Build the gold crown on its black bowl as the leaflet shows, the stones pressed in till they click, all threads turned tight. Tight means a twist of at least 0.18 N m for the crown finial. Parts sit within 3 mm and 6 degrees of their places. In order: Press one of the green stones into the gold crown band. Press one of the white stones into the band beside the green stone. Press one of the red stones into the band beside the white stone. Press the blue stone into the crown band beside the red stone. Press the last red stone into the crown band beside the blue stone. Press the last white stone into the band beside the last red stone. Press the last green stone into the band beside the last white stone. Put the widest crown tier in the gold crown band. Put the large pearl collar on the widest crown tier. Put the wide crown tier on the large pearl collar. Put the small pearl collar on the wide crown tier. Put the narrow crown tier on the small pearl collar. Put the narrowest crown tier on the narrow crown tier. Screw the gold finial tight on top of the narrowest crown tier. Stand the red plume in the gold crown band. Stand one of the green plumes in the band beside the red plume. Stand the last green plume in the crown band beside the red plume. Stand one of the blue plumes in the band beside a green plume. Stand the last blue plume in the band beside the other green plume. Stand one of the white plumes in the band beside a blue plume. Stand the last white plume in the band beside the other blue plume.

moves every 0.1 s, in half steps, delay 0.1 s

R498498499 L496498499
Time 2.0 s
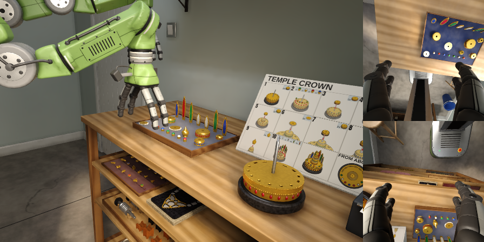C518 R471555423500600500425500566126t518426647i518574647m482574647r482426647e402519399 L460520523500600500575500434126t518574647i518426647m482426647r482574647e391474492

L484498509500496500500
L464498524500492500500
L442500539500486500500
L425500552500480500500
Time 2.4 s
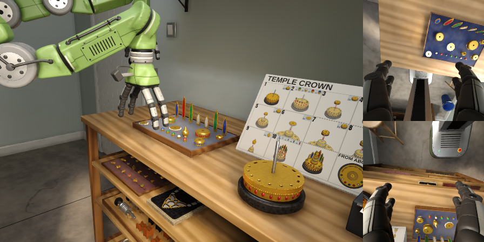C518 R471555422500600500425500566126t518426647i518574647m482574647r482426647e403519399 L455520526500600500578500437126t518574647i518426647m482426647r482574647e388475493

L413500561500476500500
L411500562500476500500
L411500562499478502500
L411500562499476502500
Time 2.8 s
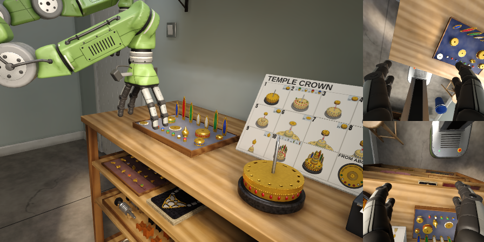C518 R471555423500600500425500566126t518426647i518574647m482574647r482426647e403519399 L437521539501600500587499451126t518574647i518426647m482426647r482574647e377478496

R498500499 L411500562499476502500
L411500562499476502500
L411500562499476502500
L411500562502476501500
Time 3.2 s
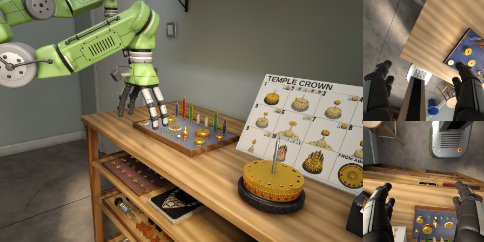C518 R471555423500600500425500566126t518426647i518574647m482574647r482426647e403519399 L418521553501600499595499468126t518574647i518426647m482426647r482574647e367479499

L411500562502476501500
L413498561501478503500
L413500561499478502500
L413502561500476500500
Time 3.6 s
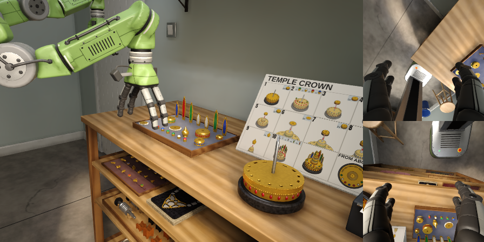C518 R471555423500600500425500566126t518426647i518574647m482574647r482426647e403519399 L399521567500600500599499485126t518574647i518426647m482426647r482574647e359479504

L414506559502476501500
L420510554501478503500
L437516541501484503500
L459522526502490501500
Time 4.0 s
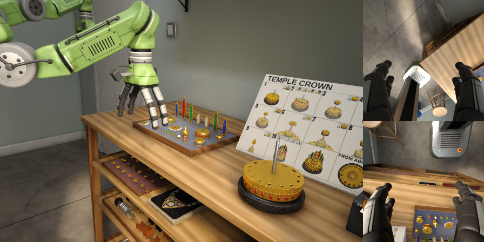C518 R471555423500600500425500566126t518426647i518574647m482574647r482426647e403519399 L382523579500600499600500502126t518574647i518426647m482426647r482574647e353480510

L481518512
L493508502500498500500
hold
hold
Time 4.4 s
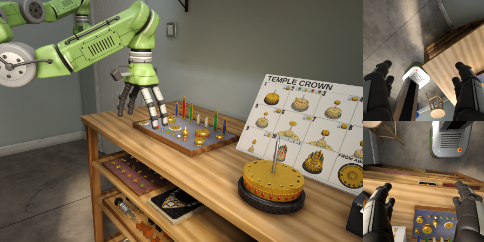C518 R471555423500600500425500566126t518426647i518574647m482574647r482426647e403519399 L378526582500600499600500505126t518574647i518426647m482426647r482574647e351482512

L501498498502500501500
L499498497
hold
hold
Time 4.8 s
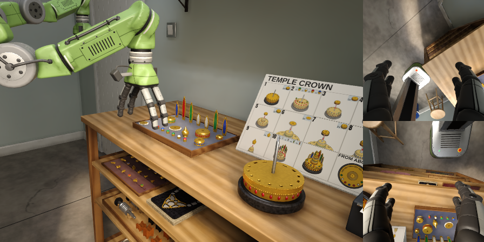C518 R471555423500600500425500566126t518426647i518574647m482574647r482426647e403519399 L378526582500600500600500505126t518574647i518426647m482426647r482574647e351482512

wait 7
R504502518503508499500t500503500i500497500m500497500r500503500
R511506542503516497500t500509500i500491500m500491500r500509500e519508507
R517508565505522493500t500512500i500488500m500488500r500512500e525506509
R522510582507528492500t500510500i500489500m500489500r500511500e533510516 Le501498503
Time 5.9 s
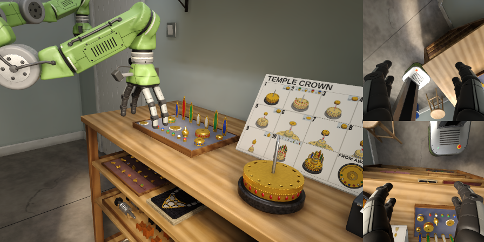C518 R472555426501600501428500569126t518428647i518572647m482572647r482428647e405520399 L378526582500600500600500505126t518574647i518426647m482426647r482574647e351482512

R524512589509530493500t500507500i500490500m500490500r500511500
R525512591508532490500t500505500i500489500m500489500r500511500
R525510593508532490500t500505500i500489500m500489500r500511500
R525510593508532490500t500506500i500489500m500489500r500511500
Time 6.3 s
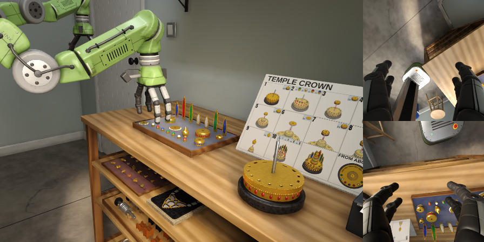C518 R478559446507600504446501584097t518442647i518555647m482555647r482445647e413524404 L378526582500600500600500505126t518574647i518426647m482426647r482574647e351482512

R525512593508532488500t500507499i500489495m500489495r500511495
R525512593507532487500t500508500i500489491m500489491r500511491
R525512593506532489500t500509499i500488485m500488485r500512485
R523514591506532489500t500509495i500489488m500489488r500511488
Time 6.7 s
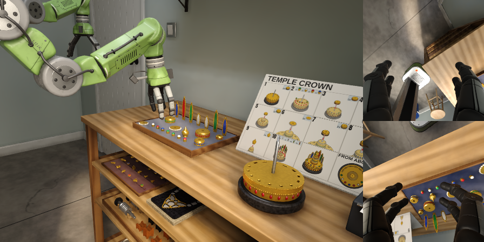C518 R483562467516599504468501595074t518450647i518540643m482540643r482460643e421527414 L378526582500600500600500505126t518574647i518426647m482426647r482574647e351482512

R523520586504530489500t500509492i500489493m500489493r500510493
R520524577504526489500t500509489i500490498m500490498r500510498
R513526553505518493500t500512488i500489499m500489499r500511499
R507524528504510495500t500510492i500494499m500494499r500506499
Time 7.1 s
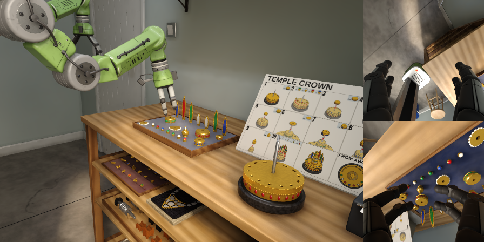C518 R489566486524597501490501599048t518463639i518526631m482526631r482473631e427525426 L378526582500600500600500505126t518574647i518426647m482426647r482574647e350482512

R504514508t500508496i500495500m500495500r500505500
R501504498t500505499i500498500m500498500r500502500
Rt500505500
Rt500507500
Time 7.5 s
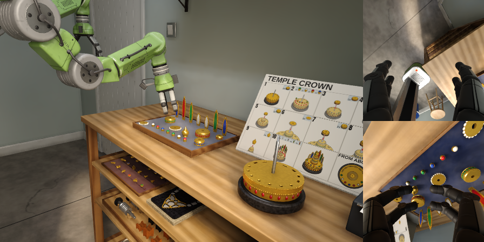C518 R490570490526597502494500600029t518474630i518519631m482519631r482481631e428525428 L378526582500600500600500505126t518574647i518426647m482426647r482574647e350482512

Rt500505498i500493497m500493497r500506497
Rt500502500i500499500m500499500r500501500
Rt500503499i500496498m500496498r500504498
R499496496t500501501i500503501m500503501r500497501
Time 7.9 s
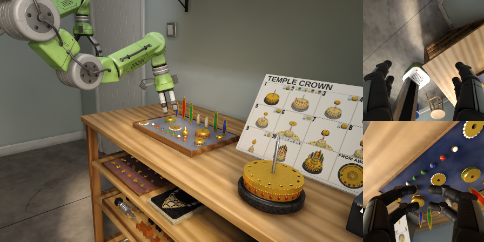C518 R490570490526597502494500600019t518481629i518515629m482515629r482484629e428525428 L378526582500600500600500505126t518574647i518426647m482426647r482574647e350482512

hold
hold
Rr500499501
hold
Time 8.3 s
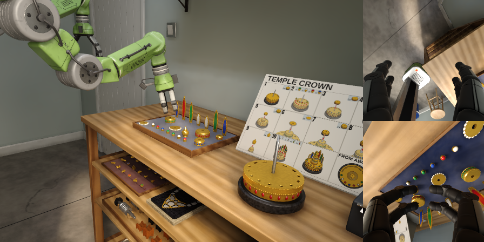C518 R490569489526597502494500600020t518482630i518518630m482518630r482482630e428525428 L378526582500600500600500505126t518574647i518426647m482426647r482574647e350482512

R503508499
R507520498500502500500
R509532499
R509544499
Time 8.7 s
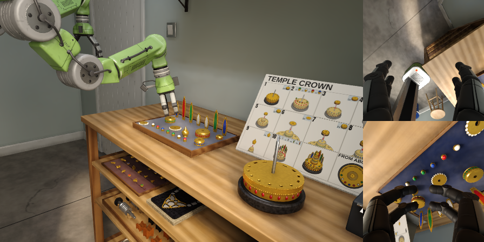C518 R491572490526597501495500600021t518482630i518518630m482518630r482482631e428526428 L378526582500600500600500505126t518574647i518426647m482426647r482574647e350482512

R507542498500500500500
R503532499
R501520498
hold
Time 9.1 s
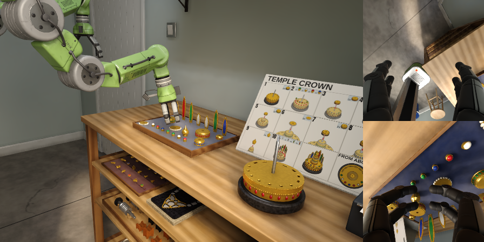C518 R492581490526597501495500600021t518482630i518518630m482518630r482482631e429526428 L378526582500600500600500505126t518574647i518426647m482426647r482574647e350482512

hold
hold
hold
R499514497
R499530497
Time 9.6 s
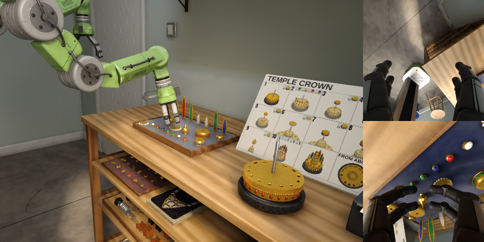C518 R492581490526597501495500600021t518482630i518518630m482518630r482482631e428527428 L378526582500600500600500505126t518574647i518426647m482426647r482574647e350482512

R499536497
R499534497
R499530497
R499524497
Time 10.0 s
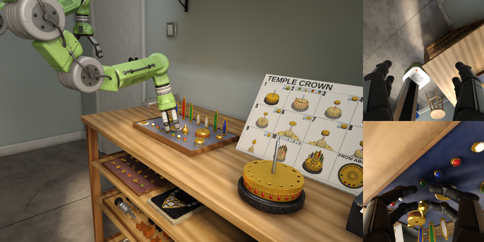C518 R492589490526597501495500600021t518482630i518518630m482518630r482482631e428527428 L378526582500600500600500505126t518574647i518426647m482426647r482574647e350482512

R499514497
hold
Ri500501501
Ri500501502
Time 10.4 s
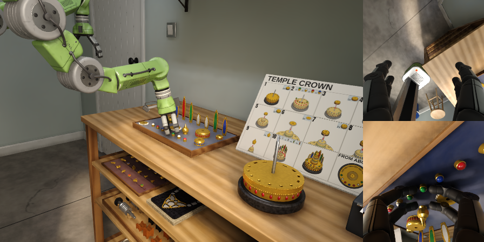C518 R492591490526597501495500600020t518482630i518518630m482518630r482482631e428527428 L378526582500600500600500505126t518574647i518426647m482426647r482574647e350482512

Rt500502501i500499501m500498500r500503500
R497500497t500504501i500496501m500496500r500505500
R497496497t500504501m500496500r500505500
R499496497t500503501i500496501m500496501r500505500
Rt500503500i500496500m500496500r500505500
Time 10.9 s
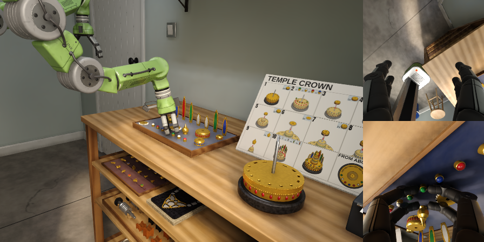C518 R492591490526597501495500600014t518485630i518515630m482515630r482486631e428528428 L378526582500600500600500505126t518574647i518426647m482426647r482574647e351482512

Rt500503500i500495500m500495500r500505500
Rt500498500i500501500m500495500r500505500
Ri500501500m500495500r500505500
Rm500495500r500505500
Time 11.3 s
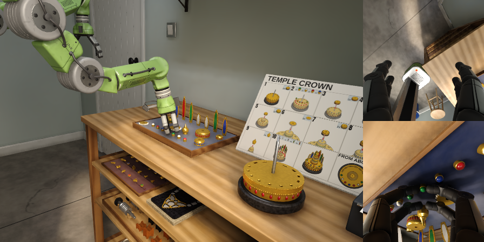C518 R492591490526597501495500600011t518487631i518513631m482510631r482491631e428528428 L378526582500600500600500505126t518574647i518426647m482426647r482574647e350482512

Rt500502499i500498499m500499499r500501499
Rt500505498i500494497m500497497r500503497
Rt500507497i500491496m500494495r500507495
R499496497i500491495m500492495r500508495
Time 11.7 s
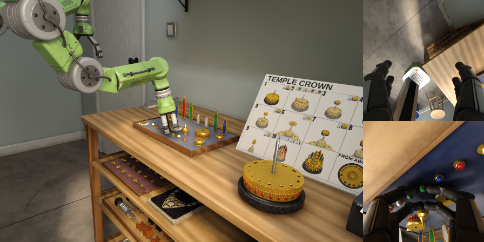C518 R492591490526597501495500600010t518486630i518513630m482507630r482494630e428528428 L378526582500600500600500505126t518574647i518426647m482426647r482574647e350482512

R499486497i500492496r500507496
R501474496t500505497i500491496m500493497
R506460489
R512450477
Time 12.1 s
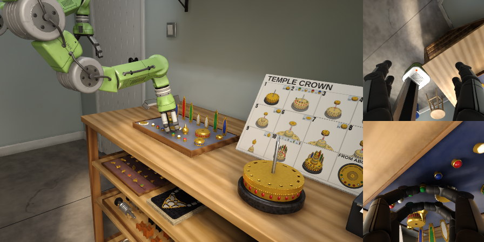C518 R492588490526597501495500600008t518488630i518512630m482507629r482495629e428527428 L378526582500600500600500505126t518574647i518426647m482426647r482574647e350482512

R529448453500504500500
R545452427499506502500
R553458415499506502500
R556462412498506499500
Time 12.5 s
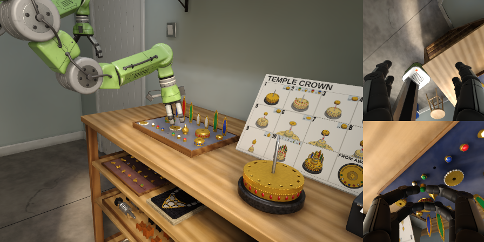C518 R498578480526597501497500600008t518488630i518511630m482507629r482495630e429527424 L378526582500600500600500505126t518574647i518426647m482426647r482574647e350482512

R555466409498506499500
R555468409498506499500
R555468409498506499500
R555468409498508499500
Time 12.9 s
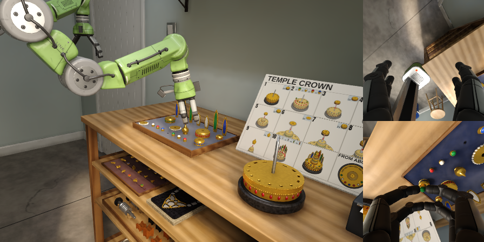C518 R510570461526597500501500600008t518488630i518511630m482507629r482495630e432527418 L378526582500600500600500505126t518574647i518426647m482426647r482574647e350482512

R556466412500508500500
R556468412500506500500
R554468411498506499500
R553468410498506499500
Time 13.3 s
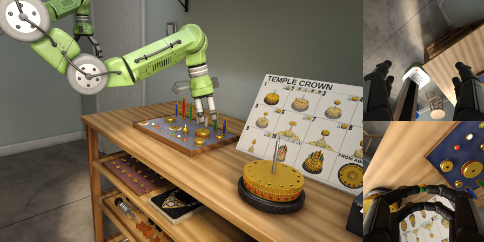C518 R522563442526597499506499600008t518488630i518511630m482507629r482495630e438525413 L378526582500600500600500505126t518574647i518426647m482426647r482574647e350482512

R554466411498506499500
R554466411498506499500
R554466411498506499500
R554470411500506500500
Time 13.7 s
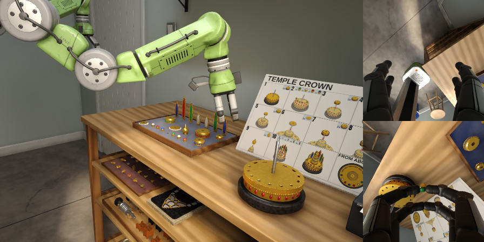C518 R534556423525597498510500600008t518488630i518511630m482507629r482495630e447520409 L378526582500600500600500505126t518574647i518426647m482426647r482574647e350482512

R551474414500506500500
R547482419499506497500
R536496440499506497500
R521510465
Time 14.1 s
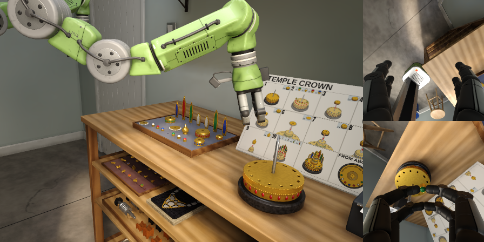C518 R546551404525597496514500599008t518488630i518511630m482507629r482495630e457515403 L378526582500600500600500505126t518574647i518426647m482426647r482574647e350482512

R508508484
hold
hold
hold
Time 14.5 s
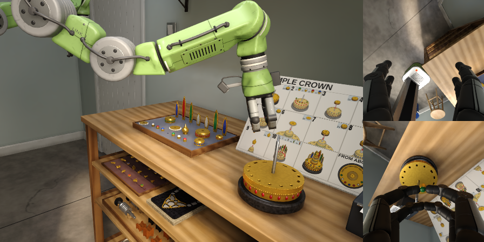C518 R549553399525597496516500599008t518488630i518511630m482507629r482495630e459514401 L378526582500600500600500505126t518574647i518426647m482426647r482574647e350482512

hold
hold
R496498501
hold
hold
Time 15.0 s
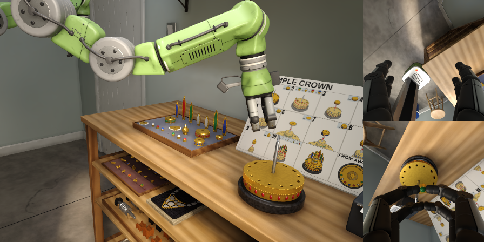C518 R549553399526597496516500599008t518488630i518511630m482507629r482495630e459514401 L378526582500600500600500505126t518574647i518426647m482426647r482574647e351482512

hold
R497522501500494500500
R499550504500488500500
R498574506500486500500
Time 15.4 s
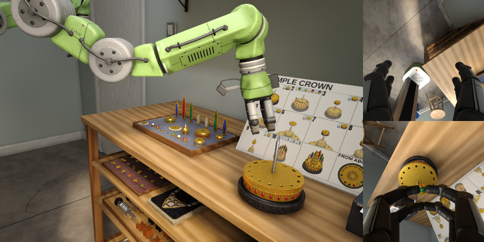C518 R549557400525597497513500599008t518488630i518511630m482507629r482495630e458514401 L378526582500600500600500505126t518574647i518426647m482426647r482574647e351482512

R498582506500484500500
R499570504501488498500
R499546502501494498500
R497522501
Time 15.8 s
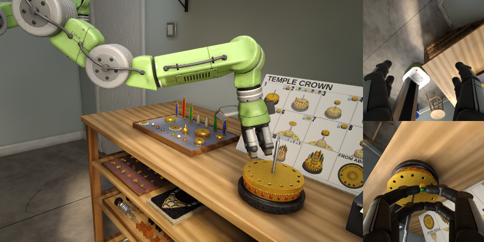C518 R549572401525597499504500600008t518488630i518511630m482507629r482495630e456518401 L378526582500600500600500505126t518574647i518426647m482426647r482574647e351482512

hold
hold
R496498499
hold
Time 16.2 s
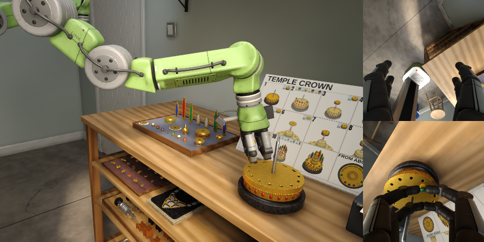C518 R549574401525597499503500600008t518488630i518511630m482507629r482495630e456518401 L378526582500600500600500505126t518574647i518426647m482426647r482574647e351482512

R499508497501498498500
R501516498
R498520499
R498516499
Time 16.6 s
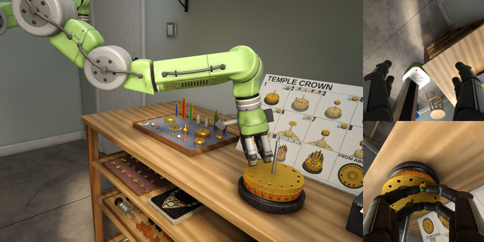C518 R549577401526597500502500600008t518488630i518511630m482507629r482495630e456519400 L378526582500600500600500505126t518574647i518426647m482426647r482574647e351482512

hold
R498500499
hold
hold
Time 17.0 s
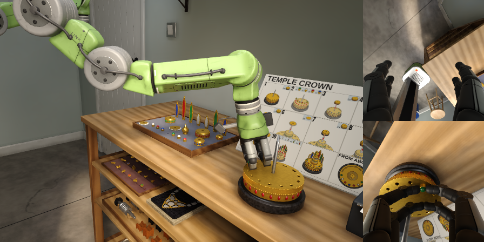C518 R549579401526597500502500600008t518488630i518512630m482507629r482495630e456519401 L378526582500600500600500505126t518574647i518426647m482426647r482574647e350482512

R498506499t500510495i500484490m500486491r500514491
R498514499t500516490i500475482m500477483r500523483
R496518499t500519487i500471477m500473478r500527477
R496524499t500520487
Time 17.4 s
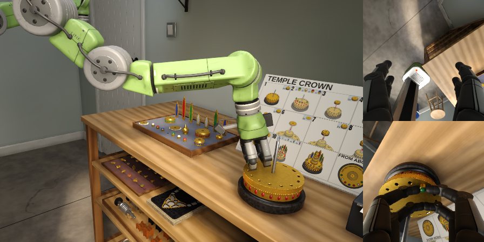C518 R550579401527596500502500600008t518488629i518512630m482506629r482496629e456519401 L378526582500600500600500505126t518574647i518426647m482426647r482574647e351482512

R496524499
Ri500471478
hold
hold
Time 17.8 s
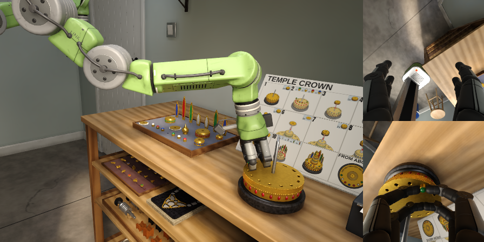C518 R549579401527596500502500600008t518488629i518512629m482506629r482496629e456519400 L377526582500600500600500505126t518574647i518426647m482426647r482574647e351482512

R496516499t500515491i500476485m500479485r500521484
R496510499501500498500t500505497i500491496m500492495r500508495
R496506499t500499500i500499500m500499500r500501500
R496502499t500499500i500501500m500501500r500499500
Rt500498500i500502500m500502499r500499499
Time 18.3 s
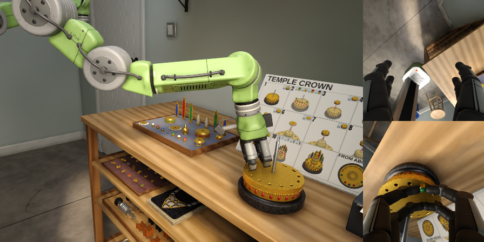C518 R549579401527596500502499600008t518487629i518511629m482506629r482495630e456519400 L378526582500600500600500505126t518574647i518426647m482426647r482574647e351482512

R497498497t500498500i500503500m500502499r500498499
R496494499t500494501i500506501m500506500r500494500
R497490501i500507501m500508501r500490501
R489480513500498500500t500498501i500504501
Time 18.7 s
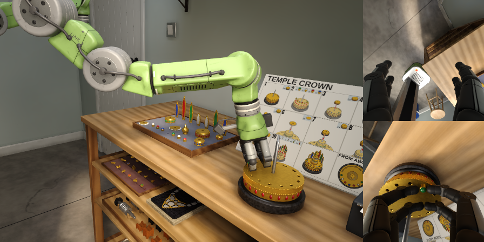C518 R549579401527596500502499600015t518484629i518515630m482509629r482492629e455519400 L378526582500600500600500505126t518574647i518426647m482426647r482574647e351482512

R477472530t500501501i500501501m500505501
R460476554500498500500t500500501m500504500r500496500
R446484574500496500500i500499500m500503500
R439492584500494500500
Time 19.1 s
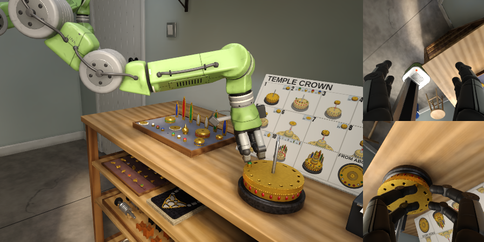C518 R545575408527596501501499600021t518482631i518519631m482517630r482483630e451521403 L378526582500600500600500505126t518574647i518426647m482426647r482574647e351482512

R438498586500494500500
R438500586499496502500
R439502584499496502500
R441502585502494501500
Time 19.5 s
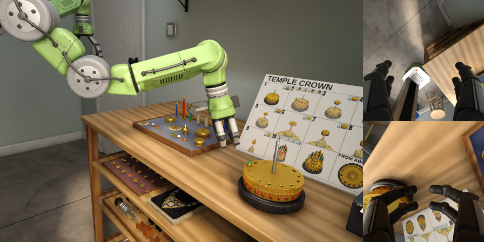C518 R532574426527596501497500600021t518481631i518518631m482519630r482482630e441526408 L378526582500600500600500505126t518574647i518426647m482426647r482574647e351482512

R439502585502494501500
R439500585500494500500
R438502586
R438502586501496503500
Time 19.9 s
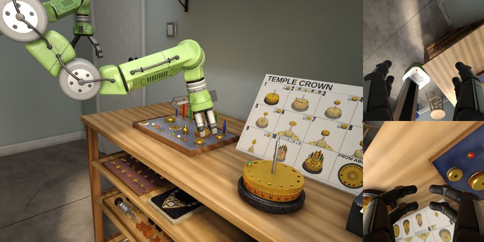C518 R519574445527596502493500600021t518481631i518518631m482519630r482482630e433528412 L378526582500600500600500505126t518574647i518426647m482426647r482574647e351482512

R441502585501494503500
R441500585502494501500
R439502585502494501500
R439502585502494501500
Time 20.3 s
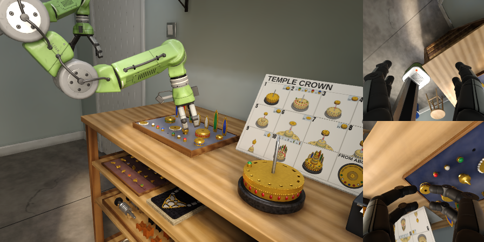C518 R506575464527596502490500600021t518481631i518518631m482519630r482482630e428529417 L378526582500600500600500505126t518574647i518426647m482426647r482574647e351482512

R441500585502494501500
R441500583
R439502583501496503500
R439502585502494501500
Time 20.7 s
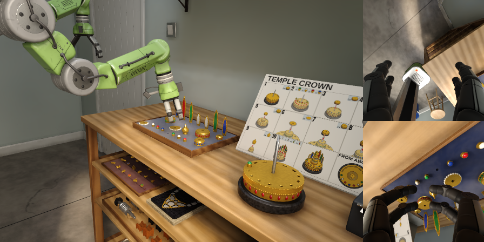C518 R493575483527596503487500599021t518481631i518518631m482519630r482482630e426528423 L378526582500600500600500505126t518574647i518426647m482426647r482574647e351482512

R441504583502494501500
R443508580500494500500
R447514573500494500500
R461520550
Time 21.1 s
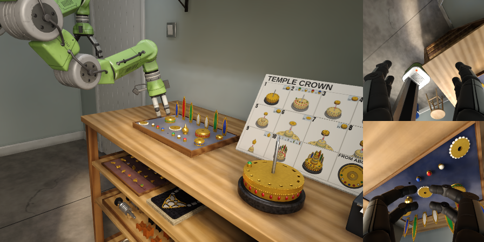C518 R480577502527596504483501598021t518481631i518518631m482519630r482482630e425525432 L378526582500600500600500505126t518574647i518426647m482426647r482574647e350482512

R480522527
R492514510
hold
hold
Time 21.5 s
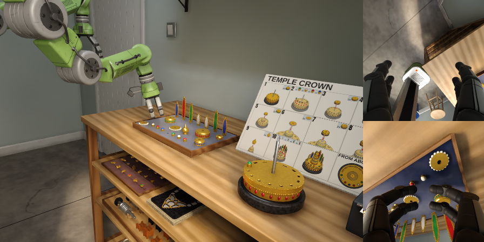C518 R474581510526596504481501598021t518481631i518518631m482519630r482482630e424524437 L378526582500600500600500505126t518574647i518426647m482426647r482574647e350482512

hold
hold
hold
R501500496
R502500494
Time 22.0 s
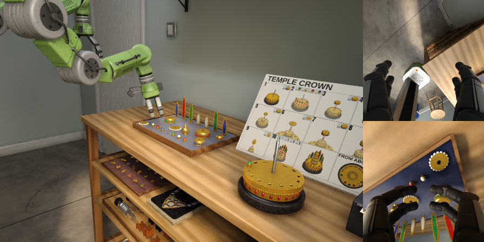C518 R475581510526596505481500598021t518481631i518518631m482519630r482482630e424524437 L378526582500600500600500505126t518574647i518426647m482426647r482574647e350482512

hold
hold
hold
R501512498
R503524499501500503500
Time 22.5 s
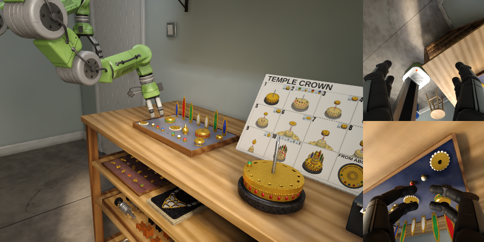C518 R475581509526596505481500598021t518481631i518518631m482519630r482482630e424524437 L378526582500600500600500505126t518574647i518426647m482426647r482574647e350482512

R504528499
R503528499
R501528498
R499526497
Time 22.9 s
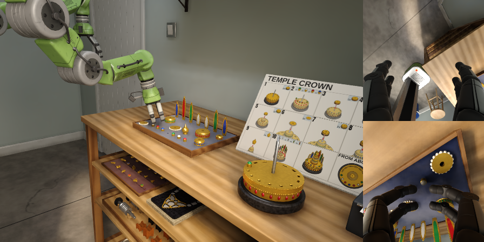C518 R475587510525597505481500598021t518481631i518518631m482519630r482482630e425524437 L378526582500600500600500505126t518574647i518426647m482426647r482574647e350482512

R499514497
hold
hold
Rt500504500i500497500m500498501r500502501
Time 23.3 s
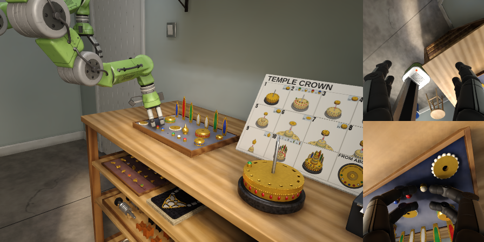C518 R475591510525597505481500598021t518481631i518518631m482519630r482482630e425525437 L378526582500600500600500505126t518574647i518426647m482426647r482574647e350482512

R501500498t500506500i500495500m500496501r500505501
Ri500495500m500495500r500505500
Rt500504500i500495500m500495500r500506500
Rt500503500i500495500m500495500r500506500
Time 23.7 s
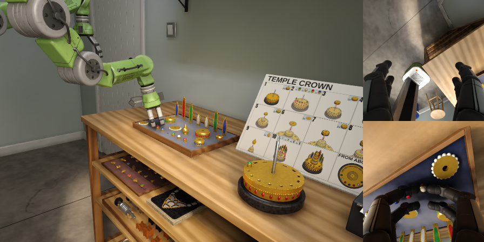C518 R475591510525597505481500598012t518487631i518514631m482515631r482486631e425524437 L378526582500600500600500505126t518574647i518426647m482426647r482574647e350482512

Rt500498500i500500499m500495500r500505500
Ri500500499m500495499r500506499
Rt500498499m500495499r500506499
Rm500495500
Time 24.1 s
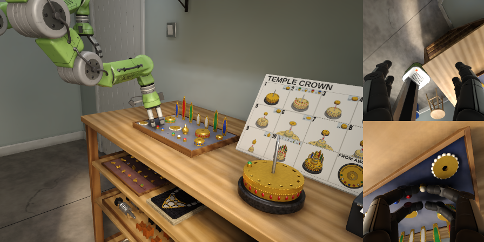C518 R475591510525597505481500598012t518485631i518513631m482509630r482492631e425524437 L378526582500600500600500505126t518574647i518426647m482426647r482574647e350482512

Rt500502500i500499500m500499500r500501500
Rt500504499i500495498m500497498r500503498
Rt500506497i500492496m500494495r500507495
Rt500506497i500491496m500492495r500508495
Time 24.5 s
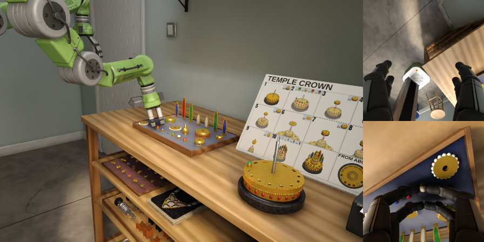C518 R475591510525597505481500598010t518487631i518512630m482507630r482494630e425524437 L378526582500600500600500505126t518574647i518426647m482426647r482574647e350482512

hold
Rt500506497
hold
Rr500508496
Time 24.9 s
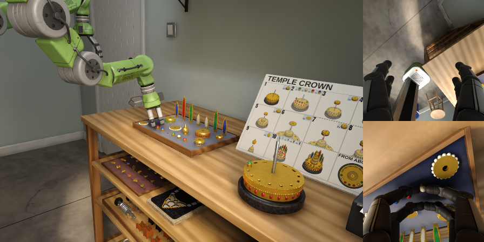C518 R475591510525597505481500598008t518488630i518512630m482507630r482495630e425524437 L378526582500600500600500505126t518574647i518426647m482426647r482574647e350482512

hold
hold
R499488497
R501474496
R507460487
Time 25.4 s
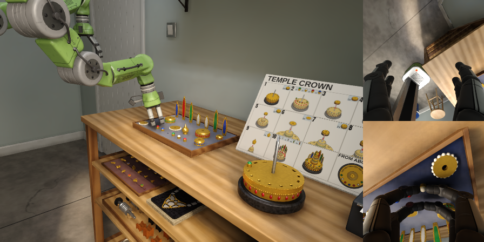C518 R475589510525597505481500598008t518488630i518512630m482507630r482495630e425525437 L378526582500600500600500505126t518574647i518426647m482426647r482574647e350482512

R514454473500498500500
R531460447
R548470424500496500500
R557480410500496500500
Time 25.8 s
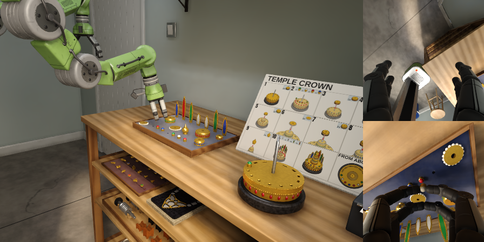C518 R480581502525597506480499598008t518488630i518512630m482507630r482495630e425526433 L378526582500600500600500505126t518574647i518426647m482426647r482574647e350482512

R558486406498496499500
R558490406498496499500
R558492408498496499500
R558492408498496499500
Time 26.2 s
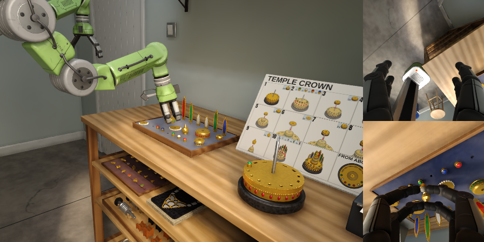C518 R493578482525597507476499597008t518488630i518512630m482507630r482495630e426528422 L378526582500600500600500505126t518574647i518426647m482426647r482574647e350482512

R558490408498496499500
R558490406500496500500
R558492408500496500500
R558492408498496499500
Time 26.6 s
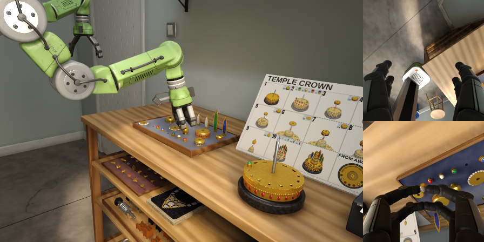C518 R506576462524597508473499596008t518488630i518512630m482507630r482495630e427529415 L378526582500600500600500505126t518574647i518426647m482426647r482574647e350482512

R558492408498496499500
R558490408498496499500t500505498i500491495
R556490407498496499500
R556490407499496497500
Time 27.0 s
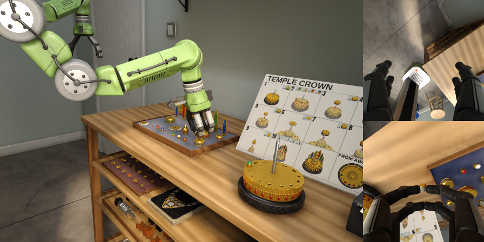C518 R518574443524597509469499595008t518488630i518512630m482507630r482495630e432528410 L378526582500600500600500505126t518574647i518426647m482426647r482574647e350482512

R558490408499494497500
R558488408
R555490409500496500500
R555492409500496500500
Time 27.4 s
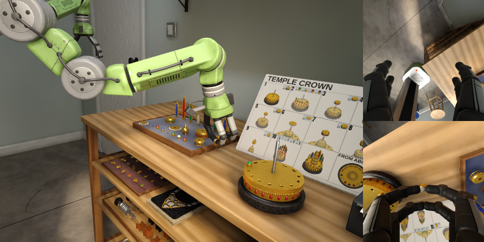C518 R531572423524597510466499594008t518488631i518512630m482507630r482495630e439526406 L378526582500600500600500505126t518574647i518426647m482426647r482574647e350482512

R555494409498496499500
R554496411498496499500
R550502418498496499500
R536512440
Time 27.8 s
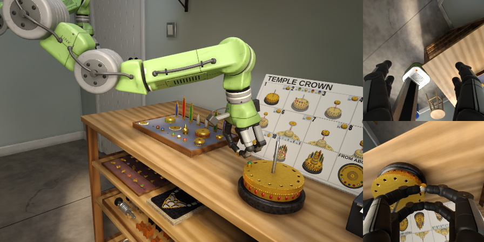C518 R543572403523597510462499593008t518488631i518512630m482507630r482495630e451521400 L378526582500600500600500505126t518574647i518426647m482426647r482574647e350482512

R518518466
R505512487501500498500
hold
hold
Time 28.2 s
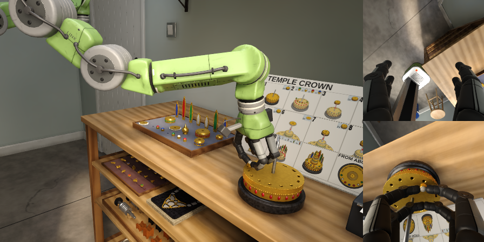C518 R547575397523597511462499592008t518488631i518512630m482507630r482495630e456518396 L378526582500600500600500505126t518574647i518426647m482426647r482574647e351482512

hold
R498498499
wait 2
R497498501
hold
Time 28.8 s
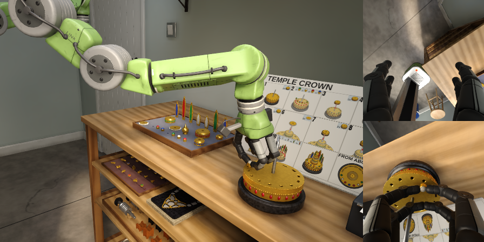C518 R547575397523597511462499592008t518488631i518512630m482507630r482495630e456518396 L378526582500600500600500505126t518574647i518426647m482426647r482574647e351482512

hold
hold
R494504500498500499500
R492512499
R494514500
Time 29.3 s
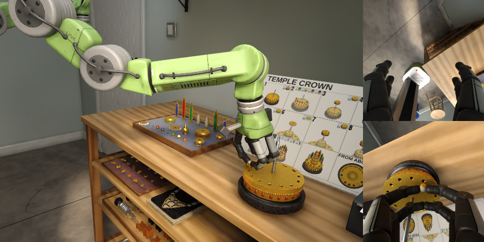C518 R547575397523597510462499592008t518488631i518512630m482507630r482495630e455518396 L378526582500600500600500505126t518574647i518426647m482426647r482574647e351482512

R498512499
R498508499
hold
hold
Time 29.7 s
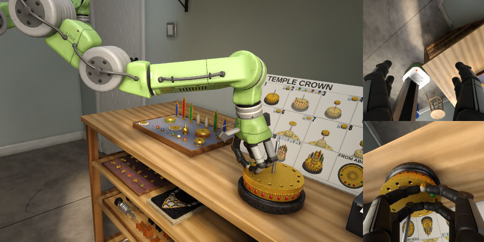C518 R547579397524597510462500592008t518488631i518512630m482507630r482495630e455519397 L378526582500600500600500505126t518574647i518426647m482426647r482574647e351482512

hold
hold
hold
R496498501
hold
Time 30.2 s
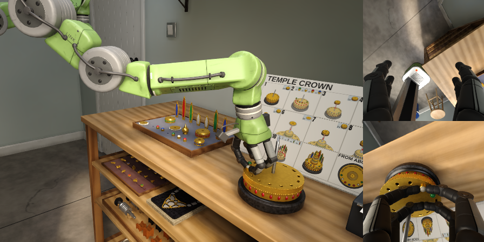C518 R547579397524597510462500592008t518488631i518512630m482507630r482495630e455519397 L378526582500600500600500505126t518574647i518426647m482426647r482574647e350482512

hold
R496504499t500507496i500488494m500489494r500510494
R496512499t500514491i500480486m500481487r500519486
R496518499t500520485i500472477m500473477r500527476
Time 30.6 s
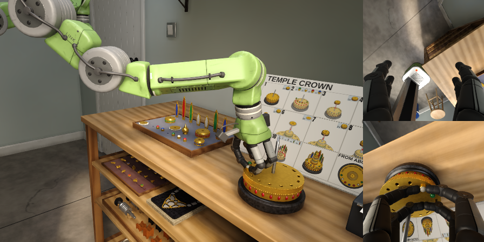C518 R547579397524597510462500592008t518488630i518512630m482507630r482495630e455519397 L378526582500600500600500505126t518574647i518426647m482426647r482574647e351482512

R494522498t500519486i500471478
R494522500500500500500
hold
hold
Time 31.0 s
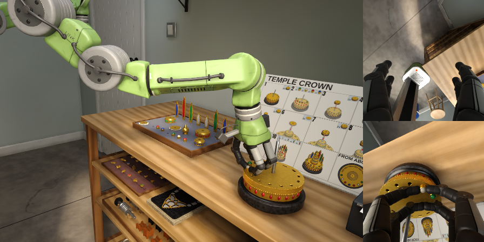C518 R547579397524597509462500592008t518488629i518512629m482506629r482496629e455519397 L377526582500600500600500505126t518574647i518426647m482426647r482574647e351482512

R494516498t501510494i500483491m500485490r500515490
R494510498t500500501i500499500m500499500r500501500
R494506498499500497500t500499500i500501500m500501500r500499500
R494502498t500498500m500501500
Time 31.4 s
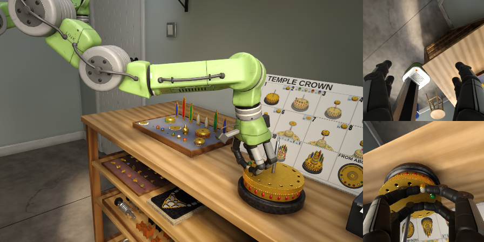C518 R547579397524597509462500592008t518488629i518512630m482506630r482496630e455519397 L378526582500600500600500505126t518574647i518426647m482426647r482574647e351482512

R494500500t500497500i500502500m500501499r500499499
R494498500t500497500i500503500m500502499r500498499
R496494499t500494501i500506501m500508500r500491500
R498486499t500494502i500507502m500508501r500490501
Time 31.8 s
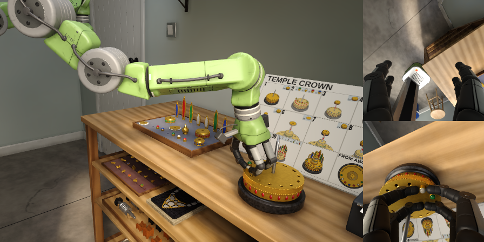C518 R546579397524597509462501592013t518485629i518514629m482509629r482493630e454520397 L378526582500600500600500505126t518574647i518426647m482426647r482574647e351482512

R496468505t500497501i500503501
R490456516m500504501r500495501
R474454539501502498500t500502500m500503500r500497500
R456462565503504499500m500502500
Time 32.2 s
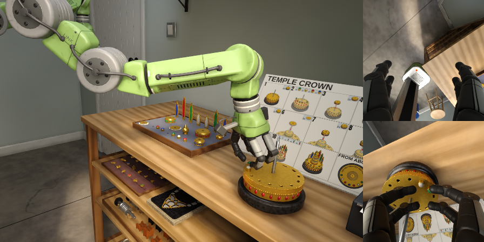C518 R546574399525596509462501592023t518480631i518519630m482516630r482484631e453520397 L378526582500600500600500505126t518574647i518426647m482426647r482574647e351482512

R446476581503504497500
R444490586501504496500r500499500
R442500588501504496500
R444504588503506497500
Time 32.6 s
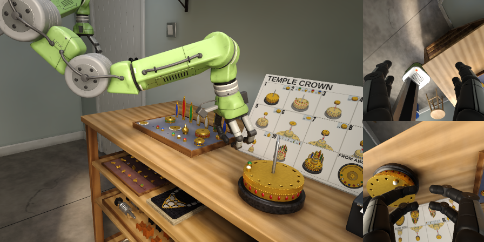C518 R535568415528596509465501594021t518482631i518519630m482518630r482482631e443524403 L378526582500600500600500505126t518574647i518426647m482426647r482574647e351482512

R444508586503506497500
R444508586503504497500
R442506586503504497500
R442506586503504497500
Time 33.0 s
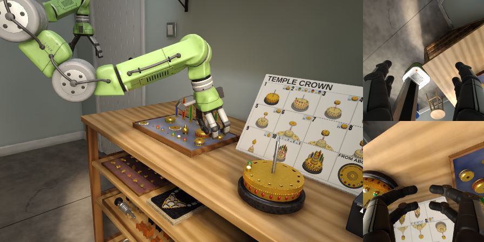C518 R524570434531595509469501595021t518482631i518519630m482518630r482482631e432528407 L378526582500600500600500505126t518574647i518426647m482426647r482574647e351482512

R445506585501504496500
R444508586501504496500
R444506586503504497500
R445506585503504497500
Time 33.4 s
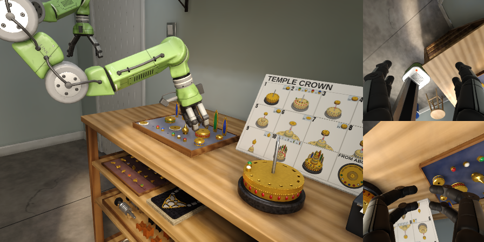C518 R512571453534594508472502596021t518482631i518519630m482518630r482481631e425530411 L378526582500600500600500505126t518574647i518426647m482426647r482574647e351482512

R445506585503504497500
R444506586503504497500
R444506586501504496500
R444506586501504496500
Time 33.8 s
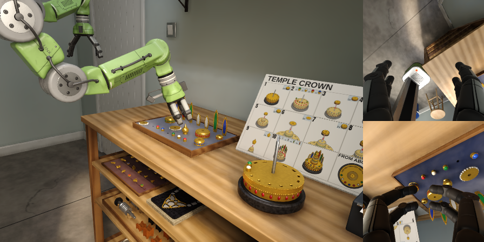C518 R500573472537592508476501597021t518482631i518519630m482518630r482481631e422530415 L378526582500600500600500505126t518574647i518426647m482426647r482574647e351482512

R443508584503504497500
R445510585503504497500
R449514580503504499500
R454518571503502499500
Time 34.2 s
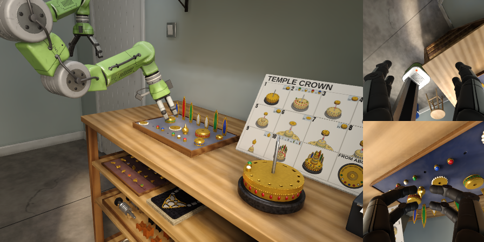C518 R488575491540591507480501598021t518482631i518519630m482518630r482481631e421529422 L378526582500600500600500505126t518574647i518426647m482426647r482574647e351482512

R466522549503502499500
R480522527
R492514510
hold
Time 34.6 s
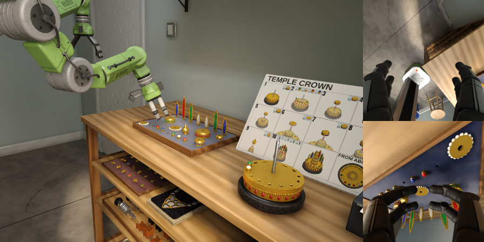C518 R481579503542591507482501598021t518482631i518519630m482518630r482481631e421528429 L378526582500600500600500505126t518574647i518426647m482426647r482574647e350482512

R499500496
hold
hold
hold
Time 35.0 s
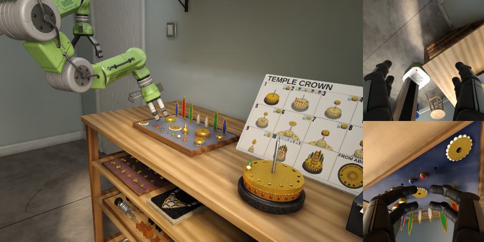C518 R480580503541591508482500598021t518482631i518519630m482518630r482481631e421528429 L378526582500600500600500505126t518574647i518426647m482426647r482574647e350482512

R503500499
R503500497
hold
hold
hold
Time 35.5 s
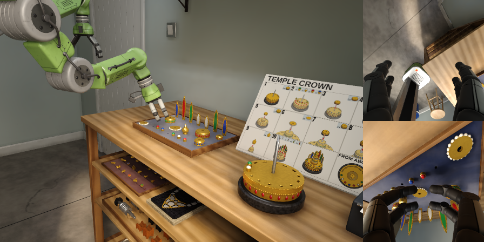C518 R481581503541591508481500598021t518482631i518519630m482518630r482481631e421528429 L378526582500600500600500505126t518574647i518426647m482426647r482574647e350482512

R501518496501500498500
R503538497
R501542496
R501534498
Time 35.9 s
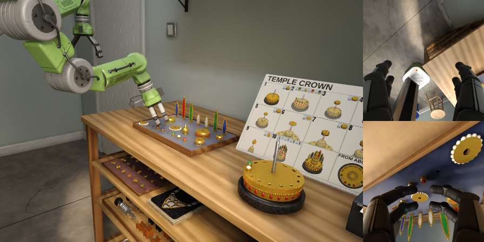C518 R481585503542590507481500598021t518482631i518519630m482518630r482481631e421529429 L378526582500600500600500505126t518574647i518426647m482426647r482574647e350482512

R501520498
hold
hold
Rt501503500i500497500m500497500r500503500
Rt501505500i500495500m500495500r500505500
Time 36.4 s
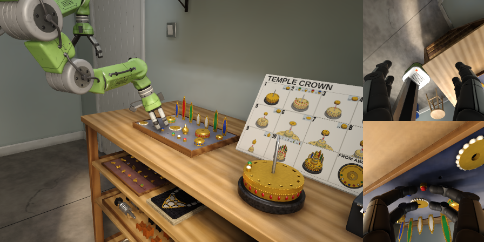C518 R481590503542590508482500598021t518482631i518519630m482518630r482481631e421529429 L378526582500600500600500505126t518574647i518426647m482426647r482574647e350482512

Rr500505500
R499500497t500503500i500495500m500495500r500505500
Rt500503500i500495500m500495500r500505500
Ri500498500m500495500r500505500
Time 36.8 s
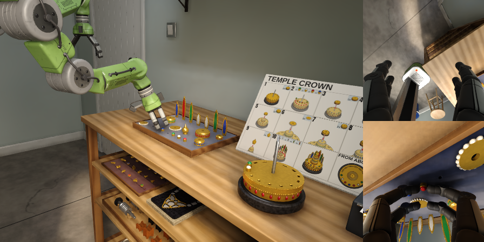C518 R481590503542590508481500598011t519487631i518514631m482513630r482487631e421529429 L378526582500600500600500505126t518574647i518426647m482426647r482574647e350482512

Rt500498500i500501500m500495500r500505500
Rm500495500r500505500
Rt500500499i500499500m500498500r500503500
Rt500504498i500495498m500498498r500502498
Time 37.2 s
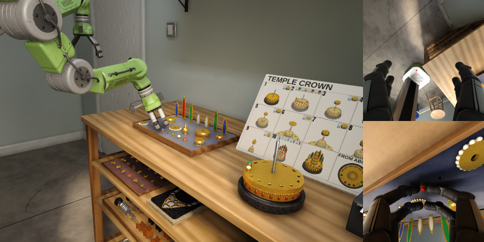C518 R481590503542590508481500598012t519486631i518514631m482507631r482492631e421529429 L378526582500600500600500505126t518574647i518426647m482426647r482574647e350482512

Rt500506498i500492496m500495496r500505496
Rt500506497i500491495m500493495r500507495
Rm500494496r500506496
Rt500505498i500491496m500494497r500507497
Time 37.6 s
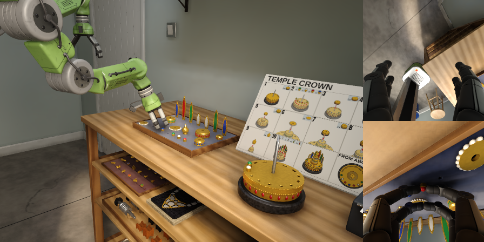C518 R481590503542590508481500598008t519488630i518512630m482506629r482494629e421529429 L378526582500600500600500505126t518574647i518426647m482426647r482574647e350482512

hold
hold
Rr500506496
hold
hold
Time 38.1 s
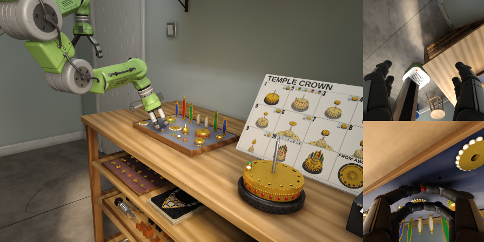C518 R481590503542590508481500598008t519489630i518512631m482506629r482494630e421529429 L378526582500600500600500505126t518574647i518426647m482426647r482574647e350482512

R501488498
R501474496
R501460490
R503450478500498500500
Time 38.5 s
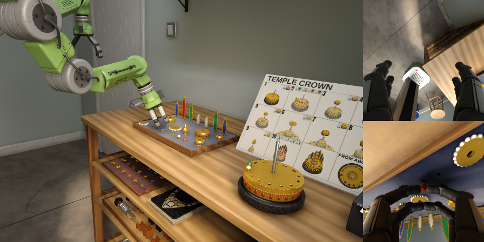C518 R481586503542590508481500598008t519489630i518512631m482506629r482494630e421529429 L378526582500600500600500505126t518574647i518426647m482426647r482574647e350482512

R510444453500496500500
R518446426500494500500
R523450411500492500500
R525454405498490499500
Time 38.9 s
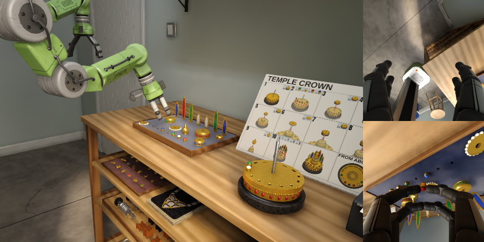C518 R484575492542590510478499597008t519489630i518512631m482506629r482494630e419530421 L378526582500600500600500505126t518574647i518426647m482426647r482574647e350482512

R524458402498490499500
R524460402498490499500
R524460402498492499500
R524460402498492499500
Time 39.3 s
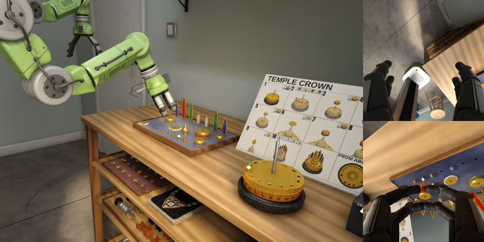C518 R489566471541590513470500595008t519489630i518512631m482506629r482494630e414532409 L378526582500600500600500505126t518574647i518426647m482426647r482574647e351482512

R524460402498490499500
R524462402498490499500
R524462402498492499500
R524462402498492499500
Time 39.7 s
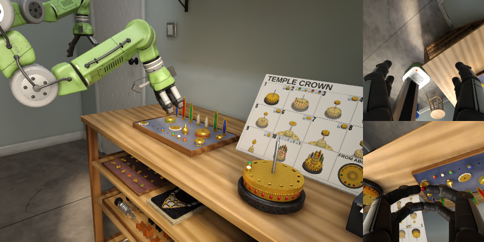C518 R494557450540590516463500593008t519489630i518512631m482506629r482494630e409531402 L378526582500600500600500505126t518574647i518426647m482426647r482574647e351482512

R525468405498490499500
R523478411497492501500
R516494431497494501500
R509508456
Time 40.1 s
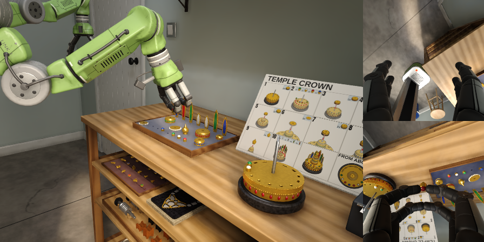C518 R499551431539590519457500590008t519489630i518512631m482506629r482494630e408529401 L378526582500600500600500505126t518574647i518426647m482426647r482574647e351482512

R505510480
R500502494500500500500
R499500497
hold
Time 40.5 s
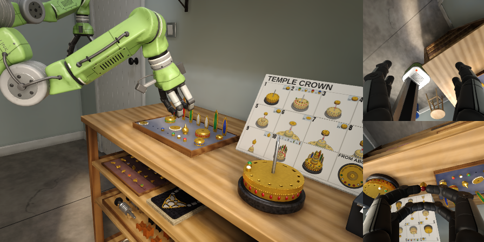C518 R499553428538591519456500590008t519489630i518512631m482506629r482494630e408530400 L378526582500600500600500505126t518574647i518426647m482426647r482574647e351482512

B501500501
B506496511
B514490528
B523485544
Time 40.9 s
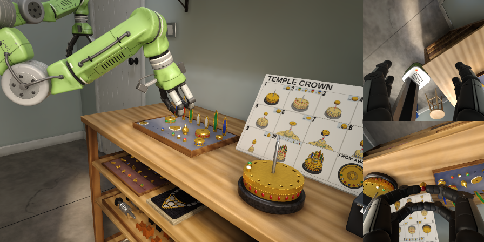C518 R500552431538590520454500589008t519489630i518512631m482506629r482494630e409530401 L375526583500600500600500507126t518574647i518426647m482426647r482574647e351482512

B529482553
B529482553
Rt500506496 B524485545
R496496498 B515491528
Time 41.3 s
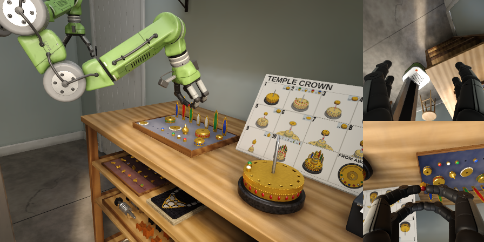C518 R511553458534591525441500581008t519489630i518512631m482506629r482494630e424530413 L365526589500600500597500522126t518574647i518426647m482426647r482574647e349482515

hold
hold
hold
hold
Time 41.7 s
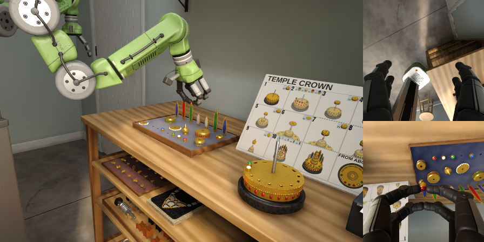C518 R511552463534591526438500579008t519489630i518512631m482506629r482494630e427529418 L361526589500600500597500526126t518574647i518426647m482426647r482574647e349482515

R507504504500500500500
hold
hold
hold
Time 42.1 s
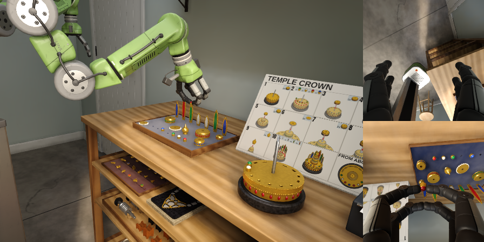C518 R512553464534591526438500579008t519489630i518512631m482506629r482494630e428530418 L362526590500600500597500526126t518574647i518426647m482426647r482574647e349482515

hold
L494496494
R499500497 L498500496
R502512501e503512502 L501512498e502512504
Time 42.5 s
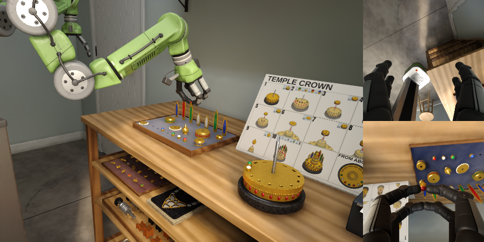C518 R512552463534590526438500579008t519489630i518512631m482506629r482494630e428530418 L361526589500600500597500526126t518574647i518426647m482426647r482574647e349482515

R502528501e502528501 L502526501e501526503
R500540500e500540500 L502540501e501540503
R499548497e498544499 L501548498e500548500
R498552496e498546499 L498550496e500550500
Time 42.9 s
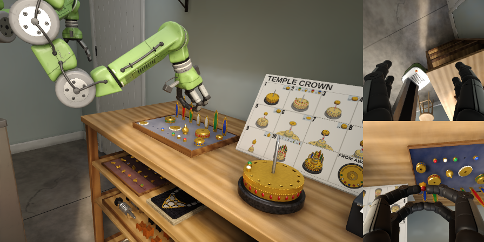C518 R512560464534590526438500579008t519489630i518512631m482506629r482494630e428535418 L362533590500600500597500526126t518574647i518426647m482426647r482574647e349487515

R498548496e500546500 L498546496e500546500
R499542497e502544501 L498542496e501544503
R499542497e502544501 L499542497e501544503
R500546500e500544500 L500544500e501546503
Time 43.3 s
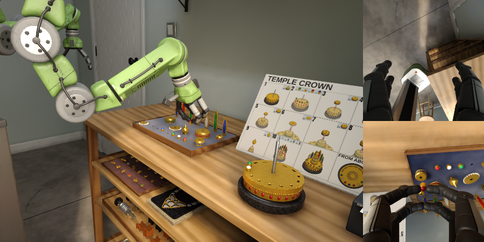C518 R512570463534590526438500579008t519489630i518512631m482506629r482494630e427545418 L361543589500600500597500526126t518574647i518426647m482426647r482574647e349498515

R500544500e502544501 L500544500e501544503
R499536497e503542502 L499536497e502540501
R499526497e505538503 L499524497e501532503
Re505522503 L499510497
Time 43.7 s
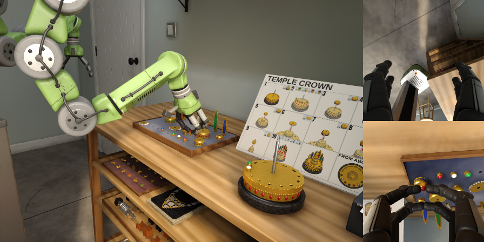C518 R512578463534590526438500579008t519489630i518512631m482506629r482494630e427554418 L361552589500600500597500526126t518574647i518426647m482426647r482574647e349507515

hold
hold
hold
hold
R508494479500498500500
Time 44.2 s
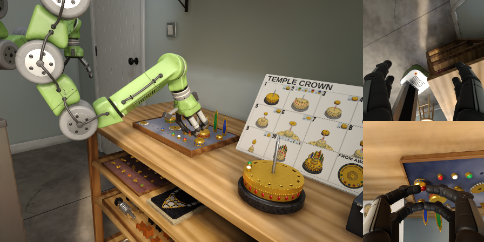C518 R512580463534590526438500579008t519489630i518512631m482506629r482494630e428557418 L361553589500600500597500526126t518574647i518426647m482426647r482574647e349509515

R519486458500496500500
R528476438500494500500
R535472423500492500500
R540470414500490500500
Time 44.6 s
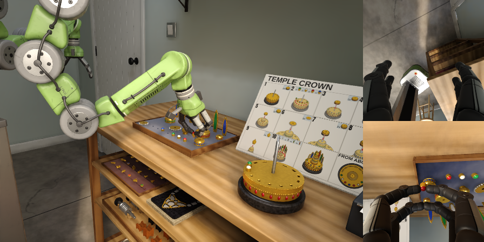C518 R515577456533590527436500577008t519489630i518512631m482506629r482494630e430556418 L361553589500600500597500526126t518574647i518426647m482426647r482574647e349509515

R541468413500490500500
R541468413497492501500
R540468414497492501500
R540468414500492500500
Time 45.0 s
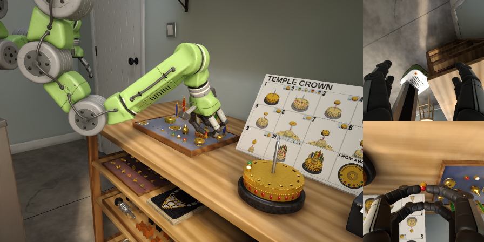C518 R524570437531590530431500572008t519489630i518512631m482506629r482494630e439553417 L361553589500600500597500526126t518574647i518426647m482426647r482574647e349509515

R540468414500490500500
R541468413497490501500
R541468413498492499500
R538468413498492499500
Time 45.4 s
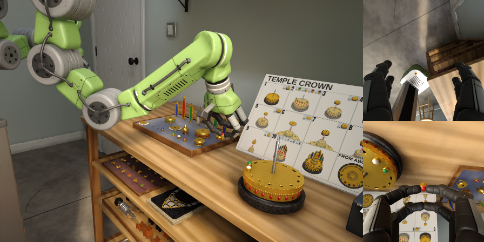C518 R533563419528591532426499567008t519489630i518512631m482506629r482494630e451546412 L361553589500600500597500526126t518574647i518426647m482426647r482574647e349509515

R538470413498492499500
R538476418498492499500
R535484423498492499500
R524498444498494499500
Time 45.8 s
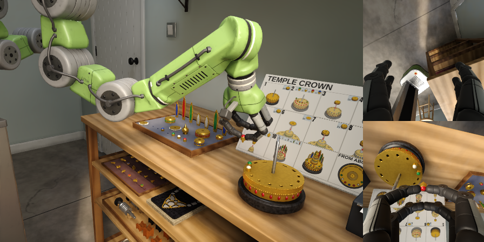C518 R542558401526591534421499562008t519489630i518512631m482506629r482494630e462537403 L362553589500600500597500526126t518574647i518426647m482426647r482574647e349509515

R512510468
R504510486
hold
hold
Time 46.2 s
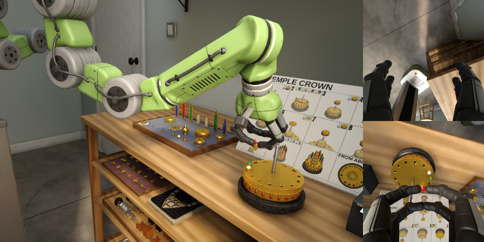C518 R546559392525591534420499559008t519489630i518512631m482506629r482494630e467535399 L362553589500600500597500526126t518574647i518426647m482426647r482574647e349509515

hold
hold
hold
R497498501
hold
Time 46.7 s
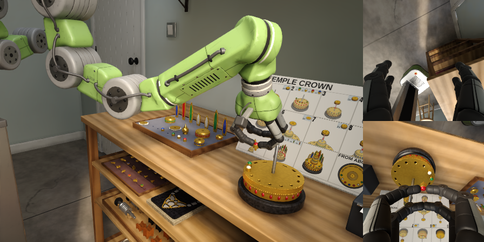C518 R546559392525591534420500560008t519489630i518512631m482506629r482494630e467535399 L362553589500600500597500526126t518574647i518426647m482426647r482574647e349509515

R496498500
hold
hold
hold
R497516501500498500500
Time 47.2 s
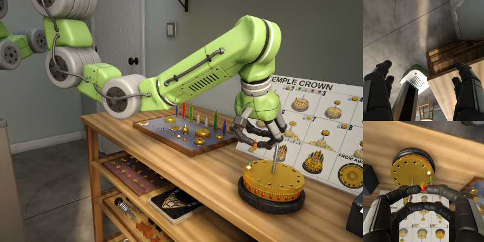C518 R545559392525591534420500560008t519489630i518512631m482506629r482494630e466535399 L362553589500600500597500526126t518574647i518426647m482426647r482574647e349509515

R499534502
R499550502
R499554502
R497546501
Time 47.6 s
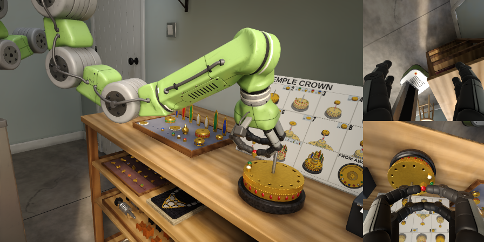C518 R546565393525591534419500559008t519489630i518512631m482506629r482494630e465538400 L362553589500600500597500526126t518574647i518426647m482426647r482574647e349509515

R498532499
R498516499
hold
hold
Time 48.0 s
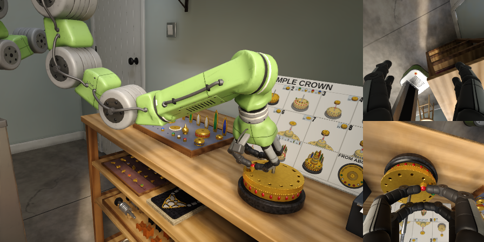C518 R546573393525591534419500559008t519489630i518512631m482506629r482494630e464542401 L362553589500600500597500526126t518574647i518426647m482426647r482574647e349509515

R497508498
R497518498503500499500
R497520498
R497514501500500500500
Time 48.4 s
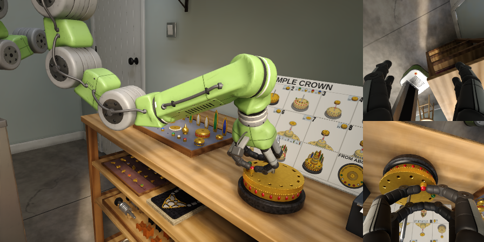C518 R546575393525590535419500559008t519489630i518512631m482506629r482494630e463543401 L362553589500600500597500526126t518574647i518426647m482426647r482574647e349509515

R497508501
hold
Rt499505497i501491495
Ri501491495
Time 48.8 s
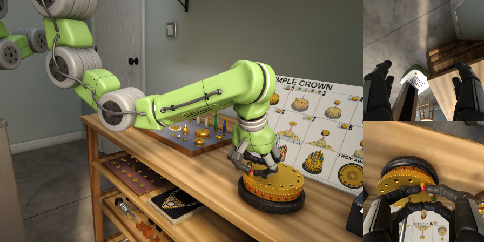C518 R546577393525591535419500559008t519489630i518512631m482506629r482494630e463544401 L362553589500600500597500526126t518574647i518426647m482426647r482574647e349509515

R497500498t500507496i501488493m500491494r500509494
R498506499t500513491i501479486m500482487r500517487
R498514499t500520485i501471477m500474478r500525478
R498520499i501470477
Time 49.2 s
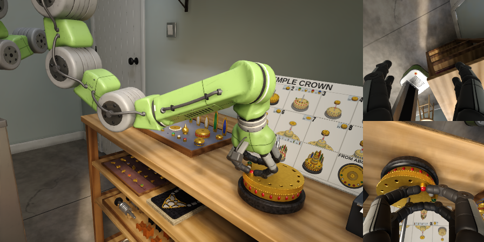C518 R546577393525591534419500559007t518489630i518512631m482505629r482495629e463544401 L362553589500600500597500526126t518574647i518426647m482426647r482574647e349509515

R498526499i501470477r500526479
Ri501470477
R497524501t501520487
hold
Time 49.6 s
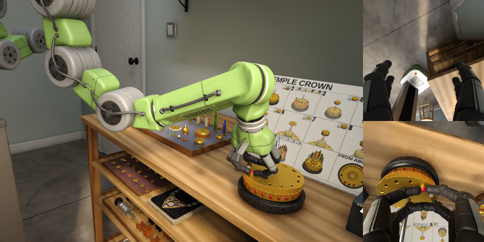C518 R546578393525591534419501559008t517489629i518512630m482505629r482495629e463544401 L361553589500600500597500526126t518574647i518426647m482426647r482574647e349509515

hold
R496518500t501511493i500482490m500485490r500515490
R496512500502500501500t499500500i500499500m500499500r500501500
R497508498t500499499i500501500m500501500r500499500
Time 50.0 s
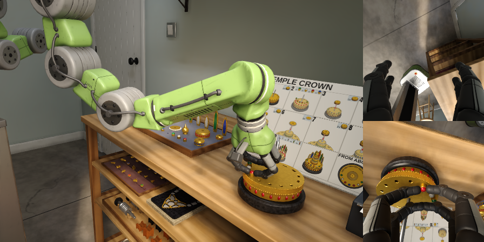C518 R546578393525591533419501559008t518489630i518512630m482505629r482495629e463544401 L361553589500600500597500526126t518574647i518426647m482426647r482574647e349509515

R497502498t500498500i500502500m500501500r500499500
R497498498t500498500i500502500m500501499r500499499
R497496498t500498500i500503500m500502499r500498499
R498492499501500498500t500495501i500506501m500508500r500491500
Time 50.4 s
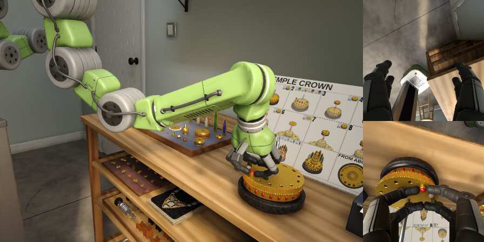C518 R545578393525591534419500559012t518486629i518514630m482507629r482493630e463544401 L362553589500600500597500526126t518574647i518426647m482426647r482574647e349509515

R497486501501502498500t501495501i500504501m500508501r500491501
R488476512500506500500t501498501i500501501m500507502
R476470528499512502500i500500501m500505501r500496501
R460476555499524502500t500500501i500501500r500497501
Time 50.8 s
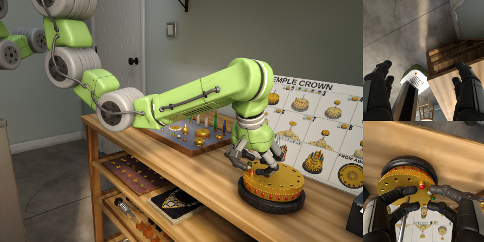C518 R545576394526591533420500560021t518481630i518518631m482515630r482485630e462544402 L362553589500600500597500526126t518574647i518426647m482426647r482574647e349509515

R445488579496532502500r500498500
R443496591497534505500m500501500
R448500597498534503500r500499500
R460502602500532504500
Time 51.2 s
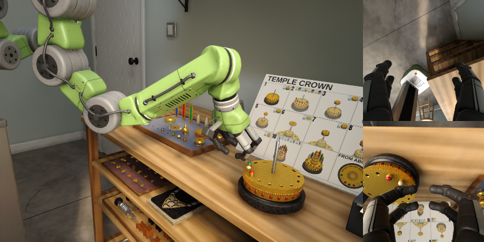C518 R535572409530592525435501576021t518481631i518519631m482518630r482482630e449549411 L361553589500600500597500526126t518574647i518426647m482426647r482574647e349509515

R468504604500528504500
R474504606500526504500
R478502606500526504500
R476502605501524505500
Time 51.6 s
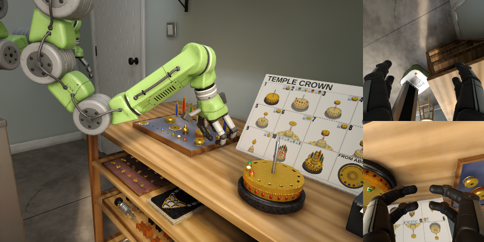C518 R528573432533593516454501589022t518481631i518519631m482518630r482482631e440553418 L361553589500600500597500526126t518574647i518426647m482426647r482574647e349509515

R470502604502524504500
R464500602501524503500
R459500599501524503500
R454500596502524504500
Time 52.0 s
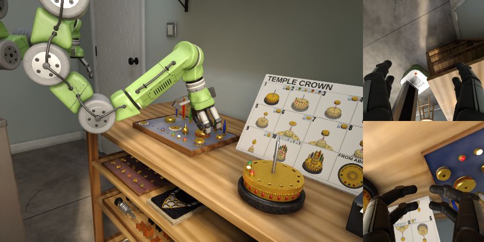C518 R522574454533594509471501596022t518481631i518519631m482518630r482482631e439553423 L362553589500600500597500526126t518574647i518426647m482426647r482574647e349509515

R449502593502524504500
R443502591500526504500
R440500588501528505500
R433502581501532505500
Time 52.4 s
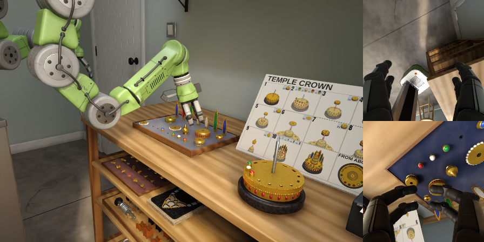C518 R511574475532595502490501600022t518481631i518519631m482518630r482482631e440552429 L361553589500600500597500526126t518574647i518426647m482426647r482574647e349509515

R425504574501536505500
R416508559503540507500
R417512541505542508500
R440522522503532507500
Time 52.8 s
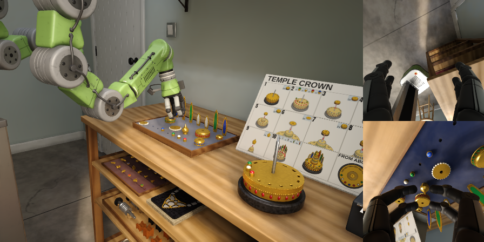C518 R494575491528596495518500598022t518481631i518519631m482518630r482482631e439550437 L361553589500600500597500526126t518574647i518426647m482426647r482574647e349509515

R469528509502518504500
R490520501
hold
R499500497
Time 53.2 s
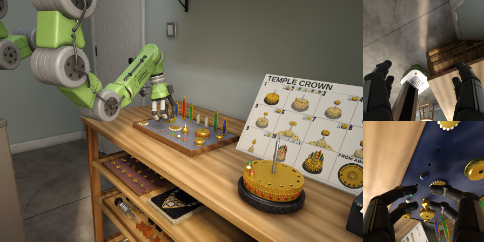C518 R486580495525597492533499594022t518481631i518519631m482518630r482482631e437551437 L361553589500600500597500526126t518574647i518426647m482426647r482574647e349509515

Re495468492
hold
Re497468493
R502498497
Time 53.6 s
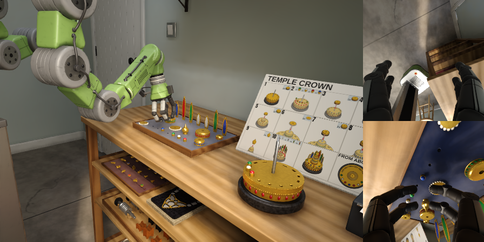C518 R486580495525597492533499594022t518481631i518519631m482518630r482482631e437551437 L361553589500600500597500526126t518574647i518426647m482426647r482574647e349509515

Re497468493
Re497468493
R501500498
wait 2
R499512497
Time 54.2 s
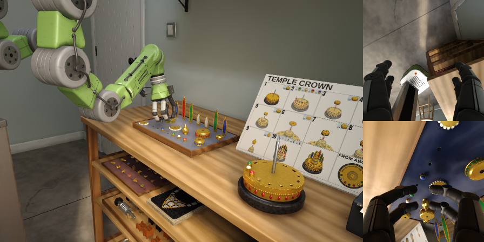C518 R486580494524597492533499594022t518481631i518519631m482518630r482482631e437551437 L361553589500600500597500526126t518574647i518426647m482426647r482574647e349509515

R502524497497500501500
R502530497e498508496
R502532497
R500534496
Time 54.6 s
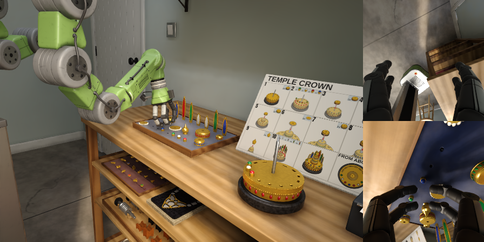C518 R486586494524597491533501594022t518481631i518519631m482518630r482482631e437553437 L361553589500600500597500526126t518574647i518426647m482426647r482574647e349509515

R499528497
R499516497
hold
hold
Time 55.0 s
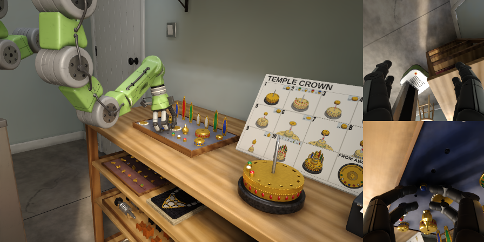C518 R486591494524597491533501594022t518481631i518519631m482518630r482482631e436555436 L361553589500600500597500526126t518574647i518426647m482426647r482574647e349509515

R498500499t500503499i500497500m500497500r500503500
Rt500506499i500495500m500495500r500505500
R501500498i500495500r500505500
Ri500495500m500495500r500505500
R499500497t500502500i500495500m500495500r500505500
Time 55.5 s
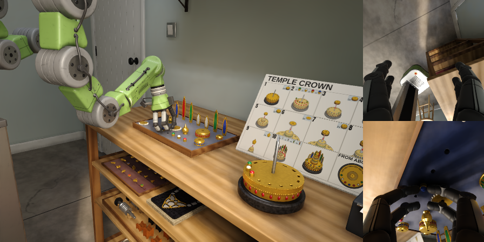C518 R486591494524597491533501594012t518487630i518514631m482514630r482486631e436556436 L361553589500600500597500526126t518574647i518426647m482426647r482574647e349509515

Rt500498500i500499500m500495500r500505500
Ri500501500m500495500r500505500
Rm500495500r500505500
Rt500501500i500499500m500498500r500503500
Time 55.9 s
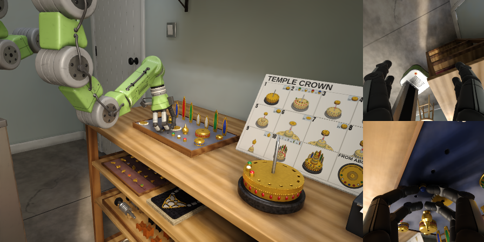C518 R486591494524597491533500594012t518485630i518513631m482508631r482492631e436556436 L361553589500600500597500526126t518574647i518426647m482426647r482574647e349509515

Rt500503499i500496498m500498498r500502498
Rt500505498i500492496m500495496r500505496
Ri500494497m500496497
Ri500494498m500495498
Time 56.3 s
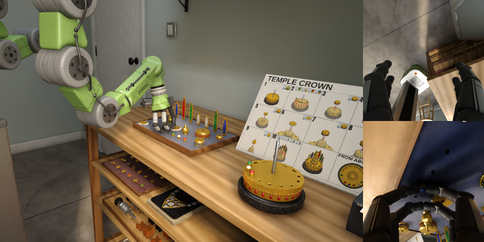C518 R486591494524597491533501594009t518487630i518512630m482506629r482494630e436556435 L361553589500600500597500526126t518574647i518426647m482426647r482574647e349509515

Rt500504499i500493498m500495498r500505498
hold
Rt500504498i500493497
Rm500495497r500505497
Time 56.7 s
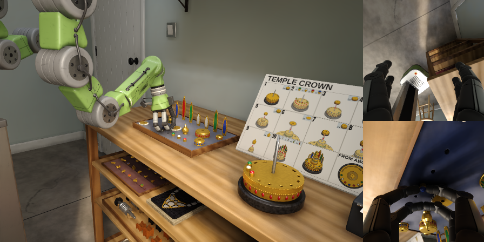C518 R486591494524597491533500594009t518487630i518512631m482506630r482494630e436556436 L361553589500600500597500526126t518574647i518426647m482426647r482574647e349509515

hold
Rt500505498i500492496r500506497
hold
Rm500494497
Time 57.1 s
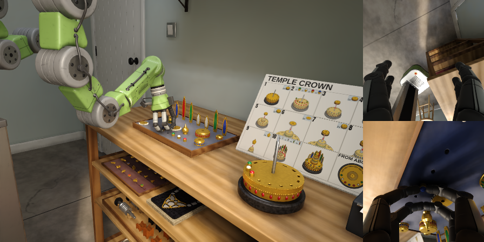C518 R486591494524597491533501594008t518488630i518512631m482506630r482494630e436556436 L361553589500600500597500526126t518574647i518426647m482426647r482574647e349509515

R501498498
R501488498t500505497r500506496
R501476498i500491495
R505460496500502500500
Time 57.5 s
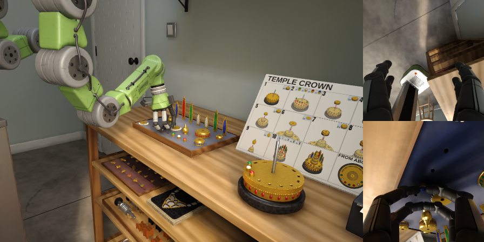C518 R486589494524597491533501594008t518488630i518512631m482506630r482494630e437555436 L361553589500600500597500526126t518574647i518426647m482426647r482574647e349509515

R514448492500508500500m500493496r500507496
R541446483500524500500
R570450472500538500500
R582460456500544500500
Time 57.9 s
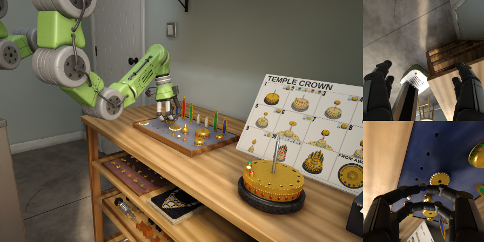C518 R493579492523597488544500590008t518488630i518512631m482506630r482494630e439550438 L361553589500600500597500526126t518574647i518426647m482426647r482574647e349509515

R580468441500542500500
R572474427500538500500
R563478419499532497500
R556480415499528497500
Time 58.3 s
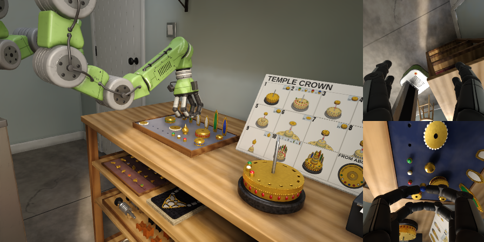C518 R509573478518597482569501572008t518488630i518512631m482506630r482494630e447542439 L362553589500600500597500526126t518574647i518426647m482426647r482574647e349509515

R552480410498526499500
R547482407498524499500
R542484406498524499500
R539484404498524499500
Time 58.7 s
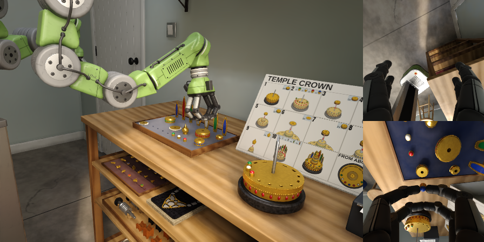C518 R520569459515597479582500558008t518488630i518512631m482506630r482494630e451538434 L361553589500600500597500526126t518574647i518426647m482426647r482574647e349509515

R534482401498524499500
R526482399500524500500
R521482399500524500500
R515482397498524499500
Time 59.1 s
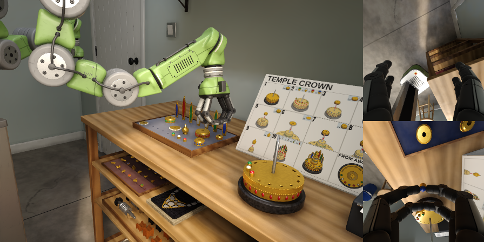C518 R527565437510597477591500542008t518488630i518512631m482506630r482494630e454536428 L362553589500600500597500526126t518574647i518426647m482426647r482574647e349509515

R513482398498526499500
R513482398498526499500
R515482397498526499500
R519480399498528499500
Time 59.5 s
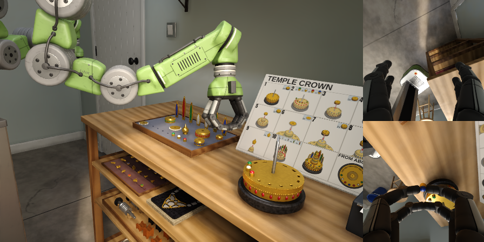C518 R530562415506597475597500524008t518488630i518512631m482506630r482494630e456533422 L361553589500600500597500526126t518574647i518426647m482426647r482574647e349509515

R525478401498530499500
R533478403498532499500
R540482407498534499500
R544498412498534499500
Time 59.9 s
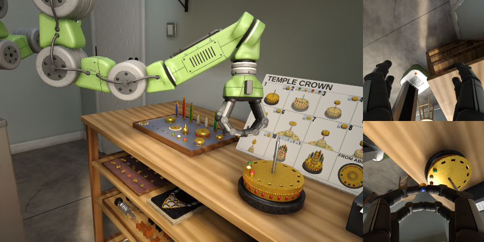C518 R537557394500597474600500501008t518488630i518512631m482506630r482494630e465528415 L361553589500600500597500526126t518574647i518426647m482426647r482574647e349509515

R543522421498532499500
R531554444498522499500
R517574468499512497500
R506568487
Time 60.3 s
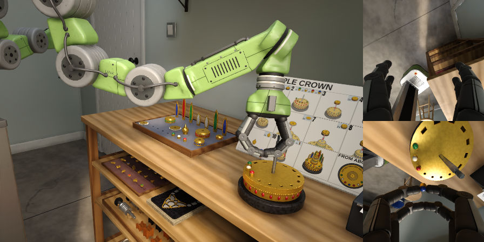C518 R544565379493597475598502480008t518488630i518512631m482506630r482494630e477529408 L362553589500600500597500526126t518574647i518426647m482426647r482574647e349509515

R499548497
R496524502
hold
R497500501
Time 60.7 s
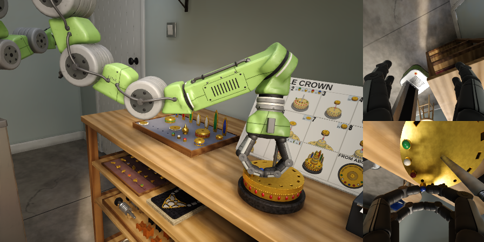C518 R545574378494597475598500479008t518488630i518512631m482506630r482494630e477537408 L362553589500600500597500526126t518574647i518426647m482426647r482574647e349509515

hold
hold
R497508498
R494516499500502500500
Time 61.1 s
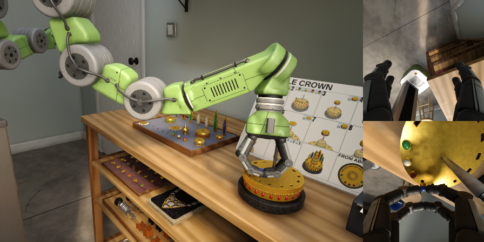C518 R545575378495597475598500480008t518488630i518512631m482506630r482494630e476538408 L362553589500600500597500526126t518574647i518426647m482426647r482574647e349509515

R496518500
R497514501
R498508499
hold
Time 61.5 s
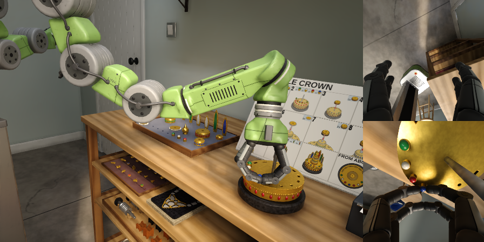C518 R545579378494597474598500479008t518488630i518512631m482506630r482494630e476540408 L362553589500600500597500526126t518574647i518426647m482426647r482574647e349509515

hold
hold
hold
R497500501
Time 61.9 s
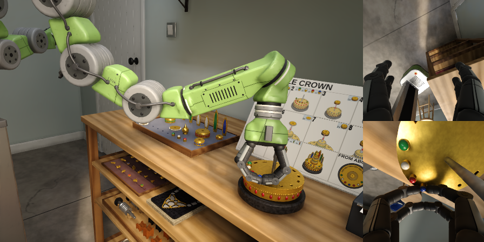C518 R545579378494597475598500479008t518488630i518511631m482506630r482494630e476540408 L362553589500600500597500526126t518574647i518426647m482426647r482574647e349509515

R496500502
hold
hold
R497506501t500507496i500488493m500490494r500510494
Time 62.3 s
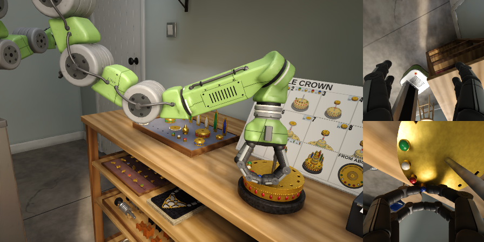C518 R545579378494597475598500479008t518488630i518512631m482506630r482494630e475540408 L362553589500600500597500526126t518574647i518426647m482426647r482574647e349509515

R497514501t500513492i500479486m500482487r500518487
R496518502t500519487i500471477m500474478r500526478
R496522502t500519487m500474477r500526477
R497524501
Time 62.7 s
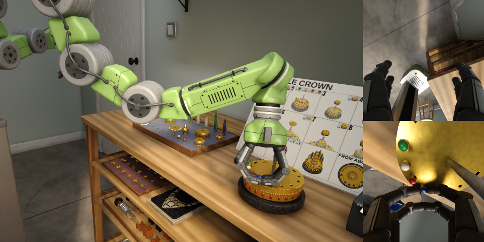C518 R545579378495597475598499478008t518488629i518512630m482505629r482495629e475540408 L361553589500600500597500526126t518574647i518426647m482426647r482574647e349509515

hold
hold
hold
R496508500t501515491i500477485m500480485r500521485
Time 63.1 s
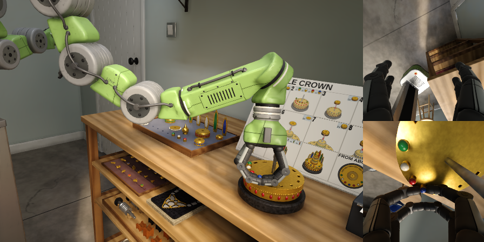C518 R545579378496597475598499479008t518488629i518512629m482505629r482495629e475541408 L361553589500600500597500526126t518574647i518426647m482426647r482574647e349509516

R495494501t500505498i500491496m500492496r500508496
R497480501t500499500i500499500m500499500r500501500
R498468503t500498499i500501499m500501500r500499500
R496472502t500498499i500502499m500501499r500499499
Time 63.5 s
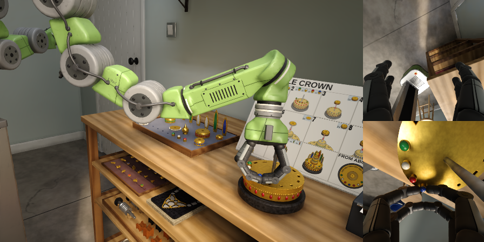C518 R545577379494597475598500479009t518487630i518512631m482506630r482494630e475540408 L362553589500600500597500526126t518574647i518426647m482426647r482574647e349509515

Rt500498499i500502499m500502499r500498499
Rt500495501i500505500m500506500r500494500
Rt501503502i500498501m500498502r500502501
Rt501506501i500496501m500497501
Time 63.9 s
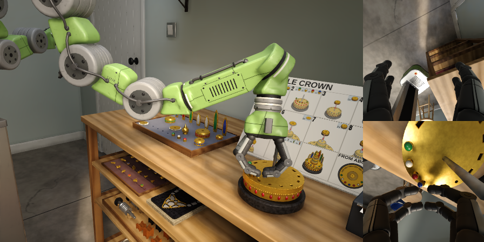C518 R544575379494597475598500479017t518483630i518516630m482510629r482490630e476538408 L361553589500600500597500526126t518574647i518426647m482426647r482574647e349509515

Ri500496501
Rt500506500i500495500m500496500r500504500
Ri500495500m500497500
Rt500504500i500495499
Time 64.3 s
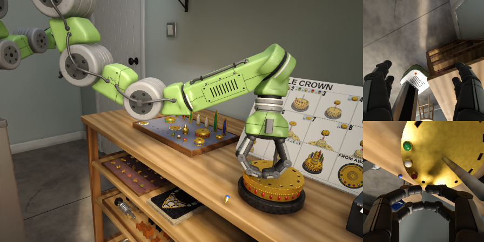C518 R544575379494597475598500479003t519491631i518510631m482507631r482494631e476538408 L362553589500600500597500526126t518574647i518426647m482426647r482574647e349509515

Rt500504500i500495500
R498506499t500506495i500489493m500487491r500513491
R498516499t500513490i500479484m500476482r500523482
R497520498t500511492i500483488m500481486r500519486
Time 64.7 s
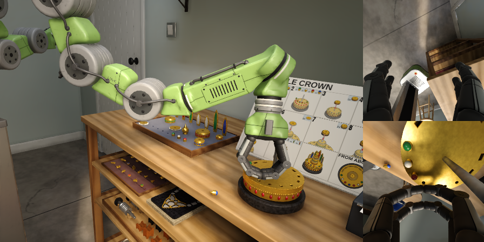C518 R544576379494597475598500479000t519495630i518506630m482506631r482495631e476538408 L362553589500600500597500526126t518574647i518426647m482426647r482574647e349509515

R498516499t500506496i500490494m500487492r500513492
R498508499t500501499i500497498m500495497r500505497
Rt500498500i500500499m500498498r500502498
Ri500500499
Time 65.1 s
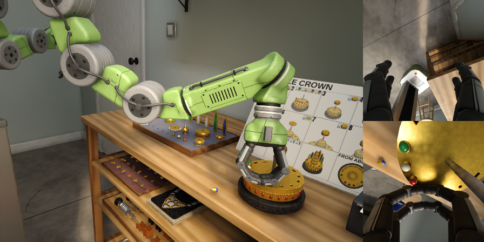C518 R544579379494597475598500479000t519494630i518506630m482506631r482495631e475540408 L362553589500600500597500526126t518574647i518426647m482426647r482574647e349509515

Ri500500499
Rm500497498
R498494499t500506496i500491494m500489492r500511492
R498484499t500513490i500481485m500479483r500520483
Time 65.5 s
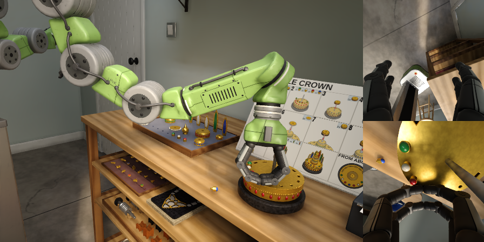C518 R544579379494597475598500479000t519493630i518507629m482506630r482494630e475540408 L362553589500600500597500526126t518574647i518426647m482426647r482574647e349509515

R496478500t500517487i500476480m500475477r500525477
R496478500t500512491i500482486m500480483r500520484
Rt500507495i500487491m500486489r500514489
R498506499t500503497i500493495m500491494r500509494
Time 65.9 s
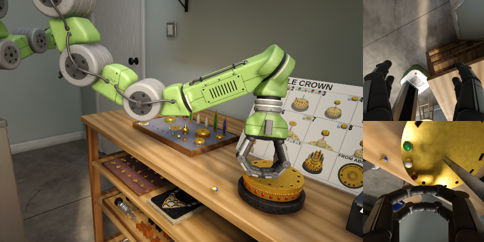C518 R544575379495597475598500479000t519495628i518505628m482505629r482495628e476539408 L362553589500600500597500526126t518574647i518426647m482426647r482574647e349509515

R498520499t500499500i500499499m500498498r500502498
R498524499t500496501i500503501m500502500r500498500
R498520499
R498510499r500499500
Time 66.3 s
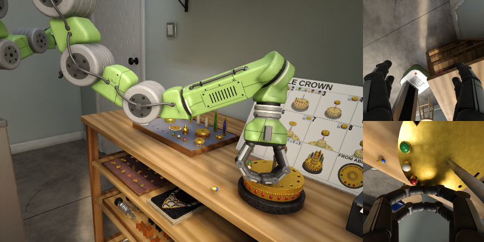C518 R544579379494597475598500479000t519492629i518507628m482507629r482493629e475540408 L362553589500600500597500526126t518574647i518426647m482426647r482574647e349509515

Rt500506498i500493496m500491495r500509495
Rt500513492i500482487m500480485r500520485
Rt499518488i500475480m500473478r500527478
R498492499
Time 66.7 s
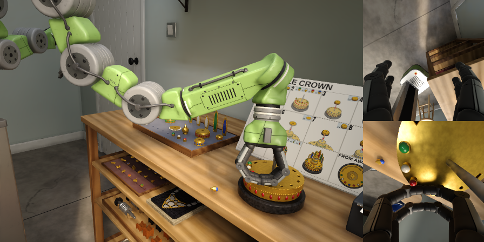C518 R544580379494597475598500479000t519494627i518505627m482505628r482495627e475541408 L361553589500600500597500526126t518574647i518426647m482426647r482574647e349509515

R497470498t500516489i500476481
R496444500500496500500t500515489i500477482m500475480r500525480
R493418503501490498500t500506495i500488491m500486490r500513490
R489412507503480499500t500492501i500505500m500505500r500495500
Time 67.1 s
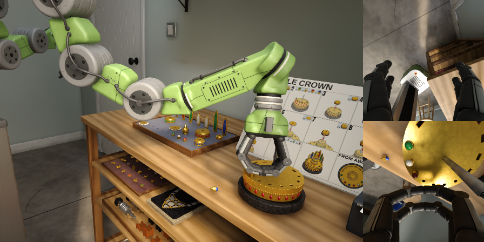C518 R544572379495597475598500481000t518495628i518505628m482505628r482495628e476538408 L362553589500600500597500526126t518574647i518426647m482426647r482574647e349509515

R480426514504462500500t500485503i500515503m500515502r500485502
R474452519506448501500
R473484521508442502500t500492502
R475508522508442502500i500504501m500504501r500496501
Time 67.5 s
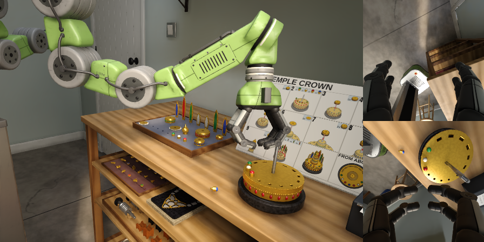C518 R541558383503597478599499511020t518481631i518517630m482518630r482482630e471531409 L362553589500600500597500526126t518574647i518426647m482426647r482574647e349509515

R474522519507442504500m500501500
R474526519507442504500
R476528521507442504500
R476528521506442506500
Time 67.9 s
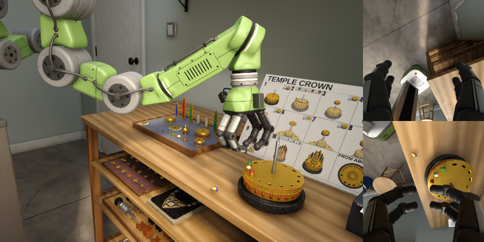C518 R536563388509599486585500553024t518480631i518519631m482520630r482480630e463535410 L362553589500600500597500526126t518574647i518426647m482426647r482574647e349509515

R473528521506442506500
R473530521506442506500
R475538522506444506500
R477548519503446507500
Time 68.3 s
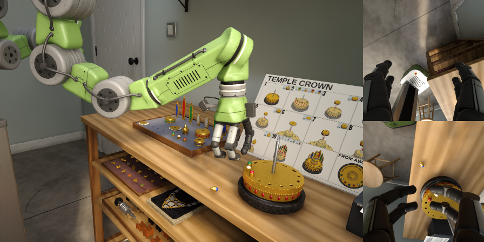C518 R530570393510599494554500584024t518480631i518519631m482520630r482480630e456538411 L362553589500600500597500526126t518574647i518426647m482426647r482574647e349509515

R480562518503450507500
R485568514502462504500
R490558505501480503500
R495538501500492500500
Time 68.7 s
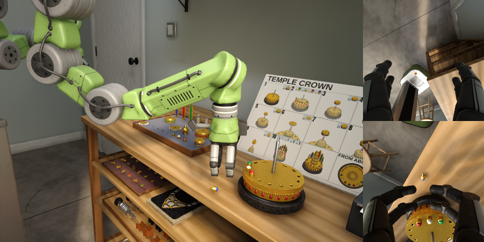C518 R527583396507600498525500597024t518480631i518519631m482520630r482480630e451544412 L362553589500600500597500526126t518574647i518426647m482426647r482574647e349509515

R498516499
R498504499
R498498499
Re492452502
hold
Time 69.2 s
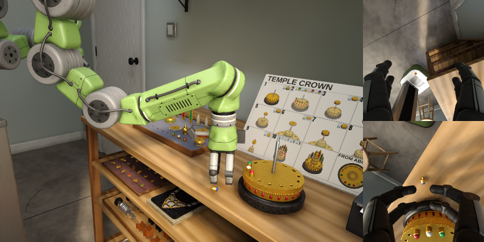C518 R526587396507600498523500597024t518480631i518519631m482520630r482480630e450546412 L362553589500600500597500526126t518574647i518426647m482426647r482574647e349509515

hold
R501512498500498500500
R501526498502496501500
R499532497
R499530497
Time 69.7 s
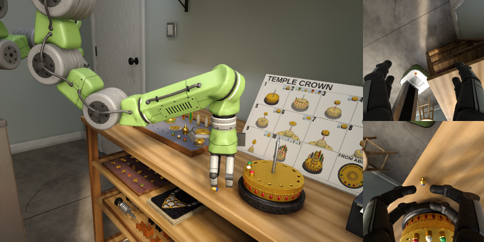C518 R527590396506600499521500598024t518480631i518519631m482520630r482480630e450547412 L361553589500600500597500526126t518574647i518426647m482426647r482574647e349509515

R498528499
R498522499t500504500i500497500m500497500r500503500
R498512499t500506500i500495500m500495500r500505500
R498504499i500495500r500505500
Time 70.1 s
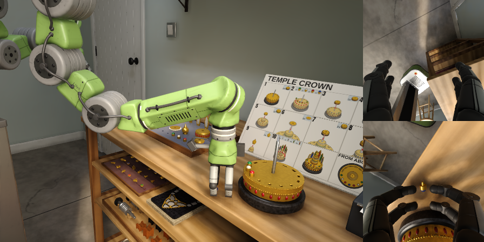C518 R527596396506600499521500598022t518481631i518519631m482519630r482481631e449549412 L362553589500600500597500526126t518574647i518426647m482426647r482574647e349509515

Rt500503500i500495500m500495500r500505500
Rt500503500i500495500m500495500r500505500
Ri500495500m500495500r500505500
Rt500499500i500499500m500495500r500505500
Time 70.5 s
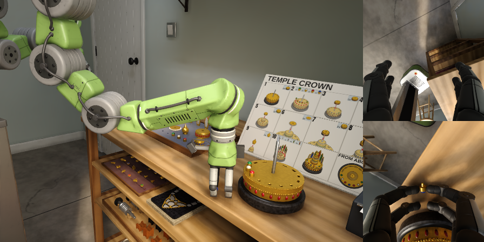C518 R527597396506600499521500598011t518486631i518513631m482513631r482487631e449549412 L362553589500600500597500526126t518574647i518426647m482426647r482574647e349509515

Rm500495500r500505500
Rm500495500r500505500
Rt500501499i500499499m500498500r500502500
Rt500503498i500496498m500498498r500502498
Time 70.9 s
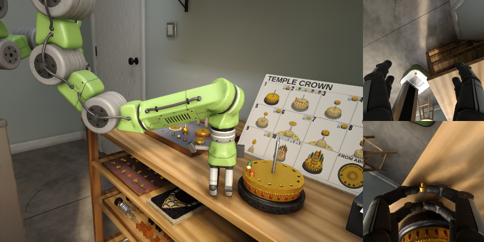C518 R527597396506600499521500598011t518485631i518512631m482508631r482493631e449549412 L362553589500600500597500526126t518574647i518426647m482426647r482574647e349509515

Rt500505497i500492496m500495496r500505496
Rt500506497i500491495m500493495r500507495
R498498499
R498490499t500506498i500492496
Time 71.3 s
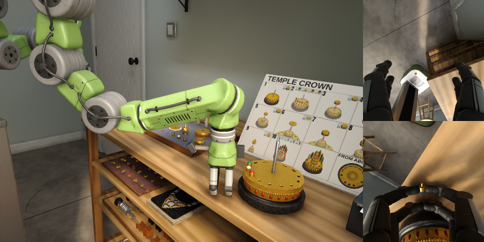C518 R527597396506600499521500598008t518487630i518510630m482506629r482494629e449549412 L362553589500600500597500526126t518574647i518426647m482426647r482574647e349509515

R498482499
R498472499
R498468499
R498468499
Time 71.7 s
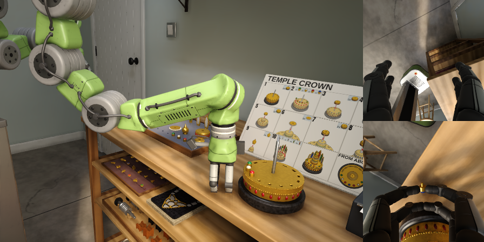C518 R527593396507600499521500598007t518487631i518511630m482506629r482494629e449548412 L362553589500600500597500526126t518574647i518426647m482426647r482574647e349509515

R498474499
R500484500
hold
hold
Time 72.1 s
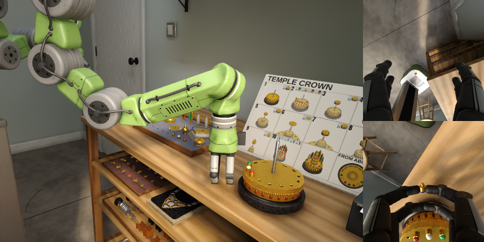C518 R527588396507600499521500598007t518487631i518511630m482506629r482494629e450546412 L362553589500600500597500526126t518574647i518426647m482426647r482574647e349509515

hold
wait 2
R499498497
hold
hold
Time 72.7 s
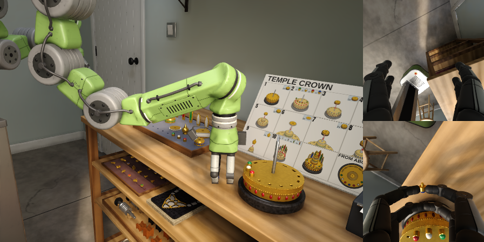C518 R527588396506600499521500598007t518487631i518511630m482506629r482494629e450546412 L362553589500600500597500526126t518574647i518426647m482426647r482574647e349509515

hold
R495484516498496499500
R492468537498490496500
R486466566500484493500
R480472591501478491500
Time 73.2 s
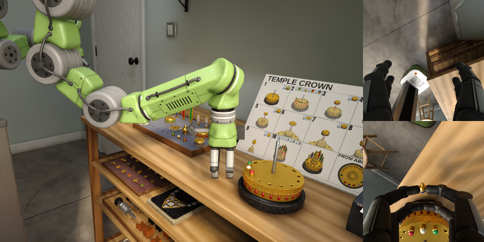C518 R526585400508600498518501598007t518487631i518511630m482506629r482494629e449546413 L362553589500600500597500526126t518574647i518426647m482426647r482574647e349509515

R480476603499476490500
R481480605501474491500
R479484604501474491500
R477486603501474491500
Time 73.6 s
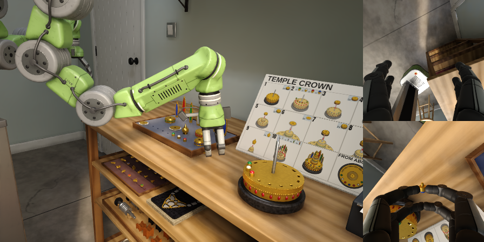C518 R523579422515599499500501600007t518487631i518511630m482506629r482494629e442546418 L361553589500600500597500526126t518574647i518426647m482426647r482574647e349509515

R473486603503474490500
R469484602505474491500
R462484601503474490500
R459484599503474490500
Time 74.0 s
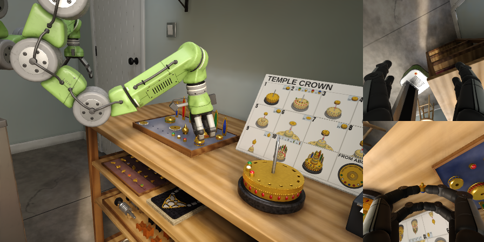C518 R517576444522598503481501598007t518487631i518511630m482506629r482494629e437548421 L362553589500600500597500526126t518574647i518426647m482426647r482574647e349509515

R453484598505474491500t501506497
R449484596505474491500
R445486591505474491500
R442486589507474492500
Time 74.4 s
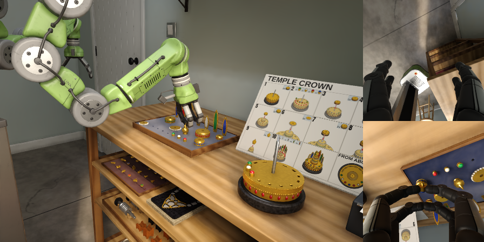C518 R508573466528595510463502593007t519488631i518511630m482506629r482494629e434549422 L361553589500600500597500526126t518574647i518426647m482426647r482574647e349509515

R439486589507474492500
R437488588508474491500
R439494585509474494500e496504507
R444498578508476495500e497502510
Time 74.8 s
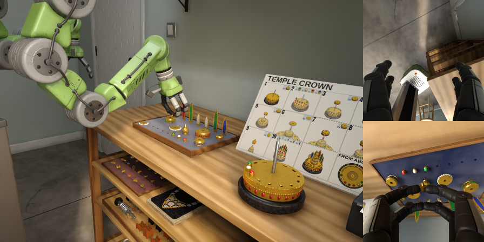C518 R495570486532593519446502584007t519488631i518511630m482506629r482494629e432550423 L361553589500600500597500526126t518574647i518426647m482426647r482574647e349509515

R459510557505482496500e497506505
R475518534504488498500
R491514515
R498504503503498499500
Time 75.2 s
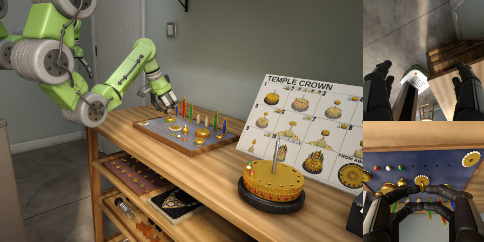C518 R486572499532591526435501576007t519488631i518511630m482506629r482494629e431551424 L361553589500600500597500526126t518574647i518426647m482426647r482574647e349509515

hold
hold
R502500497502500501500
hold
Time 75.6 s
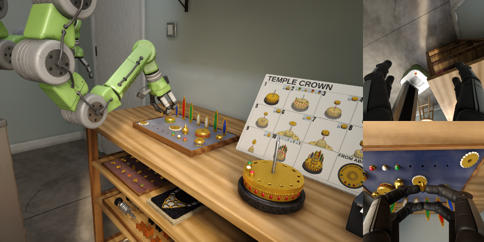C518 R485572500532591527435501576007t519488631i518511630m482506629r482494629e431552424 L361553589500600500597500526126t518574647i518426647m482426647r482574647e349509515

R499504497505500496500t499506496i501492497
R499510497511500486500
R498516496519500476500
R498520496525500473500
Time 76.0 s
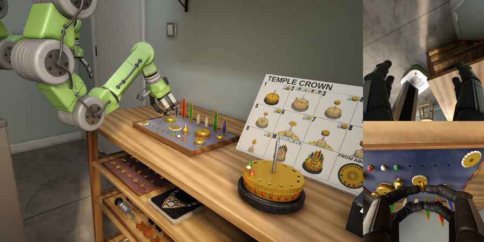C518 R486574500536588530435501576007t518488631i518511631m482506629r482494629e429553421 L361553590500600500597500526126t518574647i518426647m482426647r482574647e349509515

R499522495526500472500
R499522495526500472500
R498524496526500472500
R499524497526500472500
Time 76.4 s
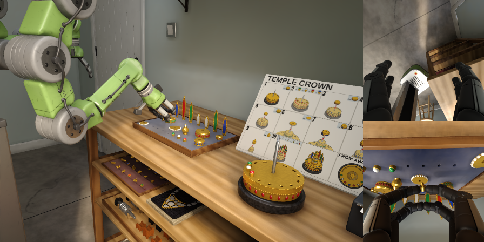C518 R486578499552573545435500576007t518488630i518511631m482506629r482494629e421557406 L361553589500600500597500526126t518574647i518426647m482426647r482574647e349509515

R499522497522500476500
R498520496515500483500
R498520496509500489500
R498518499
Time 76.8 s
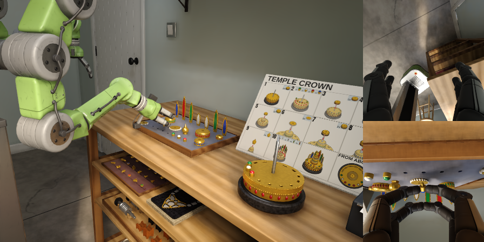C518 R486582500563556554435500576007t518488630i518511631m482506629r482494629e417557395 L361553589500600500597500526126t518574647i518426647m482426647r482574647e349509515

R498518499
R499518497
R499512497
R499504497
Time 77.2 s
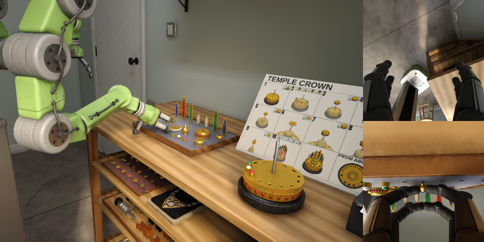C518 R486586500564553555435500576007t518488630i518511631m482506629r482494629e417557393 L361553589500600500597500526126t518574647i518426647m482426647r482574647e349509515

R497502493
R497502493
R497502493
R497502493
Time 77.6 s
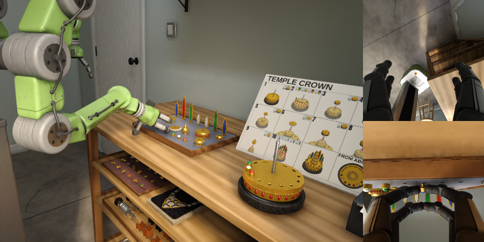C518 R485587499564553555435500576007t518488630i518511631m482506629r482494629e417557393 L361553589500600500597500526126t518574647i518426647m482426647r482574647e349509515

R495502492 L499498497
R495502492i501491495
R495504492
R495506492
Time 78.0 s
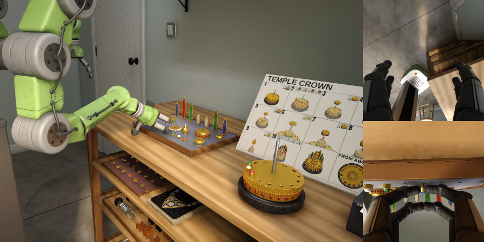C518 R485586499565553555435500576007t518488630i518511631m482506629r482494629e417557392 L361553589500600500597500526126t518574647i518426647m482426647r482574647e349509515

R497506493500500500500
R499508497
R503508499t500502499i500495498m500497499r500503499
Rt500500501i500499500m500499500r500501500
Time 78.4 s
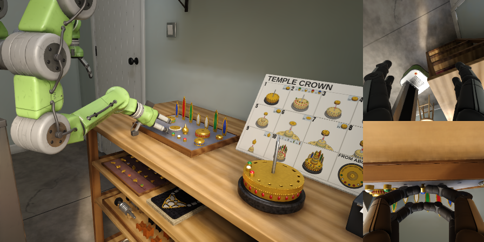C518 R484587499565552555435500576007t518488630i518511631m482506629r482494629e417557391 L361553589500600500597500526126t518574647i518426647m482426647r482574647e349509515

Rt500499500i500501500m500501500r500499500
Rt500498500i500502500m500502500r500498500
Rt500497499i500503500m500502499r500498499
Rt500497500i500503501m500503500r500497500
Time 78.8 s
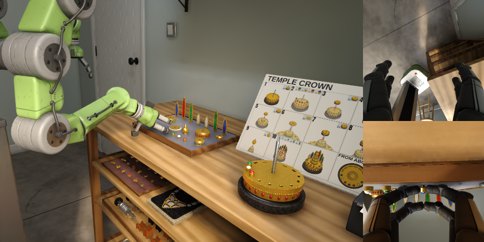C518 R485587499565553555435500576009t518487631i518512631m482507630r482493630e417557392 L361553589500600500597500526126t518574647i518426647m482426647r482574647e349509515

Rt500493500i500509501m500510501r500490501
Rt500496500i500510501m500510501r500490501
Ri500511501r500492501
Ri500509501m500504500
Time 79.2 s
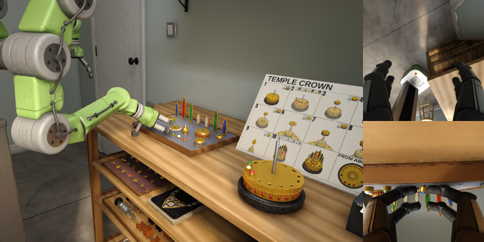C518 R485587498565553555435500576020t518481630i518516630m482515630r482485630e417557392 L361553589500600500597500526126t518574647i518426647m482426647r482574647e349509515

Rr500498500
hold
R499490497t501500501i500503502
R499472497
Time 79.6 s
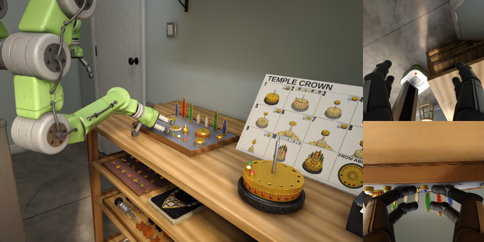C518 R485587498565553555435500576026t518481630i518522629m482519630r482481631e417557392 L361553589500600500597500526126t518574647i518426647m482426647r482574647e349509515

R501458498495500504500i500498501
R504456500487500513500i500496499
R505460503480500525500i500496499
R507466504473500533500i500497499
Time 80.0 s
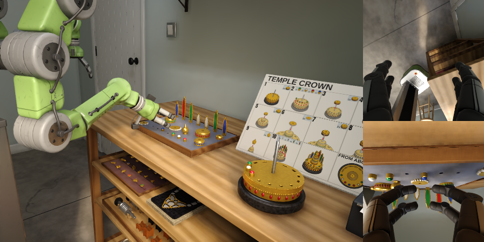C518 R485580498562558553435500576026t519481631i518523631m482519630r482481630e417557395 L361553589500600500597500526126t518574647i518426647m482426647r482574647e349509515

R506470506468500537500i500498500
R506472506467500539500
R505474503470500534500t500500499
R505478503476500528500
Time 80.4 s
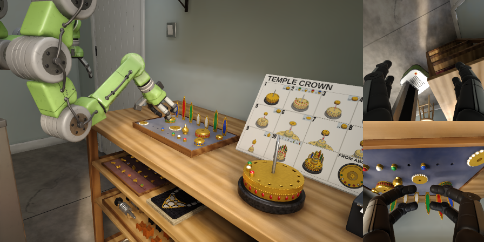C518 R486575499544581538435500576023t519481631i518520631m482519630r482481630e425556414 L361553589500600500597500526126t518574647i518426647m482426647r482574647e349509515

R502486501484500518500
hold
hold
R501498498
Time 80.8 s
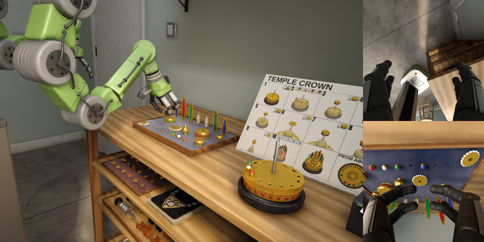C518 R486572500532590528435500576023t519481630i518519631m482519630r482481630e431553424 L361553589500600500597500526126t518574647i518426647m482426647r482574647e349509515

hold
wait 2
R501500498
hold
hold
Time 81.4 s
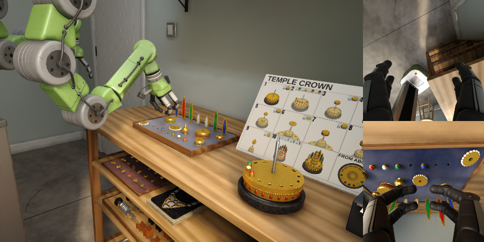C518 R486572500532591528435500576023t519481630i518519631m482519630r482481630e431552424 L361553589500600500597500526126t518574647i518426647m482426647r482574647e349509515

R500500496499514502500i500499500
R500502493498530503500t500502499i500496498m500496498r500504498
R500504493496542507500t499500500i500499500m500500501r500501500
R500506493495552509500t500501501m500500501
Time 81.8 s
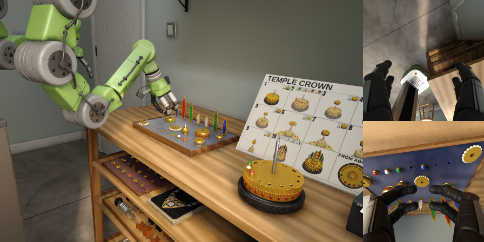C518 R486573499534591522447500585020t519481630i518517630m482518629r482482630e431552425 L361553589500600500597500526126t518574647i518426647m482426647r482574647e349509515

R499506490497558510500t500500501
R500506488497560510500
R501508491498558511500
R501510491498558511500
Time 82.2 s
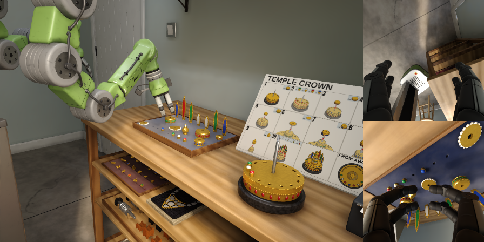C518 R486574497533594504487500599021t519482631i518518630m482518631r482482630e434550431 L361553589500600500597500526126t518574647i518426647m482426647r482574647e349509515

R502512489499556509500
R502518489502552508500e513488517
R501524491501538505500e508494507
R499526495500522504500e505502503
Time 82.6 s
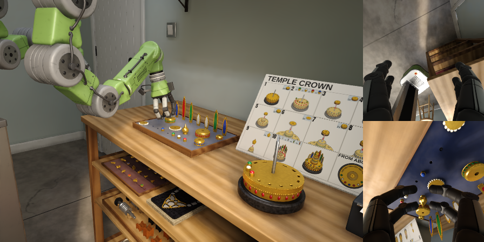C518 R486578495526596493527500596021t519482631i518518630m482518631r482482630e436548436 L361553589500600500597500526126t518574647i518426647m482426647r482574647e349509515

R499518495501510503500e503506502
hold
hold
hold
R500520500
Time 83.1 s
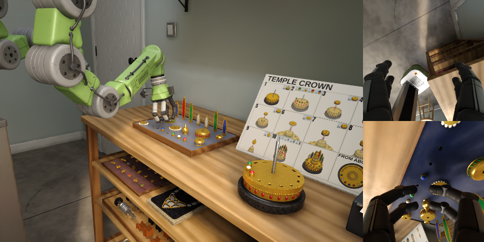C518 R486581494524597491534500594021t519482631i518518630m482518631r482482630e437548436 L361553589500600500597500526126t518574647i518426647m482426647r482574647e349509515

R500540500501498498500
R501544498
R501536498
R499520497
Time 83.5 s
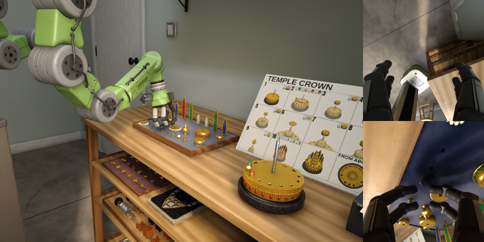C518 R486588494525596491533500594021t519482631i518518630m482518631r482482630e436552435 L361553589500600500597500526126t518574647i518426647m482426647r482574647e349509515

R499506497
hold
Rt500503500i500497500m500497500r500502500
R499500497t500505500i500495500m500495500r500505500
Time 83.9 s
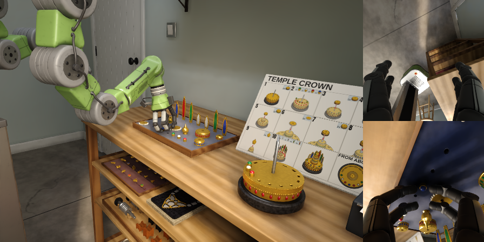C518 R486591494525597492533500594021t519482631i518518630m482518631r482482630e436553435 L361553589500600500597500526126t518574647i518426647m482426647r482574647e349509515

Rt500505500m500495500
Rt500504500i500495500m500495500r500505500
Rt500503500i500495500m500495500r500505500
Rt500498500i500501500m500495500r500505500
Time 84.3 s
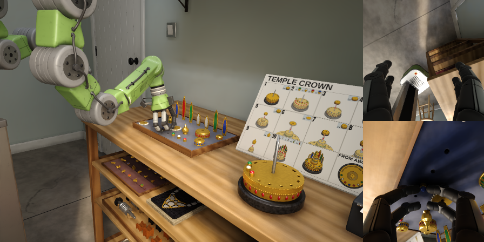C518 R486591494525597492533500594010t519487631i518513631m482513631r482487630e436553434 L361553589500600500597500526126t518574647i518426647m482426647r482574647e349509515

Ri500501499m500495499r500505500
Rm500495500r500505500
Rm500495500r500505500
Rt500504499i500496499m500498499r500502499
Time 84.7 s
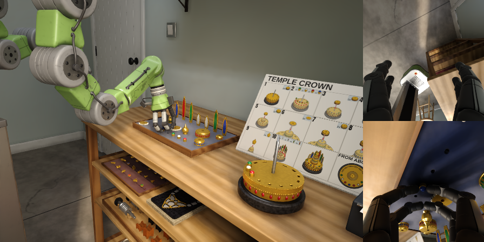C518 R486591494525597492533500594013t519485631i518514630m482507631r482493631e436553434 L361553589500600500597500526126t518574647i518426647m482426647r482574647e349509515

Rt500504500i500498501m500498500r500502500
Rt500506500i500496501m500497500r500503500
Rt500502499i500498499m500496498r500504498
Rt500503497i500494496m500493495r500507495
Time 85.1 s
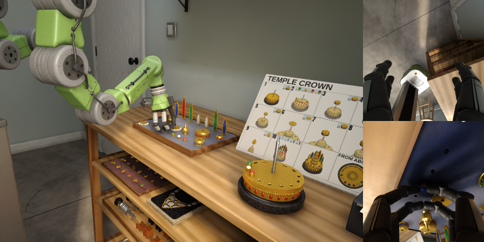C518 R486591494525597492533500594009t519488632i518513631m482506632r482493632e436553434 L361553589500600500597500526126t518574647i518426647m482426647r482574647e349509515

Rt500505496i500491494m500491493r500509493
Ri500492495
Ri500492496m500490495r500510495
hold
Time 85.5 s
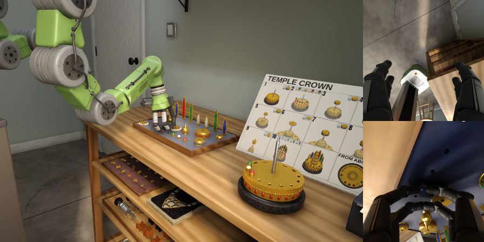C518 R486591494525597492533500594008t519488630i518512630m482506630r482494630e436553434 L361553589500600500597500526126t518574647i518426647m482426647r482574647e349509515

hold
hold
R498488499
R501476498
R505460496500502500500
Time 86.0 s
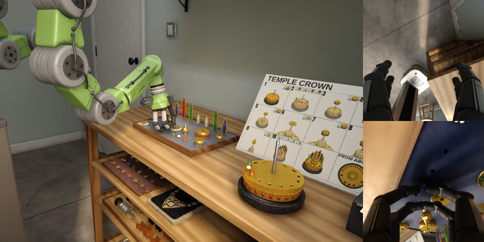C518 R486589494525597492533500594008t519488630i518512630m482506631r482494631e436553435 L361553589500600500597500526126t518574647i518426647m482426647r482574647e349509515

R514450492500508500500
R543446484500524500500
R570450472500538500500
R582460456500542500500
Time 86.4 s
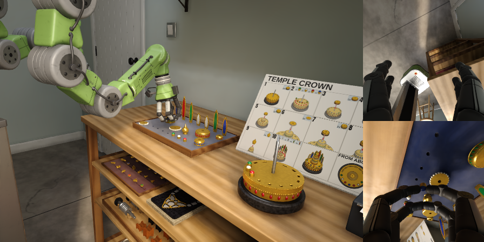C518 R493579492524597489544499590008t519488630i518512630m482506631r482494631e439548437 L361553589500600500597500526126t518574647i518426647m482426647r482574647e349509515

R582468442500542500500
R571474428500538500500
R563476419500532500500
R557480413498528499500
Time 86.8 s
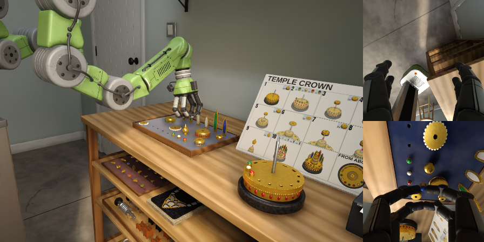C518 R509573479519597483568500573008t519488630i518512630m482506631r482494631e447542439 L361553589500600500597500526126t518574647i518426647m482426647r482574647e349509515

R554482411498526499500
R548482410498526499500
R543482405498524499500
R537484403500524500500
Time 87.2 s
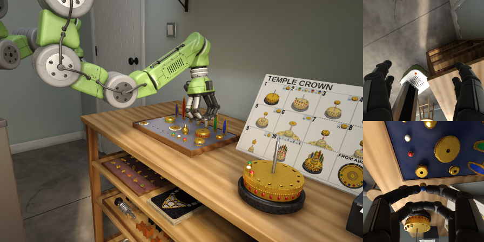C518 R521569459515597479582500558008t519488630i518512630m482506631r482494631e451539434 L361553589500600500597500526126t518574647i518426647m482426647r482574647e349509515

R534484401500524500500
R528482400498524499500
R521482399498524499500
R515482397498524499500
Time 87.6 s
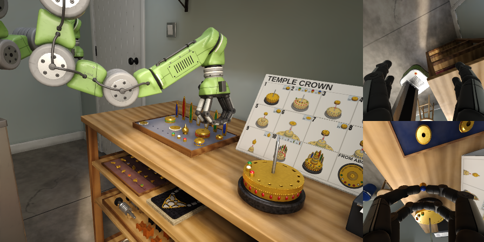C518 R528565438511597477591500542008t519488630i518512630m482506631r482494631e454536428 L361553589500600500597500526126t518574647i518426647m482426647r482574647e349509515

R513484398498524499500
R513484398498526499500
R515482397498526499500
R520480397500528500500
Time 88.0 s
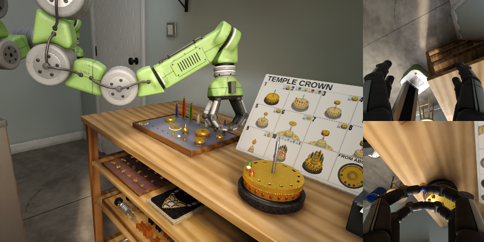C518 R531562415506597475597500524008t519488630i518512630m482506631r482494631e456533422 L361553589500600500597500526126t518574647i518426647m482426647r482574647e349509515

R525478401500530500500
R533476403498532499500
R540480407498534499500
R544500412498534499500
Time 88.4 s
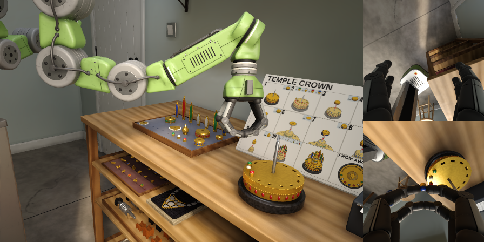C518 R537557394500597475600500501008t519488630i518512630m482506631r482494631e465528415 L361553589500600500597500526126t518574647i518426647m482426647r482574647e349509515

R543524421498532499500
R531554444498522499500
R517574468499512497500
R504568489
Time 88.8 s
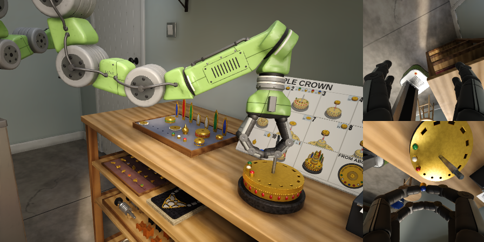C518 R545566379494597476598501481008t519488630i518512630m482506631r482494631e477530408 L362553589500600500597500526126t518574647i518426647m482426647r482574647e349509515

R498548499498502496500
R498524503
hold
hold
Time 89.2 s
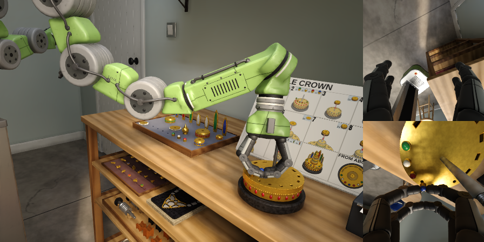C518 R545574379495597475598500479008t519488630i518512630m482506631r482494631e476537408 L361553589500600500597500526126t518574647i518426647m482426647r482574647e349509515

hold
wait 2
R496498500
hold
R496496500
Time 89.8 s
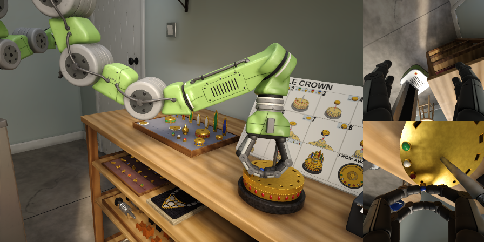C518 R545574379495597475598500479008t519488630i518512630m482506631r482494631e476538408 L362553589500600500597500526126t518574647i518426647m482426647r482574647e349509515

hold
Re492456502
Rt500505498i500491495e492456502
hold
hold
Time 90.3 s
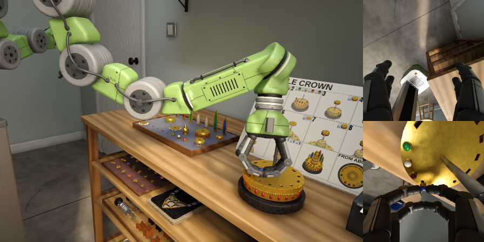C518 R545574379495597475598500479008t519488630i518512630m482506631r482494631e476538408 L362553589500600500597500526126t518574647i518426647m482426647r482574647e349509515

R495508497
R494518494502500501500
R496520495
R498514499500500500500
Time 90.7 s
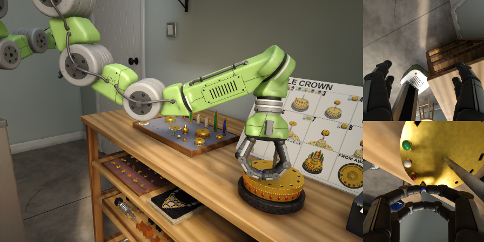C518 R545576378495597475598500479008t519488631i518512630m482506631r482494631e476539408 L362553589500600500597500526126t518574647i518426647m482426647r482574647e349509515

R497508501
hold
hold
R497506501t500510494i500484490m500484488r500516488
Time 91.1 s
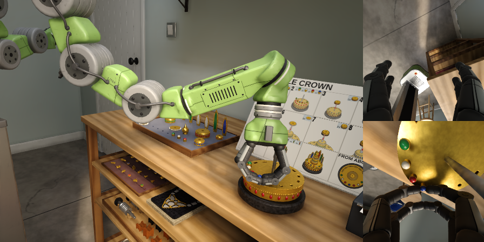C518 R545578378495597475598500479008t519488631i518512630m482506631r482494631e475540408 L362553589500600500597500526126t518574647i518426647m482426647r482574647e349509515

R498514499t500517489i500476482m500475479r500525479
R497520501t500520486i500472478m500471474r500529474
R497524501i500472478
R499526502
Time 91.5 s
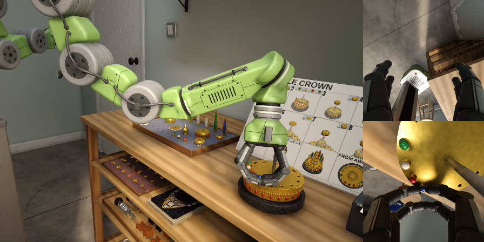C518 R545579378495597475598499479008t519488630i518512629m482505630r482495630e475540408 L361553589500600500597500526126t518574647i518426647m482426647r482574647e349509515

R499524502t500520485i500472479
hold
hold
R497516501499500502500t499516490i500477486m500477482r500523482
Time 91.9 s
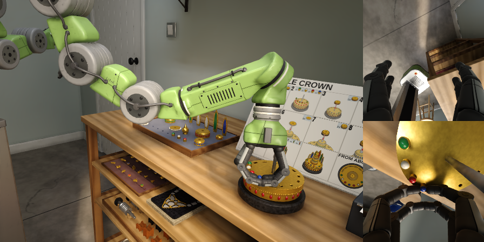C518 R544579378496597476598499480008t519488629i518512628m482505630r482495630e475541407 L361553589500600500597500526126t518574647i518426647m482426647r482574647e349509516

R497510501500500500500t499506497i500491496m500491495r500509495
R498506499t500499500i500499500m500499500r500501500
R497504498i500501500m500501500r500499500
R497500498499500502500t500498500i500502500m500501499r500499499
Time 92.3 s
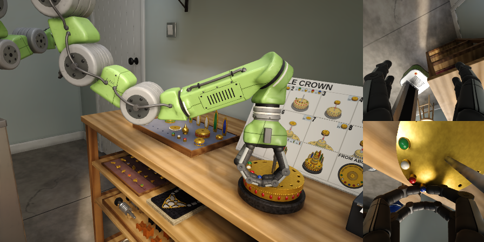C518 R545579378497597476598498480008t519488629i518512629m482505631r482495630e475541407 L361553589500600500597500526126t518574647i518426647m482426647r482574647e349509516

R497498501t500497501i500503501m500501499r500499499
R497494501t500494501i500505500m500506499r500494499
R498486499t500493502i500506501m500510500r500490500
R498466499t500496501i500504501
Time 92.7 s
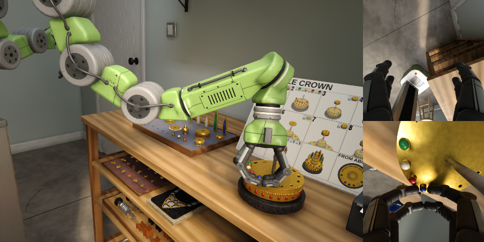C518 R544579378496597476598499480015t519484630i518515629m482508630r482492630e475541408 L362553589500600500597500526126t518574647i518426647m482426647r482574647e349509515

R496444502t499500500i500501501
R490422513500498500500i500500501m500503500r500496500
R483410527499498502500m500502500r500498500
R473420552497496501500
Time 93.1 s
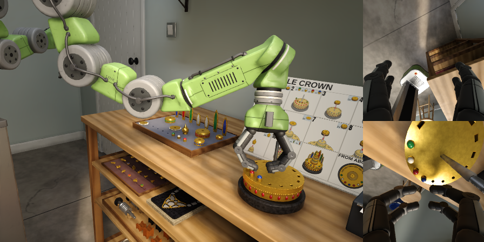C518 R544568379496597476598499480022t518481630i518519630m482517631r482483631e475535408 L362553589500600500597500526126t518574647i518426647m482426647r482574647e349509515

R462444575495494501500
R454476591493492503500
R453502598495492504500
R453520598495492504500
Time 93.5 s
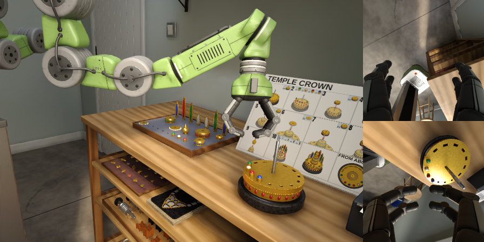C518 R537556394497596472599498485022t518481630i518519631m482518631r482482631e467525415 L361553589500600500597500526126t518574647i518426647m482426647r482574647e349509515

R452526595496492502500
R452528595495492501500
R454528596495494501500
R454526596496494502500
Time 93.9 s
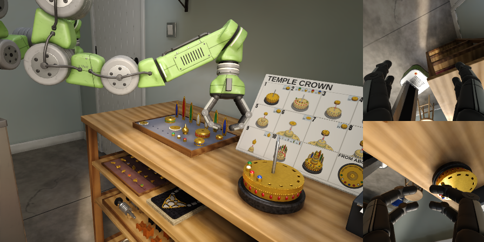C518 R527561415498595468600499491022t518481630i518519631m482518631r482482631e456526422 L361553589500600500597500526126t518574647i518426647m482426647r482574647e349509515

R451528597495492504500
R451528597495492501500
R454528596495492501500
R454528596496492502500
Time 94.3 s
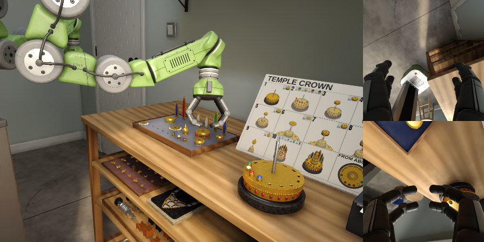C518 R517566436500593463600499497022t518481630i518519631m482518631r482482631e449526428 L361553589500600500597500526126t518574647i518426647m482426647r482574647e349509515

R455530594496492502500
R455534590497492501500
R459536580497492501500
R470536557e500510523
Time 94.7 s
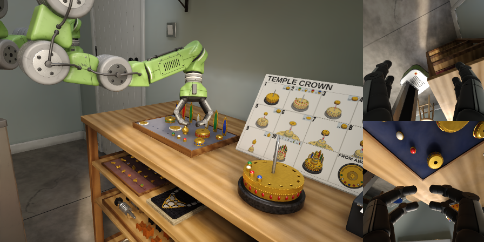C518 R508573456501591459600500503022t518481630i518519631m482518631r482482631e447527434 L361553589500600500597500526126t518574647i518426647m482426647r482574647e349509515

R483532532500498500500e501508514
R493520512
hold
hold
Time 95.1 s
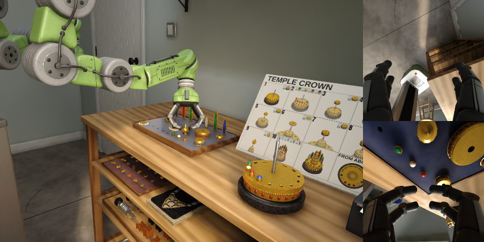C518 R503580465502590457600500505022t518481630i518519631m482518631r482482631e447529438 L361553589500600500597500526126t518574647i518426647m482426647r482574647e349509515

hold
hold
hold
R501500498
R502500497
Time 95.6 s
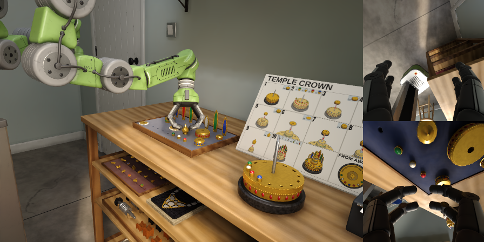C518 R504580465502591458600500505022t518481630i518519631m482518631r482482631e447529437 L361553589500600500597500526126t518574647i518426647m482426647r482574647e349509515

hold
hold
hold
R498522499
R498542499
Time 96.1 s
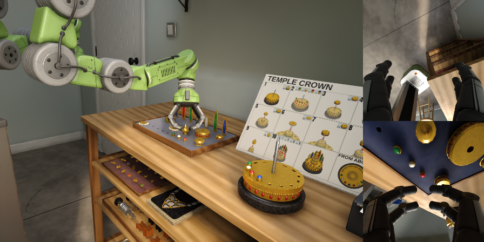C518 R504580465502591458600500505022t518481630i518519631m482518631r482482631e447529437 L361553589500600500597500526126t518574647i518426647m482426647r482574647e349509515

R498546499
R499536497
R499522497
hold
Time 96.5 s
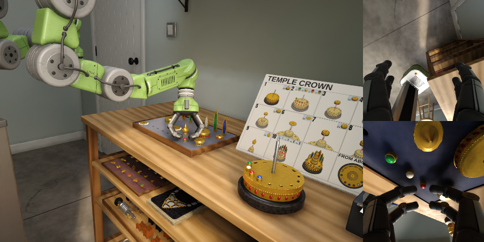C518 R504589465502591458600500505022t518481630i518519631m482518631r482482631e447536437 L361553589500600500597500526126t518574647i518426647m482426647r482574647e349509515

hold
Rt500503501i500497500m500497500r500503500
Rt500505501i500495500m500495500r500505500
R498500499t500505500i500495500m500495500r500505500
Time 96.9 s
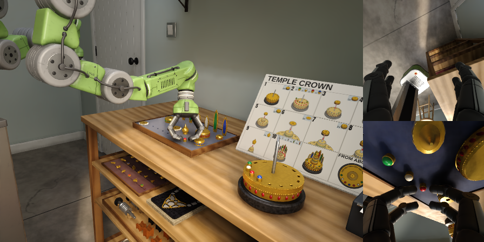C518 R504590465502591458600500505020t518482630i518518631m482518631r482482631e447536437 L361553589500600500597500526126t518574647i518426647m482426647r482574647e349509515

Rt500504500i500495500m500495500r500505500
Rt500503500i500495500m500495500r500505500
Rt501500500i500499500m500495500r500505500
Rt500498500i500501500m500495500r500505500
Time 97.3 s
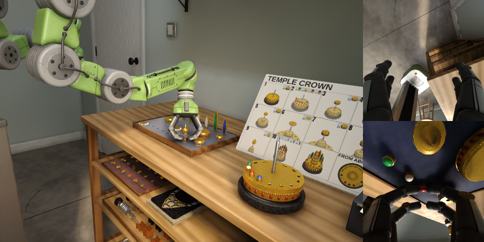C518 R504590465502591458600500505010t518487631i518513631m482512631r482488631e447536437 L361553589500600500597500526126t518574647i518426647m482426647r482574647e349509515

R499500497m500495500r500505500
Rt500501499i500498499m500499499r500500499
Rt500504498i500494498m500497498r500503498
Rt500506497i500491496m500494496r500506496
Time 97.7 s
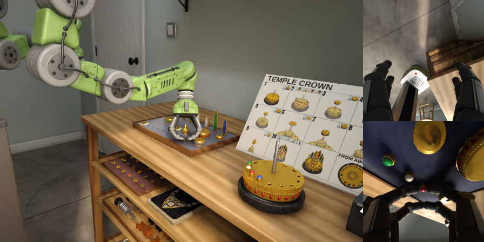C518 R504590465502591458600500505012t518486631i518514631m482507631r482493631e447537437 L361553589500600500597500526126t518574647i518426647m482426647r482574647e349509515

Rt500507497i500491495m500492495r500508496
Rt500506497m500493496
Rt500506497i500491495m500493496
hold
hold
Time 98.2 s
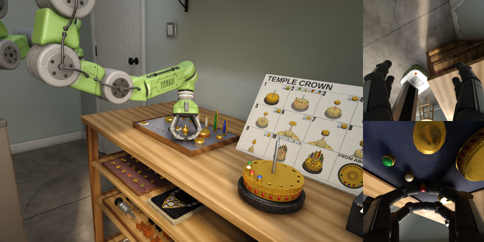C518 R504590465502591458600500505008t518488630i518511630m482506630r482494629e447537437 L361553589500600500597500526126t518574647i518426647m482426647r482574647e349509515

hold
hold
R499488497
R501472498500498500500
R505456499500494500500
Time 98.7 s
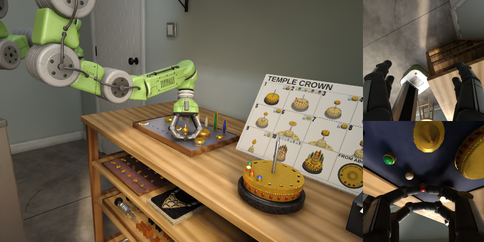C518 R504588465502591458600500506008t518488630i518511630m482506630r482494629e447536437 L361553589500600500597500526126t518574647i518426647m482426647r482574647e349509515

R516442500500486500500
R539434500499468502500
R563428500500450500500
R574430500500442500500e519470507
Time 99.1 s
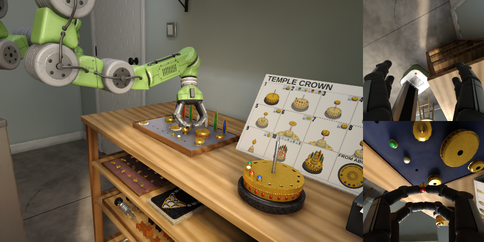C518 R510576465510591459597500523008t518488630i518511630m482506630r482494629e448529438 L361553589500600500597500526126t518574647i518426647m482426647r482574647e349509515

R576438497500438500500e519476504
R571446487500438500500e513488494
R564450475501438498500e507502485
R556454461501438498500e498510473
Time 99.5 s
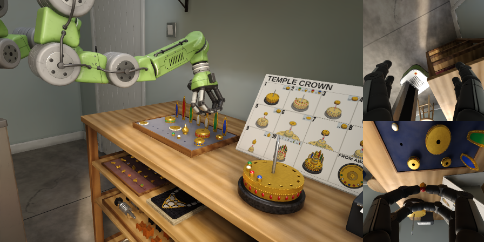C518 R527563464526591468577501564008t518488630i518511630m482506630r482494629e452525438 L361553589500600500597500526126t518574647i518426647m482426647r482574647e349509515

R547462449501436498500
R539468435501436498500
R532472424499438497500
R526478415498438499500
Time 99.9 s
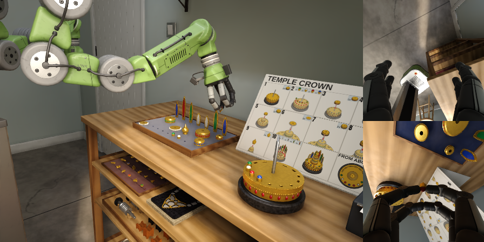C518 R537555453538591484539500592008t518488630i518511630m482506630r482494629e450526431 L361553589500600500597500526126t518574647i518426647m482426647r482574647e349509515

R521480410500438500500
R516480407500438500500
R513482405498438499500
R510482406498438499500
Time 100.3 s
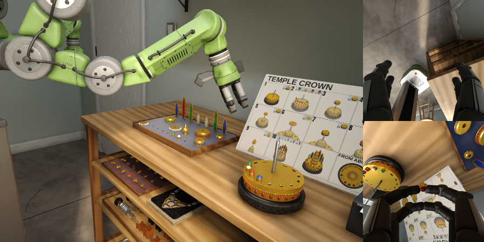C518 R542551434542591503493500600008t518488630i518511630m482506630r482494629e447527421 L361553589500600500597500526126t518574647i518426647m482426647r482574647e349509515

R507482406500438500500
R505482407500438500500
R504484409498438499500
R505488414498438499500
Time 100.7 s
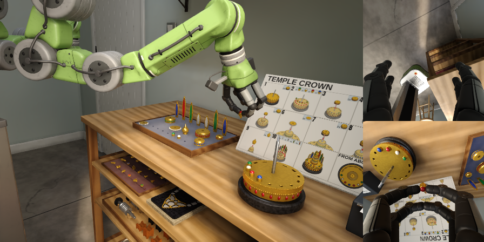C518 R543547415536591522449499586008t518488630i518511630m482506630r482494629e451523414 L361553589500600500597500526126t518574647i518426647m482426647r482574647e349509515

R508494421498438499500
R511500427500438500500
R514506434498436499500
R516514442498436499500
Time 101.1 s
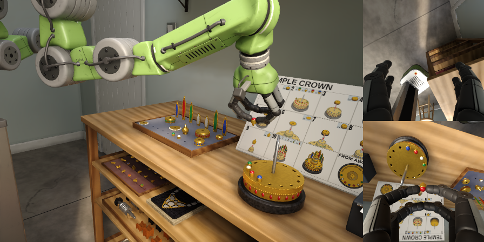C518 R545546398522591536415499553008t518488630i518511630m482506630r482494629e461514404 L361553589500600500597500526126t518574647i518426647m482426647r482574647e349509515

R518524448498438499500
R519544453498440499500
R518564459498444499500
R512582468498458499500
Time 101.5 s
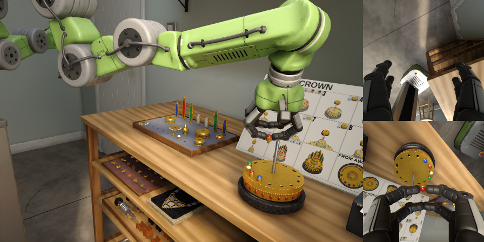C518 R549554388503590543400499510008t518488630i518511630m482506630r482494629e475505394 L362553589500600500597500526126t518574647i518426647m482426647r482574647e349509516

R508590479498474496500
R501576491498488496500
R497552498
R497528501
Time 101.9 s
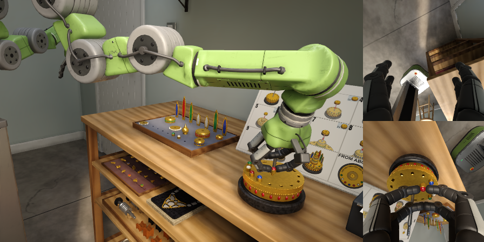C518 R550571384496590543400499492008t518488630i518511630m482506630r482494629e483507390 L362553589500600500597500526126t518574647i518426647m482426647r482574647e349509516

Re501554503
Re500548500
Re500548500
Re502546501
Re501546498
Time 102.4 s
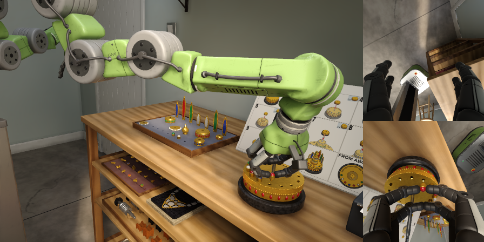C518 R550574384497591542400500492008t518488630i518511630m482506630r482494629e483510391 L361553589500600500597500526126t518574647i518426647m482426647r482574647e349509515

R496496500
Re500546500
R496498500500498500500
hold
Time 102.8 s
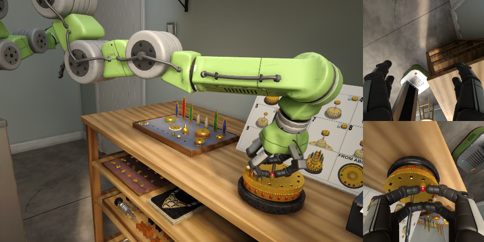C518 R550573384497591542400500492008t518488630i518511630m482506630r482494629e483510391 L362553589500600500597500526126t518574647i518426647m482426647r482574647e349509515

R498498499
hold
R497502501
R497510501
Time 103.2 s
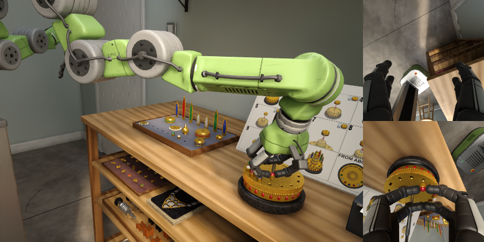C518 R550573384496591542400500492008t518488630i518511630m482506630r482494629e483510391 L362553589500600500597500526126t518574647i518426647m482426647r482574647e349509515

R496516500503502499500e500520500 Le500498500
R498516499
R497512501500500500500
R498502499
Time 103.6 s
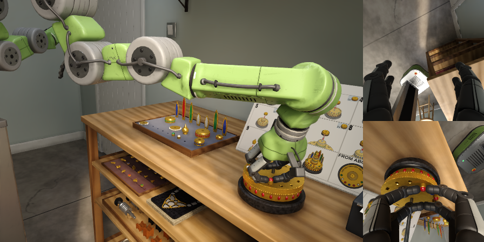C518 R550577385496590543400500492008t518488630i518512630m482506630r482494629e483513390 L362553589500600500597500526126t518574647i518426647m482426647r482574647e349509515

hold
hold
R498506499t500508496i500488494m500490494r500509494
R498512499t500514491i500479487m500482487r500518487
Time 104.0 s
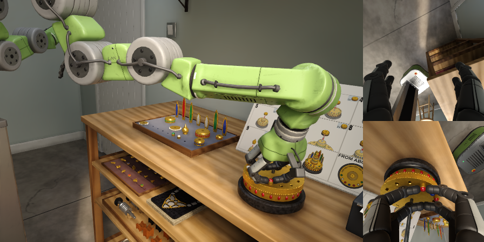C518 R550578385496591542400500492008t518488630i518512630m482506630r482494629e483513391 L362553589500600500597500526126t518574647i518426647m482426647r482574647e349509515

R497518498t500520486i500471478m500474478r500526478
R497522498i500470477m500474478
R497522498r500526478
Rt501520486
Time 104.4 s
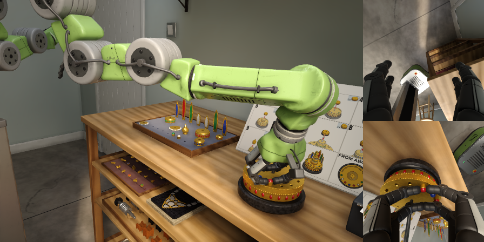C518 R550578385497591542400501492008t518489630i518512630m482505629r482495629e483514391 L361554590500600500597500526126t518574647i518426647m482426647r482574647e349509515

hold
hold
R498516499502500501500t500511493i500482490m500485490r500515490
R498510499t499501500i500499500m500499500r500501500e496512502
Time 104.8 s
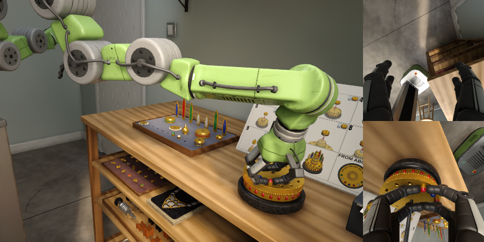C518 R550578385497591541400501492008t519488630i518512630m482505629r482495629e483514391 L361554590500600500597500526126t518574647i518426647m482426647r482574647e349509515

R498506499t499499500i500500501m500501500r500499500e496514502
R498502499t499498500i500501500m500501500r500499500
R497500498t500497500i500502500m500501499r500499499
R496498500t500497500i500502500m500502499r500498499
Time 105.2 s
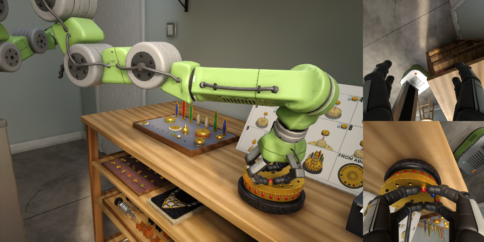C518 R550578385497591541400500492011t518487630i518514630m482507630r482493630e483516391 L362553589500600500597500526126t518574647i518426647m482426647r482574647e349509515

R496494500t500494501i500506500m500509500r500491500
R497486501t500496501i500506501r500491501
R498466499t500499501i500502501
R497446501498500499500m500504501r500496501
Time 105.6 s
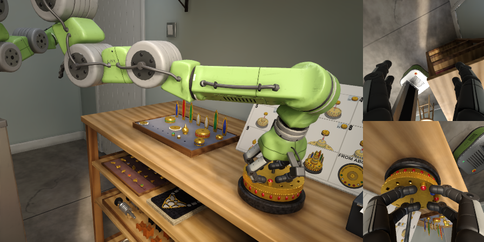C518 R550576385497591542400500492022t518481630i518519630m482515630r482485630e482515391 L362553589500600500597500526126t518574647i518426647m482426647r482574647e349509515

R497420505499498497500t500499500i500499500m500503501r500497501
R497404510498494496500t500499500
R497396521495488492500
R496402537491482488500
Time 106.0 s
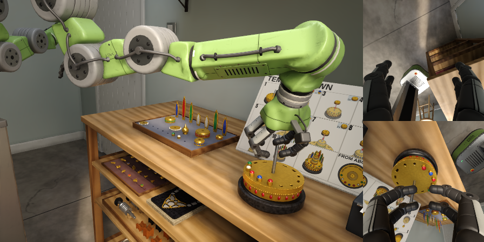C518 R550559386499592540401503490021t518481631i518518631m482518631r482482631e481508392 L362553589500600500597500526126t518574647i518426647m482426647r482574647e349509515

R497420559488472481500
R496444577488462477500
R495466593490458478500
R494484604492458481500
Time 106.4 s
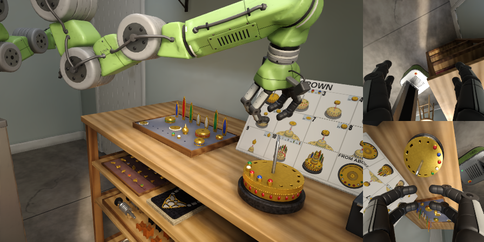C518 R550544400505595532407516467021t518481631i518518631m482518631r482482631e476502401 L362553589500600500597500526126t518574647i518426647m482426647r482574647e349509515

R493498605494460487500
R493506605496464491500
R493510605499468495500
R489512603498468496500
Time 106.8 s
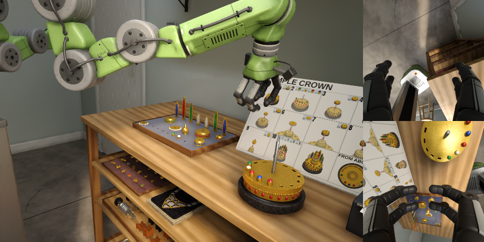C518 R549544423505596529422522442021t518481631i518518631m482518631r482482631e472504411 L362553589500600500597500526126t518574647i518426647m482426647r482574647e349509515

R485514603497470498500
R480514603498470499500
R476514602499470497500
R472514600498470496500
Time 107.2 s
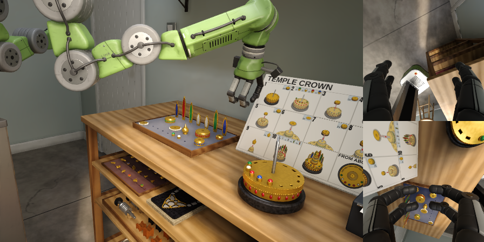C518 R546548446500596527438521425021t518481631i518518631m482518631r482482631e472506420 L362553589500600500597500526126t518574647i518426647m482426647r482574647e349509515

R466514599498470496500
R460514597499470497500
R451518592498468499500
R443524583497466501500
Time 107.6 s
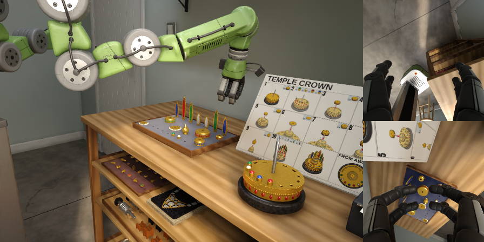C518 R538551467496597524457520412021t518481631i518518631m482518631r482482631e469508429 L361553589500600500597500526126t518574647i518426647m482426647r482574647e349509515

R430532565496464502500
R418538546494462506500
R411544523490462508500
R408548505489464510500
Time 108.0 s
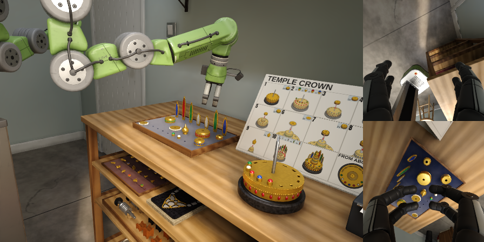C518 R523559480488598517483515403021t518481631i518518631m482518631r482482631e463511435 L361553589500600500597500526126t518574647i518426647m482426647r482574647e349509515

R408550489488468512500
R411554481487470511500
R416556480487472511500
R426556483488474509500
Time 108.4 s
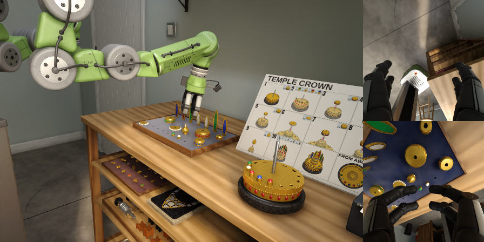C518 R503570478479598504506506400021t518481631i518518631m482518631r482482631e453519434 L361553589500600500597500526126t518574647i518426647m482426647r482574647e349509515

R449550488491482506500
R472538492495490504500
R489522496498496503500
hold
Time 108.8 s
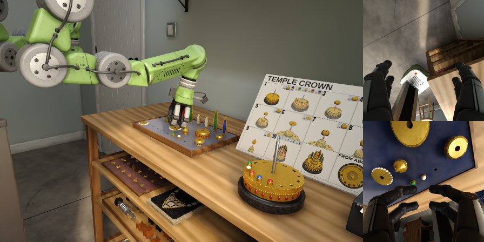C518 R493580476475597496518500402021t518481631i518518631m482518631r482482631e447524433 L361553589500600500597500526126t518574647i518426647m482426647r482574647e349509515

R499500497
hold
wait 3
R501500498
hold
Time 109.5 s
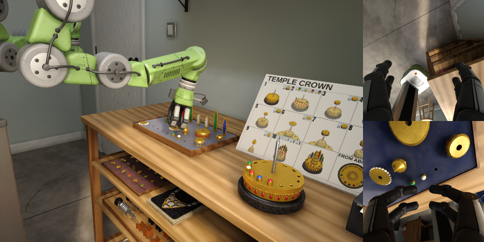C518 R493580476474597496518500402021t518481631i518518631m482518631r482482631e447525433 L361553589500600500597500526126t518574647i518426647m482426647r482574647e349509515

hold
R499498497
hold
R498506496
R498518496
R498528496500498500500
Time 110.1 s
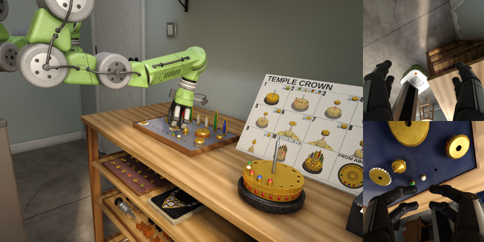C518 R493581476474597496518500402021t518481631i518518631m482518631r482482631e447525432 L361553589500600500597500526126t518574647i518426647m482426647r482574647e349509515

R498532496
R498532496
R499530497
R499522497
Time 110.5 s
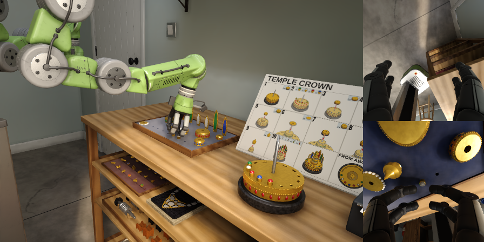C518 R493588475474596495519500402021t518481631i518518631m482518631r482482631e447529432 L361553589500600500597500526126t518574647i518426647m482426647r482574647e349509515

R499510497
hold
hold
Rt500506500i500495500m500495500r500505500
R498500499
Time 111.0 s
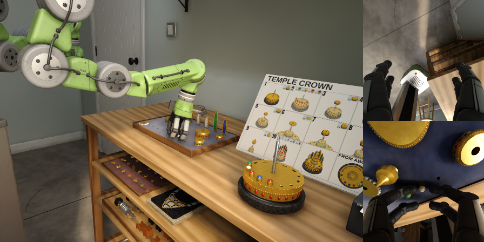C518 R493591475474597495519500402021t518481631i518518631m482518631r482482631e447531432 L361553589500600500597500526126t518574647i518426647m482426647r482574647e349509515

Rt500505500i500495500m500495500r500505500
Rt500498500i500495500m500495500r500505500
Ri500495500m500495500r500505500
Ri500500499m500495500r500505500
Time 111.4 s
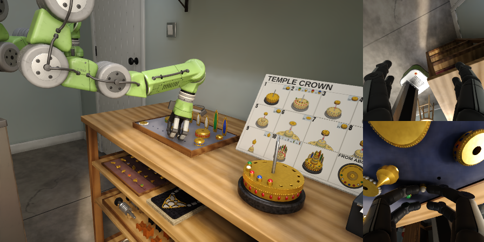C518 R493591475474597495519500402011t518486631i518513631m482512631r482487631e447531432 L361553589500600500597500526126t518574647i518426647m482426647r482574647e349509515

Ri500501500m500495500r500505500
Ri500502500m500495500r500505500
Rt500503499i500496499m500498499r500502499
Rt500506498i500492497m500495496r500505496
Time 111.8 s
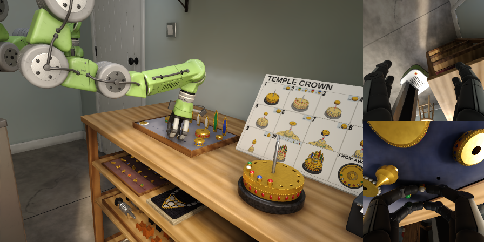C518 R493591475474597496519500402013t518484631i518512631m482507631r482493631e447531432 L361553589500600500597500526126t518574647i518426647m482426647r482574647e349509515

Rt500504500i500498500m500497499r500503499
Rt500503499i500499499m500497499r500503499
Rt500504498i500495497m500494497r500506497
Rt500506497i500492495m500491495r500509495
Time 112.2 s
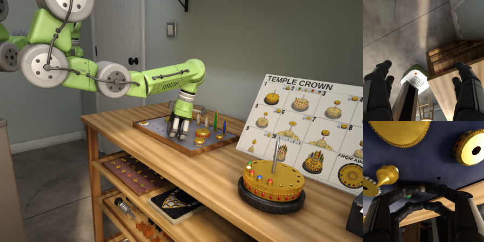C518 R493591475474597496519500402009t518486631i518511631m482506631r482494631e447531432 L361553589500600500597500526126t518574647i518426647m482426647r482574647e349509515

hold
Rt500506497i500491496m500491495r500509495
hold
hold
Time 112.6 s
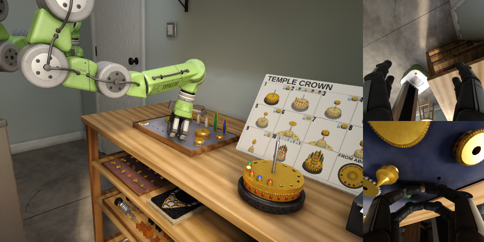C518 R493591475474597495519500402008t518487630i518511630m482506630r482494630e447531432 L361553589500600500597500526126t518574647i518426647m482426647r482574647e349509515

hold
hold
R499488497
R501474498
R503458499
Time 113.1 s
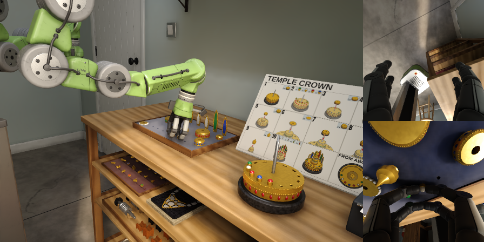C518 R493590475474597495518500402008t518487631i518510631m482506630r482494630e447531432 L361553589500600500597500526126t518574647i518426647m482426647r482574647e349509515

R509444501498502499500
R534436509500508500500
R563436519500514500500
R583448525500516500500
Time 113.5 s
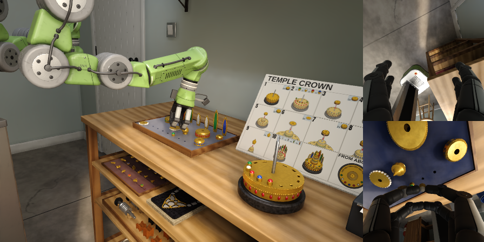C518 R496579476475597496516500401008t518487631i518510631m482506630r482494630e450524434 L361553589500600500597500526126t518574647i518426647m482426647r482574647e349509515

R595462525500518500500
R600472523500520500500
R601478519501522498500
R601478503502524497500
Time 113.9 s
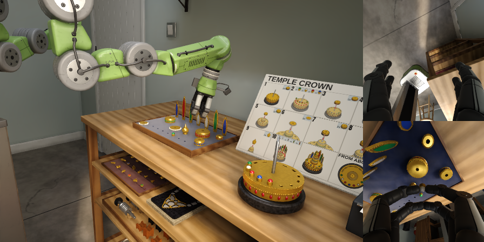C518 R513571481474596498505500400008t518487631i518510631m482506630r482494630e467516442 L361553589500600500597500526126t518574647i518426647m482426647r482574647e349509515

R599476483502526497500
R590474459502526497500
R579476438502526497500
R563478419501526498500
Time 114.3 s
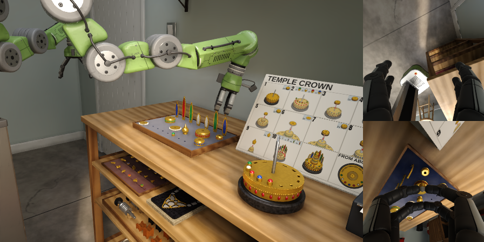C518 R538565479474596504484500401008t518487631i518510631m482506630r482494630e484510444 L361553589500600500597500526126t518574647i518426647m482426647r482574647e349509515

R550480406499524497500
R538480402499522497500t500504498i500494496m500493497r500507497
R533480399501520498500t500502499i500496498m500495498r500505498
R527480397500520500500
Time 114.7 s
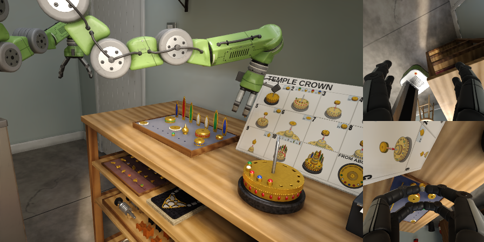C518 R549562463475597508469500405008t518487631i518510631m482506630r482494630e491507435 L362553589500600500597500526126t518574647i518426647m482426647r482574647e349509515

R523480397498522499500
R518480396498522499500
R514480396500520500500
R509480396500520500500
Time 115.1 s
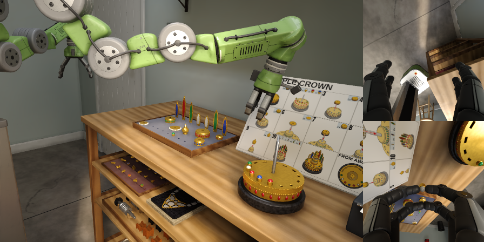C518 R556557438477597513452500412008t518486631i518511631m482506631r482494631e493504423 L362553589500600500597500526126t518574647i518426647m482426647r482574647e349509515

R504480393498522499500
R501478393498522499500
R499476394500524500500
R496474395500526500500
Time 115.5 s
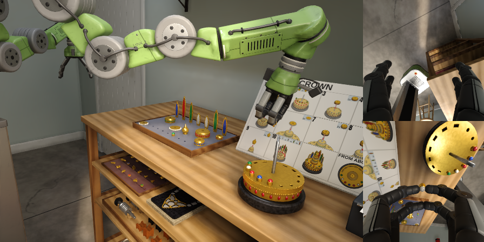C518 R558553415480597516438501421008t518486631i518511631m482506631r482494631e493500411 L362553589500600500597500526126t518574647i518426647m482426647r482574647e349509515

R493474395500530500500
R488480399498536499500
R482496405497538501500
R484536430499530502500
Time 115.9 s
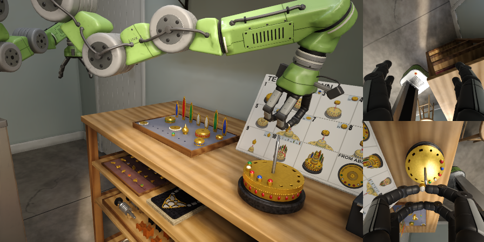C518 R557548393484597521422501438008t518486631i518511631m482506631r482494631e492497399 L362553589500600500597500526126t518574647i518426647m482426647r482574647e349509515

R488576458500520500500
R494598480500510500500t500504498i500495497m500494497r500506497
R496596491498504499500i500494496m500493496r500507496
R497574498t500505498i500493496
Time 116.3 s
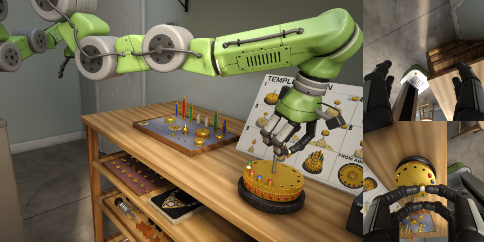C518 R555562382487596523413500451008t518486631i518511631m482506631r482494631e491509394 L361553589500600500597500526126t518574647i518426647m482426647r482574647e349509516

R497550501t500505497m500492495r500508495
R497524501i500492495m500491494r500509494
Rt500505497r500509495
Rt500506497i500491495m500490495r500510495
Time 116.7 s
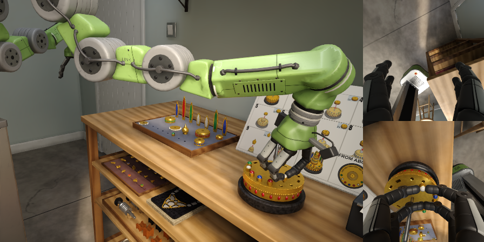C518 R555574382487597523412500452008t518487631i518510630m482506631r482494631e490517394 L362553589500600500597500526126t518574647i518426647m482426647r482574647e349509515

hold
hold
hold
hold
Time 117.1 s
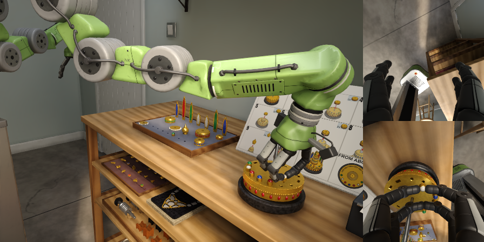C518 R555574382488597523412500452007t518487631i518510630m482505631r482494631e490517394 L362553589500600500597500526126t518574647i518426647m482426647r482574647e349509515

hold
R496496500
hold
hold
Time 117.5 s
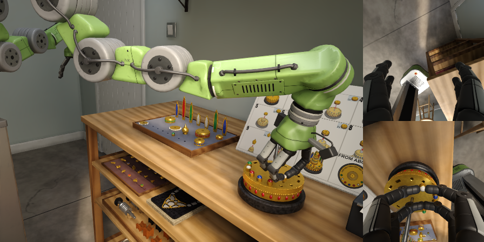C518 R555574382488597522412500452007t518487631i518510630m482505631r482494631e490517394 L362553589500600500597500526126t518574647i518426647m482426647r482574647e349509515

hold
R497508501
R495516501500502500500
R495518501
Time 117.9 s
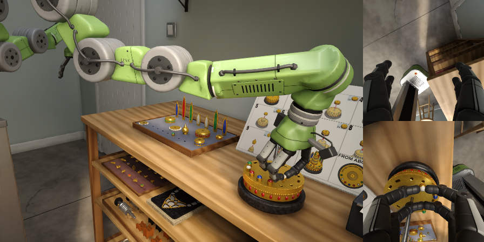C518 R554575382488597523412500452007t518487631i518510630m482505631r482494631e490518394 L362553589500600500597500526126t518574647i518426647m482426647r482574647e349509515

R496514500
R498508499501500498500
hold
hold
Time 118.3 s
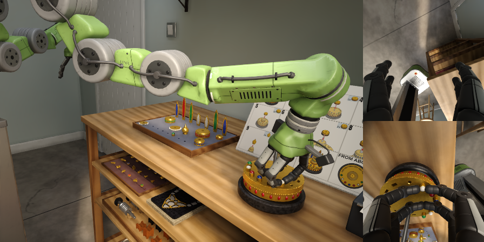C518 R554578382488597523412500453007t518487631i518510630m482505631r482494631e489520394 L362553589500600500597500526126t518574647i518426647m482426647r482574647e349509515

hold
R497508501t500508495i500488494m500487492r500513492
R497516501t500514491i500479487m500479484r500521484
R497522501t500520485i500471478m500471474r500529474
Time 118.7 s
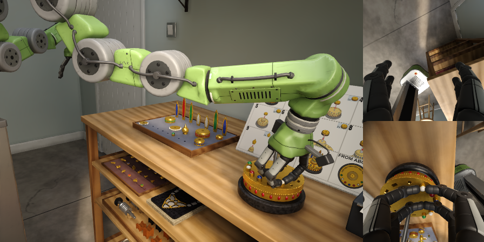C518 R554578382488597523412501453008t518487631i518511630m482505631r482494631e489520394 L361553589500600500597500526126t518574647i518426647m482426647r482574647e349509515

R497526501i500471477m500471473r500529473
R498526499t500520485i500471478m500472474r500528474
Rr500528475
hold
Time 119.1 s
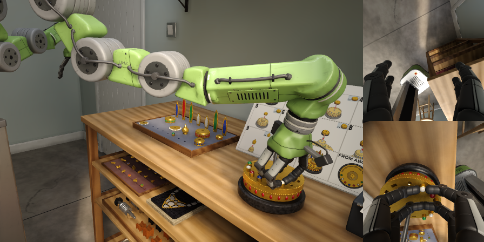C518 R554579382490597522412501453008t518488630i518511629m482505630r482495630e489521394 L361554590500600500597500526126t518574647i518426647m482426647r482574647e349509516

hold
R497516501502500501500t501511494i500483492m500483489r500517489
R497510501t501500500i500499500m500499500r500501500
R497506501502500501500t500499500m500501500r500499500
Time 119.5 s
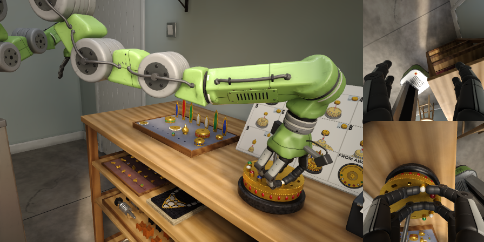C518 R554579382491597521412502453008t518487630i518511628m482505631r482495630e488522395 L361554589500600500597500526126t518574647i518426647m482426647r482574647e349509516

R498504499t500498500i500501501
R498500499t500498500i500502501m500501499r500499499
R496498500t500497499i500503500m500502499r500498499
R496494500t500494500i500507501m500510500r500491500
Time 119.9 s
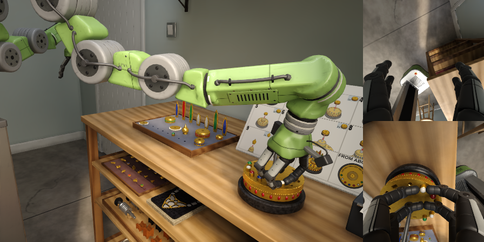C518 R554579382490597521412501453011t518485630i518512629m482507631r482493631e488522395 L362553589500600500597500526126t518574647i518426647m482426647r482574647e349509515

R498486499t500496501m500512500r500491500
R498466499t500500501i500503502m500509500
R496444500m500504500r500496500
R496420502501498498500t500501500r500497500
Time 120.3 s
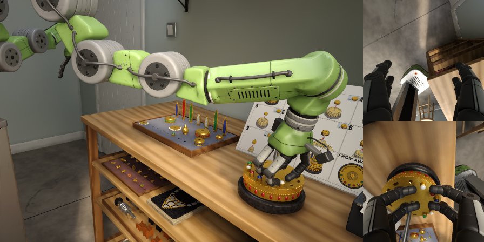C518 R554576382490597522412501453022t518481631i518518630m482517631r482484631e488520395 L362553589500600500597500526126t518574647i518426647m482426647r482574647e349509515

R495404504499498497500m500501500
R494396513498498496500
R492398525497496493500
R486422550496490484500e467470531
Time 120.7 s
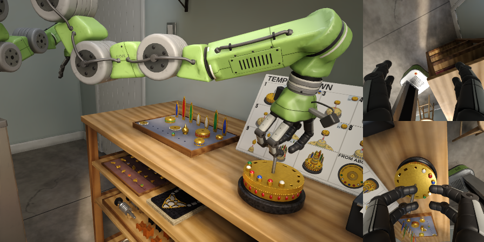C518 R554557384492598521412503453020t518482631i518518631m482518631r482482631e487510396 L362553589500600500597500526126t518574647i518426647m482426647r482574647e349509515

R481454575494484475500e444504546
R479492590494482475500e437534553
R480518600496482479500
R483528602498484485500
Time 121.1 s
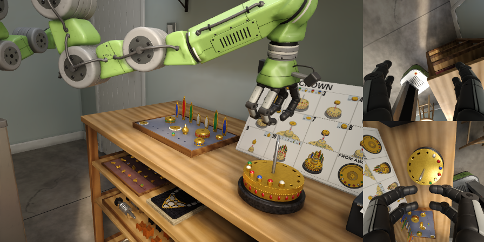C518 R551546398507598516419515444020t518482631i518518631m482519631r482482631e476510405 L361553589500600500597500526126t518574647i518426647m482426647r482574647e349509515

R486524601500486488500
R487524602502486492500
R487522602502486497500
R486520604503488499500
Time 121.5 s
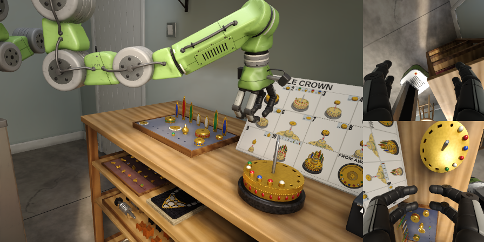C518 R549552420515598516427521435020t518482631i518518631m482519631r482482631e468520414 L362553589500600500597500526126t518574647i518426647m482426647r482574647e349509515

R485520603504488500500
R481518601505488499500
R475518599504488500500
R472518597503488499500
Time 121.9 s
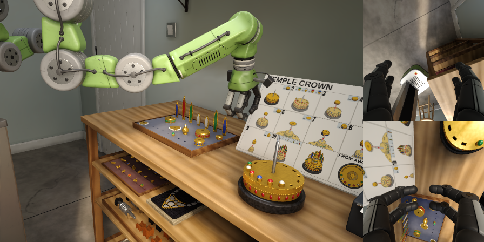C518 R546557443513597519433523429020t518482631i518518631m482519631r482482631e466525422 L362553589500600500597500526126t518574647i518426647m482426647r482574647e349509515

R467518597503488499500
R461518596504488500500
R458518594504488500500
R452518590503488499500
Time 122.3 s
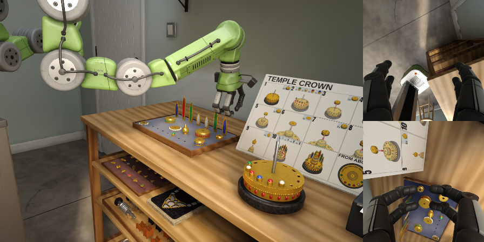C518 R539561465511597522440524424020t518482631i518518631m482519631r482482631e463528429 L361553589500600500597500526126t518574647i518426647m482426647r482574647e349509515

R446520586502488501500
R435522577500486504500
R424524564498484508500
R413526543494484510500
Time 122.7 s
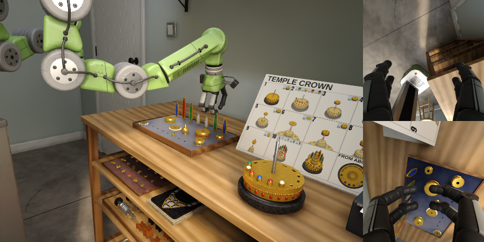C518 R527566484508597523447523418020t518482631i518518631m482519631r482482631e459532435 L361553589500600500597500526126t518574647i518426647m482426647r482574647e349509515

R405526522491484511500
R401526498489482514500
R401526482486482515500
R407530476485484514500
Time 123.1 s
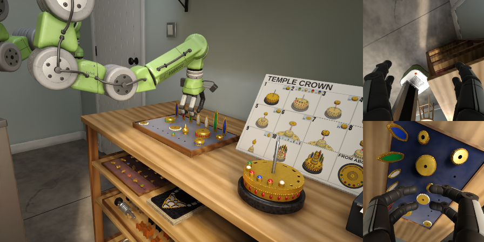C518 R507572489498599517456514411020t518482631i518518631m482519631r482482631e450533435 L361553589500600500597500526126t518574647i518426647m482426647r482574647e349509515

R417534478486486512500
R442536484489490510500
R468532490494494506500
R487520494
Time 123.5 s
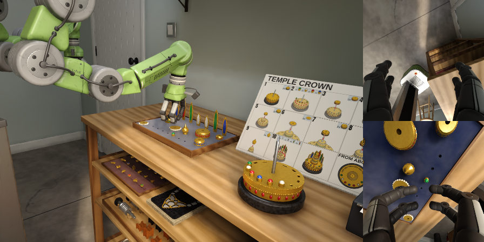C518 R490579485489599506465502406020t518482631i518518631m482519631r482482631e441534431 L361553589500600500597500526126t518574647i518426647m482426647r482574647e349509515

R498506496499498502500
hold
hold
hold
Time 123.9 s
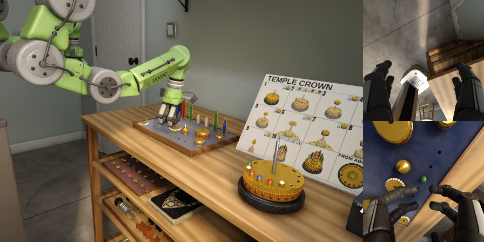C518 R488581485487599505467500406020t518482631i518518631m482519631r482482631e440535430 L361553589500600500597500526126t518574647i518426647m482426647r482574647e349509515

hold
hold
R501500498
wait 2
R499498497
hold
R499506497
R498520496
R498530496501502503500
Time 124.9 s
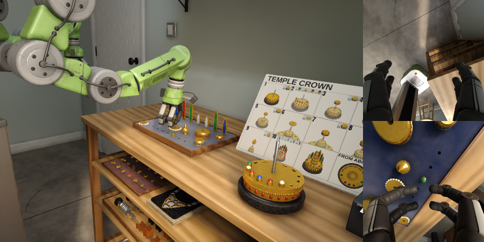C518 R488582485488599505467500406020t518482631i518518631m482519631r482482631e441535430 L361553589500600500597500526126t518574647i518426647m482426647r482574647e349509515

R499532497
R499530497
R498526499
R498518499
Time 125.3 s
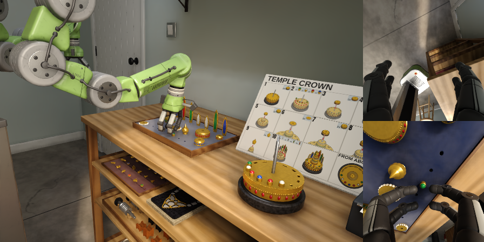C518 R488589484486599505466500406020t518482631i518518631m482519631r482482631e440539430 L361553589500600500597500526126t518574647i518426647m482426647r482574647e349509515

hold
hold
hold
R499500497t501505500i500495500m500495500r500505500
hold
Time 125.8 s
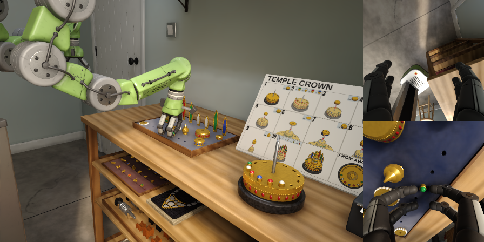C518 R488591484486599505466500406020t518482631i518518631m482519631r482482631e440540430 L361553589500600500597500526126t518574647i518426647m482426647r482574647e349509515

Rt500505500i500495500m500495500r500505500
Rt500503500i500495500m500495500r500505500
Rt500498500i500495500m500495500r500505500
Ri500500499m500495500r500505500
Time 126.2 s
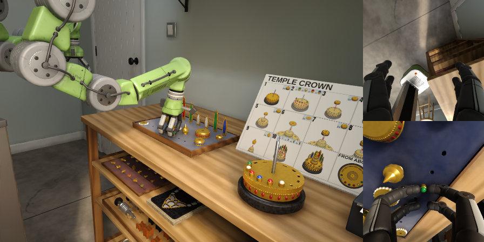C518 R488591484486599505466500406010t518487631i518513631m482513631r482487631e440540430 L361553589500600500597500526126t518574647i518426647m482426647r482574647e349509515

Rm500495500r500505500
Rm500495500r500505500
Rt500502499i500497499m500499499r500501499
Rt500505498i500493498m500496497r500504497
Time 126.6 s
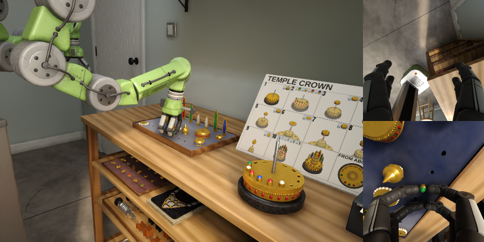C518 R488591484486599505466500406012t519485631i518513630m482507631r482493631e440540430 L361553589500600500597500526126t518574647i518426647m482426647r482574647e349509515

Rt500503500i500498500m500497499r500503499
Rt500502499m500498499r500502499
Rt500504498i500496497m500495497r500505497
Rt500506497i500492495m500492495r500508495
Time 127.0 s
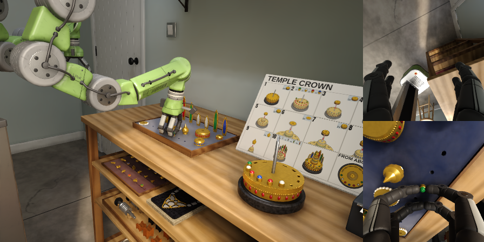C518 R488591484486599505466500406009t519486631i518511631m482507631r482494631e440540430 L361553589500600500597500526126t518574647i518426647m482426647r482574647e349509515

Rr500508495
Ri500492496m500492496r500509496
hold
hold
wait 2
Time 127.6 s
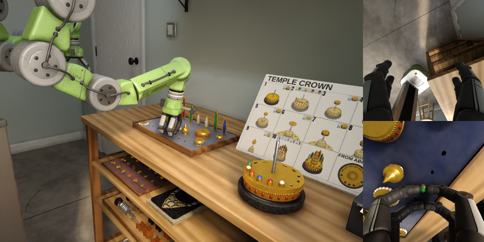C518 R488591484486599505466500406008t519488630i518511630m482506630r482495630e440540430 L361553589500600500597500526126t518574647i518426647m482426647r482574647e349509515

R498488499
R501476498
R505462491500504500500
R515452483500514500500
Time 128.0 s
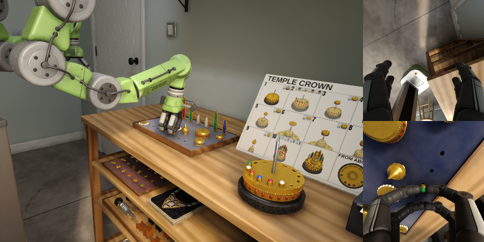C518 R488588484486599505466500406008t519487630i518511630m482506630r482495630e440539430 L361553589500600500597500526126t518574647i518426647m482426647r482574647e349509515

R536450463500532500500
R557454444500548500500
R568462434500558500500
R571468433499560502500
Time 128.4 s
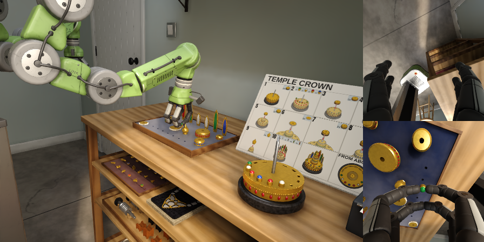C518 R497578475489599509441501419008t519487630i518511630m482506630r482495630e442535428 L361553589500600500597500526126t518574647i518426647m482426647r482574647e349509515

R571470433497560501500
R571472433498560499500
R569474432498560499500
R567474431498560499500e536482491
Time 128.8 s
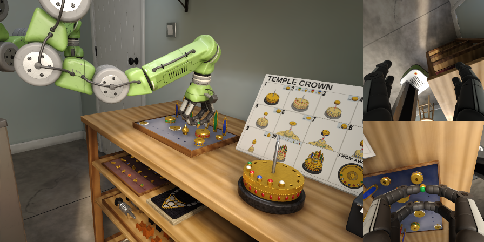C518 R513572461493599513412500453008t519487630i518511630m482506630r482495630e448533426 L361553589500600500597500526126t518574647i518426647m482426647r482574647e349509515

R566472430498560499500e535480488
R562472428500560500500e534480486
R561474427500560500500e535482484 Le502502501
R559472426498560499500e537484485
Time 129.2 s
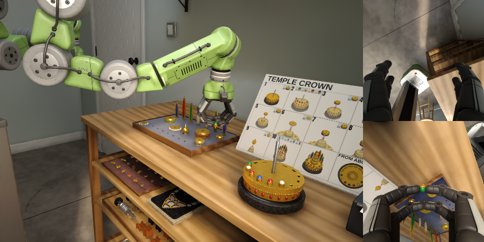C518 R527566446499599515400499497008t519487630i518511630m482506630r482495630e456529423 L361553589500600500597500526126t518574647i518426647m482426647r482574647e349509515

R554472425498560499500
R553472424498560499500
R552472422498560499500
R549472419498560499500
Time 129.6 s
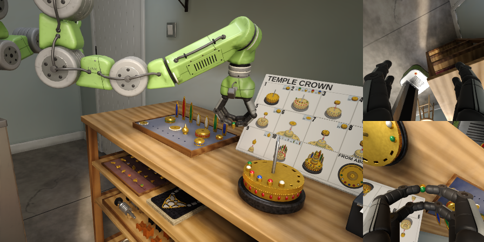C518 R540560430505599513409499542008t519487630i518511630m482506630r482495630e464526419 L361553589500600500597500526126t518574647i518426647m482426647r482574647e349509515

R545472417498560499500
R543472416498560499500
R543472416498560499500
R543472414498560499500
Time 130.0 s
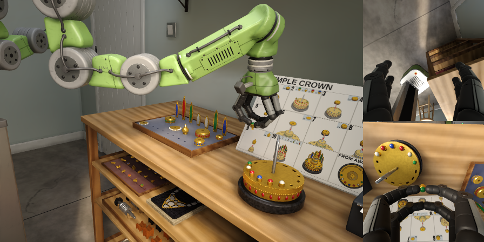C518 R551555412510599510437499577008t519487630i518511630m482506630r482495630e473523413 L361553589500600500597500526126t518574647i518426647m482426647r482574647e349509515

R540472414498560499500
R538476413499560497500
R538490413499560497500
R537510415498558499500e533488469 Le502502501
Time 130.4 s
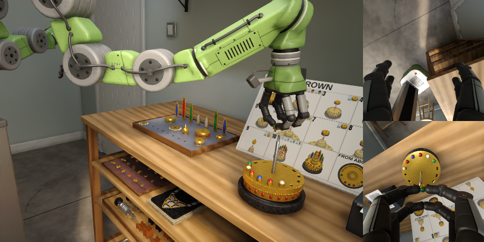C518 R560550393513599504477499597008t519487630i518511630m482506630r482495630e482520406 L362553589500600500597500526126t518574647i518426647m482426647r482574647e349509515

R532542428498550499500
R525570447498538499500
R514588469498522496500
R504590486498510496500
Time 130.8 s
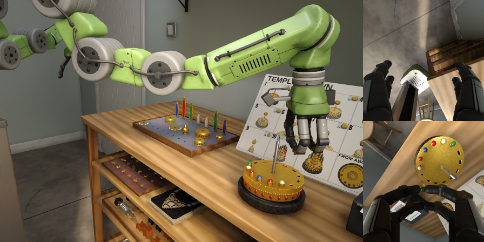C518 R567561379512599499511499599007t519488630i518511630m482506630r482495630e488520400 L362553589500600500597500526126t518574647i518426647m482426647r482574647e349509515

R498576496499504497500
R497550501
R496526502
hold
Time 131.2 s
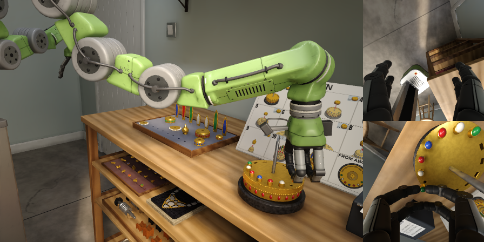C518 R567575378513599499514499599007t519488630i518511630m482506630r482495630e487528399 L362553589500600500597500526126t518574647i518426647m482426647r482574647e349509515

hold
hold
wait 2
R495498501
hold
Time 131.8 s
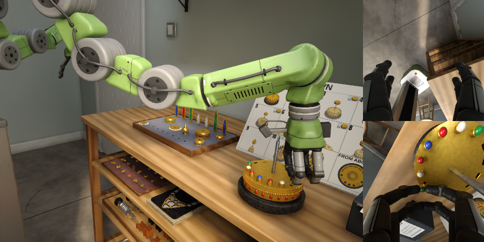C518 R567575378513599499514500599008t519487631i518511630m482506630r482495630e486529400 L362553589500600500597500526126t518574647i518426647m482426647r482574647e349509515

Rt500506497i500491495m500490495
hold
hold
R502506501
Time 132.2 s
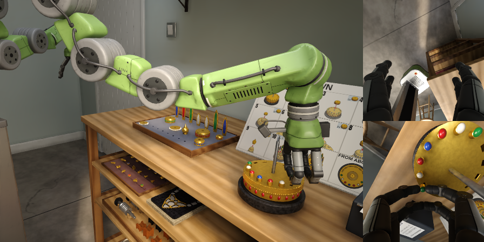C518 R567575378513599499514500599008t519488631i518511630m482506630r482495631e486529400 L362553589500600500597500526126t518574647i518426647m482426647r482574647e349509515

R502514504
R501516503
R500512500498498499500
R497512498
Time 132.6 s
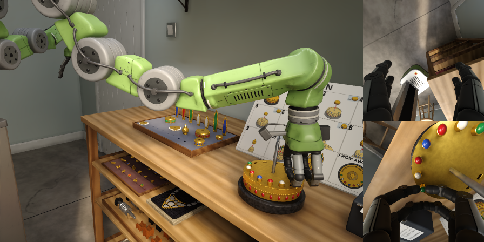C518 R568578379513599499514500599008t519488630i518511630m482506631r482495631e486529400 L362553589500600500597500526126t518574647i518426647m482426647r482574647e349509515

hold
R498502499
hold
R498504499t500508495i500488494m500488492r500512492
R498510499t500514491i500480487m500480485r500520485
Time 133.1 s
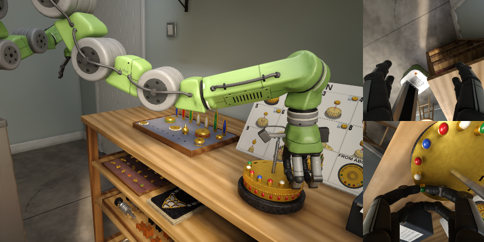C518 R568579379514599498513500599008t519488631i518511630m482506631r482495631e486530400 L361553589500600500597500526126t518574647i518426647m482426647r482574647e349509515

R498516499t500520485i500471478m500472475r500528475
R498524499m500472475r500528475
R497528498t499520485m500472476
R497528498
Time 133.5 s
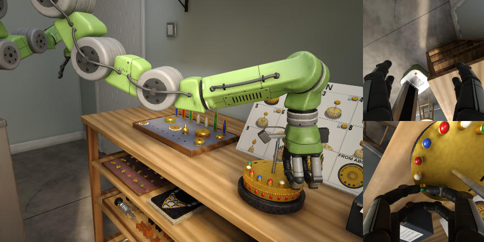C518 R568579379514599498513500599008t520488630i518511629m482505630r482495630e486530400 L361553589500600500597500526126t518574647i518426647m482426647r482574647e349509515

hold
hold
hold
R498518499t500511493i500483491m500484489r500516489
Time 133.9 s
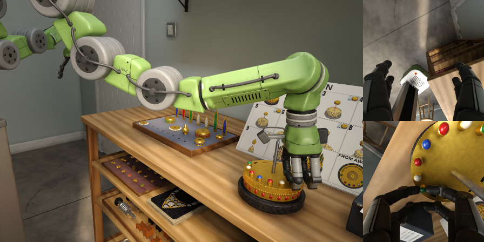C518 R567579379514599498513500599008t518488630i518511628m482505630r482495630e486530400 L361554590500600500597500526126t518574647i518426647m482426647r482574647e349509515

R498510499500500500500t501500500i500499500m500499500r500501500
R498506499t500499500i500500501m500501500r500499500
R498502499t500498500i500502501m500501500
R497498498t500498500i500502501m500501499r500499499
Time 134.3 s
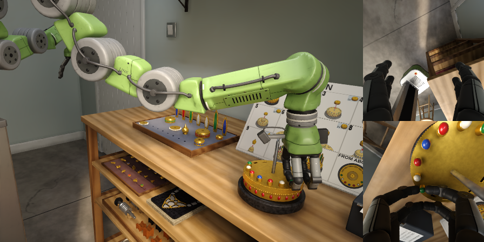C518 R568580379513599498513500599009t518486630i518511628m482506631r482494631e486530401 L361553589500600500597500526126t518574647i518426647m482426647r482574647e349509515

R497496498t500497500i500503501m500502499r500498499
R498492499t500495500i500507501m500509500r500491500
R497486501t500497500i500507501r500491500
R497468501t501500500i500504501
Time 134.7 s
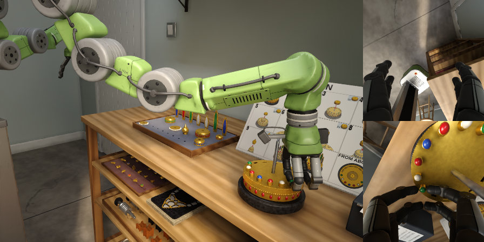C518 R568579379514599498513500599016t518483630i518515629m482510630r482491630e486530400 L362553589500600500597500526126t518574647i518426647m482426647r482574647e349509515

R497446501i500501501m500504500r500496500
R496422502t500495500i500505500m500508500r500492500
R492406509t500489501i500511500m500513500r500487500
R487400522t500485503i500515504m500517503r500483503
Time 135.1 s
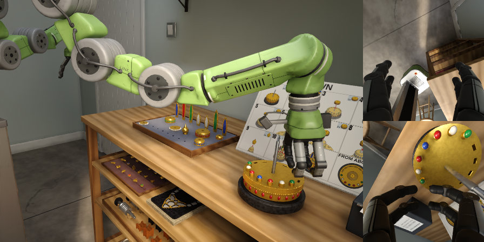C518 R567568379514599498513500599023t519481630i518520630m482518630r482482630e487527400 L362553589500600500597500526126t518574647i518426647m482426647r482574647e349509515

R481404540501500503500t500488505i500513506m500514506r500486506
R473426561
R464454579501498505500i500504503m500504503r500496503
R458486589
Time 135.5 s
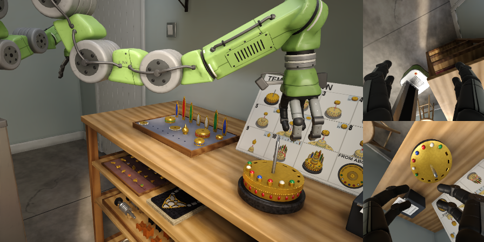C518 R564550387514599498513500599054t518465635i518535636m482535636r482465636e486519404 L362553589500600500597500526126t518574647i518426647m482426647r482574647e349509515

R456508593501498505500
R458522594501498505500
R458528594501498505500t500498501
R456532593501498505500
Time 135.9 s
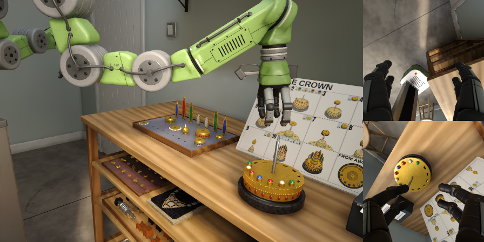C518 R555550407511599498512501599056t518465635i518537637m482536636r482464636e479522413 L362553589500600500597500526126t518574647i518426647m482426647r482574647e349509515

R456530593501500505500t500499501
R456530593501500505500
R458528594501498505500
R459528592501498505500
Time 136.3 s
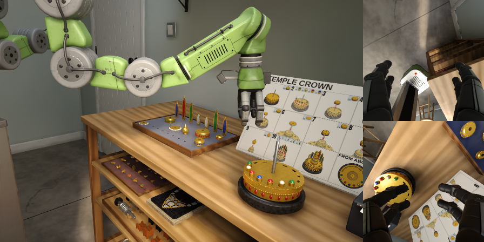C518 R546556427508600498511501599057t518463637i518537637m482536637r482464636e472527422 L362553589500600500597500526126t518574647i518426647m482426647r482574647e349509515

R457530591501498505500
R458530589502498504500
R460528590502498504500
R457528591502498504500
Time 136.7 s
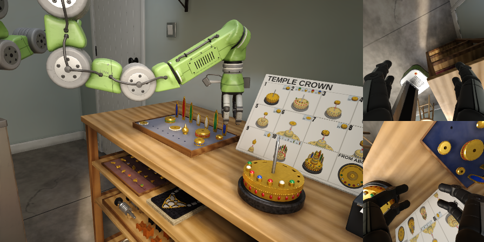C518 R537563448505600499510501600057t518464637i518537637m482536637r482464636e466532429 L361553589500600500597500526126t518574647i518426647m482426647r482574647e349509515

R457528591502498504500
R458530589502498504500
R461532588502500504500
R461534584502500504500
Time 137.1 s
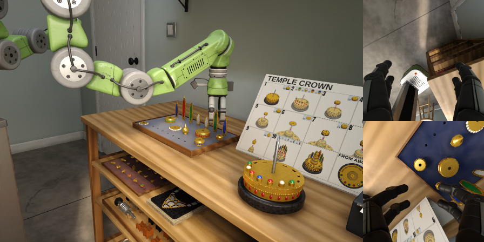C518 R528570468503600499509501600057t518464637i518537637m482536637r482464636e463536436 L361553589500600500597500526126t518574647i518426647m482426647r482574647e349509515

R465536574502498504500
R476534551
R485530528
R492516509
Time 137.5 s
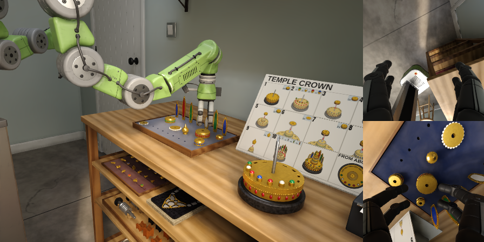C518 R521578484500600499508501600057t518464637i518537637m482536637r482464636e462542442 L361553589500600500597500526126t518574647i518426647m482426647r482574647e349509515

hold
R499498497
hold
R499500497
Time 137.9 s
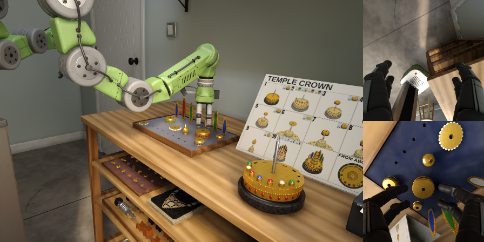C518 R521580485500600500508500600057t518464637i518537637m482536637r482464636e462543443 L361553589500600500597500526126t518574647i518426647m482426647r482574647e349509515

R499512497
R499526497499500502500
R501532498e498510499
R501530498e495508497
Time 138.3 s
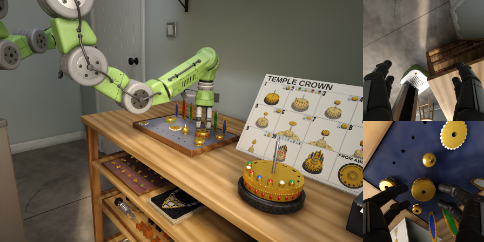C518 R521584485499600500508500600057t518464637i518537637m482536637r482464636e461545442 L361553589500600500597500526126t518574647i518426647m482426647r482574647e349509515

R499528497
R497522498t500502497i500497496m500497496r500503496
R497512498t500505494i500495494m500495494r500505494
R499504497i500495495m500495495r500505495
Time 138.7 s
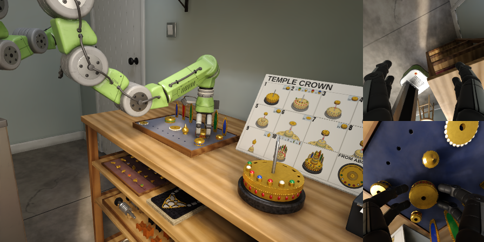C518 R521590485499600500508501600054t518465635i518535635m482534634r482466634e461547442 L361553589500600500597500526126t518574647i518426647m482426647r482574647e349509515

Ri500496497m500496497r500504497
R498500499t500501499i500500499m500496499r500504499
Rt500501500i500501500m500496500r500504500
Rt500502500m500500501r500501500
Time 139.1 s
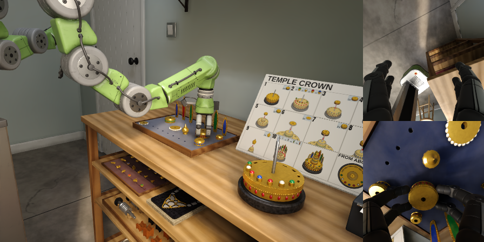C518 R521590485499600500508500600047t518469631i518531631m482530630r482470631e460547442 L361553589500600500597500526126t518574647i518426647m482426647r482574647e349509515

Rt500503500m500501500r500499500
Rt500504500
Rt500503499i500497499m500496498r500504498
Rt500505498i500492498m500491497r500509497
R501498498t500507497i500488496m500486495r500512496
Rm500487496
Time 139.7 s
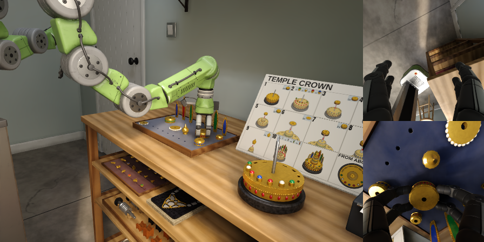C518 R521590485499600500508500600044t518472630i518531631m482529630r482472630e460547442 L361553589500600500597500526126t518574647i518426647m482426647r482574647e349509515

hold
R499498497
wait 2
R499484497
R501466494
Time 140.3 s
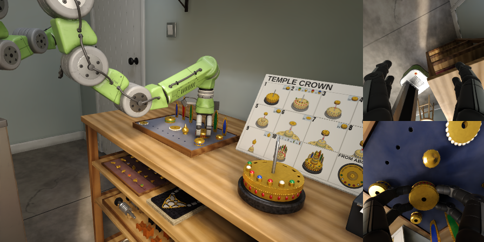C518 R521590485499600500508500600043t518471631i518530630m482529630r482472630e461547442 L361553589500600500597500526126t518574647i518426647m482426647r482574647e349509515

R510452471
R520446444500502500500
R528448423500504500500
R533452410500504500500
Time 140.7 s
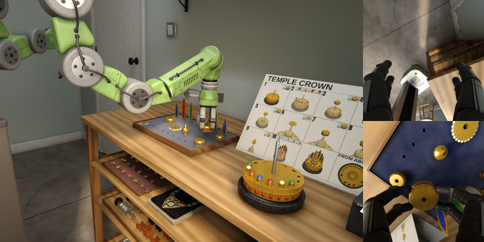C518 R524580477500600500509500600043t519471631i518530630m482529630r482472630e462544440 L361553589500600500597500526126t518574647i518426647m482426647r482574647e349509515

R536456405500504500500
R537460403499504502500
R538462402497504501500
R537460403497504501500
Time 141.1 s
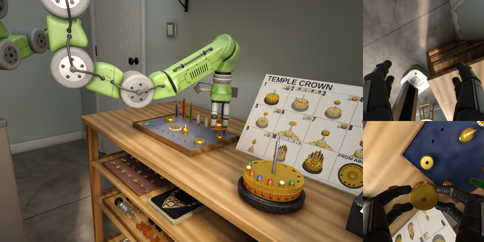C518 R532571457500600501512499599043t519471631i518530630m482529630r482472630e464537432 L361553589500600500597500526126t518574647i518426647m482426647r482574647e349509515

R536460405498504499500
R535460404500504500500
R536460402500504500500
R537460403498504499500
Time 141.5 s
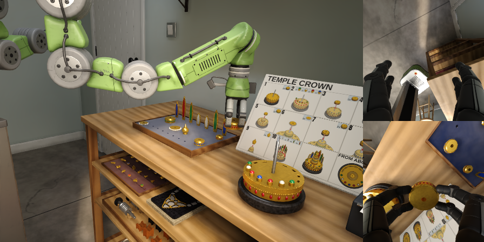C518 R540563436499600501515499599043t519471631i518530630m482529630r482472630e469529425 L361553589500600500597500526126t518574647i518426647m482426647r482574647e349509515

R536460405498504499500
R535460404498504499500
R535460404498504499500
R534462404498504499500
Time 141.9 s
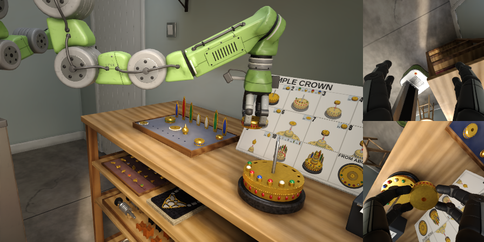C518 R549555415499600500518500598043t519471631i518530630m482529630r482472630e476521417 L362553589500600500597500526126t518574647i518426647m482426647r482574647e349509515

R535466407498504499500
R532476412
R523492435499502497500
R512506461499502497500
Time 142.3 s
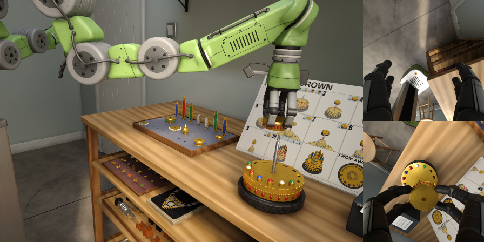C518 R556550398499600500520500598043t519471631i518530630m482529630r482472630e485513408 L362553589500600500597500526126t518574647i518426647m482426647r482574647e349509515

R503506483
hold
R496498502
hold
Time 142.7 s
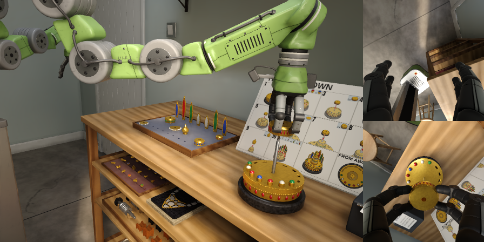C518 R558551393500600500521500598043t519471631i518530630m482529630r482472630e486514406 L362553589500600500597500526126t518574647i518426647m482426647r482574647e349509515

hold
R496506500
R493516500
R495522501
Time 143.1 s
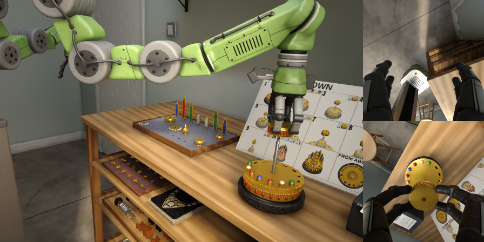C518 R557552393500600500521500598043t519471631i518530630m482529630r482472630e486515406 L362553589500600500597500526126t518574647i518426647m482426647r482574647e349509515

R497524501t500508496i500491497m500488497e496514502
R497536501e493514503
R496550500e489522503
R496558500
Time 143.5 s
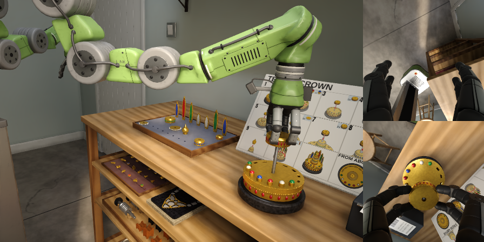C518 R557560393500600500521500598043t519472630i518530630m482529631r482472630e485518406 L362553589500600500597500526126t518574647i518426647m482426647r482574647e349509515

R497560501
R497558501
R496552500
R496538500
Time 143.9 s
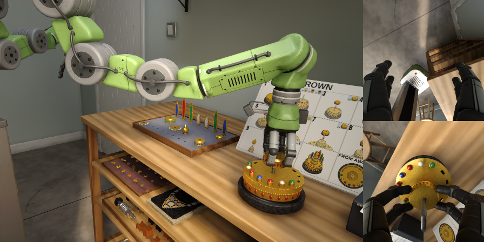C518 R557573393499600500521500598043t519472630i518530630m482529631r482472630e483526407 L362553589500600500597500526126t518574647i518426647m482426647r482574647e349509515

R496524500
R497510501
hold
hold
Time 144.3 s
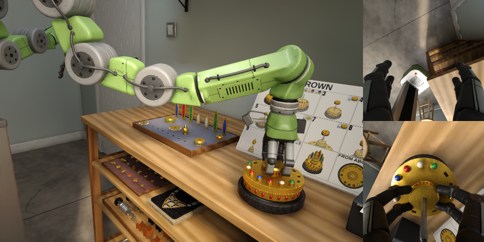C518 R557577393500600500521500598043t519472630i518530630m482529631r482472630e483529407 L361553589500600500597500526126t518574647i518426647m482426647r482574647e349509515

hold
Rt500506498i500493498m500491497r500507498
R497500498t500502499i500497499m500497499r500503499
Rt500499500i500501500m500501500r500499500
R496496500t500498500i500501500r500499500
R493476503t500498500i500502501m500502500r500498500
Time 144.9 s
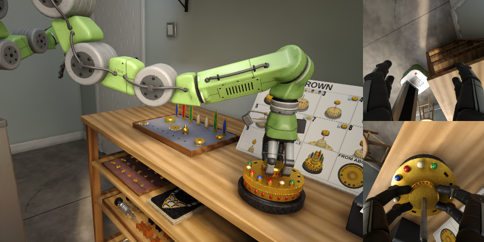C518 R557577393500600500521500598045t519471630i518531631m482530631r482471630e483529407 L362553589500600500597500526126t518574647i518426647m482426647r482574647e349509515

R485456510t500499500i500500499m500499500r500501500
R461450530t500498500i500501500m500502500r500498500
R436460552t500499500
R422480567
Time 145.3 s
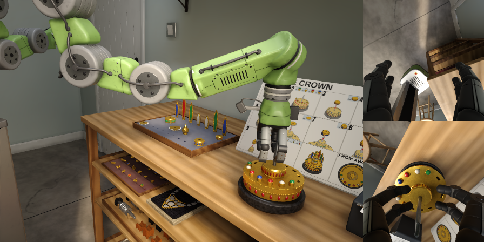C518 R552569398501600500521500598047t519469630i518532630m482531631r482470630e479528408 L362553589500600500597500526126t518574647i518426647m482426647r482574647e349509515

R422496575
R428506580
R437508588
R450510594
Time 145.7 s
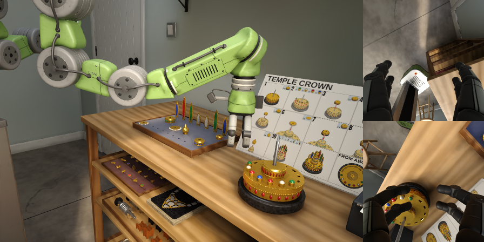C518 R536569415501600499521500598048t519468630i518532631m482532631r482468630e465532415 L361553589500600500597500526126t518574647i518426647m482426647r482574647e349509515

R459510599
R469508602
R472506605
R472506605
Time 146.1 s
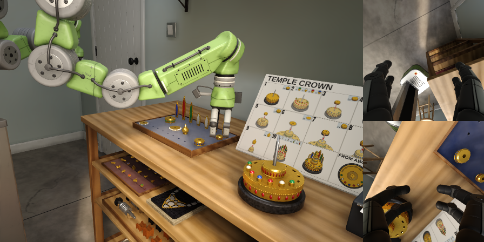C518 R528571436500600499521501598048t519468630i518532631m482532631r482468630e457535422 L361553589500600500597500526126t518574647i518426647m482426647r482574647e349509515

R469508602
R463508599
R458506596
R452506595
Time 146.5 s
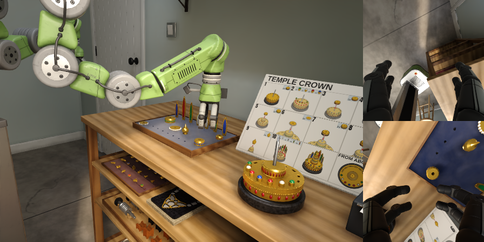C518 R521573459500600499521501598048t519468630i518532631m482532631r482468630e455537429 L361553589500600500597500526126t518574647i518426647m482426647r482574647e349509515

R449506593
R444506590
R444506590
R442510589
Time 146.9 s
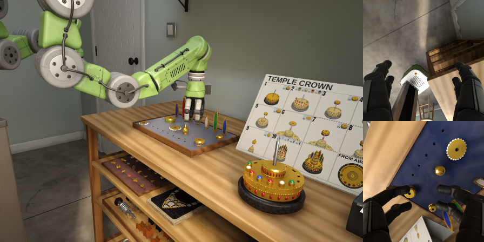C518 R510574479500600499521501598048t519468630i518532631m482532631r482468630e452539436 L361553589500600500597500526126t518574647i518426647m482426647r482574647e349509515

R440512588
R443516583
R448522574
R464528548
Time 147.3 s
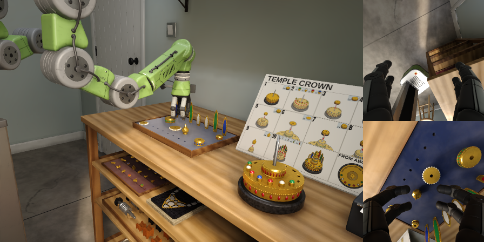C518 R498578498500600499521501598048t519468630i518532631m482532631r482468630e450542443 L361553589500600500597500526126t518574647i518426647m482426647r482574647e349509515

R482530522503502499500
R492520505
R498506499
hold
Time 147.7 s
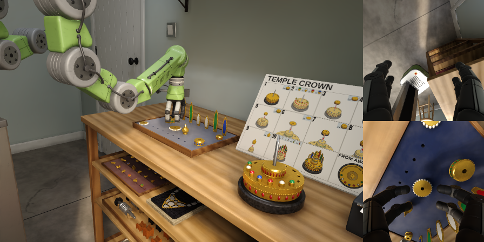C518 R494583503500600500522500598048t519468630i518532631m482532631r482468630e449547446 L361553589500600500597500526126t518574647i518426647m482426647r482574647e349509515

hold
hold
hold
R499510497
R498522496500498500500
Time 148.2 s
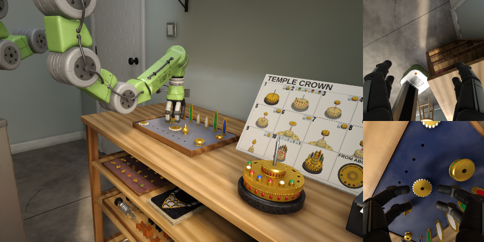C518 R494583503500600500522500598048t519468630i518532631m482532631r482468630e449547446 L361553589500600500597500526126t518574647i518426647m482426647r482574647e349509515

R499528495
R499528495e499508495
R499528497502500501500e499506497
R499526497t500502501i500497500m500497500r500502501
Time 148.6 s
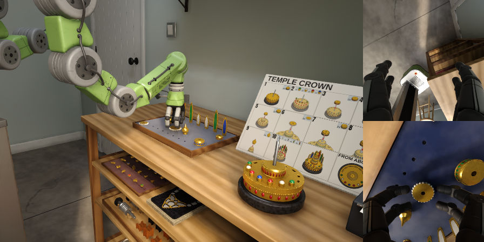C518 R494589503500600500521500598048t519468630i518532631m482532631r482468630e448549445 L361553589500600500597500526126t518574647i518426647m482426647r482574647e349509515

R499516497t500507501i500495500m500492500r500505501
R498504499500500500500t500507500m500490500r500505500
R499502497i500495500m500495500r500505500
Rt500503500i500495500m500499500r500505500
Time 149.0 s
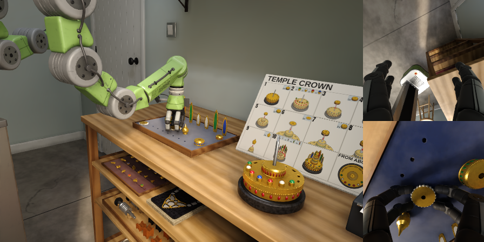C518 R494592503500600500521500598038t519475631i518528631m482525631r482472631e448551444 L361553589500600500597500526126t518574647i518426647m482426647r482574647e349509515

Rt500498500i500499500m500499500r500501500
Rt500500498i500497498m500495498r500503498
Rt500501498i500495498m500493497r500505498
Ri500495498
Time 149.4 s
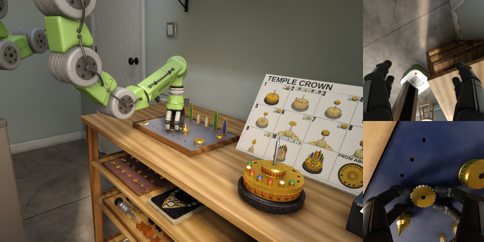C518 R494592503500600500521500598036t519474630i518526630m482525630r482473630e448551444 L361553589500600500597500526126t518574647i518426647m482426647r482574647e349509515

R499498497r500506498
R499486497t500503499i500495498m500493498r500507498
R500470496t500504499i500494498r500508498
R507448485t500504498i500493498m500491497r500509497
R517436468500498500500
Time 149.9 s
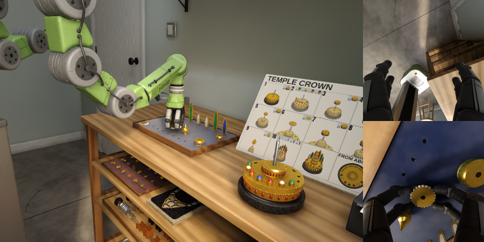C518 R494590503500600500521500598036t519474630i518525630m482524630r482474630e448550444 L361553589500600500597500526126t518574647i518426647m482426647r482574647e349509515

R530436446
R542444427500498500500
R548456417499498502500
R551466412497496501500
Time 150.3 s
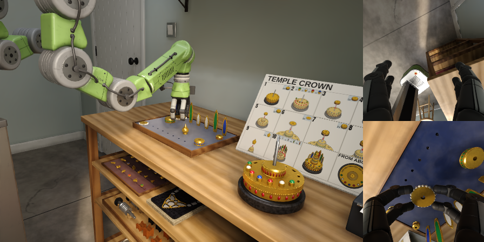C518 R500577492500600501519499598035t519474630i518525630m482524631r482474630e449542440 L361553589500600500597500526126t518574647i518426647m482426647r482574647e349509515

R551472412
R551474412500498500500
R550474409500496500500
R550476409
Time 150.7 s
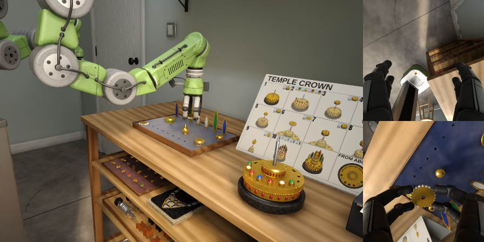C518 R511570474499600501517499598035t519474630i518525630m482524631r482474630e451536433 L361553589500600500597500526126t518574647i518426647m482426647r482574647e349509515

R552476410498498499500
R552474410498498499500
R552474410498496499500
R551474412
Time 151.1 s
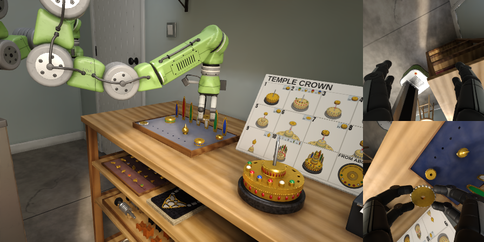C518 R522565454499600501515499599035t519474630i518525630m482524631r482474630e455530428 L361553589500600500597500526126t518574647i518426647m482426647r482574647e349509515

R549474411498498499500
R549474411498496499500
R549474411
R551474412498498499500
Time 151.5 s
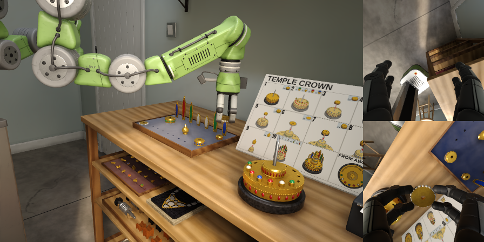C518 R533560435499600501512499599035t519474630i518525630m482524631r482474630e462524423 L361553589500600500597500526126t518574647i518426647m482426647r482574647e349509515

R551474412498498499500
R548474412498496499500
R548476412
R549478411499498497500
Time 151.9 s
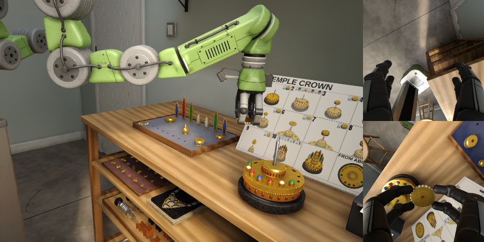C518 R544555416499600500510500599035t519474630i518525630m482524631r482474630e473518417 L362553589500600500597500526126t518574647i518426647m482426647r482574647e349509515

R549482415499498497500
R545488422499496497500
R530502443
R517514468
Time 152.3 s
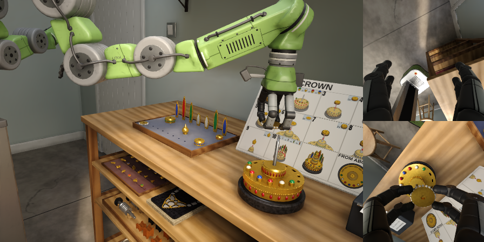C518 R555551398499600501508499600035t519474630i518525630m482524631r482474630e483512408 L362553589500600500597500526126t518574647i518426647m482426647r482574647e349509515

R506510487
Re492460502
R497498501
hold
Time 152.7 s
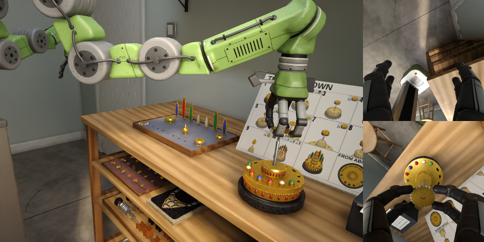C518 R558553393499600500507500600035t519474630i518525630m482524631r482474630e485513406 L362553589500600500597500526126t518574647i518426647m482426647r482574647e349509515

R498500499
R496508500
R493516500
R493524500
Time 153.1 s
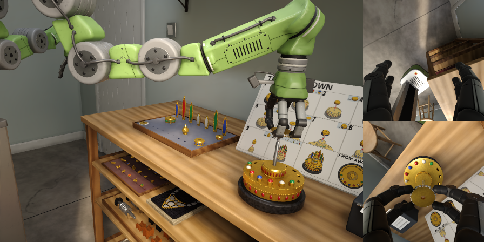C518 R558554393500600500507500600035t519474630i518525630m482524631r482474630e485514406 L362553589500600500597500526126t518574647i518426647m482426647r482574647e349509515

R496530500
R497542498
R497556501
R498562499
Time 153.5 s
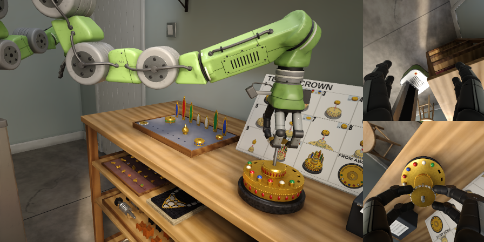C518 R557560393500600500507500600035t519474630i518525630m482524631r482474630e484519406 L362553589500600500597500526126t518574647i518426647m482426647r482574647e349509515

R497556498
R497540498499500497500
R498526499
R497512501
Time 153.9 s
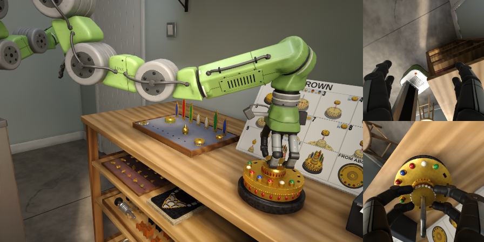C518 R557574393500600500507500600035t519474630i518525630m482524631r482474630e483527407 L362553589500600500597500526126t518574647i518426647m482426647r482574647e349509515

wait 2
R497500498t500503499i500495499m500493497r500507498
Rt500501499i500498499m500498499r500502499
Rt500499500i500501500m500501500r500499500
R497494498t500498500
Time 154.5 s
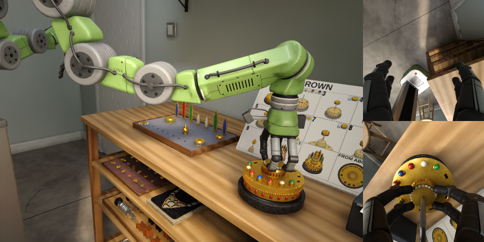C518 R557575393501600500507500600035t519474630i518525630m482524630r482474630e483528407 L362553589500600500597500526126t518574647i518426647m482426647r482574647e349509515

R498474499t500498500i500502500m500502500r500498500
R497446501t500497500i500503500m500503500r500498500
R493418508t500496500i500505500m500507500r500496501
R487404518r500497500
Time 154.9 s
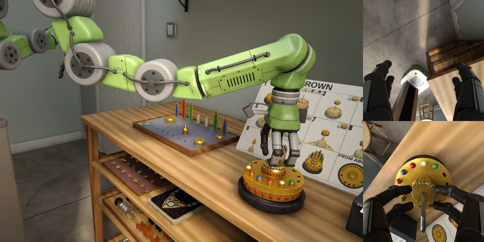C518 R557570393501600500507500600040t519472630i518527630m482526630r482472630e483525407 L362553589500600500597500526126t518574647i518426647m482426647r482574647e349509515

R475412541500498500500m500504500
R464434567501494503500r500499500
R457474584501492503500t499500501
R453506593501494503500
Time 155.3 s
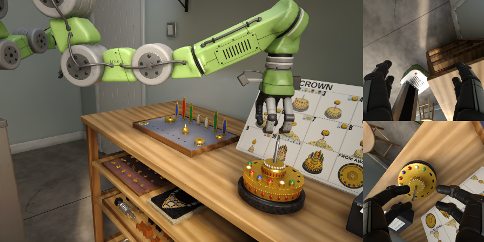C518 R553552402501600500506500600047t519468630i518531630m482532631r482469630e480516411 L361553589500600500597500526126t518574647i518426647m482426647r482574647e349509515

R457522598501494503500
R462522601502494501500
R466520603502494501500
R468516604
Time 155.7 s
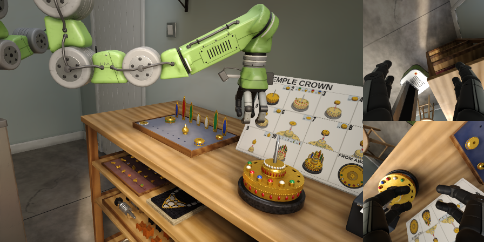C518 R544555423501600500501500600047t518469631i518531630m482532631r482469631e472520419 L361553589500600500597500526126t518574647i518426647m482426647r482574647e349509515

R470516604500496500500
R470516604502496501500
R469516602502496501500
R465514600502496501500
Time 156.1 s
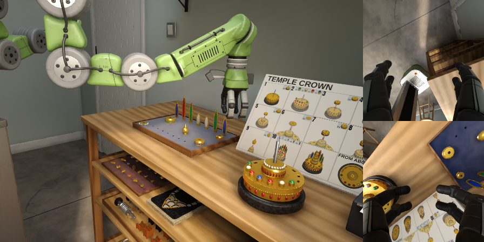C518 R538559446501600499498501600047t518469631i518531630m482532631r482469631e468524428 L361553589500600500597500526126t518574647i518426647m482426647r482574647e349509515

R459514599502496501500
R456514597502496501500
R450514594502494501500
R446514594
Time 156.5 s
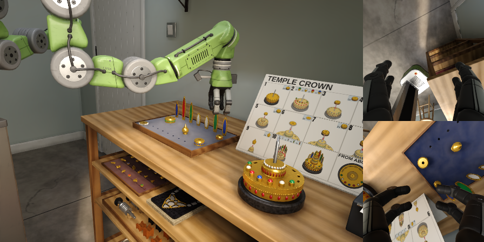C518 R530563468500600499495501600047t518469631i518531630m482532631r482469631e465528436 L361553589500600500597500526126t518574647i518426647m482426647r482574647e349509515

R439514589503496499500
R437514586501496498500
R433516584500496500500
R433516584502496501500
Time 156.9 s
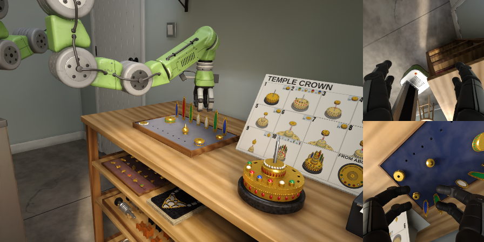C518 R517566488501600499492501600047t518469631i518531630m482532631r482469631e460531444 L361553589500600500597500526126t518574647i518426647m482426647r482574647e349509515

R433516584502494501500
R434518582502494501500
R434520582502494501500
R435524580502494501500
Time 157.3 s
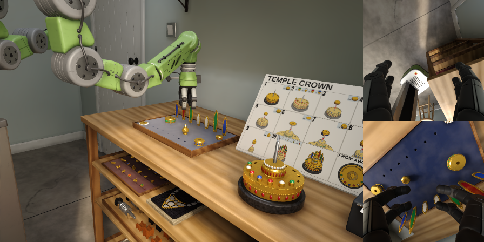C518 R503570506500600499488501599047t518469631i518531630m482532631r482469631e456535452 L361553589500600500597500526126t518574647i518426647m482426647r482574647e349509515

R440530576503492499500
R445536567503492499500
R463538546
R482534522
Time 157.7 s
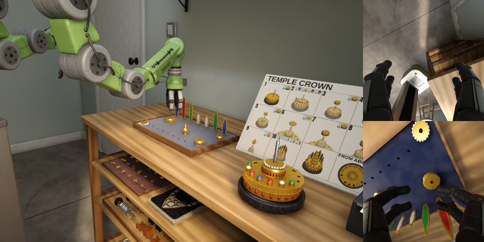C518 R490577523500600499483501599047t518469631i518531630m482532631r482469631e452539461 L361553589500600500597500526126t518574647i518426647m482426647r482574647e349509515

R494520506
R498506499
hold
hold
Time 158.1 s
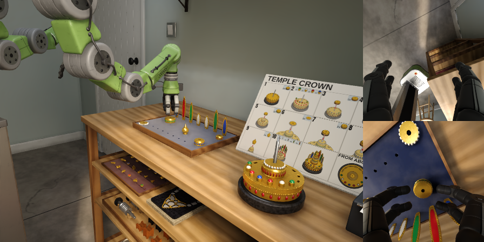C518 R487582527500600499482501598047t518469631i518531630m482532631r482469631e451541462 L361553589500600500597500526126t518574647i518426647m482426647r482574647e349509515

hold
hold
R502498497
hold
hold
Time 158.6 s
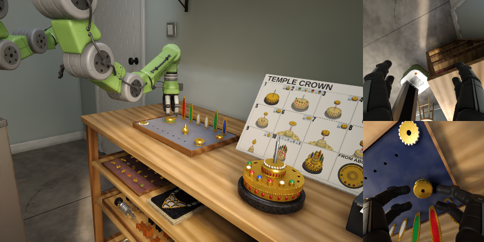C518 R487582527500600500482500598047t518469631i518531630m482532631r482469631e451542462 L361553589500600500597500526126t518574647i518426647m482426647r482574647e349509515

hold
R500510496500498500500
R500524496502498501500
R502530497
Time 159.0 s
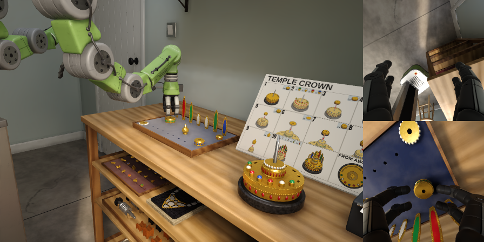C518 R488584526500600500482500598047t518469631i518531630m482532631r482469631e451542462 L361553589500600500597500526126t518574647i518426647m482426647r482574647e349509515

R501530498
R499526497
R499522497t500502500i500498501m500497500r500503500
R499512497t500507500i500492501m500492500r500508500
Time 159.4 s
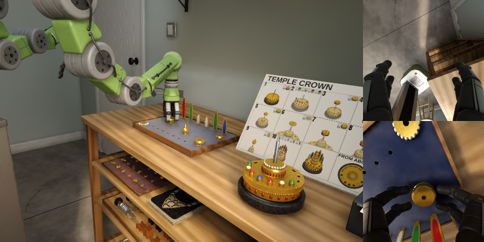C518 R488590526500600500482500598047t518469631i518531630m482532631r482469631e451544461 L361553589500600500597500526126t518574647i518426647m482426647r482574647e349509515

R499504497t500503500i500498500m500498500r500502500
R499500497500500500500t500502499i500495499m500495499r500505499
Rt500504498i500492497m500492497r500508497
Rt500505498i500491497m500491497r500509497
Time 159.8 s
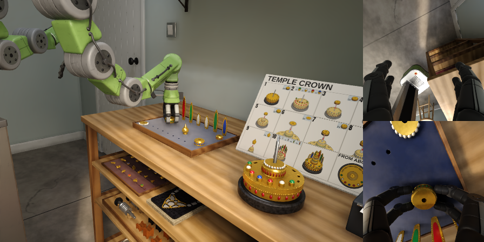C518 R488592526500600500482500598037t518473630i518526630m482526630r482474630e451545460 L361553589500600500597500526126t518574647i518426647m482426647r482574647e349509515

Rm500494498
hold
hold
R499482497t500504498m500494498
R502466492r500506498
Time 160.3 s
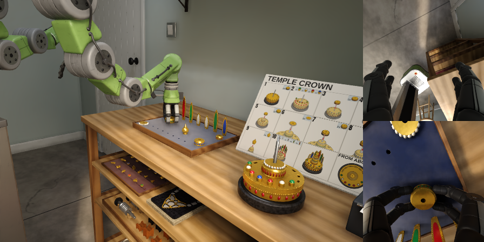C518 R488592526500600500482500598034t518474630i518524630m482524629r482477630e451545460 L361553589500600500597500526126t518574647i518426647m482426647r482574647e349509515

R516456470500498500500i500493498
R528454442500496500500m500493498r500507498
R541458420500496500500t500505499
R549464408499496502500
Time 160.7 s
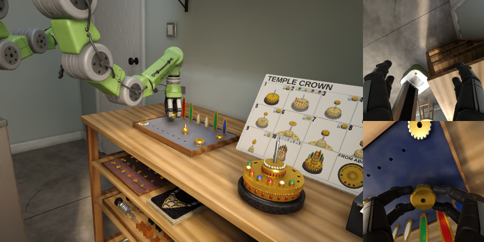C518 R491583520500600501480499598034t518474630i518524630m482524630r482477630e452544457 L361553590500600500597500526126t518574647i518426647m482426647r482574647e349509515

R551468404497494501500
R550472402498494499500
R550474402497494501500
R549474403497494501500
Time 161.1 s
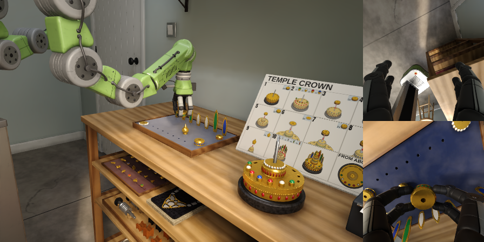C518 R501577501500600501476499597034t518475631i518524630m482524630r482477630e453542446 L361553589500600500597500526126t518574647i518426647m482426647r482574647e349509515

R550474402
R550474402498496499500
R552474403498494499500
R552474403497494501500
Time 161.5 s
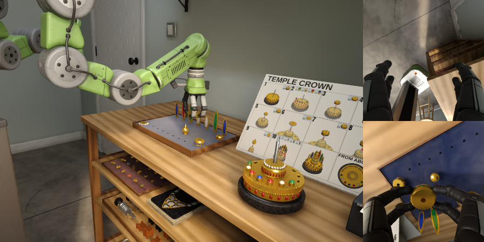C518 R512571480500600501473499596034t518475631i518524630m482524630r482477630e454537437 L361553589500600500597500526126t518574647i518426647m482426647r482574647e349509515

R550474402497494501500
R550472402498494499500
R549474403498494499500
R549472403
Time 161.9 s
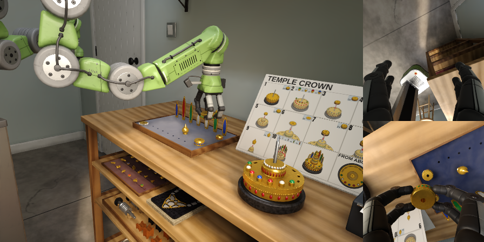C518 R523565459500600501468499595034t518475631i518524630m482524630r482477630e457531430 L361553589500600500597500526126t518574647i518426647m482426647r482574647e349509515

R549472403498496499500
R549472403500494500500
R549474403500494500500
R549472403498494499500
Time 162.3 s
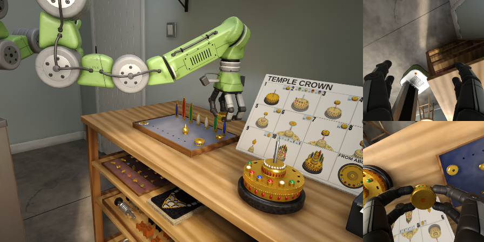C518 R534560439499600501465499594034t518475631i518524630m482524630r482477630e464524424 L361553589500600500597500526126t518574647i518426647m482426647r482574647e349509515

R548472405
R548472405498496499500
R548474405498494499500
R548474405499494497500
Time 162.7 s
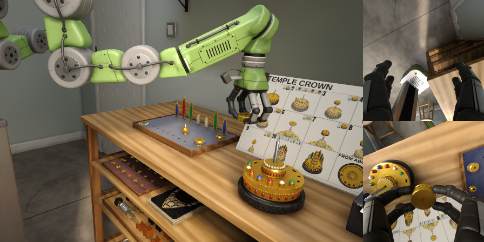C518 R545555418499600501461499592034t518475631i518524630m482524630r482477630e473517417 L361553589500600500597500526126t518574647i518426647m482426647r482574647e349509515

R547478407499494497500
R543486414
R532500435499498497500
R518512462498498496500
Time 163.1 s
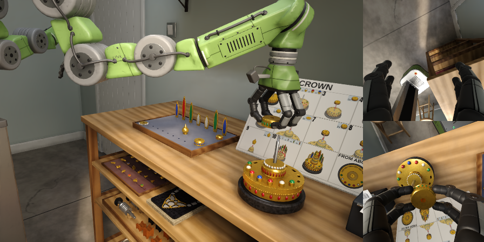C518 R556551398499600501457498590034t518475631i518524630m482524630r482477630e484511408 L362553589500600500597500526126t518574647i518426647m482426647r482574647e349509515

R505510484
R499502497
R497498501
hold
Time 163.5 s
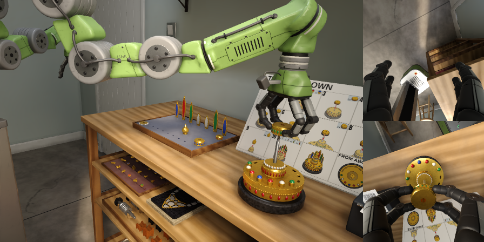C518 R558553393500600500457500590034t518475631i518524630m482524630r482477630e486512406 L362553589500600500597500526126t518574647i518426647m482426647r482574647e349509515

Re492456502
Re492454502
R496498500
R495498501
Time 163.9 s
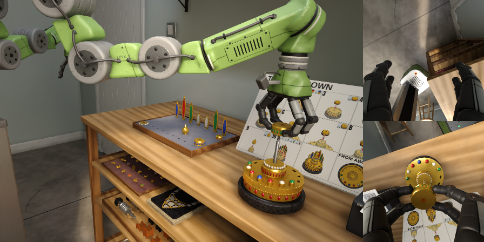C518 R558553393500600500457500590034t518475631i518524630m482524630r482477630e486513406 L362553589500600500597500526126t518574647i518426647m482426647r482574647e349509515

hold
hold
hold
R494504499t501505497i500493497m500494498
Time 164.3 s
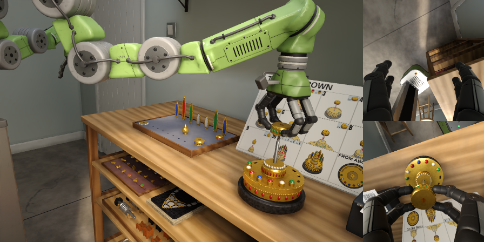C518 R558553393500600500457500590034t518475631i518524630m482524630r482477630e485513406 L362553589500600500597500526126t518574647i518426647m482426647r482574647e349509515

R491512499502500501500
R493520500e496506502
R496528500e495512501
R496540500e492522502
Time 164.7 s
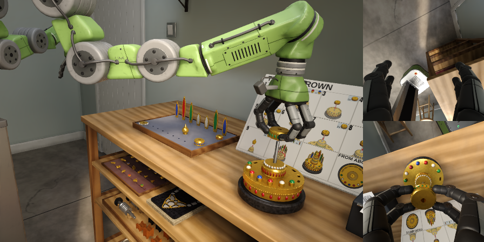C518 R557556393499600501457499590033t519475630i518524630m482524630r482477630e485514406 L362553589500600500597500526126t518574647i518426647m482426647r482574647e349509515

R496550500
R496554500
R497550498
R497538498
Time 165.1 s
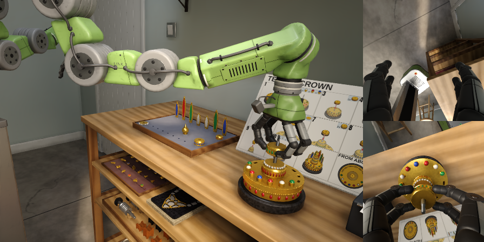C518 R557568393499600501457499590033t519475630i518524630m482524630r482477630e483520407 L362553589500600500597500526126t518574647i518426647m482426647r482574647e349509515

R496522500
R496508500
hold
hold
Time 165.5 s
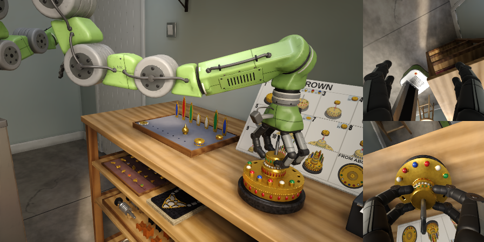C518 R557572393499600501457499590033t519475630i518524630m482524630r482477630e483523407 L362553589500600500597500526126t518574647i518426647m482426647r482574647e349509515

Rt500503499i500494498m500495499r500505498
Rt500501499i500498499m500498499r500502499
Rt500499500i500501500m500501500r500499500
R497492498t500499500r500499500
R496472500t500498500i500502500m500502500r500498500
R496446502t499502501i500499500m500499500r500501500
R491422511499498497500t499504500i500495499m500495499r500505499
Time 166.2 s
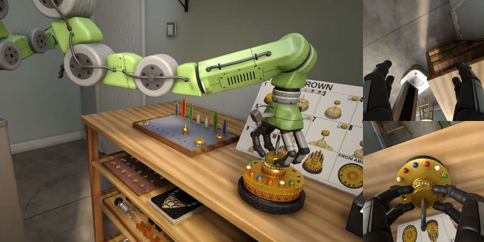C518 R557570393499600501457499590036t519474630i518525630m482525630r482475630e483522407 L362553589500600500597500526126t518574647i518426647m482426647r482574647e349509515

R484410523501496498500t500506498i500492497m500492497r500508497
R473418545501492498500t500501501i500499501m500499501r500501501
R462436566502490497500t500502501i500497501m500497501r500503501
R451466581504488498500t500502501i500498502m500498502
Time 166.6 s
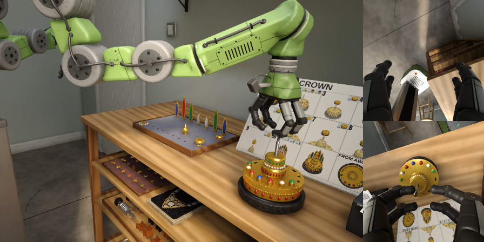C518 R554553399502600501454500589026t519478629i518520629m482520629r482480629e480514409 L362553589500600500597500526126t518574647i518426647m482426647r482574647e349509515

R448488590504484498500t500504500
R447506592504484498500t500501499i500498499m500498499r500502499e442504535 Le501502503
R447514592505486496500t500503499i500494498m500495498r500506498e442514530
R447518592505486496500t500499500i500499500m500499500r500501500
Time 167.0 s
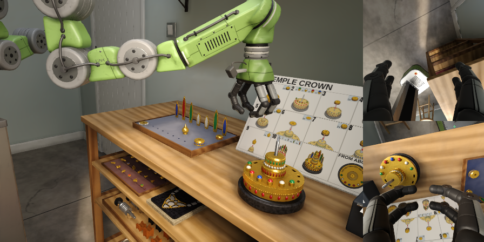C518 R545549415505600503446500584022t519481630i518519631m482518630r482482630e469514416 L361553589500600500597500526126t518574647i518426647m482426647r482574647e349510515

R445520591505484496500t500502499i500497499m500497499r500503499
R445518591507484497500t500500501i500503501m500502501r500497501
R444520590507484497500m500502501
R443518587505484496500
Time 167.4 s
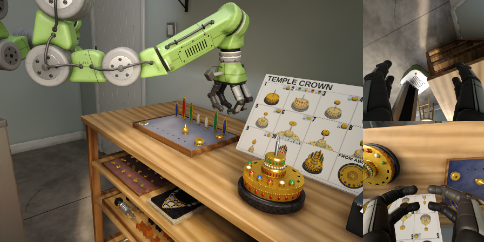C518 R533553437509599507436500577018t519482630i518516629m482516629r482484629e457521422 L361553589500600500597500526126t518574647i518426647m482426647r482574647e349510516

R439518585507486497500r500499501
R438518584507486497500
R437520581507484497500
R435520580507484497500
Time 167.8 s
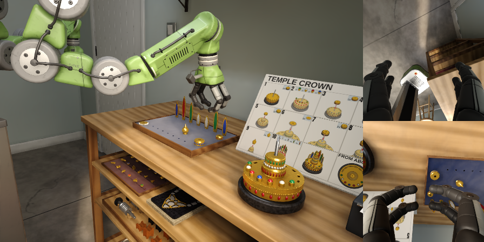C518 R520557456511599511428500570021t519482631i518518630m482518630r482482630e448528425 L361553589500600500597500526126t518574647i518426647m482426647r482574647e349510516

R434520579507486497500
R432518578507486497500
R430518577507484497500
R430518574507484497500
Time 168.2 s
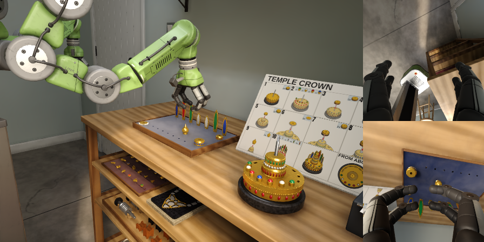C518 R506561474513598516421501562021t519482631i518518630m482518630r482482631e440535426 L361553589500600500597500526126t518574647i518426647m482426647r482574647e349510516

R428518573508484498500
R427518571507484500500
R425518569505486499500
R425518569508486498500
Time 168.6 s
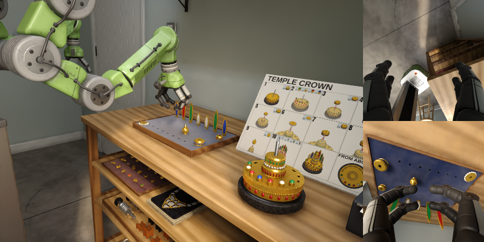C518 R491566491513597521415500552021t519482631i518518630m482518630r482482631e436540427 L361553589500600500597500526126t518574647i518426647m482426647r482574647e349510516

R425518569508484498500
R424518568508484498500
R426520568508486498500
R430526565507486500500
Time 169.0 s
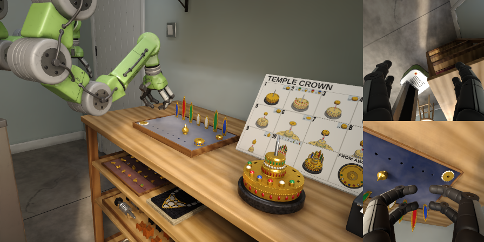C518 R474570506513595527409500542021t519482631i518518630m482518630r482482631e433544429 L361553589500600500597500526126t518574647i518426647m482426647r482574647e349510516

R436530560507488500500
R455530540505492499500
R476528521503494499500
R491516506
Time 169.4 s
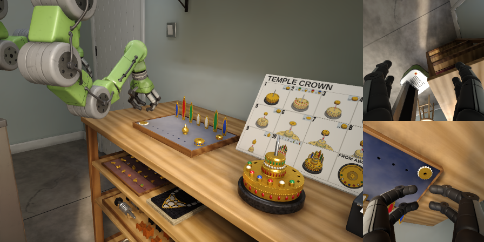C518 R461576519512594531406500535021t519482631i518518630m482518630r482482631e431548432 L361553590500600500597500526126t518574647i518426647m482426647r482574647e349510516

hold
hold
R501500498502500501500
hold
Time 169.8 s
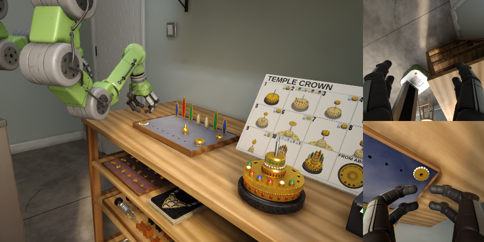C518 R460578520511594532406500533021t519482631i518518630m482518630r482482631e431549432 L361553589500600500597500526126t518574647i518426647m482426647r482574647e349510515

Rt500506500i500495500m500495500r500505500
R499498497
Ri500495500m500495500r500505500
Rt500503500i500495500m500495500r500505500
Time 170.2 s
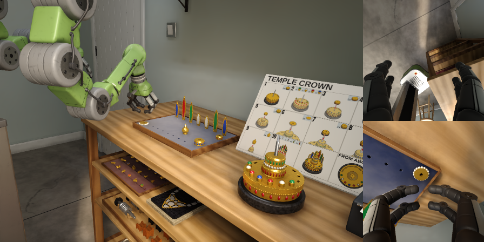C518 R460578520511594532406499533013t519486631i518515630m482515630r482485631e431549432 L361553589500600500597500526126t518574647i518426647m482426647r482574647e349510516

Rt500503500i500495500m500495500r500505500
Rt500503500i500495500m500495500r500505500
Rt500504500i500495500m500495500r500505500
Rt500504500i500495500m500495500r500505500
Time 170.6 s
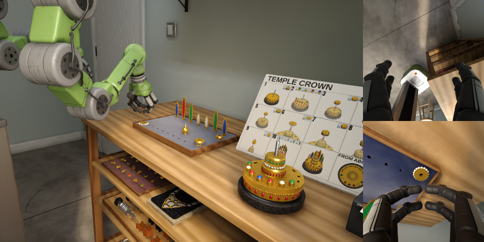C518 R460578520511594532406499533004t519490631i518510630m482509631r482491631e431549432 L361553589500600500597500526126t518574647i518426647m482426647r482574647e349510516

Rt500504500i500496500r500504500
Rt500500499i500499499m500498499r500502499
R501506498t500502498i500496498m500495497r500505497
R504518498
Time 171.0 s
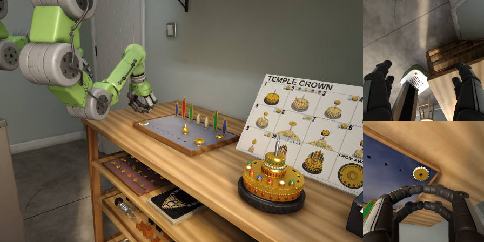C518 R460578520511594532406499533000t519493631i518506631m482506631r482493631e431549432 L361553589500600500597500526126t518574647i518426647m482426647r482574647e349510516

R505526499
R505528499
R504526498
R504526498m500496498r500504498
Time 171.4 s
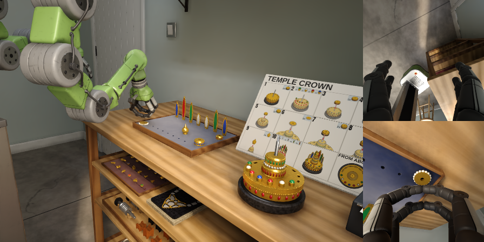C518 R461584520511594532406499533000t519493630i518505630m482506631r482494631e431550431 L361553589500600500597500526126t518574647i518426647m482426647r482574647e349510516

R502524497
R501524498
R507516497m500497498
R513508494r500503498
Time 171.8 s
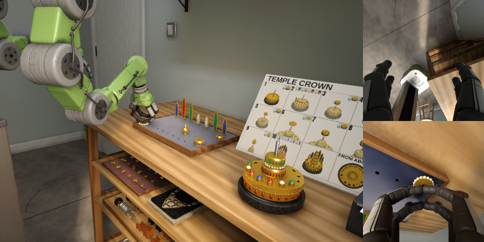C518 R461589520511594533406499533000t519493630i518505630m482506631r482494631e431552430 L361553589500600500597500526126t518574647i518426647m482426647r482574647e349510516

R520506491t500503498i500494497m500494496r500506496
R521506492t500504498i500491495m500491494r500509494
R519504492m500491495
R510504495r500509495
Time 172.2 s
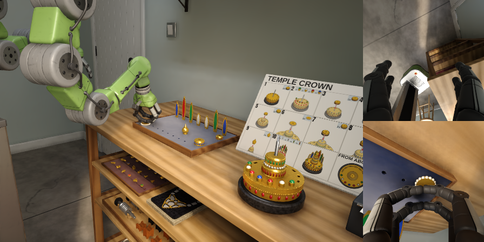C518 R465589519511594532406499533000t519494629i518506630m482506630r482494630e431552430 L361553589500600500597500526126t518574647i518426647m482426647r482574647e349510516

R505504496501500498500
hold
Rt500504499m500491495
R499502497
R499496497
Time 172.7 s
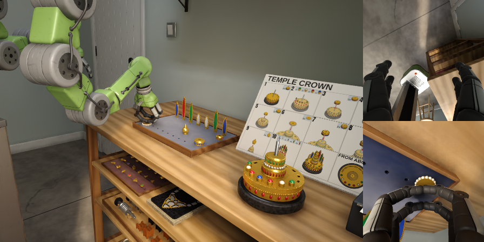C518 R466589519511594533406500533000t519494629i518506630m482506630r482494630e431552430 L361553589500600500597500526126t518574647i518426647m482426647r482574647e349510516

R502486497
R502474497
R498472496496506502500i500493496m500492496r500509496
R494478494490518505500t500505497i500492495m500491495r500509495
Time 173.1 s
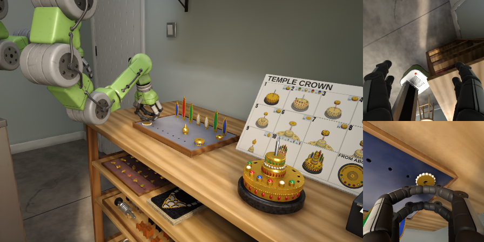C518 R466586519511594532406500534000t519494630i518505630m482506630r482494630e432551430 L361553589500600500597500526126t518574647i518426647m482426647r482574647e349510516

R495482492483530509500
R493480491476540513500
R492480490473546518500
R493484489474548519500
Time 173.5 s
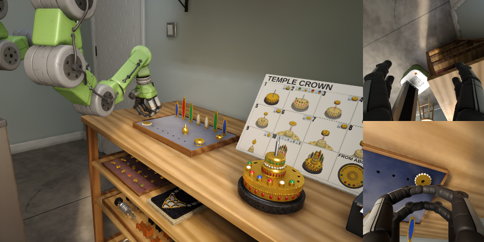C518 R464582517510598516417499556000t519494630i518505630m482506631r482494631e434547437 L361553589500600500597500526126t518574647i518426647m482426647r482574647e349510516

R495496490478540517500t500501499i500497499m500496498r500504498
R495510492486528512500i500498499m500497498r500503498
R499514495493514508500t500501499
R500508496t500501499
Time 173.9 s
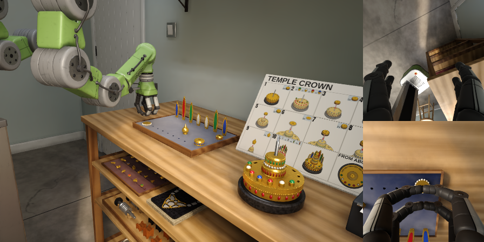C518 R463582515501600501434500576000t519493630i518506631m482506631r482494631e437542445 L361553589500600500597500526126t518574647i518426647m482426647r482574647e349510515

Rm500497498r500503498
R499498497500500500500
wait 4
R502500497m500498498r500502498
Ri500498498
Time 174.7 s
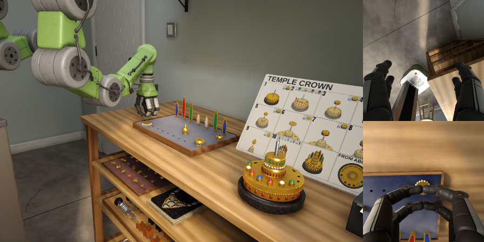C518 R463583515500600500435500576000t519493630i518506630m482506630r482494631e437542445 L361553589500600500597500526126t518574647i518426647m482426647r482574647e349510515

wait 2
Rt500499499i500500499m500500499r500500499
Rt500490502i500510501m500510501r500490501
Rt500482501i500520501m500520501r500480501
Rt500481501i500521501m500521501r500479501
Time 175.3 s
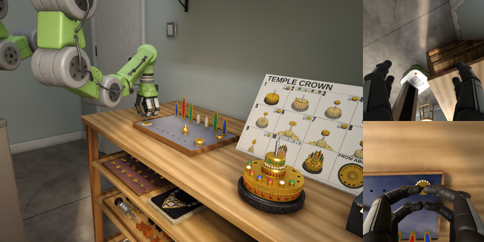C518 R463583515500600500435500576008t519487631i518510630m482511630r482489630e437542445 L361553589500600500597500526126t518574647i518426647m482426647r482574647e349510515

hold
hold
Rt500499500m500502500
hold
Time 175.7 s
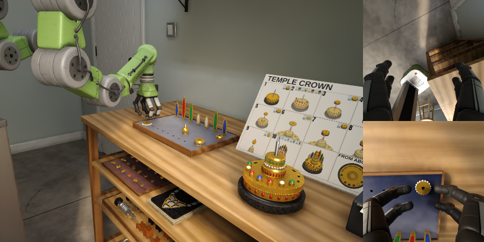C518 R463583515500600500435500576041t519471631i518528631m482529631r482471631e437542445 L361553589500600500597500526126t518574647i518426647m482426647r482574647e349510515

Rr500501500
Rm500499500
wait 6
R499520497
R498540499
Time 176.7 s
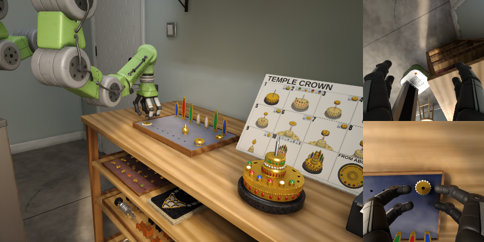C518 R463583515500600500435500576041t519471631i518529631m482528631r482472631e437542445 L361553589500600500597500526126t518574647i518426647m482426647r482574647e349510515

R500544500500502500500
R501534498t500503500i500497500m500497500r500503500
R499520497t500509500i500491500m500491500r500509500
R499508497t500512500i500488500m500488500r500512500
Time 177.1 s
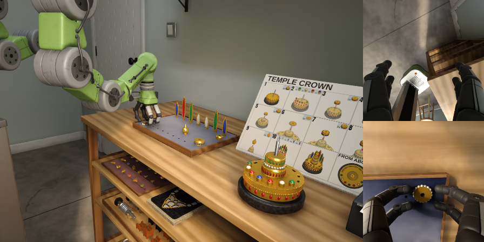C518 R463592515500600500436500577040t519472631i518528631m482528631r482472631e437546444 L361553589500600500597500526126t518574647i518426647m482426647r482574647e349510515

Rt500499499i500499499m500499499r500502499
Rt500499498i500497498m500498498r500502498
Rt500500498i500496497m500497497r500502497
Rt500503499m500496498r500504498
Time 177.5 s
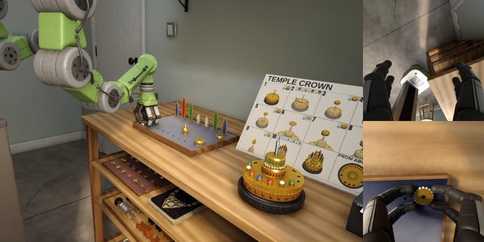C518 R463593515500600500436500577029t519477630i518522630m482521630r482479630e437547444 L361553589500600500597500526126t518574647i518426647m482426647r482574647e349510515

Ri500496499m500496499r500504499
Rt500503500i500495499r500505499
R499498497m500496499
R499486497
R504470493
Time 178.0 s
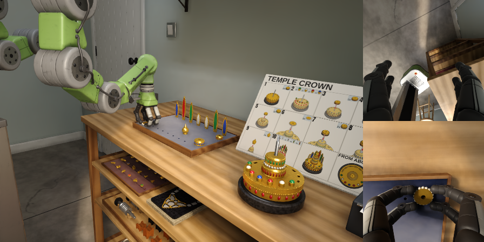C518 R463593515500600500436500577026t519479630i518521630m482519629r482480630e437547444 L361553589500600500597500526126t518574647i518426647m482426647r482574647e349510515

R522458478500498500500
R544456459500496500500
R560460443500496500500
R569464432500496500500t500504498i500493497m500496499r500505498
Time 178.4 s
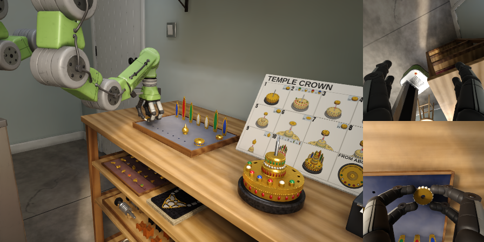C518 R468585511500600501434500576026t519478630i518521630m482519629r482481630e438544442 L361553590500600500597500526126t518574647i518426647m482426647r482574647e349510515

R574470428497496501500m500495498r500506497
R577474427497496501500i500492496
R577476427498494499500m500495498
R575476426498494499500t500505497
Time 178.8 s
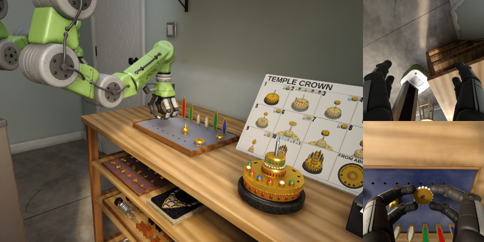C518 R483578496499600501432499573026t519479630i518521630m482519629r482481629e440539436 L361553589500600500597500526126t518574647i518426647m482426647r482574647e349510516

R575476426498494499500
R574476423498496499500
R573474422498496499500
R571474421498496499500
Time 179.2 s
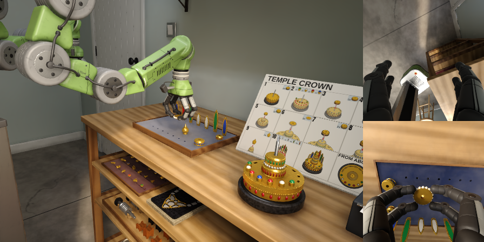C518 R499573481499600501429499571026t519479630i518521630m482518629r482481629e444535432 L361553589500600500597500526126t518574647i518426647m482426647r482574647e349510516

R569476420498494499500
R566476418498494499500
R564474417499496497500
R562474416499496497500
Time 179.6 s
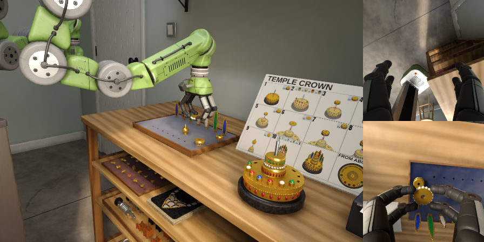C518 R514568464499600500426499568026t519479630i518521630m482518629r482481629e450529429 L361553589500600500597500526126t518574647i518426647m482426647r482574647e349510516

R560474417498494499500
R556474415e535464484 Le501502503
R555474412498496499500
R554474411499494497500
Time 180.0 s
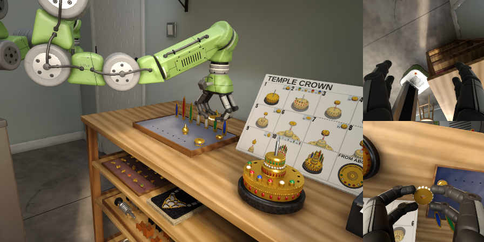C518 R528563446499600500424499565026t519479630i518521630m482518629r482481629e457523426 L361553589500600500597500526126t518574647i518426647m482426647r482574647e349510516

R552476410
R550474409498496499500
R548474410498494499500
R548474410
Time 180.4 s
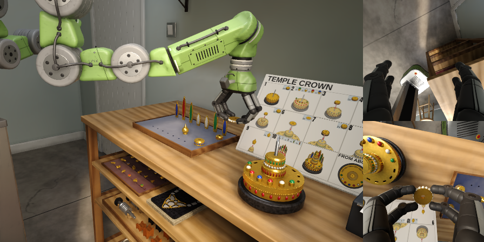C518 R539558426499600500422499562026t519479630i518521630m482518629r482481629e466517420 L361553589500600500597500526126t518574647i518426647m482426647r482574647e349510516

R546476409499496497500
R546478409499494497500
R546482411498494499500e526490481 Le500492500
R542488418498496499500
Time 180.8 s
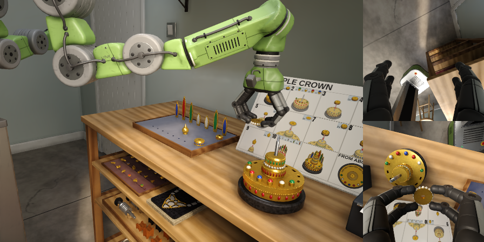C518 R550553406499600501419499559026t519479630i518521630m482518629r482481629e476511413 L362553589500600500597500526126t518574647i518426647m482426647r482574647e349510516

R531502441
R518512466499498497500m500496499r500505499
R507512485
Rt500504497m500497499r500504499
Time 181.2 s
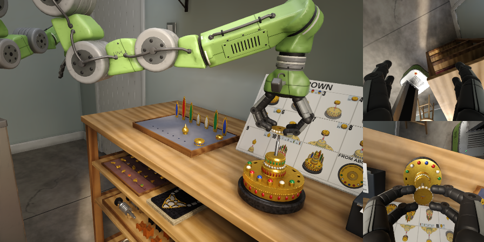C518 R557553393499600500418499557026t519479630i518521630m482518629r482481629e484509407 L362553589500600500597500526126t518574647i518426647m482426647r482574647e349509515

Rt500503498i500494497m500498499r500502499
hold
hold
hold
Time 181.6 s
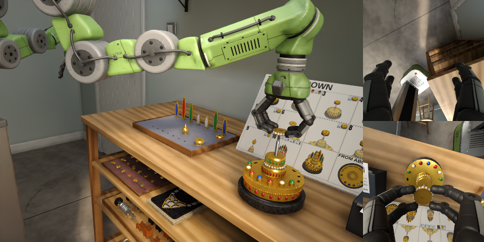C518 R557554393500600500418500557026t519478630i518521630m482518630r482481630e484509406 L361553589500600500597500526126t518574647i518426647m482426647r482574647e349509515

R496498500
hold
hold
hold
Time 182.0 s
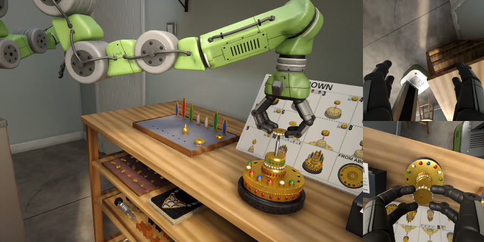C518 R557554393500600500418500557026t519478630i518520630m482518630r482481630e483509406 L362553589500600500597500526126t518574647i518426647m482426647r482574647e349509515

R496506502502500501500
R495514504
R493522503
R495532501
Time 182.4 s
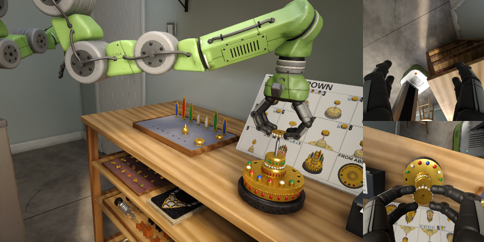C518 R557555393500600501418499557026t519478630i518520630m482518630r482481630e483510407 L362553589500600500597500526126t518574647i518426647m482426647r482574647e349509515

R496544500
R497548498t499505498i500494498r500504499
R497544498i500493497m500497499r500505498
R497526498t500506497r500506498
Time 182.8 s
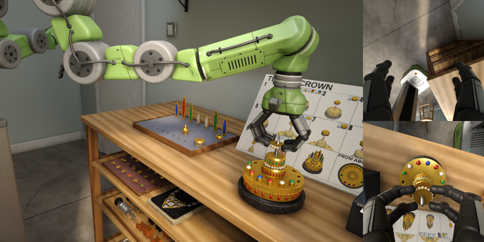C518 R557564394499600501418499557026t519478630i518520629m482518629r482481630e483516407 L362553589500600500597500526126t518574647i518426647m482426647r482574647e349509515

R494510499
R494502499
hold
hold
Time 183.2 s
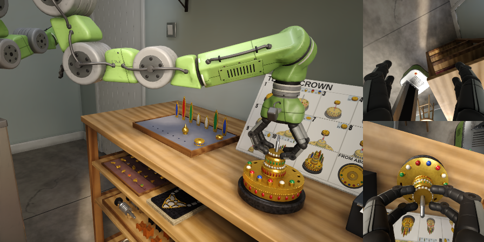C518 R557568394500600501418499557026t519478630i518520629m482518629r482481630e482518407 L362553589500600500597500526126t518574647i518426647m482426647r482574647e349509515

Rt500504498i500494498r500504499
R495498497t500501500i500498500m500499500r500502500
Rt500499500i500501500m500501500r500499500
R495494497t500499500m500502500
R495472497t500498500i500502500m500503500r500498500
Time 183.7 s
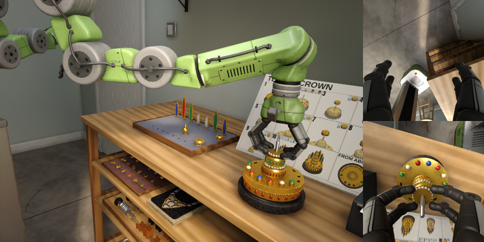C518 R557568394500600501418499557028t519477630i518521630m482518630r482480630e482518407 L362553589500600500597500526126t518574647i518426647m482426647r482574647e349509515

R495446501t500497500i500503500m500503500r500498500
R490420513500494500500t500496500i500504500m500504500r500497499
R480410530500486500500m500505500r500496500
R466430557500472500500i500503500
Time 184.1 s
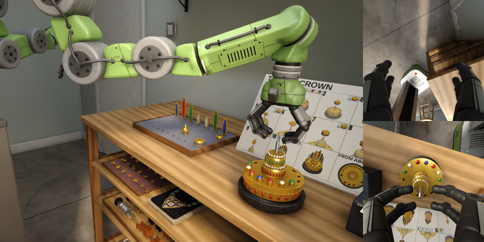C518 R556555395500600500416500554034t519474630i518524630m482522630r482477630e482513407 L362553589500600500597500526126t518574647i518426647m482426647r482574647e349509515

R453464579499462502500i500502501m500503501
R446500589499458502500m500502501
R445526591501456503500
R446540589501456503500r500499500e453536532
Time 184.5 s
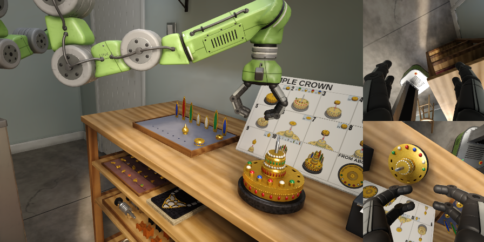C518 R546550412501600500405501530038t519473630i518526630m482526630r482475630e473509414 L361553589500600500597500526126t518574647i518426647m482426647r482574647e349509515

R447544587502458501500
R448546586502458501500
R447544587502456501500
R446544586501458503500
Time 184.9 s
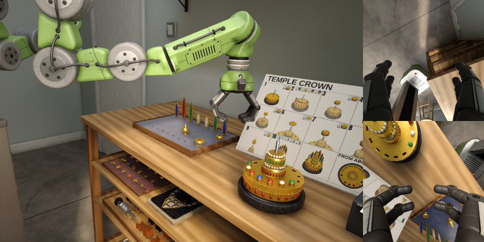C518 R535559431501600500400501498038t519473630i518526631m482526631r482474630e462517421 L362553589500600500597500526126t518574647i518426647m482426647r482574647e349510515

R447544587501458503500
R448546586502458501500
R449548584502460501500
R452548579502462501500
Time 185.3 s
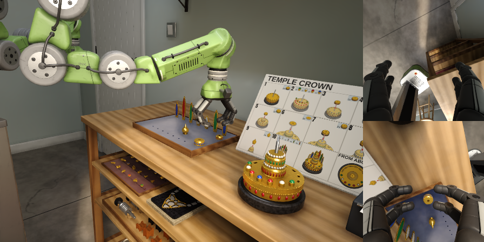C518 R524569450500600499406500467038t519473630i518526631m482526631r482474630e454523426 L361553589500600500597500526126t518574647i518426647m482426647r482574647e349510515

R458550570503466499500
R468546549503476499500
R482536526502486501500
R492520509
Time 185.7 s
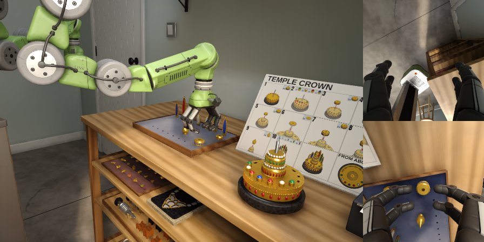C518 R516580464500600500415499447038t519473630i518526631m482526631r482474630e449529429 L361553589500600500597500526126t518574647i518426647m482426647r482574647e349510515

hold
hold
Re500512500
hold
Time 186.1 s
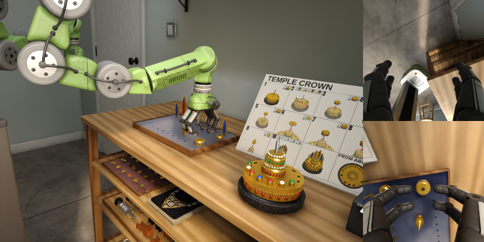C518 R516581464499600500416499446038t519473630i518526631m482526631r482474630e449530429 L361553589500600500597500526126t518574647i518426647m482426647r482574647e349510515

hold
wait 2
R501498498
hold
hold
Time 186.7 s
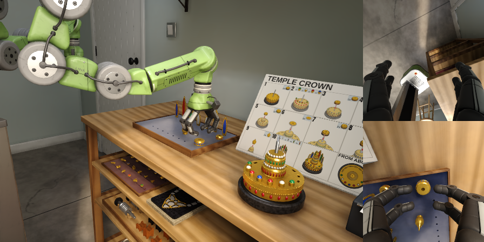C518 R516581464499600500416499446038t519473630i518526631m482526631r482474630e449531429 L361553589500600500597500526126t518574647i518426647m482426647r482574647e349510515

hold
R499514497501500498500
R499528497
R499534497
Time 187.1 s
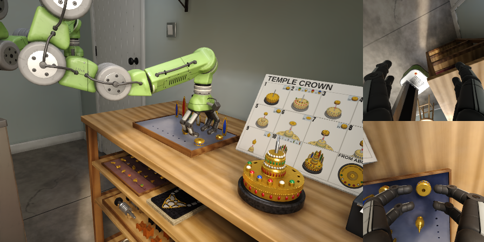C518 R516584464500600500416500446038t519473630i518526631m482526631r482474630e449532429 L361553589500600500597500526126t518574647i518426647m482426647r482574647e349510515

R499532497
R499530497
R499524497t499503500i500497500m500497500r500502500
R499514497t499509500i500492500m500492500r500508500
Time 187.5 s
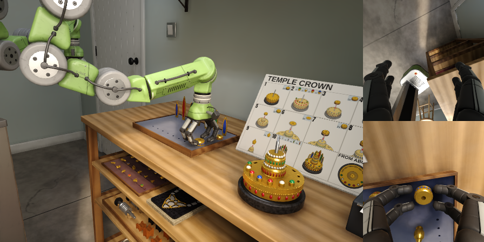C518 R516591464500600500416500446038t519473630i518526631m482526631r482474630e448535428 L361553589500600500597500526126t518574647i518426647m482426647r482574647e349510515

Rt500507501i500494500m500494500r500506501
R498500499t500501500i500497499m500497499r500503499
R498500499t500497500i500498500m500498500r500501500
Rt500501500i500495500m500495500r500505500
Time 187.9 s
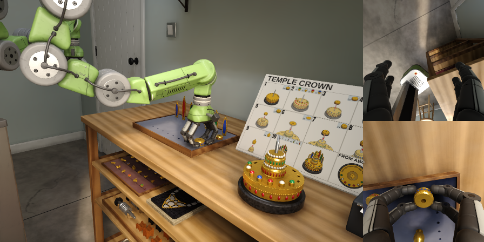C518 R516592464500600501416500446026t518479630i518520630m482520630r482479630e448536428 L361553589500600500597500526126t518574647i518426647m482426647r482574647e349510515

Rt500504500
Rt500505500i500496500m500496500r500505500
Rt500504500i500501500m500499500r500499500
R498498499t500500499i500497498m500497498r500503498
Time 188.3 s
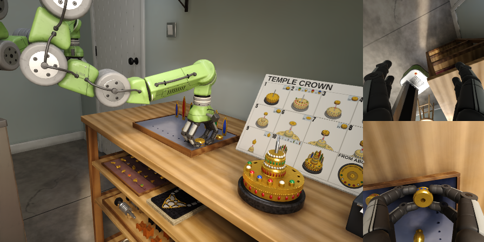C518 R516592464500600501416500446020t518481631i518517631m482517631r482483631e448536428 L361553589500600500597500526126t518574647i518426647m482426647r482574647e349510515

R498486499t500502498i500493497m500494497r500506497
R501470494t500504497i500490495m500491495r500509495
R513454475i500491496r500509496
R523446453498504499500m500492496
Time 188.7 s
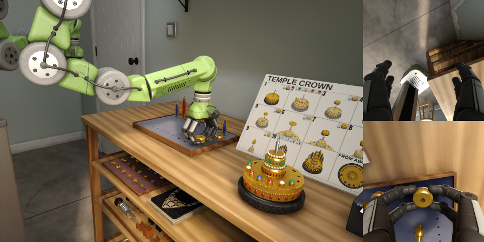C518 R517588463500600501416500446020t518481630i518517630m482516630r482482630e448535428 L361553589500600500597500526126t518574647i518426647m482426647r482574647e349510515

R534446436500508500500
R543448425500508500500
R547452418500508500500
R546454416500508500500
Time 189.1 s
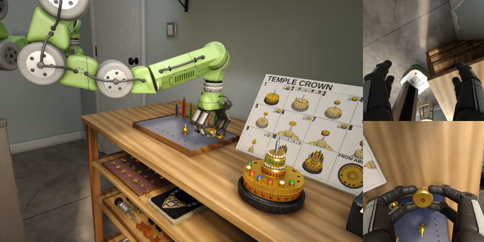C518 R525576449501600501413501450020t518481630i518516630m482516630r482483630e452529426 L361553589500600500597500526126t518574647i518426647m482426647r482574647e349510515

R546456416497508501500
R546456416497508501500
R546456416500510500500
R546454416498510499500
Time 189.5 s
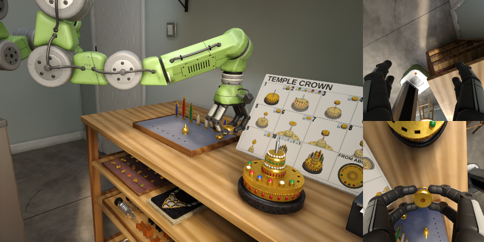C518 R535567431500600501410500456020t518481630i518516630m482516630r482483630e459523422 L361553589500600500597500526126t518574647i518426647m482426647r482574647e349510515

R546456416498508499500
R546456416498508499500
R546456416499510497500
R545458417499510497500
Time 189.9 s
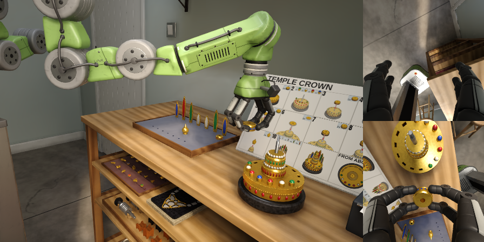C518 R546558413500600500407500462019t518481630i518516630m482516630r482483630e470515416 L361553589500600500597500526126t518574647i518426647m482426647r482574647e349510515

R544464419498508499500
R541472424498508499500
R530488443
R516504465499504497500
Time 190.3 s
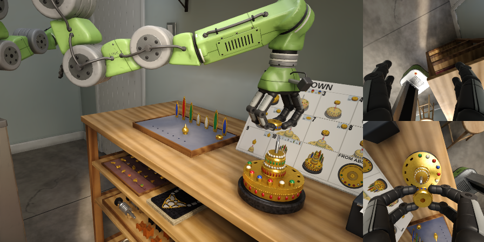C518 R554552398500600500405500468019t518481630i518516630m482516630r482483631e480507409 L362553589500600500597500526126t518574647i518426647m482426647r482574647e349510515

R507506485
hold
R497498501
hold
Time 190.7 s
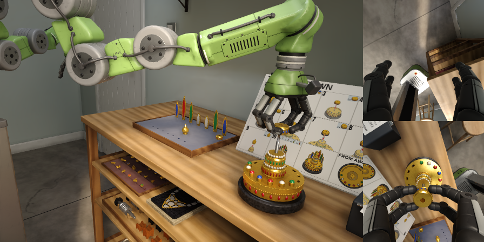C518 R557553393500600500405500469020t518481630i518516630m482516630r482483631e483507407 L362553589500600500597500526126t518574647i518426647m482426647r482574647e349510516

hold
hold
hold
R496498500
hold
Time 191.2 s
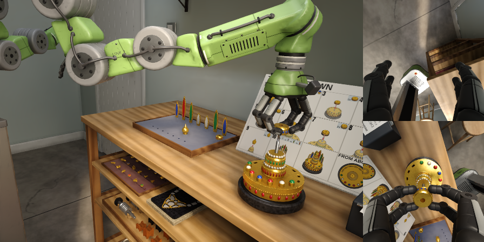C518 R557553393501600500405501469020t518481630i518516630m482516630r482483631e483507407 L362553589500600500597500526126t518574647i518426647m482426647r482574647e349510515

hold
hold
R497508498
R497516498501498503500
R497522498
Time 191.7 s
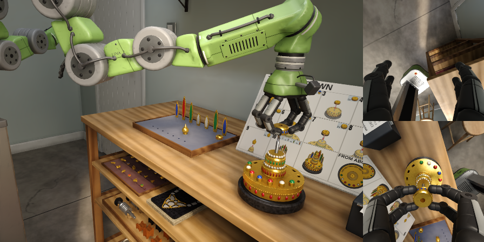C518 R557553393501600500405501469020t518481630i518516630m482516630r482483631e482508407 L362553589500600500597500526126t518574647i518426647m482426647r482574647e349510516

R497526501500500500500
R497536501
R496542500
R496536500
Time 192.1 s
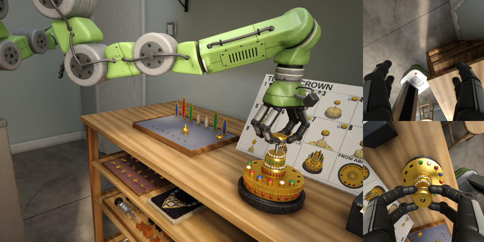C518 R557560393499600500405499469020t518481630i518516630m482516630r482483631e483511407 L362553589500600500597500526126t518574647i518426647m482426647r482574647e349510516

R497524498
R497510498
hold
hold
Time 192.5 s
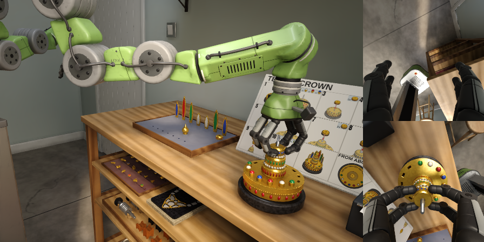C518 R557566393499600500405499469020t518481630i518516630m482516630r482482631e482515407 L362553589500600500597500526126t518574647i518426647m482426647r482574647e349510515

Rt500502499i500496498m500496498r500505498
Rt500501500i500499500m500499500r500501500
Rt500499500i500501500m500501500r500499500
R497494501t500498500i500502500m500502500r500498500
R495474509t500497500i500503500m500503500r500497500
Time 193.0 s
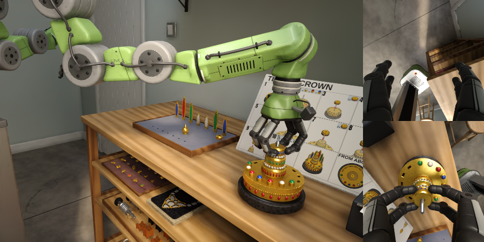C518 R557566393499600500405500469021t518480630i518517631m482516630r482482631e482515407 L362553589500600500597500526126t518574647i518426647m482426647r482574647e349510515

R492456521500502500500t500500499i500500499m500501500r500501500
R484462553500506500500t500495500i500506500m500506500r500495500
R475482588500508500500t500494500i500508500m500509500r500493500
R471502602500510500500
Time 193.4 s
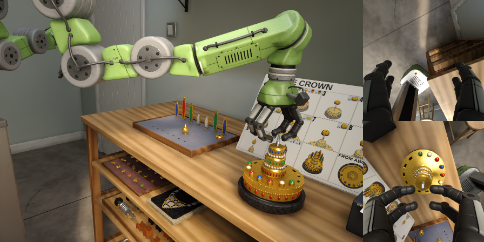C518 R555559401500600500404500472029t518476630i518521630m482520630r482479631e480513409 L362553589500600500597500526126t518574647i518426647m482426647r482574647e349510516

R471516602500510500500t500498500
R471524602502510501500
R471528602502508501500
R472528600502508501500
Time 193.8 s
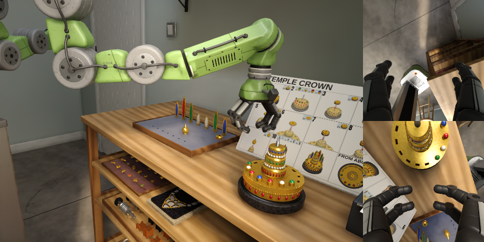C518 R549563424500600500402500479038t518473630i518527631m482527631r482473631e474518419 L361553589500600500597500526126t518574647i518426647m482426647r482574647e349510515

R472528600502510501500
R471528602500510500500
R471528602500510500500
R472528600502510501500
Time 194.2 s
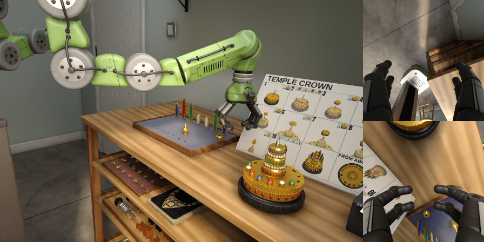C518 R543570446500600499401500486038t518473630i518527631m482527631r482473631e471524427 L361553589500600500597500526126t518574647i518426647m482426647r482574647e349510515

R473530598503508499500
R474534594503508499500e492514537
R475536583503508499500e495514535 Le501496503
R483536560503506499500
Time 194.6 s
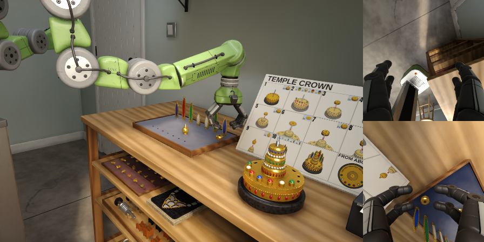C518 R538577468500600500400500493038t518473630i518527631m482527631r482473631e469528435 L361553589500600500597500526126t518574647i518426647m482426647r482574647e349510515

R489532533
R496516514
R497506501500500500500
hold
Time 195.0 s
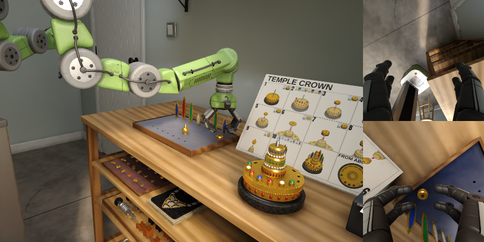C518 R536583475500600500400500495038t518473630i518527631m482527631r482473631e468531439 L361553589500600500597500526126t518574647i518426647m482426647r482574647e349509515

hold
hold
hold
R501510498
R501522498
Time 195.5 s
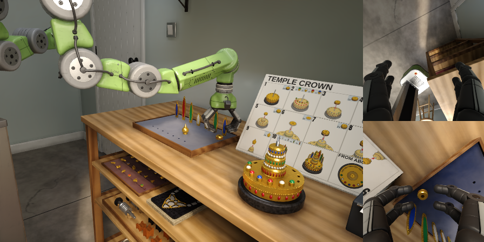C518 R536583475500600500400500494038t518473630i518527631m482527631r482473631e468531439 L361553589500600500597500526126t518574647i518426647m482426647r482574647e349509515

R501530498501502498500
R501530498
R500528500
R498524499t500504500i500497500m500497500r500503500
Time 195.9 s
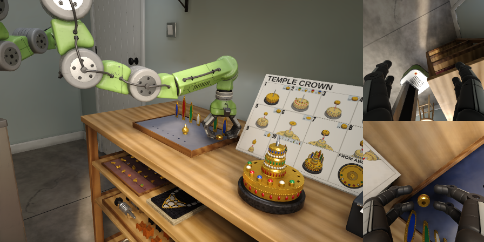C518 R536590474500600500400500495038t518473630i518527631m482527631r482473631e468534439 L361553589500600500597500526126t518574647i518426647m482426647r482574647e349509515

R498516499t500510500i500492500m500492500r500509500
Rt500512500i500488500m500488500r500512500
R498502499t500500499i500498499m500498499r500502499
Rt500499499i500497498m500496498r500503498
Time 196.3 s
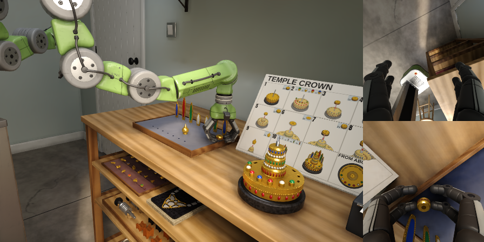C518 R537592475500600500400500495020t518483630i518519631m482520631r482480631e468536439 L361553589500600500597500526126t518574647i518426647m482426647r482574647e349509515

Rt500501498i500494496m500493496r500507496
Rt500504498i500493496m500492496r500509496
hold
Ri500494497
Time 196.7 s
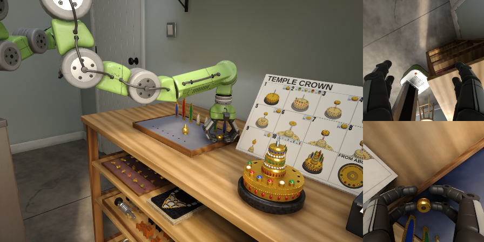C518 R536593475500600500400500496018t518483628i518518629m482519629r482481629e468536439 L361553589500600500597500526126t518574647i518426647m482426647r482574647e349509515

hold
hold
R500482496
R503466490
R511450467500498500500
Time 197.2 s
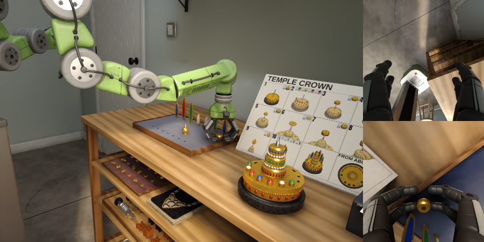C518 R536591475501600500400501495015t518484628i518514627m482519629r482481629e468536439 L361553589500600500597500526126t518574647i518426647m482426647r482574647e349509515

R512444442500496500500i500499500
R516446423500496500500
R511466443
hold
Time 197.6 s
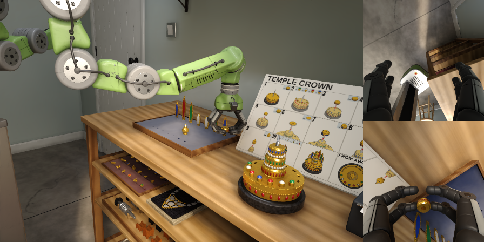C518 R540580462501600501400501494013t518484628i518512626m482519629r482481629e468532434 L361553589500600500597500526126t518574647i518426647m482426647r482574647e349509515

hold
R500500500500500500500
R498498499
hold
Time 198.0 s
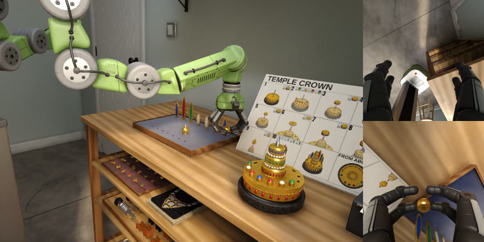C518 R540580461501600501400501493013t518484628i518512627m482519629r482481629e469531433 L362553590500600500597500526126t518574647i518426647m482426647r482574647e349509515

hold
hold
hold
hold
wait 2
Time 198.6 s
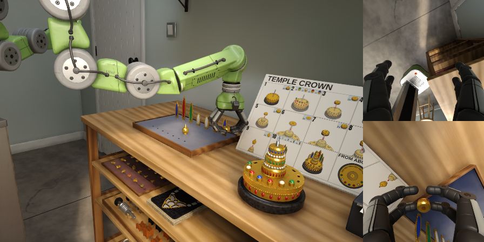C518 R540580461501600501400501493013t518484628i518512627m482519629r482481629e468531433 L361553589500600500597500526126t518574647i518426647m482426647r482574647e349509515

hold
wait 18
R504488474t500499501i500502501m500495498r500505498
R509476450500498500500i500501500m500493497r500507497
R517468426500496500500t500500501
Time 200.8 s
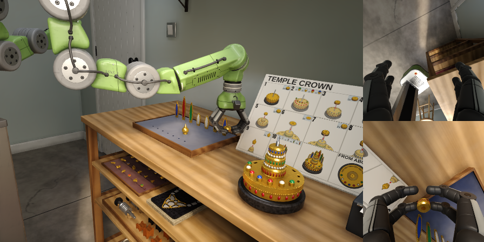C518 R541578458501600501400501493014t518484628i518513627m482520629r482481629e468530433 L361553589500600500597500526126t518574647i518426647m482426647r482574647e349509515

R521462410500496500500t500501500i500499500
R523456404500496500500t500501499i500499500
R524456402497496501500
R524456402497494501500
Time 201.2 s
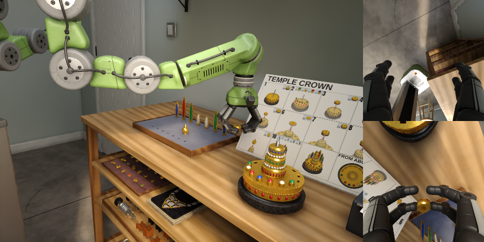C518 R545570439501600501401501490013t518484628i518513627m482519629r482481629e470526426 L361553589500600500597500526126t518574647i518426647m482426647r482574647e349509515

R521456403
R522456401500496500500
R522456401500496500500
R524456402497494501500
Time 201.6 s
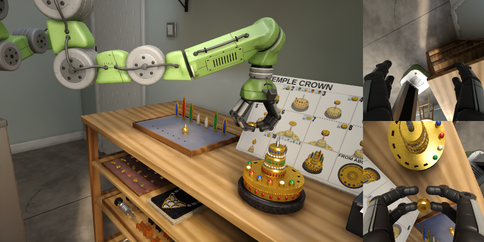C518 R551561418500600501401500486012t518484628i518512627m482519629r482481629e475518418 L361553589500600500597500526126t518574647i518426647m482426647r482574647e349509515

R524458402
R522464406498496499500
R519472411498496499500
R512490433498496499500
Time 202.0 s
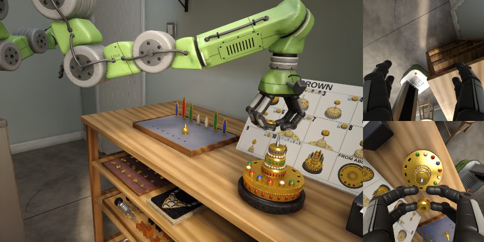C518 R556553397500600500401500483012t518484628i518512627m482519629r482481629e481510409 L362553589500600500597500526126t518574647i518426647m482426647r482574647e349509515

R507504457
R502508480
hold
hold
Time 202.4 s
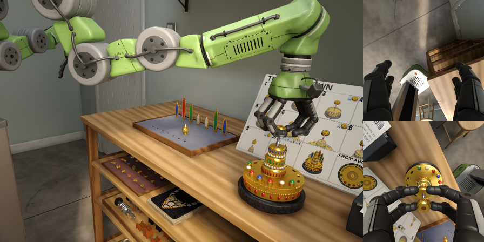C518 R558554389500600500402500482012t518484628i518512627m482519629r482481629e485508405 L362553589500600500597500526126t518574647i518426647m482426647r482574647e349509515

hold
hold
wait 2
R497508498
R498518496503500499500
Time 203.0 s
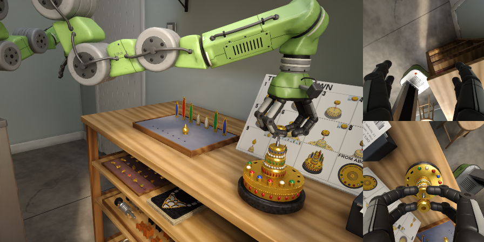C518 R558554389500600499402500482012t518484628i518512627m482519629r482481629e484508405 L362553589500600500597500526126t518574647i518426647m482426647r482574647e349509515

R498526496
R497530498
R497528498
R498522499
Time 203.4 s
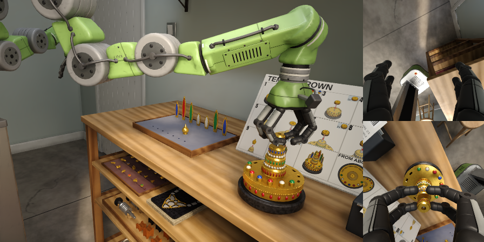C518 R558559389500600501402500482012t518484628i518512627m482519629r482481629e484511404 L362553589500600500597500526126t518574647i518426647m482426647r482574647e349509515

R497512501
hold
hold
hold
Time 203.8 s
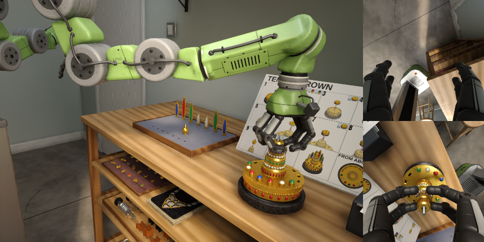C518 R558562389500600501402500482012t518484628i518512627m482519629r482481629e484514405 L362553589500600500597500526126t518574647i518426647m482426647r482574647e349509515

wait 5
Rt500499500i500501500
Rt500497502i500504502m500497499r500503499
Rt500493503i500510503m500503501r500497501
Rt500491502i500512503m500506501r500494501
Rt500493501i500509502m500506501r500494501
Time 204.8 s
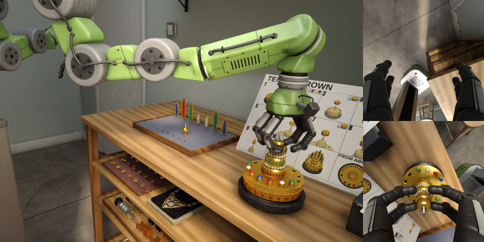C518 R558562389500600501402500482023t518479630i518518629m482521629r482480630e484514405 L362553589500600500597500526126t518574647i518426647m482426647r482574647e349509515

Rm500504501r500495501
Rr500498501
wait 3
R497496498
R496490500
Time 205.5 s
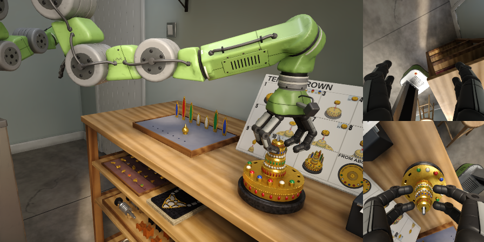C518 R558562389500600501402500482035t518474630i518525630m482526631r482474631e484514405 L362553589500600500597500526126t518574647i518426647m482426647r482574647e349509515

R494474506
R489458514500498500500i500501500
R475456541500494500500
R460466570500492500500
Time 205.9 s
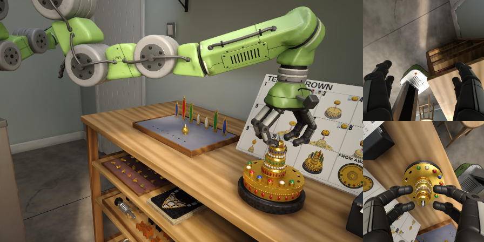C518 R557558390500600500402500481035t518474630i518525630m482526631r482474631e483511405 L362553589500600500597500526126t518574647i518426647m482426647r482574647e349509515

R451482585500492500500
R448496590499490502500
R448506590501490503500
R448510590501490503500
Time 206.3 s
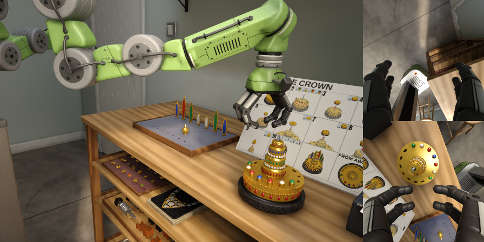C518 R548553407501600500403501475036t518474630i518526630m482526631r482474631e474512413 L361553589500600500597500526126t518574647i518426647m482426647r482574647e349509515

R448512590501490503500
R448512590502490501500
R448512590502490501500
R448512590502490501500
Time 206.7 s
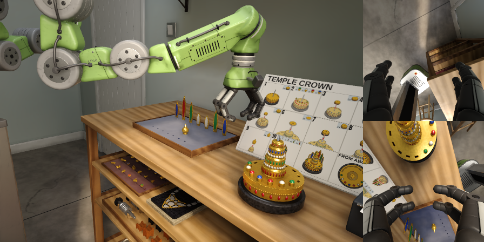C518 R537556426501600500405501468036t518474630i518526630m482526631r482474631e463516420 L362553589500600500597500526126t518574647i518426647m482426647r482574647e349509515

R450512591501490503500
R450514591501490503500
R449512588502490501500
R449512588502490501500
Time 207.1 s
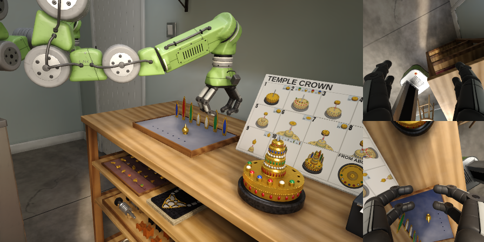C518 R527558446501600499408500461036t518474630i518526630m482526631r482474631e456519426 L361553589500600500597500526126t518574647i518426647m482426647r482574647e349509515

R449512588502492501500
R449512588502492501500
R449512588502490501500
R450514587502490501500
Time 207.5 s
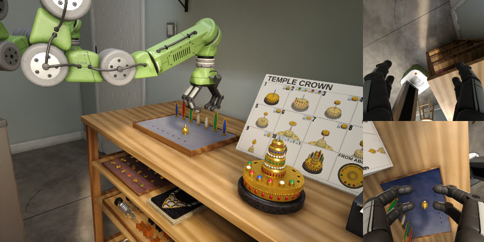C518 R516561466501600499411500455036t518474630i518526630m482526631r482474631e451522431 L361553589500600500597500526126t518574647i518426647m482426647r482574647e349509515

R453520586502490501500
R455528583502490501500
R458542573502492501500
R468552558503494499500
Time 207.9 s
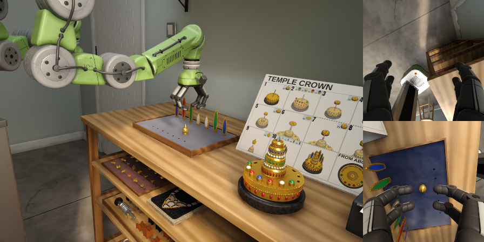C518 R506566485500600499414500448036t518474630i518526630m482526631r482474631e450526437 L361553589500600500597500526126t518574647i518426647m482426647r482574647e349509515

R480552533
R491542511
R498522499
R499506497
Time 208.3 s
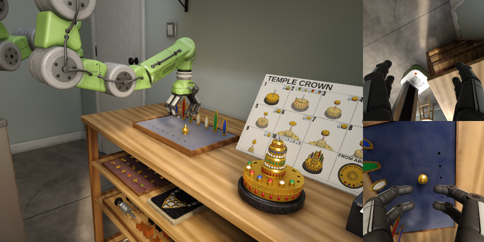C518 R501576494500600500416500446036t518474630i518526630m482526631r482474631e449533440 L361553589500600500597500526126t518574647i518426647m482426647r482574647e349509515

hold
hold
hold
hold
R502500497
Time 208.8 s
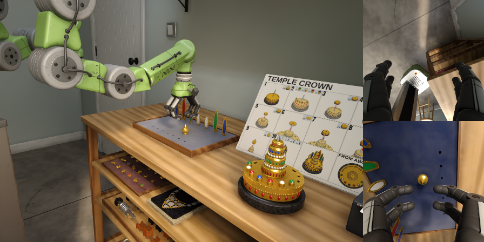C518 R501577494500600500416500446036t518474630i518526630m482526631r482474631e448534440 L361553589500600500597500526126t518574647i518426647m482426647r482574647e349509515

hold
hold
R499498497
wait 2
R499516497499498502500
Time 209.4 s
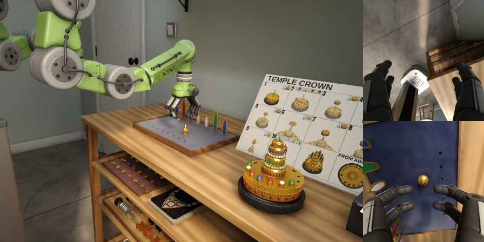C518 R501577494500600500416501446036t518474630i518526630m482526631r482474631e449534440 L361553589500600500597500526126t518574647i518426647m482426647r482574647e349509515

R502534497
R502542497
R499540497
R499538497
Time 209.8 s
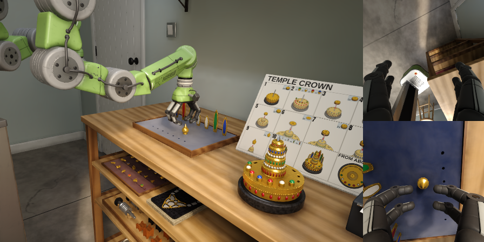C518 R501584493499600500416499445036t518474630i518526630m482526631r482474631e449537440 L361553589500600500597500526126t518574647i518426647m482426647r482574647e349509515

R499532497t500503500i500498500m500497500r500503499
R499520497t500509500i500492500m500492500r500505499
R499508497t500510500i500490500m500493500r500505500
Rt500502500i500495500m500495500r500505500
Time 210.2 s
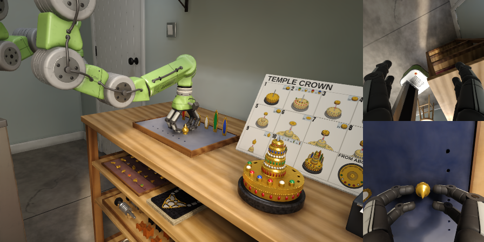C518 R501590493499600500416499445030t518478630i518524630m482523631r482476630e448540439 L361553589500600500597500526126t518574647i518426647m482426647r482574647e349509515

R498500499t500495500i500501500m500495500r500505500
Rr500505500
Rt500500499i500495498m500497498r500503498
Rt500508497i500488495m500492495r500508496
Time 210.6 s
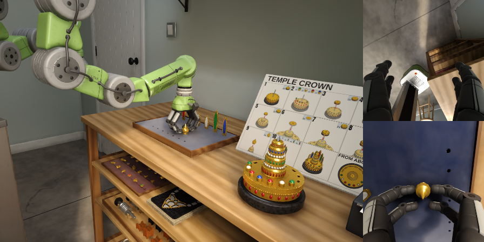C518 R501591493500600500416500445028t518477630i518521631m482516631r482482630e448540439 L361553589500600500597500526126t518574647i518426647m482426647r482574647e349509515

Rt500512495i500482492m500487492r500513493
R499496497t500502500i500499500m500499501r500500501
R499484497t500505498i500494498m500499501r500501500
R502468492t500509496i500488494m500496499r500504498
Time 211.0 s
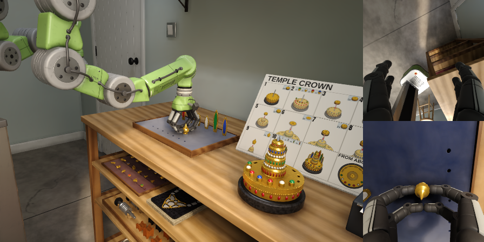C518 R501591493500600500416500445021t518480630i518517630m482507625r482492626e448540439 L361553589500600500597500526126t518574647i518426647m482426647r482574647e349509515

R515456472500496500500t500510495i500486492m500492495r500509495
R528450447500494500500t500512495i500484492m500491496r500509496
R537450427500492500500t500509497i500487495m500496500r500504500
R544456415500490500500t500507498i500490497m500499501r500500502
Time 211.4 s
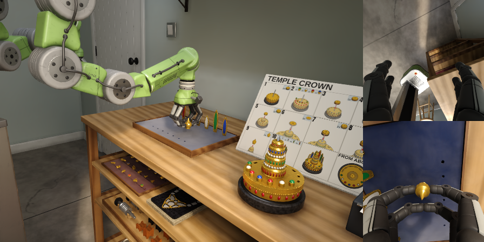C518 R505582488500600500418500443020t518481630i518517630m482506626r482494625e448536437 L361553589500600500597500526126t518574647i518426647m482426647r482574647e349509515

R548460410500490500500t500505498i500492497m500501501r500498502
R549464408497490501500i500493498m500502501r500497502
R549466408497490501500t500504498i500494498m500503501
R549466408498488499500i500495498m500503501r500497501
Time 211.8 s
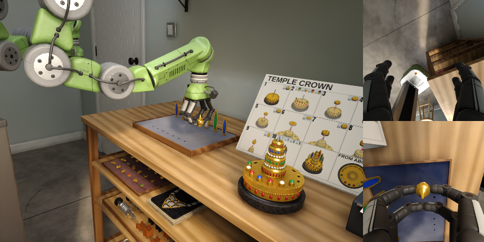C518 R515574469500600501422500437021t518481631i518518631m482507628r482492628e450531431 L361553589500600500597500526126t518574647i518426647m482426647r482574647e349509515

R549464408498488499500t500503499i500495498m500503502r500497501
R549464408498490499500i500496498e527476482
R548464410498490499500m500502501r500498501e535484481
R548466410498490499500t500503499e539484482
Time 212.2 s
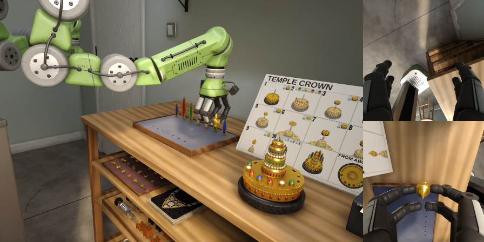C518 R525566449500600501427500431022t518481631i518519632m482510630r482489629e455525426 L361553589500600500597500526126t518574647i518426647m482426647r482574647e349509515

R549466408500490500500
R547464407500490500500
R546464409498490499500i500496499
R548464410498490499500
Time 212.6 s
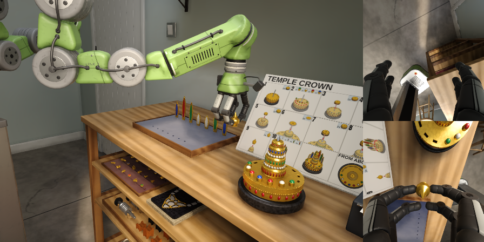C518 R536559430499600501433500426022t518480632i518519631m482511630r482488630e463519421 L361553589500600500597500526126t518574647i518426647m482426647r482574647e349509515

R548464410498488499500
R546466409498488499500m500501500
R545472410499490497500i500496498
R543480416499492497500
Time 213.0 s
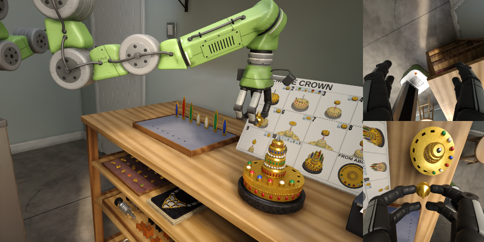C518 R546552410499600500440499420023t518481632i518519632m482511630r482487630e473511414 L361553589500600500597500526126t518574647i518426647m482426647r482574647e349509515

R530496439499494497500t500502499
R517508464499496497500
R508508484
Rm500499500
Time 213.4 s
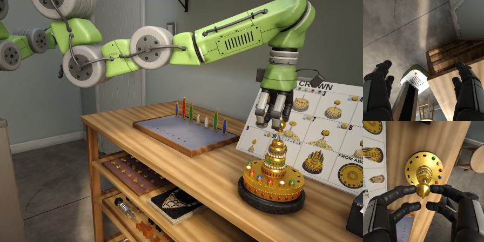C518 R554551396499600501444500417023t518481632i518519632m482512630r482487630e481507408 L362553589500600500597500526126t518574647i518426647m482426647r482574647e349509515

R497500501498500499500t500503498i500495498
hold
R496500500
R493506500r500501500
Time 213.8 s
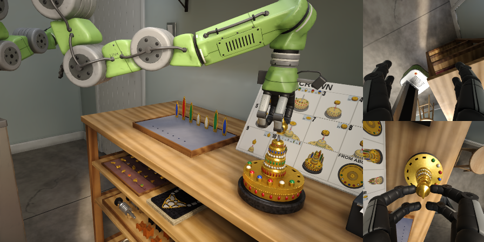C518 R554551396499600500444500417022t518481631i518519632m482511630r482487630e481508408 L361553589500600500597500526126t518574647i518426647m482426647r482574647e349509515

R489512503499500497500m500499500
R492516502
R495516501
R497510501t500503499
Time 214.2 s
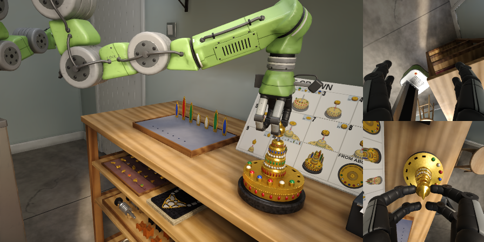C518 R553554396501600500444500417022t518481631i518519632m482511630r482488630e479511408 L362553589500600500597500526126t518574647i518426647m482426647r482574647e349509515

Rm500501500r500499500
Rt500502499
Ri500496498
R497500501500508500500i500497498
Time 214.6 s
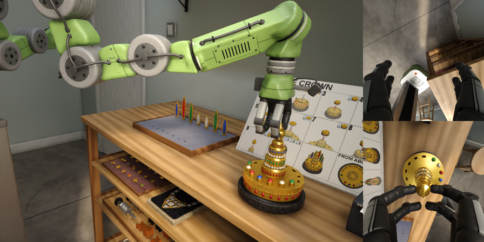C518 R553556396501600500444500417022t518481631i518519632m482511630r482488630e479512408 L362553589500600500597500526126t518574647i518426647m482426647r482574647e349509515

R501498505500546500500t500501500i500499500
R508496510500588500500t500499500i500500501
R512498507500608500500
R514498504501612498500i500499500
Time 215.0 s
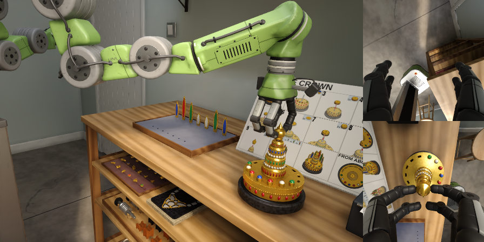C518 R554555397500600499419500441024t518480631i518520632m482511630r482487630e481513409 L361553589500600500597500526126t518574647i518426647m482426647r482574647e349509515

R515498502501612498500t500501500i500499499e518506501
R515498498500612500500e517496499
R515498495500612500500e515494498
R512498491501612498500t500502499e516502496 Le501498503
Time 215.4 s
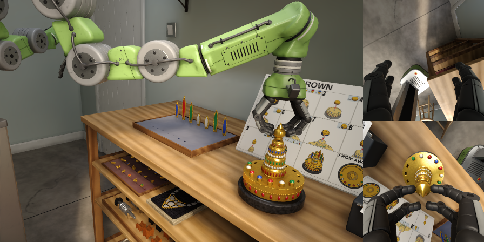C518 R558555398500600500402500520025t518480631i518520632m482511630r482487630e485515409 L362553589500600500597500526126t518574647i518426647m482426647r482574647e349509515

R510496487501612498500i500498499
R507498485500612500500i500498499e511500493
R505496484500612500500e509498494 Le502496501
R501496482499612497500e504500493
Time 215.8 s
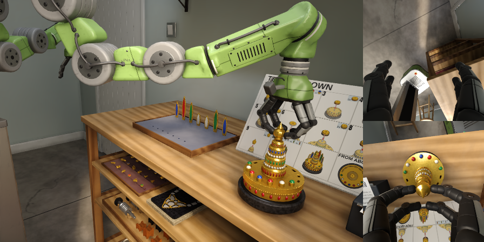C518 R561556396500600500450500587024t518480631i518520632m482511630r482487630e488515407 L362553589500600500597500526126t518574647i518426647m482426647r482574647e349509515

R497498482499612497500e502506492 Le502498501
R492498481500612500500i500497499e498500492
R490498482500612500500t500502499e497500493
R489496484501612498500e494502494
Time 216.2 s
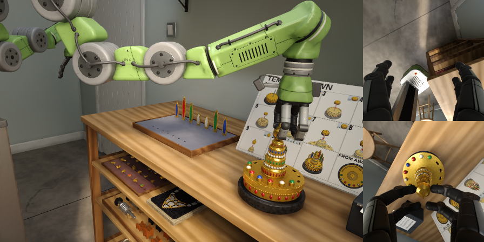C518 R561556392500600500531500595025t518480631i518520632m482511630r482487630e488515405 L362553589500600500597500526126t518574647i518426647m482426647r482574647e349508515

R485498486501612498500e489500496 Le501508503
R483498490500612500500e488498497
R481498493500612500500i500496499e490502501
R480498495500612500500e486500501 Le502502501
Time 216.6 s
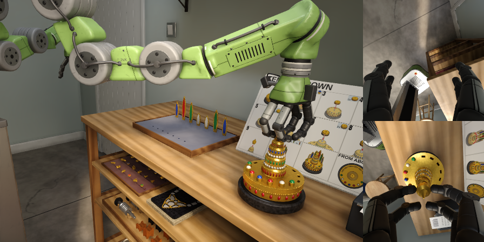C518 R559556389500600500591500540025t518480631i518521632m482511630r482487630e486515405 L362553589500600500597500525126t518574647i518426647m482426647r482574647e349509515

R479498499501612498500t500502499
R479498504501612498500i500495498
R480498506502612501500
R483498509502602501500t500499500i500498498m500503500r500497500
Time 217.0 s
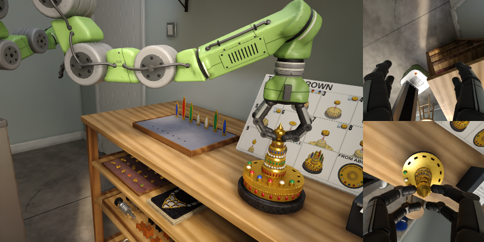C518 R555556389501600499591499459025t518480631i518521632m482511630r482487630e483518405 L362553589500600500597500526126t518574647i518426647m482426647r482574647e349509515

R490500505500558500500t500493501i500504497m500512500r500489500
R497502501500506500500t500492499i500505497m500513500r500489500
R505500496500448500500i500506498m500510501r500491501
R510498492500404500500t500500499i500503500
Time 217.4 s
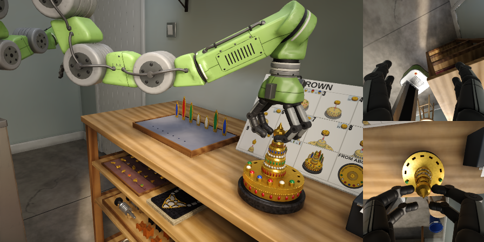C518 R553556390500600499565500424033t518475631i518523630m482520630r482479630e483521405 L362553589500600500597500526126t518574647i518426647m482426647r482574647e349509515

R512498491500386500500i500500501
R516498493500384500500m500501500
R515498498500382500500i500499501
R514498504500384500500
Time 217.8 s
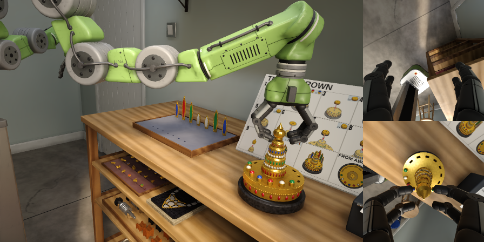C518 R557556389500600500600500492035t518474630i518525630m482525631r482475631e485517404 L362553589500600500597500526126t518574647i518426647m482426647r482574647e349509515

R512496507500384500500
R511496509500384500500
R509498512501384498500
R507498516501384498500
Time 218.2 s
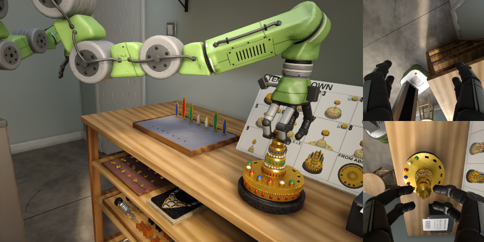C518 R560556390500600500570501571035t518475630i518525631m482525631r482475631e487511405 L362553589500600500597500526126t518574647i518426647m482426647r482574647e349509515

R502498515498384499500
R498496515498384499500
R492498516500384500500
R490498517500384500500e495500509
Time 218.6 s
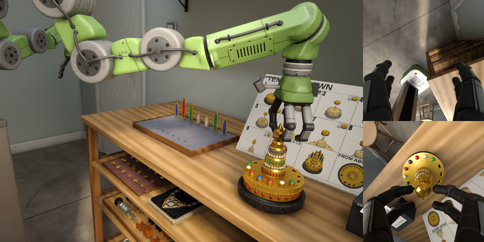C518 R561556394500600499490501600035t518475630i518525631m482525631r482475631e486508407 L362553589500600500597500526126t518574647i518426647m482426647r482574647e349509515

R489498514500384500500e493508508
R487498511500384500500e490508508
R483496509500384500500e489506507
R481498505499384502500e485502505
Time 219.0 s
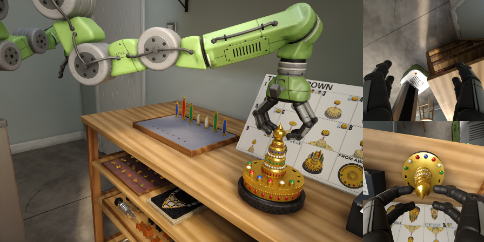C518 R560556397501600500417501556035t518475630i518525631m482525631r482475631e484508408 L362553589500600500597500526126t518574647i518426647m482426647r482574647e349509515

R478498501500382500500
R478498498500382500500e483504501
R481498493500384500500e487510499
R483498490500384500500e489504498
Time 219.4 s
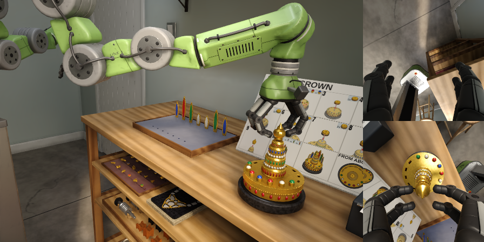C518 R556556398500600500404500472035t518475630i518525631m482525631r482475631e480508409 L362553589500600500597500526126t518574647i518426647m482426647r482574647e349509515

R485498486499384502500e490500497
R489498484499384502500t500503500i500497500m500497500r500503500e493498496
R491500483500384500500t500505500i500495500m500495500r500505500e496500495
R494498482500392500500i500495500m500495500r500505500
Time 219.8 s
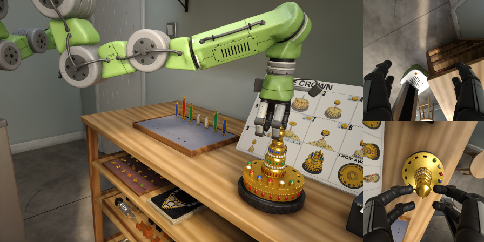C518 R553556395500600500459500409034t518475630i518525631m482525631r482476631e478509408 L362553589500600500597500526126t518574647i518426647m482426647r482574647e349509515

R496498488500432500500t500503500i500495500m500495500r500505500
R498496496500474500500t500502500i500495500m500495500r500505500
Rt500502500i500499500
Rt500500499i500497498m500497498r500503498
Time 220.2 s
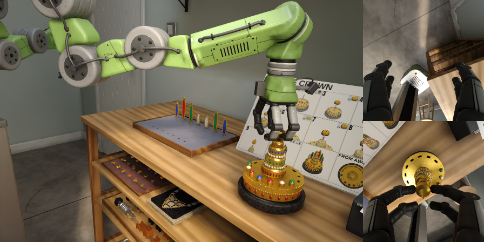C518 R552556393500600500511500401024t518480630i518520631m482518631r482482631e478507407 L362553589500600500597500526126t518574647i518426647m482426647r482574647e349509515

Rt500504498i500491495m500493496r500507496
Rt500507496i500485492m500488493r500512493
Rt500508496i500484492m500489494r500511494
R495496501t500510496i500482492m500490496r500510496
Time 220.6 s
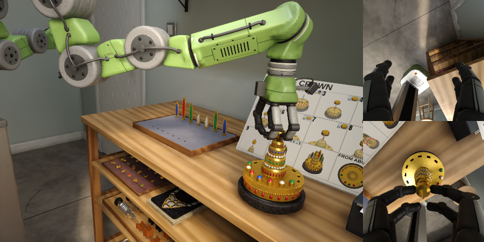C518 R553556393500600500511500401022t518481630i518518630m482511627r482489627e478507407 L362553589500600500597500526126t518574647i518426647m482426647r482574647e349509515

Rm500494499r500506499
R496496502t500509496i500484493m500496499r500504499
Rt500506497i500487495m500499500r500501500
Rt500504498i500490496m500502501r500499501
R496498507500526500500t500503499i500492497m500504502r500496502
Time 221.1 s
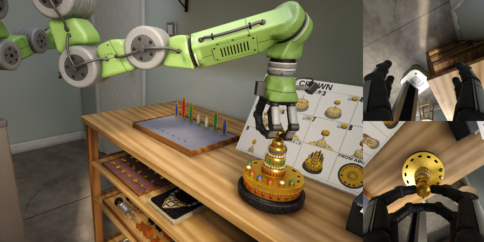C518 R552556393500600500510500401021t518482630i518518631m482507626r482494626e478507407 L362553589500600500597500526126t518574647i518426647m482426647r482574647e349509515

R497498512501574498500t500502499i500493497m500505502r500495502
R499498518501606498500i500494498m500504502r500495502
R503500518500616500500t500502499i500495498m500503502
R507500516500618500500t500502499m500502501r500498501
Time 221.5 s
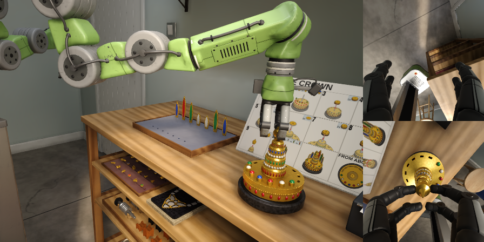C518 R553556395501600500465500406022t518481631i518519631m482511628r482489628e478510408 L362553589500600500597500526126t518574647i518426647m482426647r482574647e349509515

R511498513500618500500m500502501r500498501
R513500510500618500500t500502500i500496499
R513500506501618498500t500502499
R513498501501618498500t500504498i500494497m500499499r500502499e519508500
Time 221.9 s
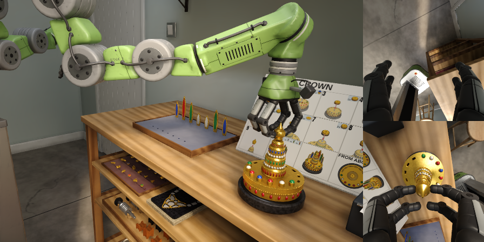C518 R555556398500600500405500468023t518480631i518518631m482513630r482487630e482515409 L362553589500600500597500526126t518574647i518426647m482426647r482574647e349509515

R514500497500618500500t500505498i500492497m500497499r500504499e517500499
R514500492500618500500t500507497i500492496m500495498r500505498e516496496
R512498488500618500500e516502496 Le501498503
R508498486501618498500t500506498i500493497m500498499r500501499e513504494 Le502494501
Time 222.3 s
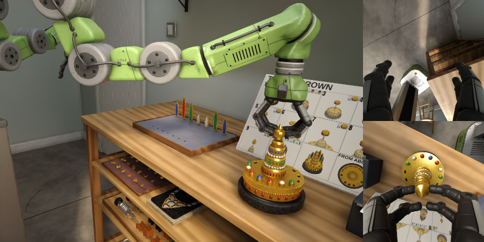C518 R559556397500600500415500553022t518480631i518517631m482511629r482490629e486515408 L362553589500600500597500526126t518574647i518426647m482426647r482574647e349510515

R503498483501618498500t500505498i500494498m500501500r500499500e509502494 Le502494501
R500498481500618500500t500504498i500496498m500503501r500497501
R495498481500618500500t500503499i500496499e504502493
R492498481501618498500i500497499m500503502r500497502e495498492 Le501504503
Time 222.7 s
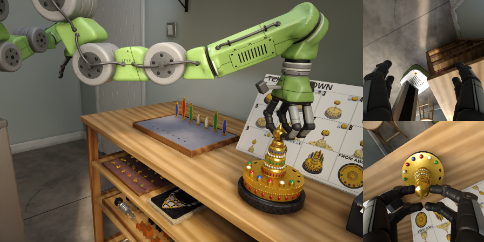C518 R561556394500600500487500599022t518480631i518517631m482510628r482490628e488516407 L362553589500600500597500526126t518574647i518426647m482426647r482574647e349509515

R487498483501618498500e492500493
R483500485500618500500m500502501r500498501e491506495
R482498487500618500500e492504498
R482498487500618500500t500502499e489502498
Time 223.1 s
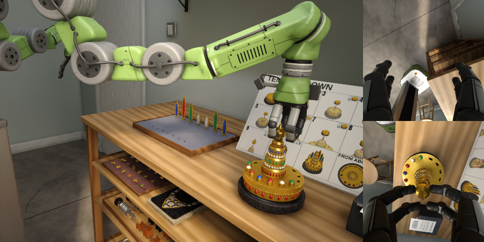C518 R560556391500600500568500573022t518480631i518518631m482513630r482487630e487516405 L361553589500600500597500526126t518574647i518426647m482426647r482574647e349509515

R481500489500618500500m500501500r500499500
R479500492500618500500
R479500497500618500500i500495498m500499500r500501500
R478498501500618500500t500503499i500492497m500497499r500503499
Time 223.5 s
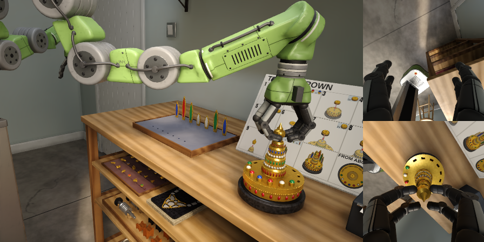C518 R557556390500600500600500494022t518481630i518519632m482514630r482486630e485519405 L362553589500600500597500526126t518574647i518426647m482426647r482574647e349509515

R478498505500618500500i500490496m500495498r500505498
R482500503500588500500t500501499i500495498m500499499r500501499
R487500499500536500500t500499500i500499500m500502501r500498501
R494498494500476500500t500498500i500501500m500504501r500496501
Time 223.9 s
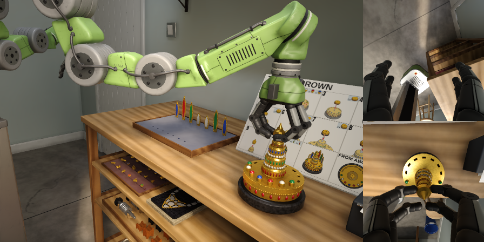C518 R554556391500600500565500424022t518482630i518520632m482511629r482490629e483522405 L362553589500600500597500526126t518574647i518426647m482426647r482574647e349509515

R502498489500422500500t500498500i500501500m500505501r500495501
R509500489500392500500t500498500i500501500m500504501r500496501
R513500494500382500500t500497500i500502499m500504500r500496500
R515498498500382500500t500494500i500506499m500509500r500491500
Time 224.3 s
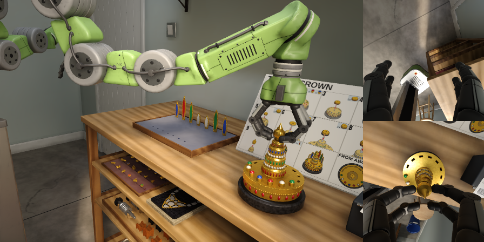C518 R555556389500600500591500459027t518479630i518522632m482516630r482485630e484520405 L361553589500600500597500526126t518574647i518426647m482426647r482574647e349509515

R515496502500384500500t500496500i500505498m500508500
R513498506498384499500i500502499
R512496507499382497500i500499499
R511496509500384500500i500498500
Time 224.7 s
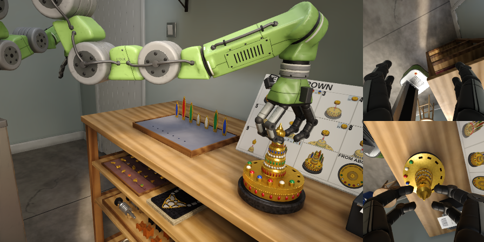C518 R559556390500600500589500545037t518474630i518527631m482524630r482477630e486514405 L362553589500600500597500526126t518574647i518426647m482426647r482574647e349509515

R509498512500384500500
R504498516500384500500
R499498518500384500500
R497496517500384500500
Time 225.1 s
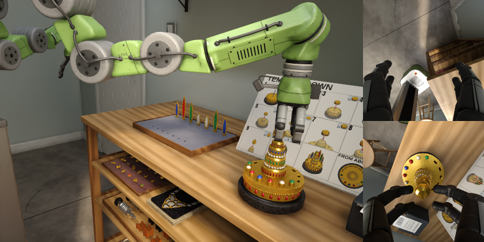C518 R561556393500600500523500597035t518474630i518526631m482525630r482476630e487510406 L362553589500600500597500526126t518574647i518426647m482426647r482574647e349509515

R492498516498384499500
R489498514500384500500e490502508
R486498512500384500500e489508507
R485498510500384500500e487506506
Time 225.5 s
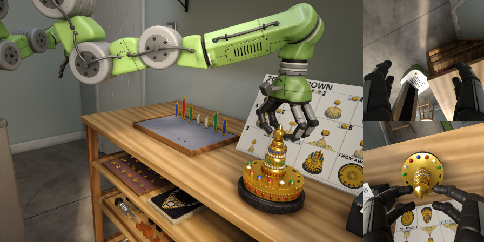C518 R560556396500600499440500580035t518474630i518525631m482525630r482476630e485507408 L362553589500600500597500526126t518574647i518426647m482426647r482574647e349509515

R481498508500382500500e485506505
R479498504500384500500e486506503
R479498499500384500500e485502502 Le501502503
R480498495500384500500e486498501 Le501504503
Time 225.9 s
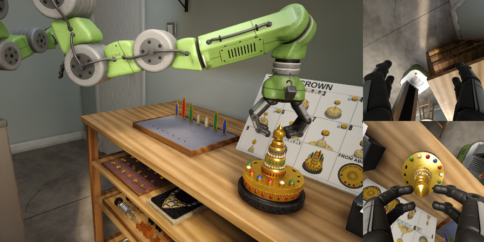C518 R557556398501600500400501505035t518474630i518525631m482525630r482476630e482509409 L362553589500600500597500526126t518574647i518426647m482426647r482574647e349509515

R482498491499384502500
R484498488499382502500e490500497
R486498485500384500500e493508496
R489498484500384500500t500505500i500495500m500495500r500504500e494504494
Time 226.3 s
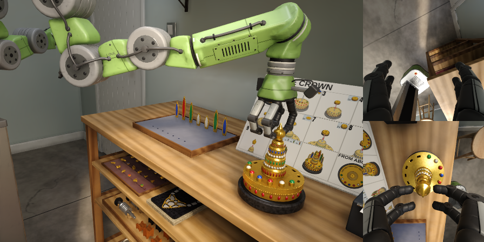C518 R553556397500600499432500427035t518474630i518525631m482525630r482476630e478508409 L361553589500600500597500526126t518574647i518426647m482426647r482574647e349510515

R494496482500384500500e499496495
R495500485500408500500i500495500m500495500r500504500e500498496
R497498493500456500500t500503500i500499500m500495500r500504500e501498498
Ri500501499m500496500r500504500
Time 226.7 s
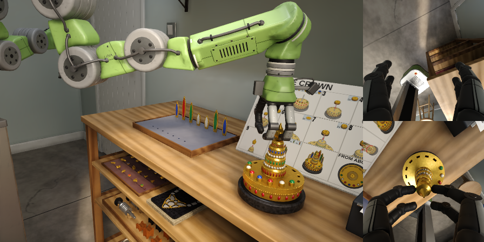C518 R552556393501600500506500400027t518479630i518522631m482520630r482479630e477509407 L362553589500600500597500526126t518574647i518426647m482426647r482574647e349510515

R497498501500500500500t500503500i500501499r500504500
Rt500503500
R498498503500526500500t500500499i500496499m500497499r500502499
R499498509500572500500t500503497i500489496m500492496r500507496
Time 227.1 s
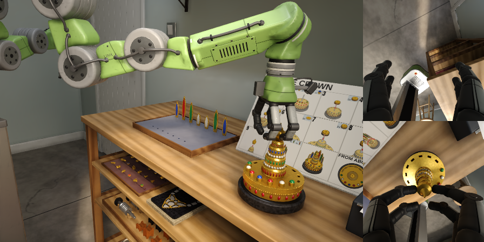C518 R552556393500600500510500401025t518482631i518523630m482516630r482484630e477508407 L362553589500600500597500526126t518574647i518426647m482426647r482574647e349510515

R501498514500606500500t500507495i500484493m500487492r500512493
R504498516500616500500t500508495i500485493m500488493r500511494
R508498514501618498500t500511495i500485493m500491496r500509496
R510496511501618498500t500511496m500495500r500506499
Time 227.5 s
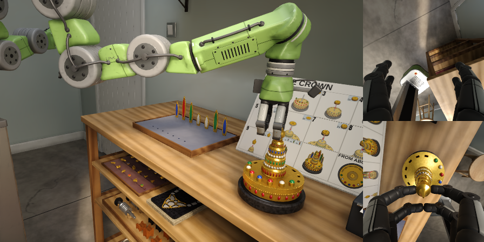C518 R553557396500600500445500416021t518482629i518519629m482506624r482493625e479512408 L362553589500600500597500526126t518574647i518426647m482426647r482574647e349510515

R512496507500618500500t500509496i500486494m500496500r500504499
R514498504500618500500t500507497i500490496m500499501r500501500e521508503
R512498500500618500500t500506498i500492498m500502502r500499501e514500499
R512498496500618500500t500504498i500494498m500503502r500497501e515502498 Le501498503
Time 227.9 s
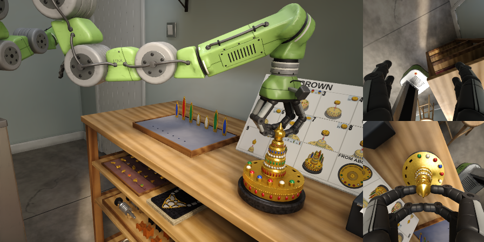C518 R557556398500600500401500489021t518482630i518519630m482505626r482493626e483516409 L362553589500600500597500526126t518574647i518426647m482426647r482574647e349510515

R511498493501620498500t500504499i500496499m500504502r500496502e515502498 Le501496503
R509500489501618498500t500504499i500497499m500504502r500496502
R507500485500618500500t500504499i500498499m500504502r500496502e511500493
R503500483500618500500e509500494 Le502496501
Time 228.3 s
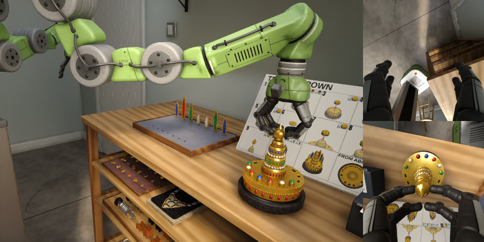C518 R560556397500600500429500570023t518480631i518519631m482509629r482489628e487516408 L362553589500600500597500525126t518574647i518426647m482426647r482574647e349509515

R499500483500620500500t500503499i500499499m500502501r500498501
R495500481501620498500e502506492
R491500483501618498500e499500495
R489500484501616498500m500501500e496502495
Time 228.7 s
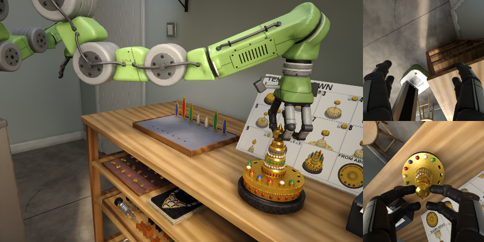C518 R561556393500600500509500600023t518480631i518519631m482512630r482487630e488516406 L362553589500600500597500526126t518574647i518426647m482426647r482574647e349509515

R486500485500618500500e493504496
R484498488500618500500t500504498i500497499m500499499r500501499e491502495
R482500491500618500500t500505497i500495498m500497498r500503498e488500500 Le501510503
R480500495501618498500t500506497i500494498m500496498
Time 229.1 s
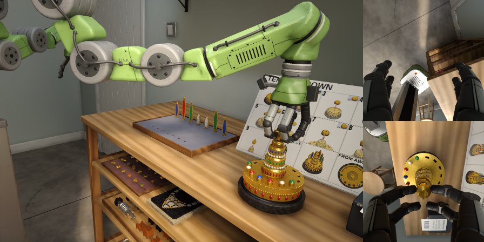C518 R559556390500600500583500556023t518481631i518520631m482512630r482486630e487516405 L362553589500600500597500526126t518574647i518426647m482426647r482574647e349508515

R479498497501618498500i500493498r500503499
R478498501500618500500m500498499
R481498505500618500500t500503498r500501500
R481498508500616500500t500502499i500494498m500501501r500499501
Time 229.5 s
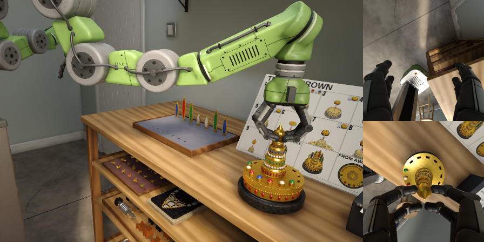C518 R555556390501600500596499471022t518483630i518521631m482509628r482490628e484521405 L362553589500600500597500526126t518574647i518426647m482426647r482574647e349510515

R484498507502588501500t500501499i500497499r500499500
R492498502502536501500t500501500i500499500m500501500r500500499
R498498496500476500500t500499500i500501500r500499500
R505498491500422500500t500498500i500501500m500502500r500498500
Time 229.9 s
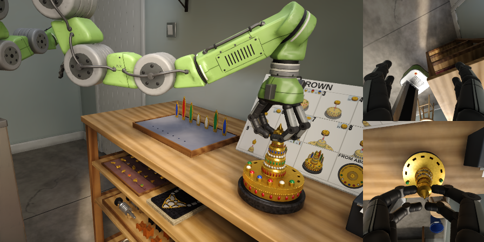C518 R553556391500600500562500422023t518482630i518521631m482509629r482489628e483522405 L362553589500600500597500526126t518574647i518426647m482426647r482574647e349510515

R511498490500392500500t500497500i500502500m500503500r500497501
R516498493500382500500t500497500i500502500m500503500r500497500
R515498498500382500500t500494500i500507499m500512501r500489501
R515498502500384500500i500506500m500512502r500489502
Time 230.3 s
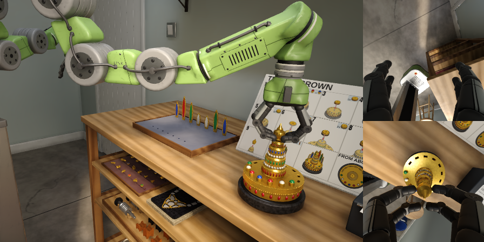C518 R556557389500600500598500481028t518479631i518524631m482512628r482487628e484518405 L362553589500600500597500526126t518574647i518426647m482426647r482574647e349510515

R513498506501384498500t500497500i500502500m500510502r500491502
R512496507499384497500i500498500m500505501
R510496511498384499500i500496500
R508496514500384500500r500499500
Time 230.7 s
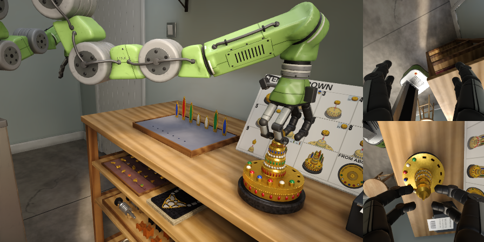C518 R560557390500600500577500563037t518475631i518528631m482523630r482476630e486513405 L362553589500600500597500526126t518574647i518426647m482426647r482574647e349510515

R505498515500384500500
R500498516500384500500
R495498516500384500500
R492498516500384500500
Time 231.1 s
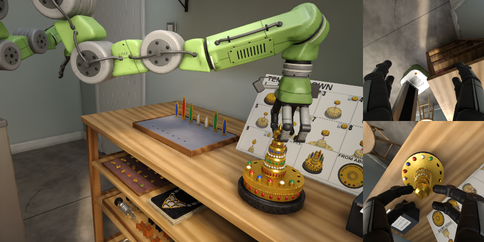C518 R561557394500600500501500600034t518475631i518525631m482524630r482476630e486509407 L362553589500600500597500526126t518574647i518426647m482426647r482574647e349510515

R489498514500384500500e492500509
R486498512500384500500m500501500e489508507
R482498510500384500500e487508506
R481496508500384500500e485506505
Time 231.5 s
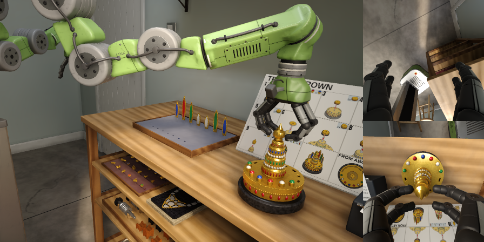C518 R559557397500600500424500565034t518475631i518525631m482524630r482475630e484508408 L362553589500600500597500526126t518574647i518426647m482426647r482574647e349510515

R480498502500384500500e485504505
R479498499500382500500e485502502
R481498496500384500500e486502501
R482498491500384500500
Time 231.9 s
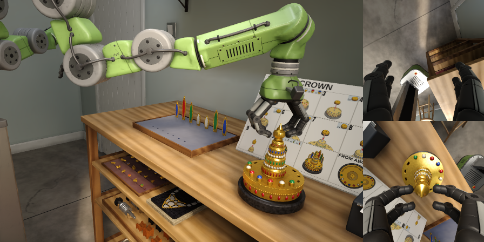C518 R556556398500600500401500483034t518475631i518525631m482525630r482475630e481509409 L362553589500600500597500526126t518574647i518426647m482426647r482574647e349509515

R484498488500384500500e489500498
R485500486499384502500e493506496
R489498484499382502500t500505500i500495499m500495500r500505500e496502495
R494496482500382500500e499498495
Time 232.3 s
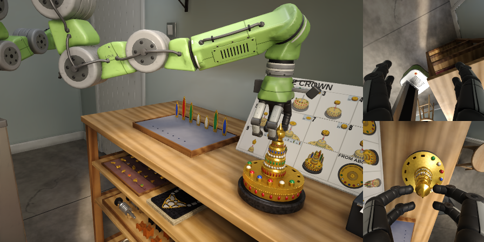C518 R553557396500600500449500414034t518475631i518525631m482525630r482475630e478509408 L362553589500600500597500526126t518574647i518426647m482426647r482574647e349510515

R495498485500410500500i500495500
R498498492500456500500t500503500i500501500m500495500r500505500
Ri500501500m500495500
R497498501t500503500
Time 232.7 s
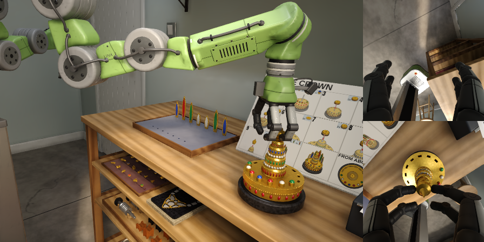C518 R552556393500600500510500401025t518480631i518521631m482520630r482481630e478508407 L362553589500600500597500526126t518574647i518426647m482426647r482574647e349510515

Rt500499500i500498500m500499500r500501500
Rt500502498i500492497m500495497r500505497
R498498503500526500500t500506496i500486494m500490494r500511494
R498498511500574500500t500508495i500484492m500487493r500513493
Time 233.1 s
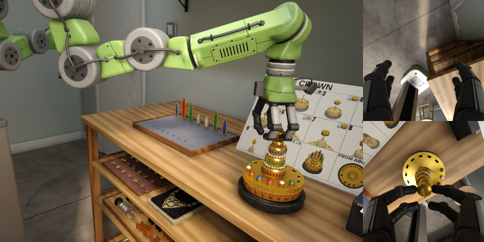C518 R552556393500600500510500401024t518481630i518521631m482516630r482484630e478508407 L362553589500600500597500526126t518574647i518426647m482426647r482574647e349510516

R500498516501606498500m500491495
R504498516501616498500t500511496i500484493m500493498r500507498
R508498514500618500500t500510496i500485493m500495499r500505499
R510498511500618500500t500508497i500487495m500497500r500503500
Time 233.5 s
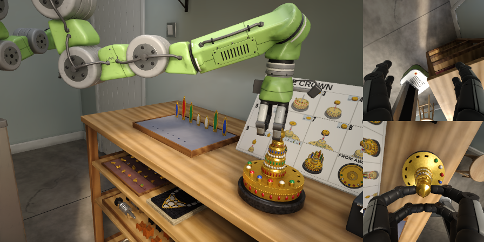C518 R553557396500600500445500416021t518482629i518518630m482507625r482494625e479513408 L362553589500600500597500526126t518574647i518426647m482426647r482574647e349510516

R512498507500618500500t500506498i500490496m500500501r500500501
R512498503500618500500t500505498i500493497m500502501r500498501e518510501
R512500500501618498500t500504498i500495498m500504502r500497502e514502499
R512500496501618498500t500503499i500496499m500504502r500496502
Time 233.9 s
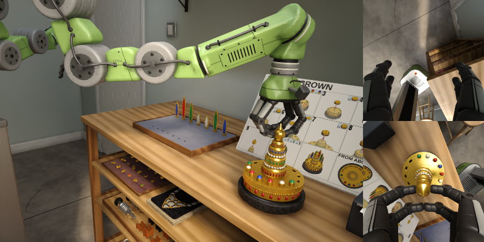C518 R557556398500600500401500490021t518482631i518518631m482507627r482493627e483516409 L362553589500600500597500526126t518574647i518426647m482426647r482574647e349510515

R511498493500618500500i500497499m500504502r500496502e516500496
R509500489500618500500i500498499e516502496 Le501496503
R507500485500618500500t500503499m500503501r500497501
R503500483501618498500e510504492
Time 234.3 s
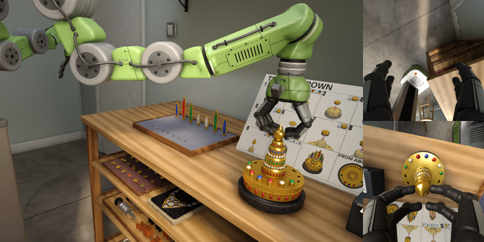C518 R560556397500600500429500570022t518480631i518518631m482512629r482489629e487516408 L362553589500600500597500526126t518574647i518426647m482426647r482574647e349510515

R500498481501618498500i500499500e502498492
R495498481501618498500e501500491
R492498481500618500500t500505498i500497499m500499500r500501500e498504492
R489498484500618500500t500506497i500495498m500497499r500503499e495500492
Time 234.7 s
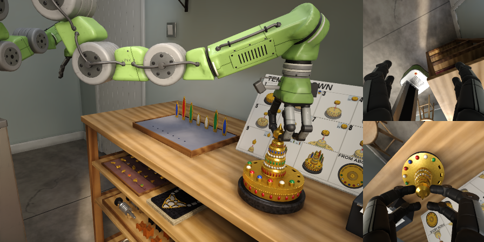C518 R561557393500600500509500600023t518480631i518519631m482514629r482487630e488516406 L362553589500600500597500525126t518574647i518426647m482426647r482574647e349509515

R486500485500618500500e491502495
R484500488501618498500e489506496
R480498490501618498500t500504498i500496499m500501500r500500499e488504497
R480498495500618500500r500499501
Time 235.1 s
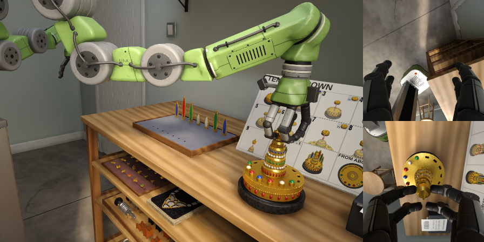C518 R559557390500600500583500556022t518481631i518519631m482511629r482490629e487517405 L362553589500600500597500525126t518574647i518426647m482426647r482574647e349509515

R478500498500618500500t500503499i500496499m500502501r500498501
R478500501500618500500t500502499r500498501
R481498505500618500500i500496499
R481500508500618500500m500501501r500498501
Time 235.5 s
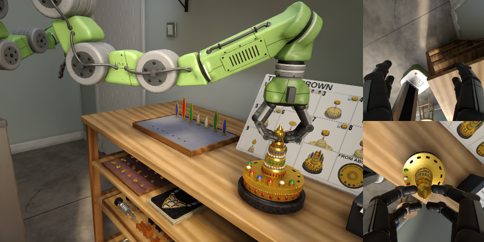C518 R556557389501600500596499472023t518482631i518521631m482513629r482488629e484521405 L362553589500600500597500526126t518574647i518426647m482426647r482574647e349509515

R484500507500586500500t500501499i500498499m500501500r500499500
Rt500501500i500499500m500500499r500501500
R499498497502476501500t500499500i500501500m500501499r500500499
R507498492500422500500t500498500i500501500m500502500r500499500
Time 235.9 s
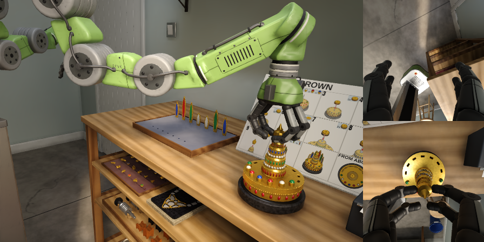C518 R553557391500600499562499422024t518482630i518522632m482513630r482487630e483522406 L362553589500600500597500526126t518574647i518426647m482426647r482574647e349509515

R511498490500392500500t500497500i500502500r500497500
R514496492500382500500t500496500i500502499m500503500r500497500
R515496498500382500500t500494500i500506499m500509501r500490501
R516496500500384500500i500505499m500509501r500490501
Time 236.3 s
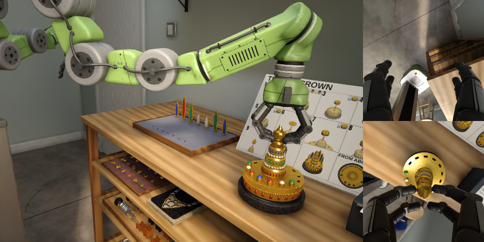C518 R556557389500600500598500481029t518479631i518524632m482515629r482485630e484519405 L362553589500600500597500526126t518574647i518426647m482426647r482574647e349509515

R514498504500384500500i500502500m500507501
R512498507501384498500i500498499
R510498511501384498500i500497500
R508496514498384499500t500501500m500501500
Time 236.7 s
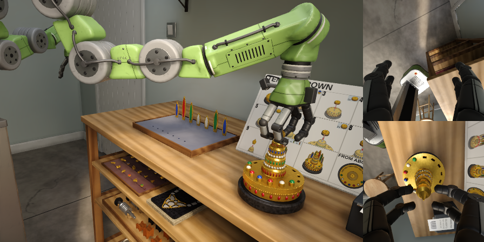C518 R559557390500600500578500563037t518474630i518527631m482524630r482476631e486514405 L362553589500600500597500526126t518574647i518426647m482426647r482574647e349509515

R504496516498384499500
R500498516500384500500
R495498516500384500500
R492498516500382500500
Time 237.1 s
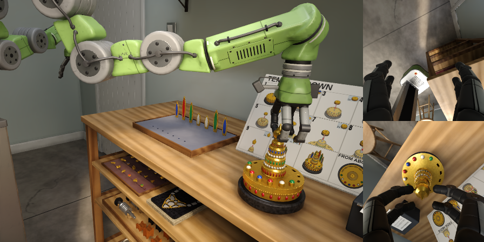C518 R561557394500600500501500600034t518475630i518525631m482525630r482475631e486509407 L362553589500600500597500526126t518574647i518426647m482426647r482574647e349509515

R491498515500384500500e492498509
R486498512500384500500e489506507
R482498510500384500500e489508507
R481496508500384500500e485502505 Le501502503
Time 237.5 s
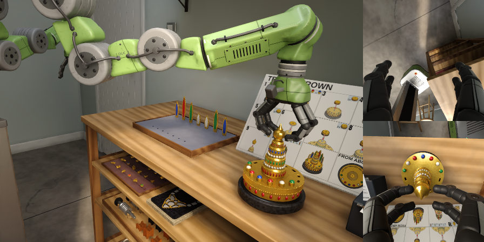C518 R559557397500600500424500565034t518475630i518525631m482525630r482475631e484508408 L362553589500600500597500526126t518574647i518426647m482426647r482574647e349509515

R480498502500384500500e484500504 Le501506503
R479498499500384500500e485506502
R480500495500384500500e487508502
R482498491499382502500e488500500 Le501502503
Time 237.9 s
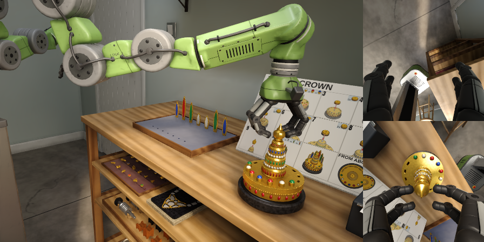C518 R556557398501600500401501484034t518475630i518525631m482525630r482475631e481509409 L362553589500600500597500526126t518574647i518426647m482426647r482574647e349510515

R484496488499382502500e489500498
R486500485500384500500e491504495
R490498482500384500500t500505500i500495500m500495500r500505500e493496496 Le501502503
R494498482500384500500e499494495
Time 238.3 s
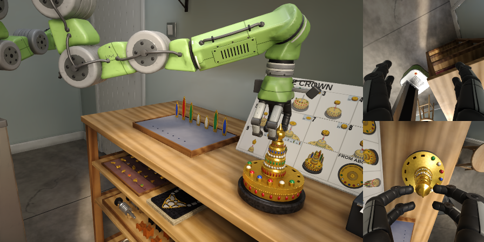C518 R553557396500600500449500414034t518475630i518525631m482525630r482475631e478510408 L362553589500600500597500526126t518574647i518426647m482426647r482574647e349510516

R496498488500410500500i500495500m500495500r500505500
R497498493500456500500t500502500i500495500m500495500r500505500
R497498498500488500500t500502500i500499500m500496500r500504500
Rt500502500i500500499
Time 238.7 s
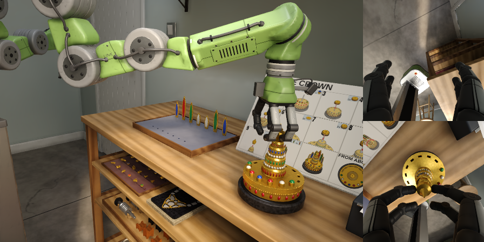C518 R552557393500600500510500400025t518480630i518521631m482519630r482481631e477508407 L362553589500600500597500526126t518574647i518426647m482426647r482574647e349511516

Rt500499500i500498499
R498498503500526500500t500505497i500487494m500491495r500510495
R499498509500568500500t500512493i500476487m500481488r500520488 Le499492502
R501498514500598500500t500519488i500469478m500474480r500526480
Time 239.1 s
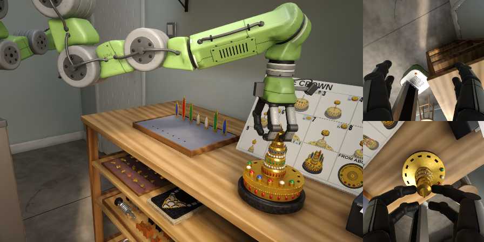C518 R552557393500600500503500400023t518481630i518520631m482515629r482485630e478509407 L362553589500600500597500526126t518574647i518426647m482426647r482574647e349511516

R504496516500610500500i500471479m500481487r500518486
R507496516501612498500t500521488i500469479m500481489r500519488
R509496512499610497500
R511496509500610500500m500481488
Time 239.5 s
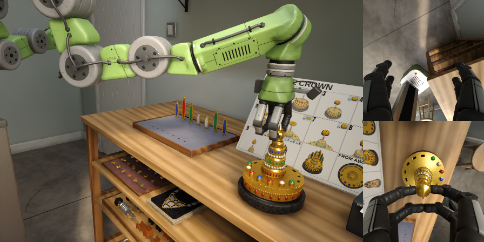C518 R554557397500600500432500427019t517483629i518517630m482506625r482494625e480513408 L362553589500600500597500526126t518574647i518426647m482426647r482574647e349510516

R511496504500610500500
R512496503500610500500t502521487m500481485r500519484
R513496498501610498500e516502500 Le502502501
R510498495501612498500e513498498
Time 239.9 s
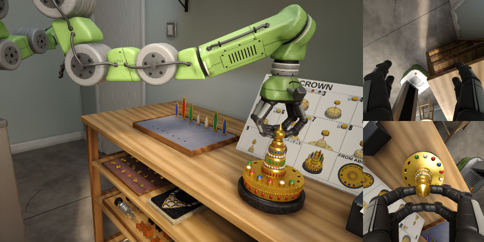C518 R557557398500600500400500500019t518482630i518517630m482506626r482494627e484517409 L362553589500600500597500526126t518574647i518426647m482426647r482574647e349510515

R509496489500612500500e512496496
R506496487500604500500e514502497 Le501498503
R503496488498590499500e508498495
R498496487500582500500
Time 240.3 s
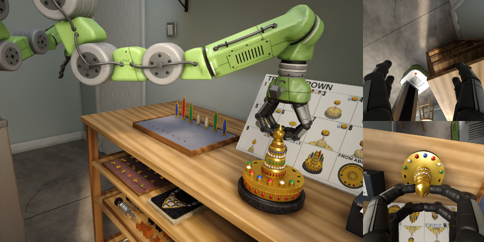C518 R561557397500600500431500572019t521481630i518516630m482506626r482494627e487516408 L362553589500600500597500526126t518574647i518426647m482426647r482574647e349510515

R497496486500580500500
R494498487500578500500e505506496
R491496488501578498500e500502496
R489496487501578498500e499500495
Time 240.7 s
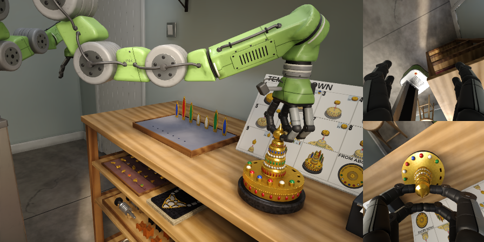C518 R562557394500600500484500599019t521482630i518516630m482506626r482494627e488517407 L362553589500600500597500526126t518574647i518426647m482426647r482574647e349510515

R488498488500578500500e500502496
R486498489500578500500e498502496
R485496491500578500500e497502498
R484496492500578500500e495502497
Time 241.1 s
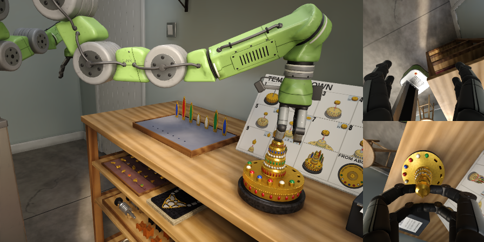C518 R562557391500600499541500591019t521482630i518517630m482506626r482494627e488517405 L362553589500600500597500526126t518574647i518426647m482426647r482574647e349510515

R481498493501578498500e494502499
R481496496501578498500t498521486i501470478e489500498 Le502500501
R480496498501576498500i501469478
R481498500502576501500i502469478
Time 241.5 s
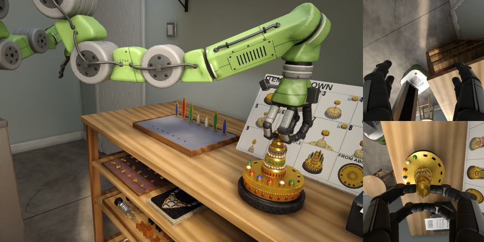C518 R560557389501600499585500553019t520482630i518517631m482506626r482494627e487517405 L362553589500600500597500525126t518574647i518426647m482426647r482574647e349509516

R480498502502578501500i502469478
R482498503501578498500i502469478
R482498506501576498500i502469477
R484498507500558500500i502469478
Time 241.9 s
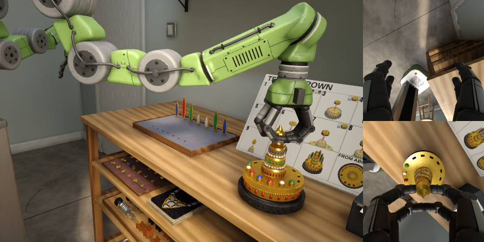C518 R557557388501600499600499497019t520483630i518517631m482506626r482494627e485520404 L362553589500600500597500526126t518574647i518426647m482426647r482574647e349510516

R490496505500528500500i502468477
Ri502468477
Ri502468477
Ri502468477
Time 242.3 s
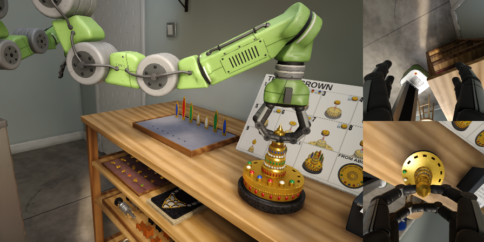C518 R556557389500600499595499470019t520483630i518518631m482506626r482494627e485522405 L362553589500600500597500526126t518574647i518426647m482426647r482574647e349510516

R496496500500500500500i502468477
Ri502468477
Ri503469477
Ri503469477
R496496502501496498500t499513493i502479489m500488492r500513492
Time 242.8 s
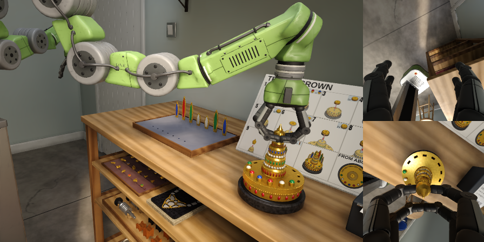C518 R556557389500600499595499469019t520483630i518518631m482506626r482494627e485522404 L362553589500600500597500526126t518574647i518426647m482426647r482574647e349510516

R497496505501490498500t500502499i500495499m500497499r500503499
R500498504502472501500t500499500i500499500m500501500r500499500
R507500504501436503500t500498500i500500499m500502500r500498500
R511500504500404500500t500498501i500500499m500503500r500497500
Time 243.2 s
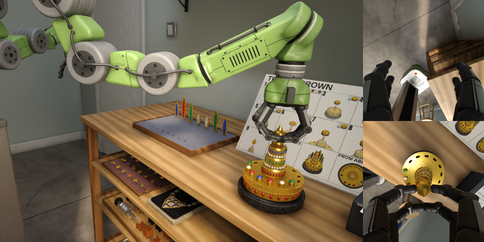C518 R556557389500600500599500484023t520481631i518520632m482507627r482493627e485521404 L361553589500600500597500526126t518574647i518426647m482426647r482574647e349510516

R511498504500392500500t500498500i500500499m500503500
R511498504500392500500t500492500i500505499m500511501r500489501
R510498506500394500500t500490500i500506499m500514503r500485502
R509498508499394497500t499494499i500504499m500513503r500487502
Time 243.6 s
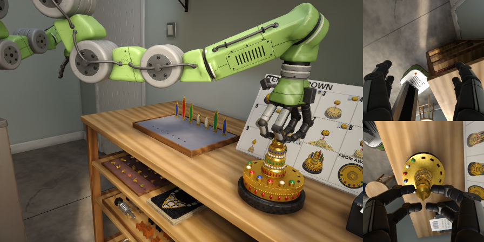C518 R559557390500600500581500558032t519475631i518523631m482514627r482487628e487517405 L361553589500600500597500526126t518574647i518426647m482426647r482574647e349510515

R507498511499394497500t499500500r500492502
R503498514500396500500t499503499m500504501
R500496516499396502500t500503500r500498501
R497496517500394500500
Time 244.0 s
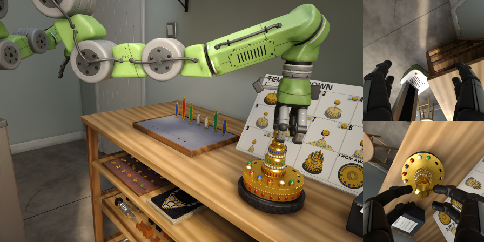C518 R561557393500600500516500599036t518474630i518525630m482524630r482476630e487513406 L362553589500600500597500526126t518574647i518426647m482426647r482574647e349510515

R493498515500394500500
R492498514500396500500
R488498512500396500500
R485498510500396500500
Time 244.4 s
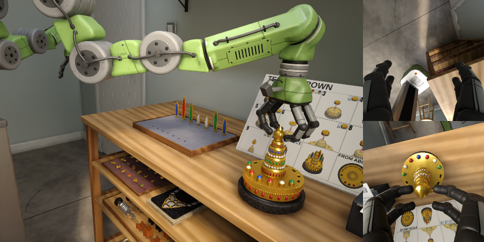C518 R560557396500600500441500581035t519475631i518525630m482524630r482476630e486510408 L362553589500600500597500526126t518574647i518426647m482426647r482574647e349510515

R483498509500394500500
R485498505500410500500t500505500i500496500m500496500r500504500e488496504
R492496502500452500500i500495500r500505500
Rt500505500i500495500m500495500r500505500
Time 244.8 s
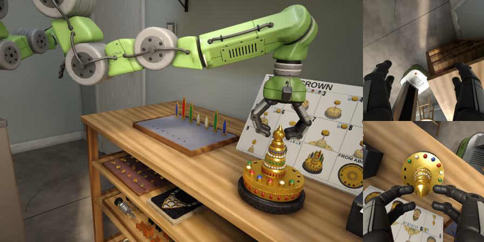C518 R558557398500600500403500524031t519477631i518524630m482523630r482477630e483508409 L362553589500600500597500526126t518574647i518426647m482426647r482574647e349510515

R497498501t500498500i500495500m500496500r500505500
Ri500495500m500496500r500505500
Ri500495500m500496500r500505500
Ri500498500m500496500r500505500
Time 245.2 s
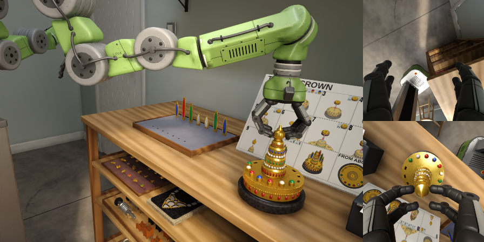C518 R558557398500600500403500523026t519477631i518518631m482518630r482483630e482508409 L362553589500600500597500526126t518574647i518426647m482426647r482574647e349510515

Ri500501500m500496500r500505500
Rm500496500r500505500
Rm500496501r500505500
Rm500496500r500505500
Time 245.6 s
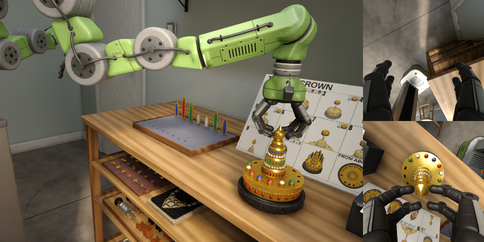C518 R558557398500600500403500523027t519476631i518518631m482513630r482489630e482508409 L362553589500600500597500526126t518574647i518426647m482426647r482574647e349510515

Rm500495500r500505500
Rm500495500r500505500
Rm500495500
Rt500507499i500496498m500497498r500503498
Rt500516494i500483491m500486490r500515489
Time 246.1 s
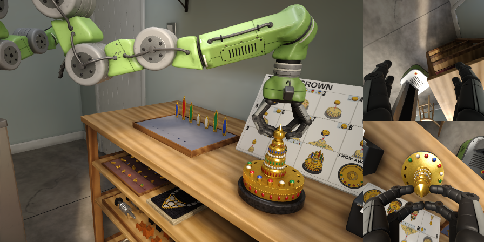C518 R558557398500600500403500523027t519476631i518519631m482508631r482494631e482508409 L362553589500600500597500526126t518574647i518426647m482426647r482574647e349510515

Rt500504500i500496500m500497500r500502500
Rt500510496i500490495m500489494r500510494
Rt500517491i500479487m500479485r500521485
Rt500523485i500471478m500472475r500528474
hold
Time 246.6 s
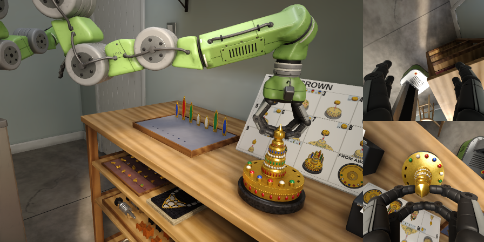C518 R558557398500600500403500523020t519480631i518517630m482506631r482495631e483508409 L362553589500600500597500526126t518574647i518426647m482426647r482574647e349510515

Rt499523486i500470479m500471475r500529474
hold
hold
hold
R499498497501532498500
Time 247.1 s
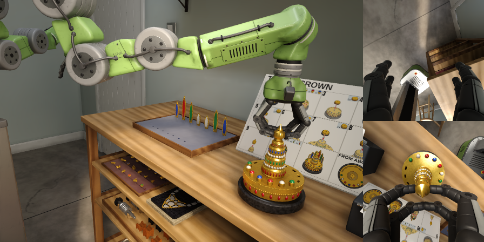C518 R558557398500600500403500523019t520482631i518517630m482506630r482496630e483508409 L362553589500600500597500526126t518574647i518426647m482426647r482574647e349510515

R503498495501564498500
R504498493500578500500
R505498491500580500500
R502498489500580500500
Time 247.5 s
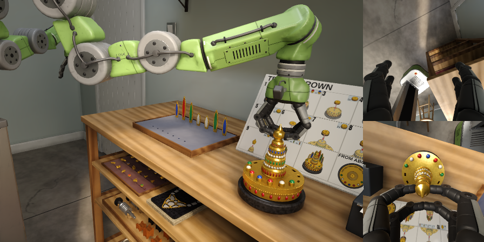C518 R560557397500600500421500562019t520482631i518517630m482505630r482496630e484510409 L362553589500600500597500526126t518574647i518426647m482426647r482574647e349510515

R500498488500580500500
R498498487500582500500
R497498489501582498500
R496496488501580498500
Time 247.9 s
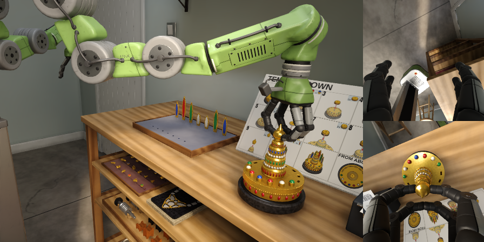C518 R562557395500600500469500595019t520482631i518517630m482505630r482496630e487512407 L362553589500600500597500526126t518574647i518426647m482426647r482574647e349510515

R493498489500580500500
R491498488500582500500
R490498489501578498500
R491498492501560498500
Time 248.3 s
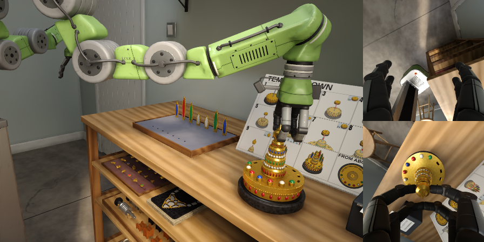C518 R562557392500600500525500597019t520482631i518517630m482505630r482496630e488515406 L362553589500600500597500526126t518574647i518426647m482426647r482574647e349510515

R490498497500542500500
R490498497500532500500
R492498498500530500500
R492498498500530500500
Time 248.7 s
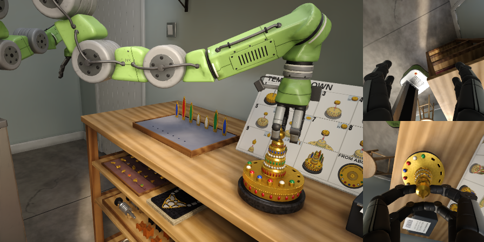C518 R561557391500600500552500586020t520482631i518517630m482505630r482496630e488517405 L362553589500600500597500526126t518574647i518426647m482426647r482574647e349510516

R492498498500530500500t499522484i501469478r500528475e496496500 Le502502501
R492498498500530500500i501469478e495492501 Le502504501
R491498499498530499500i501469478e496500502
R497496501500496500500i501469478e502500501 L496500500
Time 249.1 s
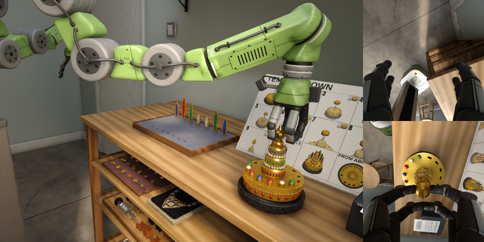C518 R560557390500600500567500574020t519482631i518518631m482505630r482496630e488516405 L362553589500600500597500526126t518574647i518426647m482426647r482574647e349510516

Ri501469478
R497498501500496500500i501469478
Ri501469478 L498500499
Ri501469478
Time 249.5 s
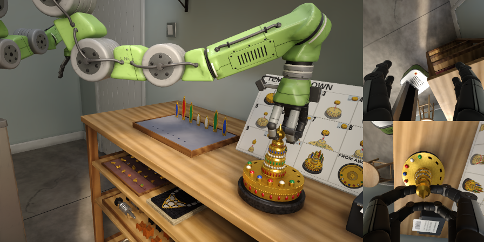C518 R560557390500600500564500577019t518483631i518518631m482505630r482496630e488516405 L361553589500600500597500526126t518574647i518426647m482426647r482574647e349510516

R496498500500504500500i501469478
R493498496500530500500
R490498494500562500500e498504499
R488498493500578500500e493498500 Le502500501
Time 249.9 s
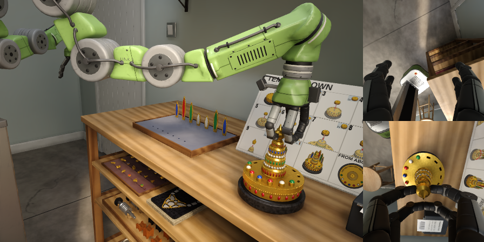C518 R560557390500600500575500567020t518482631i518518631m482505630r482496630e488517405 L362553589500600500597500526126t518574647i518426647m482426647r482574647e349510516

R499498502500484500500e502500501
hold
Rt500521485i501468477
hold
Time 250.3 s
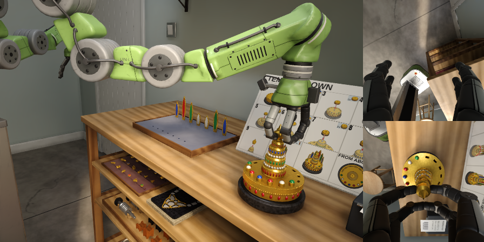C518 R560557390500600501575500566019t519483631i518518631m482505630r482496630e488517404 L362553589500600500597500526126t518574647i518426647m482426647r482574647e349511516

hold
R498498499500496500500t499516491i501476486m500479485r500522484
R498498499498492499500t499505497i500491497m500493496r500507496
Rt500499500i500499500m500499500r500500501
Rt500499499i500501500m500501500r500499500
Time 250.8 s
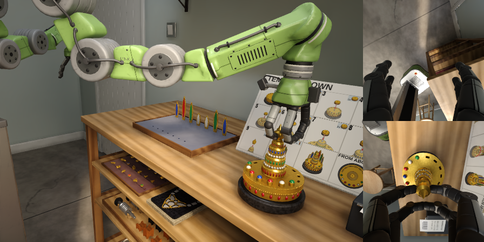C518 R560557390500600500573500568020t519482631i518518631m482506630r482496630e488517405 L362553589500600500597500526126t518574647i518426647m482426647r482574647e349510516

Rt500499499m500501499r500499499
R497496498t500498499i500501500m500502499r500499499
R498486499t500496499i500505499m500507499r500493499
R497476501t500492500i500511499m500515500r500483500
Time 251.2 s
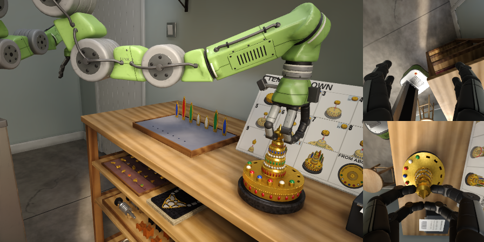C518 R560557390500600500573500569025t519480631i518520632m482508630r482493631e488517405 L362553589500600500597500526126t518574647i518426647m482426647r482574647e349510516

R497472501i500512499m500516501r500482500
R496478500t500497500i500506499
R497486498i500500499e498482499 Le502502501
Rt500501500i500496500
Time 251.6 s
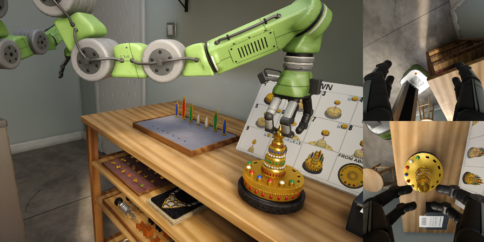C518 R560552390500600500573500569043t519473631i518531631m482523631r482477630e488514405 L362553589500600500597500526126t518574647i518426647m482426647r482574647e349510516

Ri500495501
hold
Rm500501500
Rt500495506i500505506m500506506r500494506
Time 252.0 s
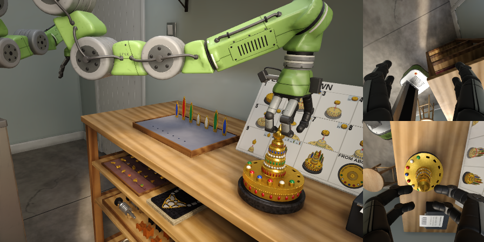C518 R560552390500600500573500569037t519473631i518526631m482525631r482474630e488512405 L362553589500600500597500526126t518574647i518426647m482426647r482574647e349511516

Rt500483513i500520514m500521514r500479514
Rt499465516i500537516m500537516r500463516
Rt499464510i500540509m500540509r500460509
Rt500473503
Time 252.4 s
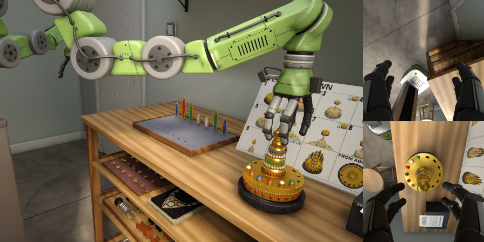C518 R560552390500600500573500569092t519447647i518555647m482555647r482445647e488512405 L362553589500600500597500526126t518574647i518426647m482426647r482574647e349511516

Rt500486498r500488499
Rt500494499i500503499m500503499
hold
R497494501t500505500i500498500m500498500r500503500
R496472502t500511500i500492500m500492500r500509500
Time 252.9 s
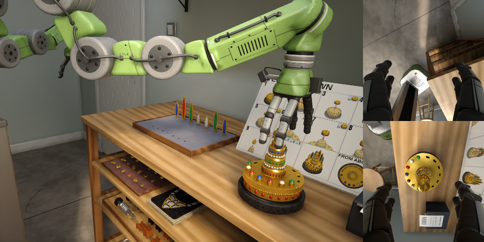C518 R560552390500600500573500569126t518426647i518574647m482573647r482426646e488512405 L362553589500600500597500526126t518574647i518426647m482426647r482574647e349511516

R493446508t500511500i500489500m500488500r500512500
R485430528499500497500t500509500i500490500m500489500r500511500
R474430554498500496500t500506499i500490499m500490499r500511499
R465448582497500498500t500505500i500490500m500489500r500511500
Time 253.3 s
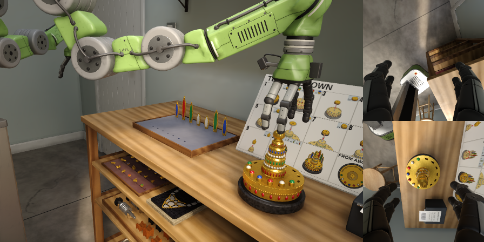C518 R559542393501600499573500569108t518439647i518562647m482562647r482439647e487506406 L362553589500600500597500526126t518574647i518426647m482426647r482574647e349511516

R458472596495500497500t500505500i500489500m500489500r500512500
R457494602495500497500t500506500i500489500m500488500r500513500
R457506602495502497500t500507500i500489500m500489500r500512500
R457512602497502498500t500508500i500489500m500488500r500512500
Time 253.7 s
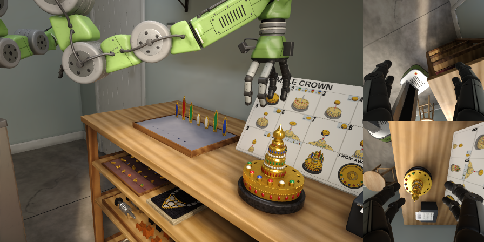C518 R551535412505600495573499569088t518446647i518550647m482548647r482453647e478505416 L361553589500600500597500526126t518574647i518426647m482426647r482574647e349511516

R457512602497502498500t500508500i500488500m500488500r500512500
R457512602495502497500t500509500i500488500m500488500r500512500
R458512601496500495500t500509500i500488500m500488500r500512500
R457512602498500496500t500510500i500488500m500488500r500512500
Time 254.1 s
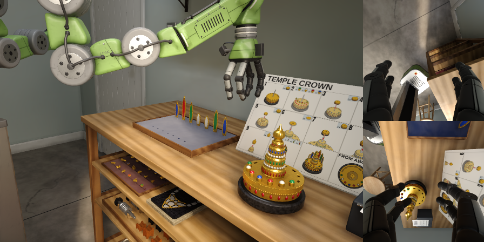C518 R543538434508599491574500568064t518456647i518536647m482534647r482467647e469508426 L362553589500600500597500526126t518574647i518426647m482426647r482574647e349511516

R455512601497502498500t500512500i500487500m500487500r500512500
R456512600495502497500t500512500i500488500m500493500r500505500
R458512601496500495500t500513500i500494500m500494500r500505500
R458512601496500495500t500513500i500496500m500496500r500503500
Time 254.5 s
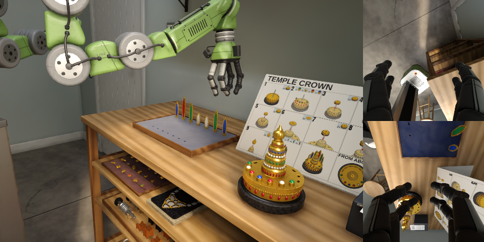C518 R534541457511599487574500567035t518470647i518521647m482521647r482480647e463511434 L361553589500600500597500526126t518574647i518426647m482426647r482574647e349511516

R459510599496500495500t500508497i500486495m500486495r500514495
R459510599496502495500t500502500i500498500m500499500r500501500
R458510601498502496500t500501501
R458510601498500496500t500501501r500495502
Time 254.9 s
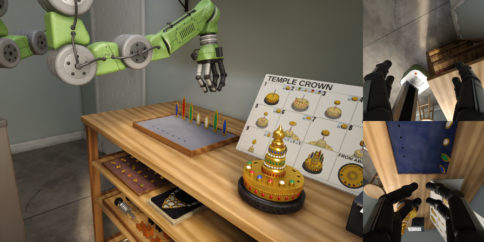C518 R525543479515597483575500566014t518482645i518511645m482512645r482488644e460512444 L361553589500600500597500526126t518574647i518426647m482426647r482574647e349511516

R459510599496500495500
R458510601496500495500i500501500
R458512601496500495500
R459512599498500496500
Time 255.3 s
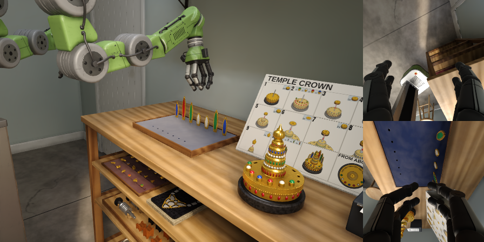C518 R516546501518596479575501566018t518483646i518516647m482517647r482483646e459511458 L361553589500600500597500526126t518574647i518426647m482426647r482574647e349511516

R460512597499500495500
R462516594499500495500
R464522586498500496500
R473526561499500497500
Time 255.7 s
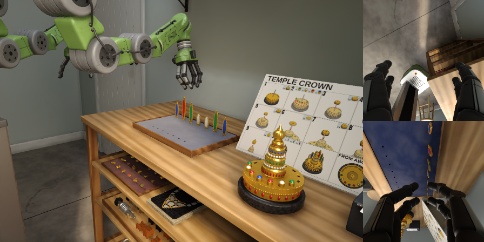C518 R508549523521595475576501565018t518483646i518517647m482517647r482483646e458511473 L361553590500600500597500526126t518574647i518426647m482426647r482574647e349511516

R485526533
R496516511
R501504498503500499500
R501498494
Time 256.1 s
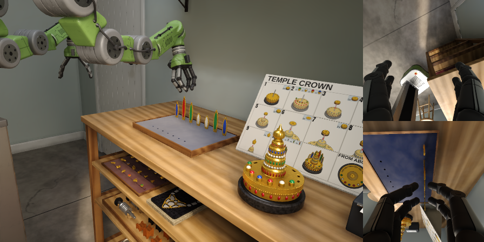C518 R504555533522594474576501565018t518483646i518517647m482517647r482483646e457512481 L361553590500600500597500526126t518574647i518426647m482426647r482574647e349511515

hold
hold
hold
R500498496
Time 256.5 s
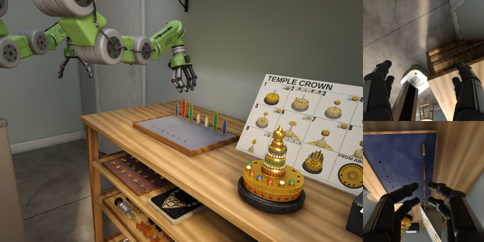C518 R504555532522594474576500565018t518483646i518517647m482517647r482483646e457513480 L361553589500600500597500526126t518574647i518426647m482426647r482574647e349511516

R501498494
hold
hold
hold
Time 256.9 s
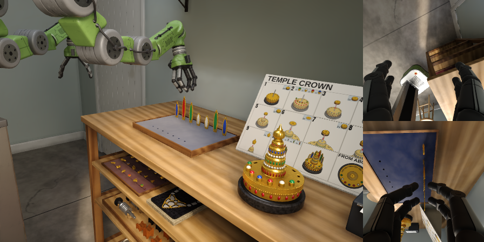C518 R504555532522594474576500565018t518483646i518517647m482517647r482483646e457513480 L361553590500600500597500526126t518574647i518426647m482426647r482574647e349511516

R502510497
R504522498498500499500e502508504
R502530497e502508501
R499532497
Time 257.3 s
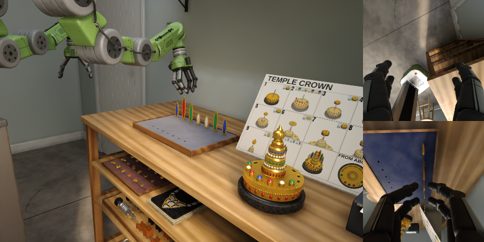C518 R505557532522594474576500565018t518483646i518517647m482517647r482483646e457514480 L361553589500600500597500526126t518574647i518426647m482426647r482574647e349511516

R500532496
R500526496t500502500i500497500m500497500r500502500
R499516497t500505500i500495500m500494500r500504500
R499506497i500495500r500504500
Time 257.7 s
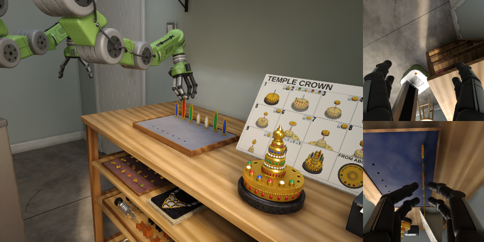C518 R505564532523594473576500565017t518483646i518516647m482517647r482484646e457517480 L361553590500600500597500526126t518574647i518426647m482426647r482574647e349511516

Rt500505500i500494500m500494500r500505500
Rt500505500i500494500m500494500r500505500
Rt500505500i500494500m500494500r500505500
Rt500505500i500494499m500494499r500505500
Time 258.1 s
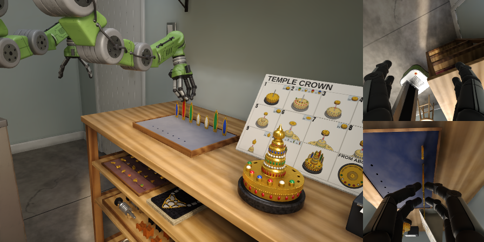C518 R505565532523594474576500565004t518490646i518510647m482510647r482489646e457518480 L361553590500600500597500526126t518574647i518426647m482426647r482574647e349511516

Rt500499500i500499499r500505500
Rt500505498i500491496m500493497r500506497
Rt500516492i500476487m500478488r500520488
Rt500526485i500465477m500466477r500532478
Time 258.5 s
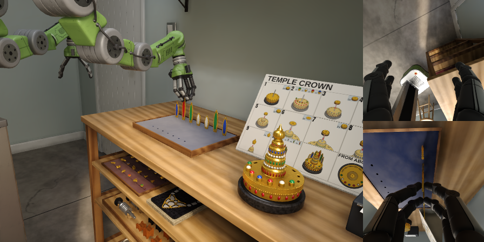C518 R505565532523594474576500565001t518491647i518508647m482506647r482493647e457518480 L361553590500600500597500526126t518574647i518426647m482426647r482574647e349511516

Rt500527483i500462473m500464473r500535475
R498486496t500527483
R498474496
R499468497
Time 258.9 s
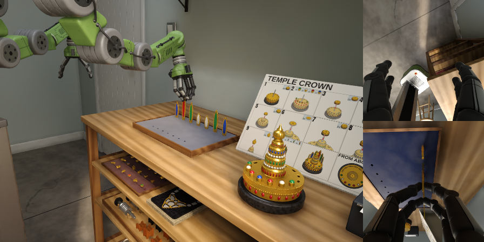C518 R505564532523594474576500565000t518493646i518506646m482504646r482494645e457518480 L361553590500600500597500526126t518574647i518426647m482426647r482574647e349511516

R502462492
R511454474
R523450451
R535460426
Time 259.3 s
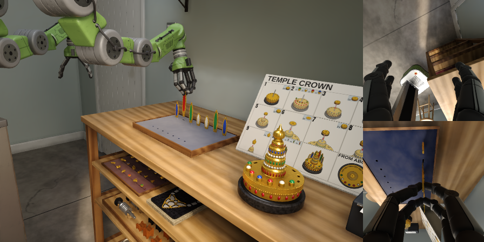C518 R506556530523594474576500565000t518493646i518506646m482504646r482494645e458514479 L361553590500600500597500526126t518574647i518426647m482426647r482574647e349511516

R543474409
R548484401
R548490401
R549492399
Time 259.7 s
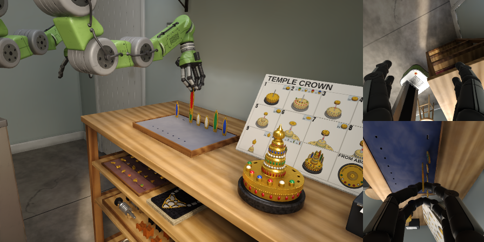C518 R515550513523594475576499565000t518493646i518506646m482504646r482494645e459514467 L361553589500600500597500526126t518574647i518426647m482426647r482574647e349511516

R548492401
R548492401
R548492401
R547490402
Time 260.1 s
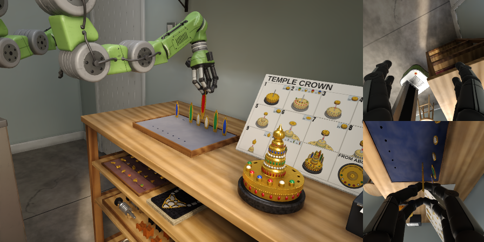C518 R525548492523594474576499565000t518493646i518506646m482504646r482494645e462516455 L361553589500600500597500526126t518574647i518426647m482426647r482574647e349511516

R548490401
R548492401
R546492404
R546492404
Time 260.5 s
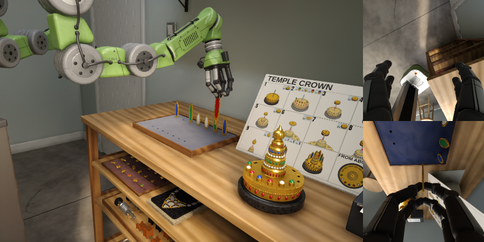C518 R536546471522594474576500565000t518493646i518506646m482504646r482494645e464518445 L361553589500600500597500526126t518574647i518426647m482426647r482574647e349511516

R546492404
R547490402
R547490402
R544490403
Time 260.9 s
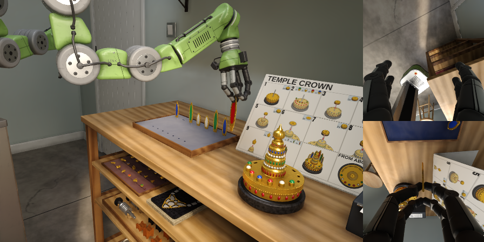C518 R546545450522594474576500565000t518493646i518506646m482504646r482494645e469519437 L361553589500600500597500526126t518574647i518426647m482426647r482574647e349511516

R544490403
R546492404
R546490404
R546490404
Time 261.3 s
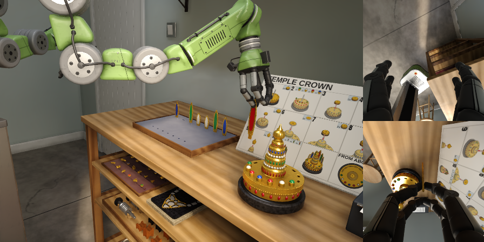C518 R557543429522594474576500565000t518493646i518506646m482504646r482494645e476519429 L361553589500600500597500526126t518574647i518426647m482426647r482574647e349511516

R545492406
R544498407
R539504416
R527514439
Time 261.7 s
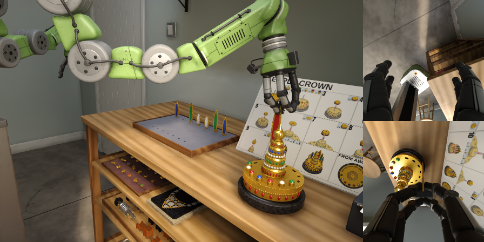C518 R567543409522594474576500565000t518493646i518506646m482504646r482494645e484517421 L362553589500600500597500526126t518574647i518426647m482426647r482574647e349511516

R514518464
R504512486
hold
hold
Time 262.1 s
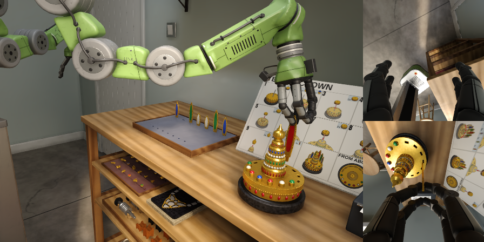C518 R572546400522594474576500565000t518493646i518506646m482504646r482494645e487518417 L362553589500600500597500526126t518574647i518426647m482426647r482574647e349511516

hold
hold
hold
hold
R495496501
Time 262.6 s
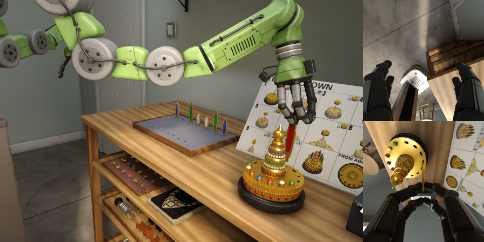C518 R572546400522594474576500565000t518493646i518506646m482504646r482494645e487518417 L362553589500600500597500526126t518574647i518426647m482426647r482574647e349511516

hold
hold
hold
R500508500
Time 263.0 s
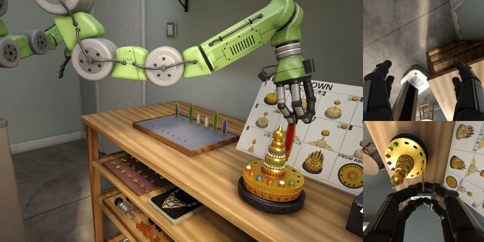C518 R571546400523594474576500565000t518493646i518506646m482504646r482494645e487519417 L362553589500600500597500526126t518574647i518426647m482426647r482574647e349511516

R500518500502500501500
R500518500
R498514499
R497512501
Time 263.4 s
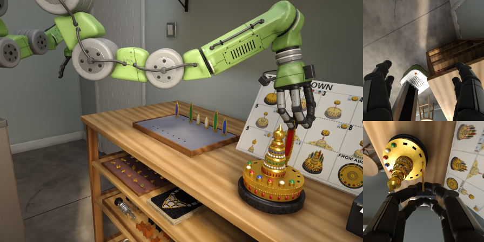C518 R572549400522594474576500565000t518493646i518506646m482504646r482494645e487520417 L362553589500600500597500526126t518574647i518426647m482426647r482574647e349511516

R496510500
hold
hold
hold
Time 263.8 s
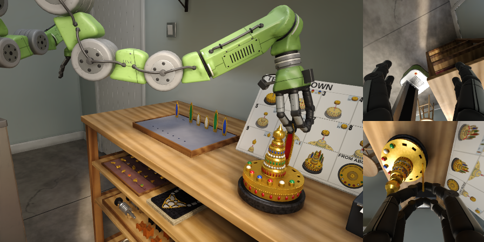C518 R572551400522594474576500565000t518493646i518506646m482504646r482494645e486521417 L362553589500600500597500526126t518574647i518426647m482426647r482574647e349511516

R497506498
R495514497t500520488i500470482m500472482r500527483
Rt500507496i500489495m500490495r500510495
R496502500t500499500i500501500m500501500r500499500
Rt500499500m500501500
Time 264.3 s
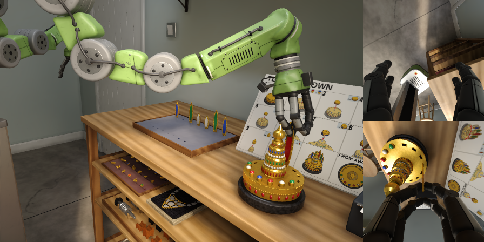C518 R571553400522594474576500565000t518492646i518507647m482504646r482494645e486522417 L362553589500600500597500526126t518574647i518426647m482426647r482574647e349511516

Rt500499500i500502500m500501500r500499500
Rt500498500i500501500m500501500r500499500
R498498499t500495500i500506500m500506500r500495500
Rt500495500m500507500
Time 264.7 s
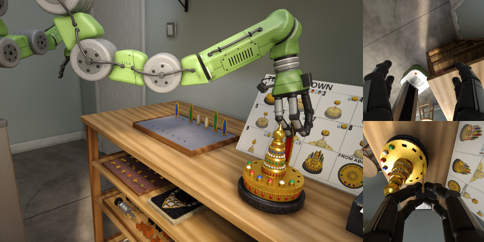C518 R571554400522594474576500565003t518490646i518509647m482506646r482491646e485523417 L362553589500600500597500526126t518574647i518426647m482426647r482574647e349511516

Rt500497500
Rm500504500r500497501
R497494501
R494474506
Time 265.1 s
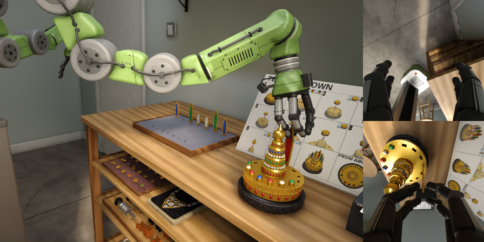C518 R571554400522594474576500565013t518486646i518515647m482513646r482487646e485523417 L362553589500600500597500526126t518574647i518426647m482426647r482574647e349511516

R489454519t500497500i500502499m500503500r500497500
R474456547498500499500i500502500
R459466576497500498500t500498500i500502500
R451482592
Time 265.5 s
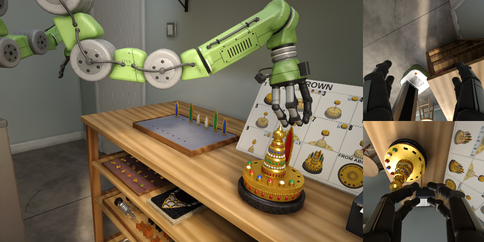C518 R569547405523594474576500565017t518483646i518516646m482516646r482484647e484520419 L362553589500600500597500526126t518574647i518426647m482426647r482574647e349511516

R448496597498502499500
R448506597497502498500
R449510596497500498500
R451512597498500499500
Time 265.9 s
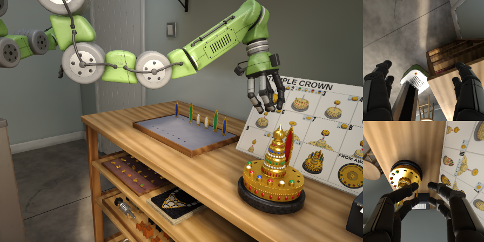C518 R559545426525593472576500565018t518483646i518517647m482517646r482483647e476523428 L361553589500600500597500526126t518574647i518426647m482426647r482574647e349511516

R451512597498500499500
R448512597498500499500
R448512597498500499500
R451510597497500498500
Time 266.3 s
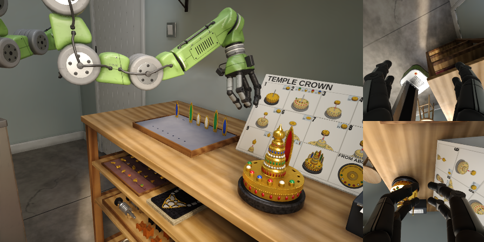C518 R548548447526592470576500565018t518483646i518517647m482517646r482483647e469525437 L362553589500600500597500526126t518574647i518426647m482426647r482574647e349511516

R450512594
R450512594498500499500
R451510597498500499500
R451510597498500499500
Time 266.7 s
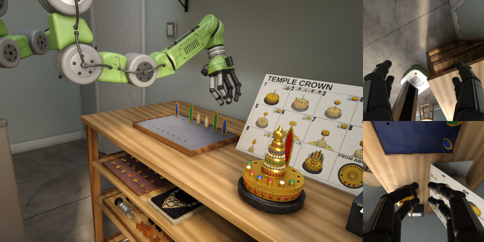C518 R538551468528590467576500565018t518483646i518517647m482517646r482483647e464525446 L361553589500600500597500526126t518574647i518426647m482426647r482574647e349511516

R450512594499500497500
R450510594499500497500
R450510594497500498500
R450510594
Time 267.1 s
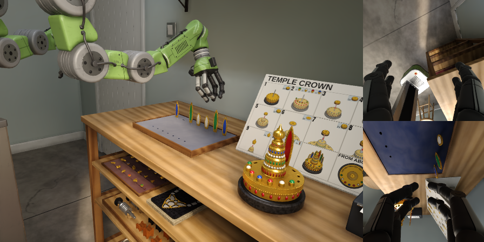C518 R527553489529589465576500565018t518483646i518517647m482517646r482483647e461523456 L361553589500600500597500526126t518574647i518426647m482426647r482574647e349511516

R450510594499500497500
R450512594499500497500
R451514592499498497500
R452516590499498497500
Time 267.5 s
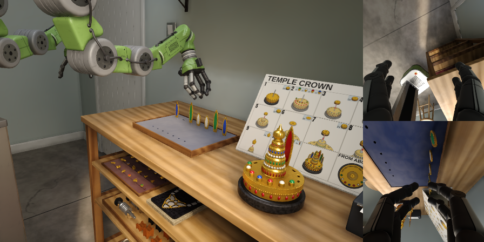C518 R517556510531588463577501564018t518483646i518517647m482517646r482483647e458520470 L361553589500600500597500526126t518574647i518426647m482426647r482574647e349511516

R458520582
R470526557
R483526532503500499500
R494516510
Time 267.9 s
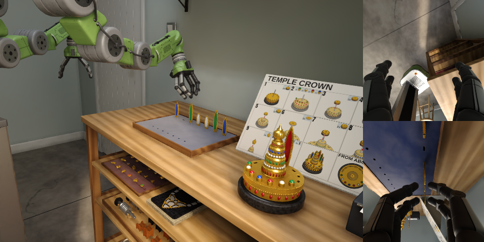C518 R508561528532587461576501565018t518483646i518517647m482517646r482483647e456517482 L361553590500600500597500526126t518574647i518426647m482426647r482574647e349511515

hold
hold
hold
hold
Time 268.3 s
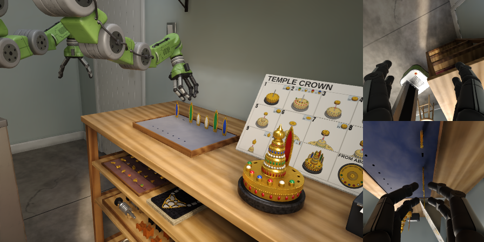C518 R507563530532587462576500564018t518483646i518517647m482517646r482483647e456518483 L361553589500600500597500526126t518574647i518426647m482426647r482574647e349511515

hold
hold
R501498494
hold
hold
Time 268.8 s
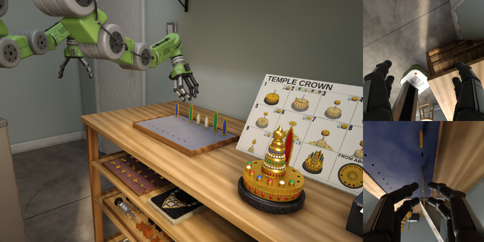C518 R508563529532587462576500565018t518483646i518517647m482517646r482483647e456518483 L361553590500600500597500526126t518574647i518426647m482426647r482574647e349511516

R499498495
hold
R499506495
R499518495498498499500
R498528496
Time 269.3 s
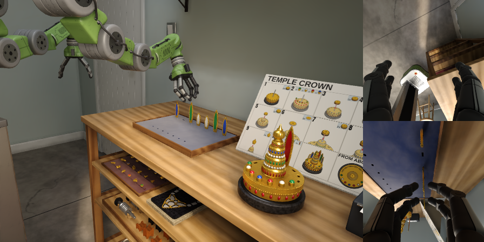C518 R508564529532587462576500565018t518483646i518517647m482517646r482483647e456519483 L361553590500600500597500526126t518574647i518426647m482426647r482574647e349511516

R499532497
R499530497
R500528496
R499520495t500505500i500495500m500496500r500505500
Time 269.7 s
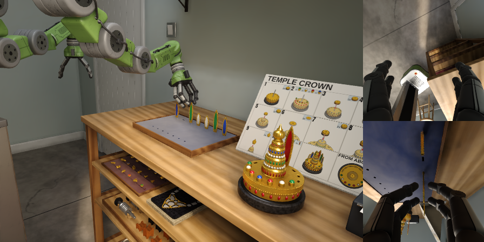C518 R508571529533586461576500565018t518483646i518517647m482517646r482483647e456521482 L361553590500600500597500526126t518574647i518426647m482426647r482574647e349511516

R499508495
R499500497t500505500i500495500m500496500r500505500
Rt500505500i500494500m500495500r500505500
Rt500504500i500495500r500505500
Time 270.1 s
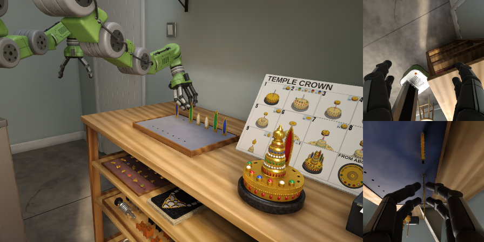C518 R508573529533586462576500565008t518488646i518512647m482513646r482488647e455522482 L361553589500600500597500526126t518574647i518426647m482426647r482574647e349511515

Rt500504500i500494500m500495500r500505500
Rt500505500i500495500m500495500r500505500
Rt500501500i500498499m500499499r500502499
Rt500506497i500490495m500490495r500511495
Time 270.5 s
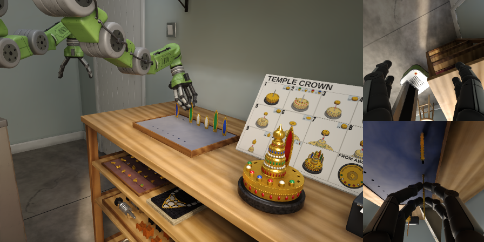C518 R508573529533586462576500565000t518493647i518507647m482509647r482492647e455522482 L361553590500600500597500526126t518574647i518426647m482426647r482574647e349511516

Rt500508495i500486492m500486493r500515492
Rt500509495i500485492m500484493r500516492
Rt500502499i500495498m500495498r500505498
R498492496t500500499i500497499m500496499r500504499
R498482496i500498499r500504498
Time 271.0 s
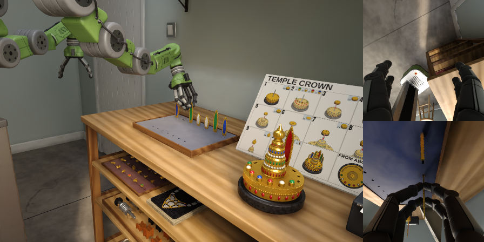C518 R508573529533586462576500565000t518494646i518505646m482508646r482493646e455522482 L361553590500600500597500526126t518574647i518426647m482426647r482574647e349511516

R498472496t500501499
R500466496m500495498
R505460484
R512450468500498500500i500497499
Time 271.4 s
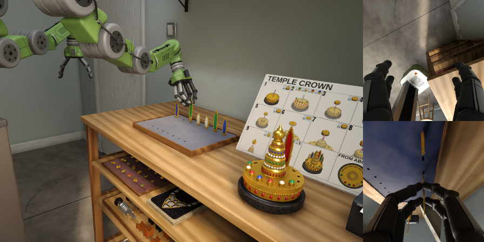C518 R508569529533586462576500565000t518492646i518506646m482509647r482492646e455521482 L361553590500600500597500526126t518574647i518426647m482426647r482574647e349511516

R522454443500494500500
R532466419499492502500
R538478402497492501500t500503500
R540484398498490499500
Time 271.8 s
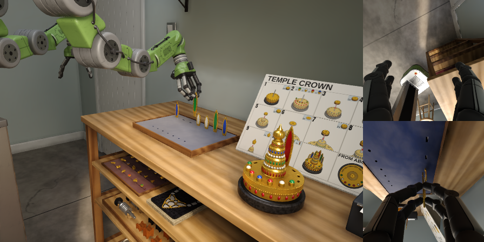C518 R512560519534587464573500568000t518492646i518505646m482509647r482492646e456524474 L361553590500600500597500526126t518574647i518426647m482426647r482574647e349511516

R542490399498490499500
R541492401497490501500t500502499i500496498
R540492403497490501500
R541490401497492501500
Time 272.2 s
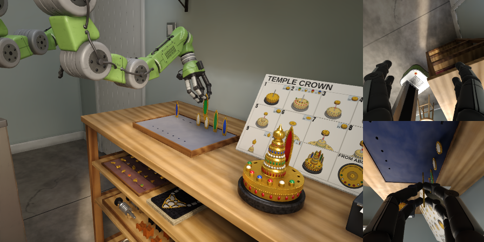C518 R521557498537587467567499574000t518493646i518506646m482509647r482492646e456531459 L361553589500600500597500526126t518574647i518426647m482426647r482574647e349511516

R541490401497492501500
R541492401498490499500
R540492403498490499500
R540490403498490499500
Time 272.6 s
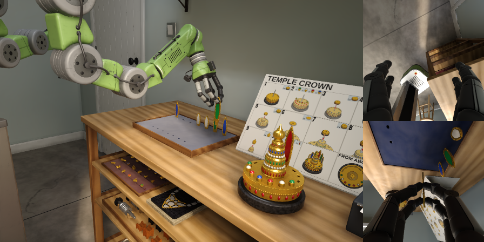C518 R529555480539587469562500578000t518492646i518505646m482509647r482492646e457536447 L361553589500600500597500526126t518574647i518426647m482426647r482574647e349511516

R540490403498490499500
R540492403498490499500
R540490403500490500500
R539490404500490500500
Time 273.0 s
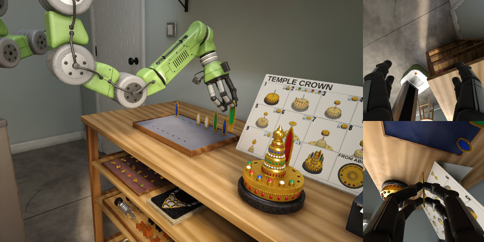C518 R538554459542587472556500583000t518492646i518505646m482509647r482492646e458540437 L361553589500600500597500526126t518574647i518426647m482426647r482574647e349511516

R537490403498490499500
R538490402498490499500
R540490403498490499500
R540492403498492499500
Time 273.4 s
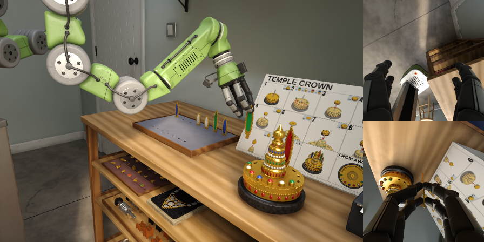C518 R548552435544587476548500588000t518492646i518505646m482509647r482492646e461541429 L361553589500600500597500526126t518574647i518426647m482426647r482574647e349511516

R538496406500492500500
R535500411500490500500
R528508426499492497500
R517516452499496497500
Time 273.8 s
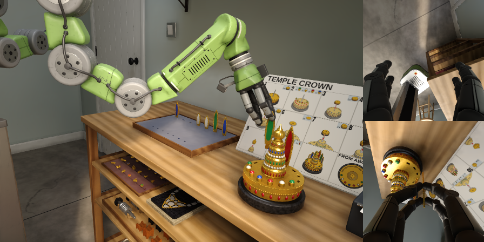C518 R557551415545587479542500591000t518492646i518505646m482509647r482492646e466541421 L361553589500600500597500526126t518574647i518426647m482426647r482574647e349511516

R507516476i500497499
hold
R498500499
R496500500500498500500
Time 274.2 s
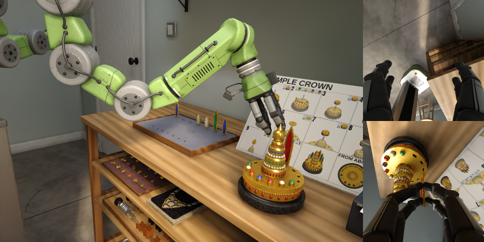C518 R560554409546587480540500592000t518493646i518506646m482509647r482492646e466542419 L362553589500600500597500526126t518574647i518426647m482426647r482574647e349511516

hold
R498498499500500500500
hold
R497506501
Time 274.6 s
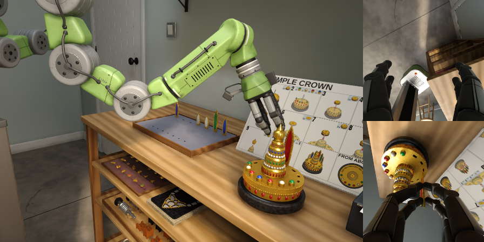C518 R559554409546587480539500592000t518493646i518506646m482509647r482492646e466542419 L361553589500600500597500526126t518574647i518426647m482426647r482574647e349511516

R496514502
R496516502
R497512501501502498500
R496512500
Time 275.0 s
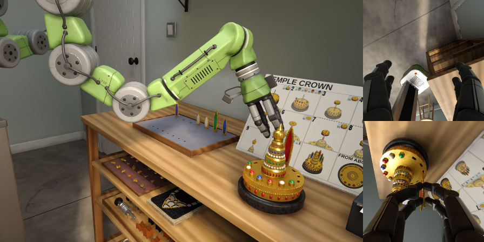C518 R559557409546587480539500592000t518493646i518506646m482509647r482492646e465543419 L362553589500600500597500526126t518574647i518426647m482426647r482574647e349511516

R496512500
R498506499
hold
hold
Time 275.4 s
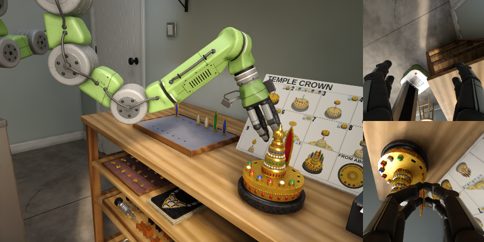C518 R559559409546586480540500592000t518493646i518506646m482509647r482492646e464545419 L361553589500600500597500526126t518574647i518426647m482426647r482574647e349511516

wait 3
R496498500
hold
R497498501
hold
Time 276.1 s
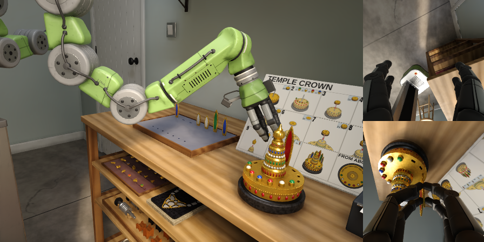C518 R559559409546586480540500592000t518493646i518506646m482509647r482492646e464545419 L362553589500600500597500526126t518574647i518426647m482426647r482574647e349511516

hold
R498508496
R496514495m500496498
R497510498t500500499i500499499m500498499r500502499
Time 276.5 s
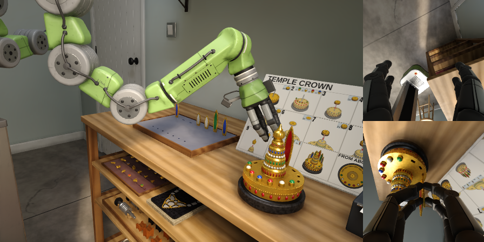C518 R559560409546586480540500592000t518493646i518506646m482509647r482492646e464545419 L361553589500600500597500526126t518574647i518426647m482426647r482574647e349511516

Rt500496500i500505500m500502500r500497500
Rt500494500i500508500m500505500r500494500
Rt500494501i500508501m500505500r500494500
hold
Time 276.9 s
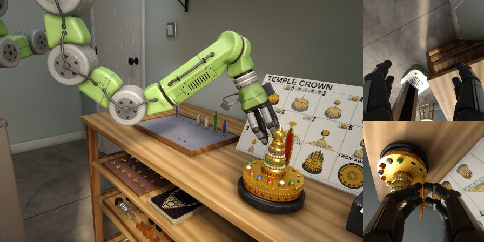C518 R559561409546586480540500592004t518489646i518509646m482511646r482490646e463546419 L361553589500600500597500526126t518574647i518426647m482426647r482574647e349511516

R498494499
R498474499
R498454508500502500500t500497500i500503500m500503500r500497500
R499450537502508504500
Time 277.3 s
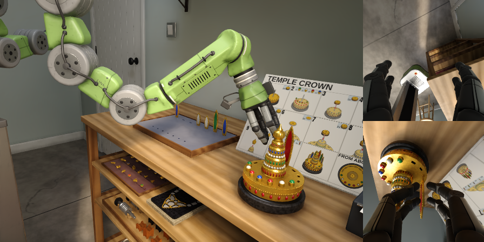C518 R559559409546586480540500592013t518485647i518514647m482514646r482486646e464545419 L362553589500600500597500526126t518574647i518426647m482426647r482574647e349511516

R499458567503516507500t500498500
R497476590503518507500
R493494601503516507500
R486502604504514505500
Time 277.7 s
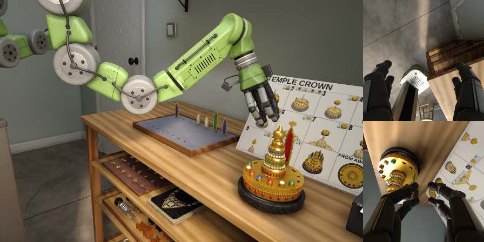C518 R558551422541588477549500587018t518483647i518517647m482517646r482483646e469539425 L361553589500600500597500526126t518574647i518426647m482426647r482574647e349511516

R483502602502512504500
R479502601502512504500
R477500600502510504500
R472500600505510503500
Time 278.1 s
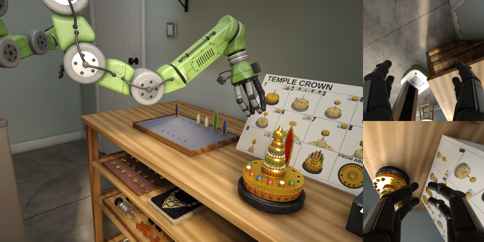C518 R555552445536590475557500582018t518483647i518517647m482517646r482483646e471535435 L362553589500600500597500526126t518574647i518426647m482426647r482574647e349511516

R469502598505510503500
R463502597502510504500
R461502596502512504500
R459502595505512503500
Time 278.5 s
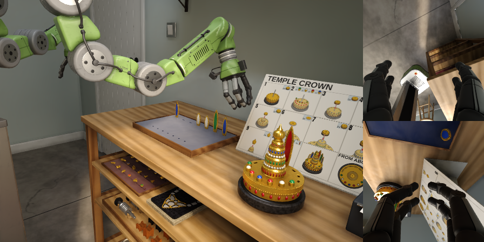C518 R549553467531591474564500577018t518483647i518517647m482517646r482483646e471531446 L361553589500600500597500526126t518574647i518426647m482426647r482574647e349511516

R459502595507514504500
R460506590506516506500
R463514581506518506500
R475524553505514503500
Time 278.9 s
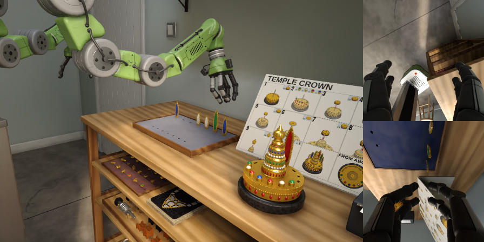C518 R540554488526593473572500570018t518483647i518517647m482517646r482483646e471526457 L361553589500600500597500526126t518574647i518426647m482426647r482574647e349511516

R488528523
R495518504
hold
R498500496502500501500
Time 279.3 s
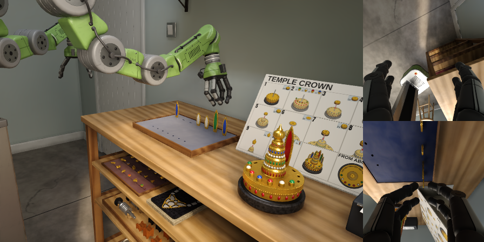C518 R537559495522594473576500565018t518483647i518517647m482517646r482483646e471527461 L361553590500600500597500526126t518574647i518426647m482426647r482574647e349511516

hold
hold
R499510497
R499522495
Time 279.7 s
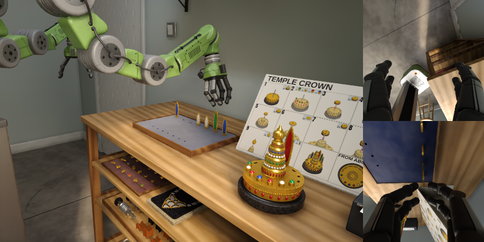C518 R537559495522594474576500565018t518483647i518517647m482517646r482483646e471527461 L361553589500600500597500526126t518574647i518426647m482426647r482574647e349511516

R499530495503500499500e497514493
R498530496
R498530496
R498524499t500503500i500497500m500498500r500502500
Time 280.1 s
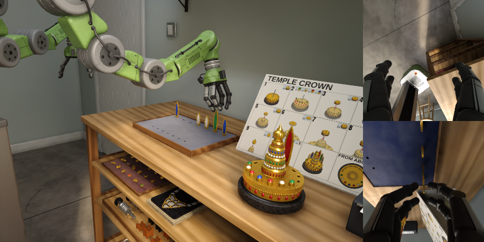C518 R537566495522594475576500565018t518483647i518517647m482517646r482483646e470530459 L361553589500600500597500526126t518574647i518426647m482426647r482574647e349510516

R498514499t500505500i500495500m500495500r500505500
R498506499500500500500t500505500i500495500
Rt500505500i500495500m500495500r500505500
Rt500505500i500495500m500495500r500505500
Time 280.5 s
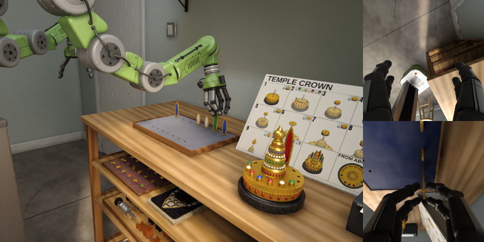C518 R537570495522594475576500565010t518487647i518513647m482514647r482486647e469532459 L361553589500600500597500526126t518574647i518426647m482426647r482574647e349510516

Rt500505500i500495500m500495500r500505500
Rt500505500i500494500m500495500r500505500
Rt500501500i500499500m500495500r500505500
Rt500506497i500491496m500493497r500507497
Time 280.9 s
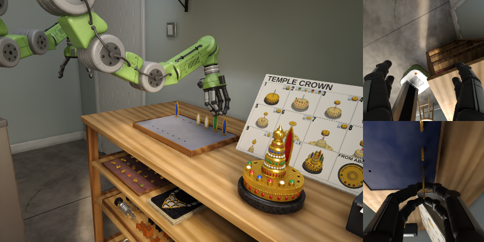C518 R537569495522594475576500565001t518492647i518509648m482508647r482492647e469532459 L361553589500600500597500526126t518574647i518426647m482426647r482574647e349510516

R499500497t500516491i500476486m500479488r500521488
Rt500525484i500464476m500468477r500532477
R499496497t500527483i500462473m500466475r500534475
R497486498
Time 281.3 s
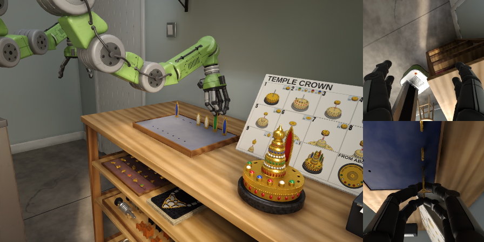C518 R537570495522594475576500565000t518494646i518508646m482505645r482495645e470532459 L361553589500600500597500526126t518574647i518426647m482426647r482574647e349510516

R497476498
R498468499
R500462496t500525484
R505448480500502500500
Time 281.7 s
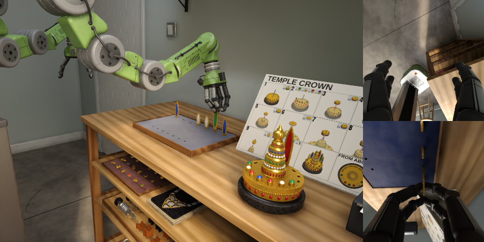C518 R537566495522594475576499565000t518494646i518508646m482505645r482495645e470530459 L361553589500600500597500526126t518574647i518426647m482426647r482574647e349510516

R512438461500506500500
R520438435499508502500
R526442418499510502500
R531448409500512500500
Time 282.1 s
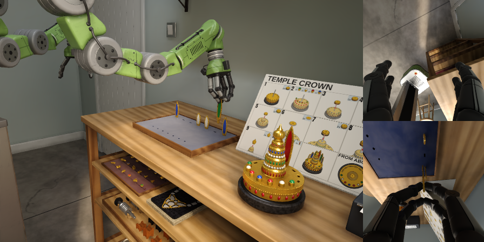C518 R539554487521594474578499562000t518494646i518508646m482505645r482495645e472524456 L361553590500600500597500526126t518574647i518426647m482426647r482574647e349510516

R531454406500512500500
R531456406497512501500
R530456408497512501500
R531456409500512500500
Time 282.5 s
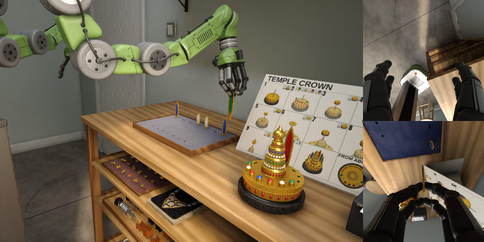C518 R546544467519594472583499555000t518494646i518508646m482505645r482495645e475516447 L361553589500600500597500526126t518574647i518426647m482426647r482574647e349510516

R531456406500512500500
R531456406498512499500
R530456408498512499500
R530456408500512500500
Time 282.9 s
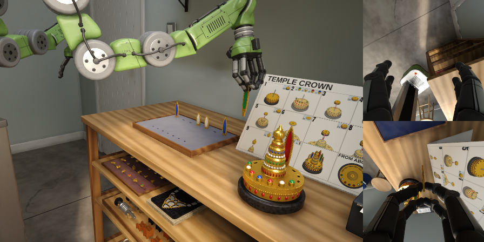C518 R553534448516594471588500548000t518494646i518508646m482505645r482495645e479508439 L361553589500600500597500526126t518574647i518426647m482426647r482574647e349510516

R530456408500512500500
R530456408500512500500
R530456408498512499500
R530456408498512499500
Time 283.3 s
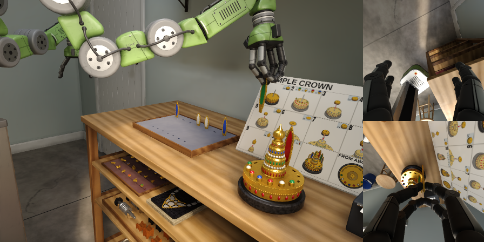C518 R560525428513594470592500539000t518494646i518508646m482505645r482495645e485501431 L362553589500600500597500526126t518574647i518426647m482426647r482574647e349510516

R530460408498512499500
R531470406498512499500
R529488405498510499500
R525524417501510498500
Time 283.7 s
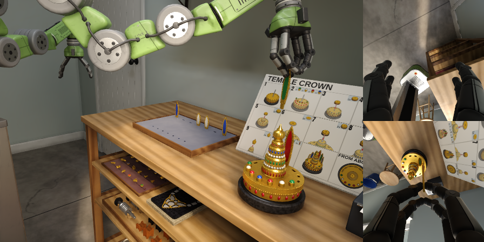C518 R567518408510594468595501531000t518494646i518508646m482505645r482495645e493494422 L362553589500600500597500526126t518574647i518426647m482426647r482574647e349510516

R520560432499508497500
R512586461
R505598484499502497500
R498602496
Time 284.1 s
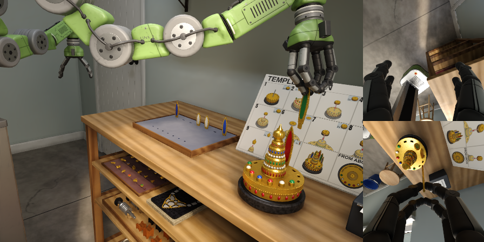C518 R572528393508594468597501525000t518494646i518508646m482505645r482495645e498502415 L362553589500600500597500526126t518574647i518426647m482426647r482574647e349510516

R496594500
R495572501
R496548500
R496524500
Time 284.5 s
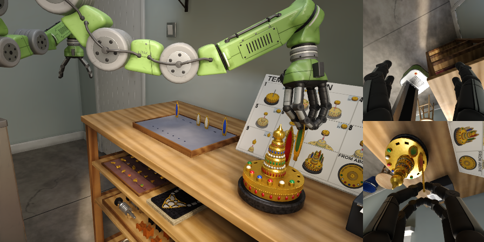C518 R573548393508594467597500524000t518494646i518508646m482505645r482495645e495517415 L362553589500600500597500526126t518574647i518426647m482426647r482574647e349510516

hold
hold
hold
hold
R499506502
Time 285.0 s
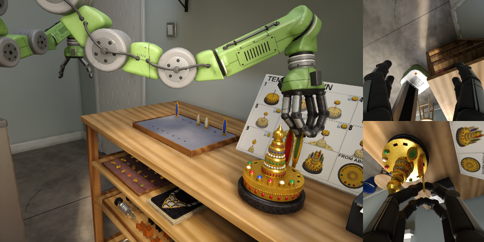C518 R572552393509594467597500525000t518494646i518508646m482505645r482495645e495519415 L362553589500600500597500526126t518574647i518426647m482426647r482574647e349510516

R502514504500498500500
R501516503
R498512499
R496508500
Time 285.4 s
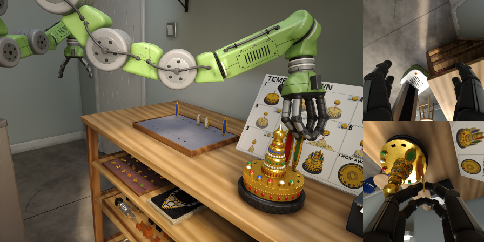C518 R573554393509594467597500525000t518494646i518508646m482505645r482495645e495520415 L362553589500600500597500526126t518574647i518426647m482426647r482574647e349510516

hold
hold
hold
hold
R497504498
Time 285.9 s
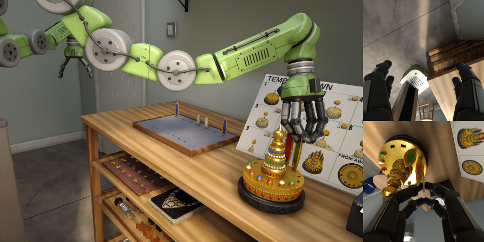C518 R573556393509594467597500526000t518494646i518508646m482505645r482495645e494521415 L362553589500600500597500526126t518574647i518426647m482426647r482574647e349510516

R494512499t500519489i500470481m500474483r500526483
R494510499t500507497i500489495m500490495r500510495
Rt500499500i500501500m500501500r500499500
Rt500499500i500501500m500501500r500499500
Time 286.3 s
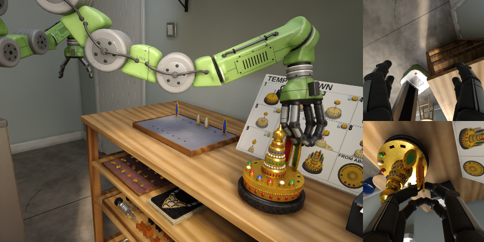C518 R573558393509594467597500526000t518493646i518508647m482506645r482495645e494522415 L362553589500600500597500526126t518574647i518426647m482426647r482574647e349510516

Rt500499500i500501500m500501500r500499500
Rt500498499i500501499m500501499r500499499
Rt500495500i500505500m500505500r500495500
Rt500494500i500505500m500505501r500494501
Rt500496500m500505501
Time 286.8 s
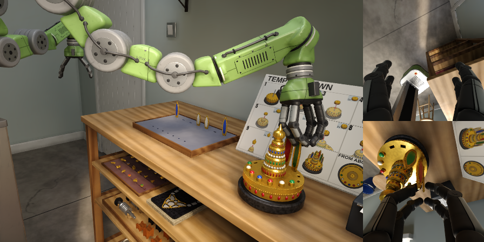C518 R573558393509594467597500526008t518488646i518512647m482510645r482490645e494522415 L362553589500600500597500526126t518574647i518426647m482426647r482574647e349510516

Ri500501500m500503501r500497501
R496494500m500502500r500498500
R496474500t500500501
R494450506500496500500t500497501i500502500m500504500r500496500
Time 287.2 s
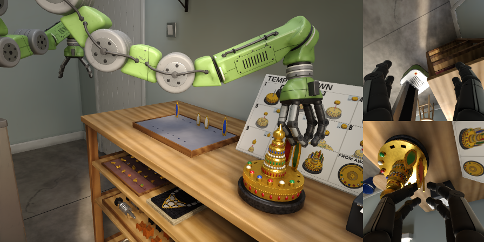C518 R572557393509594467597500526013t518486646i518515647m482513646r482486646e494522415 L362553589500600500597500526126t518574647i518426647m482426647r482574647e349510516

R483432525500482500500
R470430545500466500500t500498500
R460448567497452501500r500499500
R454472580497444501500
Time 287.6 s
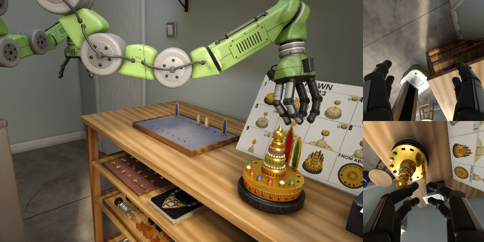C518 R569544400515594469591499542018t518483647i518516647m482517646r482483646e491519418 L362553589500600500597500526126t518574647i518426647m482426647r482574647e349510516

R452494583499442502500
R452506583501440503500
R454512584502440501500
R454514584500440500500
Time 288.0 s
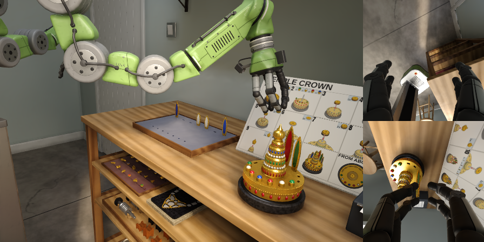C518 R559543419527594478564500577018t518483647i518517647m482517646r482483646e480525423 L361553589500600500597500526126t518574647i518426647m482426647r482574647e349510516

R452514583500438500500
R452514583499438502500
R454514584501440503500
R454514584502440501500
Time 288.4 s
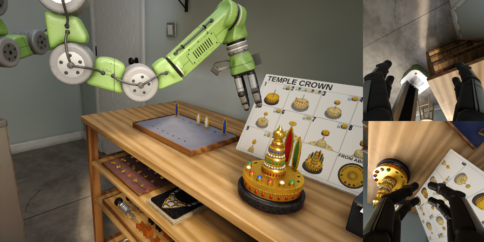C518 R550546437534593491524501597018t518483647i518517647m482517646r482483646e468531427 L361553589500600500597500526126t518574647i518426647m482426647r482574647e349510516

R455514583502438501500
R455512583502438501500
R455512583502440501500
R455512583501440498500
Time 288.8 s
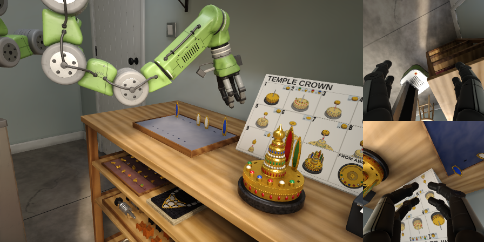C518 R540549456534594507478500598018t518483647i518517647m482517646r482483646e461535429 L361553589500600500597500526126t518574647i518426647m482426647r482574647e349510516

R455512583501438498500
R455512583502440501500
R456512581502440501500e492498514
R456514581502440501500e495498516
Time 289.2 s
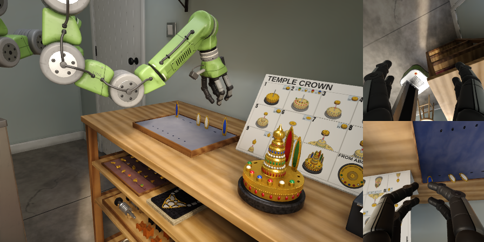C518 R531551475528593522438501578018t518483647i518517647m482517646r482483646e457537432 L361553589500600500597500526126t518574647i518426647m482426647r482574647e349510516

R458514582502440501500e500498519
R458512582503440499500e503494523 Le501502503
R458510582503440499500
R458512582502440501500
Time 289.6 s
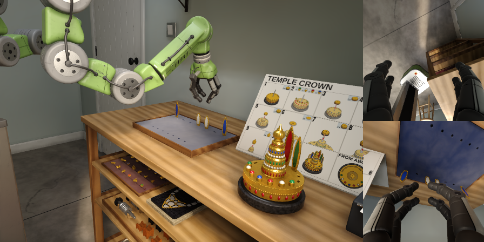C518 R521554494516593532410500543018t518483647i518517647m482517646r482483646e456536436 L361553589500600500597500526126t518574647i518426647m482426647r482574647e349510516

R458512582502440501500
R458512582503440499500
R459512583503440499500
R458510585502440501500
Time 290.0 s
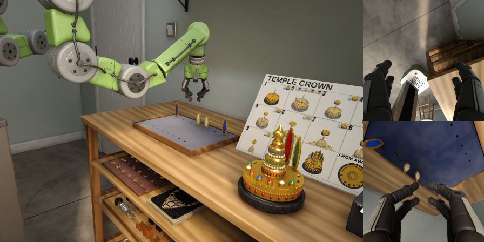C518 R512558512500593536400500499018t518483647i518517647m482517646r482483646e458533443 L361553589500600500597500526126t518574647i518426647m482426647r482574647e349510516

R458512585502440501500
R458514585504440500500
R459518580504442500500
R463522573503448499500
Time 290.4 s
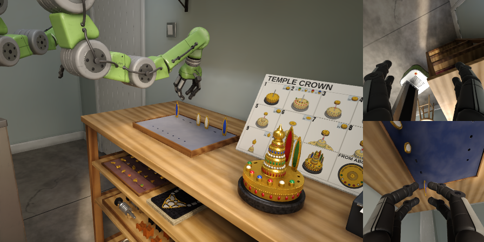C518 R502561531483593533411499455018t518483647i518517647m482517646r482483646e462528455 L361553589500600500597500526126t518574647i518426647m482426647r482574647e349510516

R473526552503464499500
R485524528503480499500
R495516509500492500500
hold
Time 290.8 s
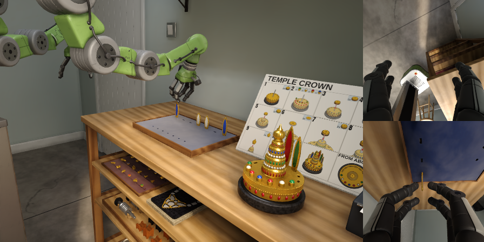C518 R497567541475593528424500435018t518483647i518517647m482517646r482483646e464523464 L361553590500600500597500526126t518574647i518426647m482426647r482574647e349510515

hold
R499498497
hold
hold
hold
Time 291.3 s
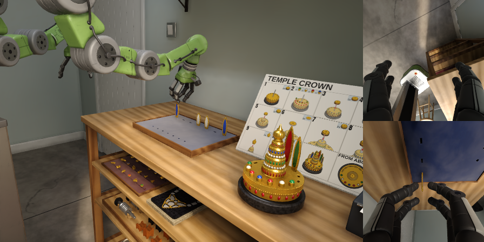C518 R497567541475593528424499435018t518483647i518517647m482517646r482483646e464523464 L361553589500600500597500526126t518574647i518426647m482426647r482574647e349510516

R501500498
hold
R500498496
hold
R499498497
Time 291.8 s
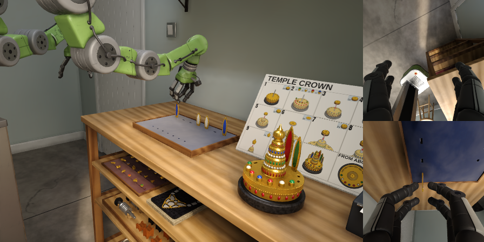C518 R497567541475593528424499435018t518483647i518517647m482517646r482483646e465523464 L361553589500600500597500526126t518574647i518426647m482426647r482574647e349510516

R501504498
R501516498501500498500
R502526497
R501532498
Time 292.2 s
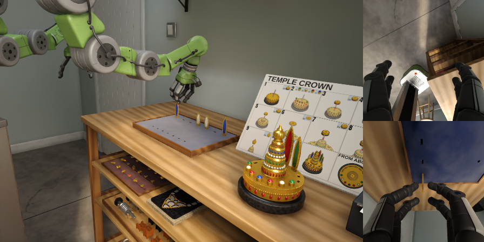C518 R498569541476593528424500435018t518483647i518517647m482517646r482483646e465524464 L361553589500600500597500526126t518574647i518426647m482426647r482574647e349510516

R501532498
R499528497
R499520497t500505500i500495500m500496500r500505500
R499510497
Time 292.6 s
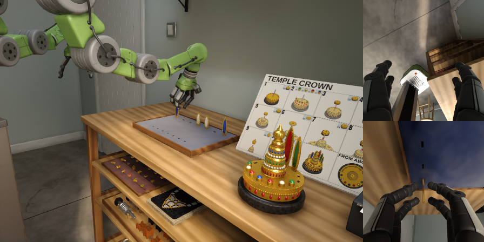C518 R498576541476593528424500435018t518483647i518517647m482517646r482483646e464526463 L361553589500600500597500526126t518574647i518426647m482426647r482574647e349510516

Rt500505500i500494500m500495500
Rt500505500i500494500m500495500r500505500
Rt500505500i500494500m500495500r500505500
Rt500505500i500494500m500495500r500505500
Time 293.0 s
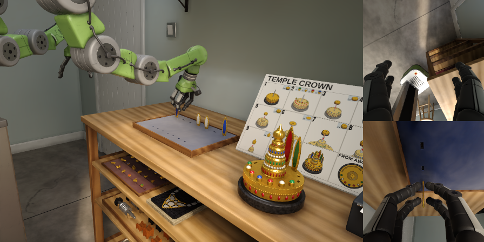C518 R498577541476593528424500435005t518489647i518510647m482512646r482488647e464527463 L361553589500600500597500526126t518574647i518426647m482426647r482574647e349510516

Rt500505500m500495500r500505500
Rt500502500i500498500m500499500r500501500
Rt500507496i500489494m500490495r500510495
Rt500503497i500493496m500495497r500505497
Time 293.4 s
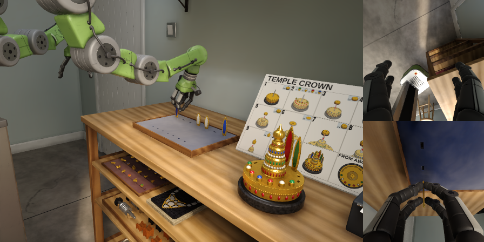C518 R498577541476593529424500435000t518494647i518507648m482509647r482491647e464527463 L361553589500600500597500526126t518574647i518426647m482426647r482574647e349510516

Rt500503498i500494497
hold
R499492497t500503499
R499482497i500496498
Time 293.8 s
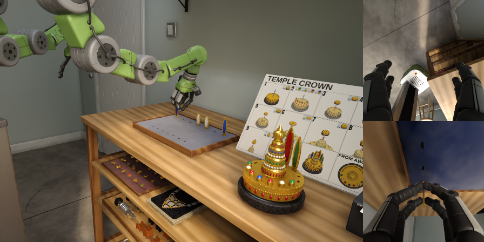C518 R498577541476593528424500435000t518493646i518506646m482508646r482492646e464527463 L361553589500600500597500526126t518574647i518426647m482426647r482574647e349510516

R499472497
R498466499
R503460488500504500500
R511452467500514500500
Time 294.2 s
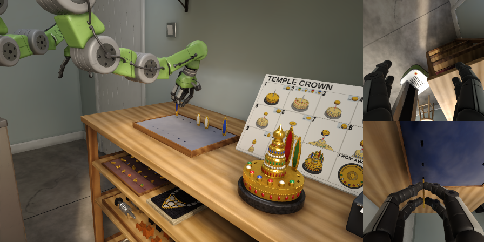C518 R498571541476593529424500435000t518493646i518506646m482508646r482492646e464526463 L361553589500600500597500526126t518574647i518426647m482426647r482574647e349510516

R522454441500526500500
R531466418500538500500t500502498
R536480402499544502500
R538488399499546502500t500502499
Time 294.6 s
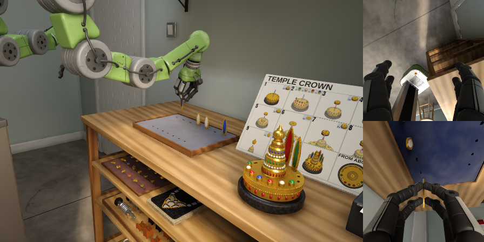C518 R503563527484593534411501454000t518493646i518506646m482508646r482492646e462528455 L361553589500600500597500526126t518574647i518426647m482426647r482574647e349510516

R538492402499546502500
R538494402499548502500
R538494402499548502500
R537494401499546502500
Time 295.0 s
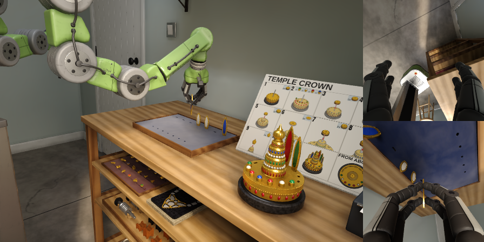C518 R512561506496592538401501488000t518493646i518506646m482508646r482492646e459534442 L361553589500600500597500526126t518574647i518426647m482426647r482574647e349510516

R537494401499546502500
R537494401499548502500
R538494402497548501500
R538494402497546501500
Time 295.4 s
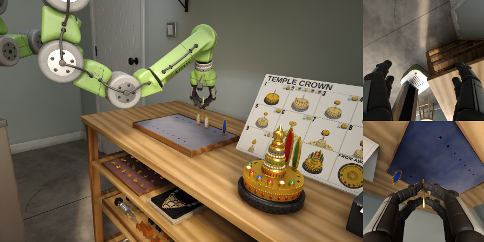C518 R520559485508592538403500523000t518493646i518506646m482508646r482492646e455538432 L361553589500600500597500526126t518574647i518426647m482426647r482574647e349510516

R538494402498548499500
R538492402500548500500
R538492402499548502500
R538492402497548501500
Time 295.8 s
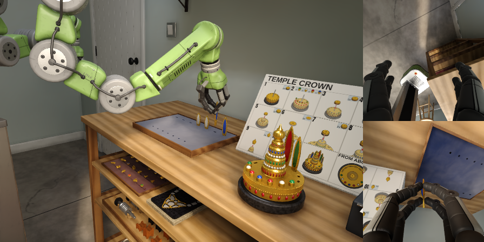C518 R529558464521592533416499555000t518493646i518506646m482508646r482492646e453540426 L361553589500600500597500526126t518574647i518426647m482426647r482574647e349510516

R537494403498548499500
R537494403500546500500
R537492403500546500500
R537492403497548501500
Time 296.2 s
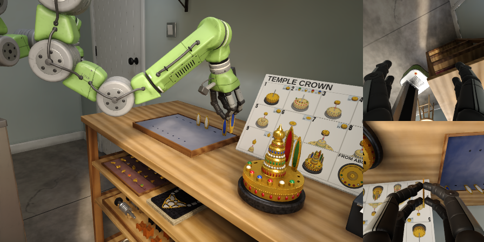C518 R538556443530592524440499580000t518493646i518506646m482508646r482492646e454540421 L361553589500600500597500526126t518574647i518426647m482426647r482574647e349510516

R537492403497548501500
R537494403498546499500
R538498406498546499500
R536502410498544499500
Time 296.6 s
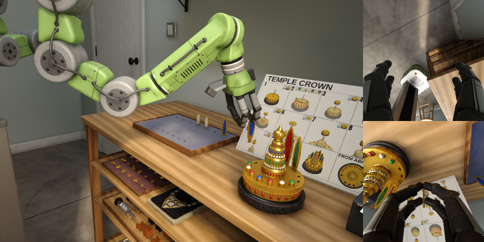C518 R546555422536593511472499596000t518493646i518506646m482508646r482492646e459539417 L361553589500600500597500526126t518574647i518426647m482426647r482574647e349510516

R527510428500536500500
R516518454500524500500
R507518476498512499500
Ri500497498
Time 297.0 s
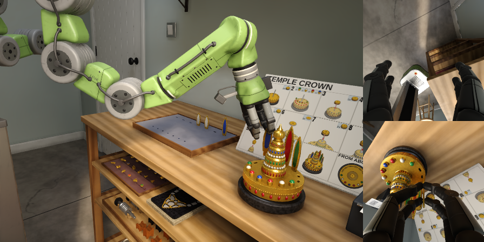C518 R552558408537593503494499600000t518493646i518506646m482508646r482492646e463539413 L362553589500600500597500526126t518574647i518426647m482426647r482574647e349510516

R498500499
hold
Rt500502499
hold
R498506499
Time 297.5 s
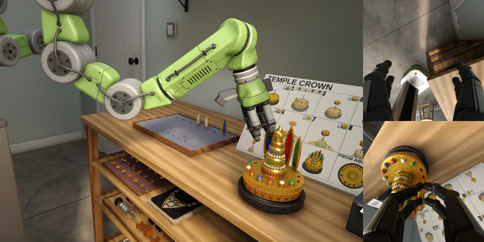C518 R552559408537593502495500600000t518493646i518506646m482508646r482492646e463540413 L361553589500600500597500526126t518574647i518426647m482426647r482574647e349510516

R497516501
R497520501i500496499
R497518501500502500500
R498510499
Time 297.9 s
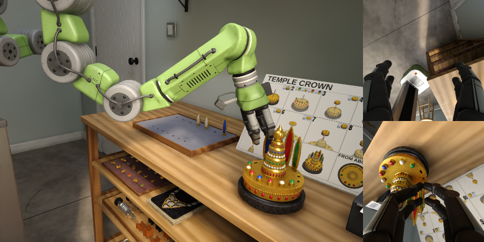C518 R552562408537593502495500600000t518493646i518506646m482508646r482492646e462541414 L362553589500600500597500526126t518574647i518426647m482426647r482574647e349510516

hold
hold
hold
R497506498
R497514498
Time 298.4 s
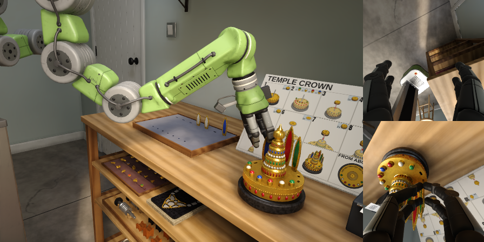C518 R552564408537593502496500600000t518493646i518506646m482508646r482492646e461542414 L362553589500600500597500526126t518574647i518426647m482426647r482574647e349510516

R498510499t500499499i500500499m500498499r500502499
Rt500495500i500506500m500503500r500497500
R498500499t500492500i500509500m500506500r500494500
Rt500493501
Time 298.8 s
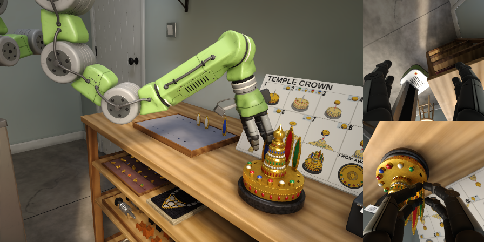C518 R552565408537593502496500600000t518491646i518507646m482509646r482491646e461543414 L361553589500600500597500526126t518574647i518426647m482426647r482574647e349510516

Ri500505501
R498494499
R497474501t500501500
R498450508500502500500t500499500i500502500m500503500r500497500
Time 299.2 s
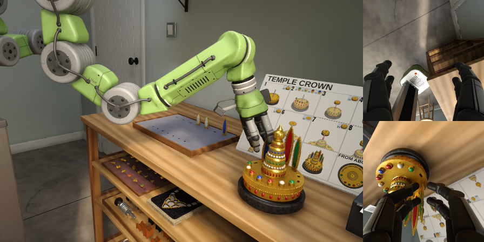C518 R552566408537593502496500600014t518485646i518515647m482514646r482486646e461543414 L362553589500600500597500526126t518574647i518426647m482426647r482574647e349510516

R496434530500510500500
R494432557500520500500t500498500
R491452581500528500500
R489476599501532503500
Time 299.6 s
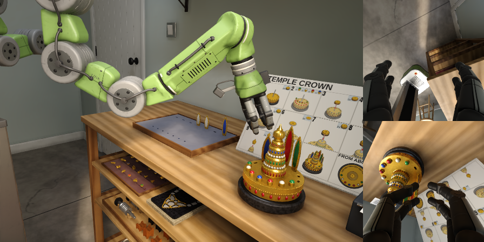C518 R551553415538593499504500600017t518483646i518517647m482517646r482484646e464538417 L362553589500600500597500526126t518574647i518426647m482426647r482574647e349510516

R488496605501534503500
R488508605502536501500
R488514605502536501500
R489514603502534501500
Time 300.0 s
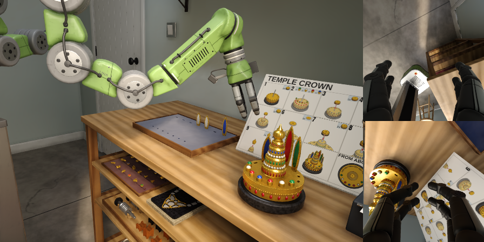C518 R549551437535593489529500596018t518483646i518517647m482517646r482483646e465536427 L361553589500600500597500526126t518574647i518426647m482426647r482574647e349510516

R489514603502534501500
R489514603502534501500
R488516605502534501500
R489518603502534501500
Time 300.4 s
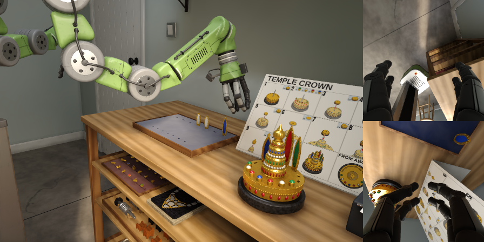C518 R547555459530593481553500585018t518483646i518517647m482517646r482483646e469533440 L361553589500600500597500526126t518574647i518426647m482426647r482574647e349510516

R491520597502534501500e519472561 Le501502503
R491524588503530499500e518474555
R493528561503520499500
R494526534503510499500
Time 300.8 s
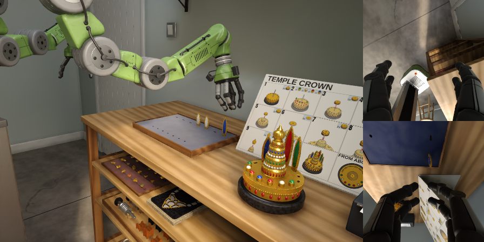C518 R545560481524594474573501569018t518483646i518517647m482517646r482483646e473528453 L361553589500600500597500526126t518574647i518426647m482426647r482574647e349511516

R497514512503504499500
R497504501
hold
hold
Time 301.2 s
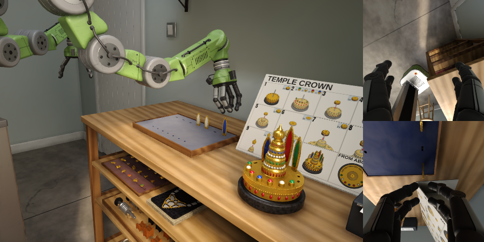C518 R545564486522594473576500565018t518483646i518517647m482517646r482483646e474528456 L361553589500600500597500526126t518574647i518426647m482426647r482574647e349511516

R499512497502500501500
R500526496
R499532497
R499532497
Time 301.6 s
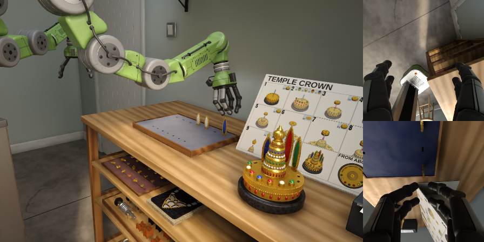C518 R545567485522594474576500565018t518483646i518517647m482517646r482483646e473529455 L361553589500600500597500526126t518574647i518426647m482426647r482574647e349511516

R498530499
R498524499t500502500i500497500m500498500r500502500
R498514499t500505500i500495500m500496500r500504500
Ri500495500
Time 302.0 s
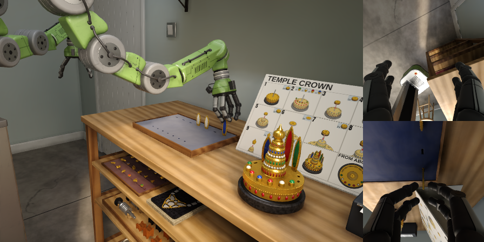C518 R545573486522594474576500565017t518483646i518516647m482517646r482483646e473532454 L361553589500600500597500526126t518574647i518426647m482426647r482574647e349511516

Rt500505500i500495500m500496500r500504500
Rt500505500i500495500m500496500r500504500
Rt500505500i500495500m500496500r500504500
Rt500505500i500494499m500496500r500504500
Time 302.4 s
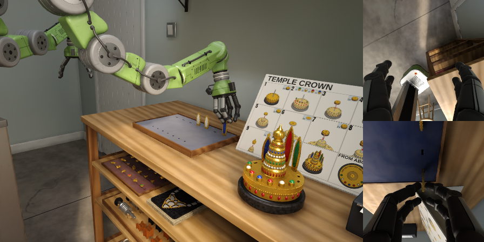C518 R545574486522594474576500565005t518490646i518510647m482512646r482488646e473532454 L361553589500600500597500526126t518574647i518426647m482426647r482574647e349511516

Rt500499500i500499499m500496500r500504500
Rm500496500r500504500
Rt500499499m500496500r500504500
Rt500507497i500491497m500494497r500507497
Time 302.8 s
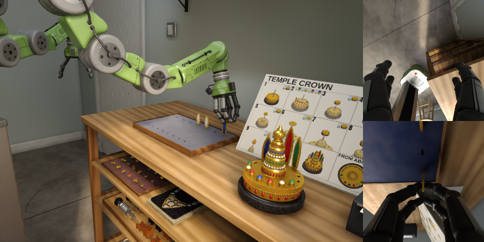C518 R545574486522594474576500565003t518490647i518509647m482508646r482493646e473532454 L361553589500600500597500526126t518574647i518426647m482426647r482574647e349511516

Rt500518492i500477488m500480488r500521488
R497488498t500526486i500465478m500468478r500532478
R497476498t500526484i500463474m500466476r500534475
R499466497
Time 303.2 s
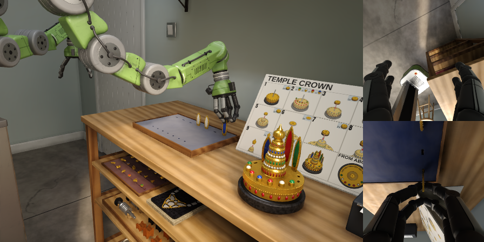C518 R545573485522594474576500565000t518493646i518507646m482505645r482495645e472532454 L361553589500600500597500526126t518574647i518426647m482426647r482574647e349511516

R499460497r500533476
R500438493500502500500
R501420482500506500500
R508418460500516500500
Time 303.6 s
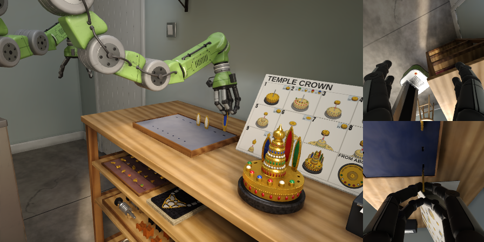C518 R545564485522594474576500564000t518494646i518507646m482505645r482495645e474529455 L361553589500600500597500526126t518574647i518426647m482426647r482574647e349511516

R516426435500526500500
R521442415500532500500
R526458403499532502500
R529468398499528502500
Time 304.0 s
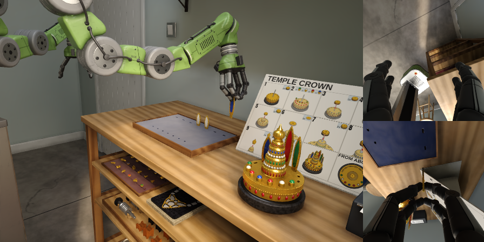C518 R548549473518594471586499551000t518494646i518507646m482505645r482495645e477519451 L361553589500600500597500526126t518574647i518426647m482426647r482574647e349511516

R527472397499524502500
R524474398500522500500
R524474398500520500500
R520476397500520500500
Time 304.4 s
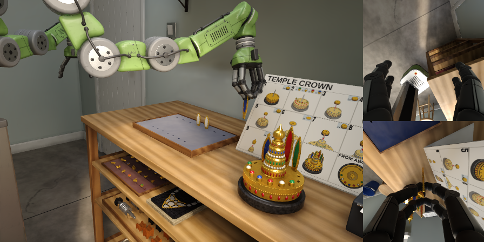C518 R554543451511594469594500534000t518494646i518507646m482505645r482495645e481512441 L362553589500600500597500526126t518574647i518426647m482426647r482574647e349511516

R516474395498520499500
R510474394498520499500
R507474395500520500500
R507474395500522500500
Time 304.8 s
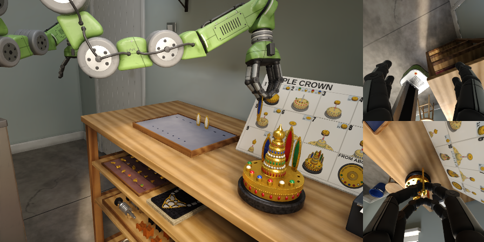C518 R558538428507594467598500519000t518494646i518507646m482505645r482495645e484508431 L362553589500600500597500526126t518574647i518426647m482426647r482574647e349511516

R509474396498522499500
R517472398497524501500
R527472402499524502500
R540480410500526500500
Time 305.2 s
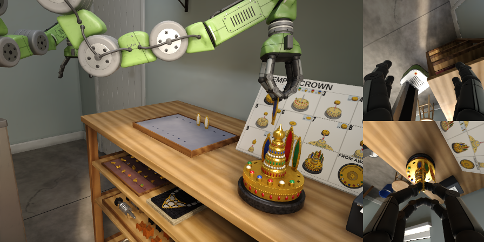C518 R561532406500594467600500502000t518494646i518507646m482505645r482495645e489502421 L361553589500600500597500526126t518574647i518426647m482426647r482574647e349511516

R547498418499528497500
R539536439499522497500
R525576462499512497500
R510596483498506496500
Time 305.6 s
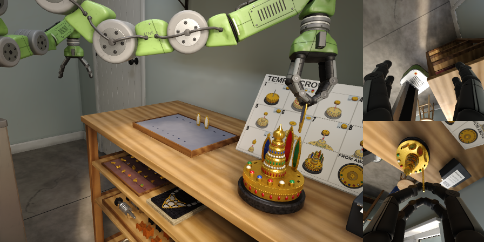C518 R570534388493594468599501483000t518494646i518507646m482505645r482495645e501499413 L362553589500600500597500526126t518574647i518426647m482426647r482574647e349511516

R501594494
R497576501
R496552502
R496526502
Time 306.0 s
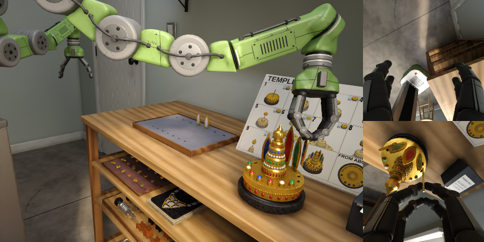C518 R572553386493594467598501480000t518494646i518507646m482505645r482495645e501512412 L362553589500600500597500526126t518574647i518426647m482426647r482574647e349511516

R496508502
Re495464504
Re496462500
Re497462501
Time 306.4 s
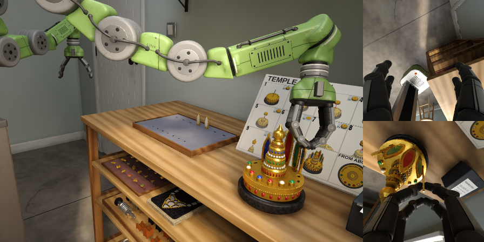C518 R572556386493594467598500480000t518494646i518507646m482505645r482495645e500514412 L362553589500600500597500526126t518574647i518426647m482426647r482574647e349511516

Re497462501
Re497462501
R496496500
hold
Re497462501
Rt500524485i500463473e497462501
Re497462501
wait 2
R497506498
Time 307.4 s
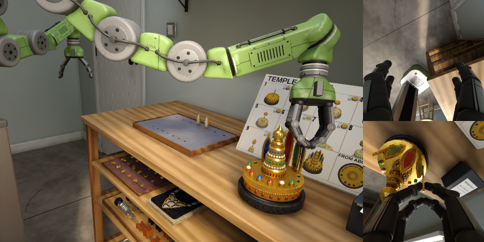C518 R572556386494594467598500480000t518494646i518507646m482505645r482495645e500514412 L362553589500600500597500526126t518574647i518426647m482426647r482574647e349511516

R497516498
R497518501
R497514501500500500500
hold
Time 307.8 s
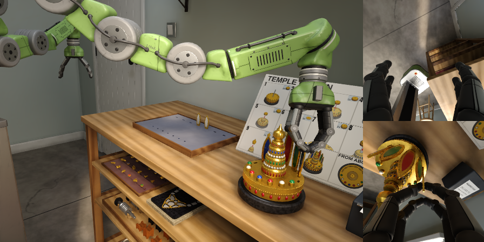C518 R571559386493594467598500480000t518494646i518507646m482505645r482495645e500516412 L362553589500600500597500526126t518574647i518426647m482426647r482574647e349511516

hold
hold
R496506500
R494514499t500519490i500470482m500474484r500526484
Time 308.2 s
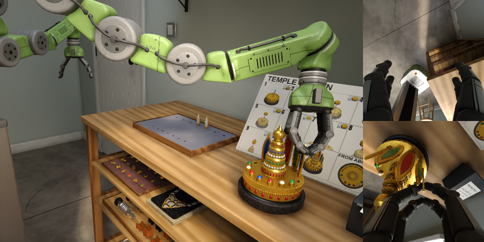C518 R572560386493594467598500480000t518494646i518507646m482505645r482495645e500516412 L362553589500600500597500526126t518574647i518426647m482426647r482574647e349511516

R494510499t500507497i500489495m500490495r500510495
R496502500t500499500i500501500m500501500r500499500
Rt500499500r500499500
Rt500499500i500501500m500501500r500499500
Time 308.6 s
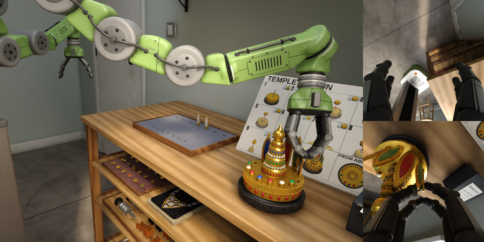C518 R571562386493594467598500480000t518492646i518508646m482506645r482494645e499517412 L362553589500600500597500526126t518574647i518426647m482426647r482574647e349511516

Rt500498500i500501500m500502500r500499500
Rt500496500i500504500m500504500r500496500
Rt500495500i500505500m500505501r500495501
Rt500495500i500504500m500505501r500495501
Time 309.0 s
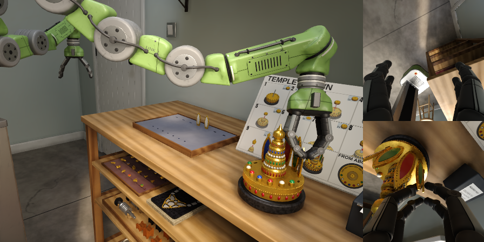C518 R571563386493594467598500480005t518490646i518510646m482509645r482492646e499517412 L362553589500600500597500526126t518574647i518426647m482426647r482574647e349511516

Rt500496500r500496500
R494492499t500496500r500497500
R494470499500500500500
R495444501t500495501i500503500m500504500r500497500
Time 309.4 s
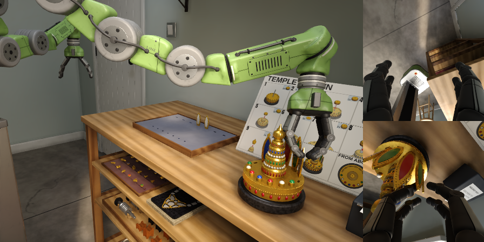C518 R571562387493594467598500480013t518486646i518514646m482513646r482487646e499517412 L362553589500600500597500526126t518574647i518426647m482426647r482574647e349511516

R491418511500496500500r500497500
R483408527500494500500t500499500
R474418554500490500500t500501500
R466442580497484501500
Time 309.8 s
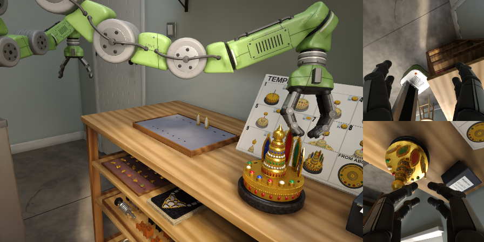C518 R570547389494594466598500482020t518481647i518517647m482517646r482484646e500512414 L361553589500600500597500526126t518574647i518426647m482426647r482574647e349511516

R458474594496482502500t500501500
R453498600496482502500
R452514602496482502500
R453520600496480502500
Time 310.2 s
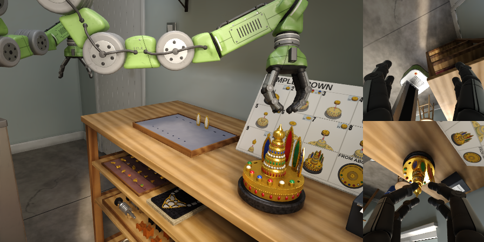C518 R562540408499593464600499495019t518483647i518517647m482517646r482483646e491509424 L362553589500600500597500526126t518574647i518426647m482426647r482574647e349511516

R456522600496480502500
R455524601496482502500
R455524601497482501500
R455524599497480501500
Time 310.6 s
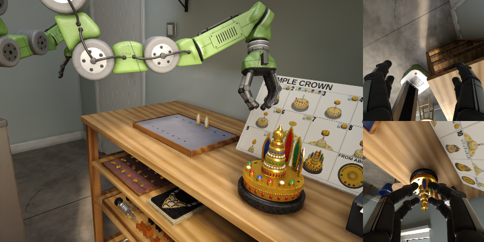C518 R553545430504592461600500510019t518483647i518517647m482517646r482483646e480513433 L362553589500600500597500526126t518574647i518426647m482426647r482574647e349511516

R455522599497480501500
R455522599497482501500
R455524599497482501500
R456522597498480499500
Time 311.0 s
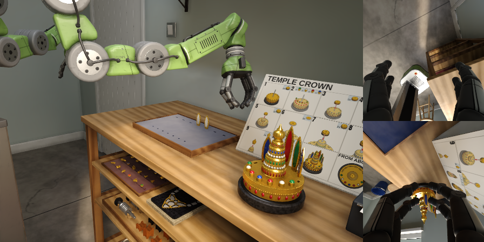C518 R544550452510591459597500524019t518483647i518517647m482517646r482483646e473517442 L361553589500600500597500526126t518574647i518426647m482426647r482574647e349511516

R456522597498480499500
R456522597498480499500
R457522598497482498500
R457522598497482498500
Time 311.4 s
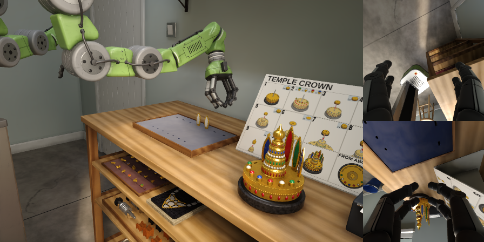C518 R534556474517590459592500538019t518483647i518517647m482517646r482483646e467520451 L361553589500600500597500526126t518574647i518426647m482426647r482574647e349511516

R456522597498480499500
R457522595498480499500
R457522595499480497500
R457524595499480497500
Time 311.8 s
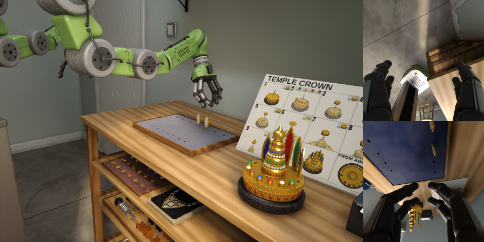C518 R527560493523588459587500549019t518483647i518517647m482517646r482483646e463523462 L361553589500600500597500526126t518574647i518426647m482426647r482574647e349511516

R457528591501482498500
R462532582501482498500
R473534556501488498500
R484530530501492498500
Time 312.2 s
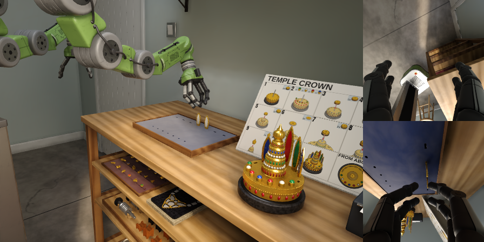C518 R517567516531587461578500562019t518483647i518517647m482517646r482483646e459524474 L361553590500600500597500526126t518574647i518426647m482426647r482574647e349511516

R494518510
R500504500
hold
hold
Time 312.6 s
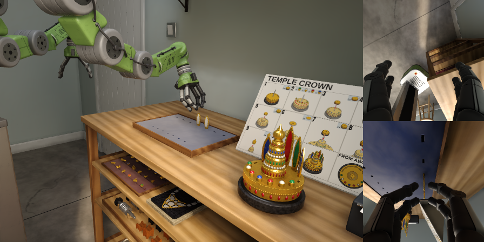C518 R515572520533587462576500565019t518483647i518517647m482517646r482483646e458525476 L361553590500600500597500526126t518574647i518426647m482426647r482574647e349511516

hold
hold
R500498496
R501498494
Re503458502
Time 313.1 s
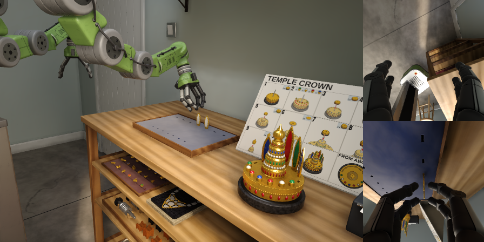C518 R515572520533587462576500565019t518483647i518517647m482517646r482483646e458525476 L361553590500600500597500526126t518574647i518426647m482426647r482574647e349511516

hold
Re502456504
Re502456504
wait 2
R501514498
R501528498499500502500
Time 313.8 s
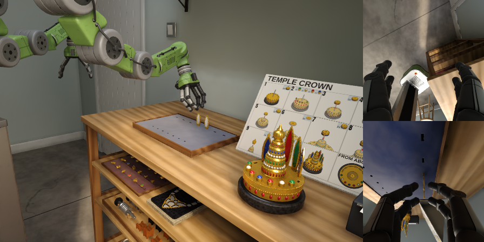C518 R515572520533587462576500565019t518483647i518517647m482517646r482483646e458525476 L361553590500600500597500526126t518574647i518426647m482426647r482574647e349511516

R499534497
R499532497
R499530497
R499526497t500503500i500497500m500498500r500502500
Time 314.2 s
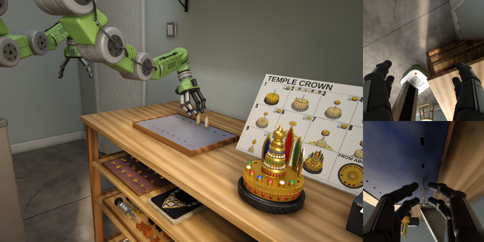C518 R516578520532587461576501565019t518483647i518517647m482517646r482483646e459526476 L361553590500600500597500526126t518574647i518426647m482426647r482574647e349511516

R499514497t500505500i500495500m500496500r500504500
R499504497t500505500m500496500r500504500
Rt500505500i500495500m500495500r500504500
Rt500505500i500495500m500495500r500504500
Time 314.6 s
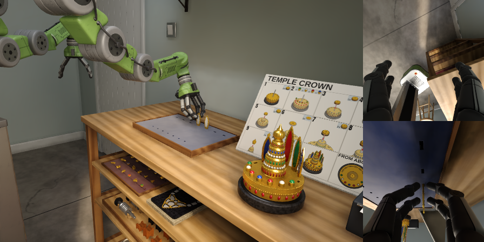C518 R516582520532587462576501565010t518487647i518513647m482514646r482486646e459527476 L361553589500600500597500526126t518574647i518426647m482426647r482574647e349511516

Rt500505500i500495500m500495500r500504500
Rt500505500i500495500m500495500r500504500
Rt500504500i500495500m500495500r500505500
Rm500498500r500505500
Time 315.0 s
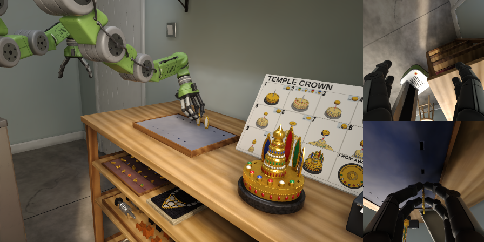C518 R516582520532587462576501565000t518493647i518508647m482509647r482490647e458527476 L361553590500600500597500526126t518574647i518426647m482426647r482574647e349511516

Rt500506497i500490496m500491496r500509496
Rt500503498i500495497m500495497r500504497
Rt500503498
Rr500504498
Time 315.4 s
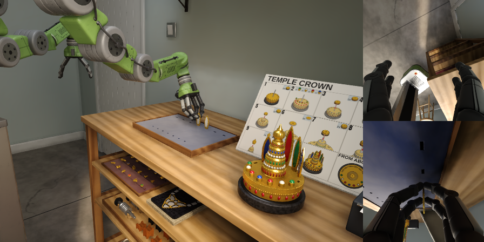C518 R516582520532587462576501565000t518494647i518506647m482508646r482491646e458527476 L361553590500600500597500526126t518574647i518426647m482426647r482574647e349511516

R500490496
R498478496
R498470496
R500464496
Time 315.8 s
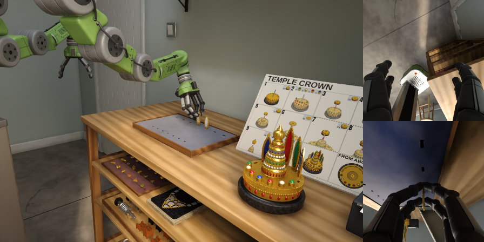C518 R516581520532587462576501565000t518494646i518507647m482508646r482491646e458527476 L361553590500600500597500526126t518574647i518426647m482426647r482574647e349511516

R503458479500496500500
R509450459500488500500t500502499
R515456432500478500500i500496498
R521468410498472499500
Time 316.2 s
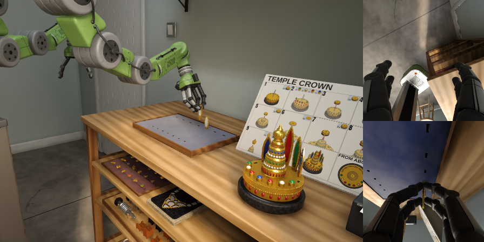C518 R517570515535587465572500570000t518494646i518507646m482508646r482491646e458529472 L361553590500600500597500526126t518574647i518426647m482426647r482574647e349511516

R525482396498468499500
R525488393497466501500
R526490394497466501500
R525490396498468499500
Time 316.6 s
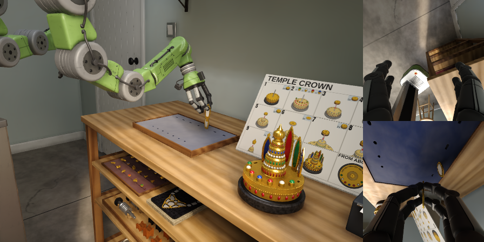C518 R522567493542587475552499585000t518494646i518507646m482508646r482491646e453539454 L361553589500600500597500526126t518574647i518426647m482426647r482574647e349511516

R525492396498468499500
R525492396497466501500
R525490396498466499500
R525490396498468499500
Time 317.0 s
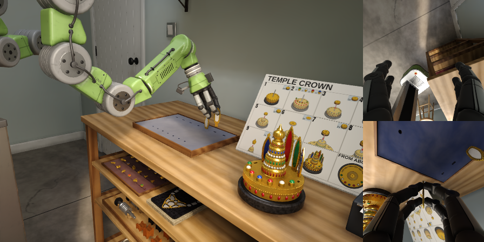C518 R528565472547587486529500596000t518494646i518507646m482508646r482491646e448546437 L361553589500600500597500526126t518574647i518426647m482426647r482574647e349511516

R525490396498468499500
R525490396498466499500
R525490396498466499500
R525490396500468500500
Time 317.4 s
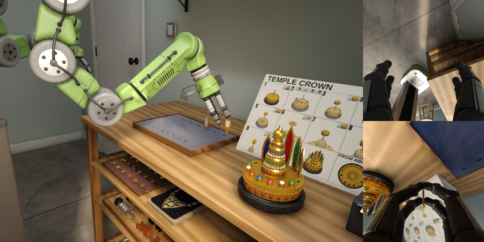C518 R534563450550587499504500600000t518494646i518507646m482508646r482491646e443549425 L361553589500600500597500526126t518574647i518426647m482426647r482574647e349511516

R525492396500468500500
R525492396498466499500
R525492396498466499500
R526492399498468499500
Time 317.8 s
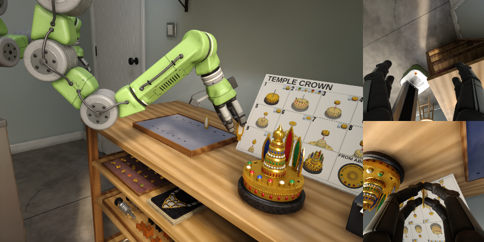C518 R540561428548587511478500598000t518494646i518507646m482508646r482491646e444549419 L361553589500600500597500526126t518574647i518426647m482426647r482574647e349511516

R524496402500468500500
R524502407500470500500
R517512429498478499500
R509520459498486499500
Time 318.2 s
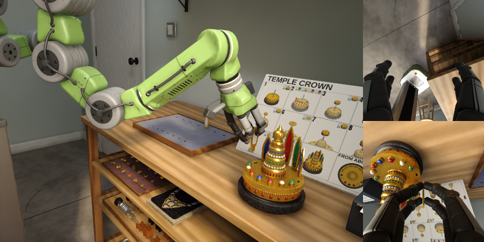C518 R545561408545587522456499590000t518494646i518507646m482508646r482491646e452546411 L361553589500600500597500526126t518574647i518426647m482426647r482574647e349511516

R502516480
hold
hold
Ri500497498
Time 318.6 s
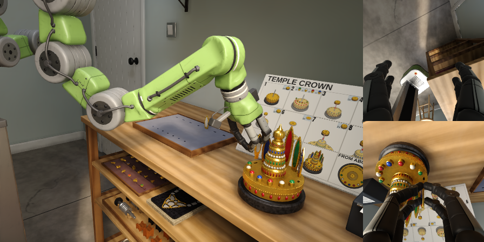C518 R546564404544587524453500588000t518494646i518507646m482508646r482491646e454546409 L362553589500600500597500526126t518574647i518426647m482426647r482574647e349511516

hold
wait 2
R497498501
hold
hold
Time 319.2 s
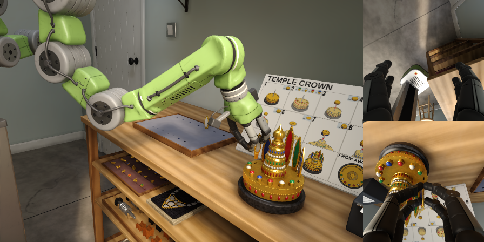C518 R546564404544587524453500588000t518494646i518507646m482508646r482491646e453546409 L362553589500600500597500526126t518574647i518426647m482426647r482574647e349511516

hold
R500510500500498500500
R500520500
R500522500
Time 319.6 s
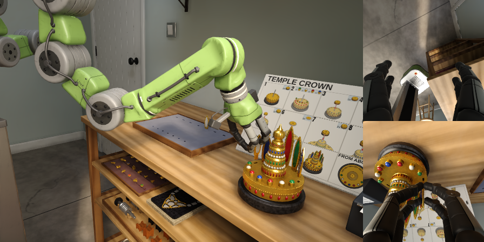C518 R546565405543587524452500588000t518494646i518507646m482508646r482491646e453546409 L361553589500600500597500526126t518574647i518426647m482426647r482574647e349511516

R500516500i500496499
R498508499
hold
hold
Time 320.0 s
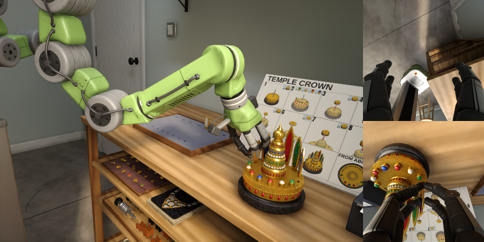C518 R546569405543587524452500588000t518494646i518507646m482508646r482491646e452547409 L362553589500600500597500526126t518574647i518426647m482426647r482574647e349511516

hold
R497506501
R497514501
R497512501t500499499i500499499m500498499r500502499
Rt500494500i500504500m500503500r500498500
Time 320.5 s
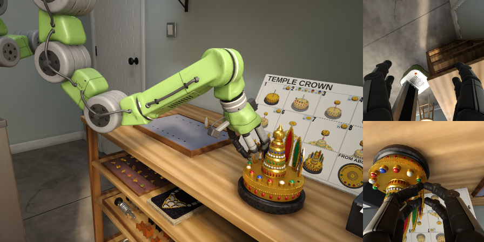C518 R546571405543587524452500588000t518494646i518507646m482508646r482491646e452548410 L361553589500600500597500526126t518574647i518426647m482426647r482574647e349511516

Rt500491500i500508500m500506500r500495500
Rt500491501m500506500r500495500
Rt500493501
R498494499t500498501
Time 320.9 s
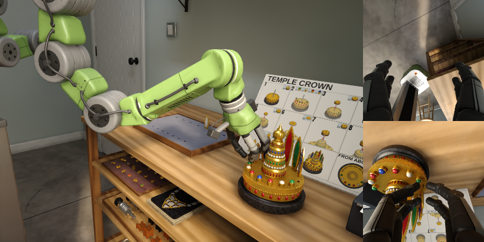C518 R546571405544587524452500588013t518485646i518514646m482513646r482487646e451548410 L361553589500600500597500526126t518574647i518426647m482426647r482574647e349511516

R497474501t500501500
R499450506500496500500t500499500i500502500m500503500r500497500
R495434527500484500500t500499500
R490432552500470500500
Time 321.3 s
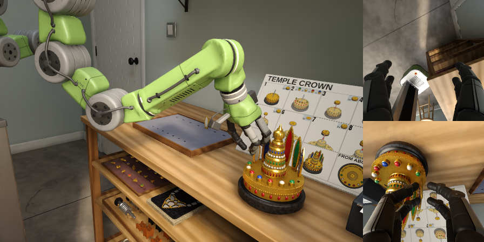C518 R546564406543587525450500586016t518484647i518516646m482516646r482484646e453546409 L361553589500600500597500526126t518574647i518426647m482426647r482574647e349511516

R486450578499458502500
R484476596501450503500
R484496600501446503500
R484506600499446502500
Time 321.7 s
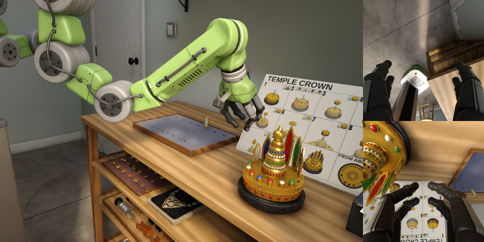C518 R543555425532587536425500566018t518483647i518517646m482517646r482483646e457541411 L361553589500600500597500526126t518574647i518426647m482426647r482574647e349511516

R482512599500446500500
R481514601500444500500
R481514601500446500500e519480530 Le501502503
R483514602500446500500
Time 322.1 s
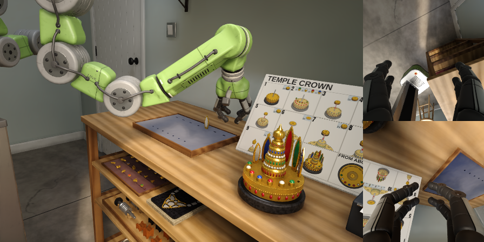C518 R539558447514588545405500530018t518483647i518517646m482517646r482483646e461539417 L361553589500600500597500526126t518574647i518426647m482426647r482574647e349511516

R484514600498446499500
R483514602498446499500
R483512602500448500500
R483514602500448500500
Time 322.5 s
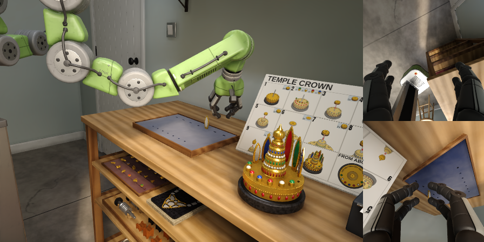C518 R535562470495589545400500490018t518483647i518517646m482517646r482483646e466534425 L361553589500600500597500526126t518574647i518426647m482426647r482574647e349511516

R483516602498448499500
R484516600499448497500
R484520596499450497500
R485524587499454497500
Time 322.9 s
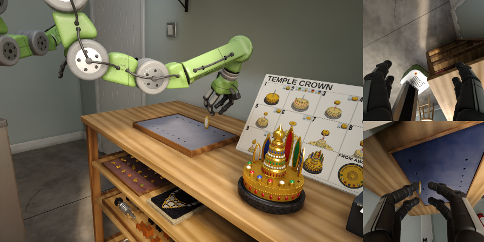C518 R531566492478589539412499452018t518483647i518517646m482517646r482483646e474528436 L362553589500600500597500526126t518574647i518426647m482426647r482574647e349511516

R489526561501468498500
R494526534501484498500
R497516512501494498500
hold
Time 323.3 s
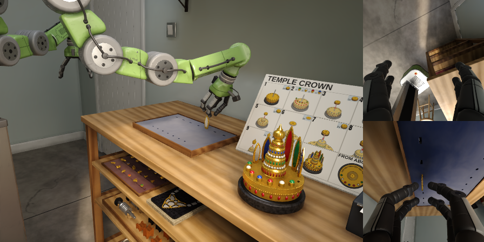C518 R529572504471590533424499435018t518483647i518517646m482517646r482483646e479524446 L362553590500600500597500526126t518574647i518426647m482426647r482574647e349511516

hold
hold
R501514498
R501528498501502498500
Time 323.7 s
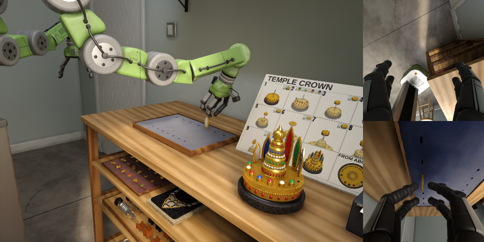C518 R529572503471590533424500435018t518483647i518517646m482517646r482483646e479524446 L361553589500600500597500526126t518574647i518426647m482426647r482574647e349511516

R501532498
R498530499
R498528499
R497524498t500503500i500498500m500498500r500502500
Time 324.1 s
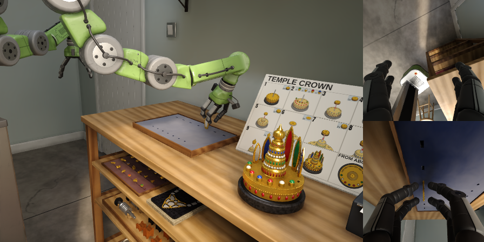C518 R530579504472590534424500435018t518483647i518517646m482517646r482483646e479526446 L361553589500600500597500526126t518574647i518426647m482426647r482574647e349511516

R499514497t500505500i500496500m500496500r500504500
R499506497t500505500i500496500
Rt500505500i500495500m500496500r500504500
Rt500505500i500495500m500496500r500504500
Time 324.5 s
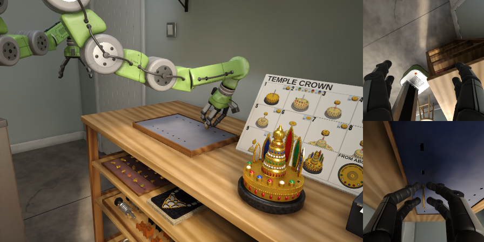C518 R530582503472590534424500435009t518488647i518513646m482514646r482486646e479527445 L361553589500600500597500526126t518574647i518426647m482426647r482574647e349511516

Rt500505500i500495500m500496500r500504500
Rt500505500i500495500m500496500r500504500
Ri500495500m500496500r500504500
Ri500495500m500496500r500504500
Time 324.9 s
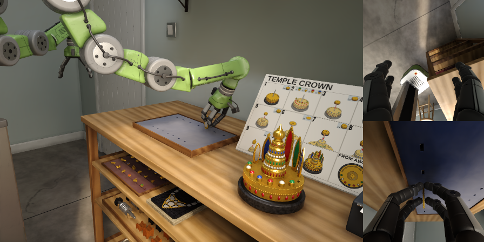C518 R530582503472590534424501436000t518494647i518508647m482509646r482490646e479528445 L361553589500600500597500526126t518574647i518426647m482426647r482574647e349511516

Rt500502499i500498499m500499499r500501499
Rt500505498i500495497m500495498r500505498
R497496498i500495497
R497488498t500505498i500494497
R498476499i500494498m500495498r500505498
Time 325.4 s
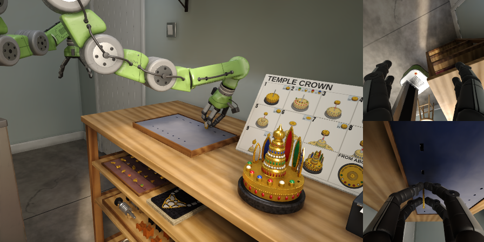C518 R530582503472590534424501436000t518495647i518507647m482508646r482492646e479528445 L361553589500600500597500526126t518574647i518426647m482426647r482574647e349511516

R498468499
R498462496
R500446488500502500500
R505430477500508500500t500504498
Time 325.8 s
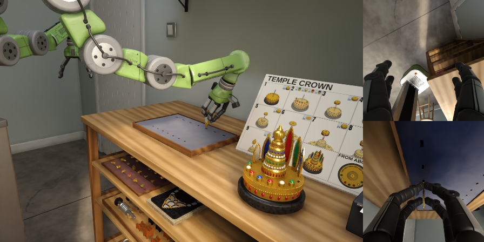C518 R529576503472590534424501436000t518495647i518507647m482508646r482492646e479526445 L361553589500600500597500526126t518574647i518426647m482426647r482574647e349511516

R511428451499516502500
R519436425499522502500
R523452411499526502500t500503498i500495497
R526462403500528500500
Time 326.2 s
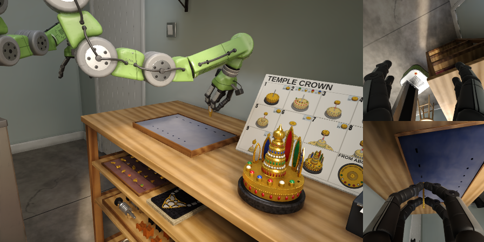C518 R532562494476590537417501444000t518495647i518507647m482508646r482492646e478523440 L361553589500600500597500526126t518574647i518426647m482426647r482574647e349511516

R525470401500530500500i500495498
R525474401501530503500
R528476400501530503500
R528476400499530502500
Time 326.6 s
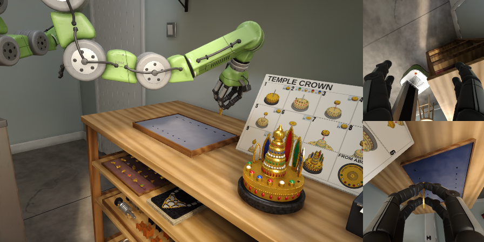C518 R538555473485590542407501464000t518495646i518507646m482508646r482492646e476523429 L361553589500600500597500526126t518574647i518426647m482426647r482574647e349511516

R526476399497530501500i500496498
R525476401499532502500
R524474402500532500500
R525474401498530499500t500503498
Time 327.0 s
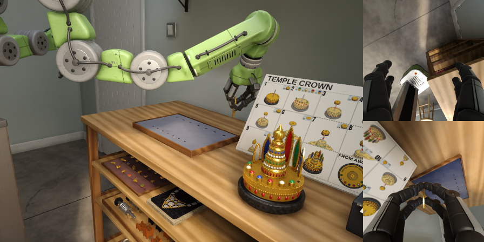C518 R545550452494590544401500487000t518495646i518507646m482508646r482492646e476522420 L362553589500600500597500526126t518574647i518426647m482426647r482574647e349511516

R525476401500530500500
R526474403500530500500
R526476403499530502500
R526476403497530501500t500502499
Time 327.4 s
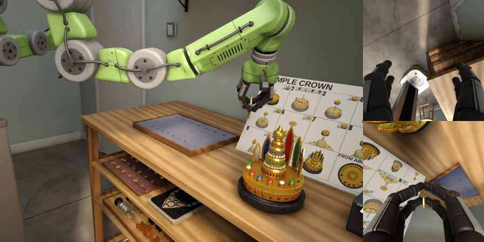C518 R551545431505589545400500510000t518495646i518507646m482508646r482492646e478519411 L362553589500600500597500526126t518574647i518426647m482426647r482574647e349511516

R524474402498532499500
R524474402498532499500
R524476402500530500500
R526480403500530500500
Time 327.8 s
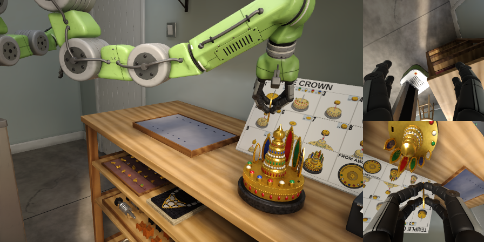C518 R557540409514590542405500533000t518494646i518507646m482508646r482492646e481516402 L362553589500600500597500526126t518574647i518426647m482426647r482574647e349511516

R526496403498532499500
R524518407499530497500
R519548423499526497500
R513572443498520499500
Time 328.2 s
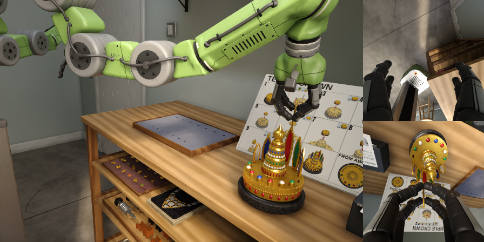C518 R563540388523590538415499553000t518494646i518507646m482508646r482492646e485515392 L362553589500600500597500526126t518574647i518426647m482426647r482574647e349511516

R508586467498512499500
R502588485
R498572496
R496550502
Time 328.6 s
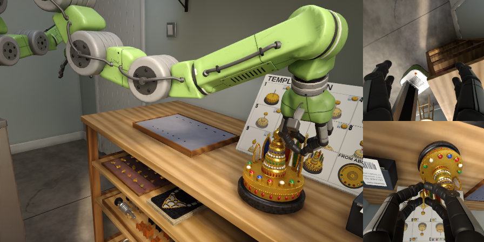C518 R566557380526590535421499561000t518494646i518507646m482508646r482492646e483523390 L362553589500600500597500526126t518574647i518426647m482426647r482574647e349511516

R496524502
hold
R497500501
hold
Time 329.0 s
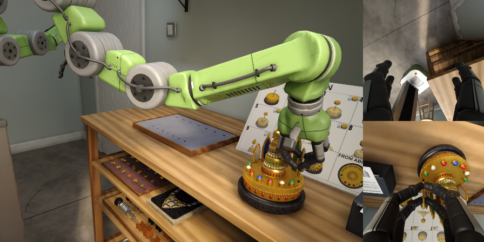C518 R566564380527590535421500561000t518494646i518507646m482508646r482492646e482526390 L362553589500600500597500526126t518574647i518426647m482426647r482574647e349511516

hold
hold
R498506499
R500516500
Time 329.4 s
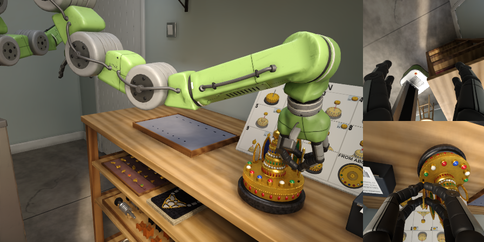C518 R566564380527590535421500561000t518494646i518507646m482508646r482492646e482526390 L362553589500600500597500526126t518574647i518426647m482426647r482574647e349511516

R500516500
R498512499i500497499
R498510499
R498510499
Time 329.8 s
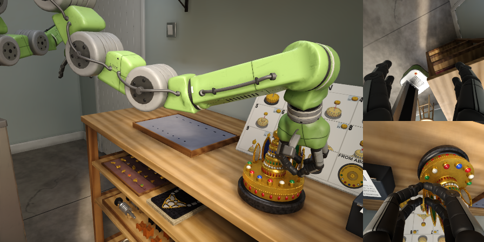C518 R567568380527590535421500561000t518494646i518507646m482508646r482492646e482527391 L362553589500600500597500526126t518574647i518426647m482426647r482574647e349511516

hold
R497500498
hold
hold
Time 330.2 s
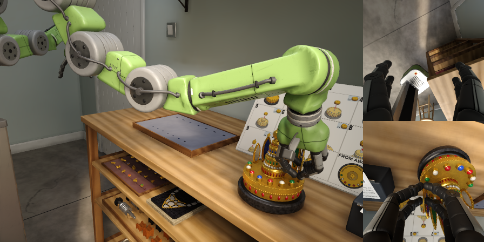C518 R567569380527590535421500561000t518494646i518507646m482508646r482492646e482528391 L362553589500600500597500526126t518574647i518426647m482426647r482574647e349511516

R497498501
hold
R497502501
R496510500
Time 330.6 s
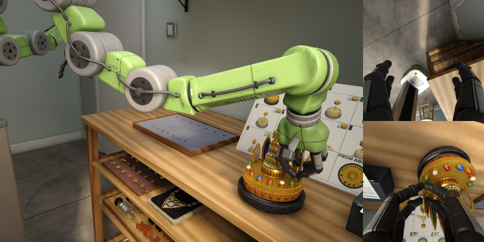C518 R567569380527590535421500561000t518494646i518507646m482508646r482492646e481528391 L362553589500600500597500526126t518574647i518426647m482426647r482574647e349511516

R496512500t500501499i500498499m500496498r500504498
Rt500496500i500503500m500500499r500500499
Rt500491500i500508500m500505500r500495500
Rt500490501i500509501m500506501r500494501
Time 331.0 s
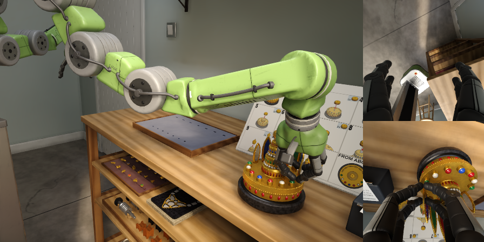C518 R566571380527590535421500561000t518492646i518508646m482509646r482491646e481529391 L362553589500600500597500526126t518574647i518426647m482426647r482574647e349511516

Rt500494501i500508502m500506501r500494501
Ri500506501m500503500r500497500
R498486499i500501500r500499500
R497464501
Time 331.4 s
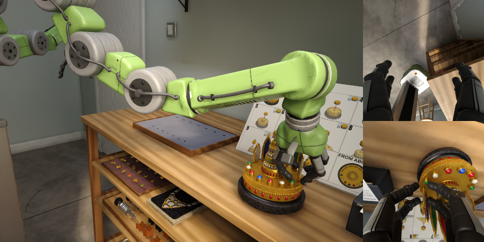C518 R566571380527590535421500561017t518484647i518517647m482513646r482485647e481529391 L362553589500600500597500526126t518574647i518426647m482426647r482574647e349511516

R497438501t500501500
R496416502499500502500i500499500
R497402510495500504500t500495500i500505500m500506500r500494500
R496400519491500506500t500489500i500510500m500512500r500488500
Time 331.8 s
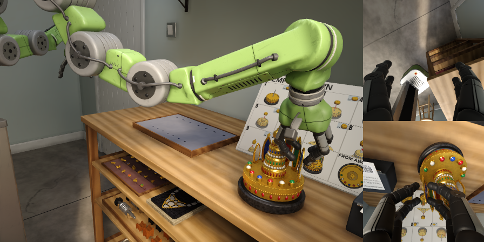C518 R566557381527590534421500561016t518485647i518516647m482515646r482485647e483525390 L362553589500600500597500526126t518574647i518426647m482426647r482574647e349511516

R494406534486500512500t500484500i500515500m500516500r500484500
R490416555476500521500t500483500i500518500m500518500r500482500
R487434572468500525500t500483500i500519500m500519500r500481500
R487458583464500529500t500483500i500518500m500518500r500482500
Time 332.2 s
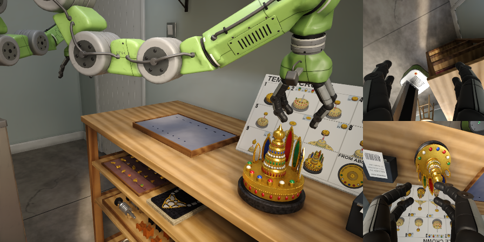C518 R565538389517596521421501562051t518466647i518533647m482533646r482467647e487513396 L362553589500600500597500526126t518574647i518426647m482426647r482574647e349511516

R486486573467498527500
R490508548479498520500
R494514522489500510500
R496508507
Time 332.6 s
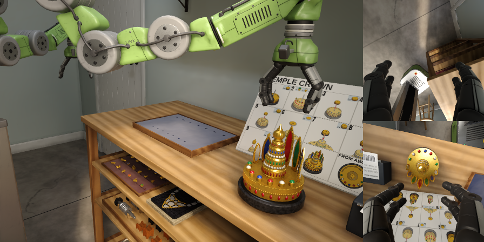C518 R563537402501600501421500561080t518452647i518547647m482547646r482453647e490502409 L362553590500600500597500526126t518574647i518426647m482426647r482574647e349511516

hold
hold
hold
R497498501
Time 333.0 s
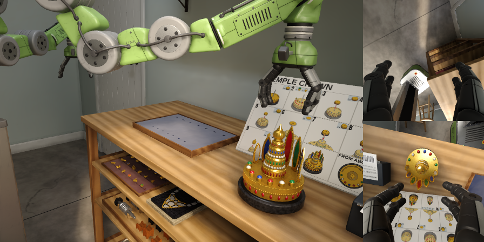C518 R562537402500600500421500561080t518452647i518548647m482548646r482452647e490502410 L362553589500600500597500526126t518574647i518426647m482426647r482574647e349511516

hold
R496498500
hold
hold
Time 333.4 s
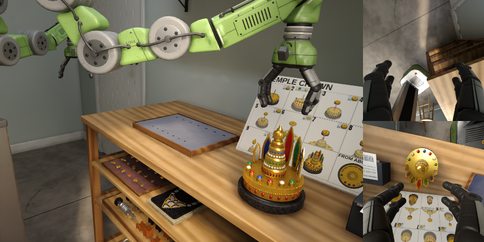C518 R562537402500600500421500561080t518452647i518548647m482548646r482452647e490502410 L362553589500600500597500526126t518574647i518426647m482426647r482574647e349511516

hold
R492492521
R489486545t500497500i500503500m500503500r500497500e491484523 Le501502503
R486480566t500492500i500509500m500509500r500491500
R482476580t500491500i500510500m500510500r500490500
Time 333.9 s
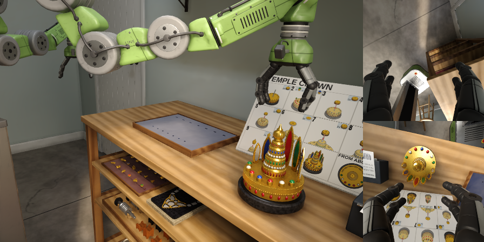C518 R561536407500600500421500561081t518451647i518548647m482548646r482452647e489500412 L362553589500600500597500526126t518574647i518426647m482426647r482574647e349511516

R480476588
R479476590
R480482588
R482490580
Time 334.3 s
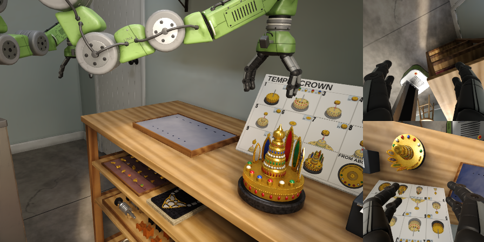C518 R558531426501600500421501561099t518442647i518558647m482558647r482442647e486497421 L362553589500600500597500526126t518574647i518426647m482426647r482574647e349511516

R487502557
R490512532
R494510513
hold
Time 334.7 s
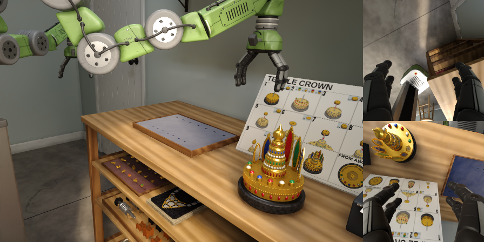C518 R555532439500600500421500561100t518442647i518558647m482558647r482442647e484497427 L362553589500600500597500526126t518574647i518426647m482426647r482574647e349511516

hold
hold
hold
hold
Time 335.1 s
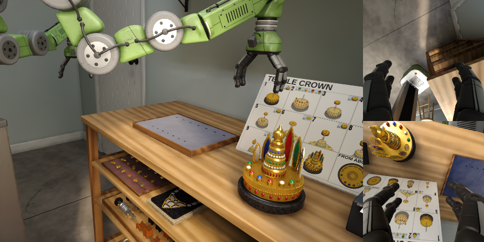C518 R555532439500600500421500561100t518442647i518558647m482558647r482442647e484498427 L362553589500600500597500526126t518574647i518426647m482426647r482574647e349511516

hold
hold
hold
hold
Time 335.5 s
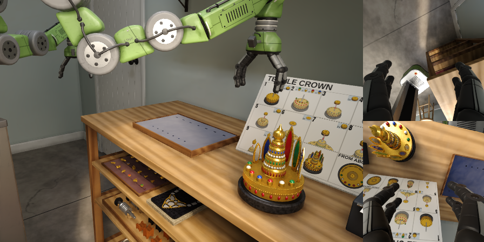C518 R555532439500600500421500561100t518442647i518558647m482558647r482442647e484498427 L362553589500600500597500526126t518574647i518426647m482426647r482574647e349511516

hold
hold
hold
hold
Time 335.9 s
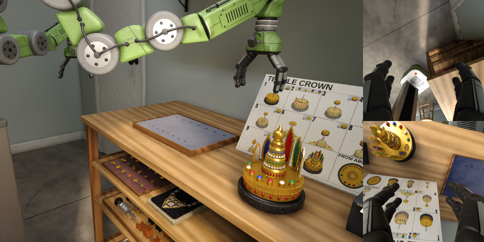C518 R555532439500600500421500561100t518442647i518558647m482558647r482442647e484498427 L362553589500600500597500526126t518574647i518426647m482426647r482574647e349511516

done
